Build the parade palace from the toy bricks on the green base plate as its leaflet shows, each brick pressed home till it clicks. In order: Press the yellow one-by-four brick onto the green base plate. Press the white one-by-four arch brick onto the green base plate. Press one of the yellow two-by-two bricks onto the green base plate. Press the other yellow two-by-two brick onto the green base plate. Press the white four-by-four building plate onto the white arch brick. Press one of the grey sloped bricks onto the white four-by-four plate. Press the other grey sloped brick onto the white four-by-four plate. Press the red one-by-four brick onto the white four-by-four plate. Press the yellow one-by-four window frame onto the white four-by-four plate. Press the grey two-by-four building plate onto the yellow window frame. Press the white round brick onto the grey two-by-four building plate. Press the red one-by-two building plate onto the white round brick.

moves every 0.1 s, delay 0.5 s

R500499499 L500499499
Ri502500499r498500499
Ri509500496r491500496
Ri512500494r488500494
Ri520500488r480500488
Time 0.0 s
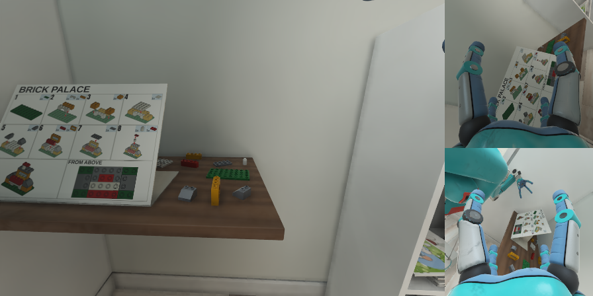C513 R537473282400506496496502600126t500427623i572500623m500572623r428500623e616522242 L397480292573508568565525428126t500573623i573500623m500427623r427500623e380544245 E519514

hold
Ri512500491r488500491
Ri506500495r494500495
hold
Rt500501500m500499500
R498504504501502501500t500509500m500491500 L500502502498500498500
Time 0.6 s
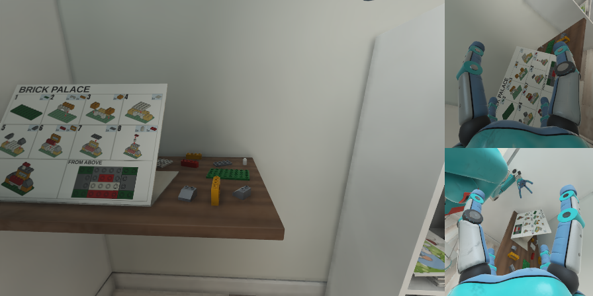C513 R537473282400506496496502600126t500427623i584500618m500572623r416500618e616522242 L397480292573508568565525428126t500573623i573500623m500427623r427500623e380544245 E519514

R496512511502506502500t500512500m500488500 L501508506495500495500
R495523519502512504500t500511500m500489500 L502515511492500493500
R495533526503517505500t500508500 L505520513490501491500
R500543529503521504500t500508502i499500501m500485502r501500501 L509525515487502489500
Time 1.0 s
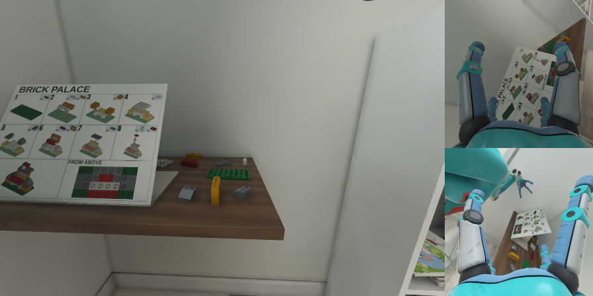C513 R537473282400506496496502600126t500427623i595500610m500572623r405500610e616522242 L397480292573508568565525428126t500573623i573500623m500427623r427500623e380544245 E519514

R506550530502525503500t500497500i500500499m500498500r500500499 L513528517485503487500
R512554526501527501500t500498499m500499499 L519529518484505487500
R517555520500527499500t500499498 L523528517484506487500
R522555513499526497500t500508500i501500499m500489500r499500499 L527525516485507488500
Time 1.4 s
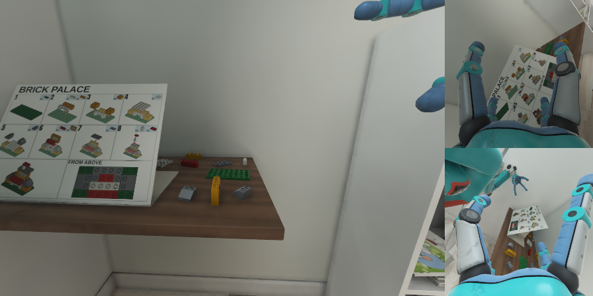C513 R535479287400503506506500600109t500438623i596500609m500561624r404500609e615527239 L397484295573508568566515427126t500573623i573500623m500427623r427500623e383546244 E519514

R525556507497524495500t500524499i499500500m500467496r501500500 L532523514486508489500
R527556501496523493500t500501500i502500498m500502500r498500498e487515455 L535520511486509490500
R529555496495522492500t500494499i502500498r498500498e482514455 L537516509487510491500
R529553489494521491500i505500496r495500496e479512455 L539513507489511492500
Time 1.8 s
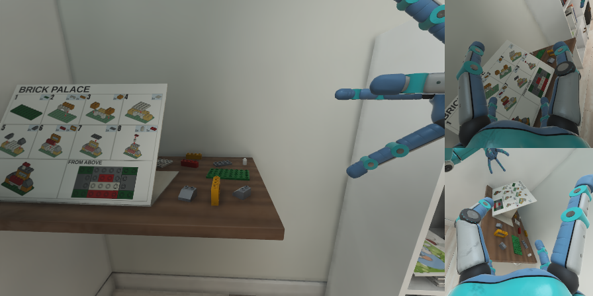C513 R538500301409498541541498591101t500440624i595500610m500555624r405500610e610541223 L403496303578507562562486423126t500573623i573500623m500427623r427500623e392552243 E519514

R529553484493519490500e476510456 L541510505490512492500
R529551479492518490500 L541506502491512493500
R528549475492517489500 L542503499492512494500
R527547470491515488500 L542500497492513494500
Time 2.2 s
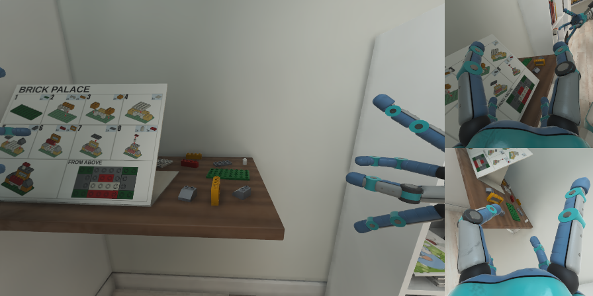C513 R549526306430505572571497570068t500456624i591500613m500537623r409500613e606548203 L417507309586505550548459422126t500573623i573500623m500427623r427500623e402557243 E519514

R526545466490514488500 L542498494493514494500
R525542461489513488500 L541496492495514495500e523503508
R523540458489511487500 L540493489496513496500e524502508
R522537455488510487500 L538492487496513496500
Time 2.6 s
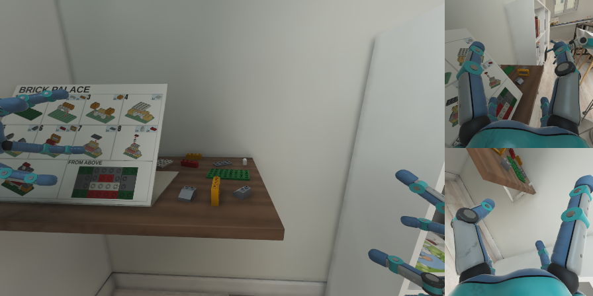C513 R563550300456521587588491546099t500443623i595500610m500556624r405500610e596553183 L435512311594500534527442423126t500573623i573500623m500427623r427500623e412559246 E519514

R521534452488509487500 L535491486497513496500
R519531450488508487500 L530491485498512497500
R518529447487507487500 L525491485498511497500
R515524445486506487500 L520492487498509498500
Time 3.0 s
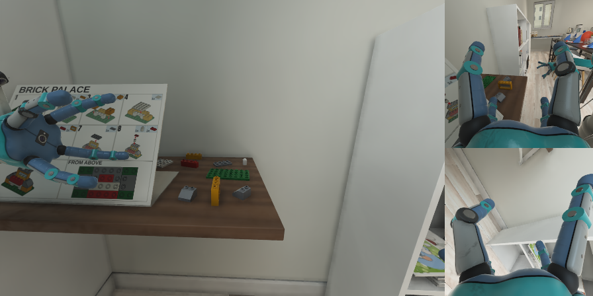C513 R575571285481540590594479529100t500443623i596500609m500556623r404500609e584552165 L454512309599494514506433426126t500573623i573500623m500427623r427500623e421561249 E519514

R514521443485505487500 L517493489499507498500
R513518442485504487500 L514494490499506498500
R512515440485503487500 L510495491499505499500
R509511442485502488500 L506497494500503500500
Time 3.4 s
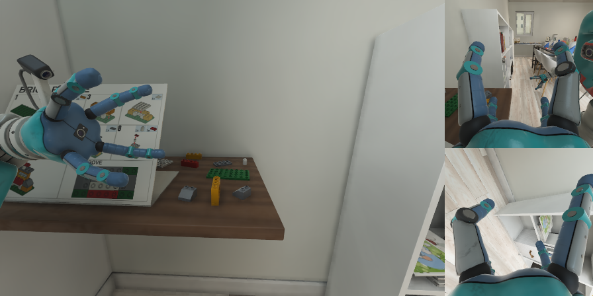C513 R586587264504557582591464521100t500443623i596500609m500556623r404500609e572547150 L470508303599488495488430430126t500573623i573500623m500427623r427500623e429561252 E519514

R507507445486501489500 L502498498
R506504451487501491500
R504502459489500493500
R503500467491500494500 L500499500
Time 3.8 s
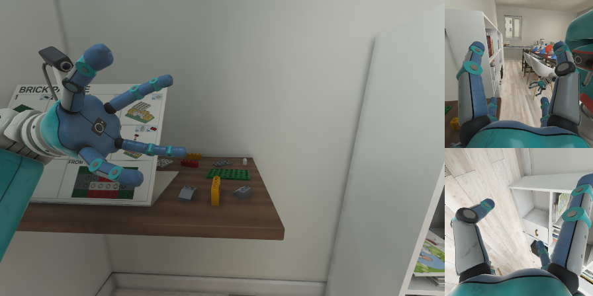C513 R594598236525572565583449524100t500443623i596500609m500556623r404500609e557534135 L478505297597484482477428434126t500573623i573500623m500427623r427500623e434560252 E519514

R502500473492500495500
R501499482495500497500
hold
R500499499
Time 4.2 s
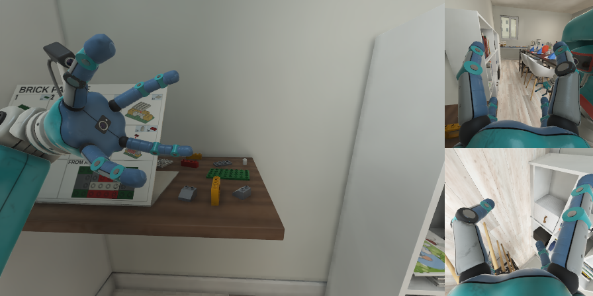C513 R598602215537578551575443533100t500443623i596500609m500556623r404500609e550527130 L479505296597484481475429434126t500573623i573500623m500427623r427500623e435560253 E519514

hold
R500499500
hold
hold
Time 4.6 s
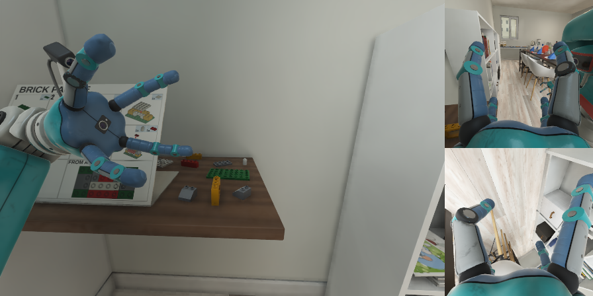C513 R599602203542580542571442540100t500443623i596500609m500556623r404500609e546521127 L479505296597484481476429434126t500573623i573500623m500427623r427500623e435560253 E519514

L500498500
R500498500
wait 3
R500498500 L500498500
R500495500e500497500 L500495500e497496499
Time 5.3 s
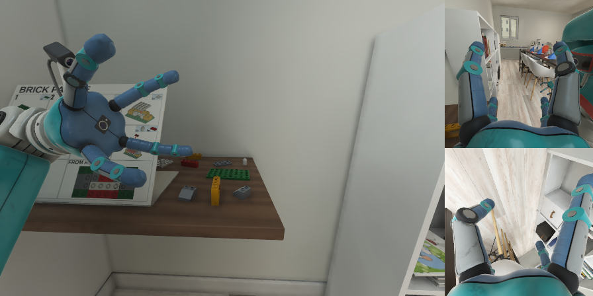C513 R599602202542580542571442540100t500443623i596500609m500556623r404500609e545521127 L479504296597484481476428435126t500573623i573500623m500427623r427500623e435560253 E519514

R500491500e498493501 L500490500e492491498
R500487500e497490501 L500486499e489487498
R500483500e496487501 L500483499e489484498
R500479500e496484500 L500480500e490481499
R500476501e497482500 L499476500500500499500e490479501
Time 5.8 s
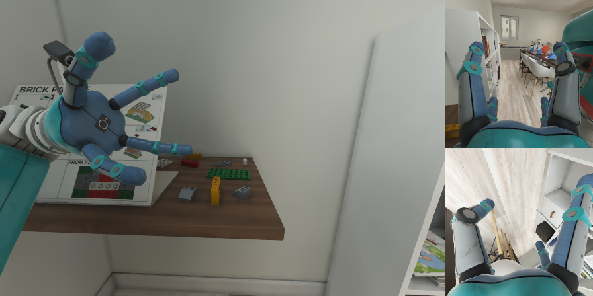C513 R599602202542580542571442540100t500443623i596500609m500556623r404500609e545521127 L479504296597484481476429434126t500573623i573500623m500427623r427500623e435560253 E519514

R500473501e497480499 L500473500e489478504
R500476500e497481499 L500476500e491479502
R500480499e498482500 L500480500e494480500
R500480499e498483500 L500480500500500500500e495480499
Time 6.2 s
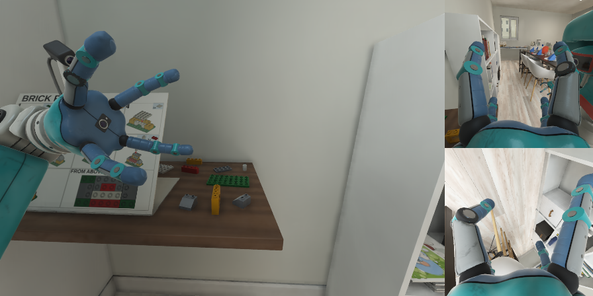C513 R599602202542580542571442540100t500443623i596500609m500556623r404500609e544523127 L480504296597485481476429434126t500573623i573500623m500427623r427500623e431562253 E519514

R500479500e498482500 L500479500e495479500
R500479500e498482500 L500479500e495479500
R500480500e498482500 L500480500e495480499
R500481500e498482500 L500480500e495480498
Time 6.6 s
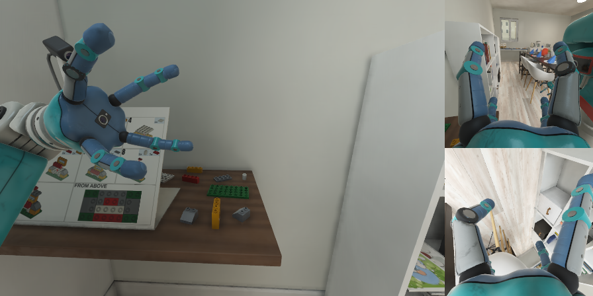C513 R599600203542580542571442540100t500443623i596500609m500556623r404500609e543524127 L479503296597484481475429435126t500573623i573500623m500427623r427500623e426561254 E519514

R500479500e498482500 L500479500e495479499
R500479500e498481500 L500479500e495479499
R499478500e498481500 L500479500e495479499
R500479500e499481500 L500479500e496479499
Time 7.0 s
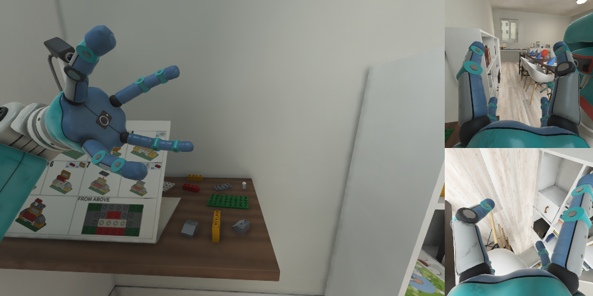C513 R599601203542580542571442540100t500443623i596500609m500556623r404500609e542525127 L480503296597484480475429435126t500573623i573500623m500427623r427500623e424561254 E519514

R500479500e499481500 L499478500e496479500
R500479500e499481500 L500479499e496479499
R500478499e498481500 L500479500e495479500
R500479499e498481501 L500479500e495479500
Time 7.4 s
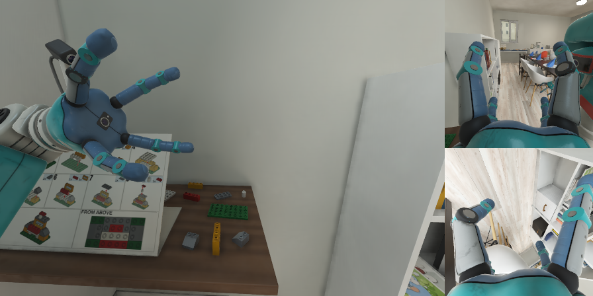C513 R599601203543580542571442540100t500443623i596500609m500556623r404500609e542526127 L480504297597484480475429435126t500573623i573500623m500427623r427500623e422561254 E519514

R500479500e499481501 L500479500e496479500
R500480501e499482501 L500480500e496479499
R500480500e499482501 L500480500e496479499
R500478500e499480500 L500478500e495479500
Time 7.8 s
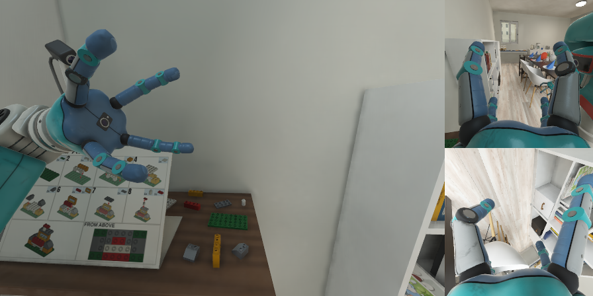C513 R599601203542580542571442540100t500443623i596500609m500556623r404500609e541526127 L480504296597484480475429435126t500573623i573500623m500427623r427500623e420561254 E519514

R500478500e498480501 L500478500e495479500
R500479500e498481501 L500479500e495479500
R500480500e499481501 L500480500e495479500
R500479500e499481501 L500479500e495479500
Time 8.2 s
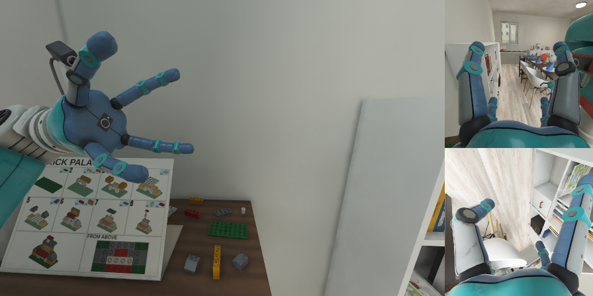C513 R599601203543580542571442540100t500443623i596500609m500556623r404500609e540527127 L480504297597484480475429435126t500573623i573500623m500427623r427500623e418561254 E519514

R500479500e498481501 L500479500e495479500
R499479500e498481501 L500479500e494479500
R499481500e498481502 L500481500e494479499
R500485500e499483503 L500485500e494479496
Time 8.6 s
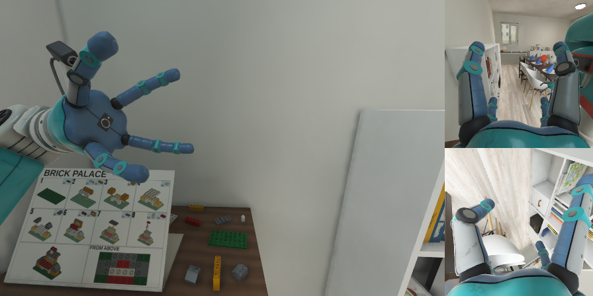C513 R599601203543580542571442540100t500443623i596500609m500556623r404500609e540527128 L480504297597484480475429435126t500573623i573500623m500427623r427500623e416561254 E519514

R501489500e499488503 L500489500e494484496
R500493500e498494502 L500493500e494491499
Re498498501
hold
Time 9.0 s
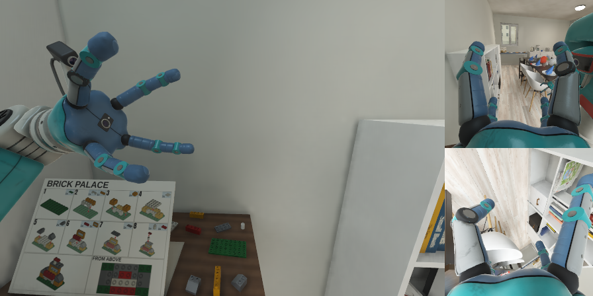C513 R599602203543580542571442540100t500443623i596500609m500556623r404500609e539528128 L480504297597484480475429435126t500573623i573500623m500427623r427500623e413560254 E519514

hold
hold
B503500505
B512500516
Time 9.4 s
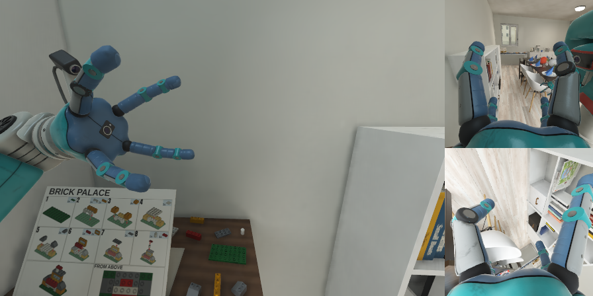C513 R599604203543580542571442540100t500443623i596500609m500556623r404500609e538528129 L480506297597484480475429435126t500573623i573500623m500427623r427500623e411559253 E519514

B521501533
R501499504499499500500 L501500505 B530501547
R501499503 B538500558
B544500569
L499499499 B548502578
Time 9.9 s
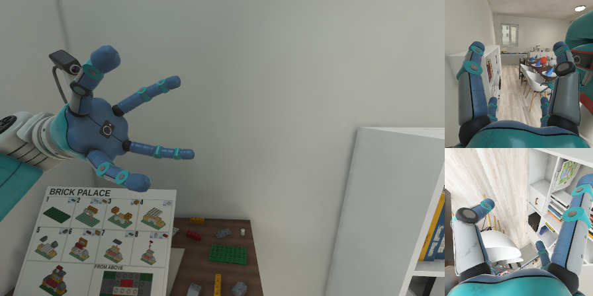C513 R599604203543580542571441540100t500443623i596500609m500556623r404500609e538528129 L480506297597484480475429434126t500573623i573500623m500427623r427500623e411559254 E519514

R499498502 B549502581
B547501581
L501498498 B543502577
B539504565
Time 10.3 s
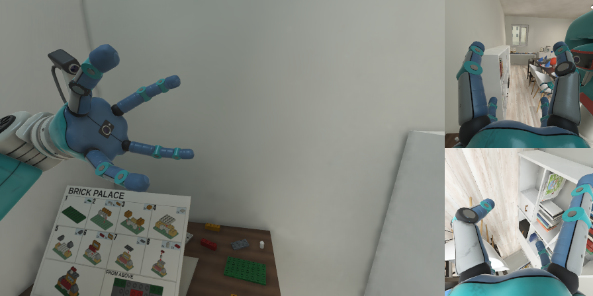C513 R599604203542580542570442541100t500443623i596500609m500556623r404500609e536528126 L480506297597484481475429435126t500573623i573500623m500427623r427500623e411559253 E519514

B532505549
B522504533
R500499497 B512505513
R500499495 L501497495 B504506501
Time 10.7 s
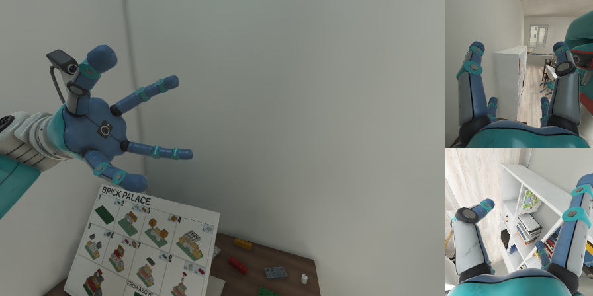C513 R599603203542580542570442541100t500443623i596500609m500556623r404500609e535528126 L479506297597484480475429435126t500573623i573500623m500427623r427500623e410559253 E519514

B500507505
B500507515
B500507528
B499506537
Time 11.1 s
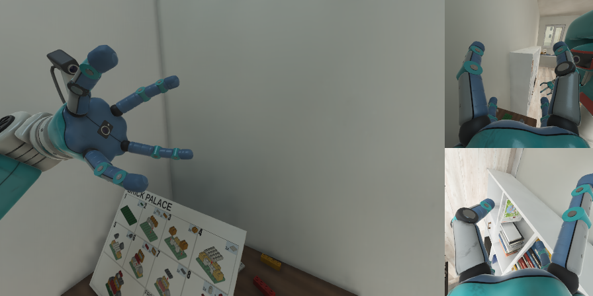C513 R599603203542581542570442541100t500443623i596500609m500556623r404500609e537528128 L479506297597484481475428435126t500573623i573500623m500427623r427500623e410559252 E519514

R499499500 L499499499 B500507546
B500507553
L499499502 B500507557
L499499501 B501507565
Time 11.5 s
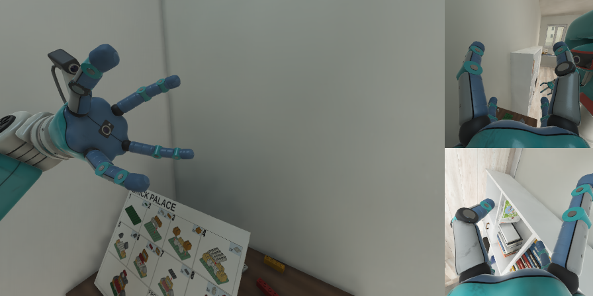C513 R599603203542580542570442541100t500443623i596500609m500556623r404500609e538528129 L480506297597484480475429435126t500573623i573500623m500427623r427500623e411559254 E519514

R501499500 B502507572
B502508574
B501508578
B501508581
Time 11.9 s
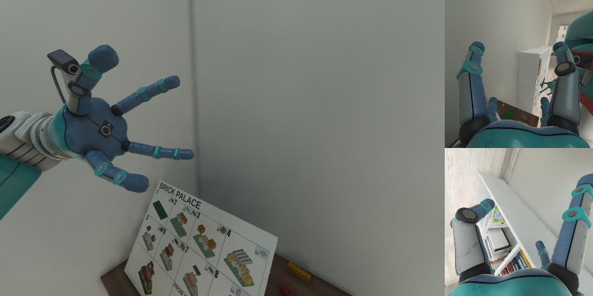C513 R599604203542580542570442541100t500443623i596500609m500556623r404500609e537528128 L479506297597484481475429435126t500573623i573500623m500427623r427500623e411559254 E519514

R500499499 B502509585
B503510582
B502508582
B501507581
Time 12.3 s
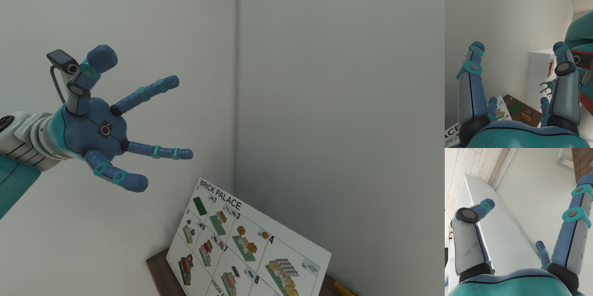C513 R599603203542580542570442541100t500443623i596500609m500556623r404500609e539528129 L479506297597484481475429435126t500573623i573500623m500427623r427500623e410559252 E519514

B501509579
B501511574
R498498503500500500500 B500510570
R500499500 B499509568
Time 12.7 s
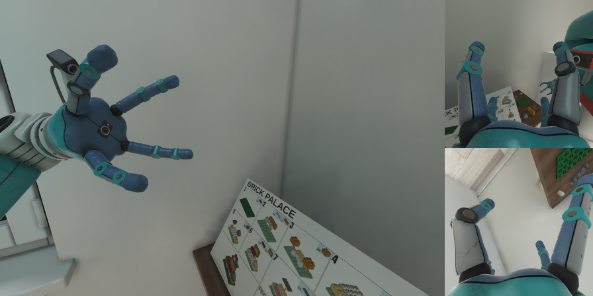C513 R599603203542580542570442541100t500443623i596500609m500556623r404500609e536528127 L479506297597484481475429435126t500573623i573500623m500427623r427500623e412559255 E519514

B499510561
R500499499 B499512552
B498511547
B497510540
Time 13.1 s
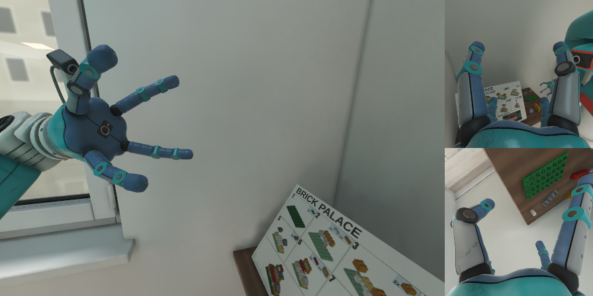C513 R599603203542580542570442541100t500443623i596500609m500556623r404500609e537528127 L479506297597484481475429435126t500573623i573500623m500427623r427500623e411559254 E519514

B497511532
R500499499 B497512524
R499498501 L499500503 B497512515
R500499499 L501499501
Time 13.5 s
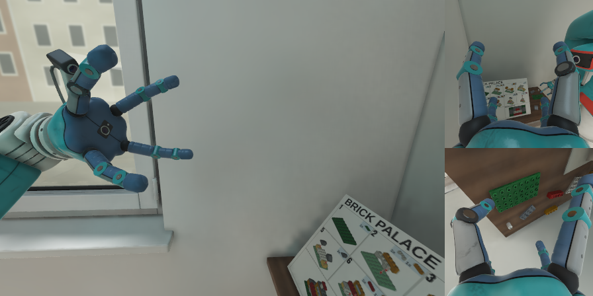C513 R599603203542580542570442541100t500443623i596500609m500556623r404500609e537528128 L479506297597484481475429435126t500573623i573500623m500427623r427500623e411559254 E519514

hold
hold
hold
hold
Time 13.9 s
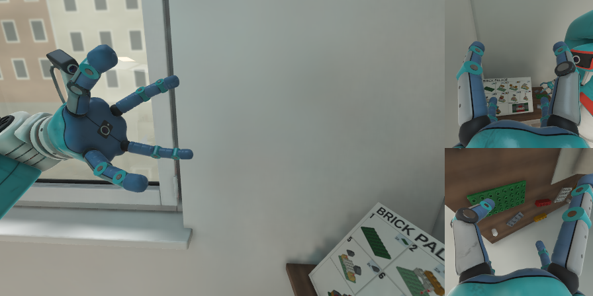C513 R599603203542580542570442541100t500443623i596500609m500556623r404500609e538528129 L479506297597484481475429435126t500573623i573500623m500427623r427500623e411559253 E519514

L501499500
hold
hold
hold
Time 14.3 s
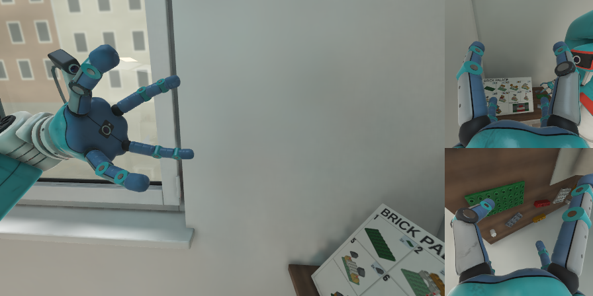C513 R599603203542580542570442541100t500443623i596500609m500556623r404500609e539527129 L480506297597484480475429435126t500573623i573500623m500427623r427500623e410559253 E519514

hold
B500500500 E493503
E474512
E445525
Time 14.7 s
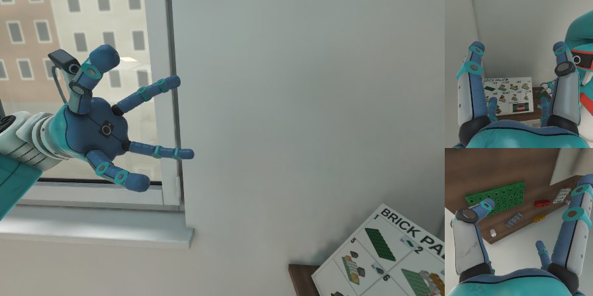C513 R599603203542580542570442541100t500443623i596500609m500556623r404500609e539527129 L480506297597484480475429435126t500573623i573500623m500427623r427500623e410559253 E519514

E414540
E385553
E363562
E350568
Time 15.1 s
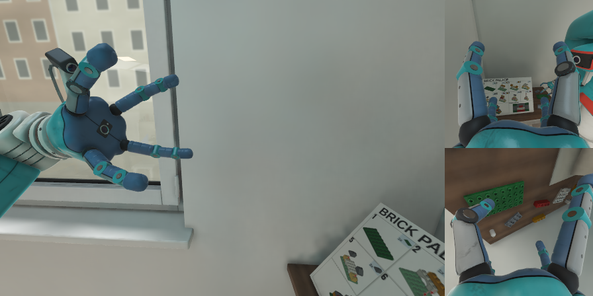C513 R600603204542580543570442542100t500443623i596500609m500556623r404500609e540527130 L479506296597484482476429434126t500573623i573500623m500427623r427500623e410559252 E518514

E346570
E354567
E370559
E396547
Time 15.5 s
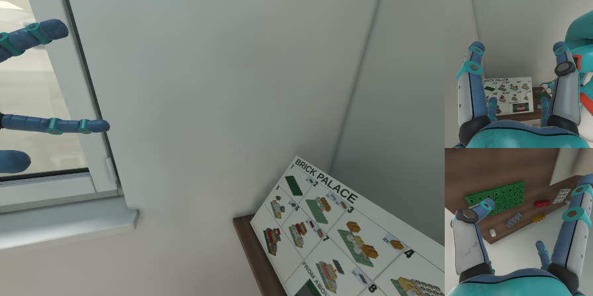C524 R601599243523580555549442565100t500443623i596500609m500556623r404500609e574523152 L454502284597484520502429430126t500573623i573500623m500427623r427500623e407555217 E496524

E428533
hold
hold
hold
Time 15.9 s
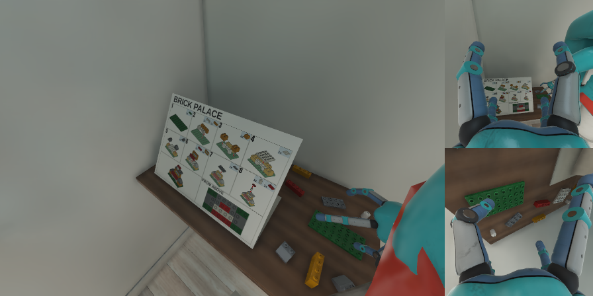C541 R570593303484580558500442581100t500443623i596500609m500556623r404500609e604517214 L429495246565484574544429446126t500573623i573500623m500427623r427500623e433548164 E458542

hold
hold
hold
hold
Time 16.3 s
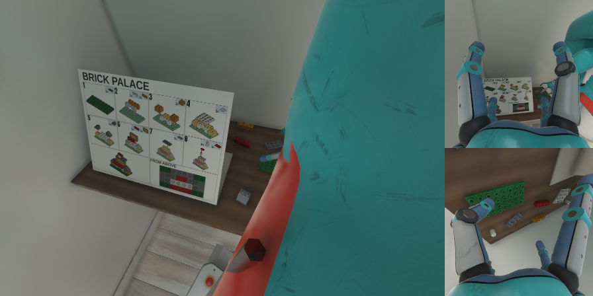C549 R544590323468580550475442577100t500443623i596500609m500556623r404500609e604514248 L427492225539484591559429462126t500573623i573500623m500427623r427500623e456545148 E440550

R495497507498501500500t500494501m500506500
R488494516496502502500t500490501m500510500
R481491526494502508500t500491500
R476490532492503514500
R473490537491504518500
R470491541490505520500
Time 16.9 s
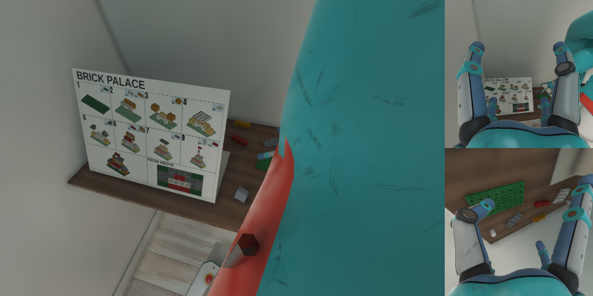C549 R543590323468581549475442578100t500443623i596500609m500556623r404500609e604514249 L427492225539484591559429462126t500573623i573500623m500427623r427500623e456545148 E440550

R469495542488508515500
R470499539486510506500
R477503528484509493500
R485506517483507483500
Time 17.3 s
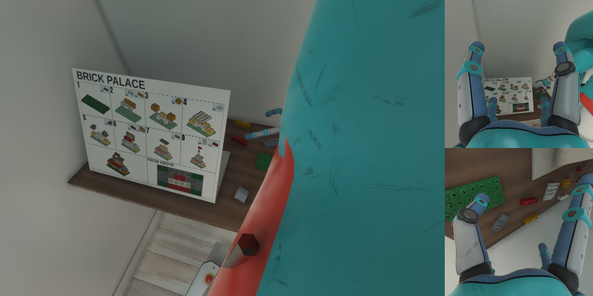C549 R534586335457580543486448584119t500433623i596500609m500566624r404500609e605519262 L427492225539484591559429462126t500573623i573500623m500427623r427500623e456545148 E440550

R491509510483506478500
R494510508484505476500
R496512506485504478500
R497514504486504480500
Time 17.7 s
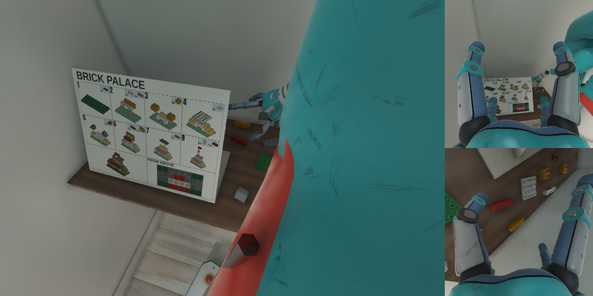C549 R520585352449580533505464593120t500433623i596500609m500566624r404500609e601527284 L427492225539484591559429462126t500573623i573500623m500427623r427500623e456545148 E440550

R498513502490503486500
R499511501494502491500
R500506500497501496500
R500501499499500499500
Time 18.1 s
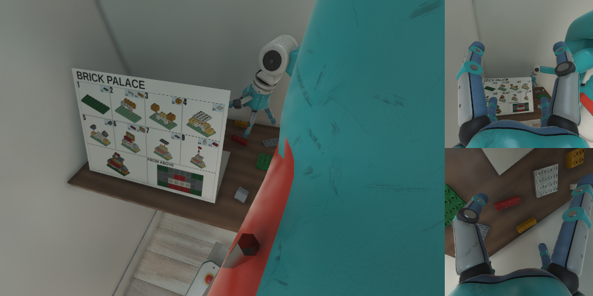C549 R517590356480597514505487599120t500433623i596500609m500566624r404500609e586535303 L427492225539484591559429462126t500573623i573500623m500427623r427500623e456545148 E440550

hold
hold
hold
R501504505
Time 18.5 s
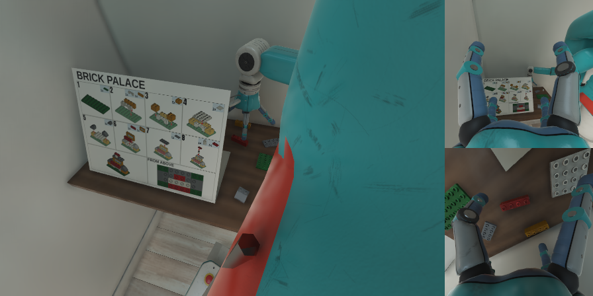C549 R517597357500600501508499600120t500433623i596500609m500566624r404500609e575537313 L427492225539484591559429462126t500573623i573500623m500427623r427500623e456545148 E440550

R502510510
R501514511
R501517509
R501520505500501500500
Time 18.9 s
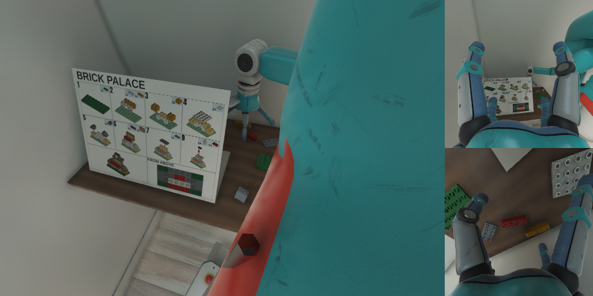C549 R517597357500600500508500600120t500433623i596500609m500566624r404500609e574537314 L427492225539484591559429462126t500573623i573500623m500427623r427500623e456545148 E440550

R501520502
R500516501
R500511499
R500506493
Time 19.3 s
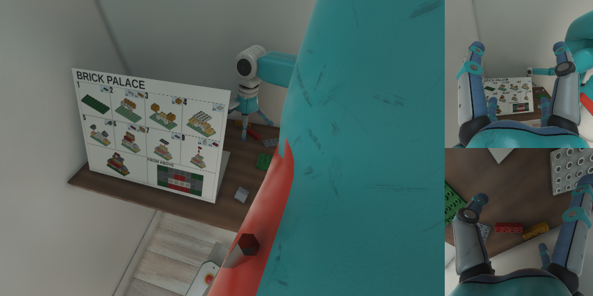C549 R517602361500600500508500600120t500433623i596500609m500566624r404500609e572537315 L427492225539484591559429462126t500573623i573500623m500427623r427500623e456545148 E440550

R499501488
R499499485
R499499484
R499499485
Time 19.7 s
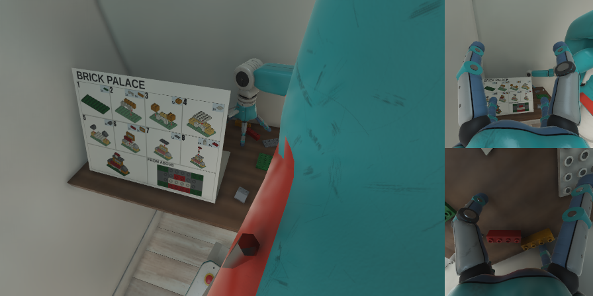C549 R517610362500600500509500600120t500433623i596500609m500566624r404500609e569539315 L427492225539484591559429462126t500573623i573500623m500427623r427500623e456545148 E440550

R499499485
R499499486
R499498488e505500496
R500497495
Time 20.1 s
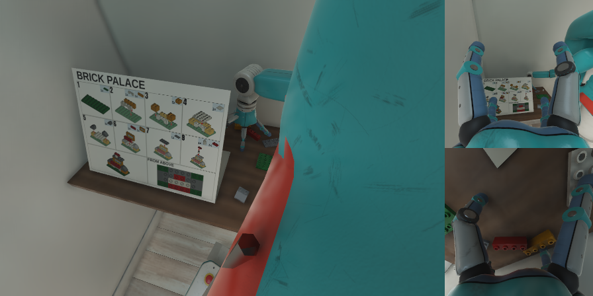C549 R517612356500600500509500600120t500433623i596500609m500566624r404500609e570540311 L427492225539484591559429462126t500573623i573500623m500427623r427500623e456545148 E440550

R500496503
R500491504
R501486502
R501485500
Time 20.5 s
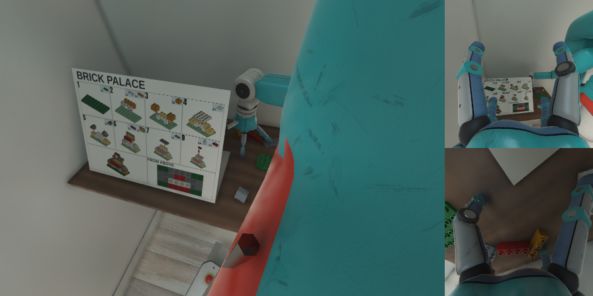C549 R516612350500600500509500600120t500433623i596500609m500566624r404500609e572540308 L427492225539484591559429462126t500573623i573500623m500427623r427500623e456545148 E440550

R500487500
R500492500
hold
hold
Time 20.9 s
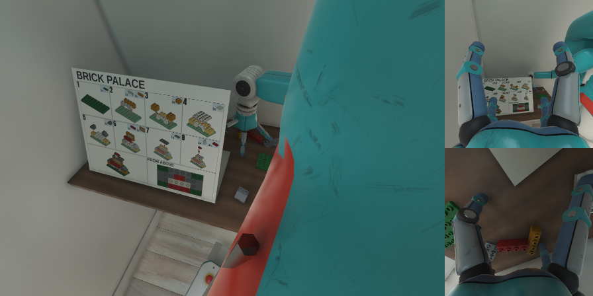C549 R516609350500600500509500600120t500433623i596500609m500566624r404500609e573540309 L427492225539484591559429462126t500573623i573500623m500427623r427500623e456545148 E440550

R501497504500505500500t500506500m500497499
R501495508501512501500t500514500m500489499
R501494511501518501500m500489500
R501494513501523501500t500505500m500499500
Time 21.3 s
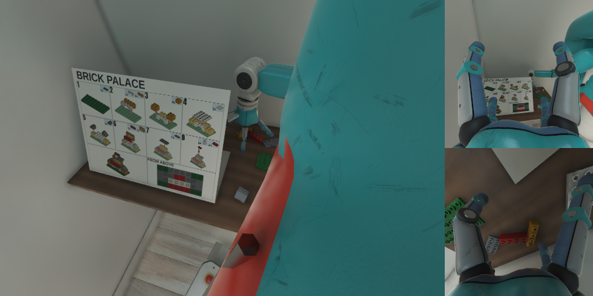C549 R516605351500600500509500600120t500433623i596500609m500566624r404500609e574539309 L427492225539484591559429462126t500573623i573500623m500427623r427500623e456545148 E440550

R501496513502526502500t500507501i499500501m500485501r501500501
R502498512502527502500t500495500i500500499m500496500r500500499
R502501510501527502500t500499500
R501505508501526502500t500500499
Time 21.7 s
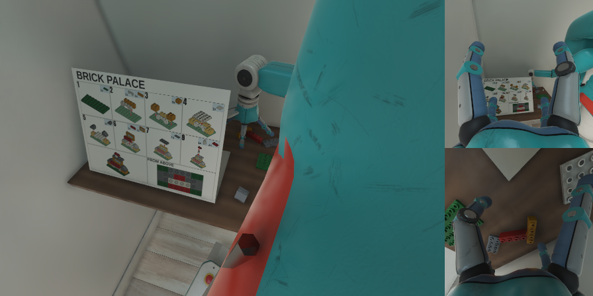C549 R517604353499600501521499598105t500442623i596500609m500560623r404500609e574539309 L427492225539484591559429462126t500573623i573500623m500427623r427500623e456545148 E440550

R500510505501523501500t500512500i501500499m500483499r499500499
R500513502501518501500t500503500i503500497m500501500r497500497
R500513501501511501500i502500498r498500498
R500511501501505501500t500496500
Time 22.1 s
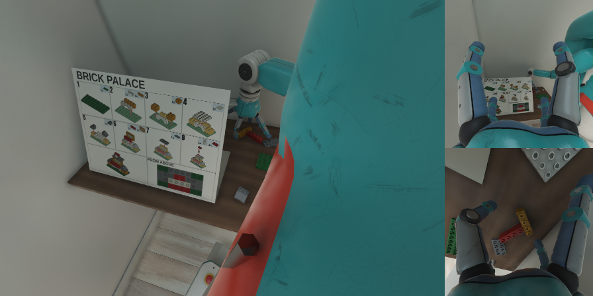C549 R517602359497600503558499582092t500445624i595500610m500550624r405500610e570542306 L427492225539484591559429462126t500573623i573500623m500427623r427500623e456545148 E440550

R500506500i502500498r498500498
R500501499500500500500i502500498r496500496
R501499499i502500498
Ri502500498
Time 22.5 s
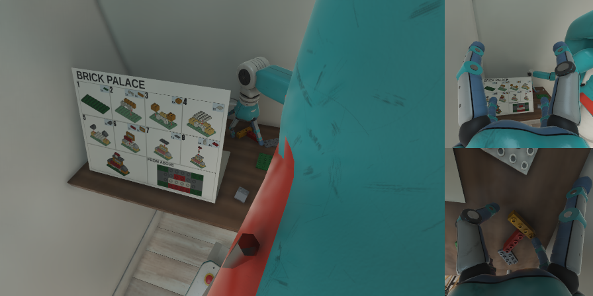C549 R517608361496600505581500559082t500451623i593500612m500546624r407500612e564544302 L427492225539484591559429462126t500573623i573500623m500427623r427500623e456545148 E440550

Rt500505500i505500495m500496500
R501499501
R502499501m500496500
R502499501m500496500
Rm500495500
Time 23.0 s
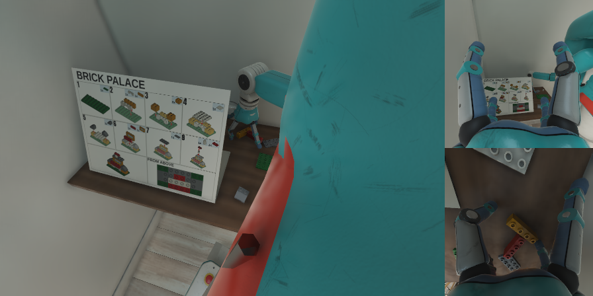C549 R517610361496600506582500557092t500448623i591500613m500553623r408500612e563545302 L427492225539484591559429462126t500573623i573500623m500427623r427500623e456545148 E440550

Rt500501500
Rt500502500m500495500
Rt500503500m500495500
Rt500504500m500495500
Rt500505500m500495500
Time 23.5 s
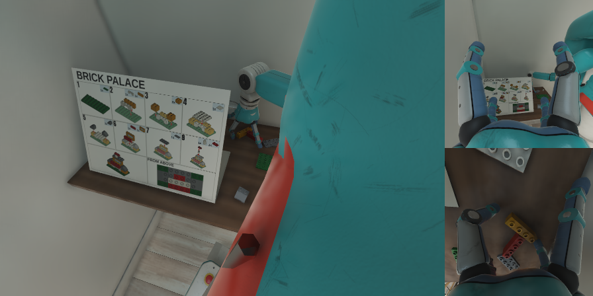C549 R518610361496600506582500557083t500452623i592500612m500549623r408500612e563545302 L427492225539484591559429462126t500573623i573500623m500427623r427500623e456545148 E440550

Rt500505500m500495500
Rt500505500m500495500
Rt500505500m500495500
Rt500505500m500495500
R500498499t500503500m500494500
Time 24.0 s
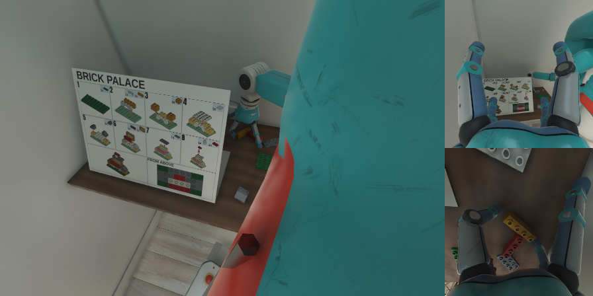C549 R518610361496600506582500557073t500455623i592500612m500542623r408500612e563545302 L427492225539484591559429462126t500573623i573500623m500427623r427500623e456545148 E440550

R500489499500501499500t500507498i503500497m500490497r497500497
R501478499501502500500t500513496i501500499m500480494r499500499
R503467498505506501500t500519494i498500502m500473490r502500502
R506462493509511503500i496500503m500474490r504500503
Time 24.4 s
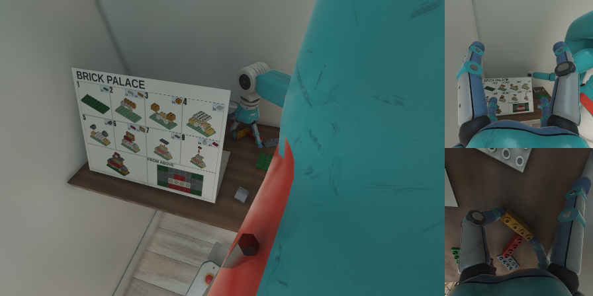C549 R518610361496600506582500557062t500462624i592500612m500537624r408500612e563545302 L427492225539484591559429462126t500573623i573500623m500427623r427500623e456545148 E440550

R513464485514516505500t500519494i496500503m500473490r504500503e519499461
R520468476517520507500i496500503r504500503e521497445
R528476467512524507500i496500503r504500503e516494435
R535485461506528506500e508490433
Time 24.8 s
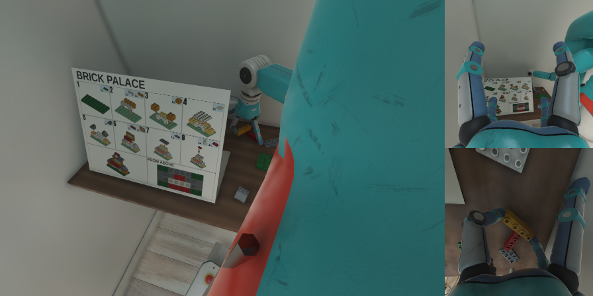C549 R518604361496600508583499555059t500463623i591500613m500535623r409500613e564545301 L427492225539484591559429462126t500573623i573500623m500427623r427500623e456545148 E440550

R537498460499529503500e501489441
R535509462492527502500e495490456
R528519470486524501500e491496479
R520525479482520500500
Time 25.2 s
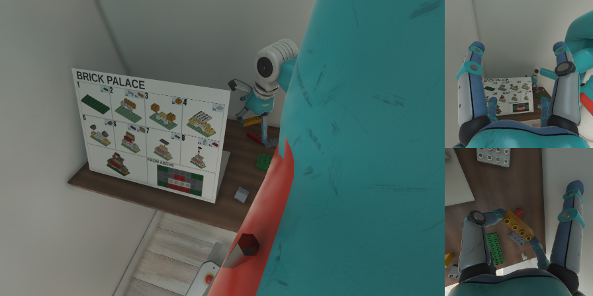C549 R527588351493595531597499526058t500463623i587500616m500534623r413500616e573544277 L427492225539484591559429462126t500573623i573500623m500427623r427500623e456545148 E440550

R511528488485515500500
R505528494491511500500
R502523497496506500500
R501516499
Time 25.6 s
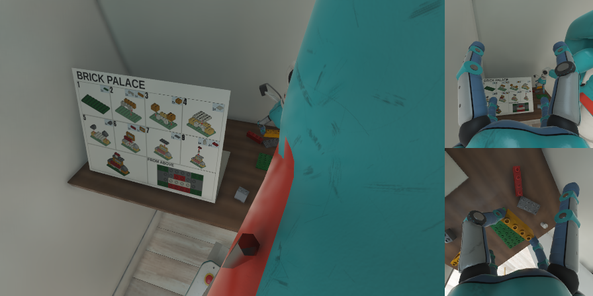C549 R541590337500597526599503489058t500463623i584500618m500534623r416500618e573540260 L427492225539484591559429462126t500573623i573500623m500427623r427500623e456545148 E440550

R501508500
R500502500
hold
hold
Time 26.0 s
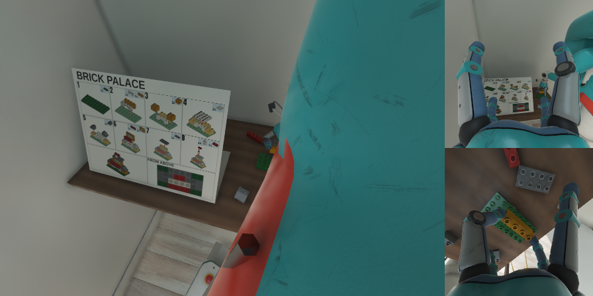C549 R545602331503600507595500468058t500463623i584500618m500534623r416500618e569542260 L427492225539484591559429462126t500573623i573500623m500427623r427500623e456545148 E440550

hold
R500500500
R500502500500499501500
R500503500
R501502500500500501500
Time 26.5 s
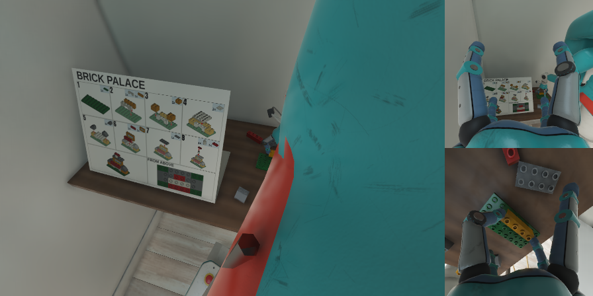C549 R546606331503600507594499467058t500463623i584500618m500534623r416500618e567542260 L427492225539484591559429462126t500573623i573500623m500427623r427500623e456545148 E440550

R501503500
R501504500
R500504500
R500505500
R500507500
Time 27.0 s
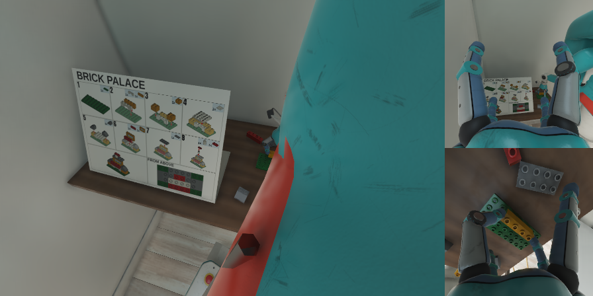C549 R546607331502600507595500468058t500463623i584500618m500534623r416500618e568542261 L427492225539484591559429462126t500573623i573500623m500427623r427500623e456545148 E440550

R500508500
R501510500
R501499501
hold
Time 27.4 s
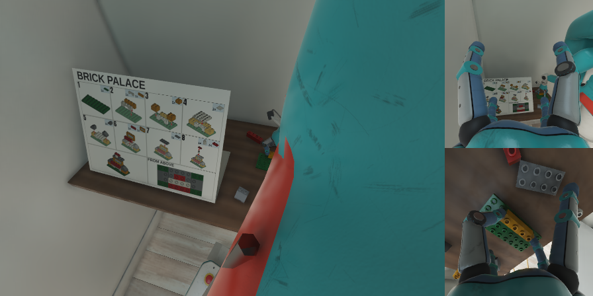C549 R546608332501600507595501468058t500464623i584500618m500535623r416500618e568542261 L427492225539484591559429462126t500573623i573500623m500427623r427500623e456545148 E440550

R500500500
hold
hold
hold
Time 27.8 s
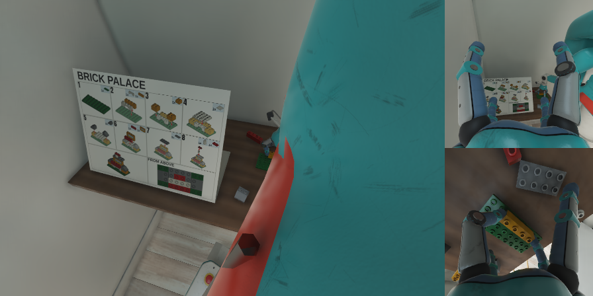C549 R546609332501600507595501468057t500464622i584500618m500535622r416500618e567542261 L427492225539484591559429462126t500573623i573500623m500427623r427500623e456545149 E440550

R500499500500500501500
R501499499499500501500
R501499500499501501500
hold
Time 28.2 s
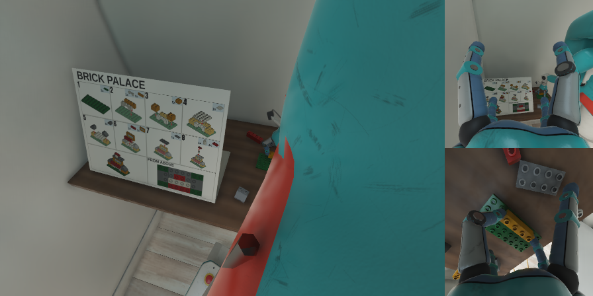C549 R546608332501600507595501468058t500464623i584500618m500535622r416500618e567542261 L427492225539484591559429462126t500573623i573500623m500427623r427500623e456545148 E440550

R500500500
R500502500
R500503499
R500504500
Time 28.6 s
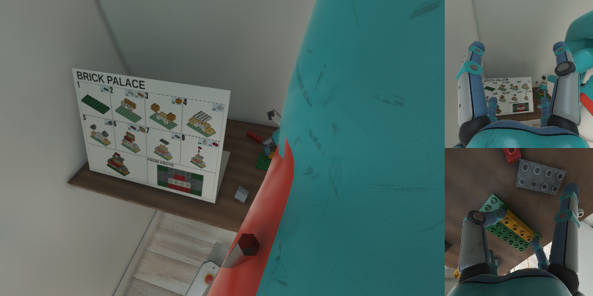C549 R546608331500600506594502467058t500464623i584500618m500535622r416500618e567542261 L427492225539484591559429462126t500573623i573500623m500427623r427500623e456545148 E440550

R500506499
R500507500
R500507499
R500509499
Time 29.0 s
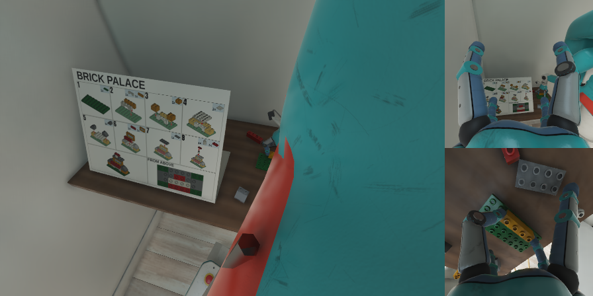C549 R546609332500600506594502467058t500464623i584500618m500535622r416500618e567542261 L427492225539484591559429462126t500573623i573500623m500427623r427500623e456545148 E440550

R500510499
R500499500
hold
hold
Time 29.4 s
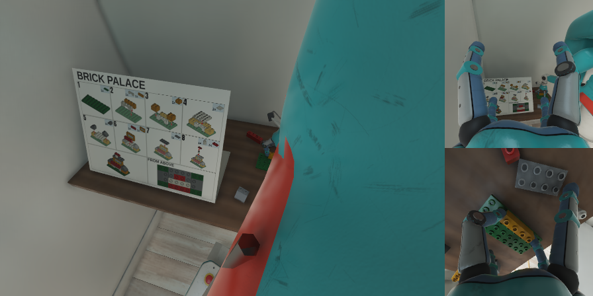C549 R546610332500600506594502467058t500464622i584500618m500535622r416500618e567542261 L427492225539484591559429462126t500573623i573500623m500427623r427500623e456545148 E440550

hold
R500501500
hold
Rt500512497m500484496
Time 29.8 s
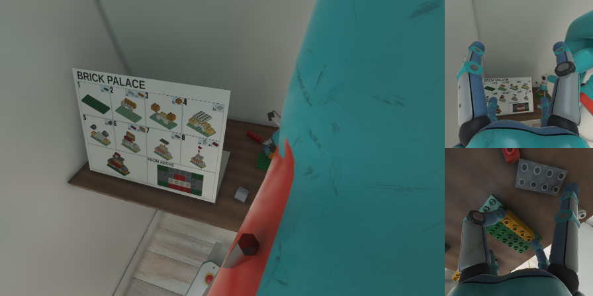C549 R546610331500600506594502467058t500464622i584500618m500535622r416500618e567542261 L427492225539484591559429462126t500573623i573500623m500427623r427500623e456545148 E440550

R500500499t500502500m500497500
R500499499t500499500m500501500
R500498499t500498500m500502500
R500494500500499501500t500497500m500503500
R500487500500497503500t500494500i502500499m500507500r498500499
R500480501501494505500t500486500i505500496m500515500r495500496
R499476503502489510500t500479500i507500494m500522500r493500494
R497474506503484515500i506500496m500519500r494500496
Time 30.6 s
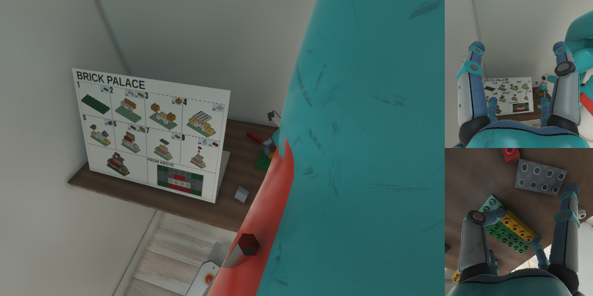C549 R546609332500600506594502467060t500462623i584500618m500536622r416500618e567542261 L427492225539484591559429462126t500573623i573500623m500427623r427500623e456545148 E440550

R494476509506481518500t500490500m500512500
R491479512508479520500i509500492r491500492
R489481515510479520500i507500494m500502500r493500494
R487483516511480520500
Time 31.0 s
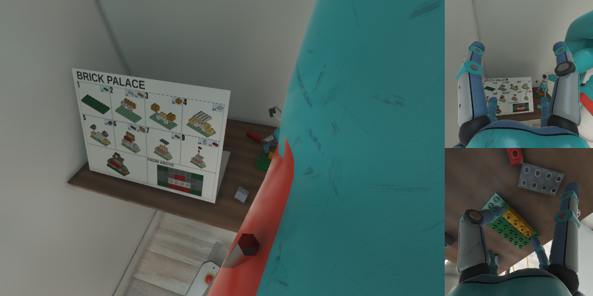C549 R546605332496600506596506472074t500456623i585500617m500542623r415500617e569541260 L427492225539484591559429462126t500573623i573500623m500427623r427500623e456545148 E440550

R486485516512481519500
R487487516512484517500
R489490513510489513500
R492493509507493508500
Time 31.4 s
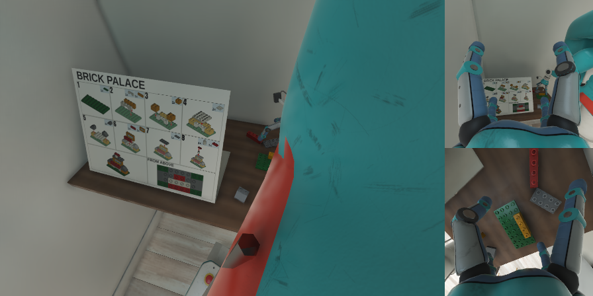C549 R542594335469594509595532501109t500439623i591500613m500561623r409500613e579538261 L427492225539484591559429462126t500573623i573500623m500427623r427500623e456545148 E440550

R496496504504496504500
hold
hold
hold
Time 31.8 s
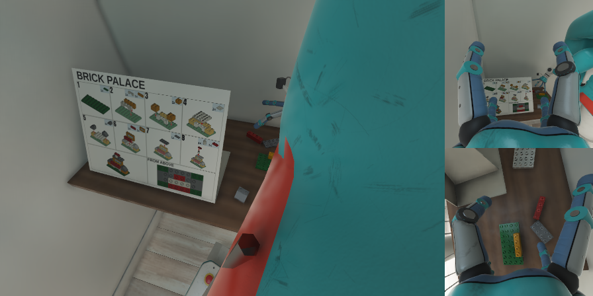C549 R535587342441580512578553534109t500438623i596500609m500561623r404500609e585537267 L427492225539484591559429462126t500573623i573500623m500427623r427500623e456545148 E440550

R500499500 B500500508
B500500524
B500500543
R499499500 L500499499 B500500555
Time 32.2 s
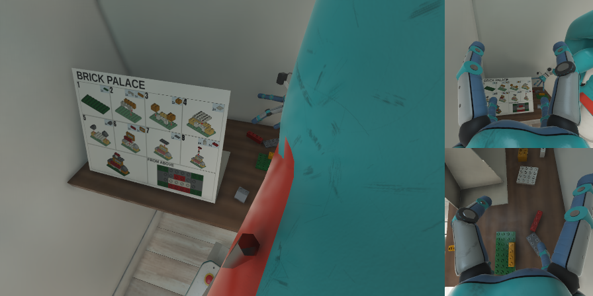C549 R533586345434574513571556543109t500438623i596500609m500561623r404500609e586537269 L427492225539484591559429462126t500573623i573500623m500427623r427500623e456545148 E440550

B500501557
B500501551
B500502537
B500502519
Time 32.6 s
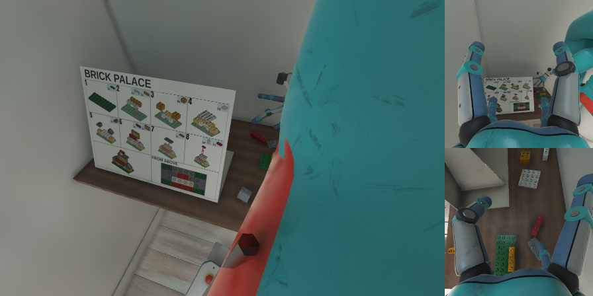C549 R533586345434574513571556543109t500438623i596500609m500561623r404500609e586537267 L427492225539484591559429462126t500573623i573500623m500427623r427500623e455545149 E440550

hold
R501499500 L500499501
hold
hold
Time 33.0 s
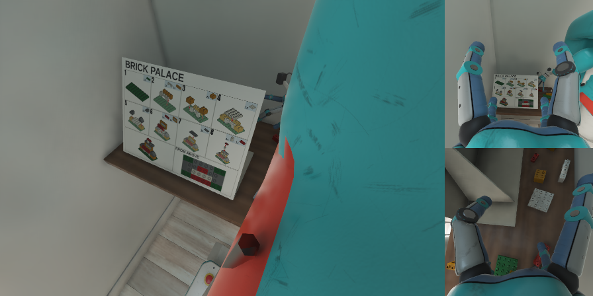C549 R533586345434574513571556543109t500438623i596500609m500561623r404500609e586537268 L427492225539484591559429462126t500573623i573500623m500427623r427500623e455545149 E440550

hold
R500499500
hold
hold
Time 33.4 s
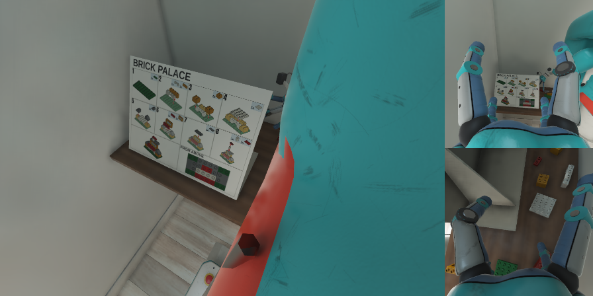C549 R533586345434574513571556543109t500438623i596500609m500561623r404500609e586537269 L427492225539484591559429462126t500573623i573500623m500427623r427500623e456545148 E440550

R493496505502498497500 B500500500
R485493512504495494500
R477492521506490491500
R474492527508486487500
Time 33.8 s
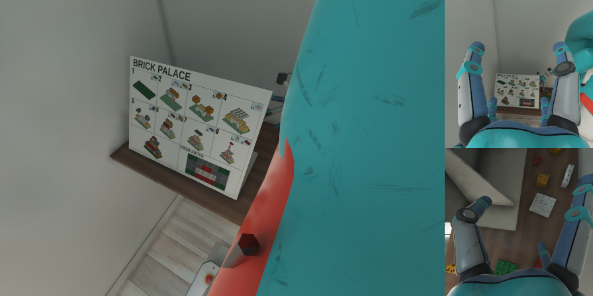C549 R533586345434574513571556543109t500438623i596500609m500561623r404500609e586537269 L427492225539484591559429462126t500573623i573500623m500427623r427500623e456545148 E440550

R472491530508483484500
R472492531508481482500
R474494529508480482500
R475496526507479483500
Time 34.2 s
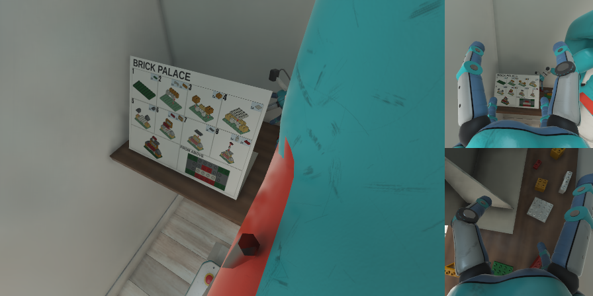C549 R529584348438578512572549549109t500438623i596500609m500561623r404500609e585538272 L427492225539484591559429462126t500573623i573500623m500427623r427500623e456545148 E440550

R477500524505478483500
R480504521503477483500
R483509518502477484500
R486515515501478485500
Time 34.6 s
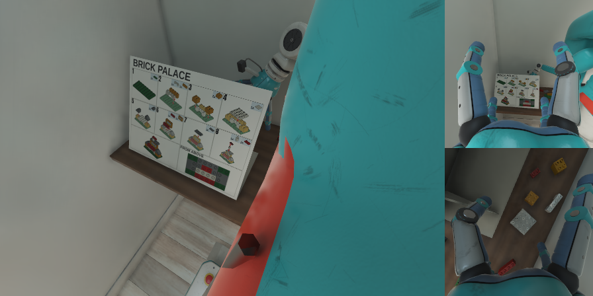C549 R516582361456590508564525573109t500438623i596500609m500561623r404500609e581540295 L427492225539484591559429462126t500573623i573500623m500427623r427500623e456545148 E440550

R490520510500480486500
R494523506499484489500
R497520503499490493500
R499514501500494497500
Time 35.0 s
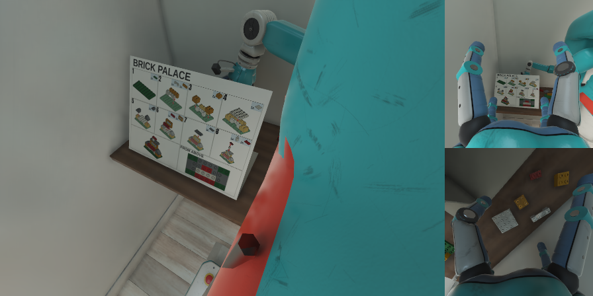C549 R507583371479598504539505592109t500438623i596500609m500561623r404500609e572536318 L427492225539484591559429462126t500573623i573500623m500427623r427500623e456545148 E440550

R500506500500497499500
R500501499
hold
hold
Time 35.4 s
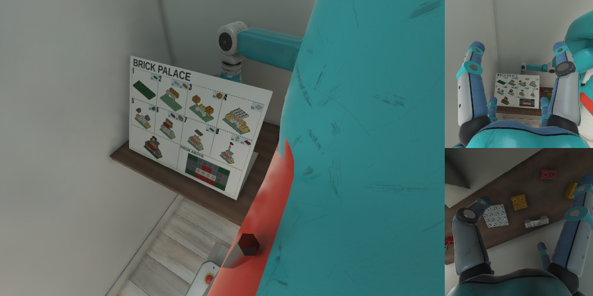C549 R503593375498600500513500599109t500438623i596500609m500561623r404500609e561533329 L427492225539484591559429462126t500573623i573500623m500427623r427500623e456545148 E440550

R502504503
R504511507
R504516507
R503518505
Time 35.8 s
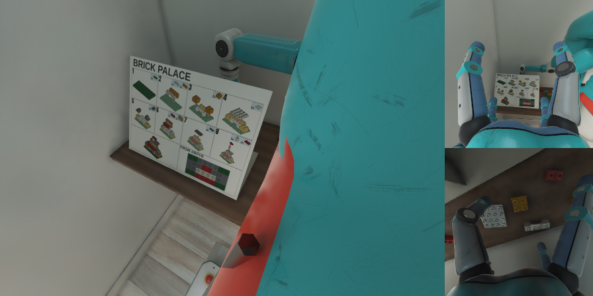C549 R503596375500600500509500600109t500438623i596500609m500561623r404500609e558533330 L427492225539484591559429462126t500573623i573500623m500427623r427500623e456545148 E440550

R502518503
R501518501
R501516500
R500511499
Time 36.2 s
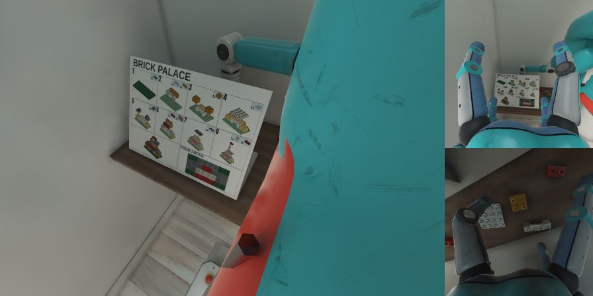C549 R504600377500600500509500600109t500438623i596500609m500561623r404500609e557533330 L427492225539484591559429462126t500573623i573500623m500427623r427500623e456545148 E440550

R495505495
R491501490
R490499487
R490499486
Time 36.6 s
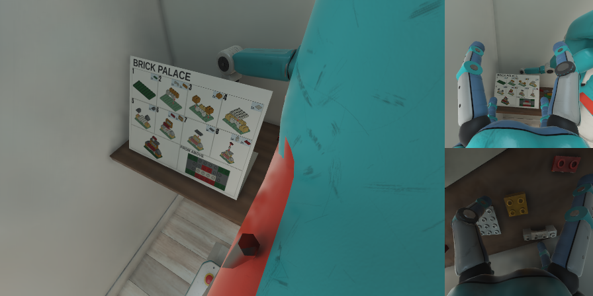C549 R505608379500600500509500600109t500438623i596500609m500561623r404500609e554534330 L427492225539484591559429462126t500573623i573500623m500427623r427500623e456545148 E440550

R490498488
R492498490
R497498496
R502496501
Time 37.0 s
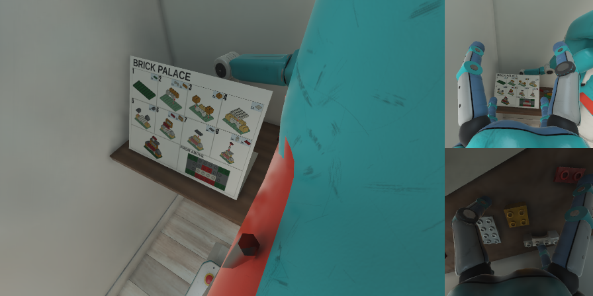C549 R502611376500600500509500600109t500438623i596500609m500561623r404500609e552535329 L427492225539484591559429462126t500573623i573500623m500427623r427500623e456545148 E440550

R503490503
R501486501
R500485500
R501487500
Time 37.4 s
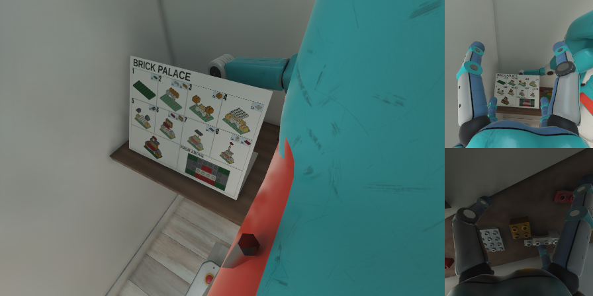C549 R498611371500600500509500600109t500438623i596500609m500561623r404500609e551536326 L427492225539484591559429462126t500573623i573500623m500427623r427500623e456545148 E440550

R501492500
hold
R500498500
hold
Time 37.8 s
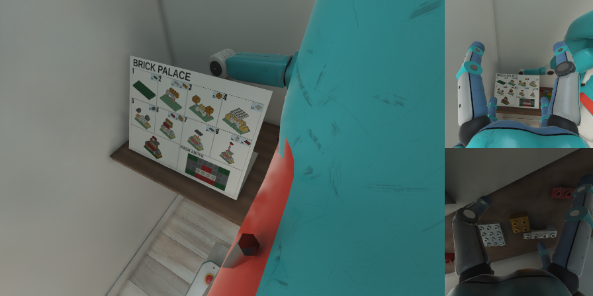C549 R499606372500600500509500600109t500438623i596500609m500561623r404500609e553536327 L427492225539484591559429462126t500573623i573500623m500427623r427500623e456545148 E440550

hold
hold
Rt500512501i494500505m500490501r506500505
Ri491500507r509500507
Rt500511501i491500507m500490501r509500507
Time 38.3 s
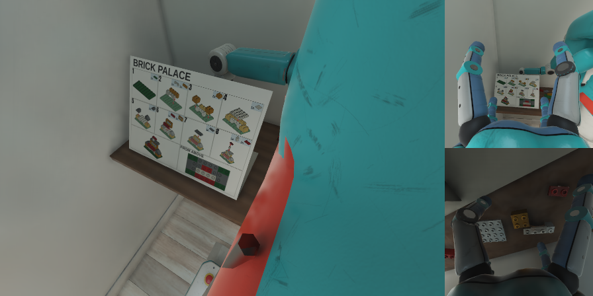C549 R499604372500600500509500600109t500438623i596500609m500561623r404500609e554536327 L427492225539484591559429462126t500573623i573500623m500427623r427500623e456545148 E440550

Rt500507500i491500506m500492500r509500506
Rt500506499i491500506m500493500r509500506
Ri490500506r510500506
Ri490500505m500496499r510500505
hold
Ri495500502r505500502
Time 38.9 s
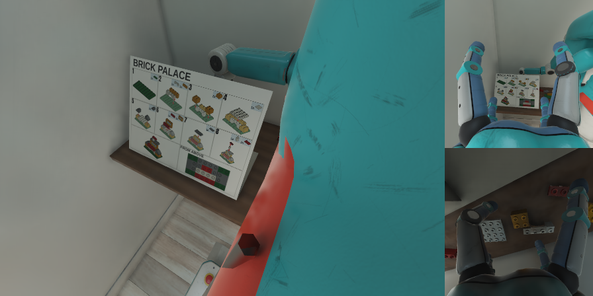C549 R499604372500600500509500600090t500449624i589500614m500553624r411500614e554536327 L427492225539484591559429462126t500573623i573500623m500427623r427500623e456545148 E440550

Ri495500502r505500502
Ri495500502r505500502
hold
R500499500500499500500i496500501r504500501
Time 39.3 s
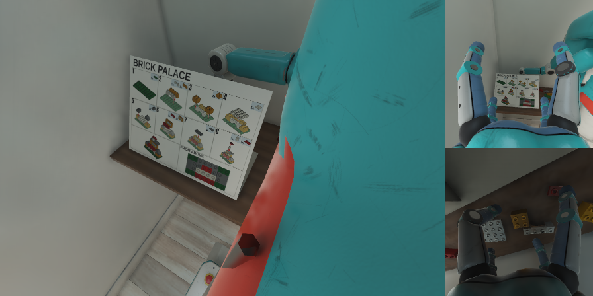C549 R499604372500600500509500600077t500455623i579500621m500546624r421500621e554536327 L427492225539484591559429462126t500573623i573500623m500427623r427500623e456545148 E440550

R500498502500497500500t500501499
R499497506501494499500t500502499i497500500r503500500
R499497508501490499500i497500500r503500500
R499496509500487499500i497500500r503500500
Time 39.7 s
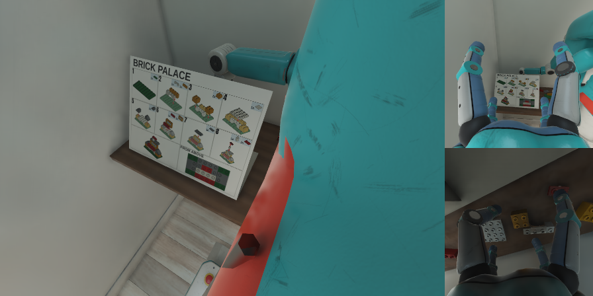C549 R499604372500600500509500600076t500456623i572500623m500544623r428500623e554536327 L427492225539484591559429462126t500573623i573500623m500427623r427500623e456545148 E440550

R499496510501485499500i496500501r504500501
R498496511501483499500t500499500i496500501r504500501
R499497510500482499500t500499501i496500500r504500500
R499498510500481499500i497500500r503500500
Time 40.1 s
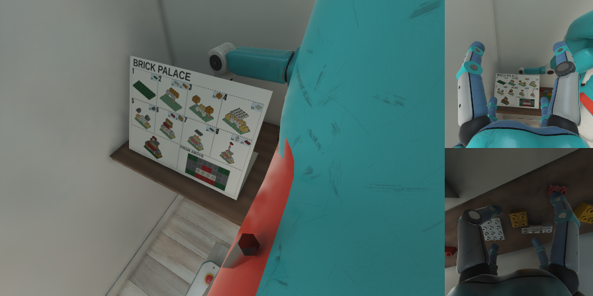C549 R499603373500600500504500600075t500457622i568500624m500544623r432500624e553535328 L427492225539484591559429462126t500573623i573500623m500427623r427500623e456545148 E440550

R499500508501481499500t500499501i497500500r503500500
R499500507501482499500i496500500r504500500
R499502506500482498500t500499500
R499505506500482498500i497500500r503500500
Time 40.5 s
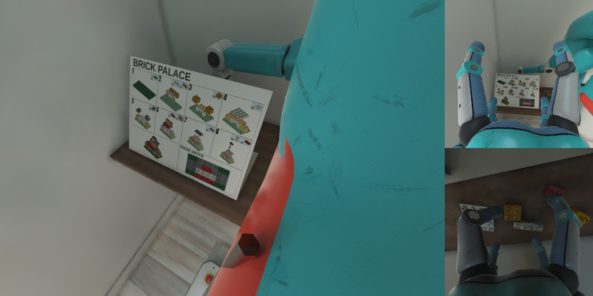C549 R498603377502600502482499598074t500457622i564500625m500544623r436500625e552532332 L427492225539484591559429462126t500573623i573500623m500427623r427500623e456545148 E440550

R499507505500484499500i497500500r503500500
R500508502500486499500i497500500r503500500
R501509501501490499500i497500500r503500500
R500509501501493499500i497500499r503500499
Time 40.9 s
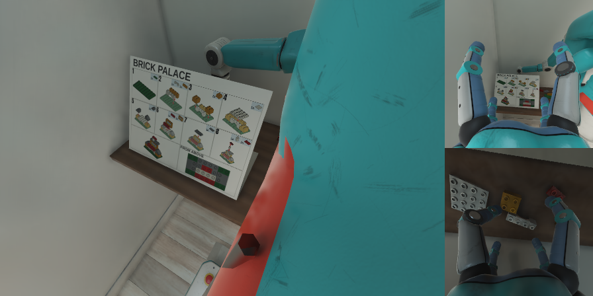C549 R497603381503600504454498589075t500456623i560500625m500544623r440500625e550529336 L427492225539484591559429462126t500573623i573500623m500427623r427500623e456545148 E440550

R500508500500496500500i497500499r503500499
R500506499i497500499r503500499
R501503499i496500499r504500499
Ri496500499r504500499
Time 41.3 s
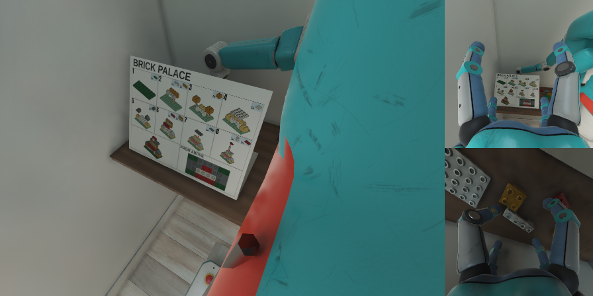C549 R497607383505600505432500573076t500455623i556500625m500544623r444500625e546528338 L427492225539484591559429462126t500573623i573500623m500427623r427500623e456545148 E440550

hold
Ri498500500r502500500
Rt500510500i499500500m500492500r501500500
hold
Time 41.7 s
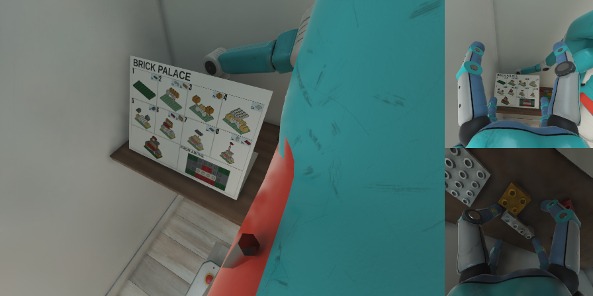C549 R497610384505600505429500570076t500455623i553500624m500544623r447500624e545529337 L427492225539484591559429462126t500573623i573500623m500427623r427500623e456545148 E440550

hold
Rm500495500
Rt500503500m500494500
Rt500504500m500493500
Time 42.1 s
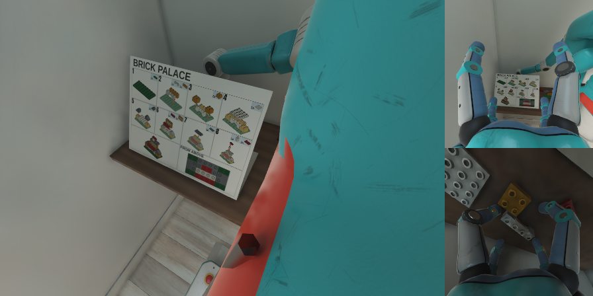C549 R497610384505600505429500570076t500455623i549500623m500544623r451500623e545529337 L427492225539484591559429462126t500573623i573500623m500427623r427500623e456545148 E440550

Rt500505499m500493500
Rt500507499m500492500
Rt500507498m500491498
Rt500508498m500490498
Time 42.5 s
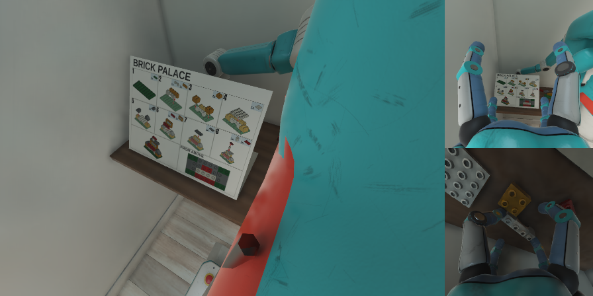C549 R497610384505600505429500570061t500464623i548500623m500539623r452500623e545529337 L427492225539484591559429462126t500573623i573500623m500427623r427500623e456545148 E440550

hold
hold
R500488499
R502476498500499501500
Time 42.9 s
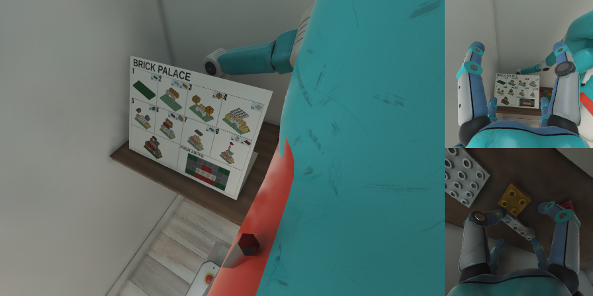C549 R497610384505600505429499570060t500464624i548500623m500537624r452500623e545529337 L427492225539484591559429462126t500573623i573500623m500427623r427500623e456545148 E440550

R510467492498498506500
R519462483497497512500
R529467472497496515500
R536475464498496516500
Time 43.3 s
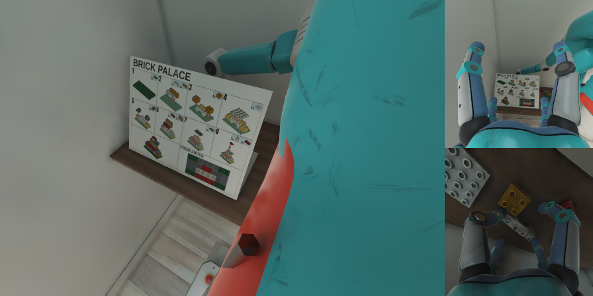C549 R497610384505600505429499570059t500465623i548500623m500537624r452500623e545529337 L427492225539484591559429462126t500573623i573500623m500427623r427500623e456545148 E440550

R539482461499496512500
R537488461500497508500
R532493466501498504500
R527496472501498501500
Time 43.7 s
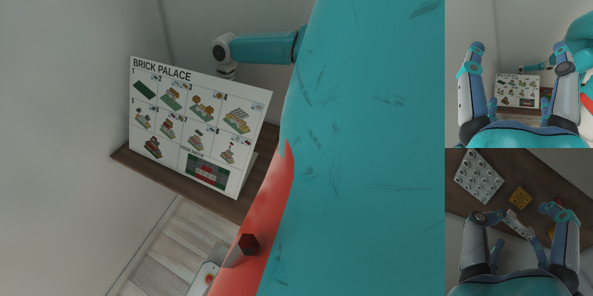C549 R501597380495600503427494568059t500465623i548500623m500537624r452500623e561527337 L427492225539484591559429462126t500573623i573500623m500427623r427500623e456545148 E440550

R521497478501498500500
R515498485501499500500
R507499492
hold
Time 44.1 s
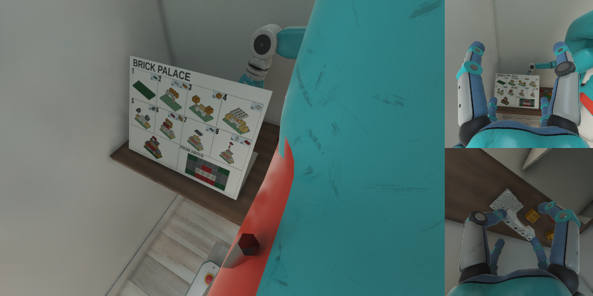C549 R516589363477597501425482564059t500465623i548500623m500537624r452500623e588523324 L427492225539484591559429462126t500573623i573500623m500427623r427500623e456545148 E440550

hold
hold
R508499493501499500500t500503499i521500499m500494498r479500499
R516499484502499500500t500510497i545500488m500484496r455500488
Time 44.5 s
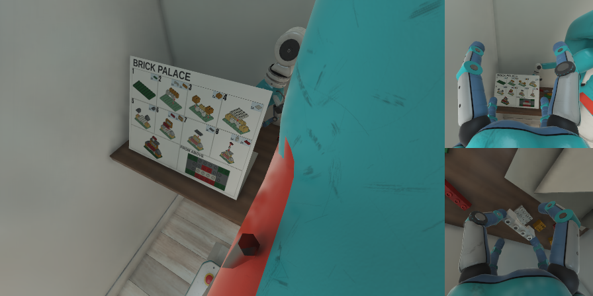C549 R526588353477597503424480562059t500465623i548500623m500537624r452500623e599519316 L427492225539484591559429462126t500573623i573500623m500427623r427500623e456545148 E440550

R524499475503499500500t500517495i537500491m500475492r463500491
R529500470503498500500t500520493i517500494m500472490r483500494
R533501465504498498500i497500502r503500502
R535502462505498496500
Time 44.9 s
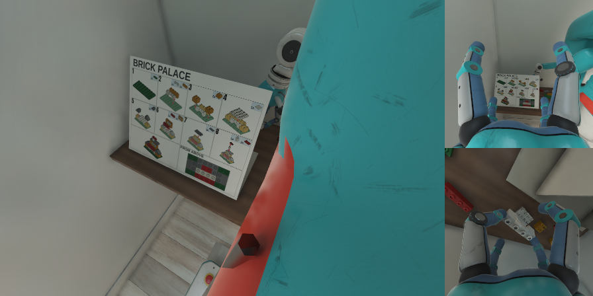C549 R526588353476597503424480562059t500465623i548500623m500537624r452500623e600519316 L427492225539484591559429462126t500573623i573500623m500427623r427500623e456545148 E440550

R535504462504498492500t500519494i494500503r506500503
R535506463502498489500i496500502r504500502
R532509466500497488500
R527512470498497488500i497500502r503500502
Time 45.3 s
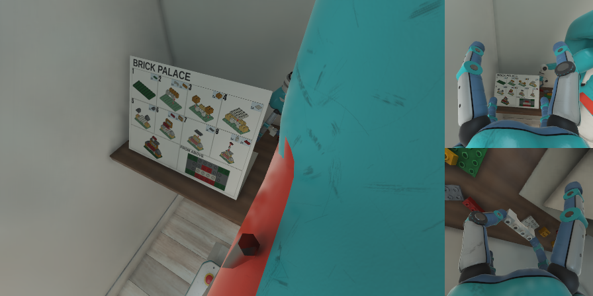C549 R536588343477597506423478559058t500465623i586500616m500537623r414500616e608514306 L427492225539484591559429462126t500573623i573500623m500427623r427500623e456545148 E440550

R520515478497498490500
R515517485496498492500
R508516492
R502513497
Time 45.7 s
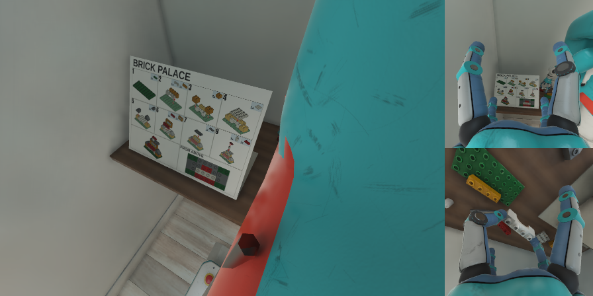C549 R552590327487599511419483556058t500466623i579500620m500537623r421500620e617507290 L427492225539484591559429462126t500573623i573500623m500427623r427500623e456545148 E440550

R500507499i501500499r499500499
hold
hold
Ri499500500r501500500
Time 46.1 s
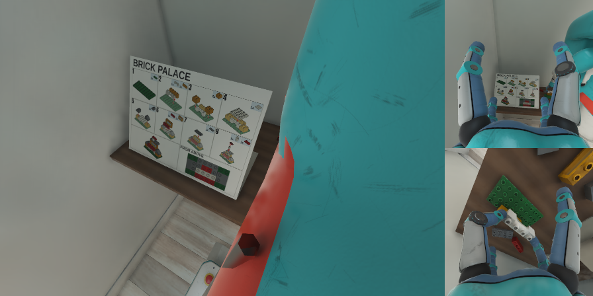C549 R562597316502600507415498553058t500466623i577500622m500537623r423500622e617507286 L427492225539484591559429462126t500573623i573500623m500427623r427500623e456545148 E440550

R500500500
R500505499500499499500
R500511499
R499513499500499500500
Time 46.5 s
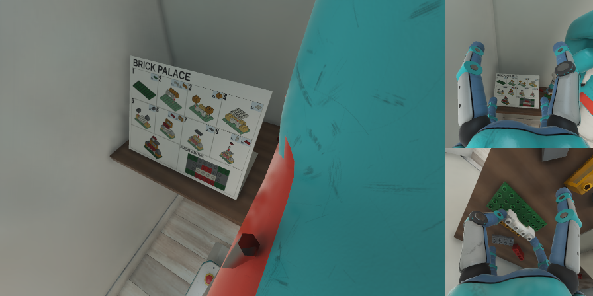C549 R562601315503600506415499552058t500466623i577500621m500537623r423500621e616509286 L427492225539484591559429462126t500573623i573500623m500427623r427500623e456545148 E440550

R499511500
R500506500
hold
hold
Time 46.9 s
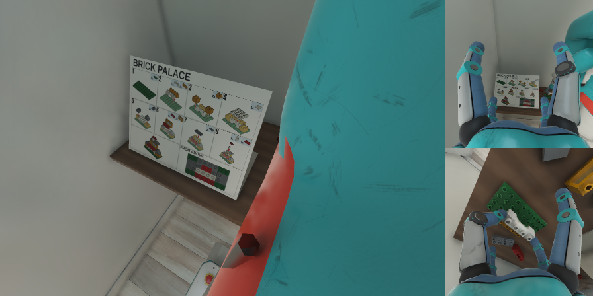C549 R563602315503600506415499552058t500466623i575500622m500537623r425500622e616510286 L427492225539484591559429462126t500573623i573500623m500427623r427500623e456545148 E440550

hold
hold
R501500499500500501500
R501501499
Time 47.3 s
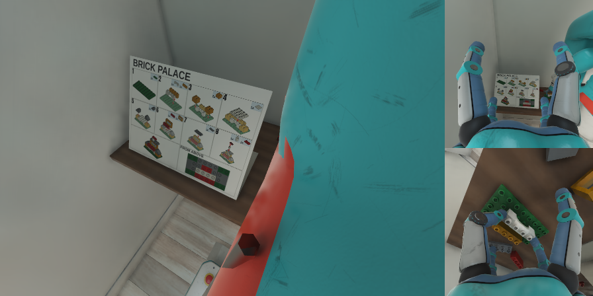C549 R562607315503600506414499551058t500466623i575500622m500537623r425500622e614512286 L427492225539484591559429462126t500573623i573500623m500427623r427500623e456545148 E440550

R500503500
R500504500
R500504500
R500505500
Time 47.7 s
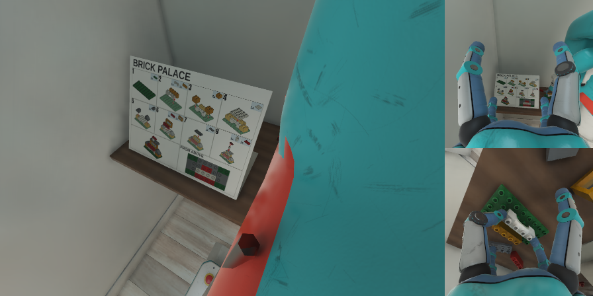C549 R562607315503600506414499551058t500466623i575500622m500537623r425500622e614512286 L427492225539484591559429462126t500573623i573500623m500427623r427500623e456545148 E440550

R500505500
R500507500
R500508500
R500499501
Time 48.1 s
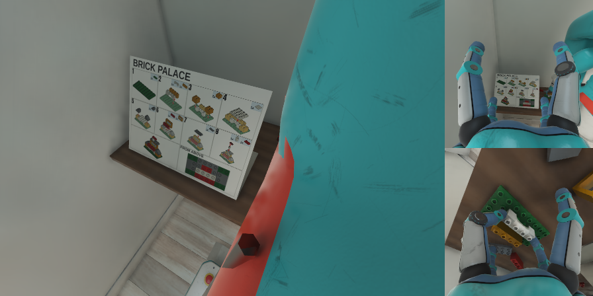C549 R562608315502600506414499551058t500466623i575500622m500536623r425500622e614513286 L427492225539484591559429462126t500573623i573500623m500427623r427500623e456545148 E440550

hold
R500501500
hold
hold
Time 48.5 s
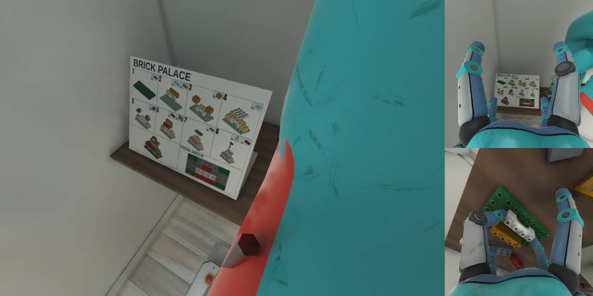C549 R562609315502600507414499551057t500465623i575500622m500536622r425500622e613513286 L427492225539484591559429462126t500573623i573500623m500427623r427500623e456545149 E440550

hold
R500499500t500517495m500477493
R500498500t500507498m500490498
R500498500t500499500m500501500
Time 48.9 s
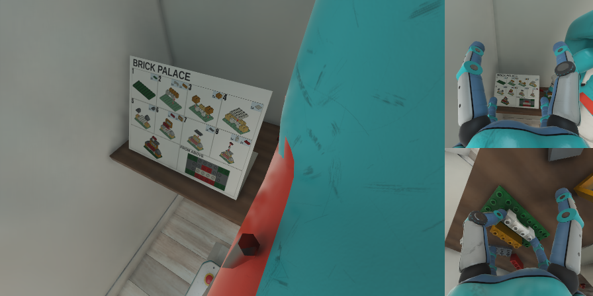C549 R562609315502600506414499551058t500465623i575500622m500536622r425500622e613513286 L427492225539484591559429462126t500573623i573500623m500427623r427500623e456545148 E440550

R500496500500501500500t500498500m500502500
R500488501500502500500t500497500m500503500
R500481502501503501500t500496500m500503500
R500479504507507504500m500503500
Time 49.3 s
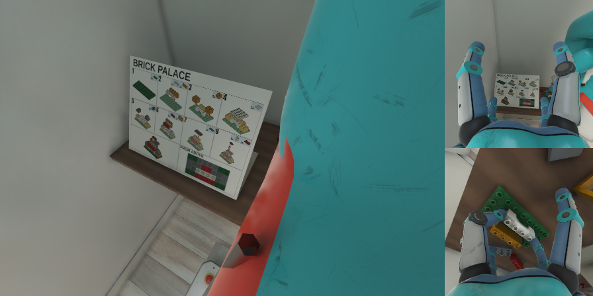C549 R562609315502600506414499551058t500465623i575500622m500536622r425500622e613513286 L427492225539484591559429462126t500573623i573500623m500427623r427500623e456545148 E440550

R499479507513512507500t500497500i509500496m500502500r491500496
R496481510516514512500i512500494r488500494
R492484514518514516500i514500492r486500492
R489487517517514520500i513500491r487500491
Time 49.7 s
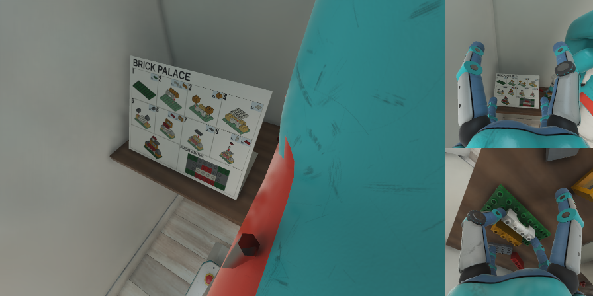C549 R562607315502600506415499553063t500462623i575500622m500539623r425500622e614512285 L427492225539484591559429462126t500573623i573500623m500427623r427500623e456545148 E440550

R486489519515513524500i508500494r492500494
R484491522510512526500i506500495r494500495
R482492524504511528500i504500497r496500497
R477493528497510528500
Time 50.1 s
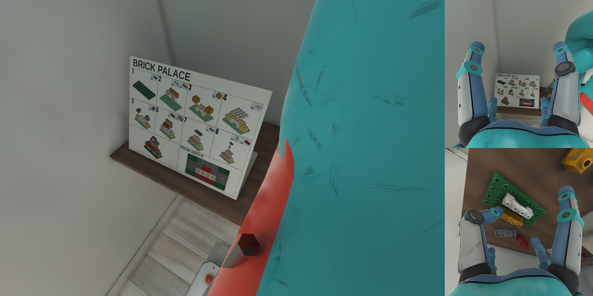C549 R561598319493597523425480563069t500459623i582500619m500541623r418500619e616508274 L427492225539484591559429462126t500573623i573500623m500427623r427500623e456545148 E440550

R473494531491510526500
R469495534484511522500i501500499r499500499
R465497536479511519500i502500498r498500498
R462498537478511516500
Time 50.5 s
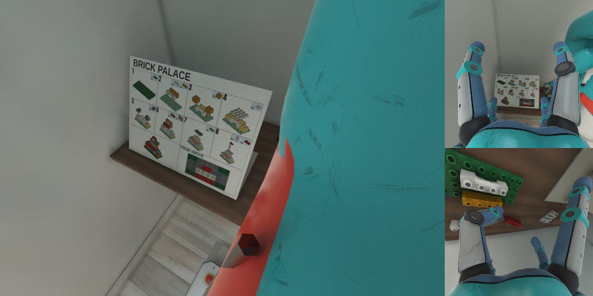C549 R555593328469583546453445569069t500458623i593500611m500541623r407500611e613508261 L427492225539484591559429462126t500573623i573500623m500427623r427500623e456545148 E440550

R460500536477512513500
R459502535476513507500e475515552
R459504533475514501500e467521544
R462505528476514493500
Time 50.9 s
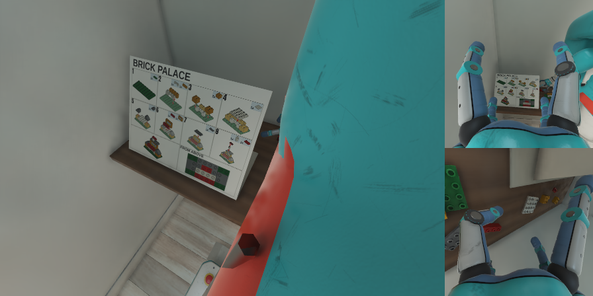C549 R540590343444572541492446584069t500458623i595500610m500541623r405500610e615510287 L427492225539484591559429462126t500573623i573500623m500427623r427500623e456545148 E440550

R466506523478514486500
R471506519481514481500
R476507516484513479500
R482507512489511482500
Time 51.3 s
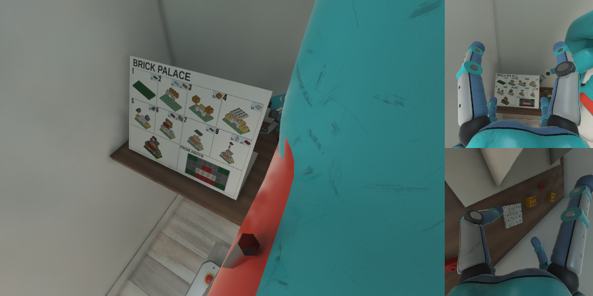C549 R525591356438574528513475596069t500458623i595500610m500541623r405500610e608515305 L427492225539484591559429462126t500573623i573500623m500427623r427500623e456545148 E440550

R487505507493508486500
R494502502496504492500
R499500500499501497500
hold
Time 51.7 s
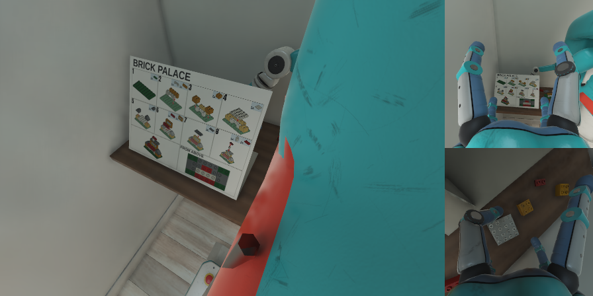C549 R510594367457590511533504594069t500458623i595500610m500541623r405500610e589525321 L427492225539484591559429462126t500573623i573500623m500427623r427500623e456545148 E440550

hold
R495501502499503496500t500504500i501500499m500496500r499500499
R490504503497506492500t500512500m500488500
R487509504495508488500t500512500
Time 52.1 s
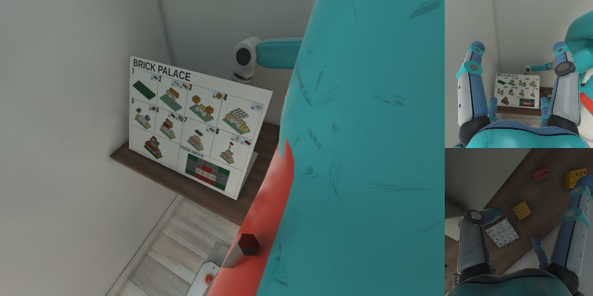C549 R504597370478597503546507589069t500458623i595500610m500541623r405500610e574527330 L427492225539484591559429462126t500573623i573500623m500427623r427500623e456545148 E440550

R488514504495510485500t500503500m500496500
R491517503496509487500t500508498i500500499m500488497r500500499
R496519501497507491500t500502500i502500498m500499500r498500498
R499516500499504495500t500509498i501500499m500490498r499500499
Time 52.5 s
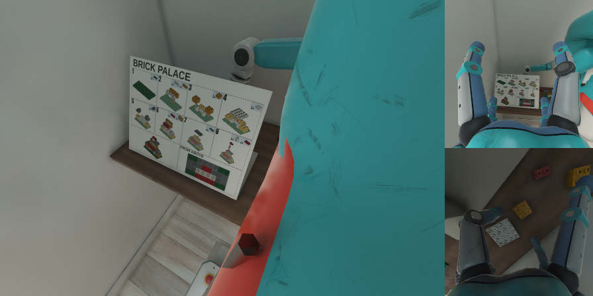C549 R503598371481598503548506588068t500459623i595500610m500541623r405500610e572528331 L427492225539484591559429462126t500573623i573500623m500427623r427500623e456545148 E440550

R500511500500501498500t500499501i504500497m500502502r496500497
R501506499t500505499i503500498m500493499r497500498
Rt500497501i503500497m500504501r497500497
hold
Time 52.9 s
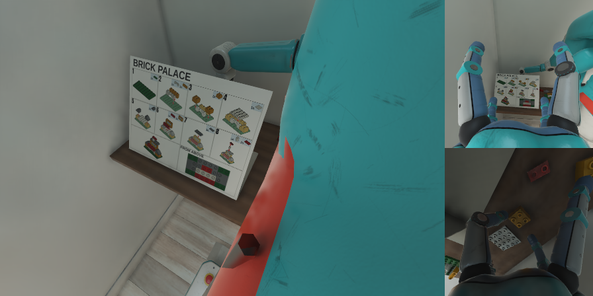C549 R499605372500600497560502580049t500468623i594500611m500531622r406500611e556530334 L427492225539484591559429462126t500573623i573500623m500427623r427500623e456545148 E440550

Ri502500498r498500498
Rt500503501m500497501
Rm500496500
Rt500505500m500496500
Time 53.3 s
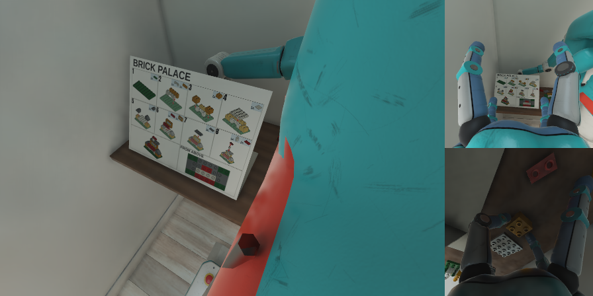C549 R499610372505600496562500578039t500474623i595500610m500526622r405500610e550531334 L427492225539484591559429462126t500573623i573500623m500427623r427500623e456545148 E440550

Rt500506500i502500498m500495500r498500498
Rt500506499
Rt500506500m500496500
Rt500502500m500499500
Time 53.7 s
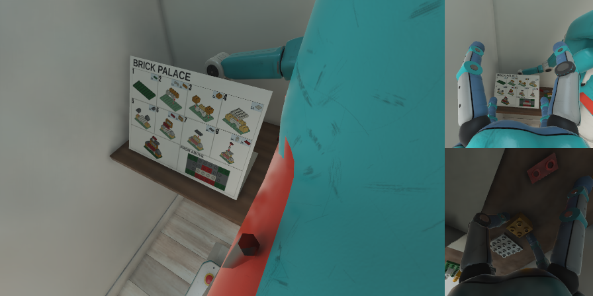C549 R499610372505600496562500578042t500472623i594500611m500528623r406500611e550531334 L427492225539484591559429462126t500573623i573500623m500427623r427500623e456545148 E440550

Rt500506497i502500498m500490496r498500499
R500499500t500512493i499500501m500481490r501500501
Rt500517491i496500503m500475486r504500503
R500497500i495500504m500476487r505500504
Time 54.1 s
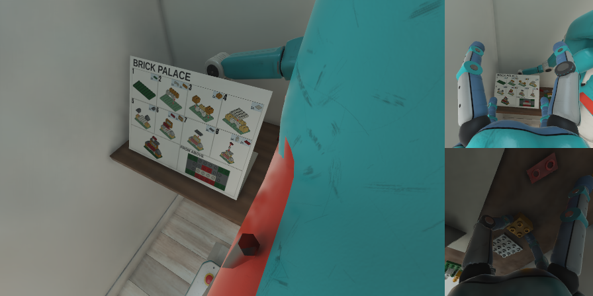C549 R499610372505600496562500578030t500479623i594500611m500523623r406500611e550531334 L427492225539484591559429462126t500573623i573500623m500427623r427500623e456545148 E440550

R501488501i494500504m500477488r505500504
R503478502500500501500i494500504r505500504
R511469501500499506500r506500504
R522464499501499511500i494500503r504500503
R536467491503498515500e566488487
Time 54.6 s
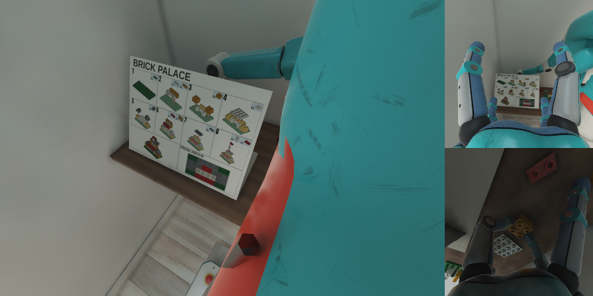C549 R499610372505600496562500578026t500481623i591500613m500521622r408500612e550531334 L427492225539484591559429462126t500573623i573500623m500427623r427500623e456545148 E440550

R546474481504498517500i495500503r502500501e575485475
R551482473504498513500i494500503r501500500
R551488469504498508500
R549493466504499504500r502500501
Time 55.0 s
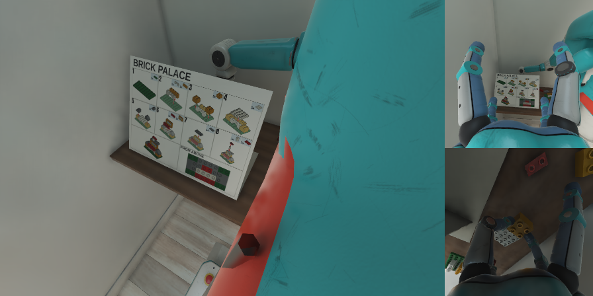C549 R502600373499600497562503579026t500482623i585500617m500521622r414500617e557529335 L427492225539484591559429462126t500573623i573500623m500427623r427500623e456545148 E440550

R548496463505499501500i498500501r505500503
R548498461505499499500
R546499460505499498500
R544501459504499496500
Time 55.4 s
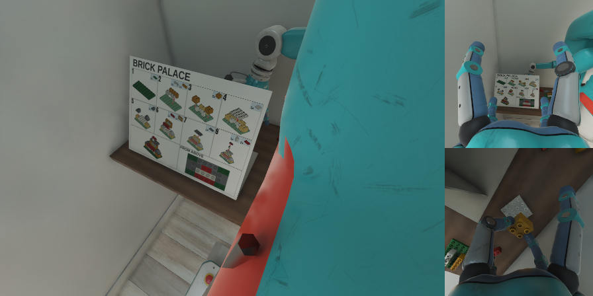C549 R521590364479598502558511581026t500482623i578500621m500521622r417500618e587523325 L427492225539484591559429462126t500573623i573500623m500427623r427500623e456545148 E440550

R543503458503499493500
R541505456501499490500
R538507456497499488500
R532509458493498488500
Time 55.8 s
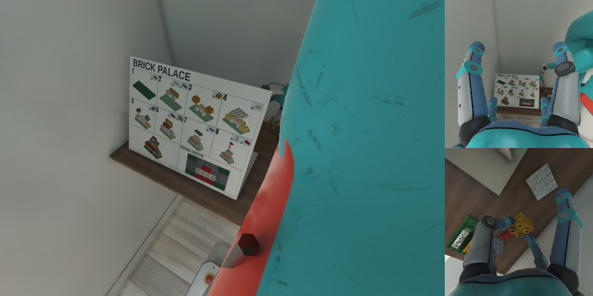C549 R543588348477597509556505583026t500482623i576500622m500521622r420500620e608514306 L427492225539484591559429462126t500573623i573500623m500427623r427500623e456545148 E440550

R527511461491498489500e504492491
R520514468491499491500e501498497
R513516476492499493500
R506516485495499497500
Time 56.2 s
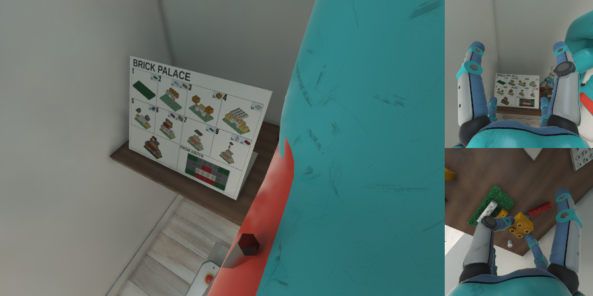C549 R561590329489599512555496584026t500482623i576500622m500521622r421500621e618505287 L427492225539484591559429462126t500573623i573500623m500427623r427500623e456545148 E440550

R502514492
R500507497499500500500
hold
R500499500
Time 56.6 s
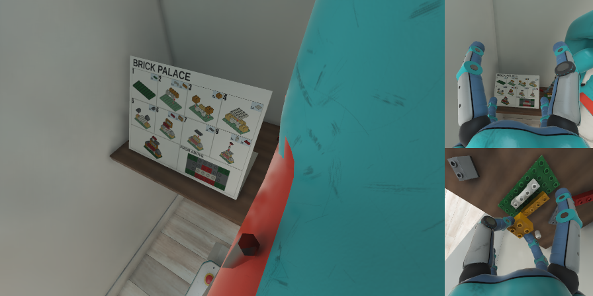C549 R572596314504600500552498585026t500482623i575500622m500521622r421500621e620501281 L427492225539484591559429462126t500573623i573500623m500427623r427500623e456545148 E440550

hold
Ri506500496r496500497
Ri510500495r493500496
Ri510500495r492500495
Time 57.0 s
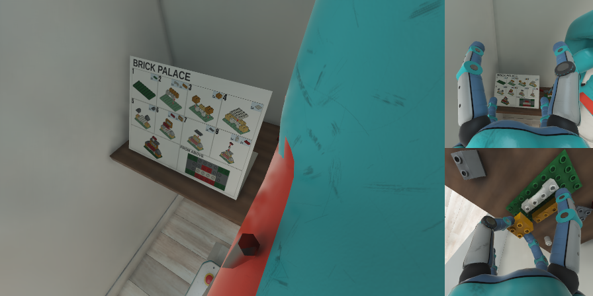C549 R574601310505600496552500586026t500482623i575500622m500521622r421500621e619504280 L427492225539484591559429462126t500573623i573500623m500427623r427500623e456545148 E440550

Ri509500494r491500494
Ri507500495r493500495
Rr493500495
Ri508500494r493500495
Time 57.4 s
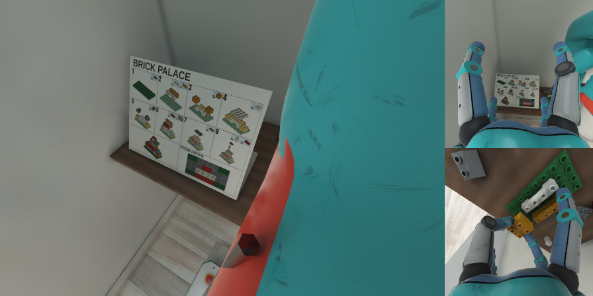C549 R574601310506600496552500586026t500482623i578500621m500521622r420500620e619504281 L427492225539484591559429462126t500573623i573500623m500427623r427500623e456545148 E440550

Ri507500494r495500495
hold
hold
R500506500
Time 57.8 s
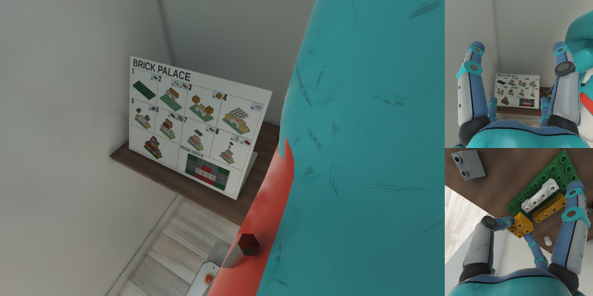C549 R574601310506600496552500586026t500482623i588500615m500521622r411500614e619504281 L427492225539484591559429462126t500573623i573500623m500427623r427500623e456545148 E440550

R500513499500501500500
R499513499
R499511499
R500506499
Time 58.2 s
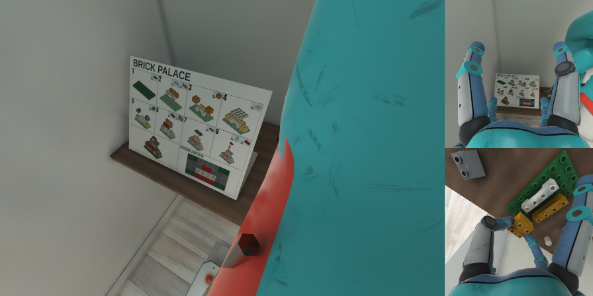C549 R574601310506600496552500586026t500482623i595500609m500521622r407500611e619504281 L427492225539484591559429462126t500573623i573500623m500427623r427500623e456545148 E440550

hold
hold
R500500501
R500501502500500501500
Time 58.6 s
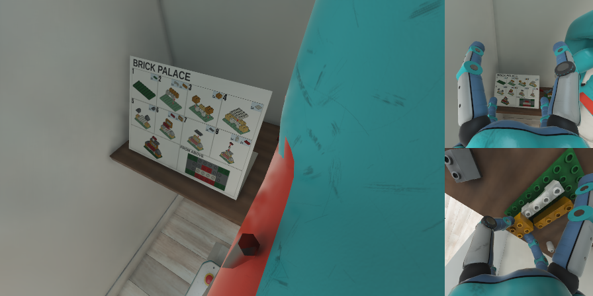C549 R573606310505600496553500585026t500482623i596500608m500521622r408500612e617507280 L427492225539484591559429462126t500573623i573500623m500427623r427500623e456545148 E440550

R500501501
R500500501
R500501500
R500502500
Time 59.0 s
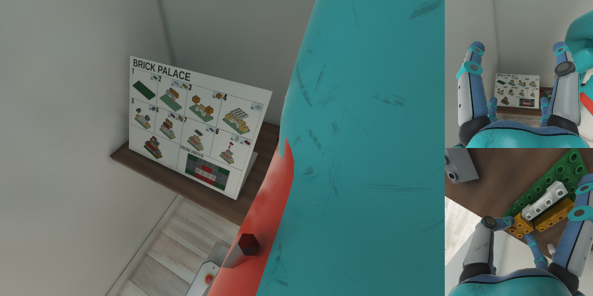C549 R573607310506600496553500585026t500482623i596500608m500521622r408500612e617508280 L427492225539484591559429462126t500573623i573500623m500427623r427500623e456545148 E440550

R500504500
R500505500
R500506500
R500507500
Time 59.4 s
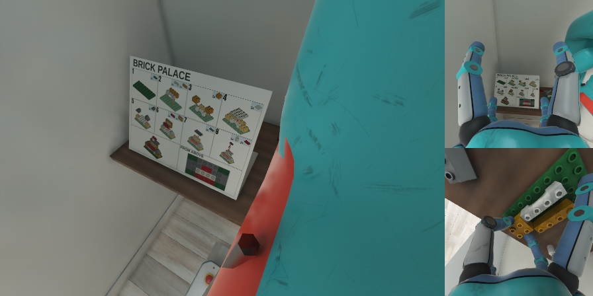C549 R573608310505600496553501585026t500482623i596500608m500521622r408500612e616508280 L427492225539484591559429462126t500573623i573500623m500427623r427500623e456545148 E440550

R500508500
R500509500
R500499500i502500498
R500498500
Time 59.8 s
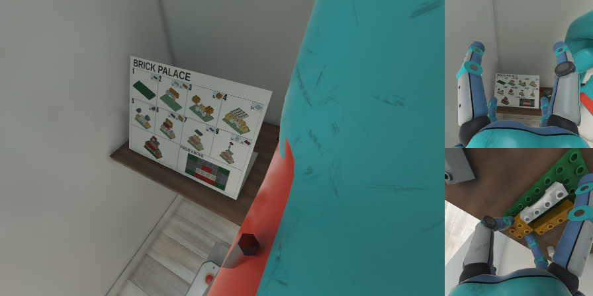C549 R573609310505600496553501585026t500482623i596500608m500521622r408500612e616509281 L427492225539484591559429462126t500573623i573500623m500427623r427500623e456545148 E440550

hold
hold
hold
hold
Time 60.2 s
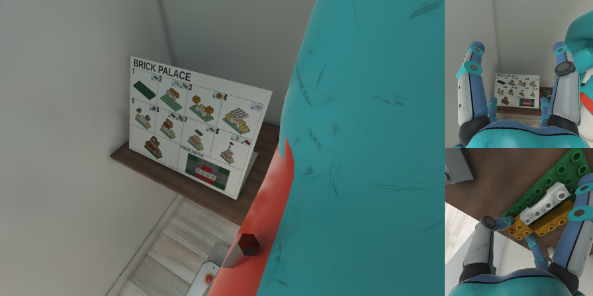C549 R574610311505600496552500585025t500482622i596500608m500521621r408500612e616510281 L427493225539484591559429462126t500573623i573500623m500427623r427500623e456545149 E440550

R500499500t500509496m500488495r498500499
R500498499t500501500i501500500m500499500r499500500
R500497499t500499500i501500500m500501500
R500496500t500497500i499500500m500502500
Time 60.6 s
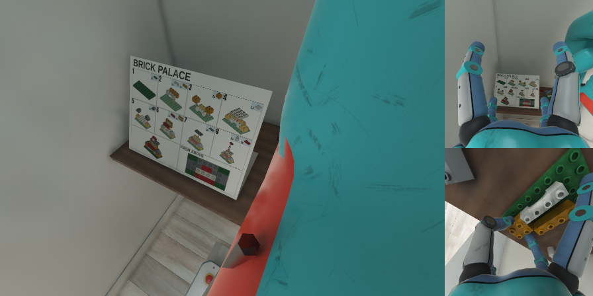C549 R573609310505600496553501585026t500481623i597500607m500520621r408500612e616509280 L427492225539484591559429462126t500573623i573500623m500427623r427500623e456545148 E440550

R500489501501501502500t500496499m500503499
R499482502501502504500t500490499i500500499m500508500r498500499
R494477506502506509500t500483500m500517501r497500497
R488475513503510514500t500477500i503500497m500524501r496500497
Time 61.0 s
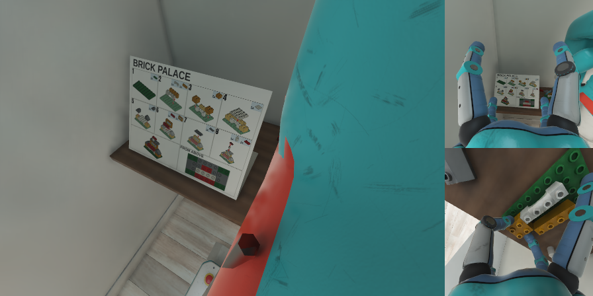C549 R573609310505600496553501585028t500480623i598500606m500522622r407500611e616509280 L427492225539484591559429462126t500573623i573500623m500427623r427500623e456545148 E440550

R478478523503512518500t500475500m500527501r496500497
R469482532503513521500m500518500
R464486537502513521500i502500498m500510500e497507514
R463489538501512520500t500497500e494512518
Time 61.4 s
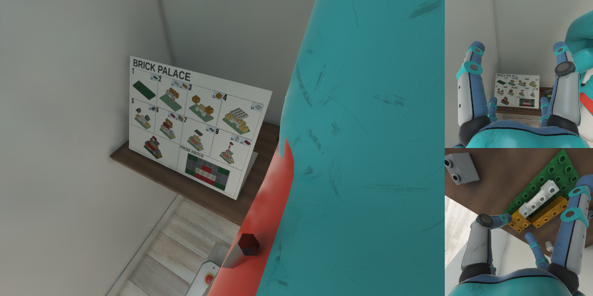C549 R572604311500600497555502584040t500473623i595500610m500526622r408500612e618506279 L427492225539484591559429462126t500573623i573500623m500427623r427500623e456545148 E440550

R466493535500510517500r499500499e492515517
R469495530500509514500m500501500e491516516
R474495526500507512500e491514514
R479496521500505509500r498500498
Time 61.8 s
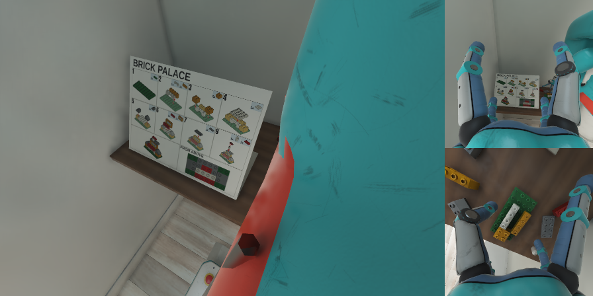C549 R561595322472596504567516572092t500447623i595500609m500552623r404500609e620502279 L427492225539484591559429462126t500573623i573500623m500427623r427500623e456545148 E440550

R485497515500503506500
R490498510499502504500
R495499505
hold
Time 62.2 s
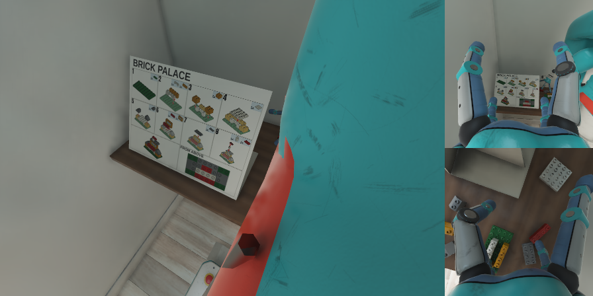C549 R545591338449585510571535561095t500445623i595500610m500554623r405500610e616509288 L427492225539484591559429462126t500573623i573500623m500427623r427500623e456545148 E440550

R500499500
hold
R500498500 L500498500
R500494500e499497497 L500494500e497492491
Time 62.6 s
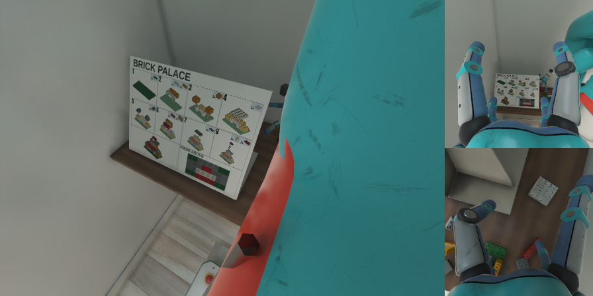C549 R540591343444582511571540558095t500445623i595500610m500554623r405500610e613512291 L427492225539484591559429462126t500573623i573500623m500427623r427500623e456545148 E440550

R500486500e498490495 L500486500e495482484
R500479499e498485495 L500480499e495475483
R500478500e498483495 L500478499e495474485
R500481500e497484496 L500480500e497475487
R500487500e497490496 L500486501e497481489
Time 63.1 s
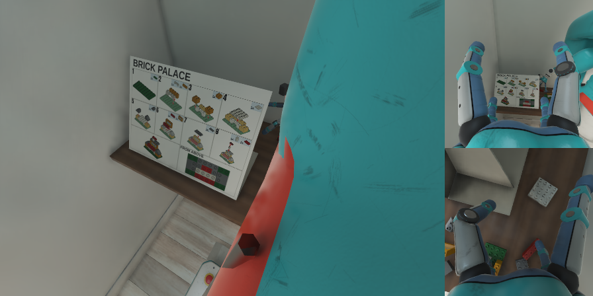C549 R539590343444582511571540558096t500445623i595500610m500554623r405500610e613513291 L427492225539484591559429462126t500573623i573500623m500427623r427500623e456545148 E440550

Le498491492
hold
hold
hold
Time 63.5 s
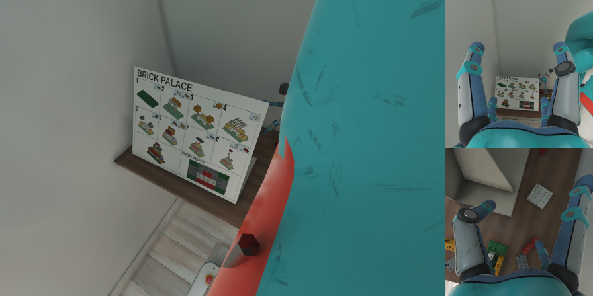C549 R539590343444582511571540558096t500445623i595500610m500554623r405500610e612515289 L427492225539484591559429462126t500573623i573500623m500427623r427500623e453542140 E440550

hold
B503500500
B513500502
B528500506
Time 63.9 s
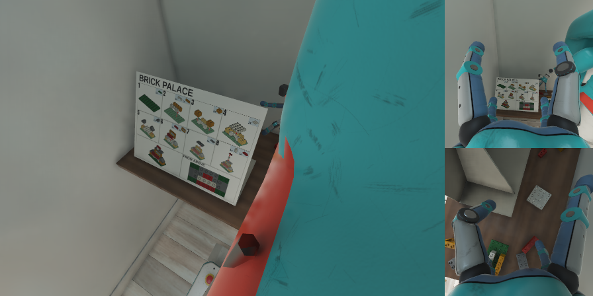C549 R539591343444582512571540558096t500445623i595500610m500554623r405500610e612515288 L427493225539484591559429462126t500573623i573500623m500427623r427500623e452541138 E440550

R496499502500500500500 B540500509
L494501503 B545500511
B544500512
R502499499 B537501511
B523501506
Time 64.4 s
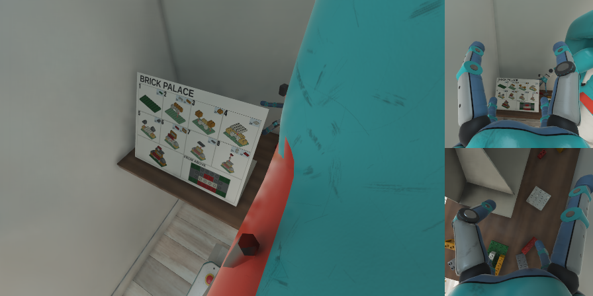C549 R539591344444582512570540559096t500445623i595500610m500554623r405500610e610515289 L427492225539484591559429462126t500573623i573500623m500427623r427500623e451541139 E440550

hold
hold
hold
hold
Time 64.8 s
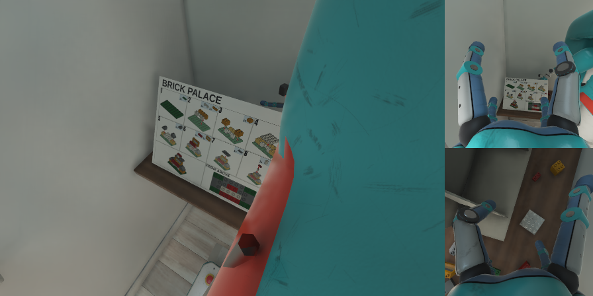C549 R540591343444582512571540558096t500445623i595500610m500554623r405500610e613515287 L427493225539484591559428462126t500573623i573500623m500427623r427500623e454541137 E440550

hold
hold
hold
hold
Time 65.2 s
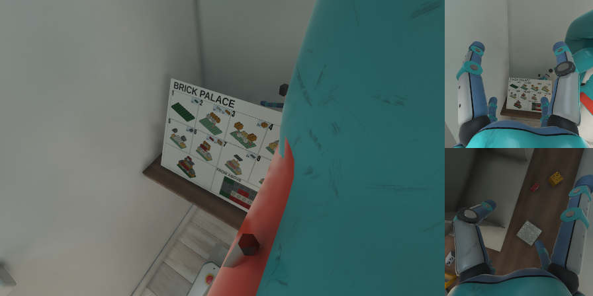C549 R539591343444582512570540559096t500445623i595500610m500554623r405500610e611515288 L427492225539484591559429462126t500573623i573500623m500427623r427500623e452541138 E440550

hold
hold
R492496507501501498500 B500500500
R483493515504502497500
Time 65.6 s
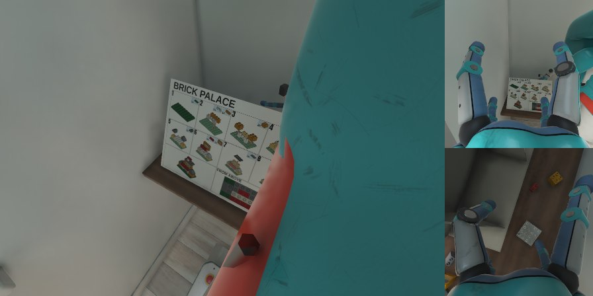C549 R540591343444582512570540558096t500445623i595500610m500554623r405500610e612515288 L427493225539484591559428462126t500573623i573500623m500427623r427500623e453541138 E440550

R473491524509504497500
R464489531514506499500
R458488535514506505500
R457491537510505510500
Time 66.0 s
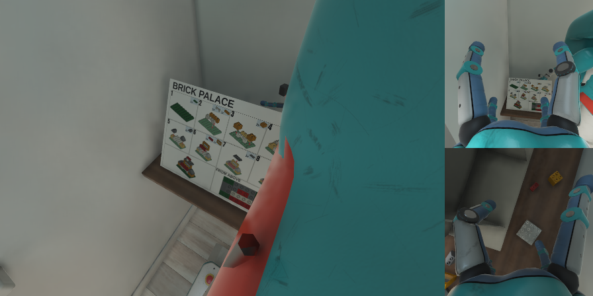C549 R539591343444582512570540559096t500445623i595500610m500554623r405500610e612515288 L427493225539484591559429462126t500573623i573500623m500427623r427500623e453541138 E440550

R457497539503503509500
R457503539496501505500
R463512533488500494500
R473519524484500483500
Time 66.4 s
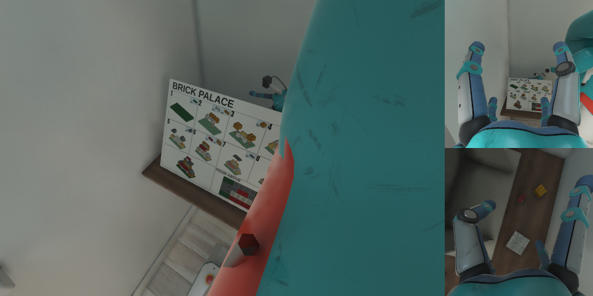C549 R528587354447581525575530559096t500445623i595500610m500554623r405500610e604524290 L427493225539484591559429462126t500573623i573500623m500427623r427500623e452541138 E440550

R482520516483501476500
R489521510484501473500
R493523507486501473500
R495524505487501475500
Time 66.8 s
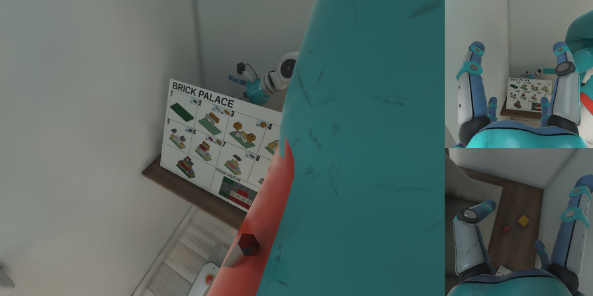C549 R508586371439573532574536557096t500445623i595500610m500554623r405500610e589534302 L427493225539484591559429462126t500573623i573500623m500427623r427500623e452541138 E440550

R496521503490500482500
R498515501494500488500
R500508499
hold
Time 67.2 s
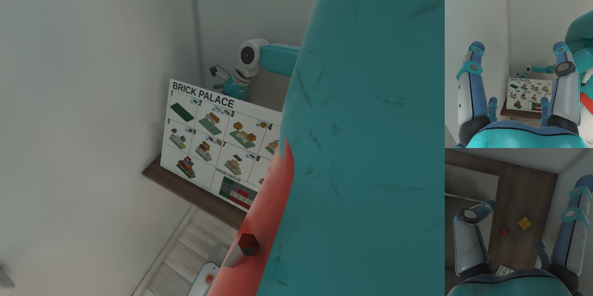C549 R500596378467594512584524548096t500445623i595500610m500554623r405500610e569535323 L427493225539484591559429462126t500573623i573500623m500427623r427500623e453541138 E440550

R501499500500500500500
hold
hold
hold
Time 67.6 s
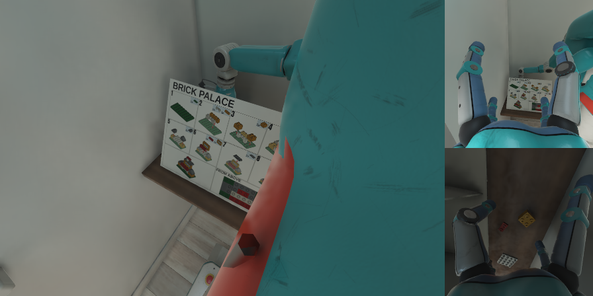C549 R499606379496600497589505546096t500445623i595500610m500554623r405500610e551532332 L427493225539484591559428462126t500573623i573500623m500427623r427500623e453541138 E440550

hold
R499508499499500498500
R498518499498500496500
R498524499498500496500
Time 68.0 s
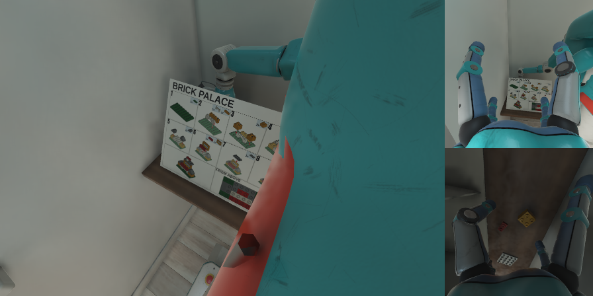C549 R499607380497600497589504545096t500445623i595500610m500554623r405500610e549532333 L427493225539484591559429462126t500573623i573500623m500427623r427500623e453541138 E440550

R499525500499500497500
R500521500500500498500
R501514499
R501507499
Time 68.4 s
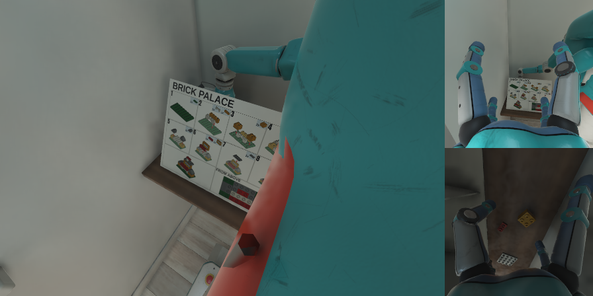C549 R499609380498600496589504545096t500445623i595500610m500554623r405500610e547532333 L427493225539484591559429462126t500573623i573500623m500427623r427500623e452541138 E440550

hold
hold
hold
Rt500504500i501500499m500496500
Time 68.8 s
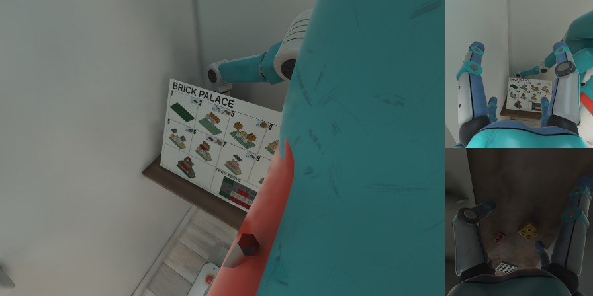C549 R498620379503600494589500545096t500445623i595500610m500554623r405500610e536531334 L427493225539484591559429462126t500573623i573500623m500427623r427500623e453541138 E440550

Rt500505500m500495500
hold
Rt500503500m500495500
Rm500495500
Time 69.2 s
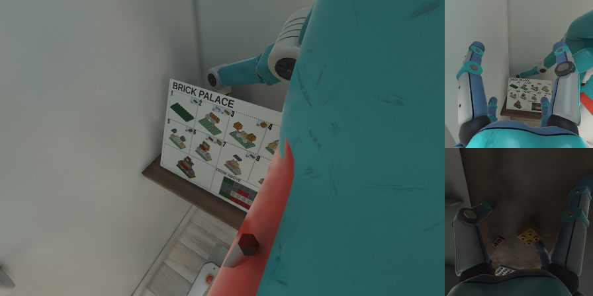C549 R498622379503600494589500545096t500445623i595500610m500554623r405500610e535531333 L427493225539484591559429462126t500573623i573500623m500427623r427500623e453541138 E440550

Rm500495500
Rt500502500m500495500
Rt500503500m500495500
Rt500504500m500495500
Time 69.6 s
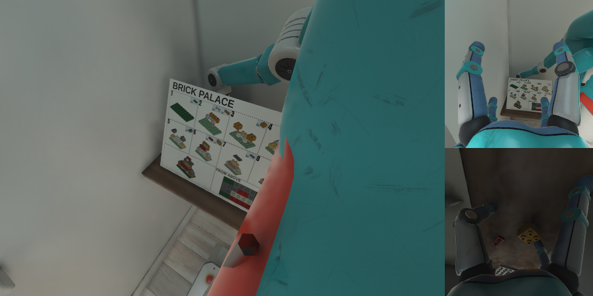C549 R498622379503600494589500545088t500450623i594500610m500551623r405500610e535531333 L427493225539484591559429462126t500573623i573500623m500427623r427500623e453541138 E440550

Rt500504500m500495500
Rt500505500m500495500
Rt500505500m500495500
Rt500505500m500495500
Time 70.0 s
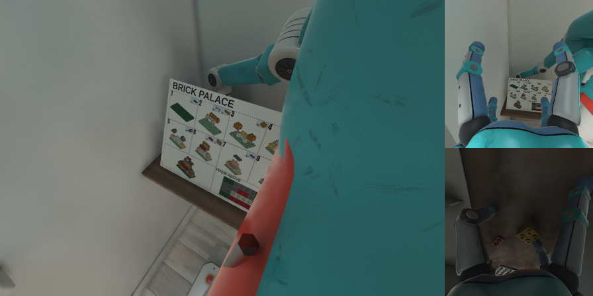C549 R498622379503600494589500545081t500451623i594500610m500545623r405500610e535531333 L427493225539484591559429462126t500573623i573500623m500427623r427500623e453541138 E440550

Rt500505500m500495500r499500499
Rt500505500m500495500
Rt500505500m500495500
Rt500505500m500495500
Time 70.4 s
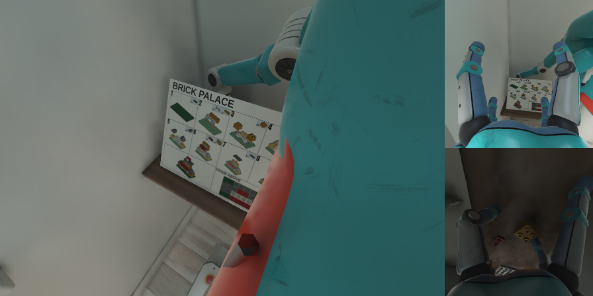C549 R498622379503600494589500545071t500456623i594500610m500540623r405500610e535531333 L427493225539484591559429462126t500573623i573500623m500427623r427500623e453541138 E440550

Rt500505500m500495500r498500498
Rt500505500m500495500
Rt500505500m500495500
Rt500505500m500495500
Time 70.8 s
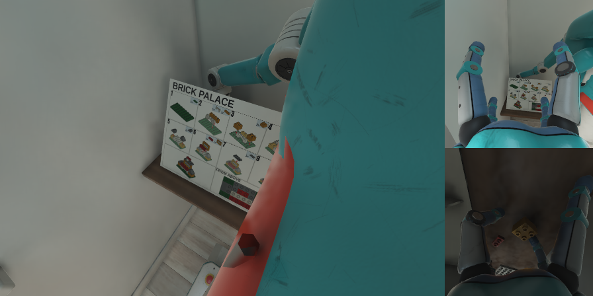C549 R498622379503600494589500545059t500462623i594500610m500535623r405500610e535531333 L427493225539484591559429462126t500573623i573500623m500427623r427500623e453541138 E440550

Rt500505500m500495500
Rt500505500m500495500
Rt500505500m500494500
Rt500505500m500494500
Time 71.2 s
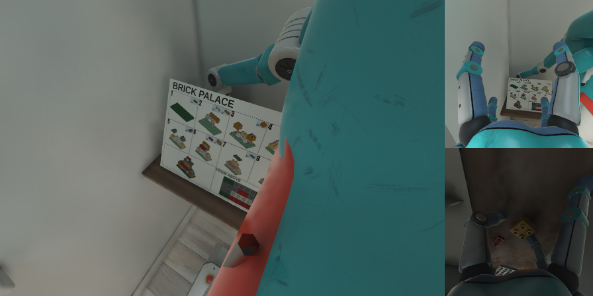C549 R498622379503600494589500545048t500468623i594500610m500529623r406500610e535531333 L427493225539484591559429462126t500573623i573500623m500427623r427500623e453541138 E440550

Rt500505500m500494500
Rt500505500m500494500
Rt500505498i501500499m500490496r498500499
Rt500511494i499500501m500481490r501500501
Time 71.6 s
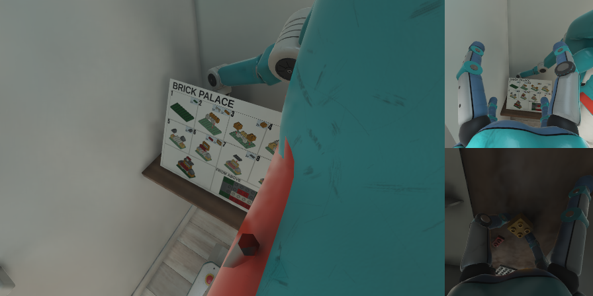C549 R498622379503600494589500545037t500474623i594500610m500524623r406500611e535531333 L427493225539484591559429462126t500573623i573500623m500427623r427500623e453541138 E440550

Rt500517491i496500503m500474484r504500503
Rt500517491i494500505m500476485r505500504
Rt500518491i494500505m500476486r505500504
Ri495500504r505500504
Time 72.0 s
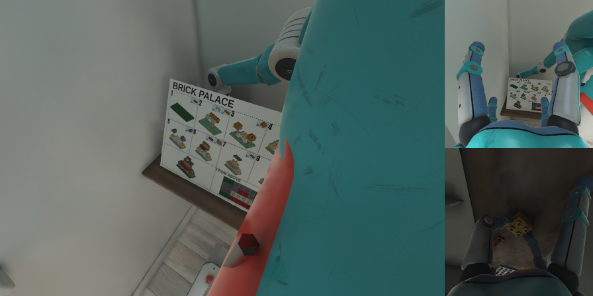C549 R498622379503600494589500545029t500478624i594500610m500520624r406500611e535531334 L427493225539484591559429462126t500573623i573500623m500427623r427500623e453541138 E440550

Ri496500503r506500504
hold
hold
R500497500i499500501r504500502
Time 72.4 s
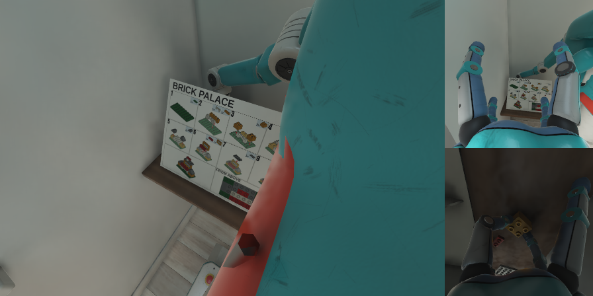C549 R498622379503600494589500545026t500479623i591500613m500518623r409500613e535531333 L427493225539484591559429462126t500573623i573500623m500427623r427500623e453541138 E440550

R500487500r505500503
R503476499
R511467496500501498500r504500502e533501501
R520464493500502495500e537499501
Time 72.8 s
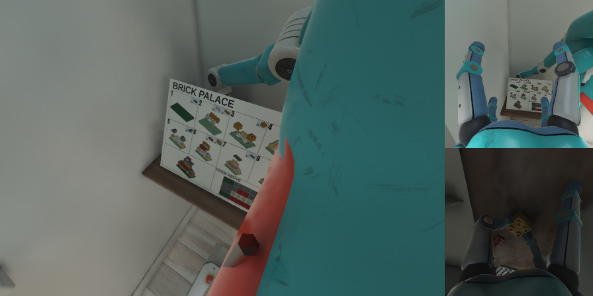C549 R498622379503600494589500545026t500479623i586500617m500518623r415500617e535531333 L427493225539484591559429462126t500573623i573500623m500427623r427500623e453541138 E440550

R532472490500502488500e532498500
R542483488501502483500r502500501
R549492482503499484500
R554498476505493488500
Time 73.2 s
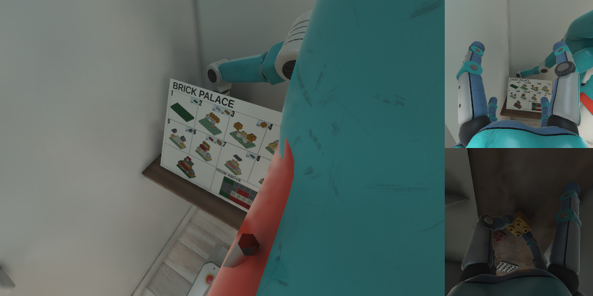C549 R498617379503600494589500545026t500479623i585500618m500518623r419500620e540532333 L427493225539484591559428462126t500573623i573500623m500427623r427500623e453541138 E440550

R555503471504489492500
R554505469503487494500
R552507467502486496500e550488480
R551508466499485497500
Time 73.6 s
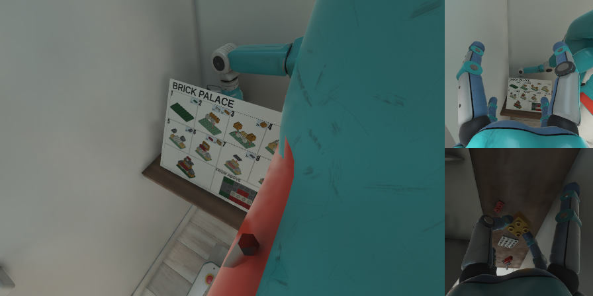C549 R512605375519598495589485543026t500479623i585500618m500518623r422500621e555531333 L427493225539484591559429462126t500573623i573500623m500427623r427500623e453541138 E440550

R550508464495485500500
R549508464492486503500
R549508462490489506500
R548508461489491508500e538470480
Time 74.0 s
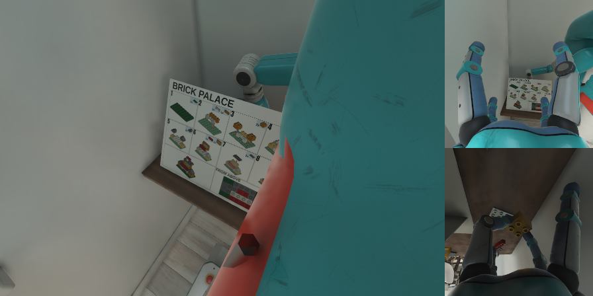C549 R536606363533594506579470553026t500479623i585500618m500518623r423500622e576530325 L427492225539484591559429462126t500573623i573500623m500427623r427500623e452541138 E440550

R548506461488492510500e534467482
R547503461489494510500e530467481
R541495458492496510500e528466478
R531487456496496510500
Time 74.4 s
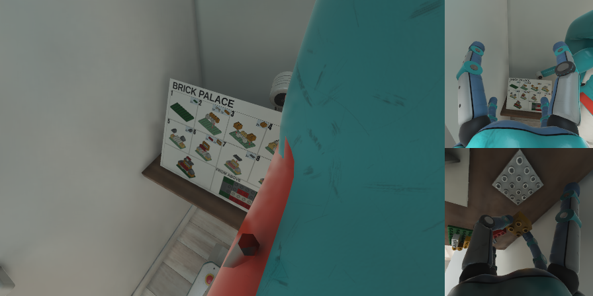C549 R558609348531595508565473571026t500479623i585500618m500518623r423500622e597522315 L427492225539484591559429462126t500573623i573500623m500427623r427500623e452541138 E440550

R509478458501497507500
R488475463504499505500
R481491474504500503500
R485512484
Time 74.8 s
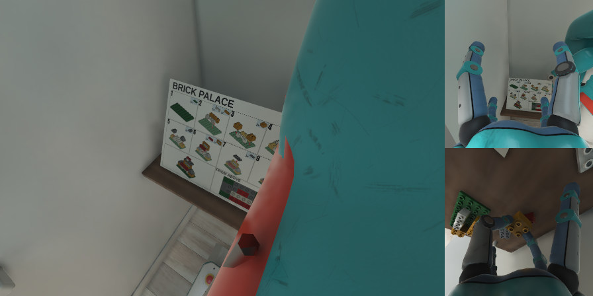C549 R579613330518598494557494582026t500479623i585500618m500518623r423500622e612508306 L427493225539484591559429462126t500573623i573500623m500427623r427500623e452541138 E440550

R492520493
R497517498
R499509499
Rm500477488r501500500
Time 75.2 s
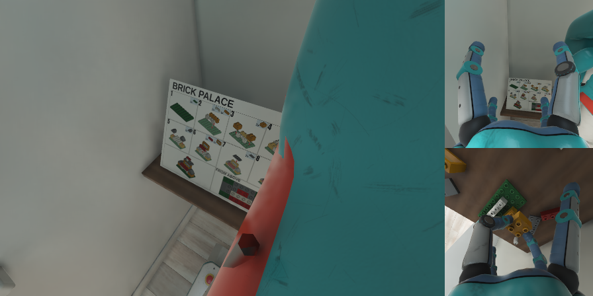C549 R584604312506600494554501584026t500479623i585500618m500518623r423500622e621496293 L427493225539484591559429462126t500573623i573500623m500427623r427500623e452541138 E440550

hold
hold
Ri504500497m500476487r491500495
Rr490500495
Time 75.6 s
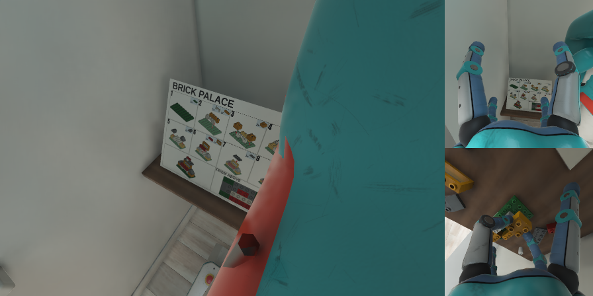C549 R580611308506600496554500584026t500479623i585500618m500518623r423500622e619503288 L427493225539484591559429462126t500573623i573500623m500427623r427500623e452541138 E440550

Rr490500495
Ri503500497r491500494
Ri504500497r493500495
Ri505500496r494500495
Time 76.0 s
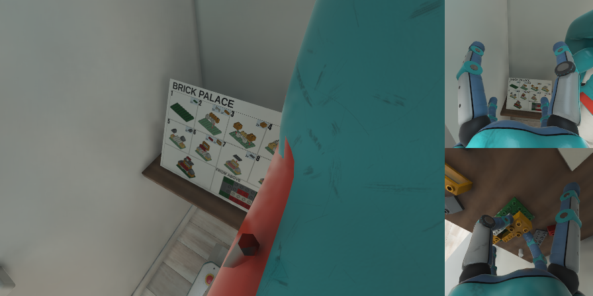C549 R579612308506600496554500584026t500479623i585500618m500518623r425500622e619504288 L427493225539484591559429462126t500573623i573500623m500427623r427500623e452541138 E440550

Ri506500495m500476486r493500495
Rr493500494
hold
hold
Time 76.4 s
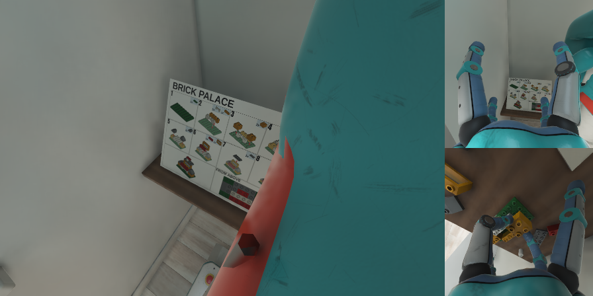C549 R579612308506600496554500584026t500479623i588500615m500518623r414500616e619504288 L427493225539484591559429462126t500573623i573500623m500427623r427500623e452541138 E440550

R499507500501499500500
R498514499
R498514499500499500500
R500512500
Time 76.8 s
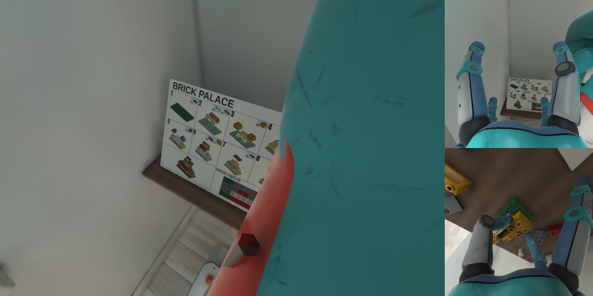C549 R580612308506600496554500584026t500479623i594500610m500518623r405500610e619504288 L427493225539484591559429462126t500573623i573500623m500427623r427500623e452541138 E440550

R500507500
hold
hold
hold
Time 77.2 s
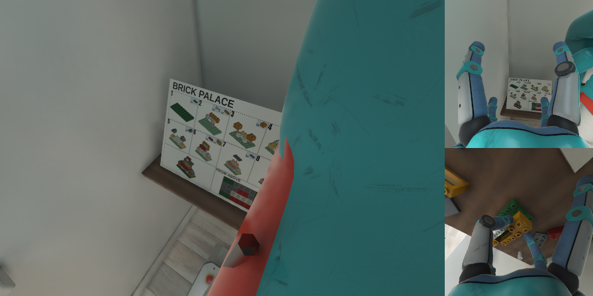C549 R579616307506600497553500585026t500479623i595500609m500518623r406500611e617507288 L427493225539484591559429462126t500573623i573500623m500427623r427500623e452541138 E440550

hold
R502499500
hold
R501500500
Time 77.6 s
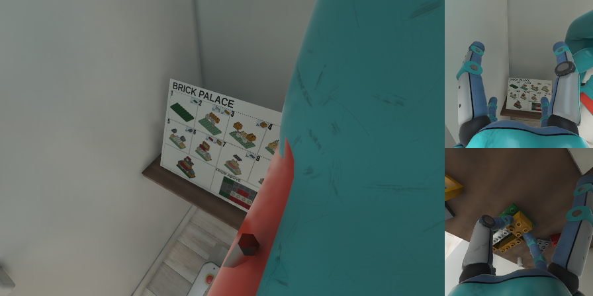C549 R579619307506600497553500585026t500479623i595500609m500518623r406500611e616509288 L427493225539484591559429462126t500573623i573500623m500427623r427500623e452541138 E440550

R501501500
R500502500500499501500
R500503500
R500504500
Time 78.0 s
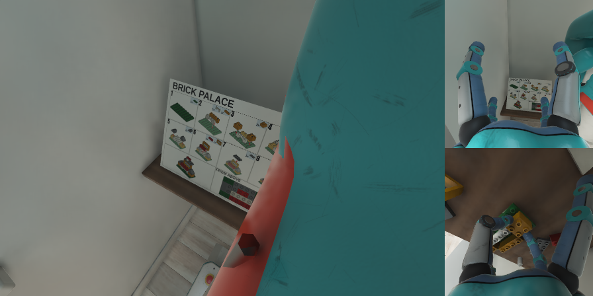C549 R579619307506600497553500585026t500479623i595500609m500518623r406500611e616509288 L427493225539484591559429462126t500573623i573500623m500427623r427500623e452541138 E440550

R500505500
R499507500
R499507500
R500508500
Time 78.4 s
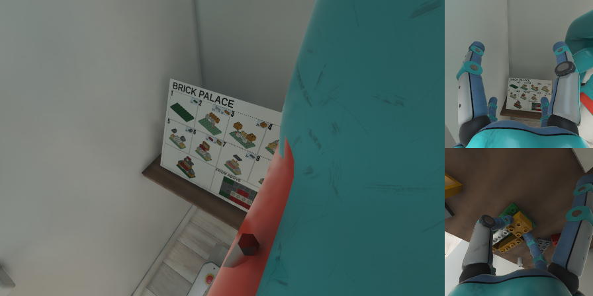C549 R580619307505600497553500585026t500479623i595500609m500518623r406500611e616509288 L427493225539484591559429462126t500573623i573500623m500427623r427500623e453541138 E440550

R500499501
Ri503500497
R500501500
hold
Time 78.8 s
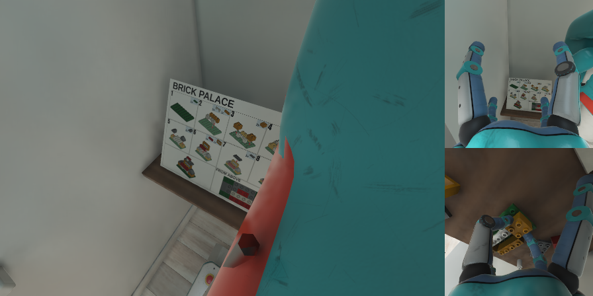C549 R580621307505600497552500585025t500480622i595500609m500518623r406500611e615510288 L427493225539484591559429462126t500573623i573500623m500427623r427500623e453541138 E440550

hold
R500501500
Rt500516492m500477488
R500500500t500508497m500488495r498500499
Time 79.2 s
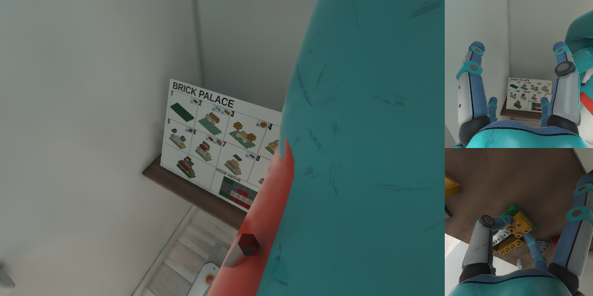C549 R580620307505600497552500585026t500480622i596500609m500519623r406500611e615510288 L427493225539484591559429462126t500573623i573500623m500427623r427500623e452541138 E440550

R500499500t500499500m500500501r499500500
R500498500t500498500m500501500
R500497500t500497500m500503500
R500495500t500497499m500503499
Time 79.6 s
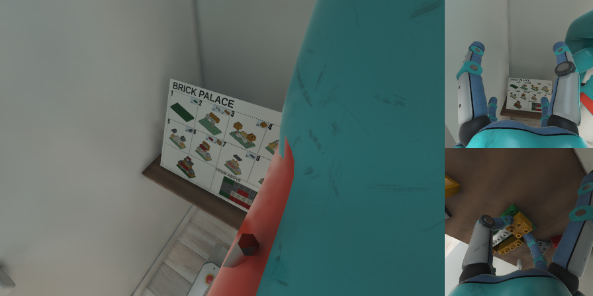C549 R580620307505600497552500585026t500480622i598500606m500519623r406500611e615510288 L427493225539484591559429462126t500573623i573500623m500427623r427500623e453541138 E440550

R500491500t500496500i499500501m500506500r499500499
R500487500r498500498
R500484500t500498501i499500502
R500485500r497500497
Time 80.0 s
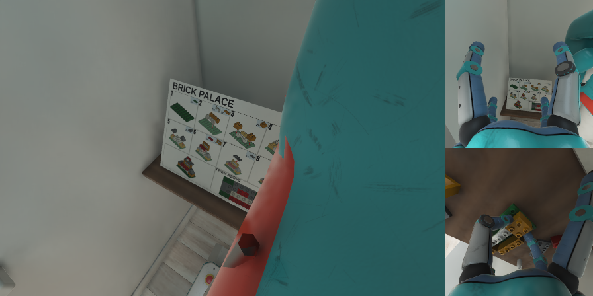C549 R580620307505600497552500585029t500478623i598500606m500520623r405500610e616509288 L427493225539484591559429462126t500573623i573500623m500427623r427500623e452541138 E440550

R500488500m500501500
R500492500i499500501m500501500
Rr498500498
hold
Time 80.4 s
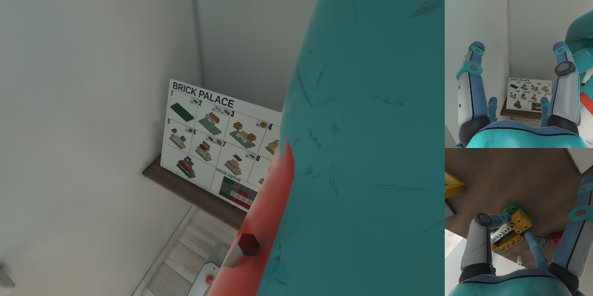C549 R580617307505600497552500585038t500474622i598500607m500525623r407500611e617507288 L427493225539484591559429462126t500573623i573500623m500427623r427500623e452541138 E440550

hold
Rt500499500m500501500r498500498
Rt500492502m500508502r498500498
Rt500477504m500523504r498500498
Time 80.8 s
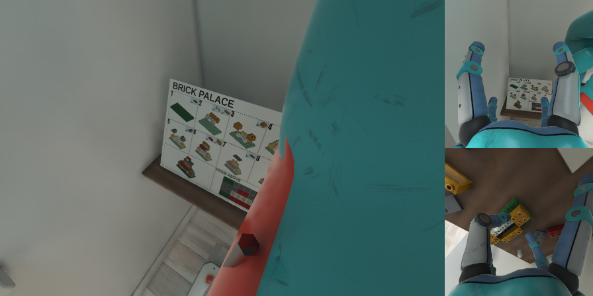C549 R579612307505600497552500585040t500473623i597500608m500527623r407500612e619504288 L427493225539484591559429462126t500573623i573500623m500427623r427500623e452541138 E440550

Rt500466503m500537502r495500496
Rt500463498m500538498
hold
Rt500487496r497500497
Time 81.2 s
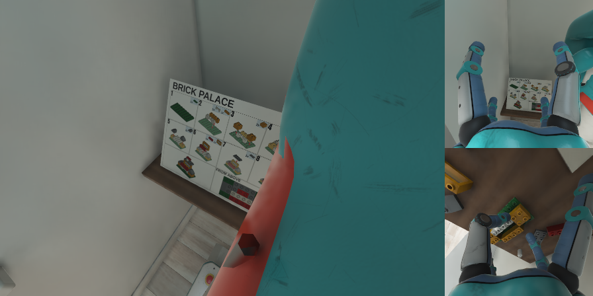C549 R579612307505600497552500585041t500473623i597500608m500527623r409500613e619504288 L427493225539484591559429462126t500573623i573500623m500427623r427500623e452541138 E440550

Rr498500498
hold
Rr497500497
R503499503500501500500t500509500m500493499r498500498
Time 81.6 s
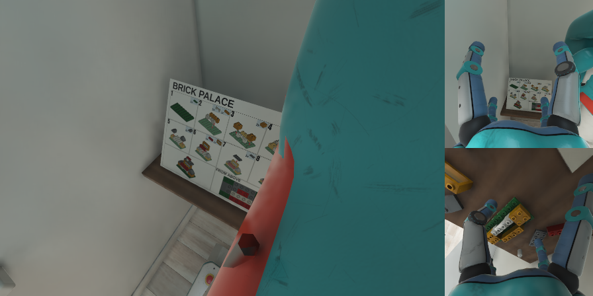C549 R579612307505600497552500585105t500441627i597500608m500559627r407500612e619504288 L427493225539484591559429462126t500573623i573500623m500427623r427500623e452541138 E440550

R508499510498503499500t500513500m500489499
R513500518495507497500t500512500m500489499
R514504525491512494500t500509500m500489500
R510503530489516490500t500506500m500488500e487510537
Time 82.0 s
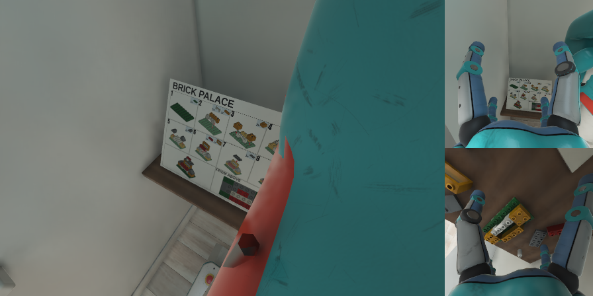C549 R579612307505600497552500585126t500428623i597500608m500572624r406500610e619504288 L427493225539484591559429462126t500573623i573500623m500427623r427500623e452541138 E440550

R502496534490518484500t500505500m500488500e482514538
R491489533494518479500t500505500m500488500e477519535
R476485529499516476500t500506500m500488498e471524533
R466484526504514476500t500507500m500488494
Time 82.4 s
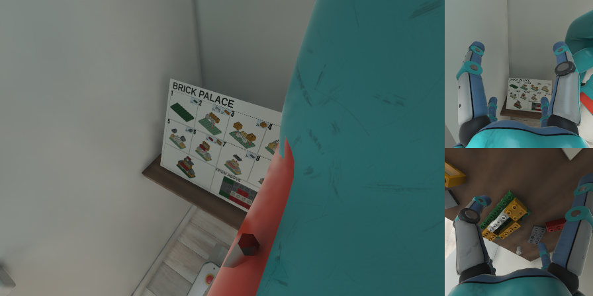C549 R583612312507600493557502582109t500439623i597500608m500562623r406500611e619503292 L427493225539484591559429462126t500573623i573500623m500427623r427500623e452541138 E440550

R461486526509513478500t500508500m500488491
R460492525510508486500t500508499m500495495
R461501524507498499500t500508497m500496495
R465507522505491510500t500509494m500497497
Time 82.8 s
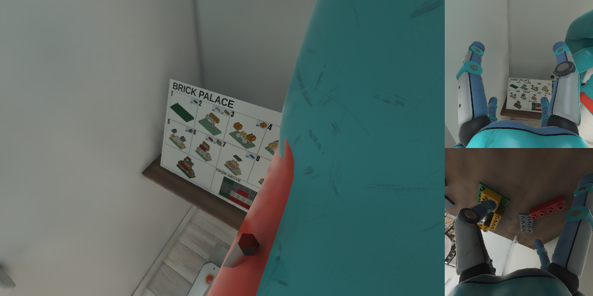C549 R584611325524594476576497564089t500446623i597500608m500549623r406500611e611509307 L427493225539484591559429462126t500573623i573500623m500427623r427500623e453541138 E440550

R472510518504488516500t500510491
R479509513503489518500t500505495
R485507509503491517500t500503496
R491504506503494513500t500501498
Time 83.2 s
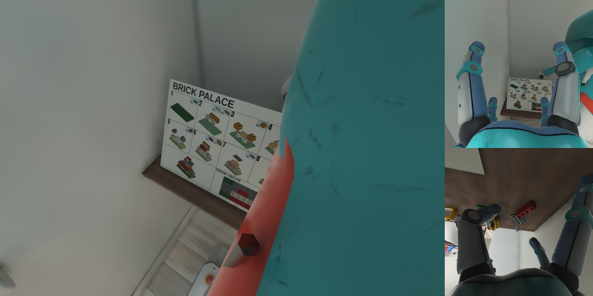C549 R568606336547586478582467548066t500455623i597500608m500535616r406500611e596521318 L427493225539484591559429462126t500573623i573500623m500427623r427500623e453541138 E440550

Rt500502499m500498499
Rt500503501i498500502m500492497r499500499
R500499500t500500501i499500500m500500499r498500498
Rt500500498m500502500r497500497
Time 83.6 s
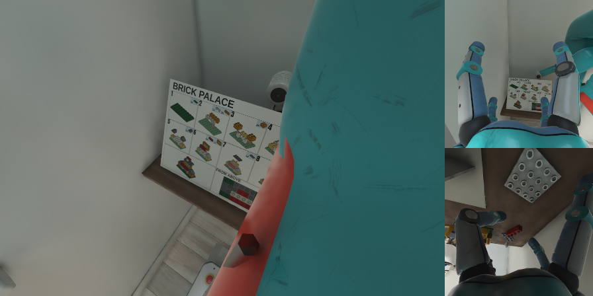C549 R555610345531595490579480558053t500466615i597500608m500532613r406500611e592523320 L427493225539484591559429462126t500573623i573500623m500427623r427500623e453541138 E440550

R498501501500499502500i501500499
R493504504501498505500r498500498
R489508507502497508500i501500500m500501501e497502501
R486514508503495511500e497504500
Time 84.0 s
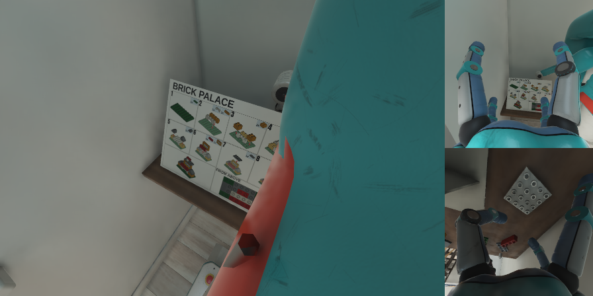C549 R552612347520598494578488562049t500468614i596500608m500530612r406500611e594522319 L427493225539484591559429462126t500573623i573500623m500427623r427500623e453541138 E440550

R488519507503495512500r498500498
R493521504502496509500
R497519502502497506500r498500498
R499515500r496500496
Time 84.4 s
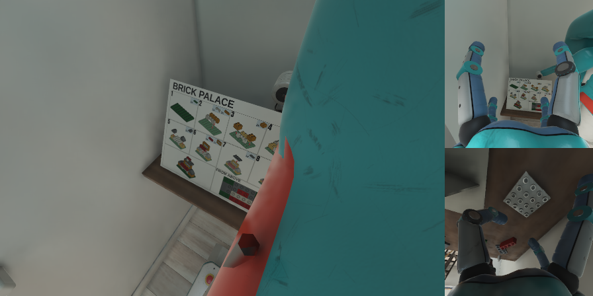C549 R551613347517598495577490563050t500468612i597500608m500532612r407500611e594522319 L427493225539484591559429462126t500573623i573500623m500427623r427500623e453541138 E440550

R501509499
R501503500
hold
Rt500500501
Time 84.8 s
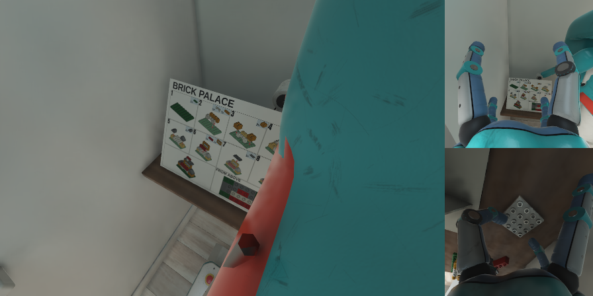C549 R545620351502600499573499568051t500468612i596500608m500532613r408500612e592525318 L427492225539484591559429462126t500573623i573500623m500427623r427500623e452541138 E440550

hold
Rt500505499m500495499
hold
hold
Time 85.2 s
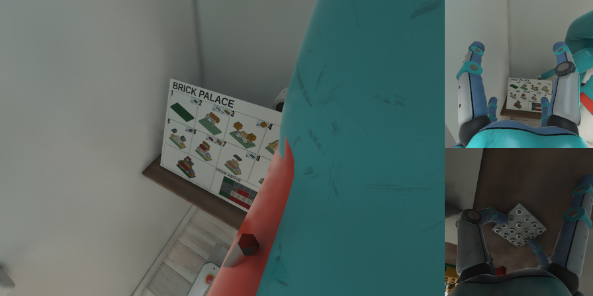C549 R545625351500600500573500569050t500468612i596500609m500532612r408500612e590527317 L427492225539484591559429462126t500573623i573500623m500427623r427500623e452541138 E440550

Rt500499500m500499499
Rt500502499i498500502m500495498r498500498
Ri495500504r501500501
R500498499t500503499i493500505m500494498r503500502
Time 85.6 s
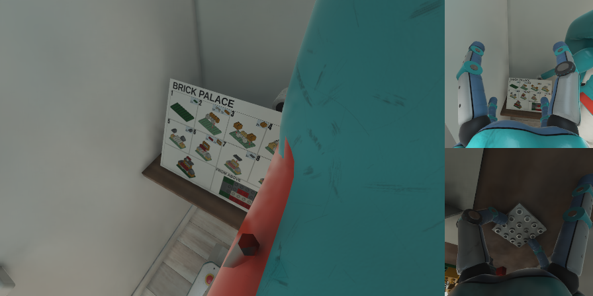C549 R545625351500600500573500569049t500469612i596500609m500531612r408500612e590527317 L427492225539484591559429462126t500573623i573500623m500427623r427500623e452541138 E440550

R500497499i494500505r503500502
R500494500t500504498i495500504r503500502
R500492501i494500504r504500503
R501491501i496500503r505500503
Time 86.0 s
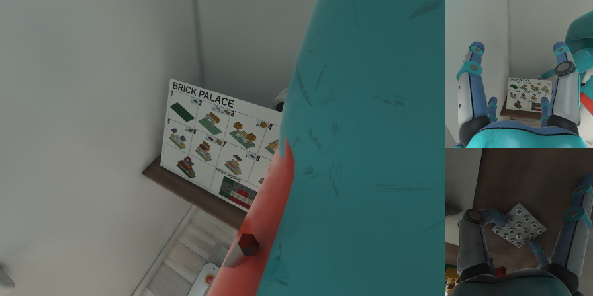C549 R545625351500600500573500569047t500470611i596500609m500530611r408500612e590527317 L427492225539484591559429462126t500573623i573500623m500427623r427500623e452541138 E440550

R501491500
R500493499i497500501r502500501
Ri499500500r503500501
R500498500
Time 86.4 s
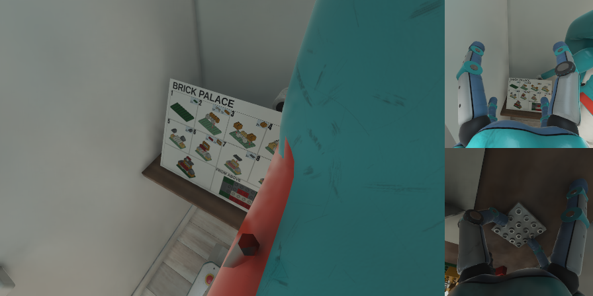C549 R545624350500600500573500569047t500470612i590500614m500530611r412500615e591526317 L427492225539484591559429462126t500573623i573500623m500427623r427500623e452541138 E440550

Ri497500502r504500502
hold
R500495500500500501500
R500486500501499503500
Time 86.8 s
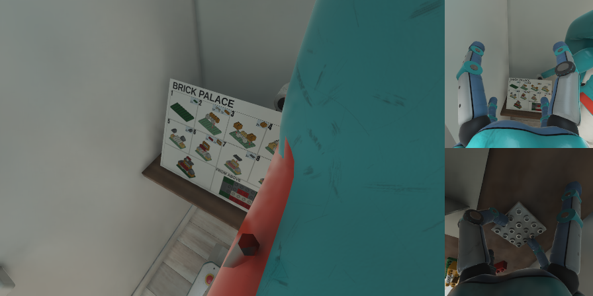C549 R545621351500600500573500569047t500470611i585500617m500530611r417500618e593525317 L427492225539484591559429462126t500573623i573500623m500427623r427500623e452541138 E440550

R502478499504497507500
R504473496507495513500
R505471492510494518500
R506472489513493522500
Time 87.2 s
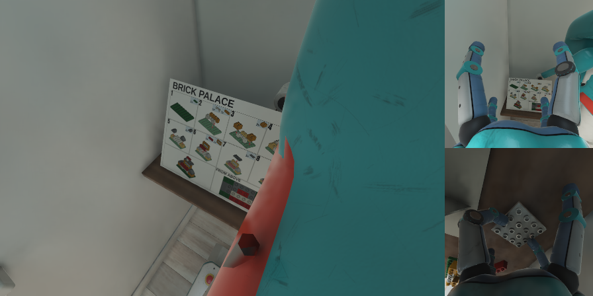C549 R545621351500600500573500569047t500470611i582500619m500530611r420500620e593524317 L427492225539484591559429462126t500573623i573500623m500427623r427500623e452541138 E440550

R507475487515492524500i501500499m500494497e532470472
R508478485516492523500e526469479
R507482486515493520500
R506486489512495516500i499500500
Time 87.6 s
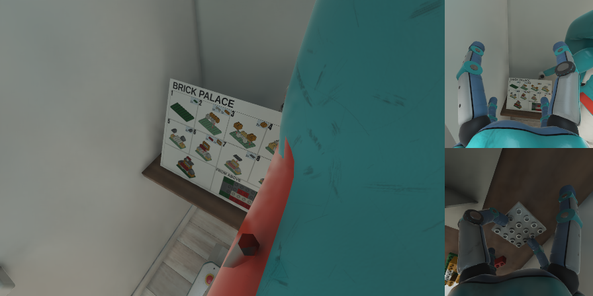C549 R546612350488599505569504572047t500470611i580500620m500530611r421500620e601518314 L427492225539484591559429462126t500573623i573500623m500427623r427500623e453541138 E440550

R504491493508497510500
R502495497
R500498499501500501500
hold
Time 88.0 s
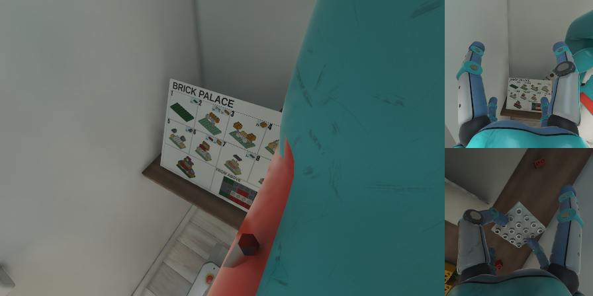C549 R548601345455586522558509581046t500470611i581500620m500530611r421500620e615506302 L427492225539484591559429462126t500573623i573500623m500427623r427500623e452541138 E440550

hold
B500500497
B500500485
B500500467
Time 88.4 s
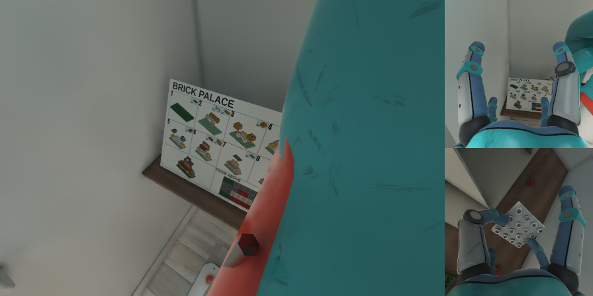C549 R549597342441575530552508585046t500470611i580500620m500530611r421500620e618500302 L427493225539484591559429462126t500573623i573500623m500427623r427500623e452541138 E440550

R502499499 B500500451
L500499501 B500500440
B500499434
R500499500 B500499434
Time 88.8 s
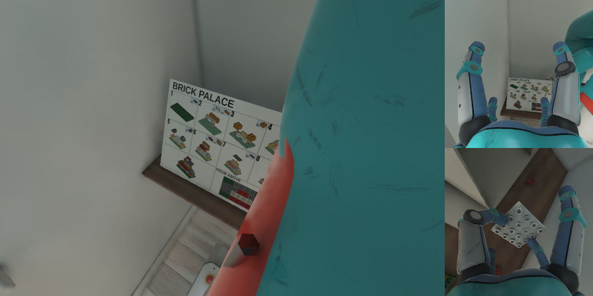C549 R549597342440574530553508585046t500470611i580500620m500530611r421500620e618500301 L427493225539484591559429462126t500573623i573500623m500427623r427500623e453541138 E440550

B500499439
B500498450
B500498466
R499499501 L500499500 B500498483
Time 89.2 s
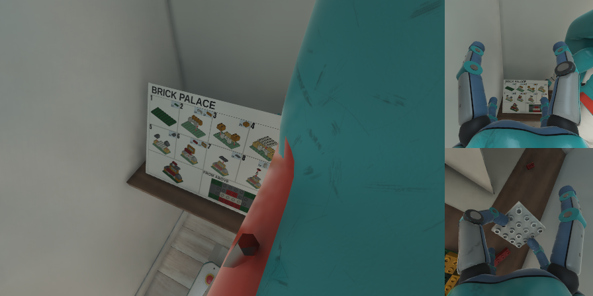C549 R550597341441575530553508585046t500470611i580500620m500530611r421500620e618500301 L427493225539484591559429462126t500573623i573500623m500427623r427500623e452541138 E440550

hold
R499499500 L500499499
hold
hold
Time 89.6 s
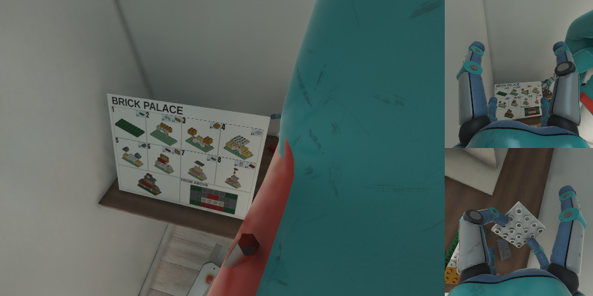C549 R550597341441574530553508585046t500470611i580500620m500530611r421500620e618500302 L427493225539484591559429462126t500573623i573500623m500427623r427500623e452541138 E440550

hold
hold
R507497491499499495500 B500500500
R514494482498498490500
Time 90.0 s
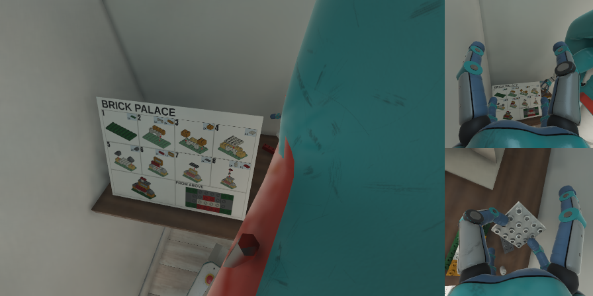C549 R549597342441574530553508585046t500470611i580500620m500530611r421500620e618500301 L427493225539484591559429462126t500573623i573500623m500427623r427500623e453541138 E440550

R515493473496495483500
R513495469494491477500
R512500471492489475500
R511507475491488474500
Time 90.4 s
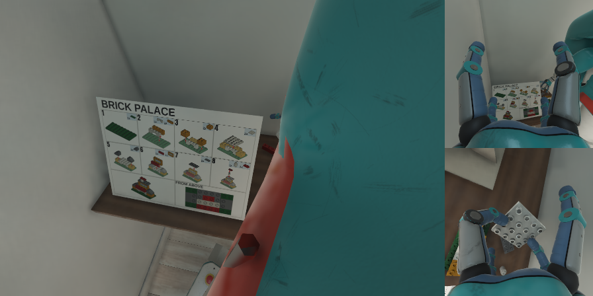C549 R549597342440574530553508585046t500470611i580500620m500530611r421500620e618500301 L427493225539484591559429462126t500573623i573500623m500427623r427500623e453541138 E440550

R508519481491488476500
R505528486491490479500
R503532492493492484500
R501530497495495490500e482523517
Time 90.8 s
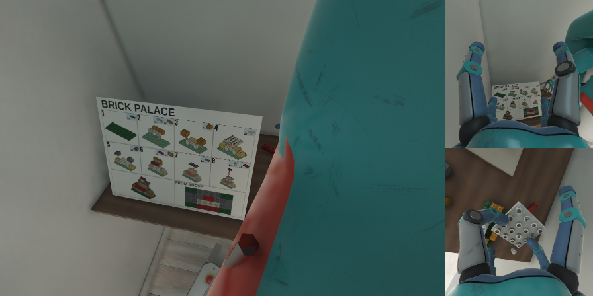C549 R555595331459588522546500589046t500470611i580500620m500530611r421500620e621499289 L427493225539484591559429462126t500573623i573500623m500427623r427500623e452541138 E440550

R500524499497498495500
R500517500
R500508499
hold
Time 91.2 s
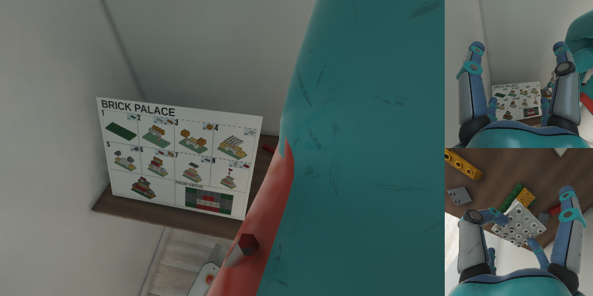C549 R560604321491599505530498595046t500470611i580500620m500530611r421500620e617507294 L427493225539484591559429462126t500573623i573500623m500427623r427500623e452541138 E440550

R500499500
hold
hold
R500501500500500501500
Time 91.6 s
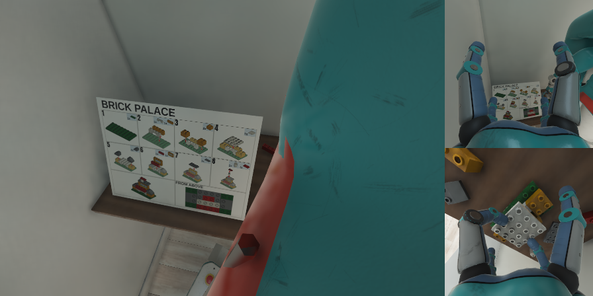C549 R560615320500600500525500597046t500470611i580500620m500530611r421500620e610515298 L427493225539484591559429462126t500573623i573500623m500427623r427500623e453541138 E440550

R500502500
R501503501501500501500
R501503501
hold
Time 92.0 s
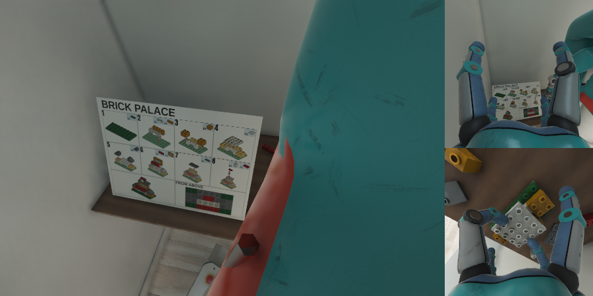C549 R561616320500600500526500597046t500470611i580500620m500530611r421500620e610515298 L427493225539484591559429462126t500573623i573500623m500427623r427500623e453541138 E440550

R499500500
R500501500499499501500
R500503500
R500504500498500500500
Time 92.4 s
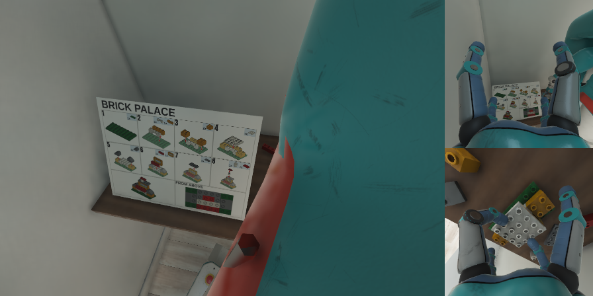C549 R561617321499600501526500597046t500470611i580500620m500530611r421500620e610515298 L427493225539484591559429462126t500573623i573500623m500427623r427500623e453541138 E440550

R500505500
R500506500498500501500
R500507500
R500509499
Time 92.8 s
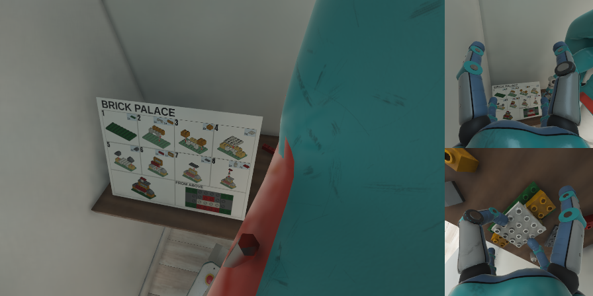C549 R561618321498600500525500597046t500470611i580500620m500530611r421500620e610516298 L427493225539484591559429462126t500573623i573500623m500427623r427500623e453541138 E440550

R500510499
R500511499
R500511499
R500499500
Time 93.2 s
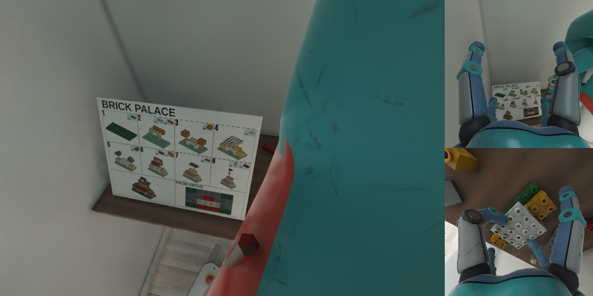C549 R561619321498600498525502597047t500469610i580500620m500529609r421500620e609516299 L427493225539484591559429462126t500573623i573500623m500427623r427500623e453541138 E440550

hold
hold
hold
hold
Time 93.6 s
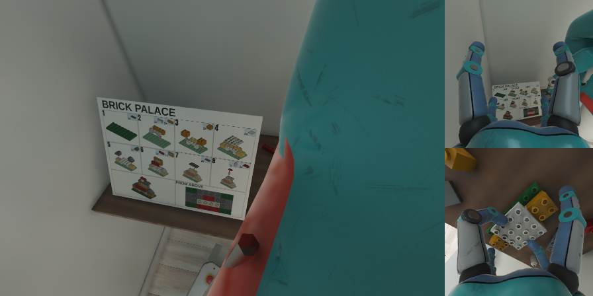C549 R561620321497600498525503597048t500469609i580500620m500530607r421500620e609517300 L427493225539484591559429462126t500573623i573500623m500427623r427500623e453541138 E440550

hold
R500500499t500503499m500497500
R500499499t500501500m500499500
R500498499t500499500m500501501
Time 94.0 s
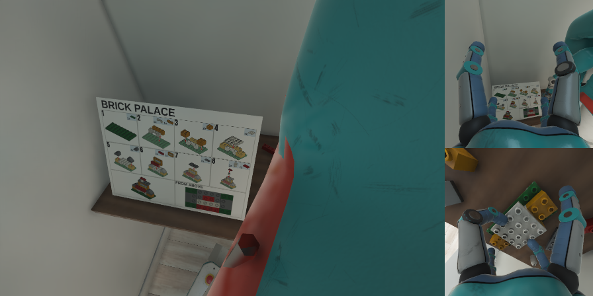C549 R561619321497600498525503597047t500469611i580500620m500529609r421500620e609516299 L427493225539484591559429462126t500573623i573500623m500427623r427500623e453541138 E440550

R500497500t500497503m500503503
R500493500
R500489500t500499501i502500499r498500499
R501486500i509500495m500502502r491500494
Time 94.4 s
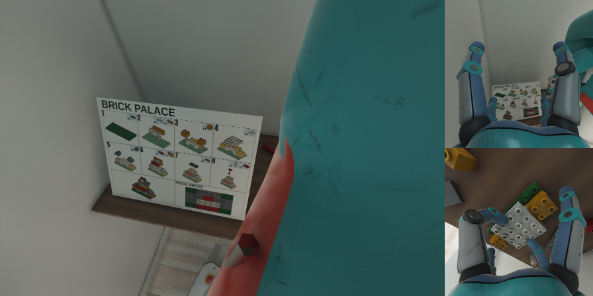C549 R561619321497600498525503597047t500469611i580500620m500529609r421500620e609516299 L427493225539484591559429462126t500573623i573500623m500427623r427500623e453541138 E440550

R501485500i511500493r489500493
R500486500t500500501i511500493m500501502r489500493
R500489500t500499501i509500493m500501501r492500495
R500494500t500499502i507500495r494500495
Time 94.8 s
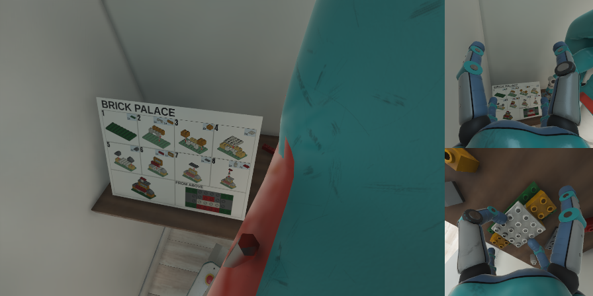C549 R560618321497600498525503597051t500467613i580500620m500531612r421500620e610515299 L427493225539484591559429462126t500573623i573500623m500427623r427500623e453541138 E440550

Rt500499501r496500496
hold
Ri501500499r498500498
Rr497500497
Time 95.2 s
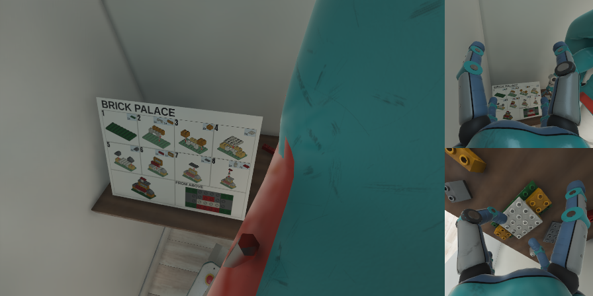C549 R561612321497600498525503597053t500468613i589500614m500533614r411500614e612512299 L427493225539484591559429462126t500573623i573500623m500427623r427500623e453541138 E440550

Rt500495504m500505504
Rt500482509m500517509
Rt500470509m500528510r495500495
Rt500470505m500532505r494500495
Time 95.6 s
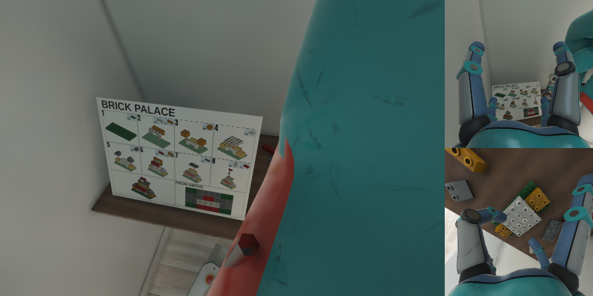C549 R561611321497600497525503597054t500466614i596500609m500534614r408500612e613511299 L427493225539484591559429462126t500573623i573500623m500427623r427500623e453541138 E440550

Rt500477501m500524501
Rt500488499r497500497
Rm500505499
Rr499500499
R500498499501499499500t500504500m500496500r498500498
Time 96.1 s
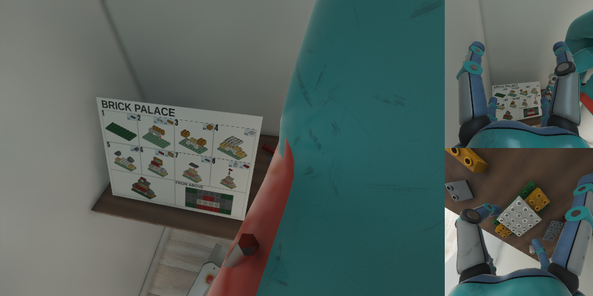C549 R561611321497600497525503597085t500450623i596500609m500549622r408500612e613511299 L427493225539484591559429462126t500573623i573500623m500427623r427500623e453541138 E440550

R500493495503494498500t500512500m500488500
R501487489505488497500r498500498
R502484484508482492500t500510499m500489499
R502483482511478488500t500507499m500490499
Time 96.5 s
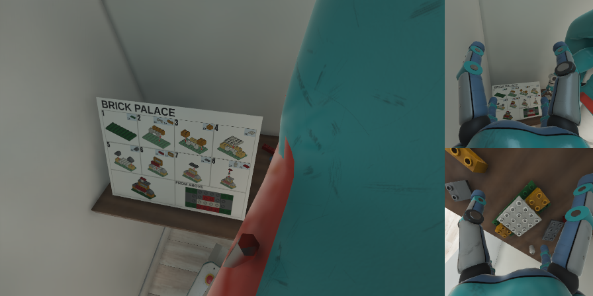C549 R561611321497600497525503597126t500428624i596500609m500573623r405500610e613511299 L427493225539484591559429462126t500573623i573500623m500427623r427500623e453541138 E440550

R501483483512476485500t500506500m500489500
R500483484511476482500t500505500m500488500
R499484485508477481500t500505500m500487500
R500485485504477480500t500507500m500488500
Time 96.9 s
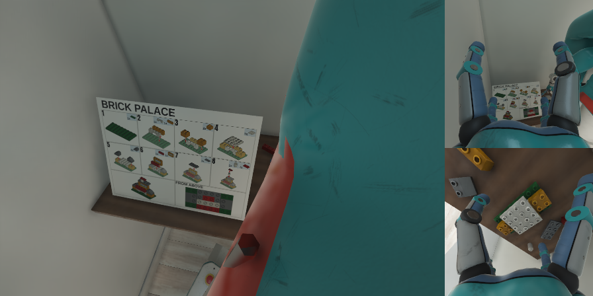C549 R561608318500600502516498599112t500437624i596500609m500563624r406500611e614510298 L427493225539484591559429462126t500573623i573500623m500427623r427500623e453541138 E440550

R501486485500477479500t500508500m500488500
R501486486496477480500t500508500m500488500
R501488486490477482500t500508500m500488500e488509518
R501489487485477484500t500508500m500495500
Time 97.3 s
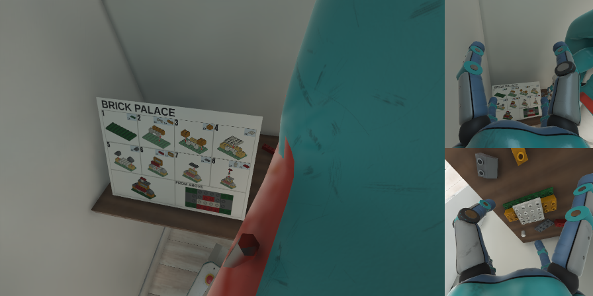C549 R562601311518596522478482596092t500445623i596500609m500551623r406500611e613512295 L427493225539484591559429462126t500573623i573500623m500427623r427500623e453541138 E440550

R501491488483477486500t500512500m500495500
R502493488482478488500t500512500
R502495488481478490500t500502499m500496499
R501497489480477491500t500504498i496500503m500490497r500500499
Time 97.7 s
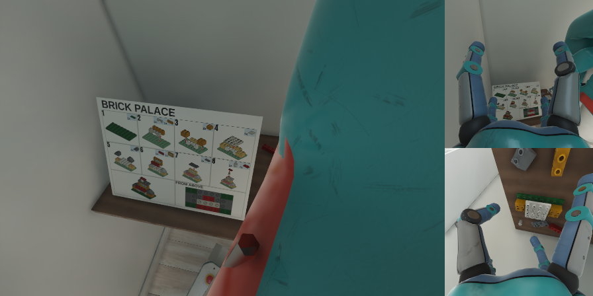C549 R563595305536587533442494581070t500454623i596500609m500537623r406500611e608518297 L427493225539484591559429462126t500573623i573500623m500427623r427500623e453541138 E440550

R501500491480477494500t500502500i501500500m500499500r497500498
R502502492479477499500t500507499i499500501m500496499r498500498
R502505492479477504500t500507499i496500503m500496499r501500500
R502509493480478508500t500499501i501500499m500502501r497500497
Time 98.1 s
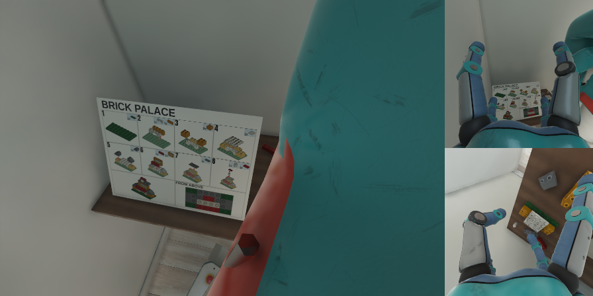C549 R564591299544586526419525553051t500466623i596500609m500530623r406500611e604519306 L427493225539484591559429462126t500573623i573500623m500427623r427500623e453541138 E440550

R502513495482478512500t500499501m500505501r497500497
R502516496484477514500r493500494
R503521496487477515500
R502525497490479515500
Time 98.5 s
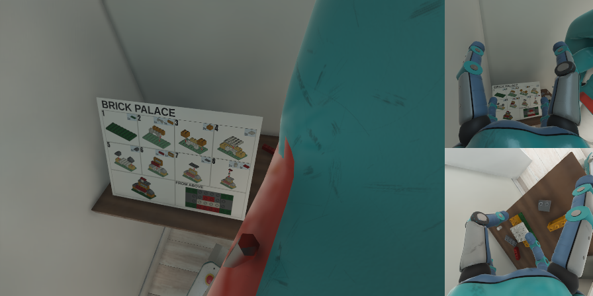C549 R564591294543589516410542510042t500470623i595500609m500525622r407500611e602517315 L427493225539484591559429462126t500573623i573500623m500427623r427500623e453541138 E440550

R502522498493484512500r498500498
R501516499496489508500
R500508500498495504500
hold
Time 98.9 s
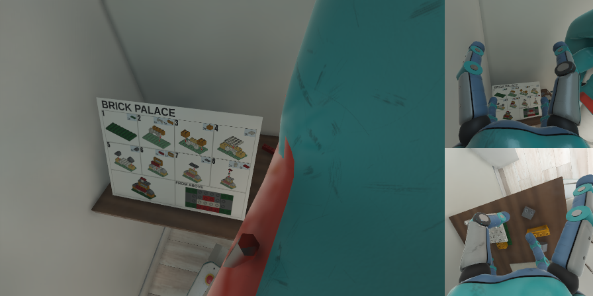C549 R564597291525597503408524468043t500471623i595500609m500527623r408500612e603508324 L427493225539484591559429462126t500573623i573500623m500427623r427500623e453541138 E440550

R500499500500500500500
hold
R500501499
R499508498500497501500
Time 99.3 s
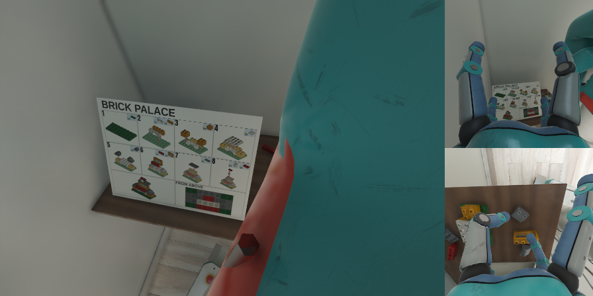C549 R565607290508600496417504444044t500471623i596500609m500529623r404500608e603506326 L427493225539484591559429462126t500573623i573500623m500427623r427500623e453541138 E440550

R499516497499494502500
R500523497499495502500
R500526498499496501500
R500521500
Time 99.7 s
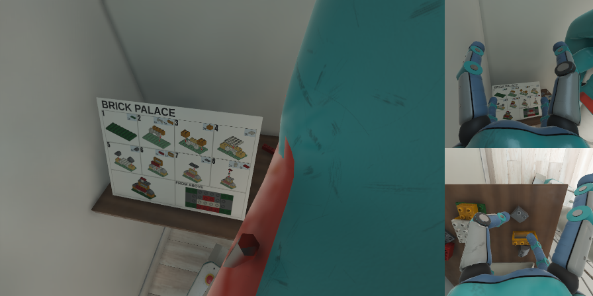C549 R565608290507600495418503443044t500471623i596500609m500529623r404500608e603506326 L427493225539484591559429462126t500573623i573500623m500427623r427500623e453541138 E440550

R500514500500499500500
R500507500
hold
hold
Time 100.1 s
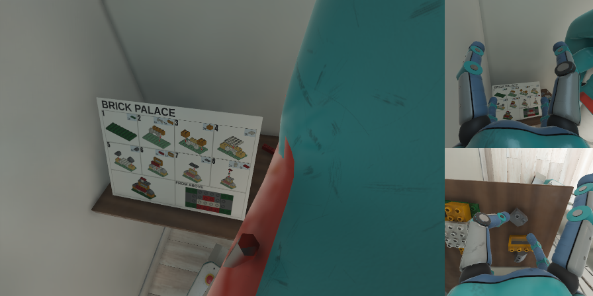C549 R565615289505600495422500438044t500471623i596500609m500529623r404500608e601510324 L427493225539484591559429462126t500573623i573500623m500427623r427500623e453541138 E440550

hold
Rt500505500m500496500
hold
Rt500505500
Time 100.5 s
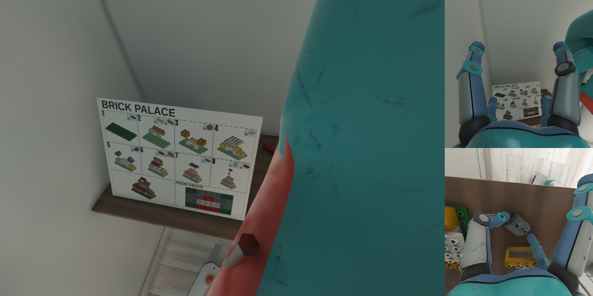C549 R564622289504600495423500436044t500471623i596500609m500529623r404500608e599515322 L427493225539484591559429462126t500573623i573500623m500427623r427500623e453541138 E440550

Rt500505500m500496500
Rt500505500m500496500
Rt500505500m500496500
Rt500505500m500496500
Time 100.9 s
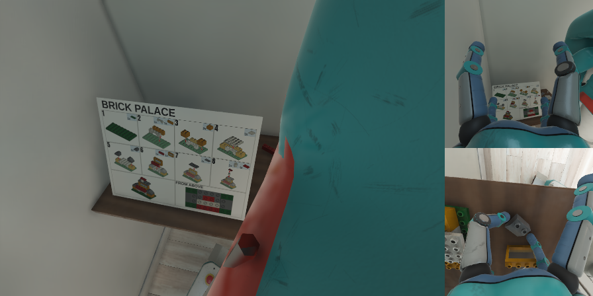C549 R564622289504600495423500436043t500472623i596500609m500528623r404500608e599515322 L427493225539484591559429462126t500573623i573500623m500427623r427500623e453541138 E440550

Rt500502499m500497499
Rt500508496i498500502m500487495r504500503
Rt500514492i496500504m500478489r505500504
R500494499t500516491i495500504m500476487r505500504
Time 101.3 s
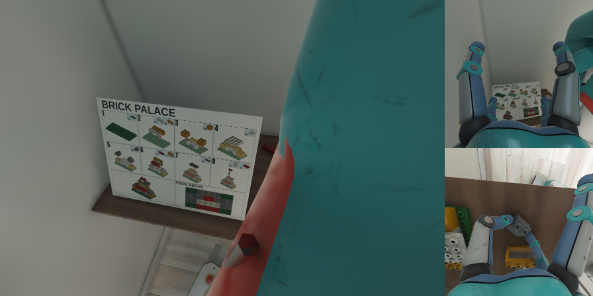C549 R564622289504600495423500436032t500479623i596500609m500524623r404500608e599515322 L427493225539484591559429462126t500573623i573500623m500427623r427500623e453541138 E440550

R500485499500501500500t500516491i495500504m500476487r505500504
R500477501501506499500t500516492i495500504r505500504
R500473502503513496500i495500504r505500504
R501473502505519493500i494500504r506500504
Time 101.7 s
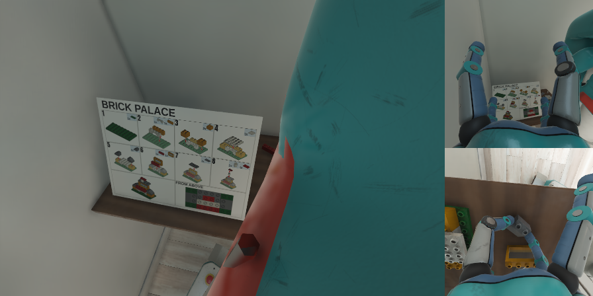C549 R564622289504600495423500436028t500481623i596500609m500522623r404500609e599515322 L427493225539484591559429462126t500573623i573500623m500427623r427500623e453541138 E440550

R501474505507523491500
R501477507510526490500i495500503r506500504e505501493
R501482508512527490500i494500503r506500503
R501485510513527492500
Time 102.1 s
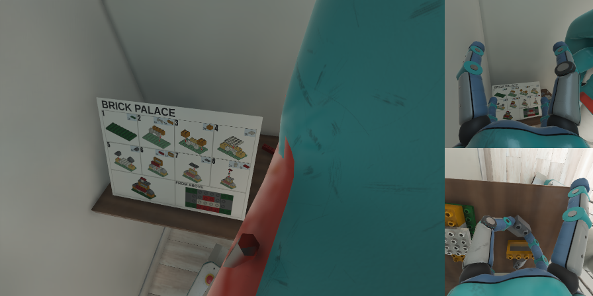C549 R564617289505600495421501439026t500482622i590500613m500521622r410500614e601511323 L427493225539484591559429462126t500573623i573500623m500427623r427500623e453541138 E440550

R502487511514526494500i495500503r504500502
R503490512515526497500i495500502r505500502
R504492513515526501500
R504494514514527504500
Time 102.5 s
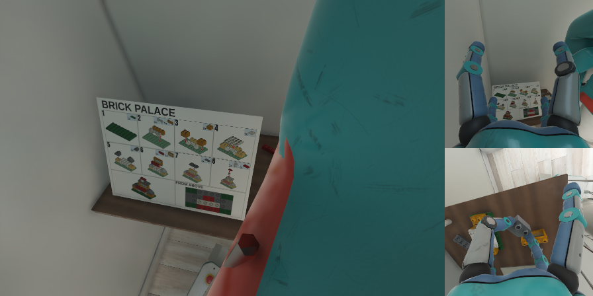C549 R565605291517598502406517470026t500482622i584500617m500521622r416500618e604509321 L427493225539484591559429462126t500573623i573500623m500427623r427500623e453541138 E440550

R504496515513527506500
R504497516512527507500
R505499516512527507500
R505500515511527508500
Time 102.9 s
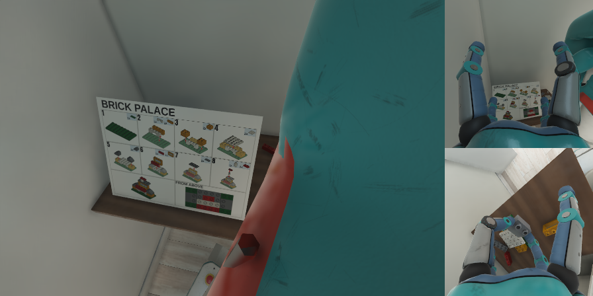C549 R566600296529595512405527515026t500482622i579500621m500521622r422500620e607511314 L427493225539484591559429462126t500573623i573500623m500427623r427500623e452541138 E440550

R504501515509528510500
R504503514506528512500
R505505514504527513500
R505506513501526514500
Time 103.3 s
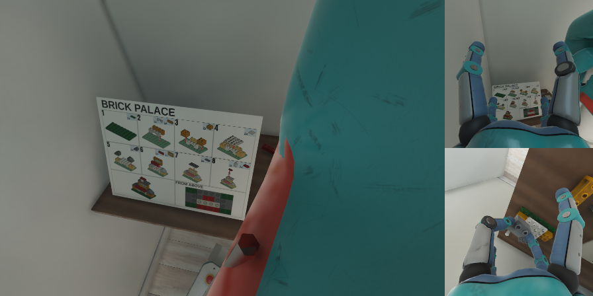C549 R568598303528594518419513557026t500482622i576500621m500521622r425500622e612508307 L427493225539484591559429462126t500573623i573500623m500427623r427500623e452541138 E440550

R504507511498526515500e507489493
R503508510495526516500e505490497
R503510510494526515500
R503511507494524513500
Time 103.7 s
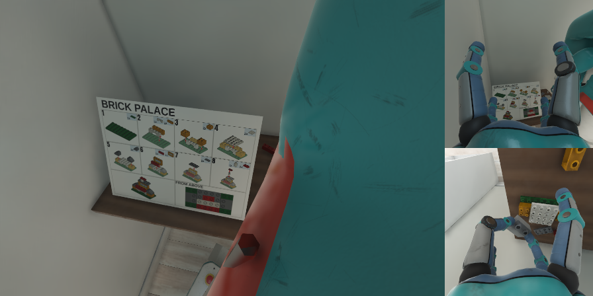C549 R570599310523595519450494586026t500482622i576500621m500521622r425500622e616506299 L427493225539484591559429462126t500573623i573500623m500427623r427500623e452541138 E440550

R502512504495520510500
R501512502496514506500
R500512501498507502500
R500510500500503500500
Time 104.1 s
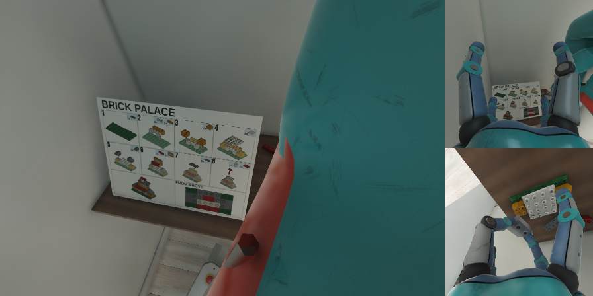C549 R571603316507599510491491599026t500482622i576500621m500521622r425500622e619502295 L427493225539484591559429462126t500573623i573500623m500427623r427500623e453541138 E440550

R500504499500501500500
hold
R500499500
hold
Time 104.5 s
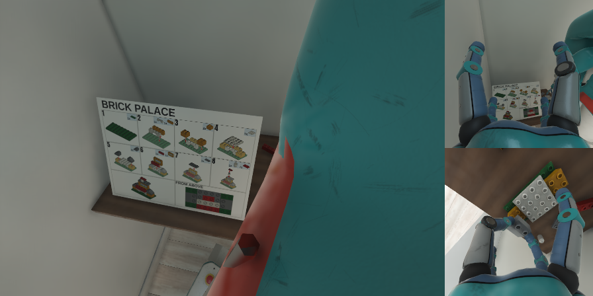C549 R572609318494600502522500598026t500482622i576500621m500521622r425500622e619503293 L427493225539484591559429462126t500573623i573500623m500427623r427500623e453541138 E440550

R500501500
R500504499500499501500
R500505499
R500505500
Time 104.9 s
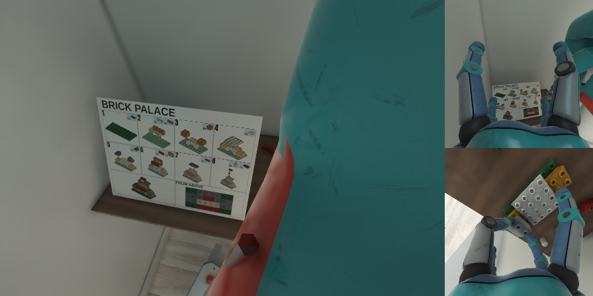C549 R572611318493600502525500597026t500482622i576500621m500521622r425500622e618505292 L427493225539484591559429462126t500573623i573500623m500427623r427500623e453541138 E440550

R500503500
hold
hold
hold
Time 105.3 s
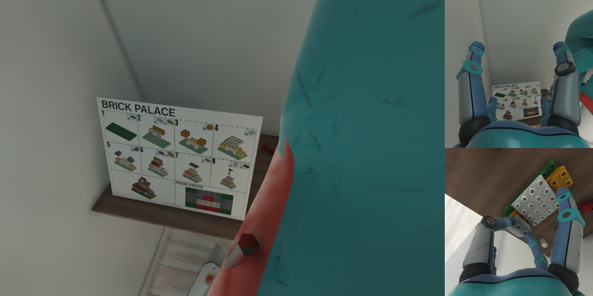C549 R572613318493600502524500597026t500482622i576500621m500521622r425500622e617506293 L427493225539484591559429462126t500573623i573500623m500427623r427500623e453541138 E440550

R500500500
R499502500500500501500
R499503499
R500503499
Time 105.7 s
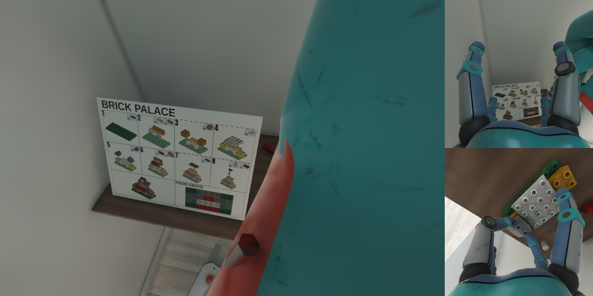C549 R572614318492600502524500597026t500482622i576500621m500521622r425500622e617507293 L427493225539484591559429462126t500573623i573500623m500427623r427500623e453541138 E440550

R500505499
R500506500
R500508500
R500510500
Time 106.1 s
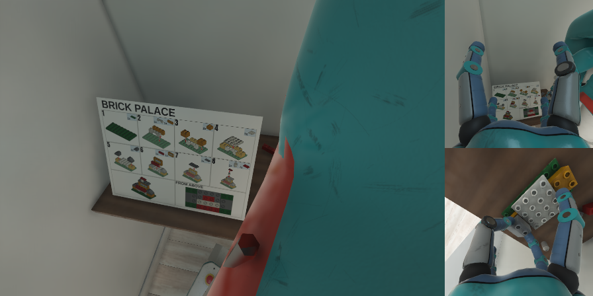C549 R571615318492600502524500597026t500482622i576500621m500521622r425500622e616507293 L427493225539484591559429462126t500573623i573500623m500427623r427500623e453541138 E440550

R500499500
Rm500478490
hold
hold
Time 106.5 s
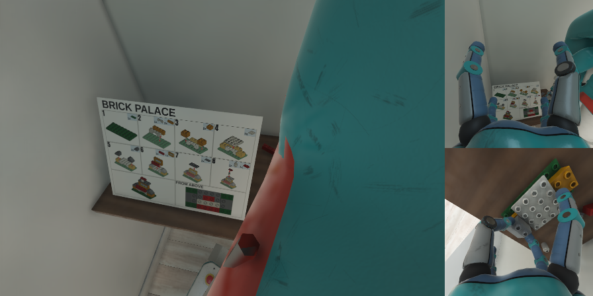C549 R572616318492600502524500597025t500482622i576500621m500521622r425500622e616508293 L427493225539484591559429462126t500573623i573500623m500427623r427500623e453541138 E440550

hold
hold
hold
R499499500500501500500
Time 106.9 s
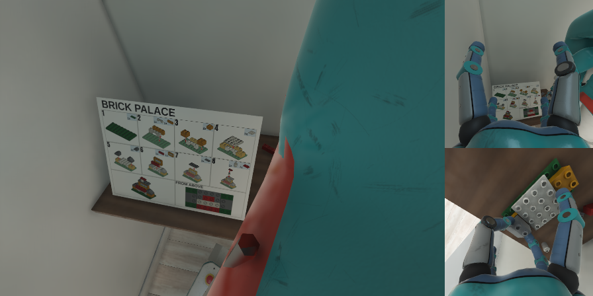C549 R571615317492600502524501597026t500481623i576500621m500520621r425500622e616507292 L427493225539484591559429462126t500573623i573500623m500427623r427500623e453541138 E440550

R498499500
hold
R499500500
R500502500
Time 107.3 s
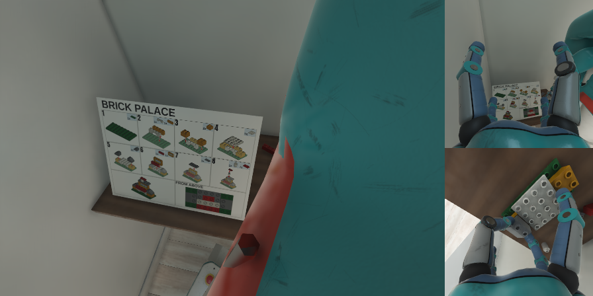C549 R572615318492600502524500597026t500481623i576500621m500521621r425500622e616507293 L427493225539484591559429462126t500573623i573500623m500427623r427500623e453541138 E440550

R500503500
R500504500
R501506500
R501507499
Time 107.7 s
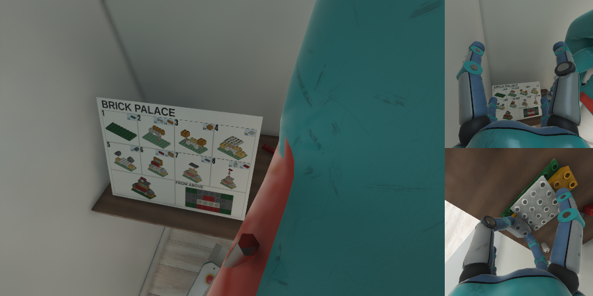C549 R571616318492600502525500597026t500482623i576500621m500521622r425500622e616508292 L427493225539484591559429462126t500573623i573500623m500427623r427500623e453541138 E440550

R500508500
R500509500
R500499500
hold
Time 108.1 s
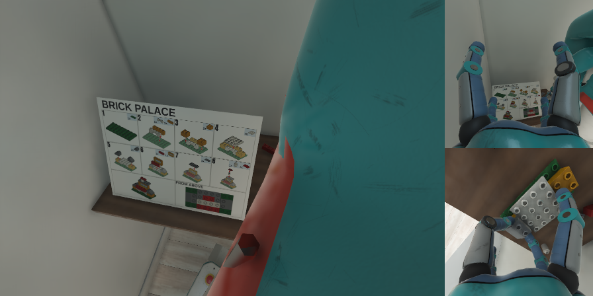C549 R571616318492600502525500597026t500482623i576500621m500521621r425500622e616508292 L427493225539484591559429462126t500573623i573500623m500427623r427500623e453541138 E440550

hold
hold
hold
hold
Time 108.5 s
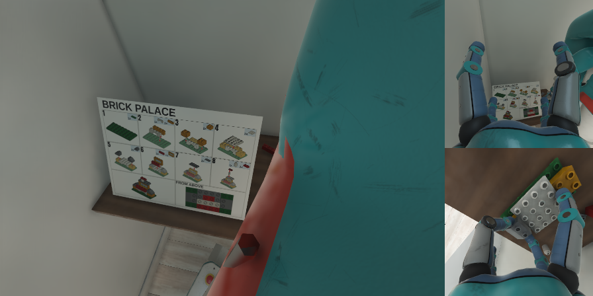C549 R571617318492600502525500597025t500482622i576500621m500521621r425500622e615509293 L427493225539484591559429462126t500573623i573500623m500427623r427500623e453541138 E440550

R500499500t500511495m500485494
R500498500t500503499m500496499
R500498500t500499500m500501500
R500496500t500498500m500502500
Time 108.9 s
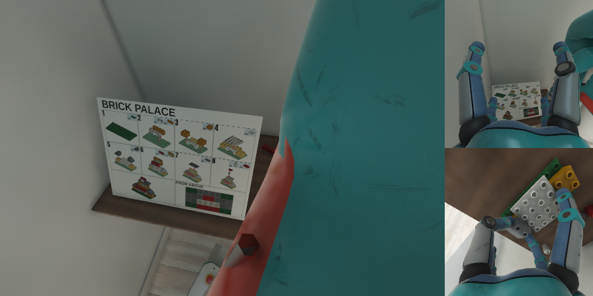C549 R571617318492600502525500597026t500482623i576500621m500521621r425500622e616509292 L427493225539484591559429462126t500573623i573500623m500427623r427500623e453541138 E440550

R500489500500499500500t500497500m500503500
R500482499501497498500t500493500i503500499m500505500r497500499
R498479498505494493500t500493500i511500494m500506501r488500494
R496480497510491488500i514500492m500504501r486500492
R492482495514490483500i514500492r487500492
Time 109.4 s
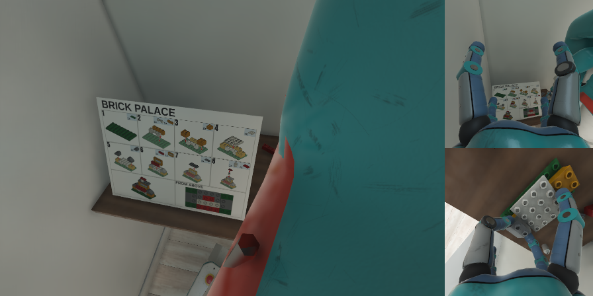C549 R571616318492600502525500597028t500480623i576500621m500522622r425500622e616508292 L427493225539484591559429462126t500573623i573500623m500427623r427500623e453541138 E440550

R490484493517489479500i511500492r489500492
R488486493518488477500i508500494r492500494
R486487492517488477500
R482488490516487477500
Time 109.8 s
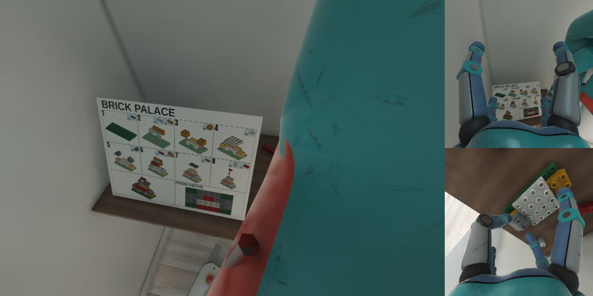C549 R571610317496600505520496598039t500474623i579500620m500526622r421500620e617506290 L427493225539484591559429462126t500573623i573500623m500427623r427500623e453541138 E440550

R478489487514484478500r499500499
R471491482510479483500r499500499e478523500
R466493477505475490500e483516504
R466498477502473498500e492507506
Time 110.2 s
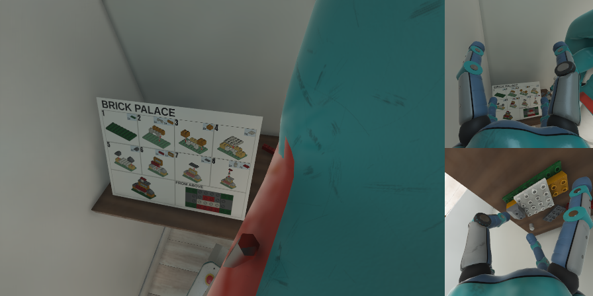C549 R568603315523593530498470595043t500472623i593500611m500528623r407500611e613514280 L427493225539484591559429462126t500573623i573500623m500427623r427500623e453541138 E440550

R469502479500472505500e501500510
R476505483495474512500e510492519
R482507487488478515500e516485528
R486508491482481514500e515483535
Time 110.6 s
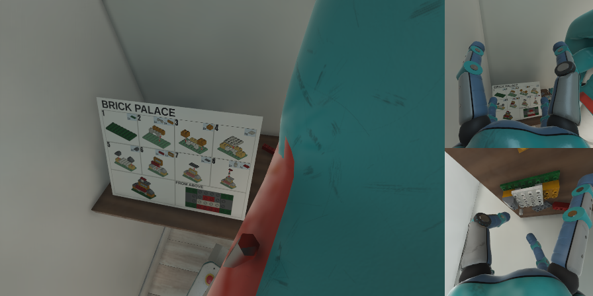C549 R558598309537575555464457583043t500472623i596500609m500528623r404500609e602526277 L427493225539484591559429462126t500573623i573500623m500427623r427500623e453541138 E440550

R487509493478483510500e510484542
R488510495475485504500e500489547
R489512496475487498500e491495548
R491511498480490494500
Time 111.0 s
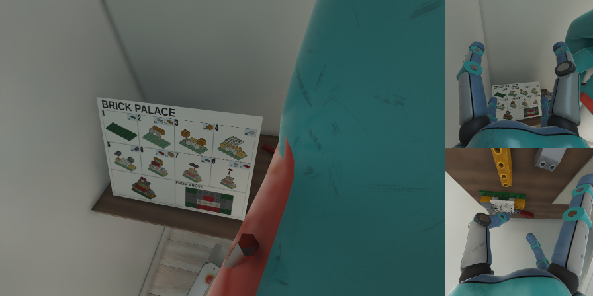C549 R544599300508576565437454562043t500472623i596500609m500528623r404500608e602526282 L427493225539484591559429462126t500573623i573500623m500427623r427500623e453541138 E440550

R494509498486492493500
R498505499492496495500
hold
hold
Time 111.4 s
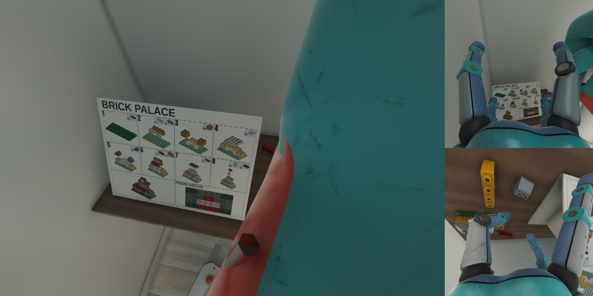C549 R536605295481593531426466557043t500472623i596500609m500528623r404500608e604520304 L427493225539484591559429462126t500573623i573500623m500427623r427500623e453541138 E440550

hold
R497505498497496496500
R495513497494493492500
R495521498493492491500
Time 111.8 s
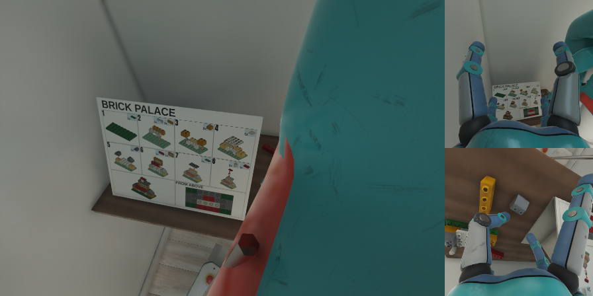C549 R534608294487598513418482555043t500472623i596500609m500528623r404500608e600521311 L427493225539484591559429462126t500573623i573500623m500427623r427500623e453541138 E440550

R497525498493493492500
R499522499495496495500
R500516499498498498500
R500508500
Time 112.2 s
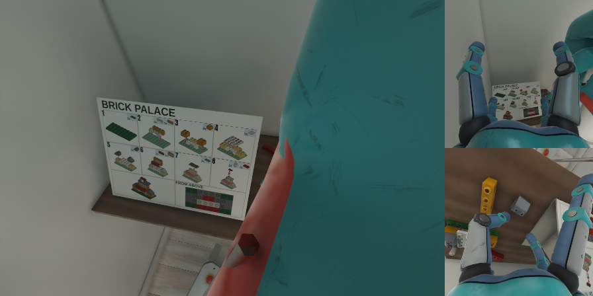C549 R534609293489599510416485553043t500472623i596500609m500528623r404500608e598522313 L427493225539484591559429462126t500573623i573500623m500427623r427500623e453541138 E440550

hold
R500499500
hold
Rt500504500m500496500
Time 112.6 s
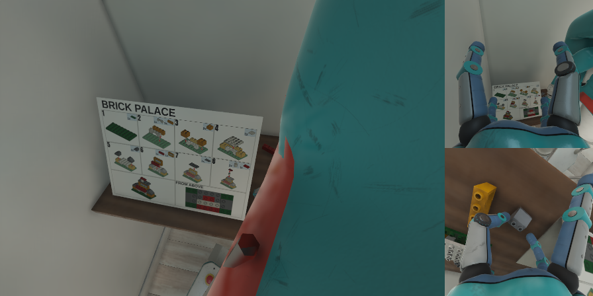C549 R533620292499600501411499545043t500472623i596500609m500528623r404500608e589528316 L427493225539484591559429462126t500573623i573500623m500427623r427500623e453541138 E440550

Rt500505500
Rt500505500m500495500
Rt500505500m500495500
Rt500505500m500495500
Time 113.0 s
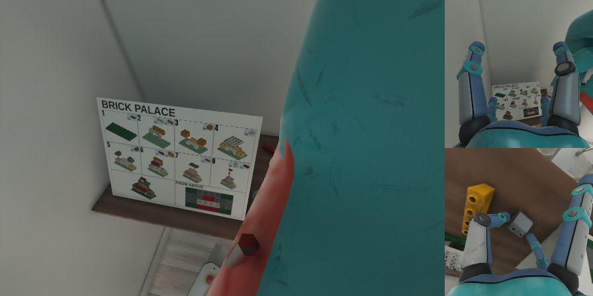C549 R533622292500600500410500544043t500472623i596500609m500528623r404500608e588529316 L427493225539484591559429462126t500573623i573500623m500427623r427500623e453541138 E440550

Rt500505500m500495500
Rt500501500m500498500
Rt500506497m500491496r501500501
Rt500512494i497500503m500482491r505500504
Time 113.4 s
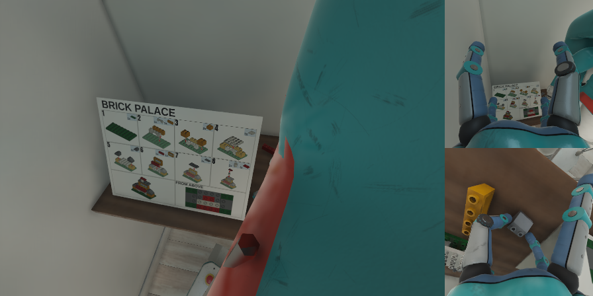C549 R533622292500600500410500545035t500476623i596500609m500525623r404500608e588529316 L427493225539484591559429462126t500573623i573500623m500427623r427500623e453541138 E440550

Rt500517490i494500505m500476486
R500497500t500516491i494500505m500477487r505500504
R501489499t500516492i494500504m500477488r505500504
R503479497500501501500i495500504r505500504
R509469494502506503500i494500504r506500504e520485499
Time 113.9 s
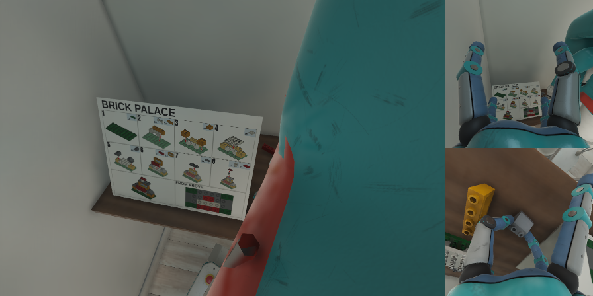C549 R533622292500600500410500545029t500480623i596500609m500522623r404500608e588529316 L427493225539484591559429462126t500573623i573500623m500427623r427500623e453541138 E440550

R515464490505511506500i494500504r506500504
R519466489510514504500r506500504
R520472491514516499500i496500503r506500503
R515480495509514488500i496500502r505500503
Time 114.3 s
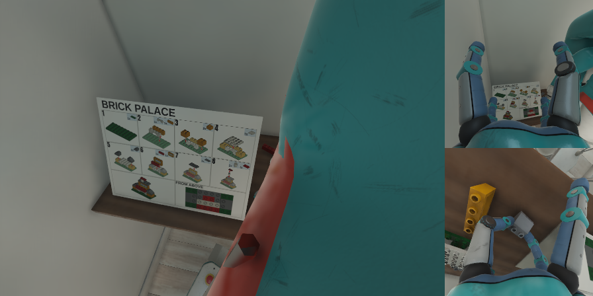C549 R533620292500600500410500544026t500481622i590500614m500520622r409500613e589528316 L427493225539484591559429462126t500573623i573500623m500427623r427500623e453541138 E440550

R511486499502512479500
R514486502499516479500i500500499r504500502
R521485505501522485500i499500500
R524487511508524495500i497500501r502500501
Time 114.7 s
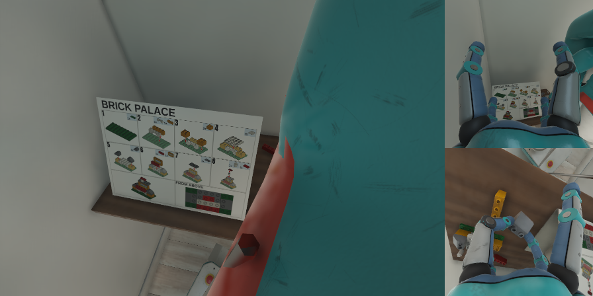C549 R538606289495600509418491557026t500481622i584500618m500520622r416500618e600521311 L427493225539484591559429462126t500573623i573500623m500427623r427500623e453541138 E440550

R523491519514524503500i495500502r502500501
R518496526515523509500
R512501531513523512500e519478495
R506505535507523515500
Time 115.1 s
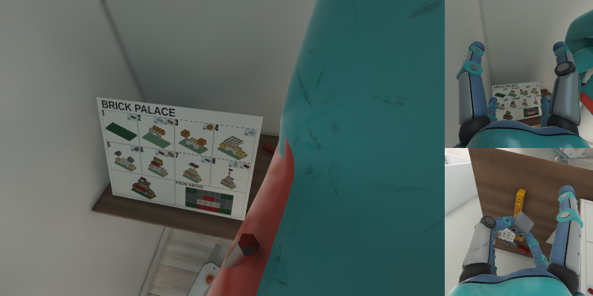C549 R546599288522597514432504573026t500481622i580500620m500520622r421500620e600525302 L427493225539484591559428462126t500573623i573500623m500427623r427500623e453541138 E440550

R501508537501522518500
R495511537494521518500
R491514535489520515500
R487515531489518510500
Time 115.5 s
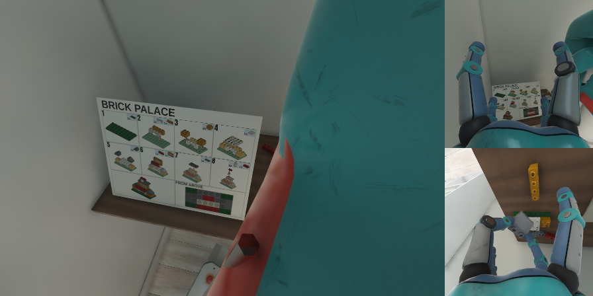C549 R555595297526594520464491593026t500481622i576500621m500520622r423500622e608518296 L427493225539484591559429462126t500573623i573500623m500427623r427500623e452541138 E440550

R487515524491515506500e488510518
R491514514494509503500
R496512507
R498507501
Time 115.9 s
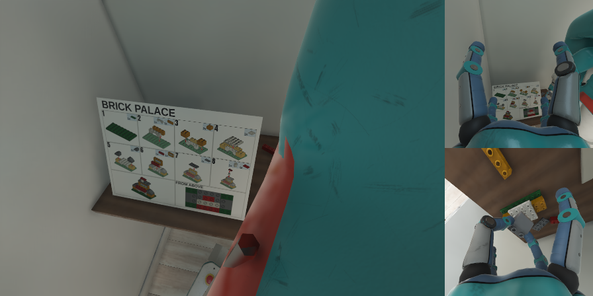C549 R556599312509598515501485599026t500481622i576500621m500520622r424500622e613511298 L427493225539484591559429462126t500573623i573500623m500427623r427500623e453541138 E440550

R499502500
hold
hold
Ri506500497r493500496
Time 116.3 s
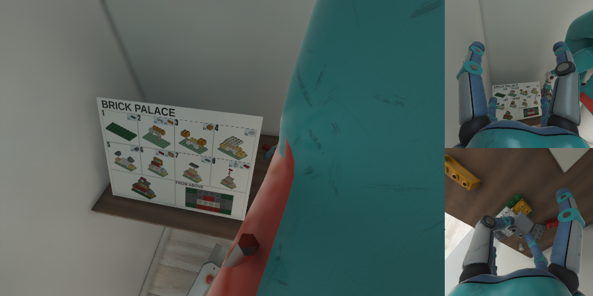C549 R551606323500600500524500597026t500481622i576500621m500520622r424500622e609514305 L427493225539484591559428462126t500573623i573500623m500427623r427500623e453541138 E440550

Ri510500495r491500495
Ri510500495r490500494
Ri509500494r491500494
Ri509500494r491500494
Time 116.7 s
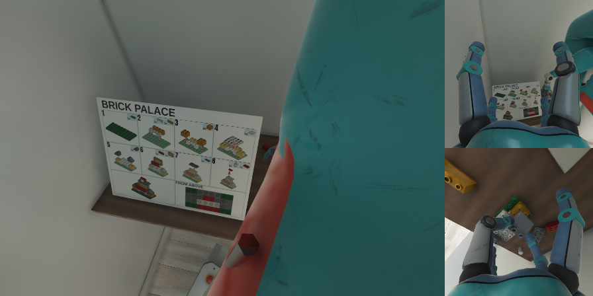C549 R550608323500600500524500597026t500481622i576500621m500520622r424500622e608515306 L427493225539484591559429462126t500573623i573500623m500427623r427500623e453541138 E440550

Ri509500494r492500494
Ri509500493r492500494
hold
hold
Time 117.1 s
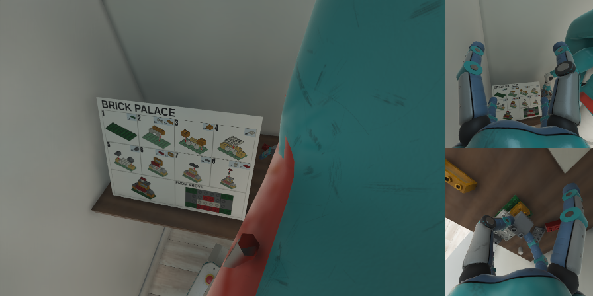C549 R550608323500600500524500597026t500481622i585500617m500520622r416500617e608515306 L427493225539484591559429462126t500573623i573500623m500427623r427500623e453541138 E440550

R499506499500501500500
R499512499
R499513499499501500500
R499511499
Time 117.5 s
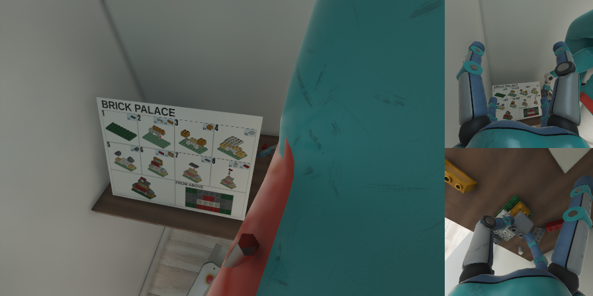C549 R550608323500600500524500597026t500481622i595500610m500520622r406500610e608515306 L427493225539484591559429462126t500573623i573500623m500427623r427500623e453541138 E440550

R499507499
hold
R501499500
hold
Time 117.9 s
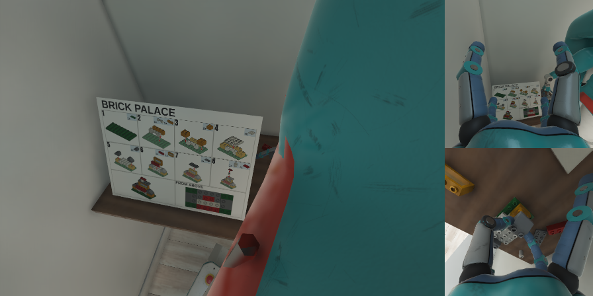C549 R550612323500600500525500597026t500481622i597500608m500520622r404500609e606517305 L427493225539484591559429462126t500573623i573500623m500427623r427500623e453541138 E440550

hold
hold
hold
R501499500501499500500
hold
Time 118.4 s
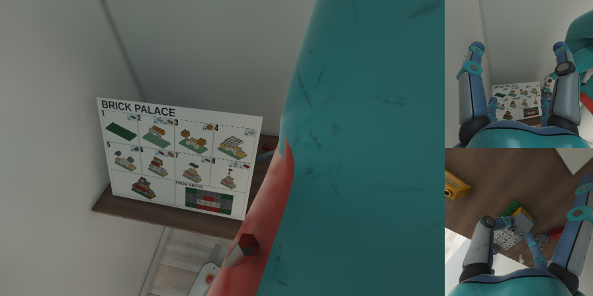C549 R549614323500600499525501597026t500481622i597500608m500520622r404500609e605519305 L427493225539484591559429462126t500573623i573500623m500427623r427500623e453541138 E440550

R501499500
R501500500
R500502500
R500503500
R500504500
R500505500
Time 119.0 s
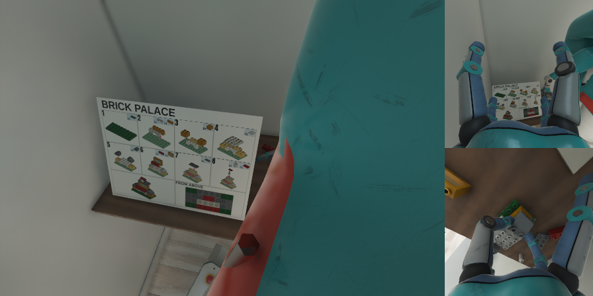C549 R550614323500600500524500597026t500481622i597500608m500520622r404500609e605519304 L427493225539484591559429462126t500573623i573500623m500427623r427500623e453541138 E440550

R499506500
R499507500
R500507500
R500509500
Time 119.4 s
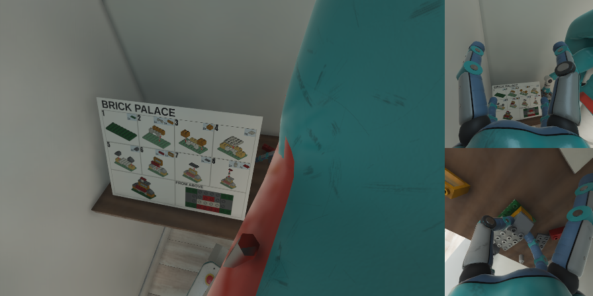C549 R550615323500600500524500597026t500481622i597500608m500520622r404500609e605519304 L427493225539484591559429462126t500573623i573500623m500427623r427500623e453541138 E440550

R500499501
Ri501500498r497500497
hold
Rr497500497
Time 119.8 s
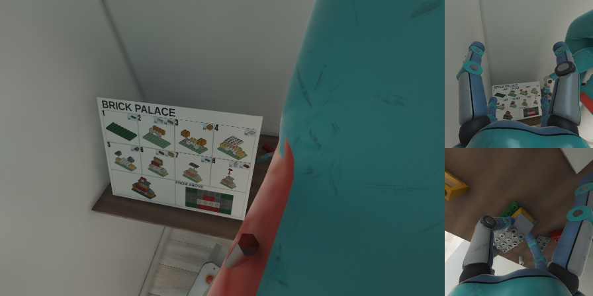C549 R550617323500600500524500597025t500482622i597500608m500520622r404500609e604520304 L427493225539484591559429462126t500573623i573500623m500427623r427500623e453541138 E440550

Rr497500497
Ri503500498r497500497
Rt500508496i502500499m500488495r499500499
R500499499t500501500i499500500m500499500r501500502
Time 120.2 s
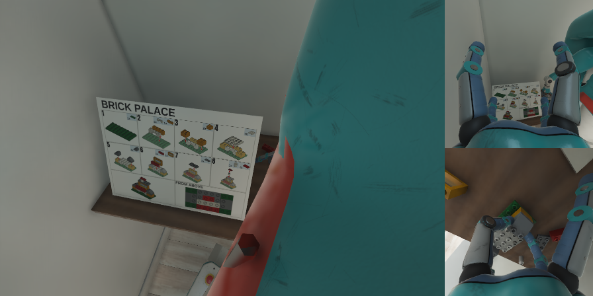C549 R550616323500600500524500597026t500481622i597500607m500520622r403500608e604520304 L427493225539484591559429462126t500573623i573500623m500427623r427500623e453541138 E440550

R500498499t500498500i498500502m500501500
R500497500t500497500m500502500
R500492500m500502500r501500501
R500484500500501501500t500498500r499500500
R500478501501502504500t500499500
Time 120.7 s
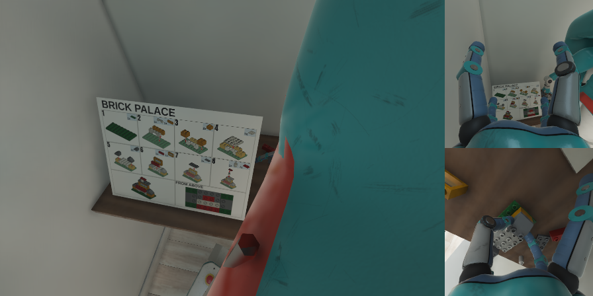C549 R550616323500600500524500597026t500481623i597500607m500520622r400500605e604520304 L427493225539484591559429462126t500573623i573500623m500427623r427500623e453541138 E440550

R500476503503503510500t500498500m500501500r501500501
R501476505506505517500t500498500i501500499m500502500
R500478509507506523500r501500501
R498480517505508524500
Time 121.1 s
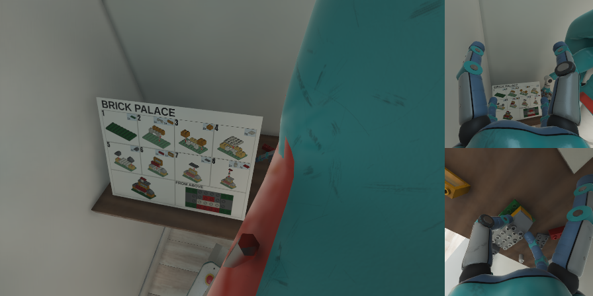C549 R550613323500600500525500597033t500477623i595500609m500523622r402500607e606518304 L427493225539484591559429462126t500573623i573500623m500427623r427500623e453541138 E440550

R496483528501510522500r499500499e509476514
R493490537497511514500t500499500e499486530
R491501541493512502500e487502536
R491511535491511491500e479516532
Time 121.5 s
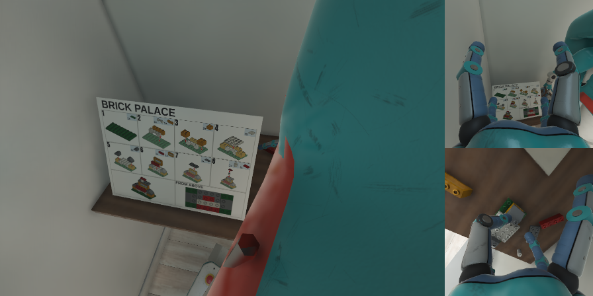C549 R549604325481598506531500595036t500475623i595500609m500524623r404500609e613511300 L427493225539484591559429462126t500573623i573500623m500427623r427500623e453541138 E440550

R493517525491509482500e473525527
R495517516493507480500
R497514509495504483500
R499509504498502489500
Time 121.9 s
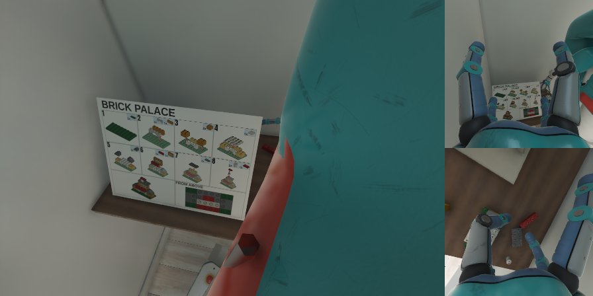C549 R546598338458590511544510589037t500475623i596500608m500525623r405500609e616502304 L427493225539484591559429462126t500573623i573500623m500427623r427500623e453541138 E440550

hold
R500500500
hold
hold
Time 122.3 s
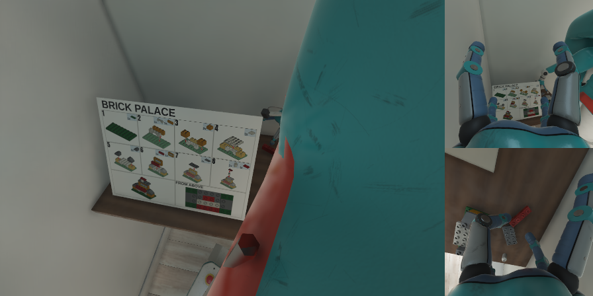C549 R544606348482598503557508582038t500474623i596500608m500525623r405500610e606510316 L427493225539484591559429462126t500573623i573500623m500427623r427500623e453541138 E440550

R500508501498502496500r499500499
R501517502498503493500t500505499i499500501m500493498r500500499
R500523503498502493500t500503500i501500500m500498500r499500499
R500525502498502495500t500503499i500500501m500495499
R499521501499501497500t500509496i497500503m500487495r500500499
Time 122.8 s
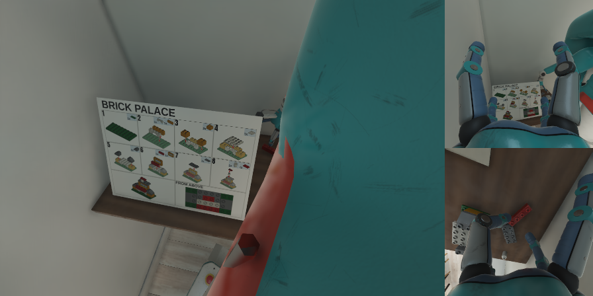C549 R544608349489599503558505581038t500474623i596500608m500525623r405500610e602514319 L427493225539484591559429462126t500573623i573500623m500427623r427500623e453541138 E440550

R500515500t500501500i499500501m500499500r497500498
R500507499t500506498i498500502m500492497r499500499
Rt500496502i502500498m500503502r496500497
R500499500t500504499i500500499m500493498r499500499
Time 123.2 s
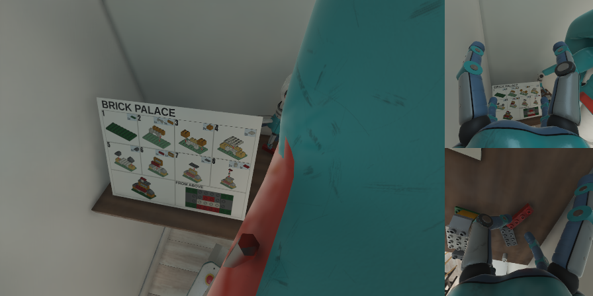C549 R544615350497600500561502579032t500477622i596500608m500522622r406500611e597519320 L427493225539484591559429462126t500573623i573500623m500427623r427500623e453541138 E440550

Rt500496502i502500498m500507503r497500497
Rt500500502m500502503
Rt500501502m500501503
hold
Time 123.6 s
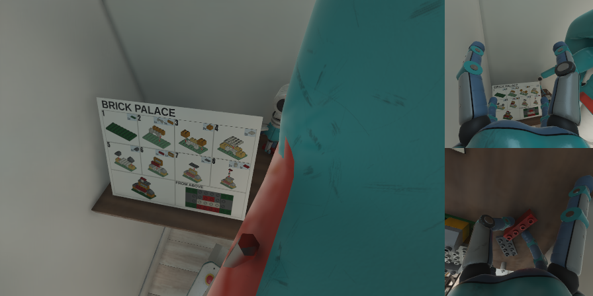C549 R544622350500600499562501579022t500481621i594500610m500516620r407500612e592523320 L427493225539484591559429462126t500573623i573500623m500427623r427500623e453541138 E440550

Rt500505500m500495500
Rt500505500m500495500
Rt500505500m500495500
Rt500505500m500495500
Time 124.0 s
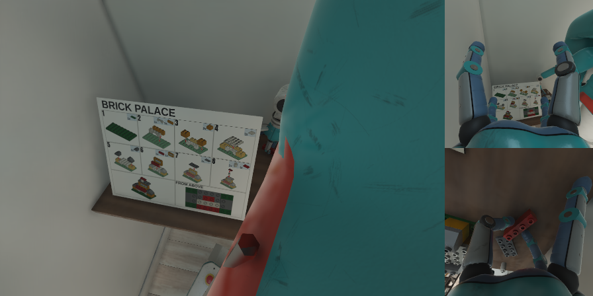C549 R544622350499600499562501579024t500480622i593500611m500517622r405500610e592523320 L427493225539484591559429462126t500573623i573500623m500427623r427500623e453541138 E440550

Rt500503499m500496498
Rt500509495i501500499m500486492r503500503
Rt500514490i498500502m500478485r505500504
R500498500t500516490i495500504m500476484r505500504
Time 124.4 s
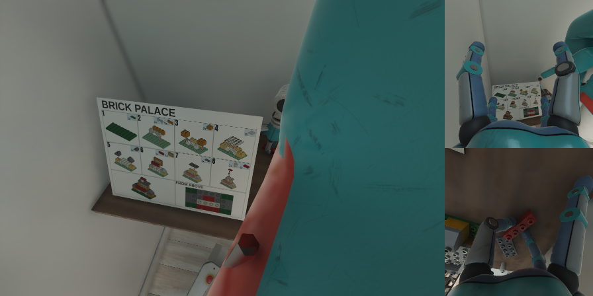C549 R544622350499600499562501579016t500485623i594500611m500514623r404500609e592523320 L427493225539484591559429462126t500573623i573500623m500427623r427500623e453541138 E440550

R500489500t500516490i494500504r505500504
R501478502501500500500i494500504r505500504
R504468504504498502500i495500504r505500504
R507461505508496505500i494500504r506500504
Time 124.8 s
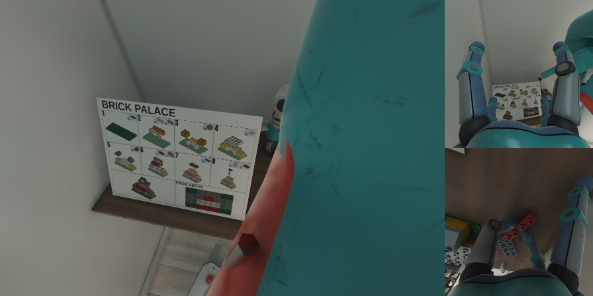C549 R544622350499600499562501579012t500487623i594500611m500512623r404500609e592523320 L427493225539484591559429462126t500573623i573500623m500427623r427500623e453541138 E440550

R512460502514494508500r506500504
R517463495519492509500i497500502r506500503
R522471478518489505500i498500501r505500503
R525479463514487500500
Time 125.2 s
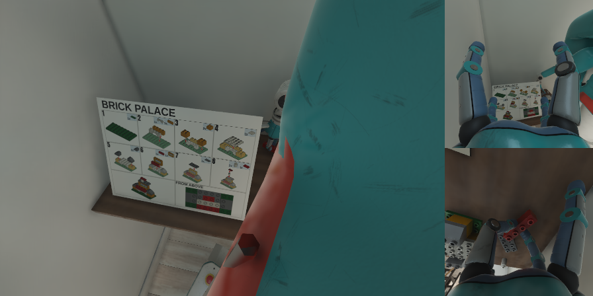C549 R544618350499600500562500579010t500488622i587500616m500511623r410500614e594521320 L427493225539484591559429462126t500573623i573500623m500427623r427500623e453541138 E440550

R521491453507487494500r505500502e520485464
R516503448498489490500i498500501r503500502
R509511452488490489500
R505515458481491490500i498500501r503500501
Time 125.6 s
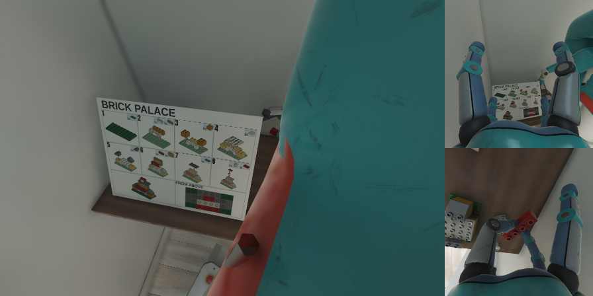C549 R549601351488597519555490583010t500488622i582500619m500511623r417500618e609509313 L427493225539484591559429462126t500573623i573500623m500427623r427500623e453541138 E440550

R502517469482493493500r501500500
R499518478486495496500
R498516486492497498500i498500501r501500500
R499513493
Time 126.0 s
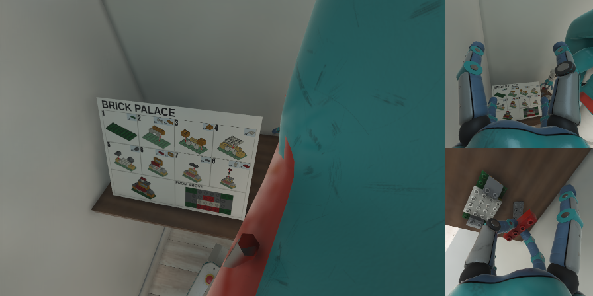C549 R558597332490596527537478590010t500488622i581500620m500511623r422500621e618502299 L427493225539484591559429462126t500573623i573500623m500427623r427500623e453541138 E440550

R500507498499499500500
R500502500
hold
hold
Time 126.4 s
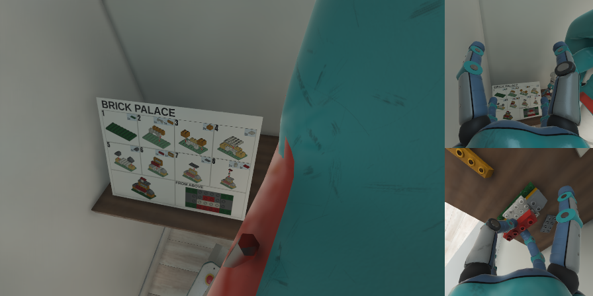C549 R560604316499600502525498597010t500488622i579500621m500511623r423500621e615505305 L427493225539484591559429462126t500573623i573500623m500427623r427500623e453541138 E440550

R499503499499501500500
R498508498499502501500
R498509498
R499507499
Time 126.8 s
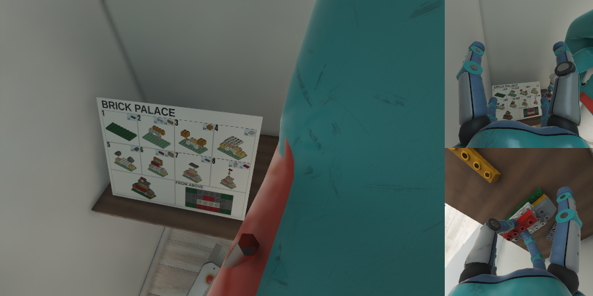C549 R559608315500600500523500597010t500488622i578500621m500511623r425500622e613507306 L427493225539484591559429462126t500573623i573500623m500427623r427500623e453541138 E440550

R500504499
hold
hold
hold
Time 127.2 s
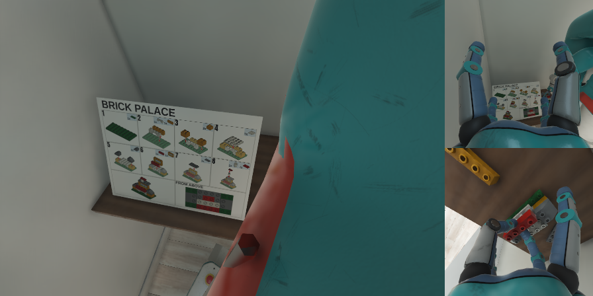C549 R559610314500600499525501597010t500488622i578500621m500511623r425500622e612509305 L427493225539484591559429462126t500573623i573500623m500427623r427500623e453541138 E440550

R501499501500499500500
R502500501e499499505
hold
hold
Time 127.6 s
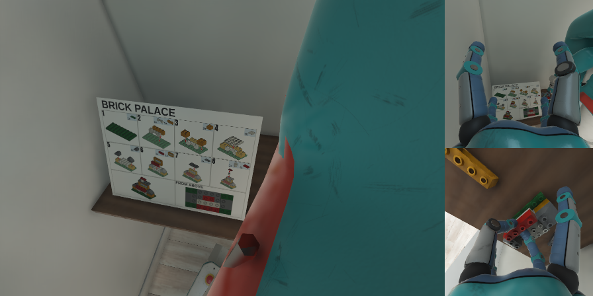C549 R558613314499600499525502597010t500488622i578500621m500511623r425500622e611511304 L427493225539484591559429462126t500573623i573500623m500427623r427500623e453541138 E440550

hold
R500498500501500500500
R500498501
R500499501501500499500
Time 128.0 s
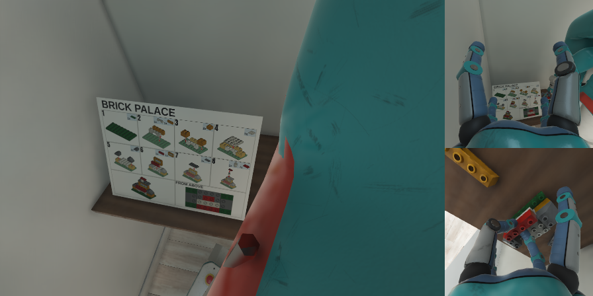C549 R559613314499600499524502597010t500488622i578500621m500511623r425500622e611510305 L427493225539484591559429462126t500573623i573500623m500427623r427500623e453541138 E440550

R500500501
hold
R500501500
R500503500
R500504500
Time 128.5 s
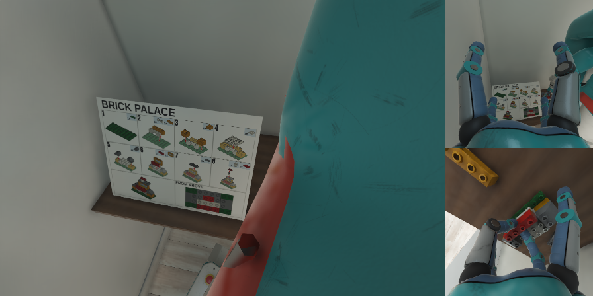C549 R559613314499600499524501597010t500488622i578500621m500511623r425500622e611510305 L427493225539484591559429462126t500573623i573500623m500427623r427500623e453541138 E440550

R500504500
R500505500
R501507500
R500507500
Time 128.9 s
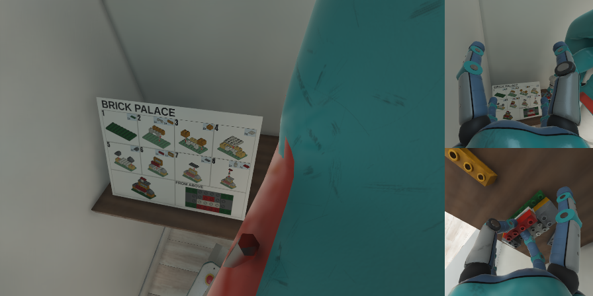C549 R559613315500600500524500597010t500488622i578500621m500511623r425500622e611511305 L427493225539484591559429462126t500573623i573500623m500427623r427500623e453541138 E440550

R500508500
R500499501
hold
R500501500
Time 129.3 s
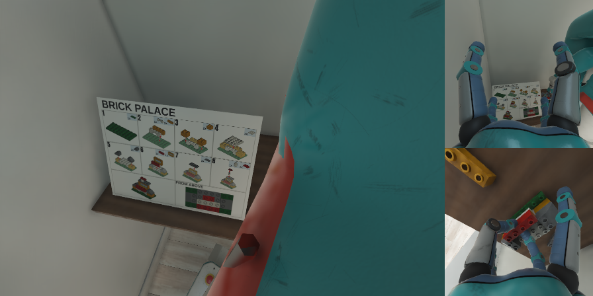C549 R559615315500600500524500597010t500488622i578500621m500511622r425500622e610512305 L427493225539484591559429462126t500573623i573500623m500427623r427500623e453541138 E440550

hold
hold
hold
hold
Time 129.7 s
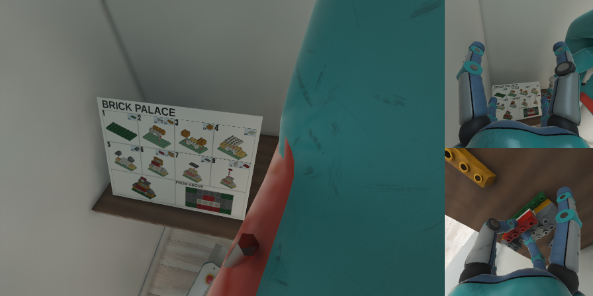C549 R559614315500600500524500597010t500488622i578500621m500511622r425500622e610512305 L427493225539484591559429462126t500573623i573500623m500427623r427500623e453541138 E440550

Rt500510494m500484491
R501499499t500502499m500496498
R501498499t500499500m500501500
R501496499t500498500m500502500
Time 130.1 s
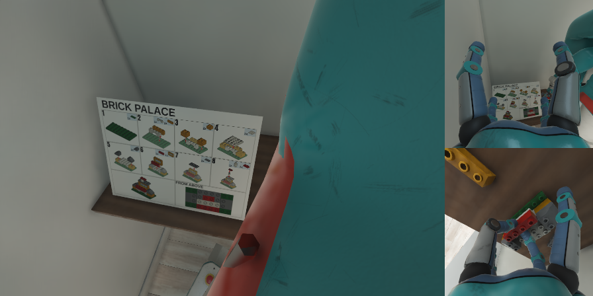C549 R559615315500600500524500597010t500488622i578500621m500511622r425500622e610512305 L427493225539484591559429462126t500573623i573500623m500427623r427500623e453541138 E440550

R502488497501499500500t500497500m500503500
R504479494502499499500t500495500i502500499m500506500r497500499
R509475487506499494500t500485500i510500494m500515500r489500494
R513475478510499489500t500478501i511500493m500522501r488500494
R513476470511499481500t500475501i511500493m500526501r489500493
R512478465509499475500i510500493r489500492
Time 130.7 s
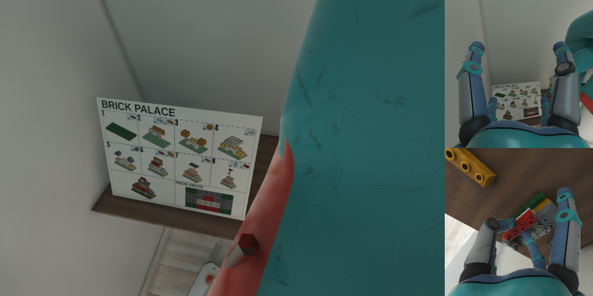C549 R559614314500600500524500597014t500486623i578500621m500513623r425500622e611511305 L427493225539484591559429462126t500573623i573500623m500427623r427500623e453541138 E440550

R507481461500500476500i508500493r490500493
R501486459491501480500i506500495r493500495
R490496463485500492500r495500497
R479507471484500505500i503500497e490512498
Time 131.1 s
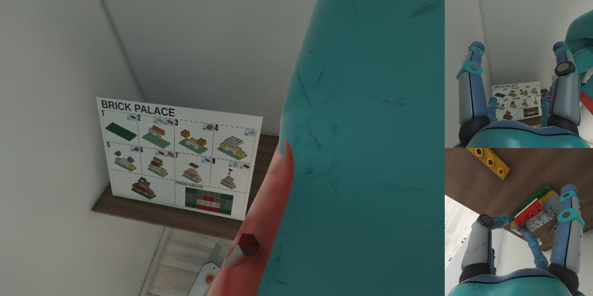C549 R563604309509599509522490597039t500473623i584500618m500525623r417500618e615507298 L427493225539484591559429462126t500573623i573500623m500427623r427500623e453541138 E440550

R476514485491499515500i502500498
R477518498499498521500
R483515503502499519500i503500497
R489511504502500514500i503500497r498500498
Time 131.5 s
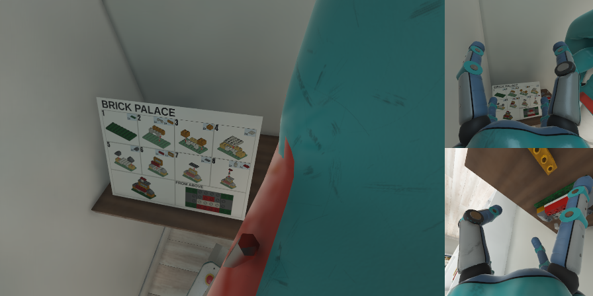C549 R567596292541591510517482597074t500456624i594500611m500543624r406500610e610517287 L427493225539484591559429462126t500573623i573500623m500427623r427500623e453541138 E440550

R495505503501500507500
hold
R500499500
hold
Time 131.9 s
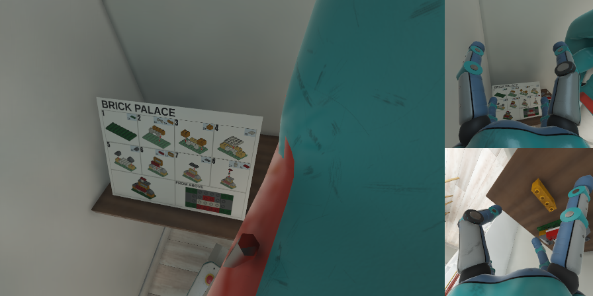C549 R557602284524597498516498599075t500456624i594500610m500544624r405500610e609519286 L427493225539484591559429462126t500573623i573500623m500427623r427500623e453541138 E440550

R499500501500500501500
R493504505500500504500
R488510510500500506500
R489518509500500507500
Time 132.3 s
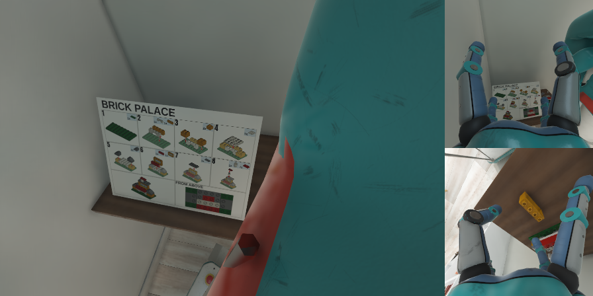C549 R554605286511599500516498599075t500456624i594500610m500544624r405500610e611517286 L427493225539484591559429462126t500573623i573500623m500427623r427500623e453541138 E440550

R493524506500500506500
R496522503500500504500
R499516500500500502500e494506502
R500508499e497503502
hold
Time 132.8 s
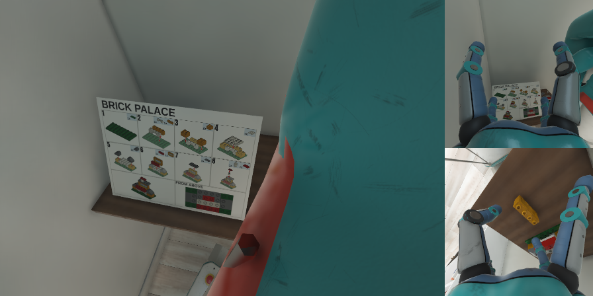C549 R551608288506600500516499599075t500456624i594500610m500544624r405500610e610518287 L427493225539484591559429462126t500573623i573500623m500427623r427500623e453541138 E440550

R500499500
hold
Rt500504500i502500498m500496500r499500499
Rt500505500m500495500
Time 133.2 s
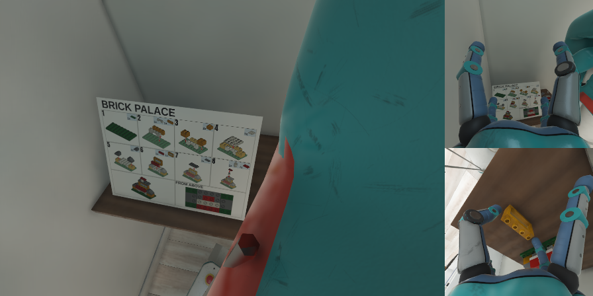C549 R548617289500600500516500599075t500456624i594500610m500544624r405500610e607521288 L427493225539484591559429462126t500573623i573500623m500427623r427500623e453541138 E440550

Rt500505500
Rt500505500m500495500r498500498
Rt500506500m500494500
Rt500506500
Rt500501499m500499499
Rt500507498i501500499m500489497r499500499
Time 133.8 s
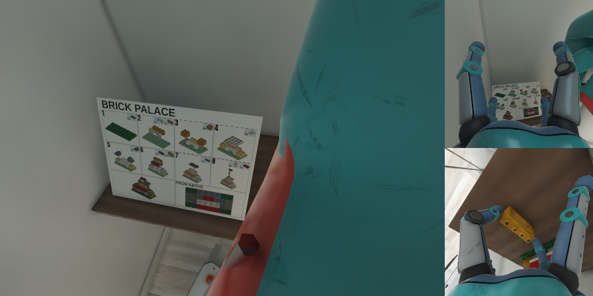C549 R548618289500600500516500599070t500458624i594500611m500542624r406500610e607522288 L427493225539484591559429462126t500573623i573500623m500427623r427500623e453541138 E440550

Rt500514495i499500501m500479493r501500501
Rt500519494i496500503m500472491r504500503
R500497500i495500504m500474491r506500504
R500488501i494500504m500474491r506500505
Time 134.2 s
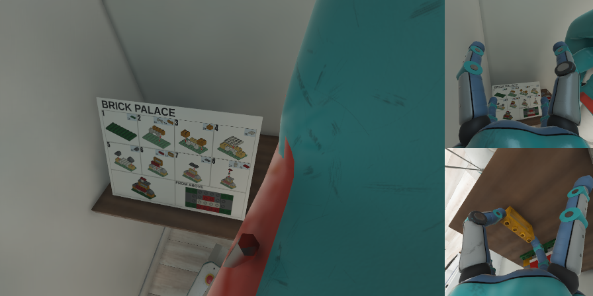C549 R548618289500600500516500599061t500464624i594500611m500538624r406500610e607522288 L427493225539484591559429462126t500573623i573500623m500427623r427500623e453541138 E440550

R501478502501498500500t500519494i494500504r506500504
R503468507502493497500r506500504
R505462512505488494500i494500503
R508462519509483490500i494500503r505500503e505489521
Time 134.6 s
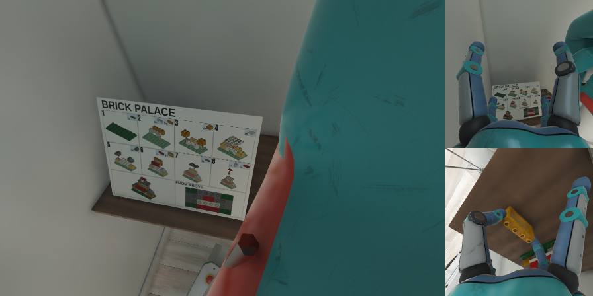C549 R548618289500600500516500599058t500465623i591500613m500536623r409500613e607522288 L427493225539484591559429462126t500573623i573500623m500427623r427500623e453541138 E440550

R511465525512479488500
R512471531512476487500i494500503r504500502
R513478534510475487500
R514484535505473490500
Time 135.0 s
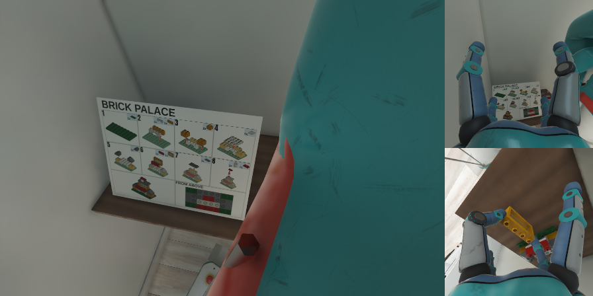C549 R550605293504600504506496600058t500465623i584500618m500536623r416500618e611516291 L427493225539484591559429462126t500573623i573500623m500427623r427500623e453541138 E440550

R514489535500471492500r503500501
R513494533496471492500e495470546
R511500529494472493500e491471543
R507504524490473496500r502500501
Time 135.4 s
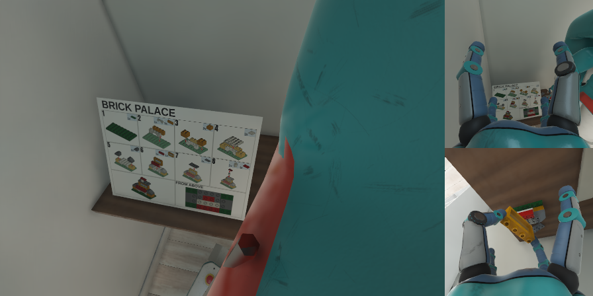C549 R555593304516596523474482595058t500465623i578500620m500536623r420500620e611513300 L427493225539484591559429462126t500573623i573500623m500427623r427500623e453541138 E440550

R505507517486474499500
R503511509483475503500
R501514504482477505500
R499515500485481505500
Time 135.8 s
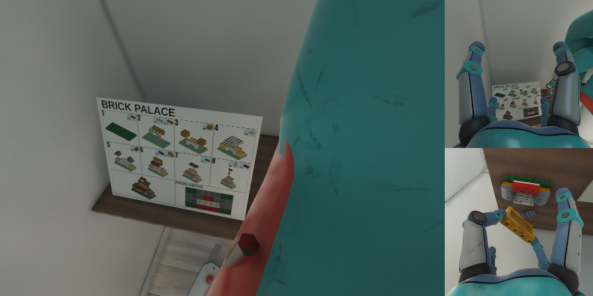C549 R560589319516594529433489574058t500465623i576500622m500536623r423500621e610501318 L427493225539484591559429462126t500573623i573500623m500427623r427500623e453541138 E440550

R497515496489485504500
R498515495494490503500
R499513496498495501500
R500507498499499500500
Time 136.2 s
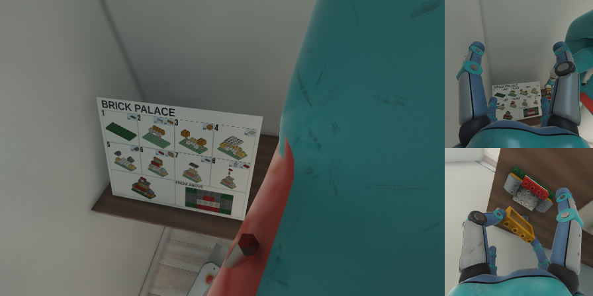C549 R562594324507599513410500543058t500465623i576500622m500536623r425500622e605489333 L427493225539484591559429462126t500573623i573500623m500427623r427500623e453541138 E440550

hold
R500499500
hold
R500500499
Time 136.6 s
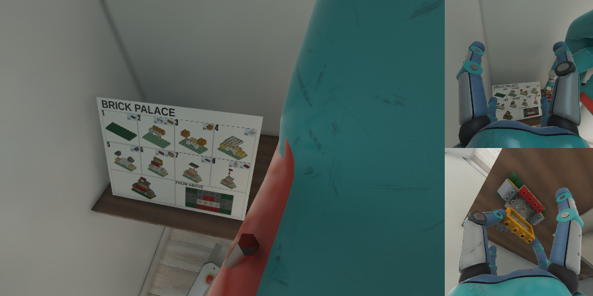C549 R561601323500600500403500524058t500465623i576500622m500536623r425500622e601489338 L427493225539484591559429462126t500573623i573500623m500427623r427500623e453541138 E440550

R500503497
R500507495500499500500
R501508496
R501507498
R500504499
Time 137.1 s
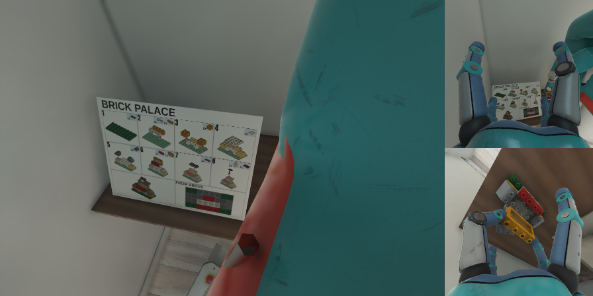C549 R561602323500600499403500524058t500465623i576500622m500536623r425500622e601490337 L427493225539484591559429462126t500573623i573500623m500427623r427500623e453541138 E440550

hold
hold
hold
R500499501501500501500
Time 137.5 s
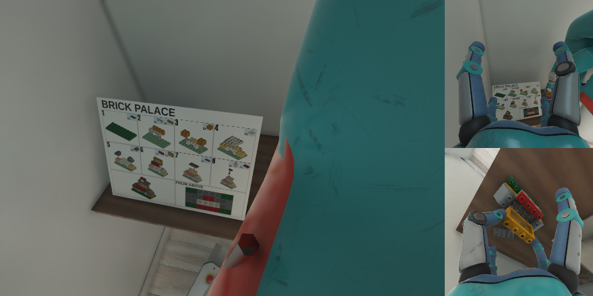C549 R561605321500600499403500523058t500465623i576500622m500536623r425500622e601493336 L427493225539484591559429462126t500573623i573500623m500427623r427500623e453541138 E440550

hold
R501501500
R501504500
R500505500
R500504500
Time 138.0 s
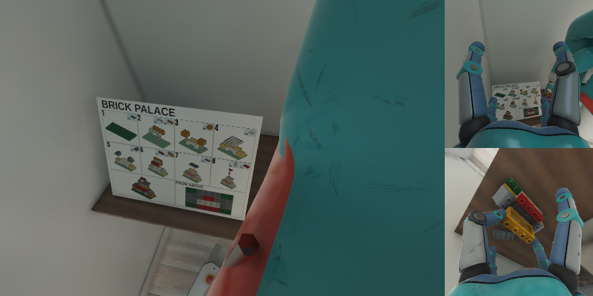C549 R561607321500600500403500523058t500465623i576500622m500536623r425500622e601495335 L427493225539484591559429462126t500573623i573500623m500427623r427500623e453541138 E440550

hold
hold
R500499500
hold
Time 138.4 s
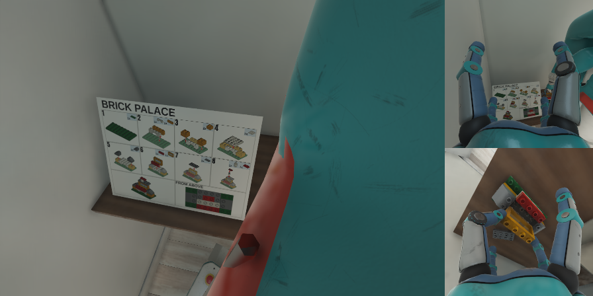C549 R561608321499600500403499523058t500465623i576500622m500536623r425500622e601495335 L427493225539484591559429462126t500573623i573500623m500427623r427500623e453541138 E440550

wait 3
R500501500
R500503500
R500504500
R500504500
R500506500
R500508500
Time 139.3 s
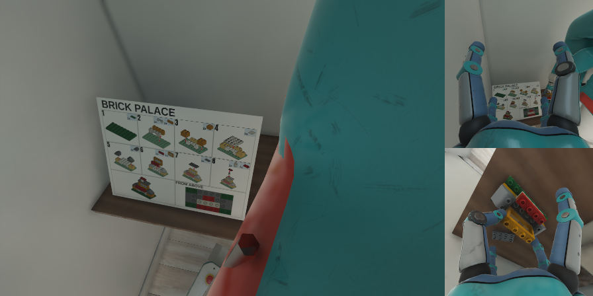C549 R561609321499600500403499523058t500465623i576500622m500536623r425500622e601497334 L427493225539484591559429462126t500573623i573500623m500427623r427500623e453541138 E440550

R500507500
R501508500
R501499500
hold
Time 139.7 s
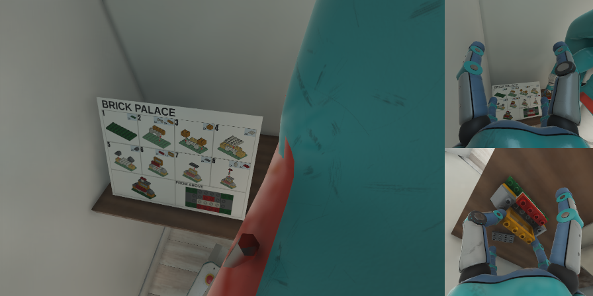C549 R561610321499600500403499523058t500465623i576500622m500536622r425500622e601497334 L427493225539484591559429462126t500573623i573500623m500427623r427500623e453541138 E440550

hold
hold
hold
hold
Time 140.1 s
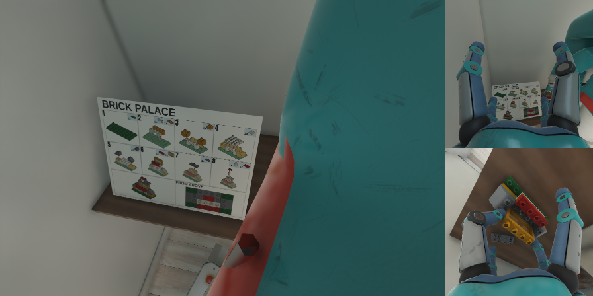C549 R561611322499600500403499523057t500464623i576500622m500535622r425500622e601499334 L427493225539484591559429462126t500573623i573500623m500427623r427500623e453541138 E440550

R500499499t500512497m500484496
R500498499t500502500m500497500
R500497500t500499500m500501500
R500496500t500498500m500502500
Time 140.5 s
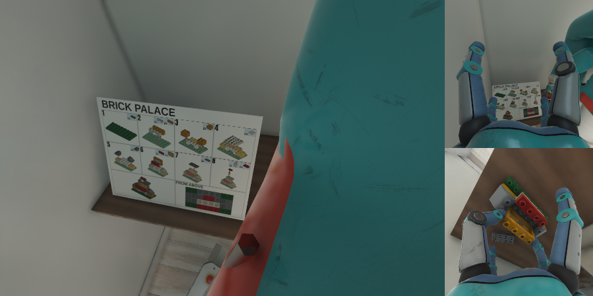C549 R561611321499600500403499523058t500464623i576500622m500535622r425500622e601498334 L427493225539484591559429462126t500573623i573500623m500427623r427500623e453541138 E440550

R500493500t500497500m500503500
R500489500t500495500i504500498m500505500r496500498
R500486500i511500494r488500494
R500484500i512500493r488500494
R501486500i511500493m500502501r489500493
R501490500t500499500i511500492r493500495
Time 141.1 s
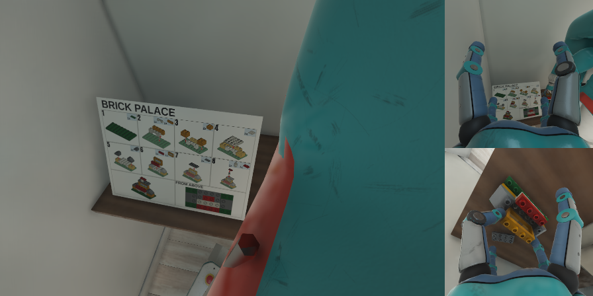C549 R561610321499600500403499523062t500462623i576500622m500538622r425500622e601497334 L427493225539484591559429462126t500573623i573500623m500427623r427500623e453541138 E440550

R500494499
R500497500i506500495r495500496
Ri504500497
Rr497500497
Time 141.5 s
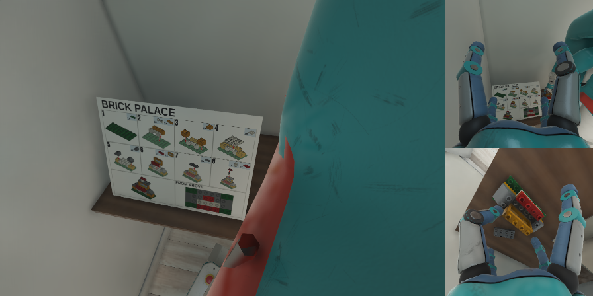C549 R561605321499600500403499523071t500458623i584500618m500542622r415500618e602493335 L427493225539484591559429462126t500573623i573500623m500427623r427500623e453541138 E440550

Rr497500497
Rt500495501m500505501
Rt500486503m500514502
Rt500477501m500523501
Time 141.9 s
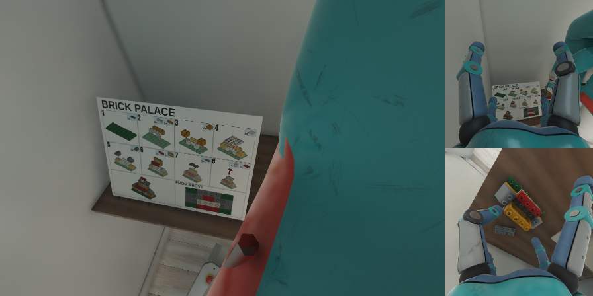C549 R561602321499600500403499523073t500457623i594500610m500543623r409500614e602490336 L427493225539484591559429462126t500573623i573500623m500427623r427500623e453541138 E440550

Rt500478500m500525499
Rt500485498
Rt500491498
hold
hold
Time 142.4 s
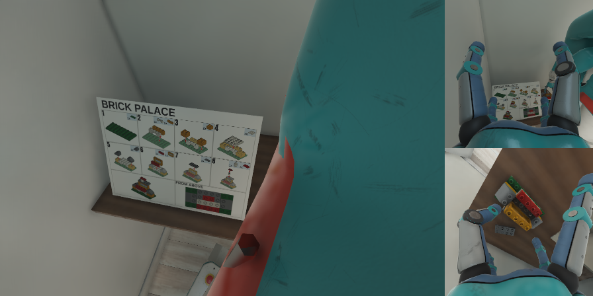C549 R561602321499600500403499523082t500452624i597500608m500548624r410500614e602490336 L427493225539484591559429462126t500573623i573500623m500427623r427500623e453541138 E440550

R500499506503504498500t500504500m500497500r494500495
R500500512508509496500t500513500m500489500
R499500515514512495500
R498500516519514494500t500510499m500490499
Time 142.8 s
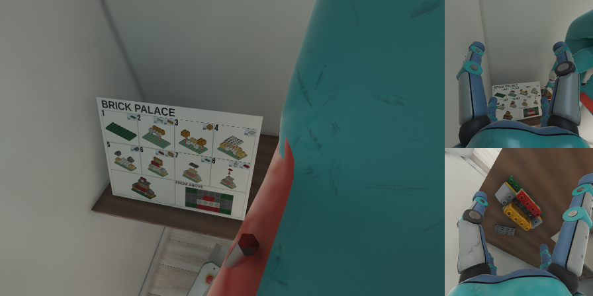C549 R561602321499600500403499523126t500429624i597500608m500571624r410500614e602490336 L427493225539484591559429462126t500573623i573500623m500427623r427500623e453541138 E440550

R498501518521517496500t500507499m500491499
R499503520521520499500t500505500m500490499
R500506521515523504500t500505500m500489500
R500508522508525509500t500505500m500488500
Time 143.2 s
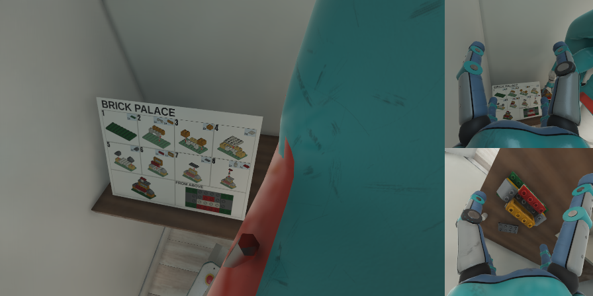C549 R561602324502600506404501529123t500432624i597500608m500568624r407500611e602492335 L427493225539484591559429462126t500573623i573500623m500427623r427500623e453541138 E440550

R500511520500524512500t500507500m500488497
R500514515494521512500t500508500m500488494
R500512511491516510500t500508500m500488490
R500508507491511507500t500507499m500487491e496495510
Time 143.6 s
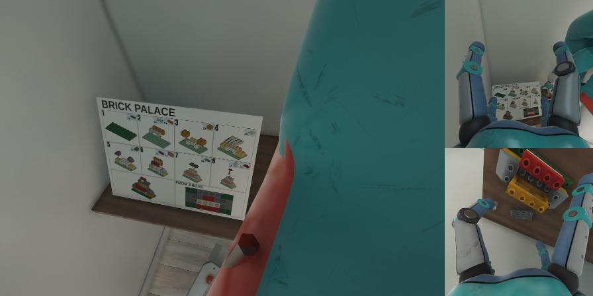C549 R560603333513594532415494552098t500444623i596500608m500555623r404500609e605503325 L427493225539484591559429462126t500573623i573500623m500427623r427500623e453541138 E440550

R500504503494505504500t500507497m500488494
Rt500509493m500489496
Rt500511490m500491498
Rt500512491m500494499
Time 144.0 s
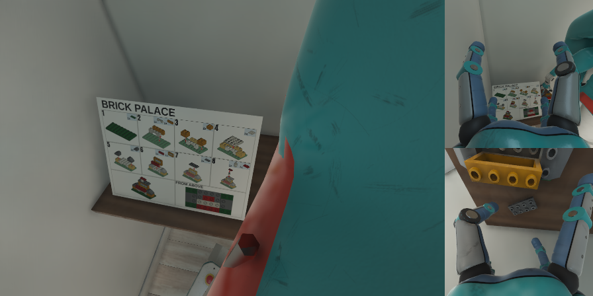C549 R560609341511595530441482579076t500451623i597500608m500541621r404500609e605507322 L427493225539484591559429462126t500573623i573500623m500427623r427500623e453541138 E440550

Rt500510494m500495500
Rt500507497m500496500
R500502502497503501500t500505499
R501506503494506503500t500505500m500498500
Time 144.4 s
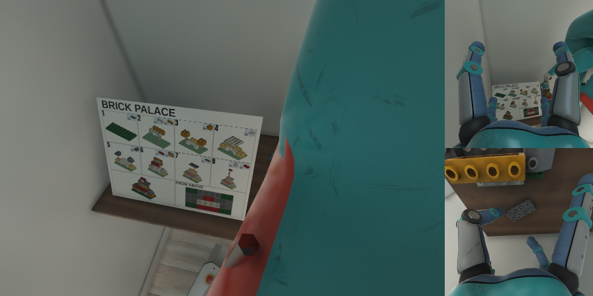C549 R560612343506598520451486586053t500461620i597500608m500527612r404500609e604505324 L427493225539484591559429462126t500573623i573500623m500427623r427500623e453541138 E440550

R501512504491508504500t500506500
R500518504488509505500t500503499m500497498
R500520504490508504500t500501500m500499500
R500519503494506503500t500501499m500497498
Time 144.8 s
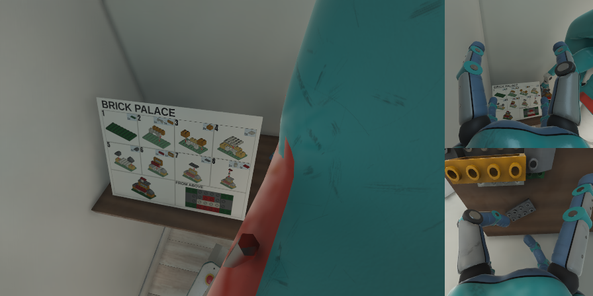C549 R560611343506598520451486586033t500474611i597500608m500520611r404500609e604505324 L427493225539484591559429462126t500573623i573500623m500427623r427500623e453541138 E440550

R500516500t500505498i497500502m500492496r502500502
R500511499499501500500t500501500i499500500m500499500r500500499
R500506499499500500500t500504499i499500501m500495498r501500501
Rt500499502i502500498m500505503r499500499
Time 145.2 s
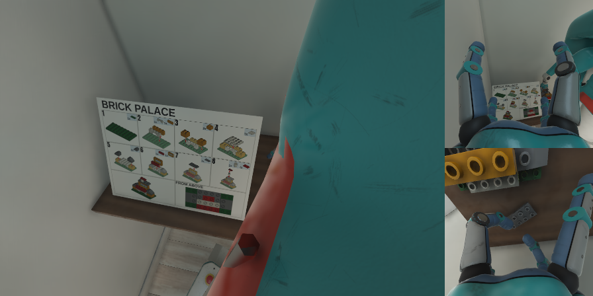C549 R560617344502600506461495592025t500480611i597500608m500518611r404500609e601507327 L427493225539484591559429462126t500573623i573500623m500427623r427500623e453541138 E440550

Rr497500497
Rr498500498
Rt500503501m500499502
Rt500505500m500497501
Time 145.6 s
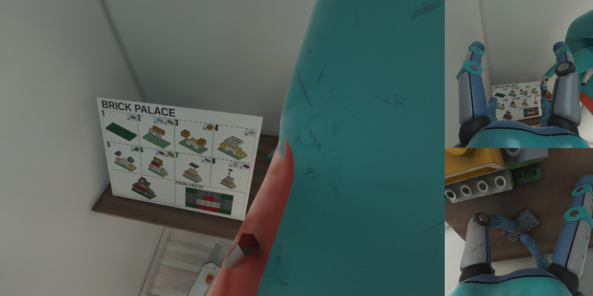C549 R560625345500600500467500594017t500483609i594500610m500513608r405500610e597511328 L427493225539484591559429462126t500573623i573500623m500427623r427500623e453541138 E440550

Rt500505500m500497501
Rm500496501
Rt500499499m500496501
hold
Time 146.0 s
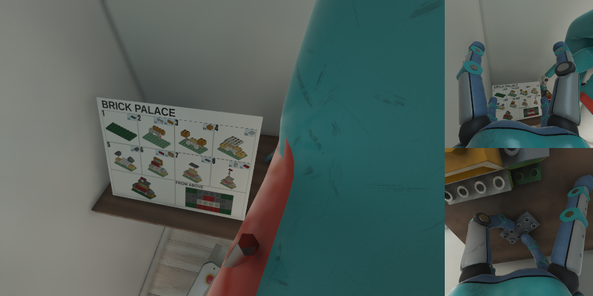C549 R560625345500600500466500594020t500482611i594500611m500515610r405500610e597512328 L427493225539484591559429462126t500573623i573500623m500427623r427500623e453541138 E440550

Rm500496501
Rm500496501
Rm500496501
Rm500496501
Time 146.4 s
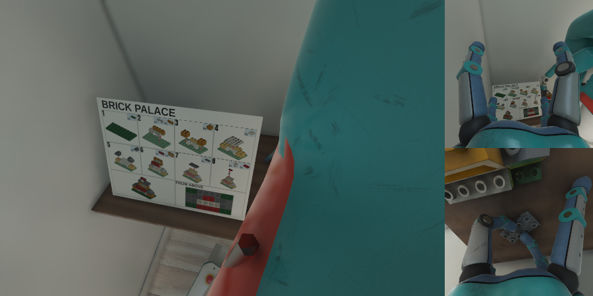C549 R560625345500600500466500594013t500486612i593500612m500512610r406500611e597512328 L427493225539484591559429462126t500573623i573500623m500427623r427500623e453541138 E440550

Rt500502500m500499500
Rt500505498i501500499m500497497r501500500
Ri498500501m500497497r503500502
Ri497500503r504500503
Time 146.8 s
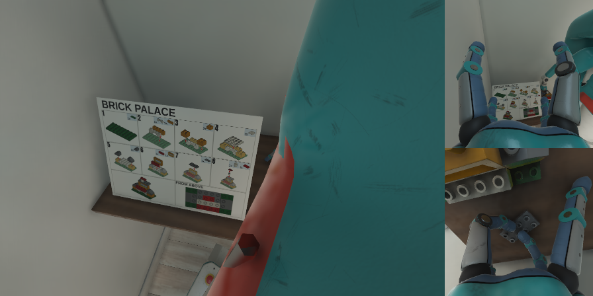C549 R560625345500600500466500594009t500484611i593500612m500506610r406500611e597512328 L427493225539484591559429462126t500573623i573500623m500427623r427500623e453541138 E440550

Ri497500502m500498499r503500502
Rt500503502i507500494m500501503r493500494
hold
Rt500503502
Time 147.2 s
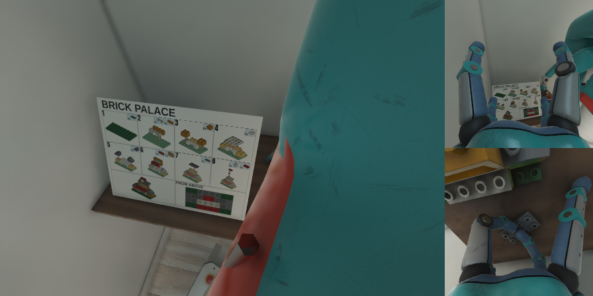C549 R560625344500600500466500594002t500487610i592500612m500503609r407500612e597512328 L427493225539484591559429462126t500573623i573500623m500427623r427500623e453541138 E440550

Rt500503501
R500498501t500504501
R500496501t500504501
R500494500t500501500
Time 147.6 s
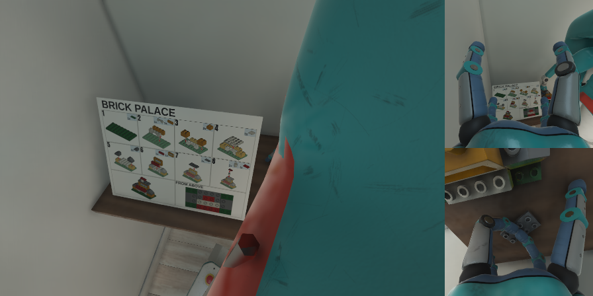C549 R560625345500600500466500594000t500490609i591500613m500502609r412500615e597512328 L427493225539484591559429462126t500573623i573500623m500427623r427500623e453541138 E440550

R500492500t500502498i498500502m500495497r498500498
R501491500t500502497i496500504r500500499
R501491500i495500504r501500501
R500494500i497500503
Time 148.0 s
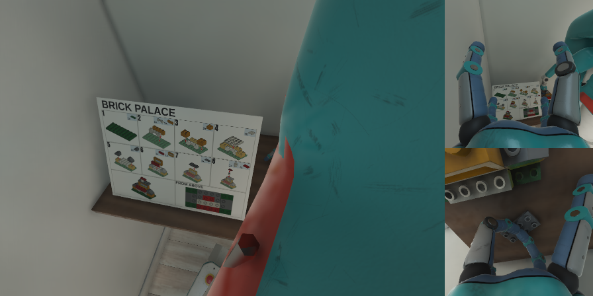C549 R560625345500600500466500594000t500493612i596500609m500504611r407500611e597511328 L427493225539484591559429462126t500573623i573500623m500427623r427500623e453541138 E440550

Ri498500502r500500499
Ri497500502r500500499
Ri498500501m500497497r501500500
Rt500502498i499500500r503500502
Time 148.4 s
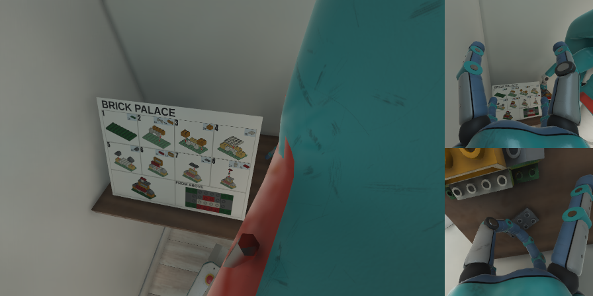C549 R560622345500600500466500594000t500493611i594500611m500503611r408500613e598509328 L427493225539484591559429462126t500573623i573500623m500427623r427500623e453541138 E440550

Rt500499499i504500497m500501499r501500501
Rt500491500i507500495m500510500r497500498
Rt500487500i505500496m500516500r494500496
Rt500488501i503500497m500516501r494500495
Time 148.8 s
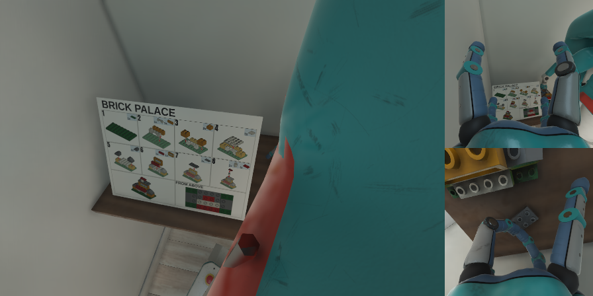C549 R560621345500600500466500594000t500493611i590500614m500503611r410500613e599508329 L427493225539484591559429462126t500573623i573500623m500427623r427500623e453541138 E440550

Rt500493500i503500497r496500496
Ri504500497
Rm500501500r497500497
Rr497500497
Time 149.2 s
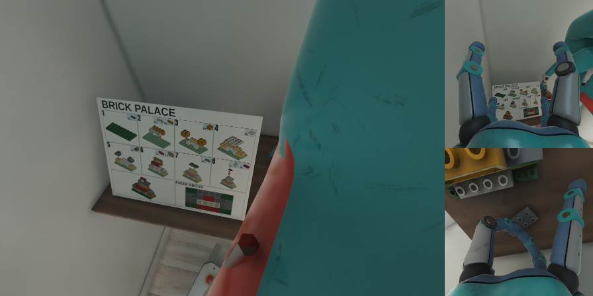C549 R560621345500600500466500594005t500489611i590500614m500507610r409500613e599508329 L427493225539484591559429462126t500573623i573500623m500427623r427500623e453541138 E440550

Ri503500497
Rt500501500i503500497
Ri503500497
hold
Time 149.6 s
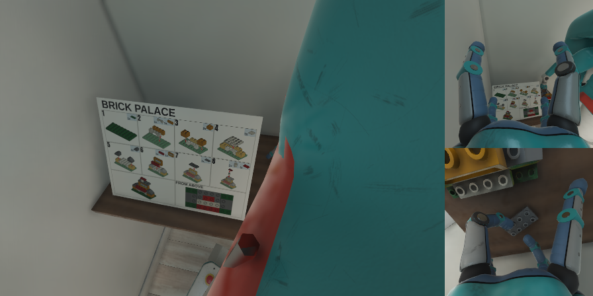C549 R560621345500600500466500594027t500480611i591500613m500520611r407500611e599508329 L427493225539484591559429462126t500573623i573500623m500427623r427500623e453541138 E440550

Rt500502500m500498500
R500494500500501500500t500502499i503500498m500496498r497500497
R500491501t500502500i503500497m500498500r496500497
R500500501500501500500t500501499m500497498r497500497
R500513500500501500500t500500501i502500498m500501501
R499516500r497500497
R500512500m500501501r498500498
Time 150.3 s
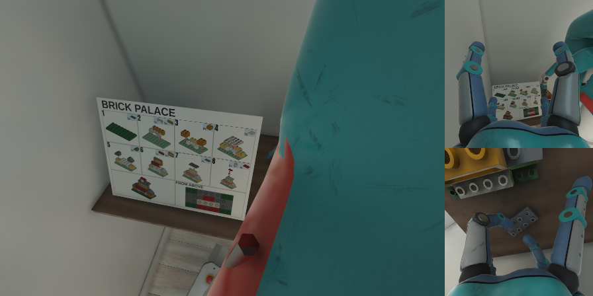C549 R560621345500600500467500594025t500481611i593500611m500519611r407500612e599508329 L427493225539484591559429462126t500573623i573500623m500427623r427500623e453541138 E440550

R500506500r498500498
hold
Rr496500496
hold
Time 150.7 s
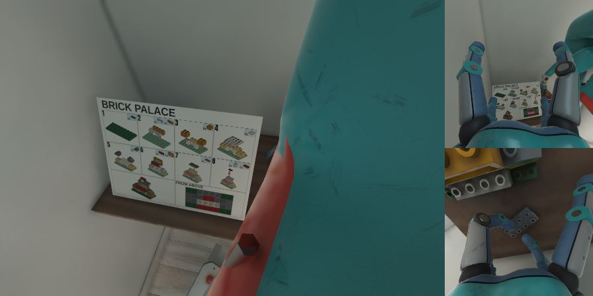C549 R560623345500600500468500595021t500482611i596500609m500517610r407500612e598509328 L427493225539484591559429462126t500573623i573500623m500427623r427500623e453541138 E440550

Rt500504500m500497500
Rt500505500m500495500
Rt500505500
Rt500505500m500495500
Rt500505500m500495500
Rt500506499m500494499
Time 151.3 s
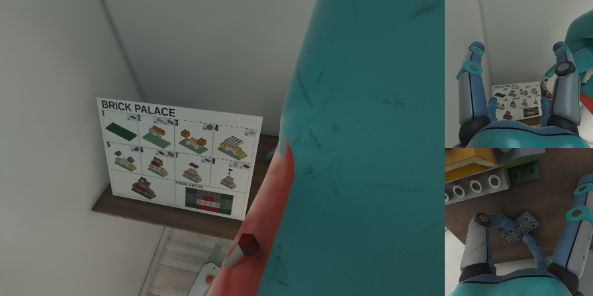C549 R560625345500600500468500595023t500482611i596500608m500518611r408500612e597512327 L427493225539484591559429462126t500573623i573500623m500427623r427500623e453541138 E440550

Rt500507498m500493498
Rt500502498m500492498
hold
hold
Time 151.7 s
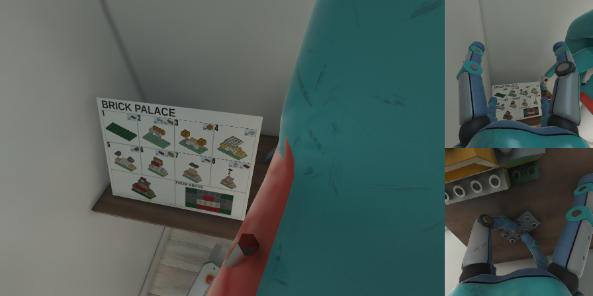C549 R560625345500600500468500595016t500486612i596500608m500515612r408500612e597512328 L427493225539484591559429462126t500573623i573500623m500427623r427500623e453541138 E440550

R501501499m500495497
Rt500506496i499500501m500493495r497500497
Rt500508495i495500504m500491494r499500500
R501499499r502500502
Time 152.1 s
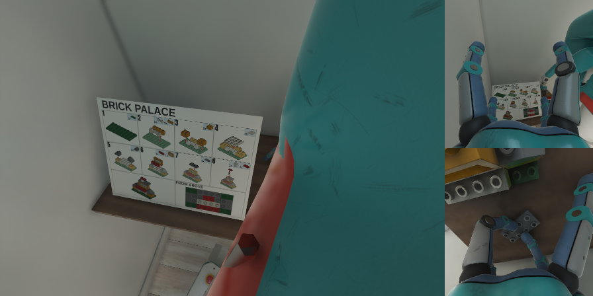C549 R560625345500600500468500595014t500486614i596500608m500514614r408500612e597512328 L427493225539484591559429462126t500573623i573500623m500427623r427500623e453541138 E440550

R501497499i495500504r503500502
R500494500i495500504r504500503
R500492500i495500504r504500503
R500491500i494500504r505500503
R500491500i494500504
R500494500i494500504
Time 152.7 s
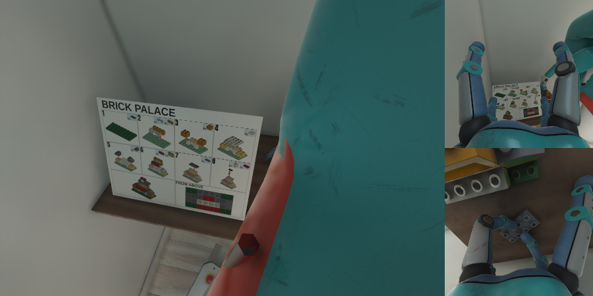C549 R560625345500600500468500595014t500486613i593500611m500514613r408500612e597512328 L427493225539484591559429462126t500573623i573500623m500427623r427500623e453541138 E440550

Ri494500503r504500502
Rr504500502
Rr505500502
R500498500
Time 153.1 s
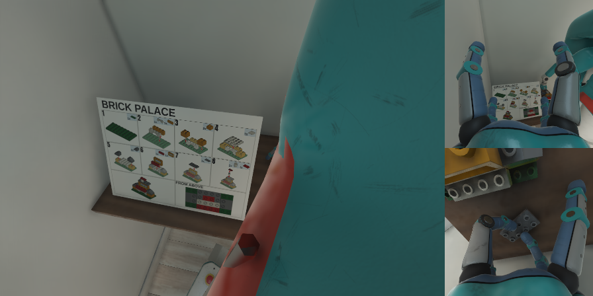C549 R560622345500600500468500595014t500486613i588500615m500514614r413500616e598510328 L427493225539484591559429462126t500573623i573500623m500427623r427500623e453541138 E440550

R500489500
R500477499501501500500
R501465498505503498500
R501456496509506497500
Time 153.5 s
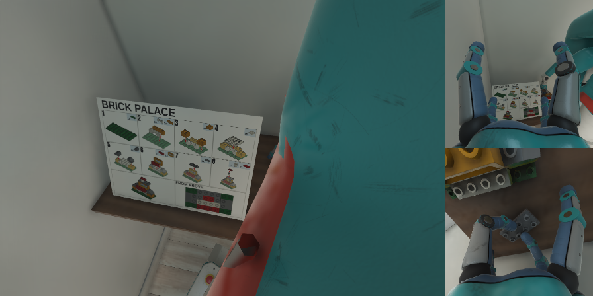C549 R560621345500600500468500595014t500486613i580500619m500514614r418500619e599509328 L427493225539484591559429462126t500573623i573500623m500427623r427500623e453541138 E440550

R500455489516508496500
R500459482522511494500
R500468470519518497500
R501480459511524501500
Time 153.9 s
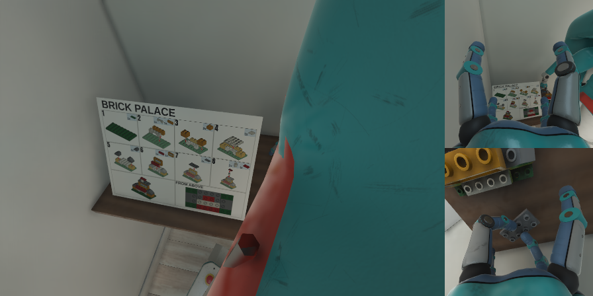C549 R560614345501600501469499595014t500486613i580500619m500514614r421500620e601505329 L427493225539484591559429462126t500573623i573500623m500427623r427500623e453541138 E440550

R502497463497523505500e510509470
R503512474484518509500e505497493
R502519485481513510500e501495504
R501520492484509509500
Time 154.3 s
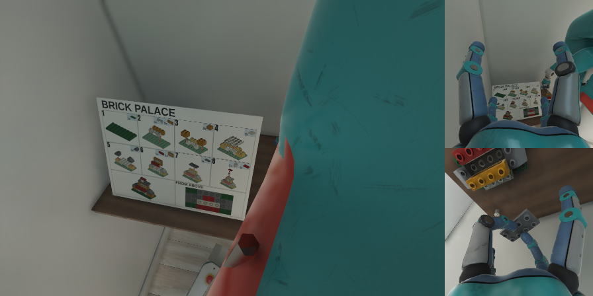C549 R560596339509596525483476596014t500486613i580500619m500514614r421500620e610498322 L427493225539484591559429462126t500573623i573500623m500427623r427500623e453541138 E440550

R500518496491505506500
R500516498496503502500
R500510499
hold
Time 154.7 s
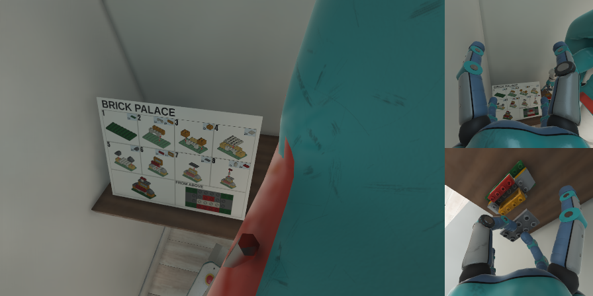C549 R561596325507599512515487598014t500486613i580500619m500514614r421500620e615501309 L427493225539484591559429462126t500573623i573500623m500427623r427500623e453541138 E440550

hold
hold
R501500501501499501500
R501501503502499501500
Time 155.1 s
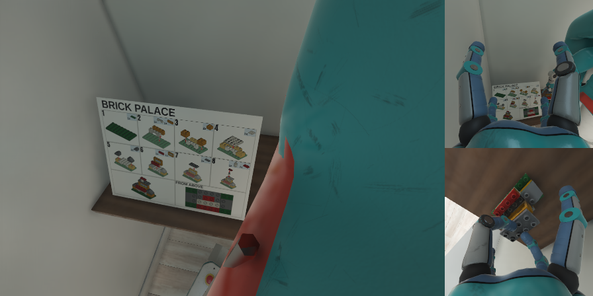C549 R561604323501600500523500597014t500486613i580500619m500514614r421500620e614503310 L427493225539484591559429462126t500573623i573500623m500427623r427500623e453541138 E440550

hold
hold
hold
R500500500
R500501500501501500500
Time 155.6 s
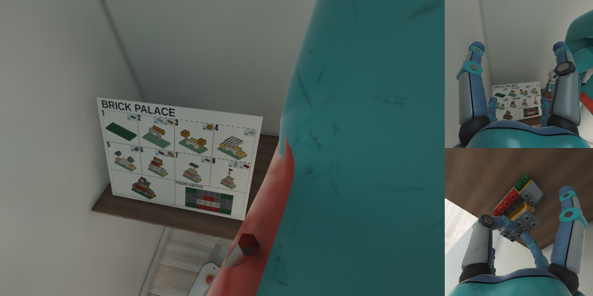C549 R561605324500600501522499598014t500486613i580500619m500514614r421500620e613503310 L427493225539484591559429462126t500573623i573500623m500427623r427500623e453541138 E440550

R500502500503501499500
R501503500505500498500
R500503499507500498500
R500504499508500498500
R500506500508500498500
R500507500507500498500
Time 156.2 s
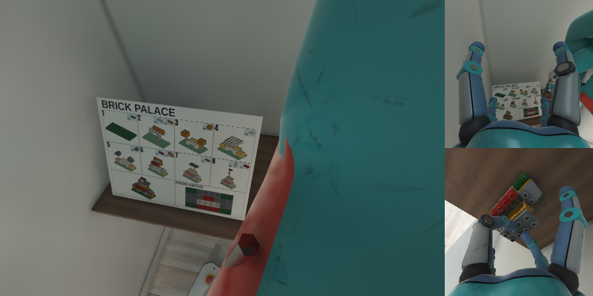C549 R561606324500600502523498597014t500486613i580500619m500514614r421500620e613504309 L427493225539484591559429462126t500573623i573500623m500427623r427500623e453541138 E440550

R500507501505500499500
R500508501
R500499501500500500500
R500499502
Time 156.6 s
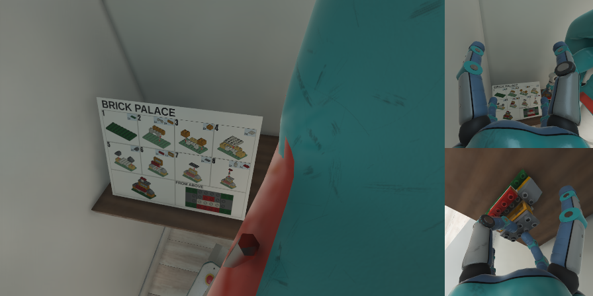C549 R561607324503599512523488597014t500488611i580500619m500515614r421500620e613508304 L427493225539484591559429462126t500573623i573500623m500427623r427500623e453541138 E440550

hold
hold
hold
hold
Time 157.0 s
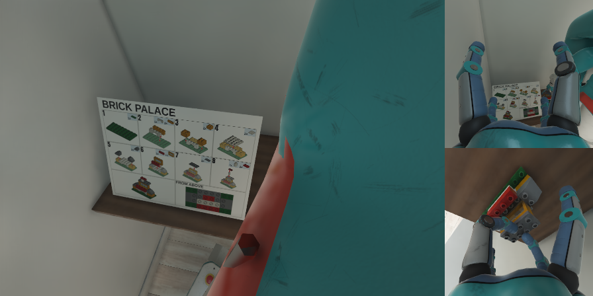C549 R561608324504598519523480595015t500489610i580500619m500516614r421500620e613510300 L427493225539484591559429462126t500573623i573500623m500427623r427500623e453541139 E440550

R500499501501500500500t500504498i499500501
Rt500502499i503500499m500491494r496500499
R500498500t500497499i509500495m500498495r492500496
R500495500t500493500i511500493m500503496r487500492
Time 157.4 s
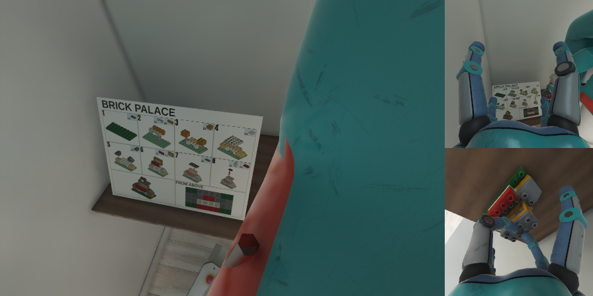C549 R561607324505598519523481595014t500488611i580500619m500516614r421500620e613510300 L427493225539484591559429462126t500573623i573500623m500427623r427500623e453541138 E440550

R500487501500501500500t500492500i511500492m500505497r489500492
R501478501501502499500t500493501i510500492m500506499r490500492
R503471502506504496500t500497500m500503500r493500495
R506467506511507493500
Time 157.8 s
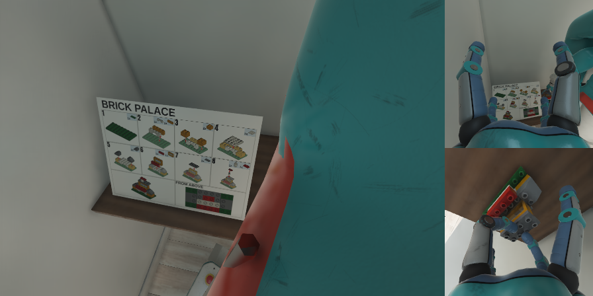C549 R561607324505598519523480595014t500488611i581500619m500516615r419500619e613510300 L427493225539484591559429462126t500573623i573500623m500427623r427500623e453541138 E440550

R513469513515511492500t500501500
R521475522517514492500e503499487
R528491529510516498500
R530508532500516505500
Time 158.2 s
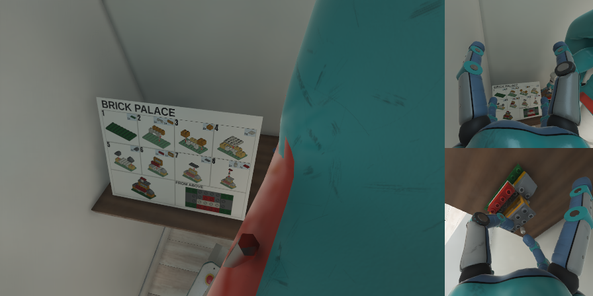C549 R562600325506598521524478594026t500480611i593500611m500520611r407500611e615507299 L427493225539484591559429462126t500573623i573500623m500427623r427500623e453541138 E440550

R526524527489513511500
R518532519482510515500
R510532513482507514500e495495531
R506529508485505511500e492501526
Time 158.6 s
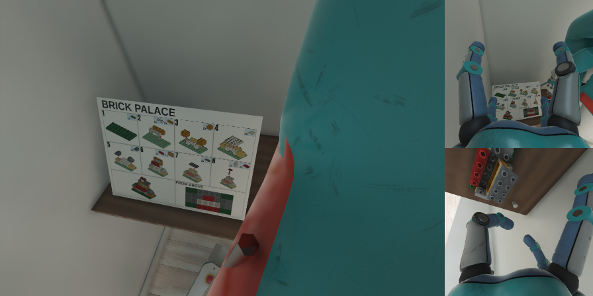C549 R569589332522590538537456582026t500480611i596500608m500520611r404500608e617506293 L427493225539484591559429462126t500573623i573500623m500427623r427500623e453541138 E440550

R503523504490504507500e491506517
R501517502494502504500
R501508501497501502500
R501502500
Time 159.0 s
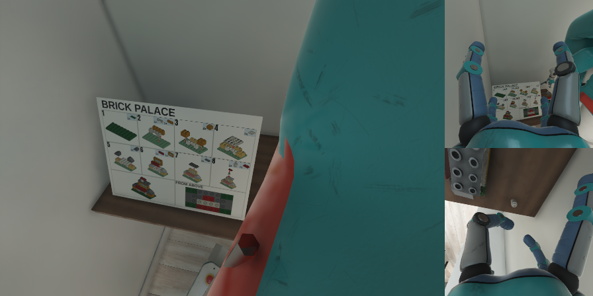C549 R579600343511598518558479579026t500480611i596500608m500520611r404500608e618502299 L427493225539484591559429462126t500573623i573500623m500427623r427500623e452541138 E440550

R500499499
hold
R500500499
R500509499499500501500
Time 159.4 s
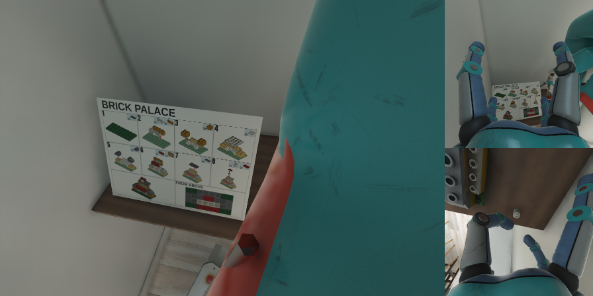C549 R580610344503600504563495578026t500480611i596500608m500520611r404500608e614504308 L427493225539484591559429462126t500573623i573500623m500427623r427500623e453541138 E440550

R501518498498500502500
R501524498498501502500
R500526499498501501500
R500522499
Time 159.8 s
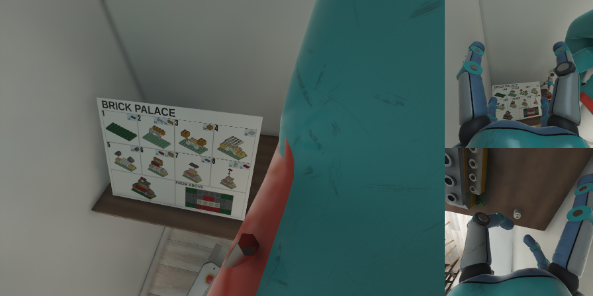C549 R580611344502600504563496578026t500480611i596500608m500520611r404500608e614504308 L427493225539484591559429462126t500573623i573500623m500427623r427500623e453541138 E440550

R500515500
R500507500
hold
hold
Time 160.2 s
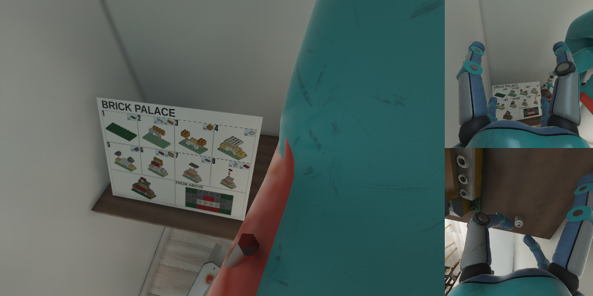C549 R580620343500600501564499577026t500480611i596500608m500520611r404500608e611509308 L427493225539484591559429462126t500573623i573500623m500427623r427500623e453541138 E440550

R500499500t500504500m500496500
Rt500505500m500495500
hold
Rt500504500m500495500
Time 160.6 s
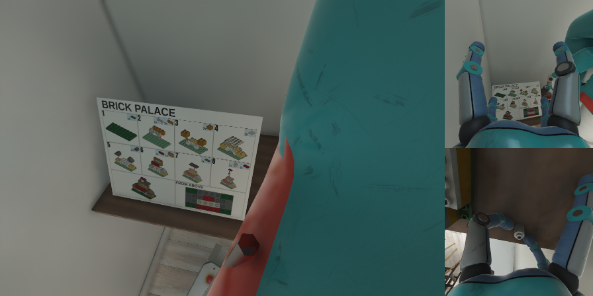C549 R580625343500600500564500577026t500480611i596500608m500520611r404500608e607515308 L427493225539484591559429462126t500573623i573500623m500427623r427500623e453541138 E440550

Rt500504500m500495500
Rt500504500m500495500
Rt500500499m500499500
Rt500502498i499500502m500496497r502500502
Rt500503497i496500503m500495496r505500504
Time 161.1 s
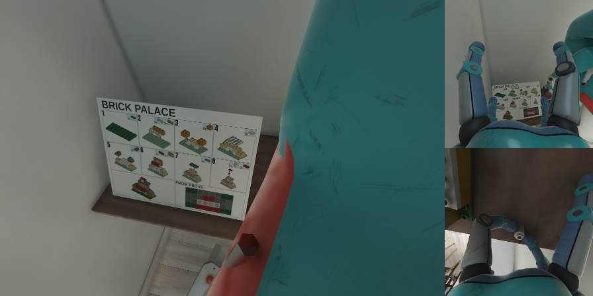C549 R580625343500600500564500577017t500485611i596500608m500516611r404500608e607515308 L427493225539484591559429462126t500573623i573500623m500427623r427500623e453541138 E440550

R500497500i495500504
R500495500i493500506m500495497r505500504
R501493500i496500503r505500504
R501492499r505500504
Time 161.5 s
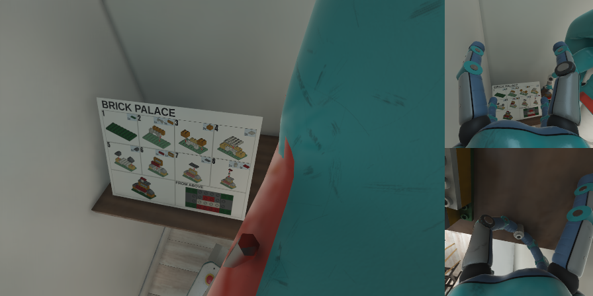C549 R580625343500600500564500577013t500487611i596500608m500513612r404500608e607515308 L427493225539484591559429462126t500573623i573500623m500427623r427500623e453541138 E440550

R500491500i499500501r506500504
R500492500i498500501r505500503
R500495500
R500497500r504500502
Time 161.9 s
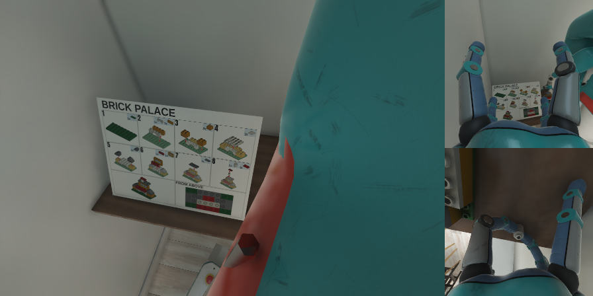C549 R580624343500600500564500577012t500487611i588500615m500513610r409500613e608514308 L427493225539484591559429462126t500573623i573500623m500427623r427500623e453541138 E440550

Ri497500502r504500502
Ri496500502r504500502
R500498500t500504498m500494497
R500488500t500506497i497500502m500491495r503500502
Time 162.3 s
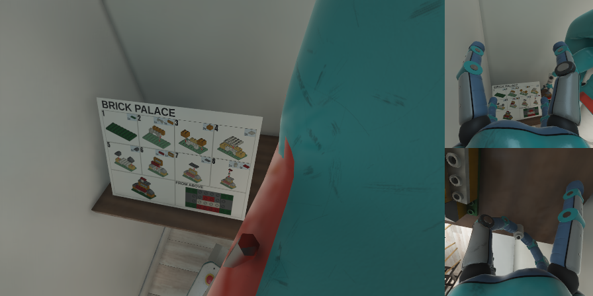C549 R580621343500600500564500577012t500487611i587500616m500513610r415500617e609512308 L427493225539484591559429462126t500573623i573500623m500427623r427500623e453541138 E440550

R500476500i496500502r503500502
R499462498504499498500i495500502m500491494r504500502
R496452495508498494500t500506496i497500501
R490451488514496489500i497500501
R482454482520494487500
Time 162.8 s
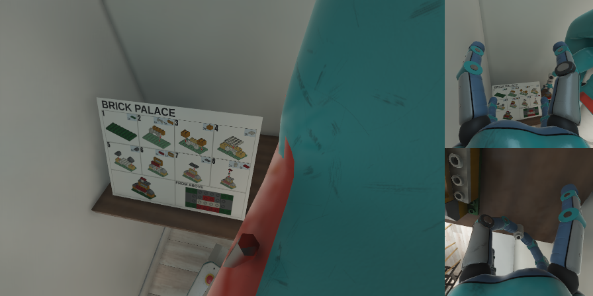C549 R580620343500600500564500577011t500488611i582500619m500512610r420500619e609511308 L427493225539484591559429462126t500573623i573500623m500427623r427500623e453541138 E440550

R471466474516493490500
R463480466508493496500e495517483
R465499468494493504500
R472513475482493509500
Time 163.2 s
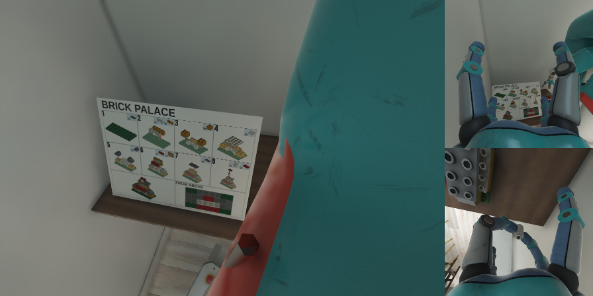C549 R579603342506599509561489578011t500488611i578500621m500512611r424500622e616502306 L427493225539484591559429462126t500573623i573500623m500427623r427500623e453541138 E440550

R483520484480495510500
R491521493484497508500
R496519497490498505500
R498515499
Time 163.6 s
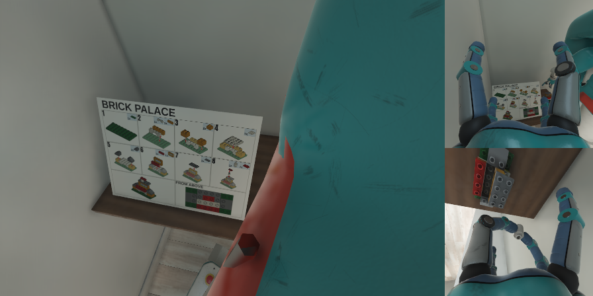C549 R566591329514595527551470581011t500488611i576500621m500512611r424500622e618503295 L427493225539484591559429462126t500573623i573500623m500427623r427500623e453541138 E440550

R499508499
hold
hold
hold
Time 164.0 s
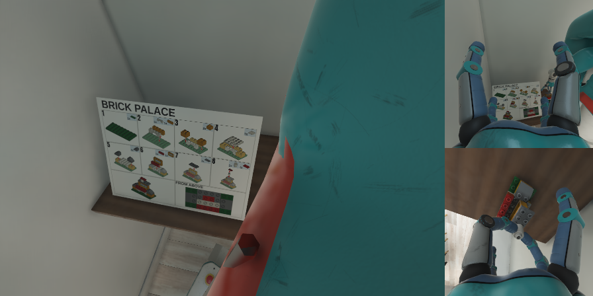C549 R559600323501600502547498588011t500488611i576500621m500512611r424500622e615505301 L427493225539484591559429462126t500573623i573500623m500427623r427500623e453541138 E440550

R501500501
R501502501
R500503501499500500500
R500504501
R501503502
hold
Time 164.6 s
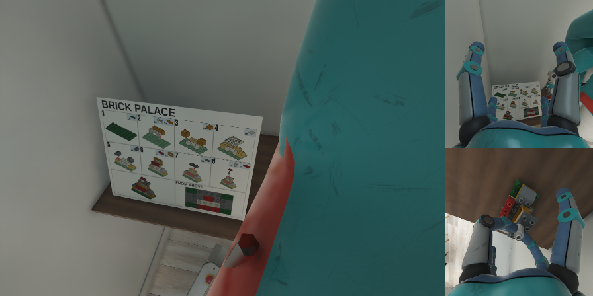C549 R559603323500600500547500588011t500488611i576500621m500512611r424500622e614508302 L427493225539484591559429462126t500573623i573500623m500427623r427500623e453541138 E440550

R500500500
R500502500
R500503500
R500504500
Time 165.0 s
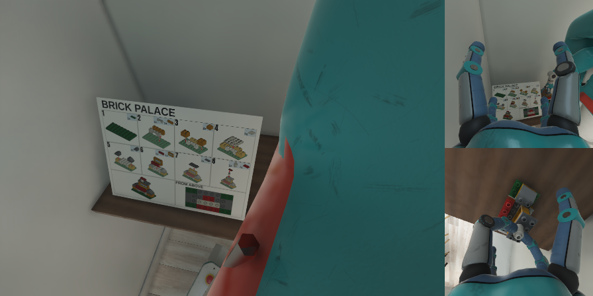C549 R559605323500600500547501588011t500488611i576500621m500512611r424500622e613508303 L427493225539484591559429462126t500573623i573500623m500427623r427500623e453541138 E440550

R501505500
R500505500
R500506500
R500498500
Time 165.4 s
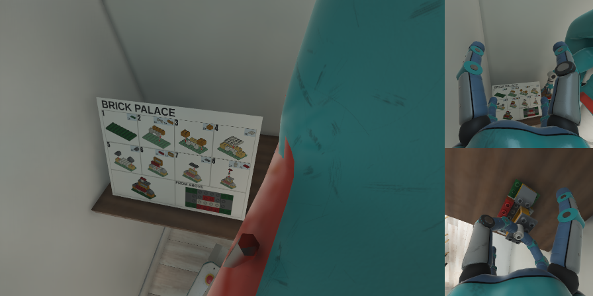C549 R559606323500600499547501588011t500488611i576500621m500512610r424500622e613509303 L427493225539484591559429462126t500573623i573500623m500427623r427500623e453541138 E440550

hold
hold
R500499500
hold
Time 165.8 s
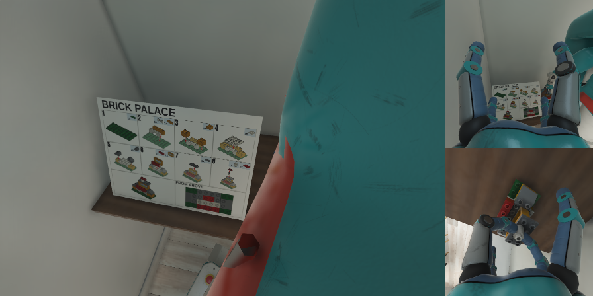C549 R559607324500600500547500588011t500488610i576500621m500513610r424500622e612510303 L427493225539484591559429462126t500573623i573500623m500427623r427500623e453541138 E440550

hold
R500498500t500503498m500495497
R500497500t500501500m500499500
R500496500t500498500m500501500
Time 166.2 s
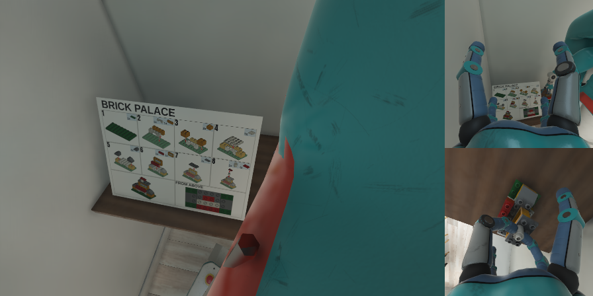C549 R559607323500600499547501588011t500488610i576500621m500513610r424500622e613510302 L427493225539484591559429462126t500573623i573500623m500427623r427500623e453541138 E440550

R500495500t500497500m500503500
R501490500501500501500t500496499m500503499
R501484500503501502500m500503499
R501481502508502504500i507500496m500502500r492500496
R502481505513504507500t500498501i513500492r488500493
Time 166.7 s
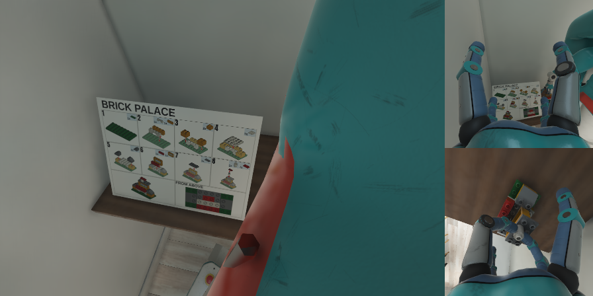C549 R559606323500600500547500588012t500488611i576500621m500514611r424500622e613510303 L427493225539484591559429462126t500573623i573500623m500427623r427500623e453541138 E440550

R503485511518505511500r486500492
R505491517521506513500i510500494r489500493
R506498522522506513500i509500494r491500493
R507504525522505514500i507500495r494500495
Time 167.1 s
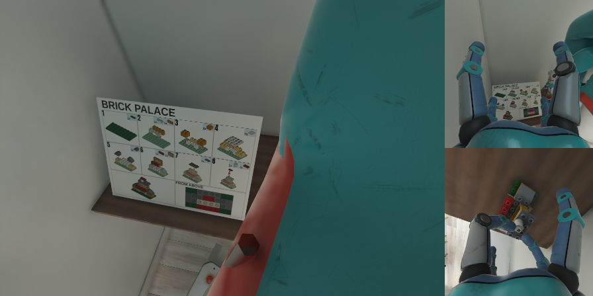C549 R559600324497600506548497588020t500484610i577500621m500517610r423500621e616505299 L427493225539484591559429462126t500573623i573500623m500427623r427500623e453541138 E440550

R507507524520505513500m500501501r497500497
R506507521516504511500i503500498r497500497
R504506517512503508500r497500497
R503504513508502506500r498500498
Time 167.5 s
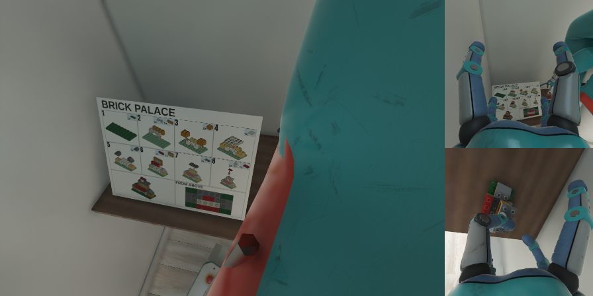C549 R560596331483593531556483581021t500482611i590500613m500517611r409500613e619503286 L427493225539484591559429462126t500573623i573500623m500427623r427500623e453541138 E440550

R501502507r498500498
hold
Rr498500498
Rr495500496
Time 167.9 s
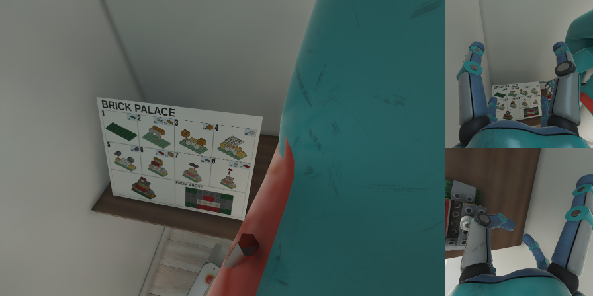C549 R563598342470577556565474571022t500482611i596500609m500518611r407500612e614510269 L427493225539484591559429462126t500573623i573500623m500427623r427500623e453541138 E440550

B500500501
B500500511
B500500528
R499499500 B500500544
L500499499 B500500552
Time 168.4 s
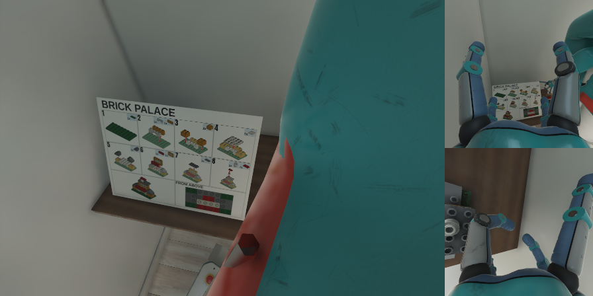C549 R563599344468573560567473569022t500482611i596500609m500518611r409500613e612513267 L427493225539484591559429462126t500573623i573500623m500427623r427500623e453541138 E440550

B500500550
B500500537
B500500519
hold
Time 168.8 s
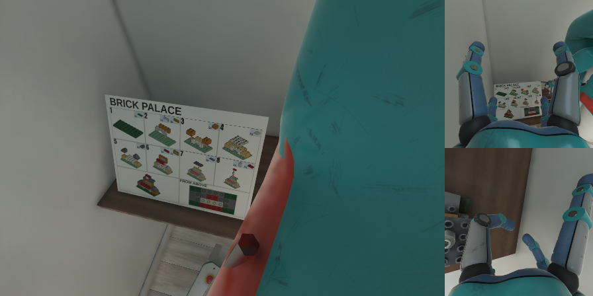C549 R563599344468573560567473569022t500482611i596500609m500518611r404500609e612513265 L427493225539484591559429462126t500573623i573500623m500427623r427500623e451541139 E440550

R501499500 L500499501
hold
hold
hold
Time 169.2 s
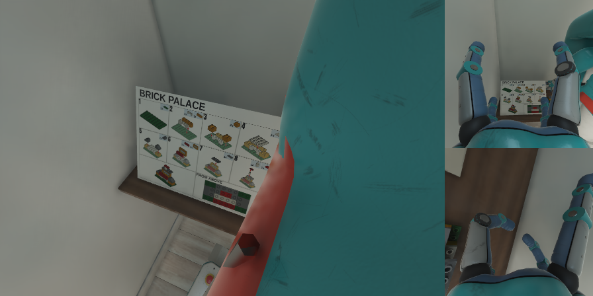C549 R563599344468573560567473569022t500482611i596500609m500518611r404500609e612513266 L427493225539484591559429462126t500573623i573500623m500427623r427500623e452541138 E440550

R489500503499499500500
R477502507498497500500
R467505515497493504500
R460508522496489509500
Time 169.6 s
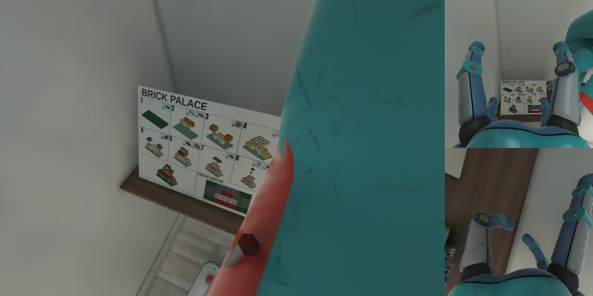C549 R563599344468573560567473569022t500482611i596500609m500518611r404500609e612513267 L427493225539484591559429462126t500573623i573500623m500427623r427500623e452541138 E440550

R454508523494491512500
R450506522492494514500
R448505520491496514500
R448504519490498512500
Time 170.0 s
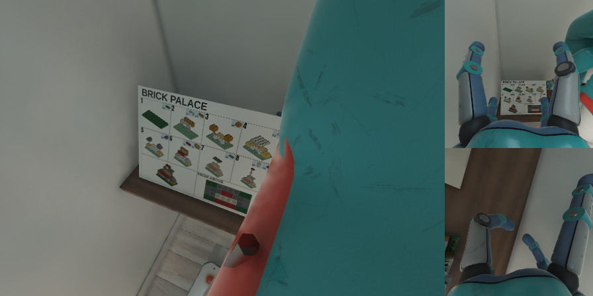C549 R556600346465574558565475572022t500482611i596500609m500518611r404500609e611515270 L427493225539484591559429462126t500573623i573500623m500427623r427500623e453541138 E440550

R447504519490500508500
R447504520490501504500
R447504519491501502500e462509543
R447505518491502501500
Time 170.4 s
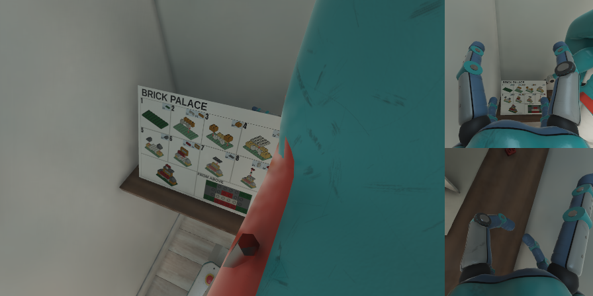C549 R535604355445570545559495581022t500482611i596500609m500518611r404500609e608519294 L427493225539484591559429462126t500573623i573500623m500427623r427500623e453541138 E440550

R448505518492502497500
R451506517493501491500
R459507513493500482500e447501532
R468507509492500475500
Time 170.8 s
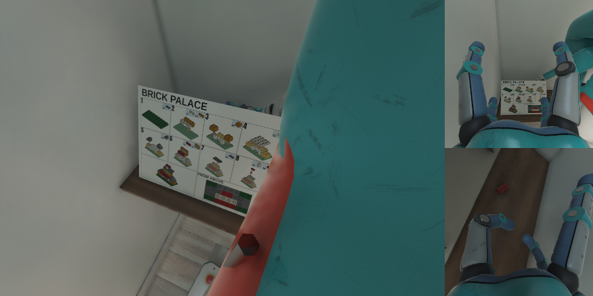C549 R511606364437570534558513580022t500482611i596500609m500518611r404500609e595524314 L427493225539484591559429462126t500573623i573500623m500427623r427500623e453541138 E440550

R478506507492500472500
R485506502491499473500
R492506499491499479500
R496506497493499486500 L501499500
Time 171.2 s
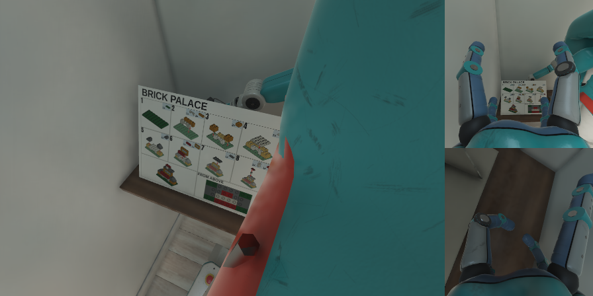C549 R489610371445579527562517577022t500482611i596500609m500518611r404500609e575527330 L427493225539484591559429462126t500573623i573500623m500427623r427500623e453541138 E440550

R499503498496499493500
hold
hold
R500499499500500500500
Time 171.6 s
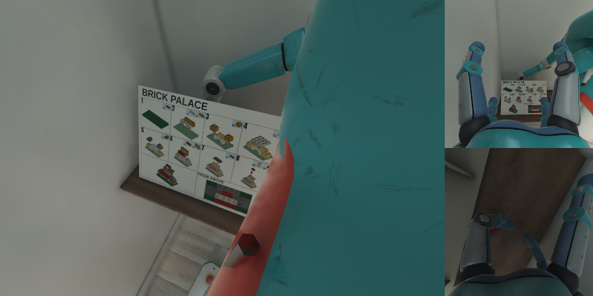C549 R480614373480597515564502576022t500482611i596500609m500518611r404500609e551526340 L427493225539484591559429462126t500573623i573500623m500427623r427500623e453541138 E440550

R501499498500500499500
R503501494498500498500
R505503489496500496500
R507505485495500495500
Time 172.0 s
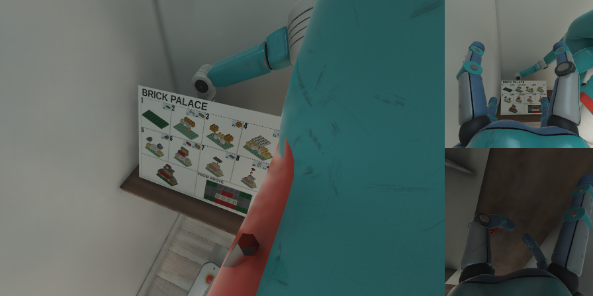C549 R480616372489599510564499577022t500482611i596500609m500518611r404500609e542526340 L427493225539484591559429462126t500573623i573500623m500427623r427500623e453541138 E440550

R508505484495500494500
R508505486496500495500
R505503490497500496500
R503501494
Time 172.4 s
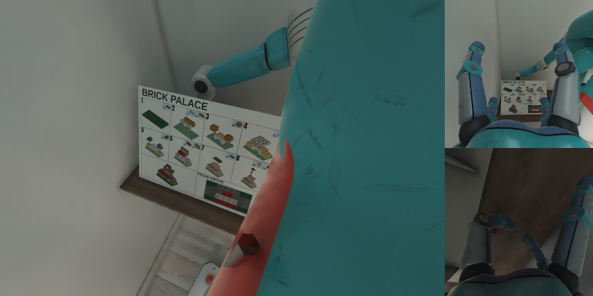C549 R481617370491599508564499577022t500482611i596500609m500518611r404500609e542526340 L427493225539484591559429462126t500573623i573500623m500427623r427500623e453541138 E440550

hold
R501499500
hold
R501499500500501500500
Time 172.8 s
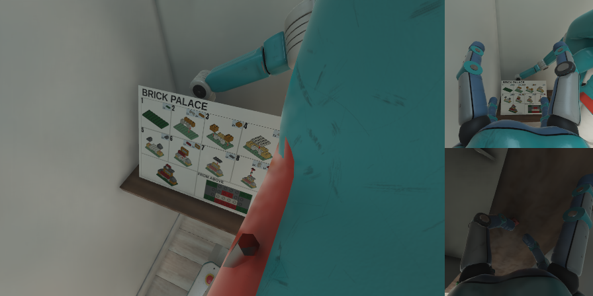C549 R484620364499600501564499577022t500482611i596500609m500518611r404500609e541527339 L427493225539484591559429462126t500573623i573500623m500427623r427500623e453541138 E440550

R501499499499502500500
R501501497499503501500
R501508498
R501515499500501500500
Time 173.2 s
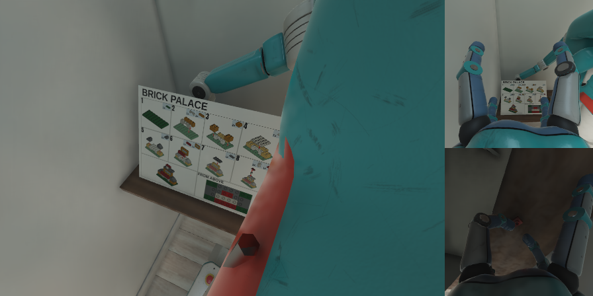C549 R484620363501600500564499577022t500482611i596500609m500518611r404500609e540527338 L427493225539484591559429462126t500573623i573500623m500427623r427500623e453541138 E440550

R500514499
R500510499
R501505500
hold
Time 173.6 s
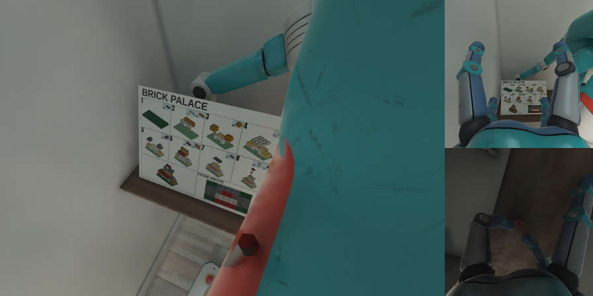C549 R485621362500600499566501575022t500482611i596500609m500518611r404500609e540528338 L427493225539484591559429462126t500573623i573500623m500427623r427500623e453541138 E440550

hold
hold
Rt500504500m500495500
Rt500505500
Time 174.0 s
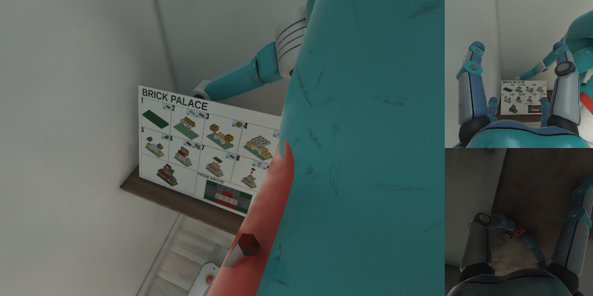C549 R485627362500600499566500575022t500482611i596500609m500518611r404500609e536530335 L427493225539484591559429462126t500573623i573500623m500427623r427500623e453541138 E440550

Rt500505500m500495500
Rt500505500m500494500
Rt500505500m500494500
Rt500501499m500497498
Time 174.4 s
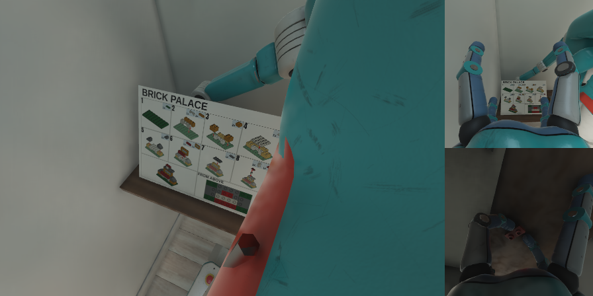C549 R485627362500600499566500575022t500482611i596500609m500518611r404500609e536530335 L427493225539484591559429462126t500573623i573500623m500427623r427500623e453541138 E440550

Rt500502497i498500502m500494495r502500502
Ri495500504m500494494r505500504
Rt500505497i494500505m500493496r506500505
R500497499i494500505r506500505
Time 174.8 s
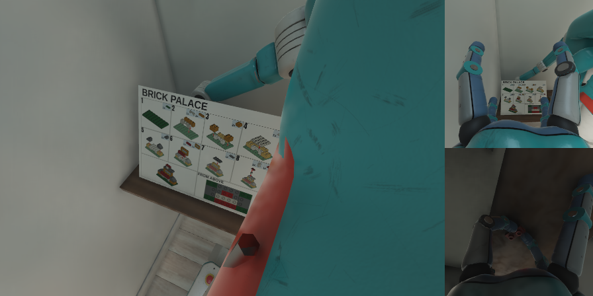C549 R485627362500600499566500575011t500488612i596500609m500513613r404500609e536530335 L427493225539484591559429462126t500573623i573500623m500427623r427500623e453541138 E440550

R500495499i495500504m500494497r505500504
R500493500i495500504r504500503
R500492500i497500502m500493496
R501491500
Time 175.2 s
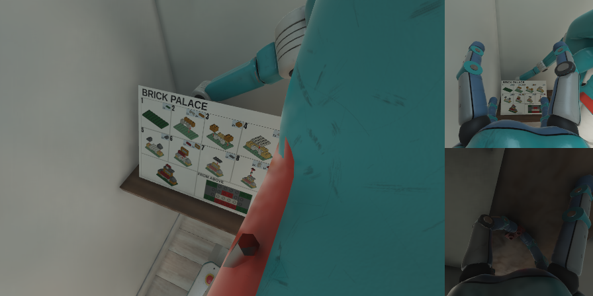C549 R485627362500600499566500575011t500487611i593500611m500512611r407500612e536530335 L427493225539484591559429462126t500573623i573500623m500427623r427500623e453541138 E440550

R501491500
hold
hold
hold
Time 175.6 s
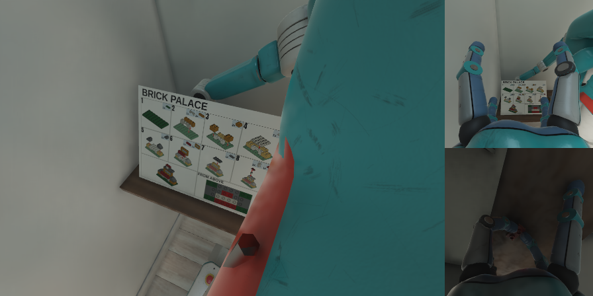C549 R485625362500600500566500575010t500488611i588500616m500512612r412500616e537529336 L427493225539484591559429462126t500573623i573500623m500427623r427500623e453541138 E440550

R502489499500502504500e514495506
R505480499499503508500
R512477499499505515500
R514477498500508521500
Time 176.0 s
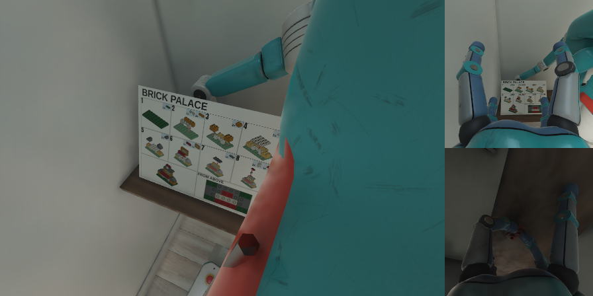C549 R485623362500600499566500575010t500488611i584500618m500512612r413500616e539529337 L427493225539484591559429462126t500573623i573500623m500427623r427500623e453541138 E440550

R514479501503511524500
R514483503507512523500
R528486498510509513500
R544488491511506503500
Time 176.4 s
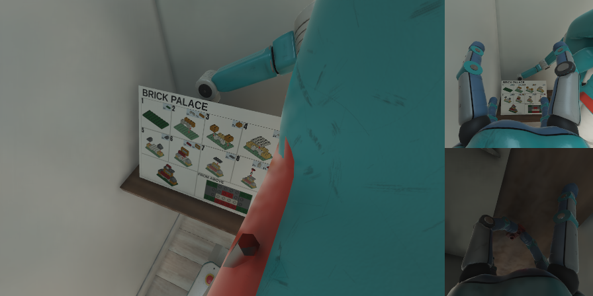C549 R486617362491600499568507573010t500488611i584500618m500512612r413500616e546527339 L427493225539484591559429462126t500573623i573500623m500427623r427500623e453541138 E440550

R552489486508503498500
R554490484504500497500
R555492483501498496500
R554493482501497495500e536472490
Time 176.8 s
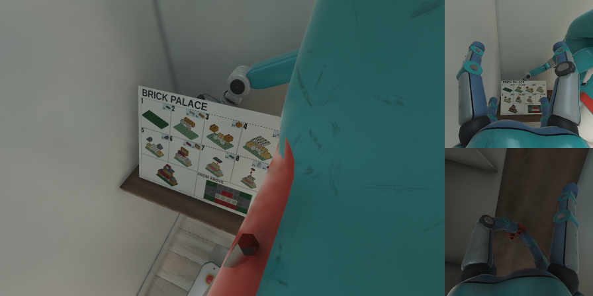C549 R493609363460591509574526562010t500488611i584500618m500512612r413500616e570525336 L427493225539484591559429462126t500573623i573500623m500427623r427500623e453541138 E440550

R554494482501497494500e532470491
R554495482501496494500
R554498482501494493500
R554500482501491491500
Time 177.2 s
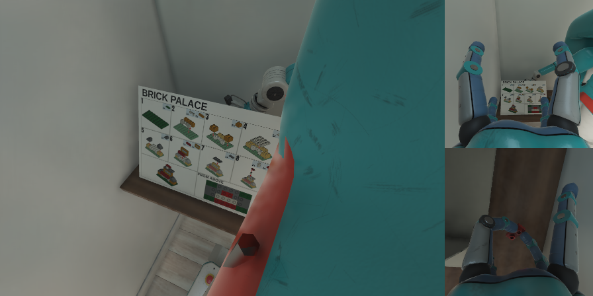C549 R515604357463591520576518562010t500488611i584500618m500512612r413500616e591519327 L427493225539484591559429462126t500573623i573500623m500427623r427500623e453541138 E440550

R554502480502489489500
R552503478501488488500e513479493
R549502473500486487500e510479497
R544498468498484486500
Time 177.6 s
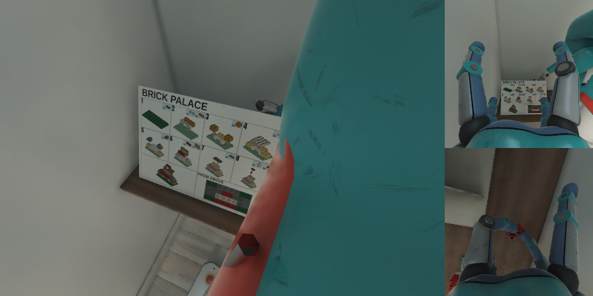C549 R540602349470593519574510567010t500488611i584500618m500512612r413500616e606506322 L427493225539484591559429462126t500573623i573500623m500427623r427500623e453541138 E440550

R532491461495486488500
R519485458493488490500
R509485461492491493500
R502488467493494496500
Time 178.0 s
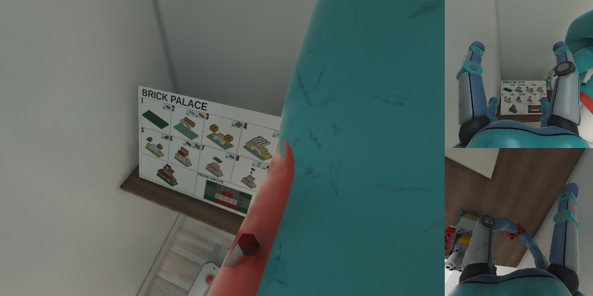C549 R563604340483597517561497579010t500488611i584500618m500512612r413500616e614495318 L427493225539484591559429462126t500573623i573500623m500427623r427500623e453541138 E440550

R498496477494497498500
R498504486496499499500
R499504494
Rt500504498m500492495
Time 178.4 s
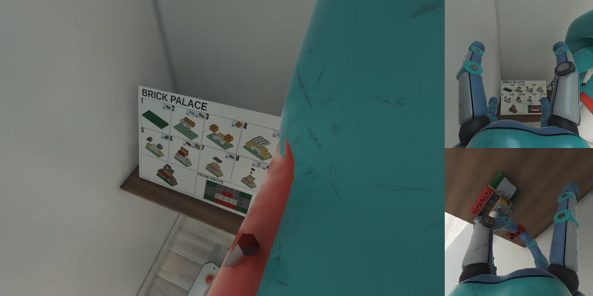C549 R576600322497600507543495590010t500488611i584500618m500512612r413500616e617487317 L427493225539484591559429462126t500573623i573500623m500427623r427500623e453541138 E440550

hold
hold
R500502501500501500500
R499504502
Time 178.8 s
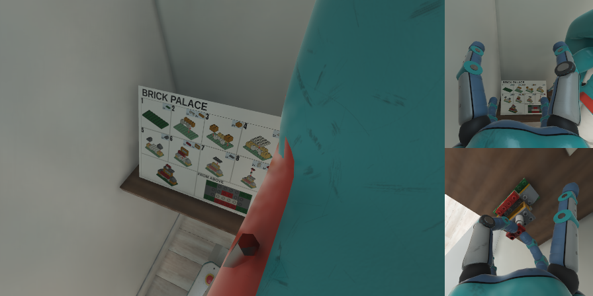C549 R576599313500600500539500592010t500488611i584500618m500512612r413500616e617486317 L427493225539484591559429462126t500573623i573500623m500427623r427500623e453541138 E440550

R499502501500501500500e498503503
hold
hold
hold
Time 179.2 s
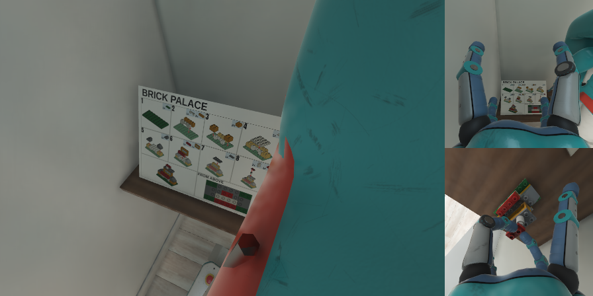C549 R576599313500600500539500592010t500488612i585500618m500511612r413500616e617486317 L427493225539484591559429462126t500573623i573500623m500427623r427500623e453541138 E440550

hold
R499499501499500500500
R499499502
hold
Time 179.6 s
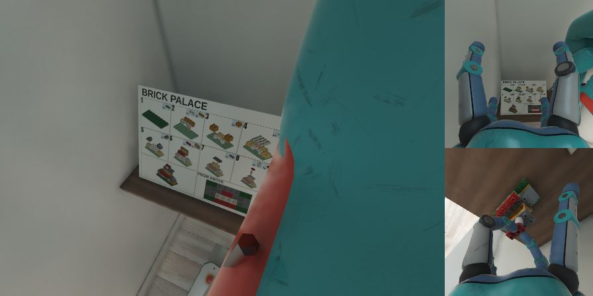C549 R575600314500600500540500591010t500488612i585500618m500511612r413500616e617487317 L427493225539484591559429462126t500573623i573500623m500427623r427500623e453541138 E440550

R500500500
R500502500
R501503500
R501503500
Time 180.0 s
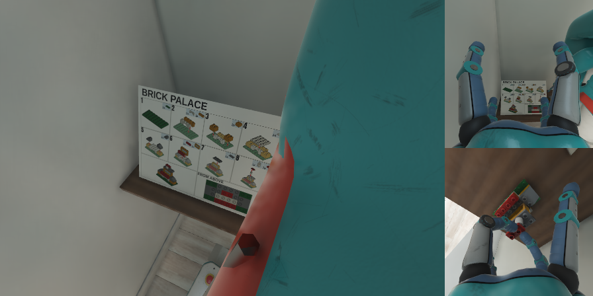C549 R575600314500600499540501591010t500488612i585500618m500511612r413500616e616487318 L427493225539484591559429462126t500573623i573500623m500427623r427500623e452541138 E440550

R501504499
R501506499
R501499500
hold
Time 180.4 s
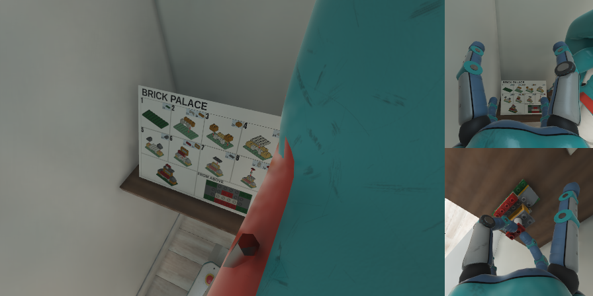C549 R575601314500600499540501592010t500488612i585500618m500511612r413500616e616488318 L427493225539484591559429462126t500573623i573500623m500427623r427500623e452541138 E440550

hold
Rt500505497m500494496
hold
hold
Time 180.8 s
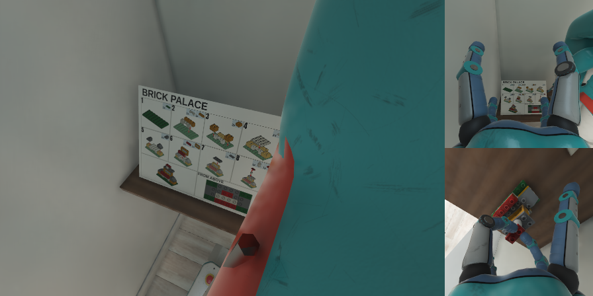C549 R575602314500600499540501592011t500488611i585500618m500512611r413500616e616489318 L427493225539484591559429462126t500573623i573500623m500427623r427500623e453541138 E440550

Rt500504497i501500499m500495497
Rt500501499i501500500m500498499
R501499499t500499500m500501500
Rt500498500i501500499m500502500
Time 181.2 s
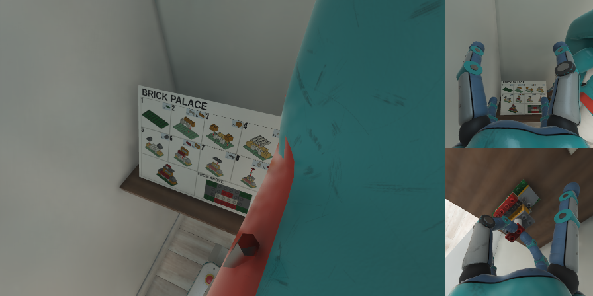C549 R575601314500600499540501591011t500488612i585500618m500511611r413500616e616488318 L427493225539484591559429462126t500573623i573500623m500427623r427500623e453541138 E440550

R500499500t500496500m500504500
Rt500494500i502500499m500507500r498500499
Ri507500495r494500496
Ri508500494
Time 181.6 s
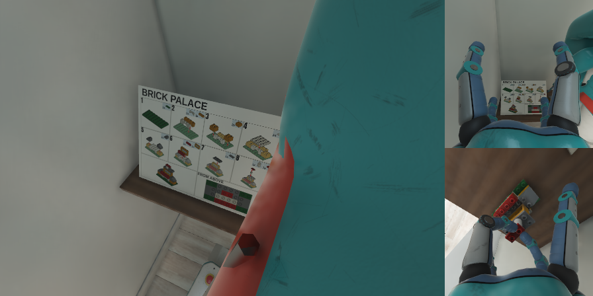C549 R575601314500600499540501591011t500488612i584500618m500512611r413500616e616488318 L427493225539484591559429462126t500573623i573500623m500427623r427500623e453541138 E440550

Rt500499499
Rr495500495
Ri503500497r495500496
R500498500i503500497
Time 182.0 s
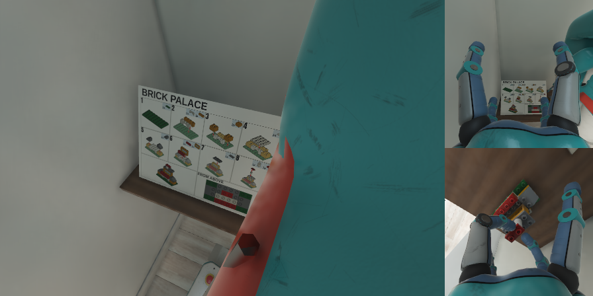C549 R575601314500600499540501591020t500483612i586500617m500516611r412500616e616488318 L427493225539484591559429462126t500573623i573500623m500427623r427500623e452541138 E440550

R500497500i503500497
R500494500i504500497
R500492500
hold
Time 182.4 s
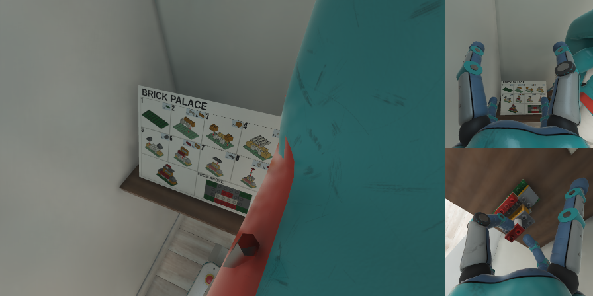C549 R575601314500600499540501591024t500481611i591500613m500519611r407500611e616488318 L427493225539484591559429462126t500573623i573500623m500427623r427500623e452541138 E440550

R500498500i503500497
Ri503500497
hold
Rt500503501m500496500
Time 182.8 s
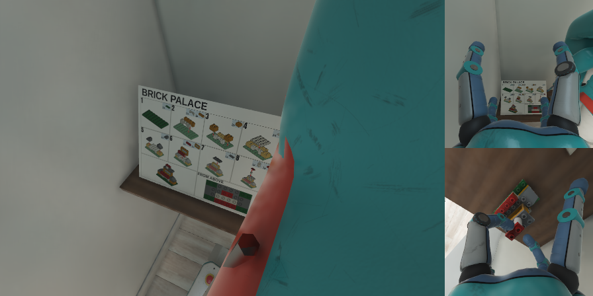C549 R575600314500600499540501591024t500481611i591500613m500519611r404500609e616487318 L427493225539484591559429462126t500573623i573500623m500427623r427500623e452541138 E440550

R500498500t500505501m500495500
R501497500t500505500m500495500
R501497499t500505500m500494500
R501498499t500505500m500494500
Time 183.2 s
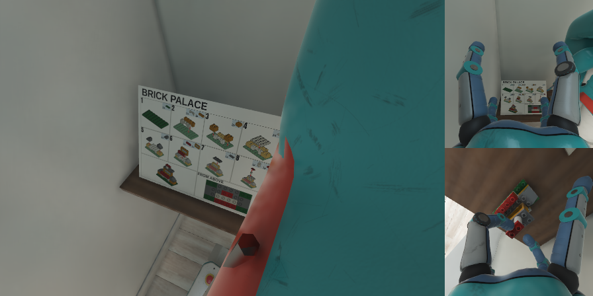C549 R575599314500600499540501591024t500481611i593500611m500519611r404500609e616486318 L427493225539484591559429462126t500573623i573500623m500427623r427500623e452541138 E440550

R501498499t500505500m500494500
R501497500t500505500m500494500
R500498500t500505499m500494499
R500500499t500505500m500494500
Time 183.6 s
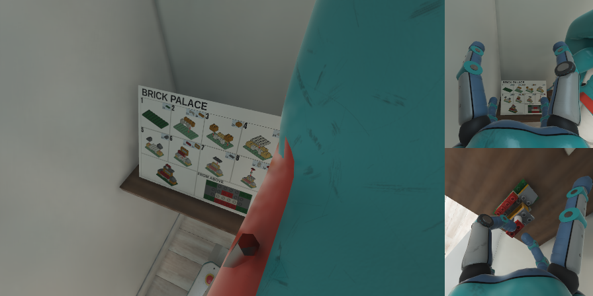C549 R575599314500600499540501591015t500486611i593500611m500515612r404500609e616486318 L427493225539484591559429462126t500573623i573500623m500427623r427500623e452541138 E440550

R500503499t500501499m500498498
R500504500t500503498i501500499m500495496r502500501
R500504500t500503498i499500501m500495497r504500504
R500504500i498500502m500496498r505500504
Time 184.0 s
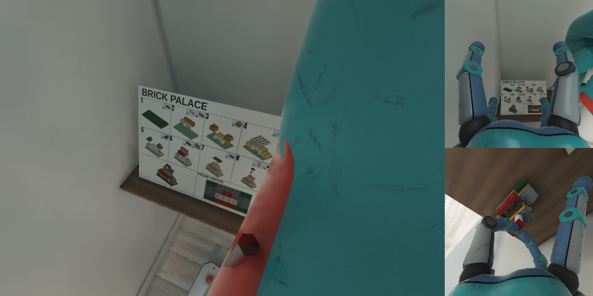C549 R576598314500600499540501591003t500492611i593500611m500508612r404500609e617485318 L427493225539484591559429462126t500573623i573500623m500427623r427500623e452541138 E440550

R500505500r505500504
R500506500t500504498i498500501m500494497r505500504
R500499500i497500502r505500504
Ri497500502r506500504
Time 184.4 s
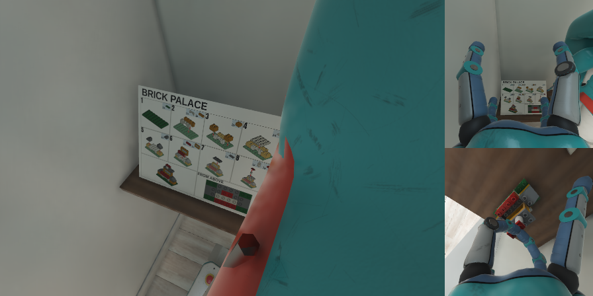C549 R576600314500600499540501591000t500494611i593500612m500505611r405500610e617486318 L427493225539484591559429462126t500573623i573500623m500427623r427500623e452541138 E440550

R500500501i495500504m500494496r504500503
Ri494500504
Ri496500503r502500501
Ri499500500r501500500
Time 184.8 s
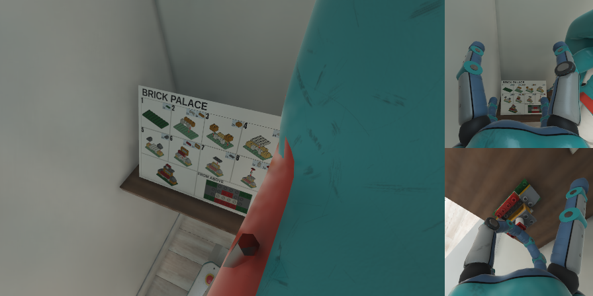C549 R576601314500600499540501591000t500495610i590500614m500504610r410500614e617488317 L427493225539484591559429462126t500573623i573500623m500427623r427500623e453541138 E440550

R500499501i499500500r499500499
R500492500501500498500t500498501i502500498m500501500r496500497
R500483499501500497500t500484505i508500495m500516505r492500494
R502475493501498491500t500475505i511500492m500529506r490500492
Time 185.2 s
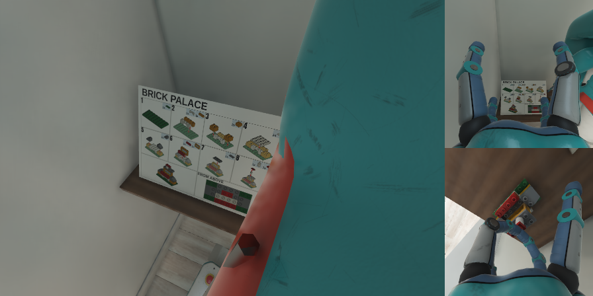C549 R576601314500600499540501591000t500495611i585500617m500504611r414500617e617487317 L427493225539484591559429462126t500573623i573500623m500427623r427500623e453541138 E440550

R506470485502495484500t500472504i510500492m500530505r491500493
R512473472502493479500t500481502
R518480459502492475500e500526485
R521487451501493475500e500536476
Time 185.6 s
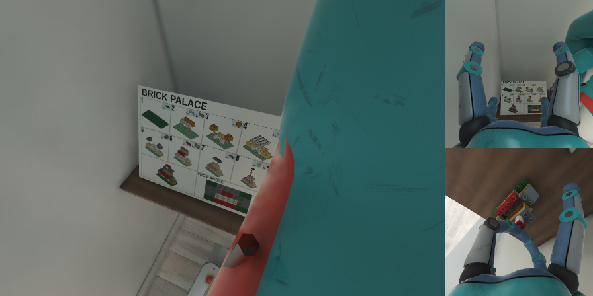C549 R576598313502600500540499591000t500494612i585500617m500505611r414500616e617487317 L427493225539484591559429462126t500573623i573500623m500427623r427500623e452541138 E440550

R522492449501493476500
R521496451500494479500
R520498455500495482500
R517499462500496485500
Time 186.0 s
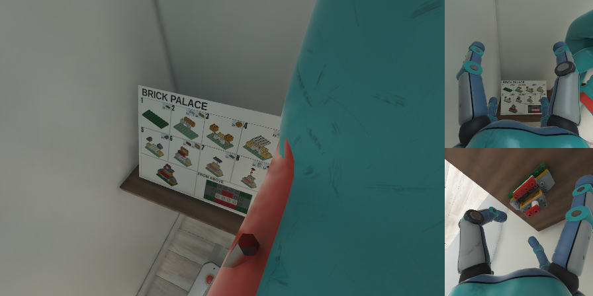C549 R581587304527596504531488594055t500465617i595500609m500534617r404500609e617485317 L427493225539484591559429462126t500573623i573500623m500427623r427500623e453541138 E440550

R514499469499498488500
R511499477499499491500e496511486
R508499484500499494500
R504500492
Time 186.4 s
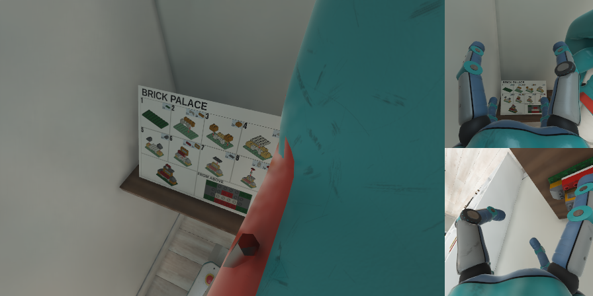C549 R592584280559580509514478596060t500464617i596500608m500537617r404500608e617503300 L427493225539484591559429462126t500573623i573500623m500427623r427500623e452541138 E440550

R501500497
hold
R500499500
hold
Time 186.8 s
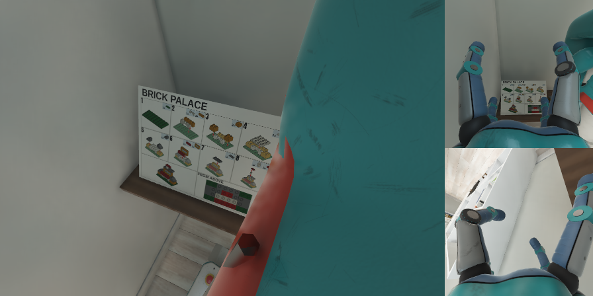C549 R597584270569572511509477597060t500464617i596500608m500537617r404500608e616508293 L427493225539484591559429462126t500573623i573500623m500427623r427500623e452541138 E440550

hold
hold
hold
hold
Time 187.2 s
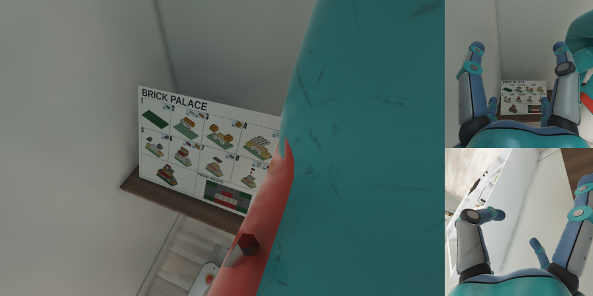C549 R597585269570571511508477597060t500464617i596500608m500537617r404500608e615509291 L427493225539484591559429462126t500573623i573500623m500427623r427500623e453541138 E440550

hold
hold
hold
hold
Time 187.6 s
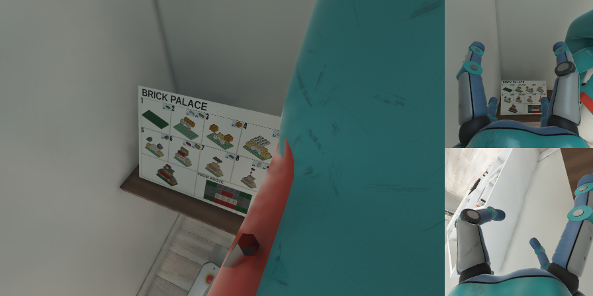C549 R598585269570571511509477597060t500464617i596500608m500537617r404500608e615509291 L427493225539484591559429462126t500573623i573500623m500427623r427500623e453541138 E440550

hold
hold
hold
hold
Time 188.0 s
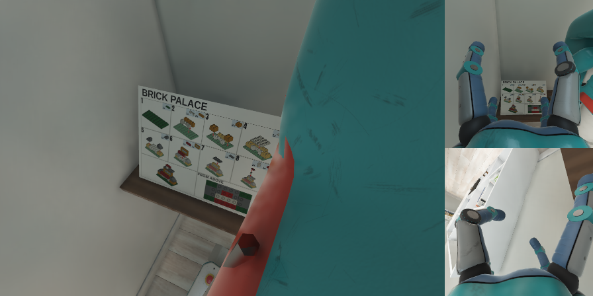C549 R598585269570571511509477597060t500464617i596500608m500537617r404500608e615509291 L427493225539484591559429462126t500573623i573500623m500427623r427500623e453541138 E440550

hold
hold
hold
hold
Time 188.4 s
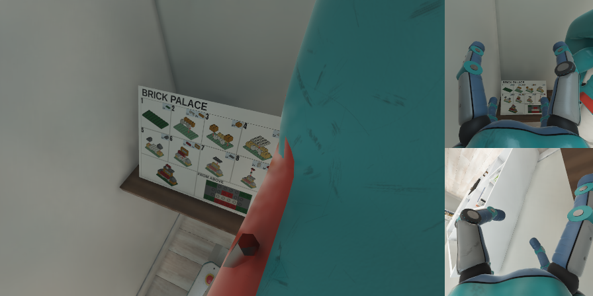C549 R598585269570571511509477597060t500464617i596500608m500537617r404500608e615509291 L427493225539484591559429462126t500573623i573500623m500427623r427500623e453541138 E440550

done
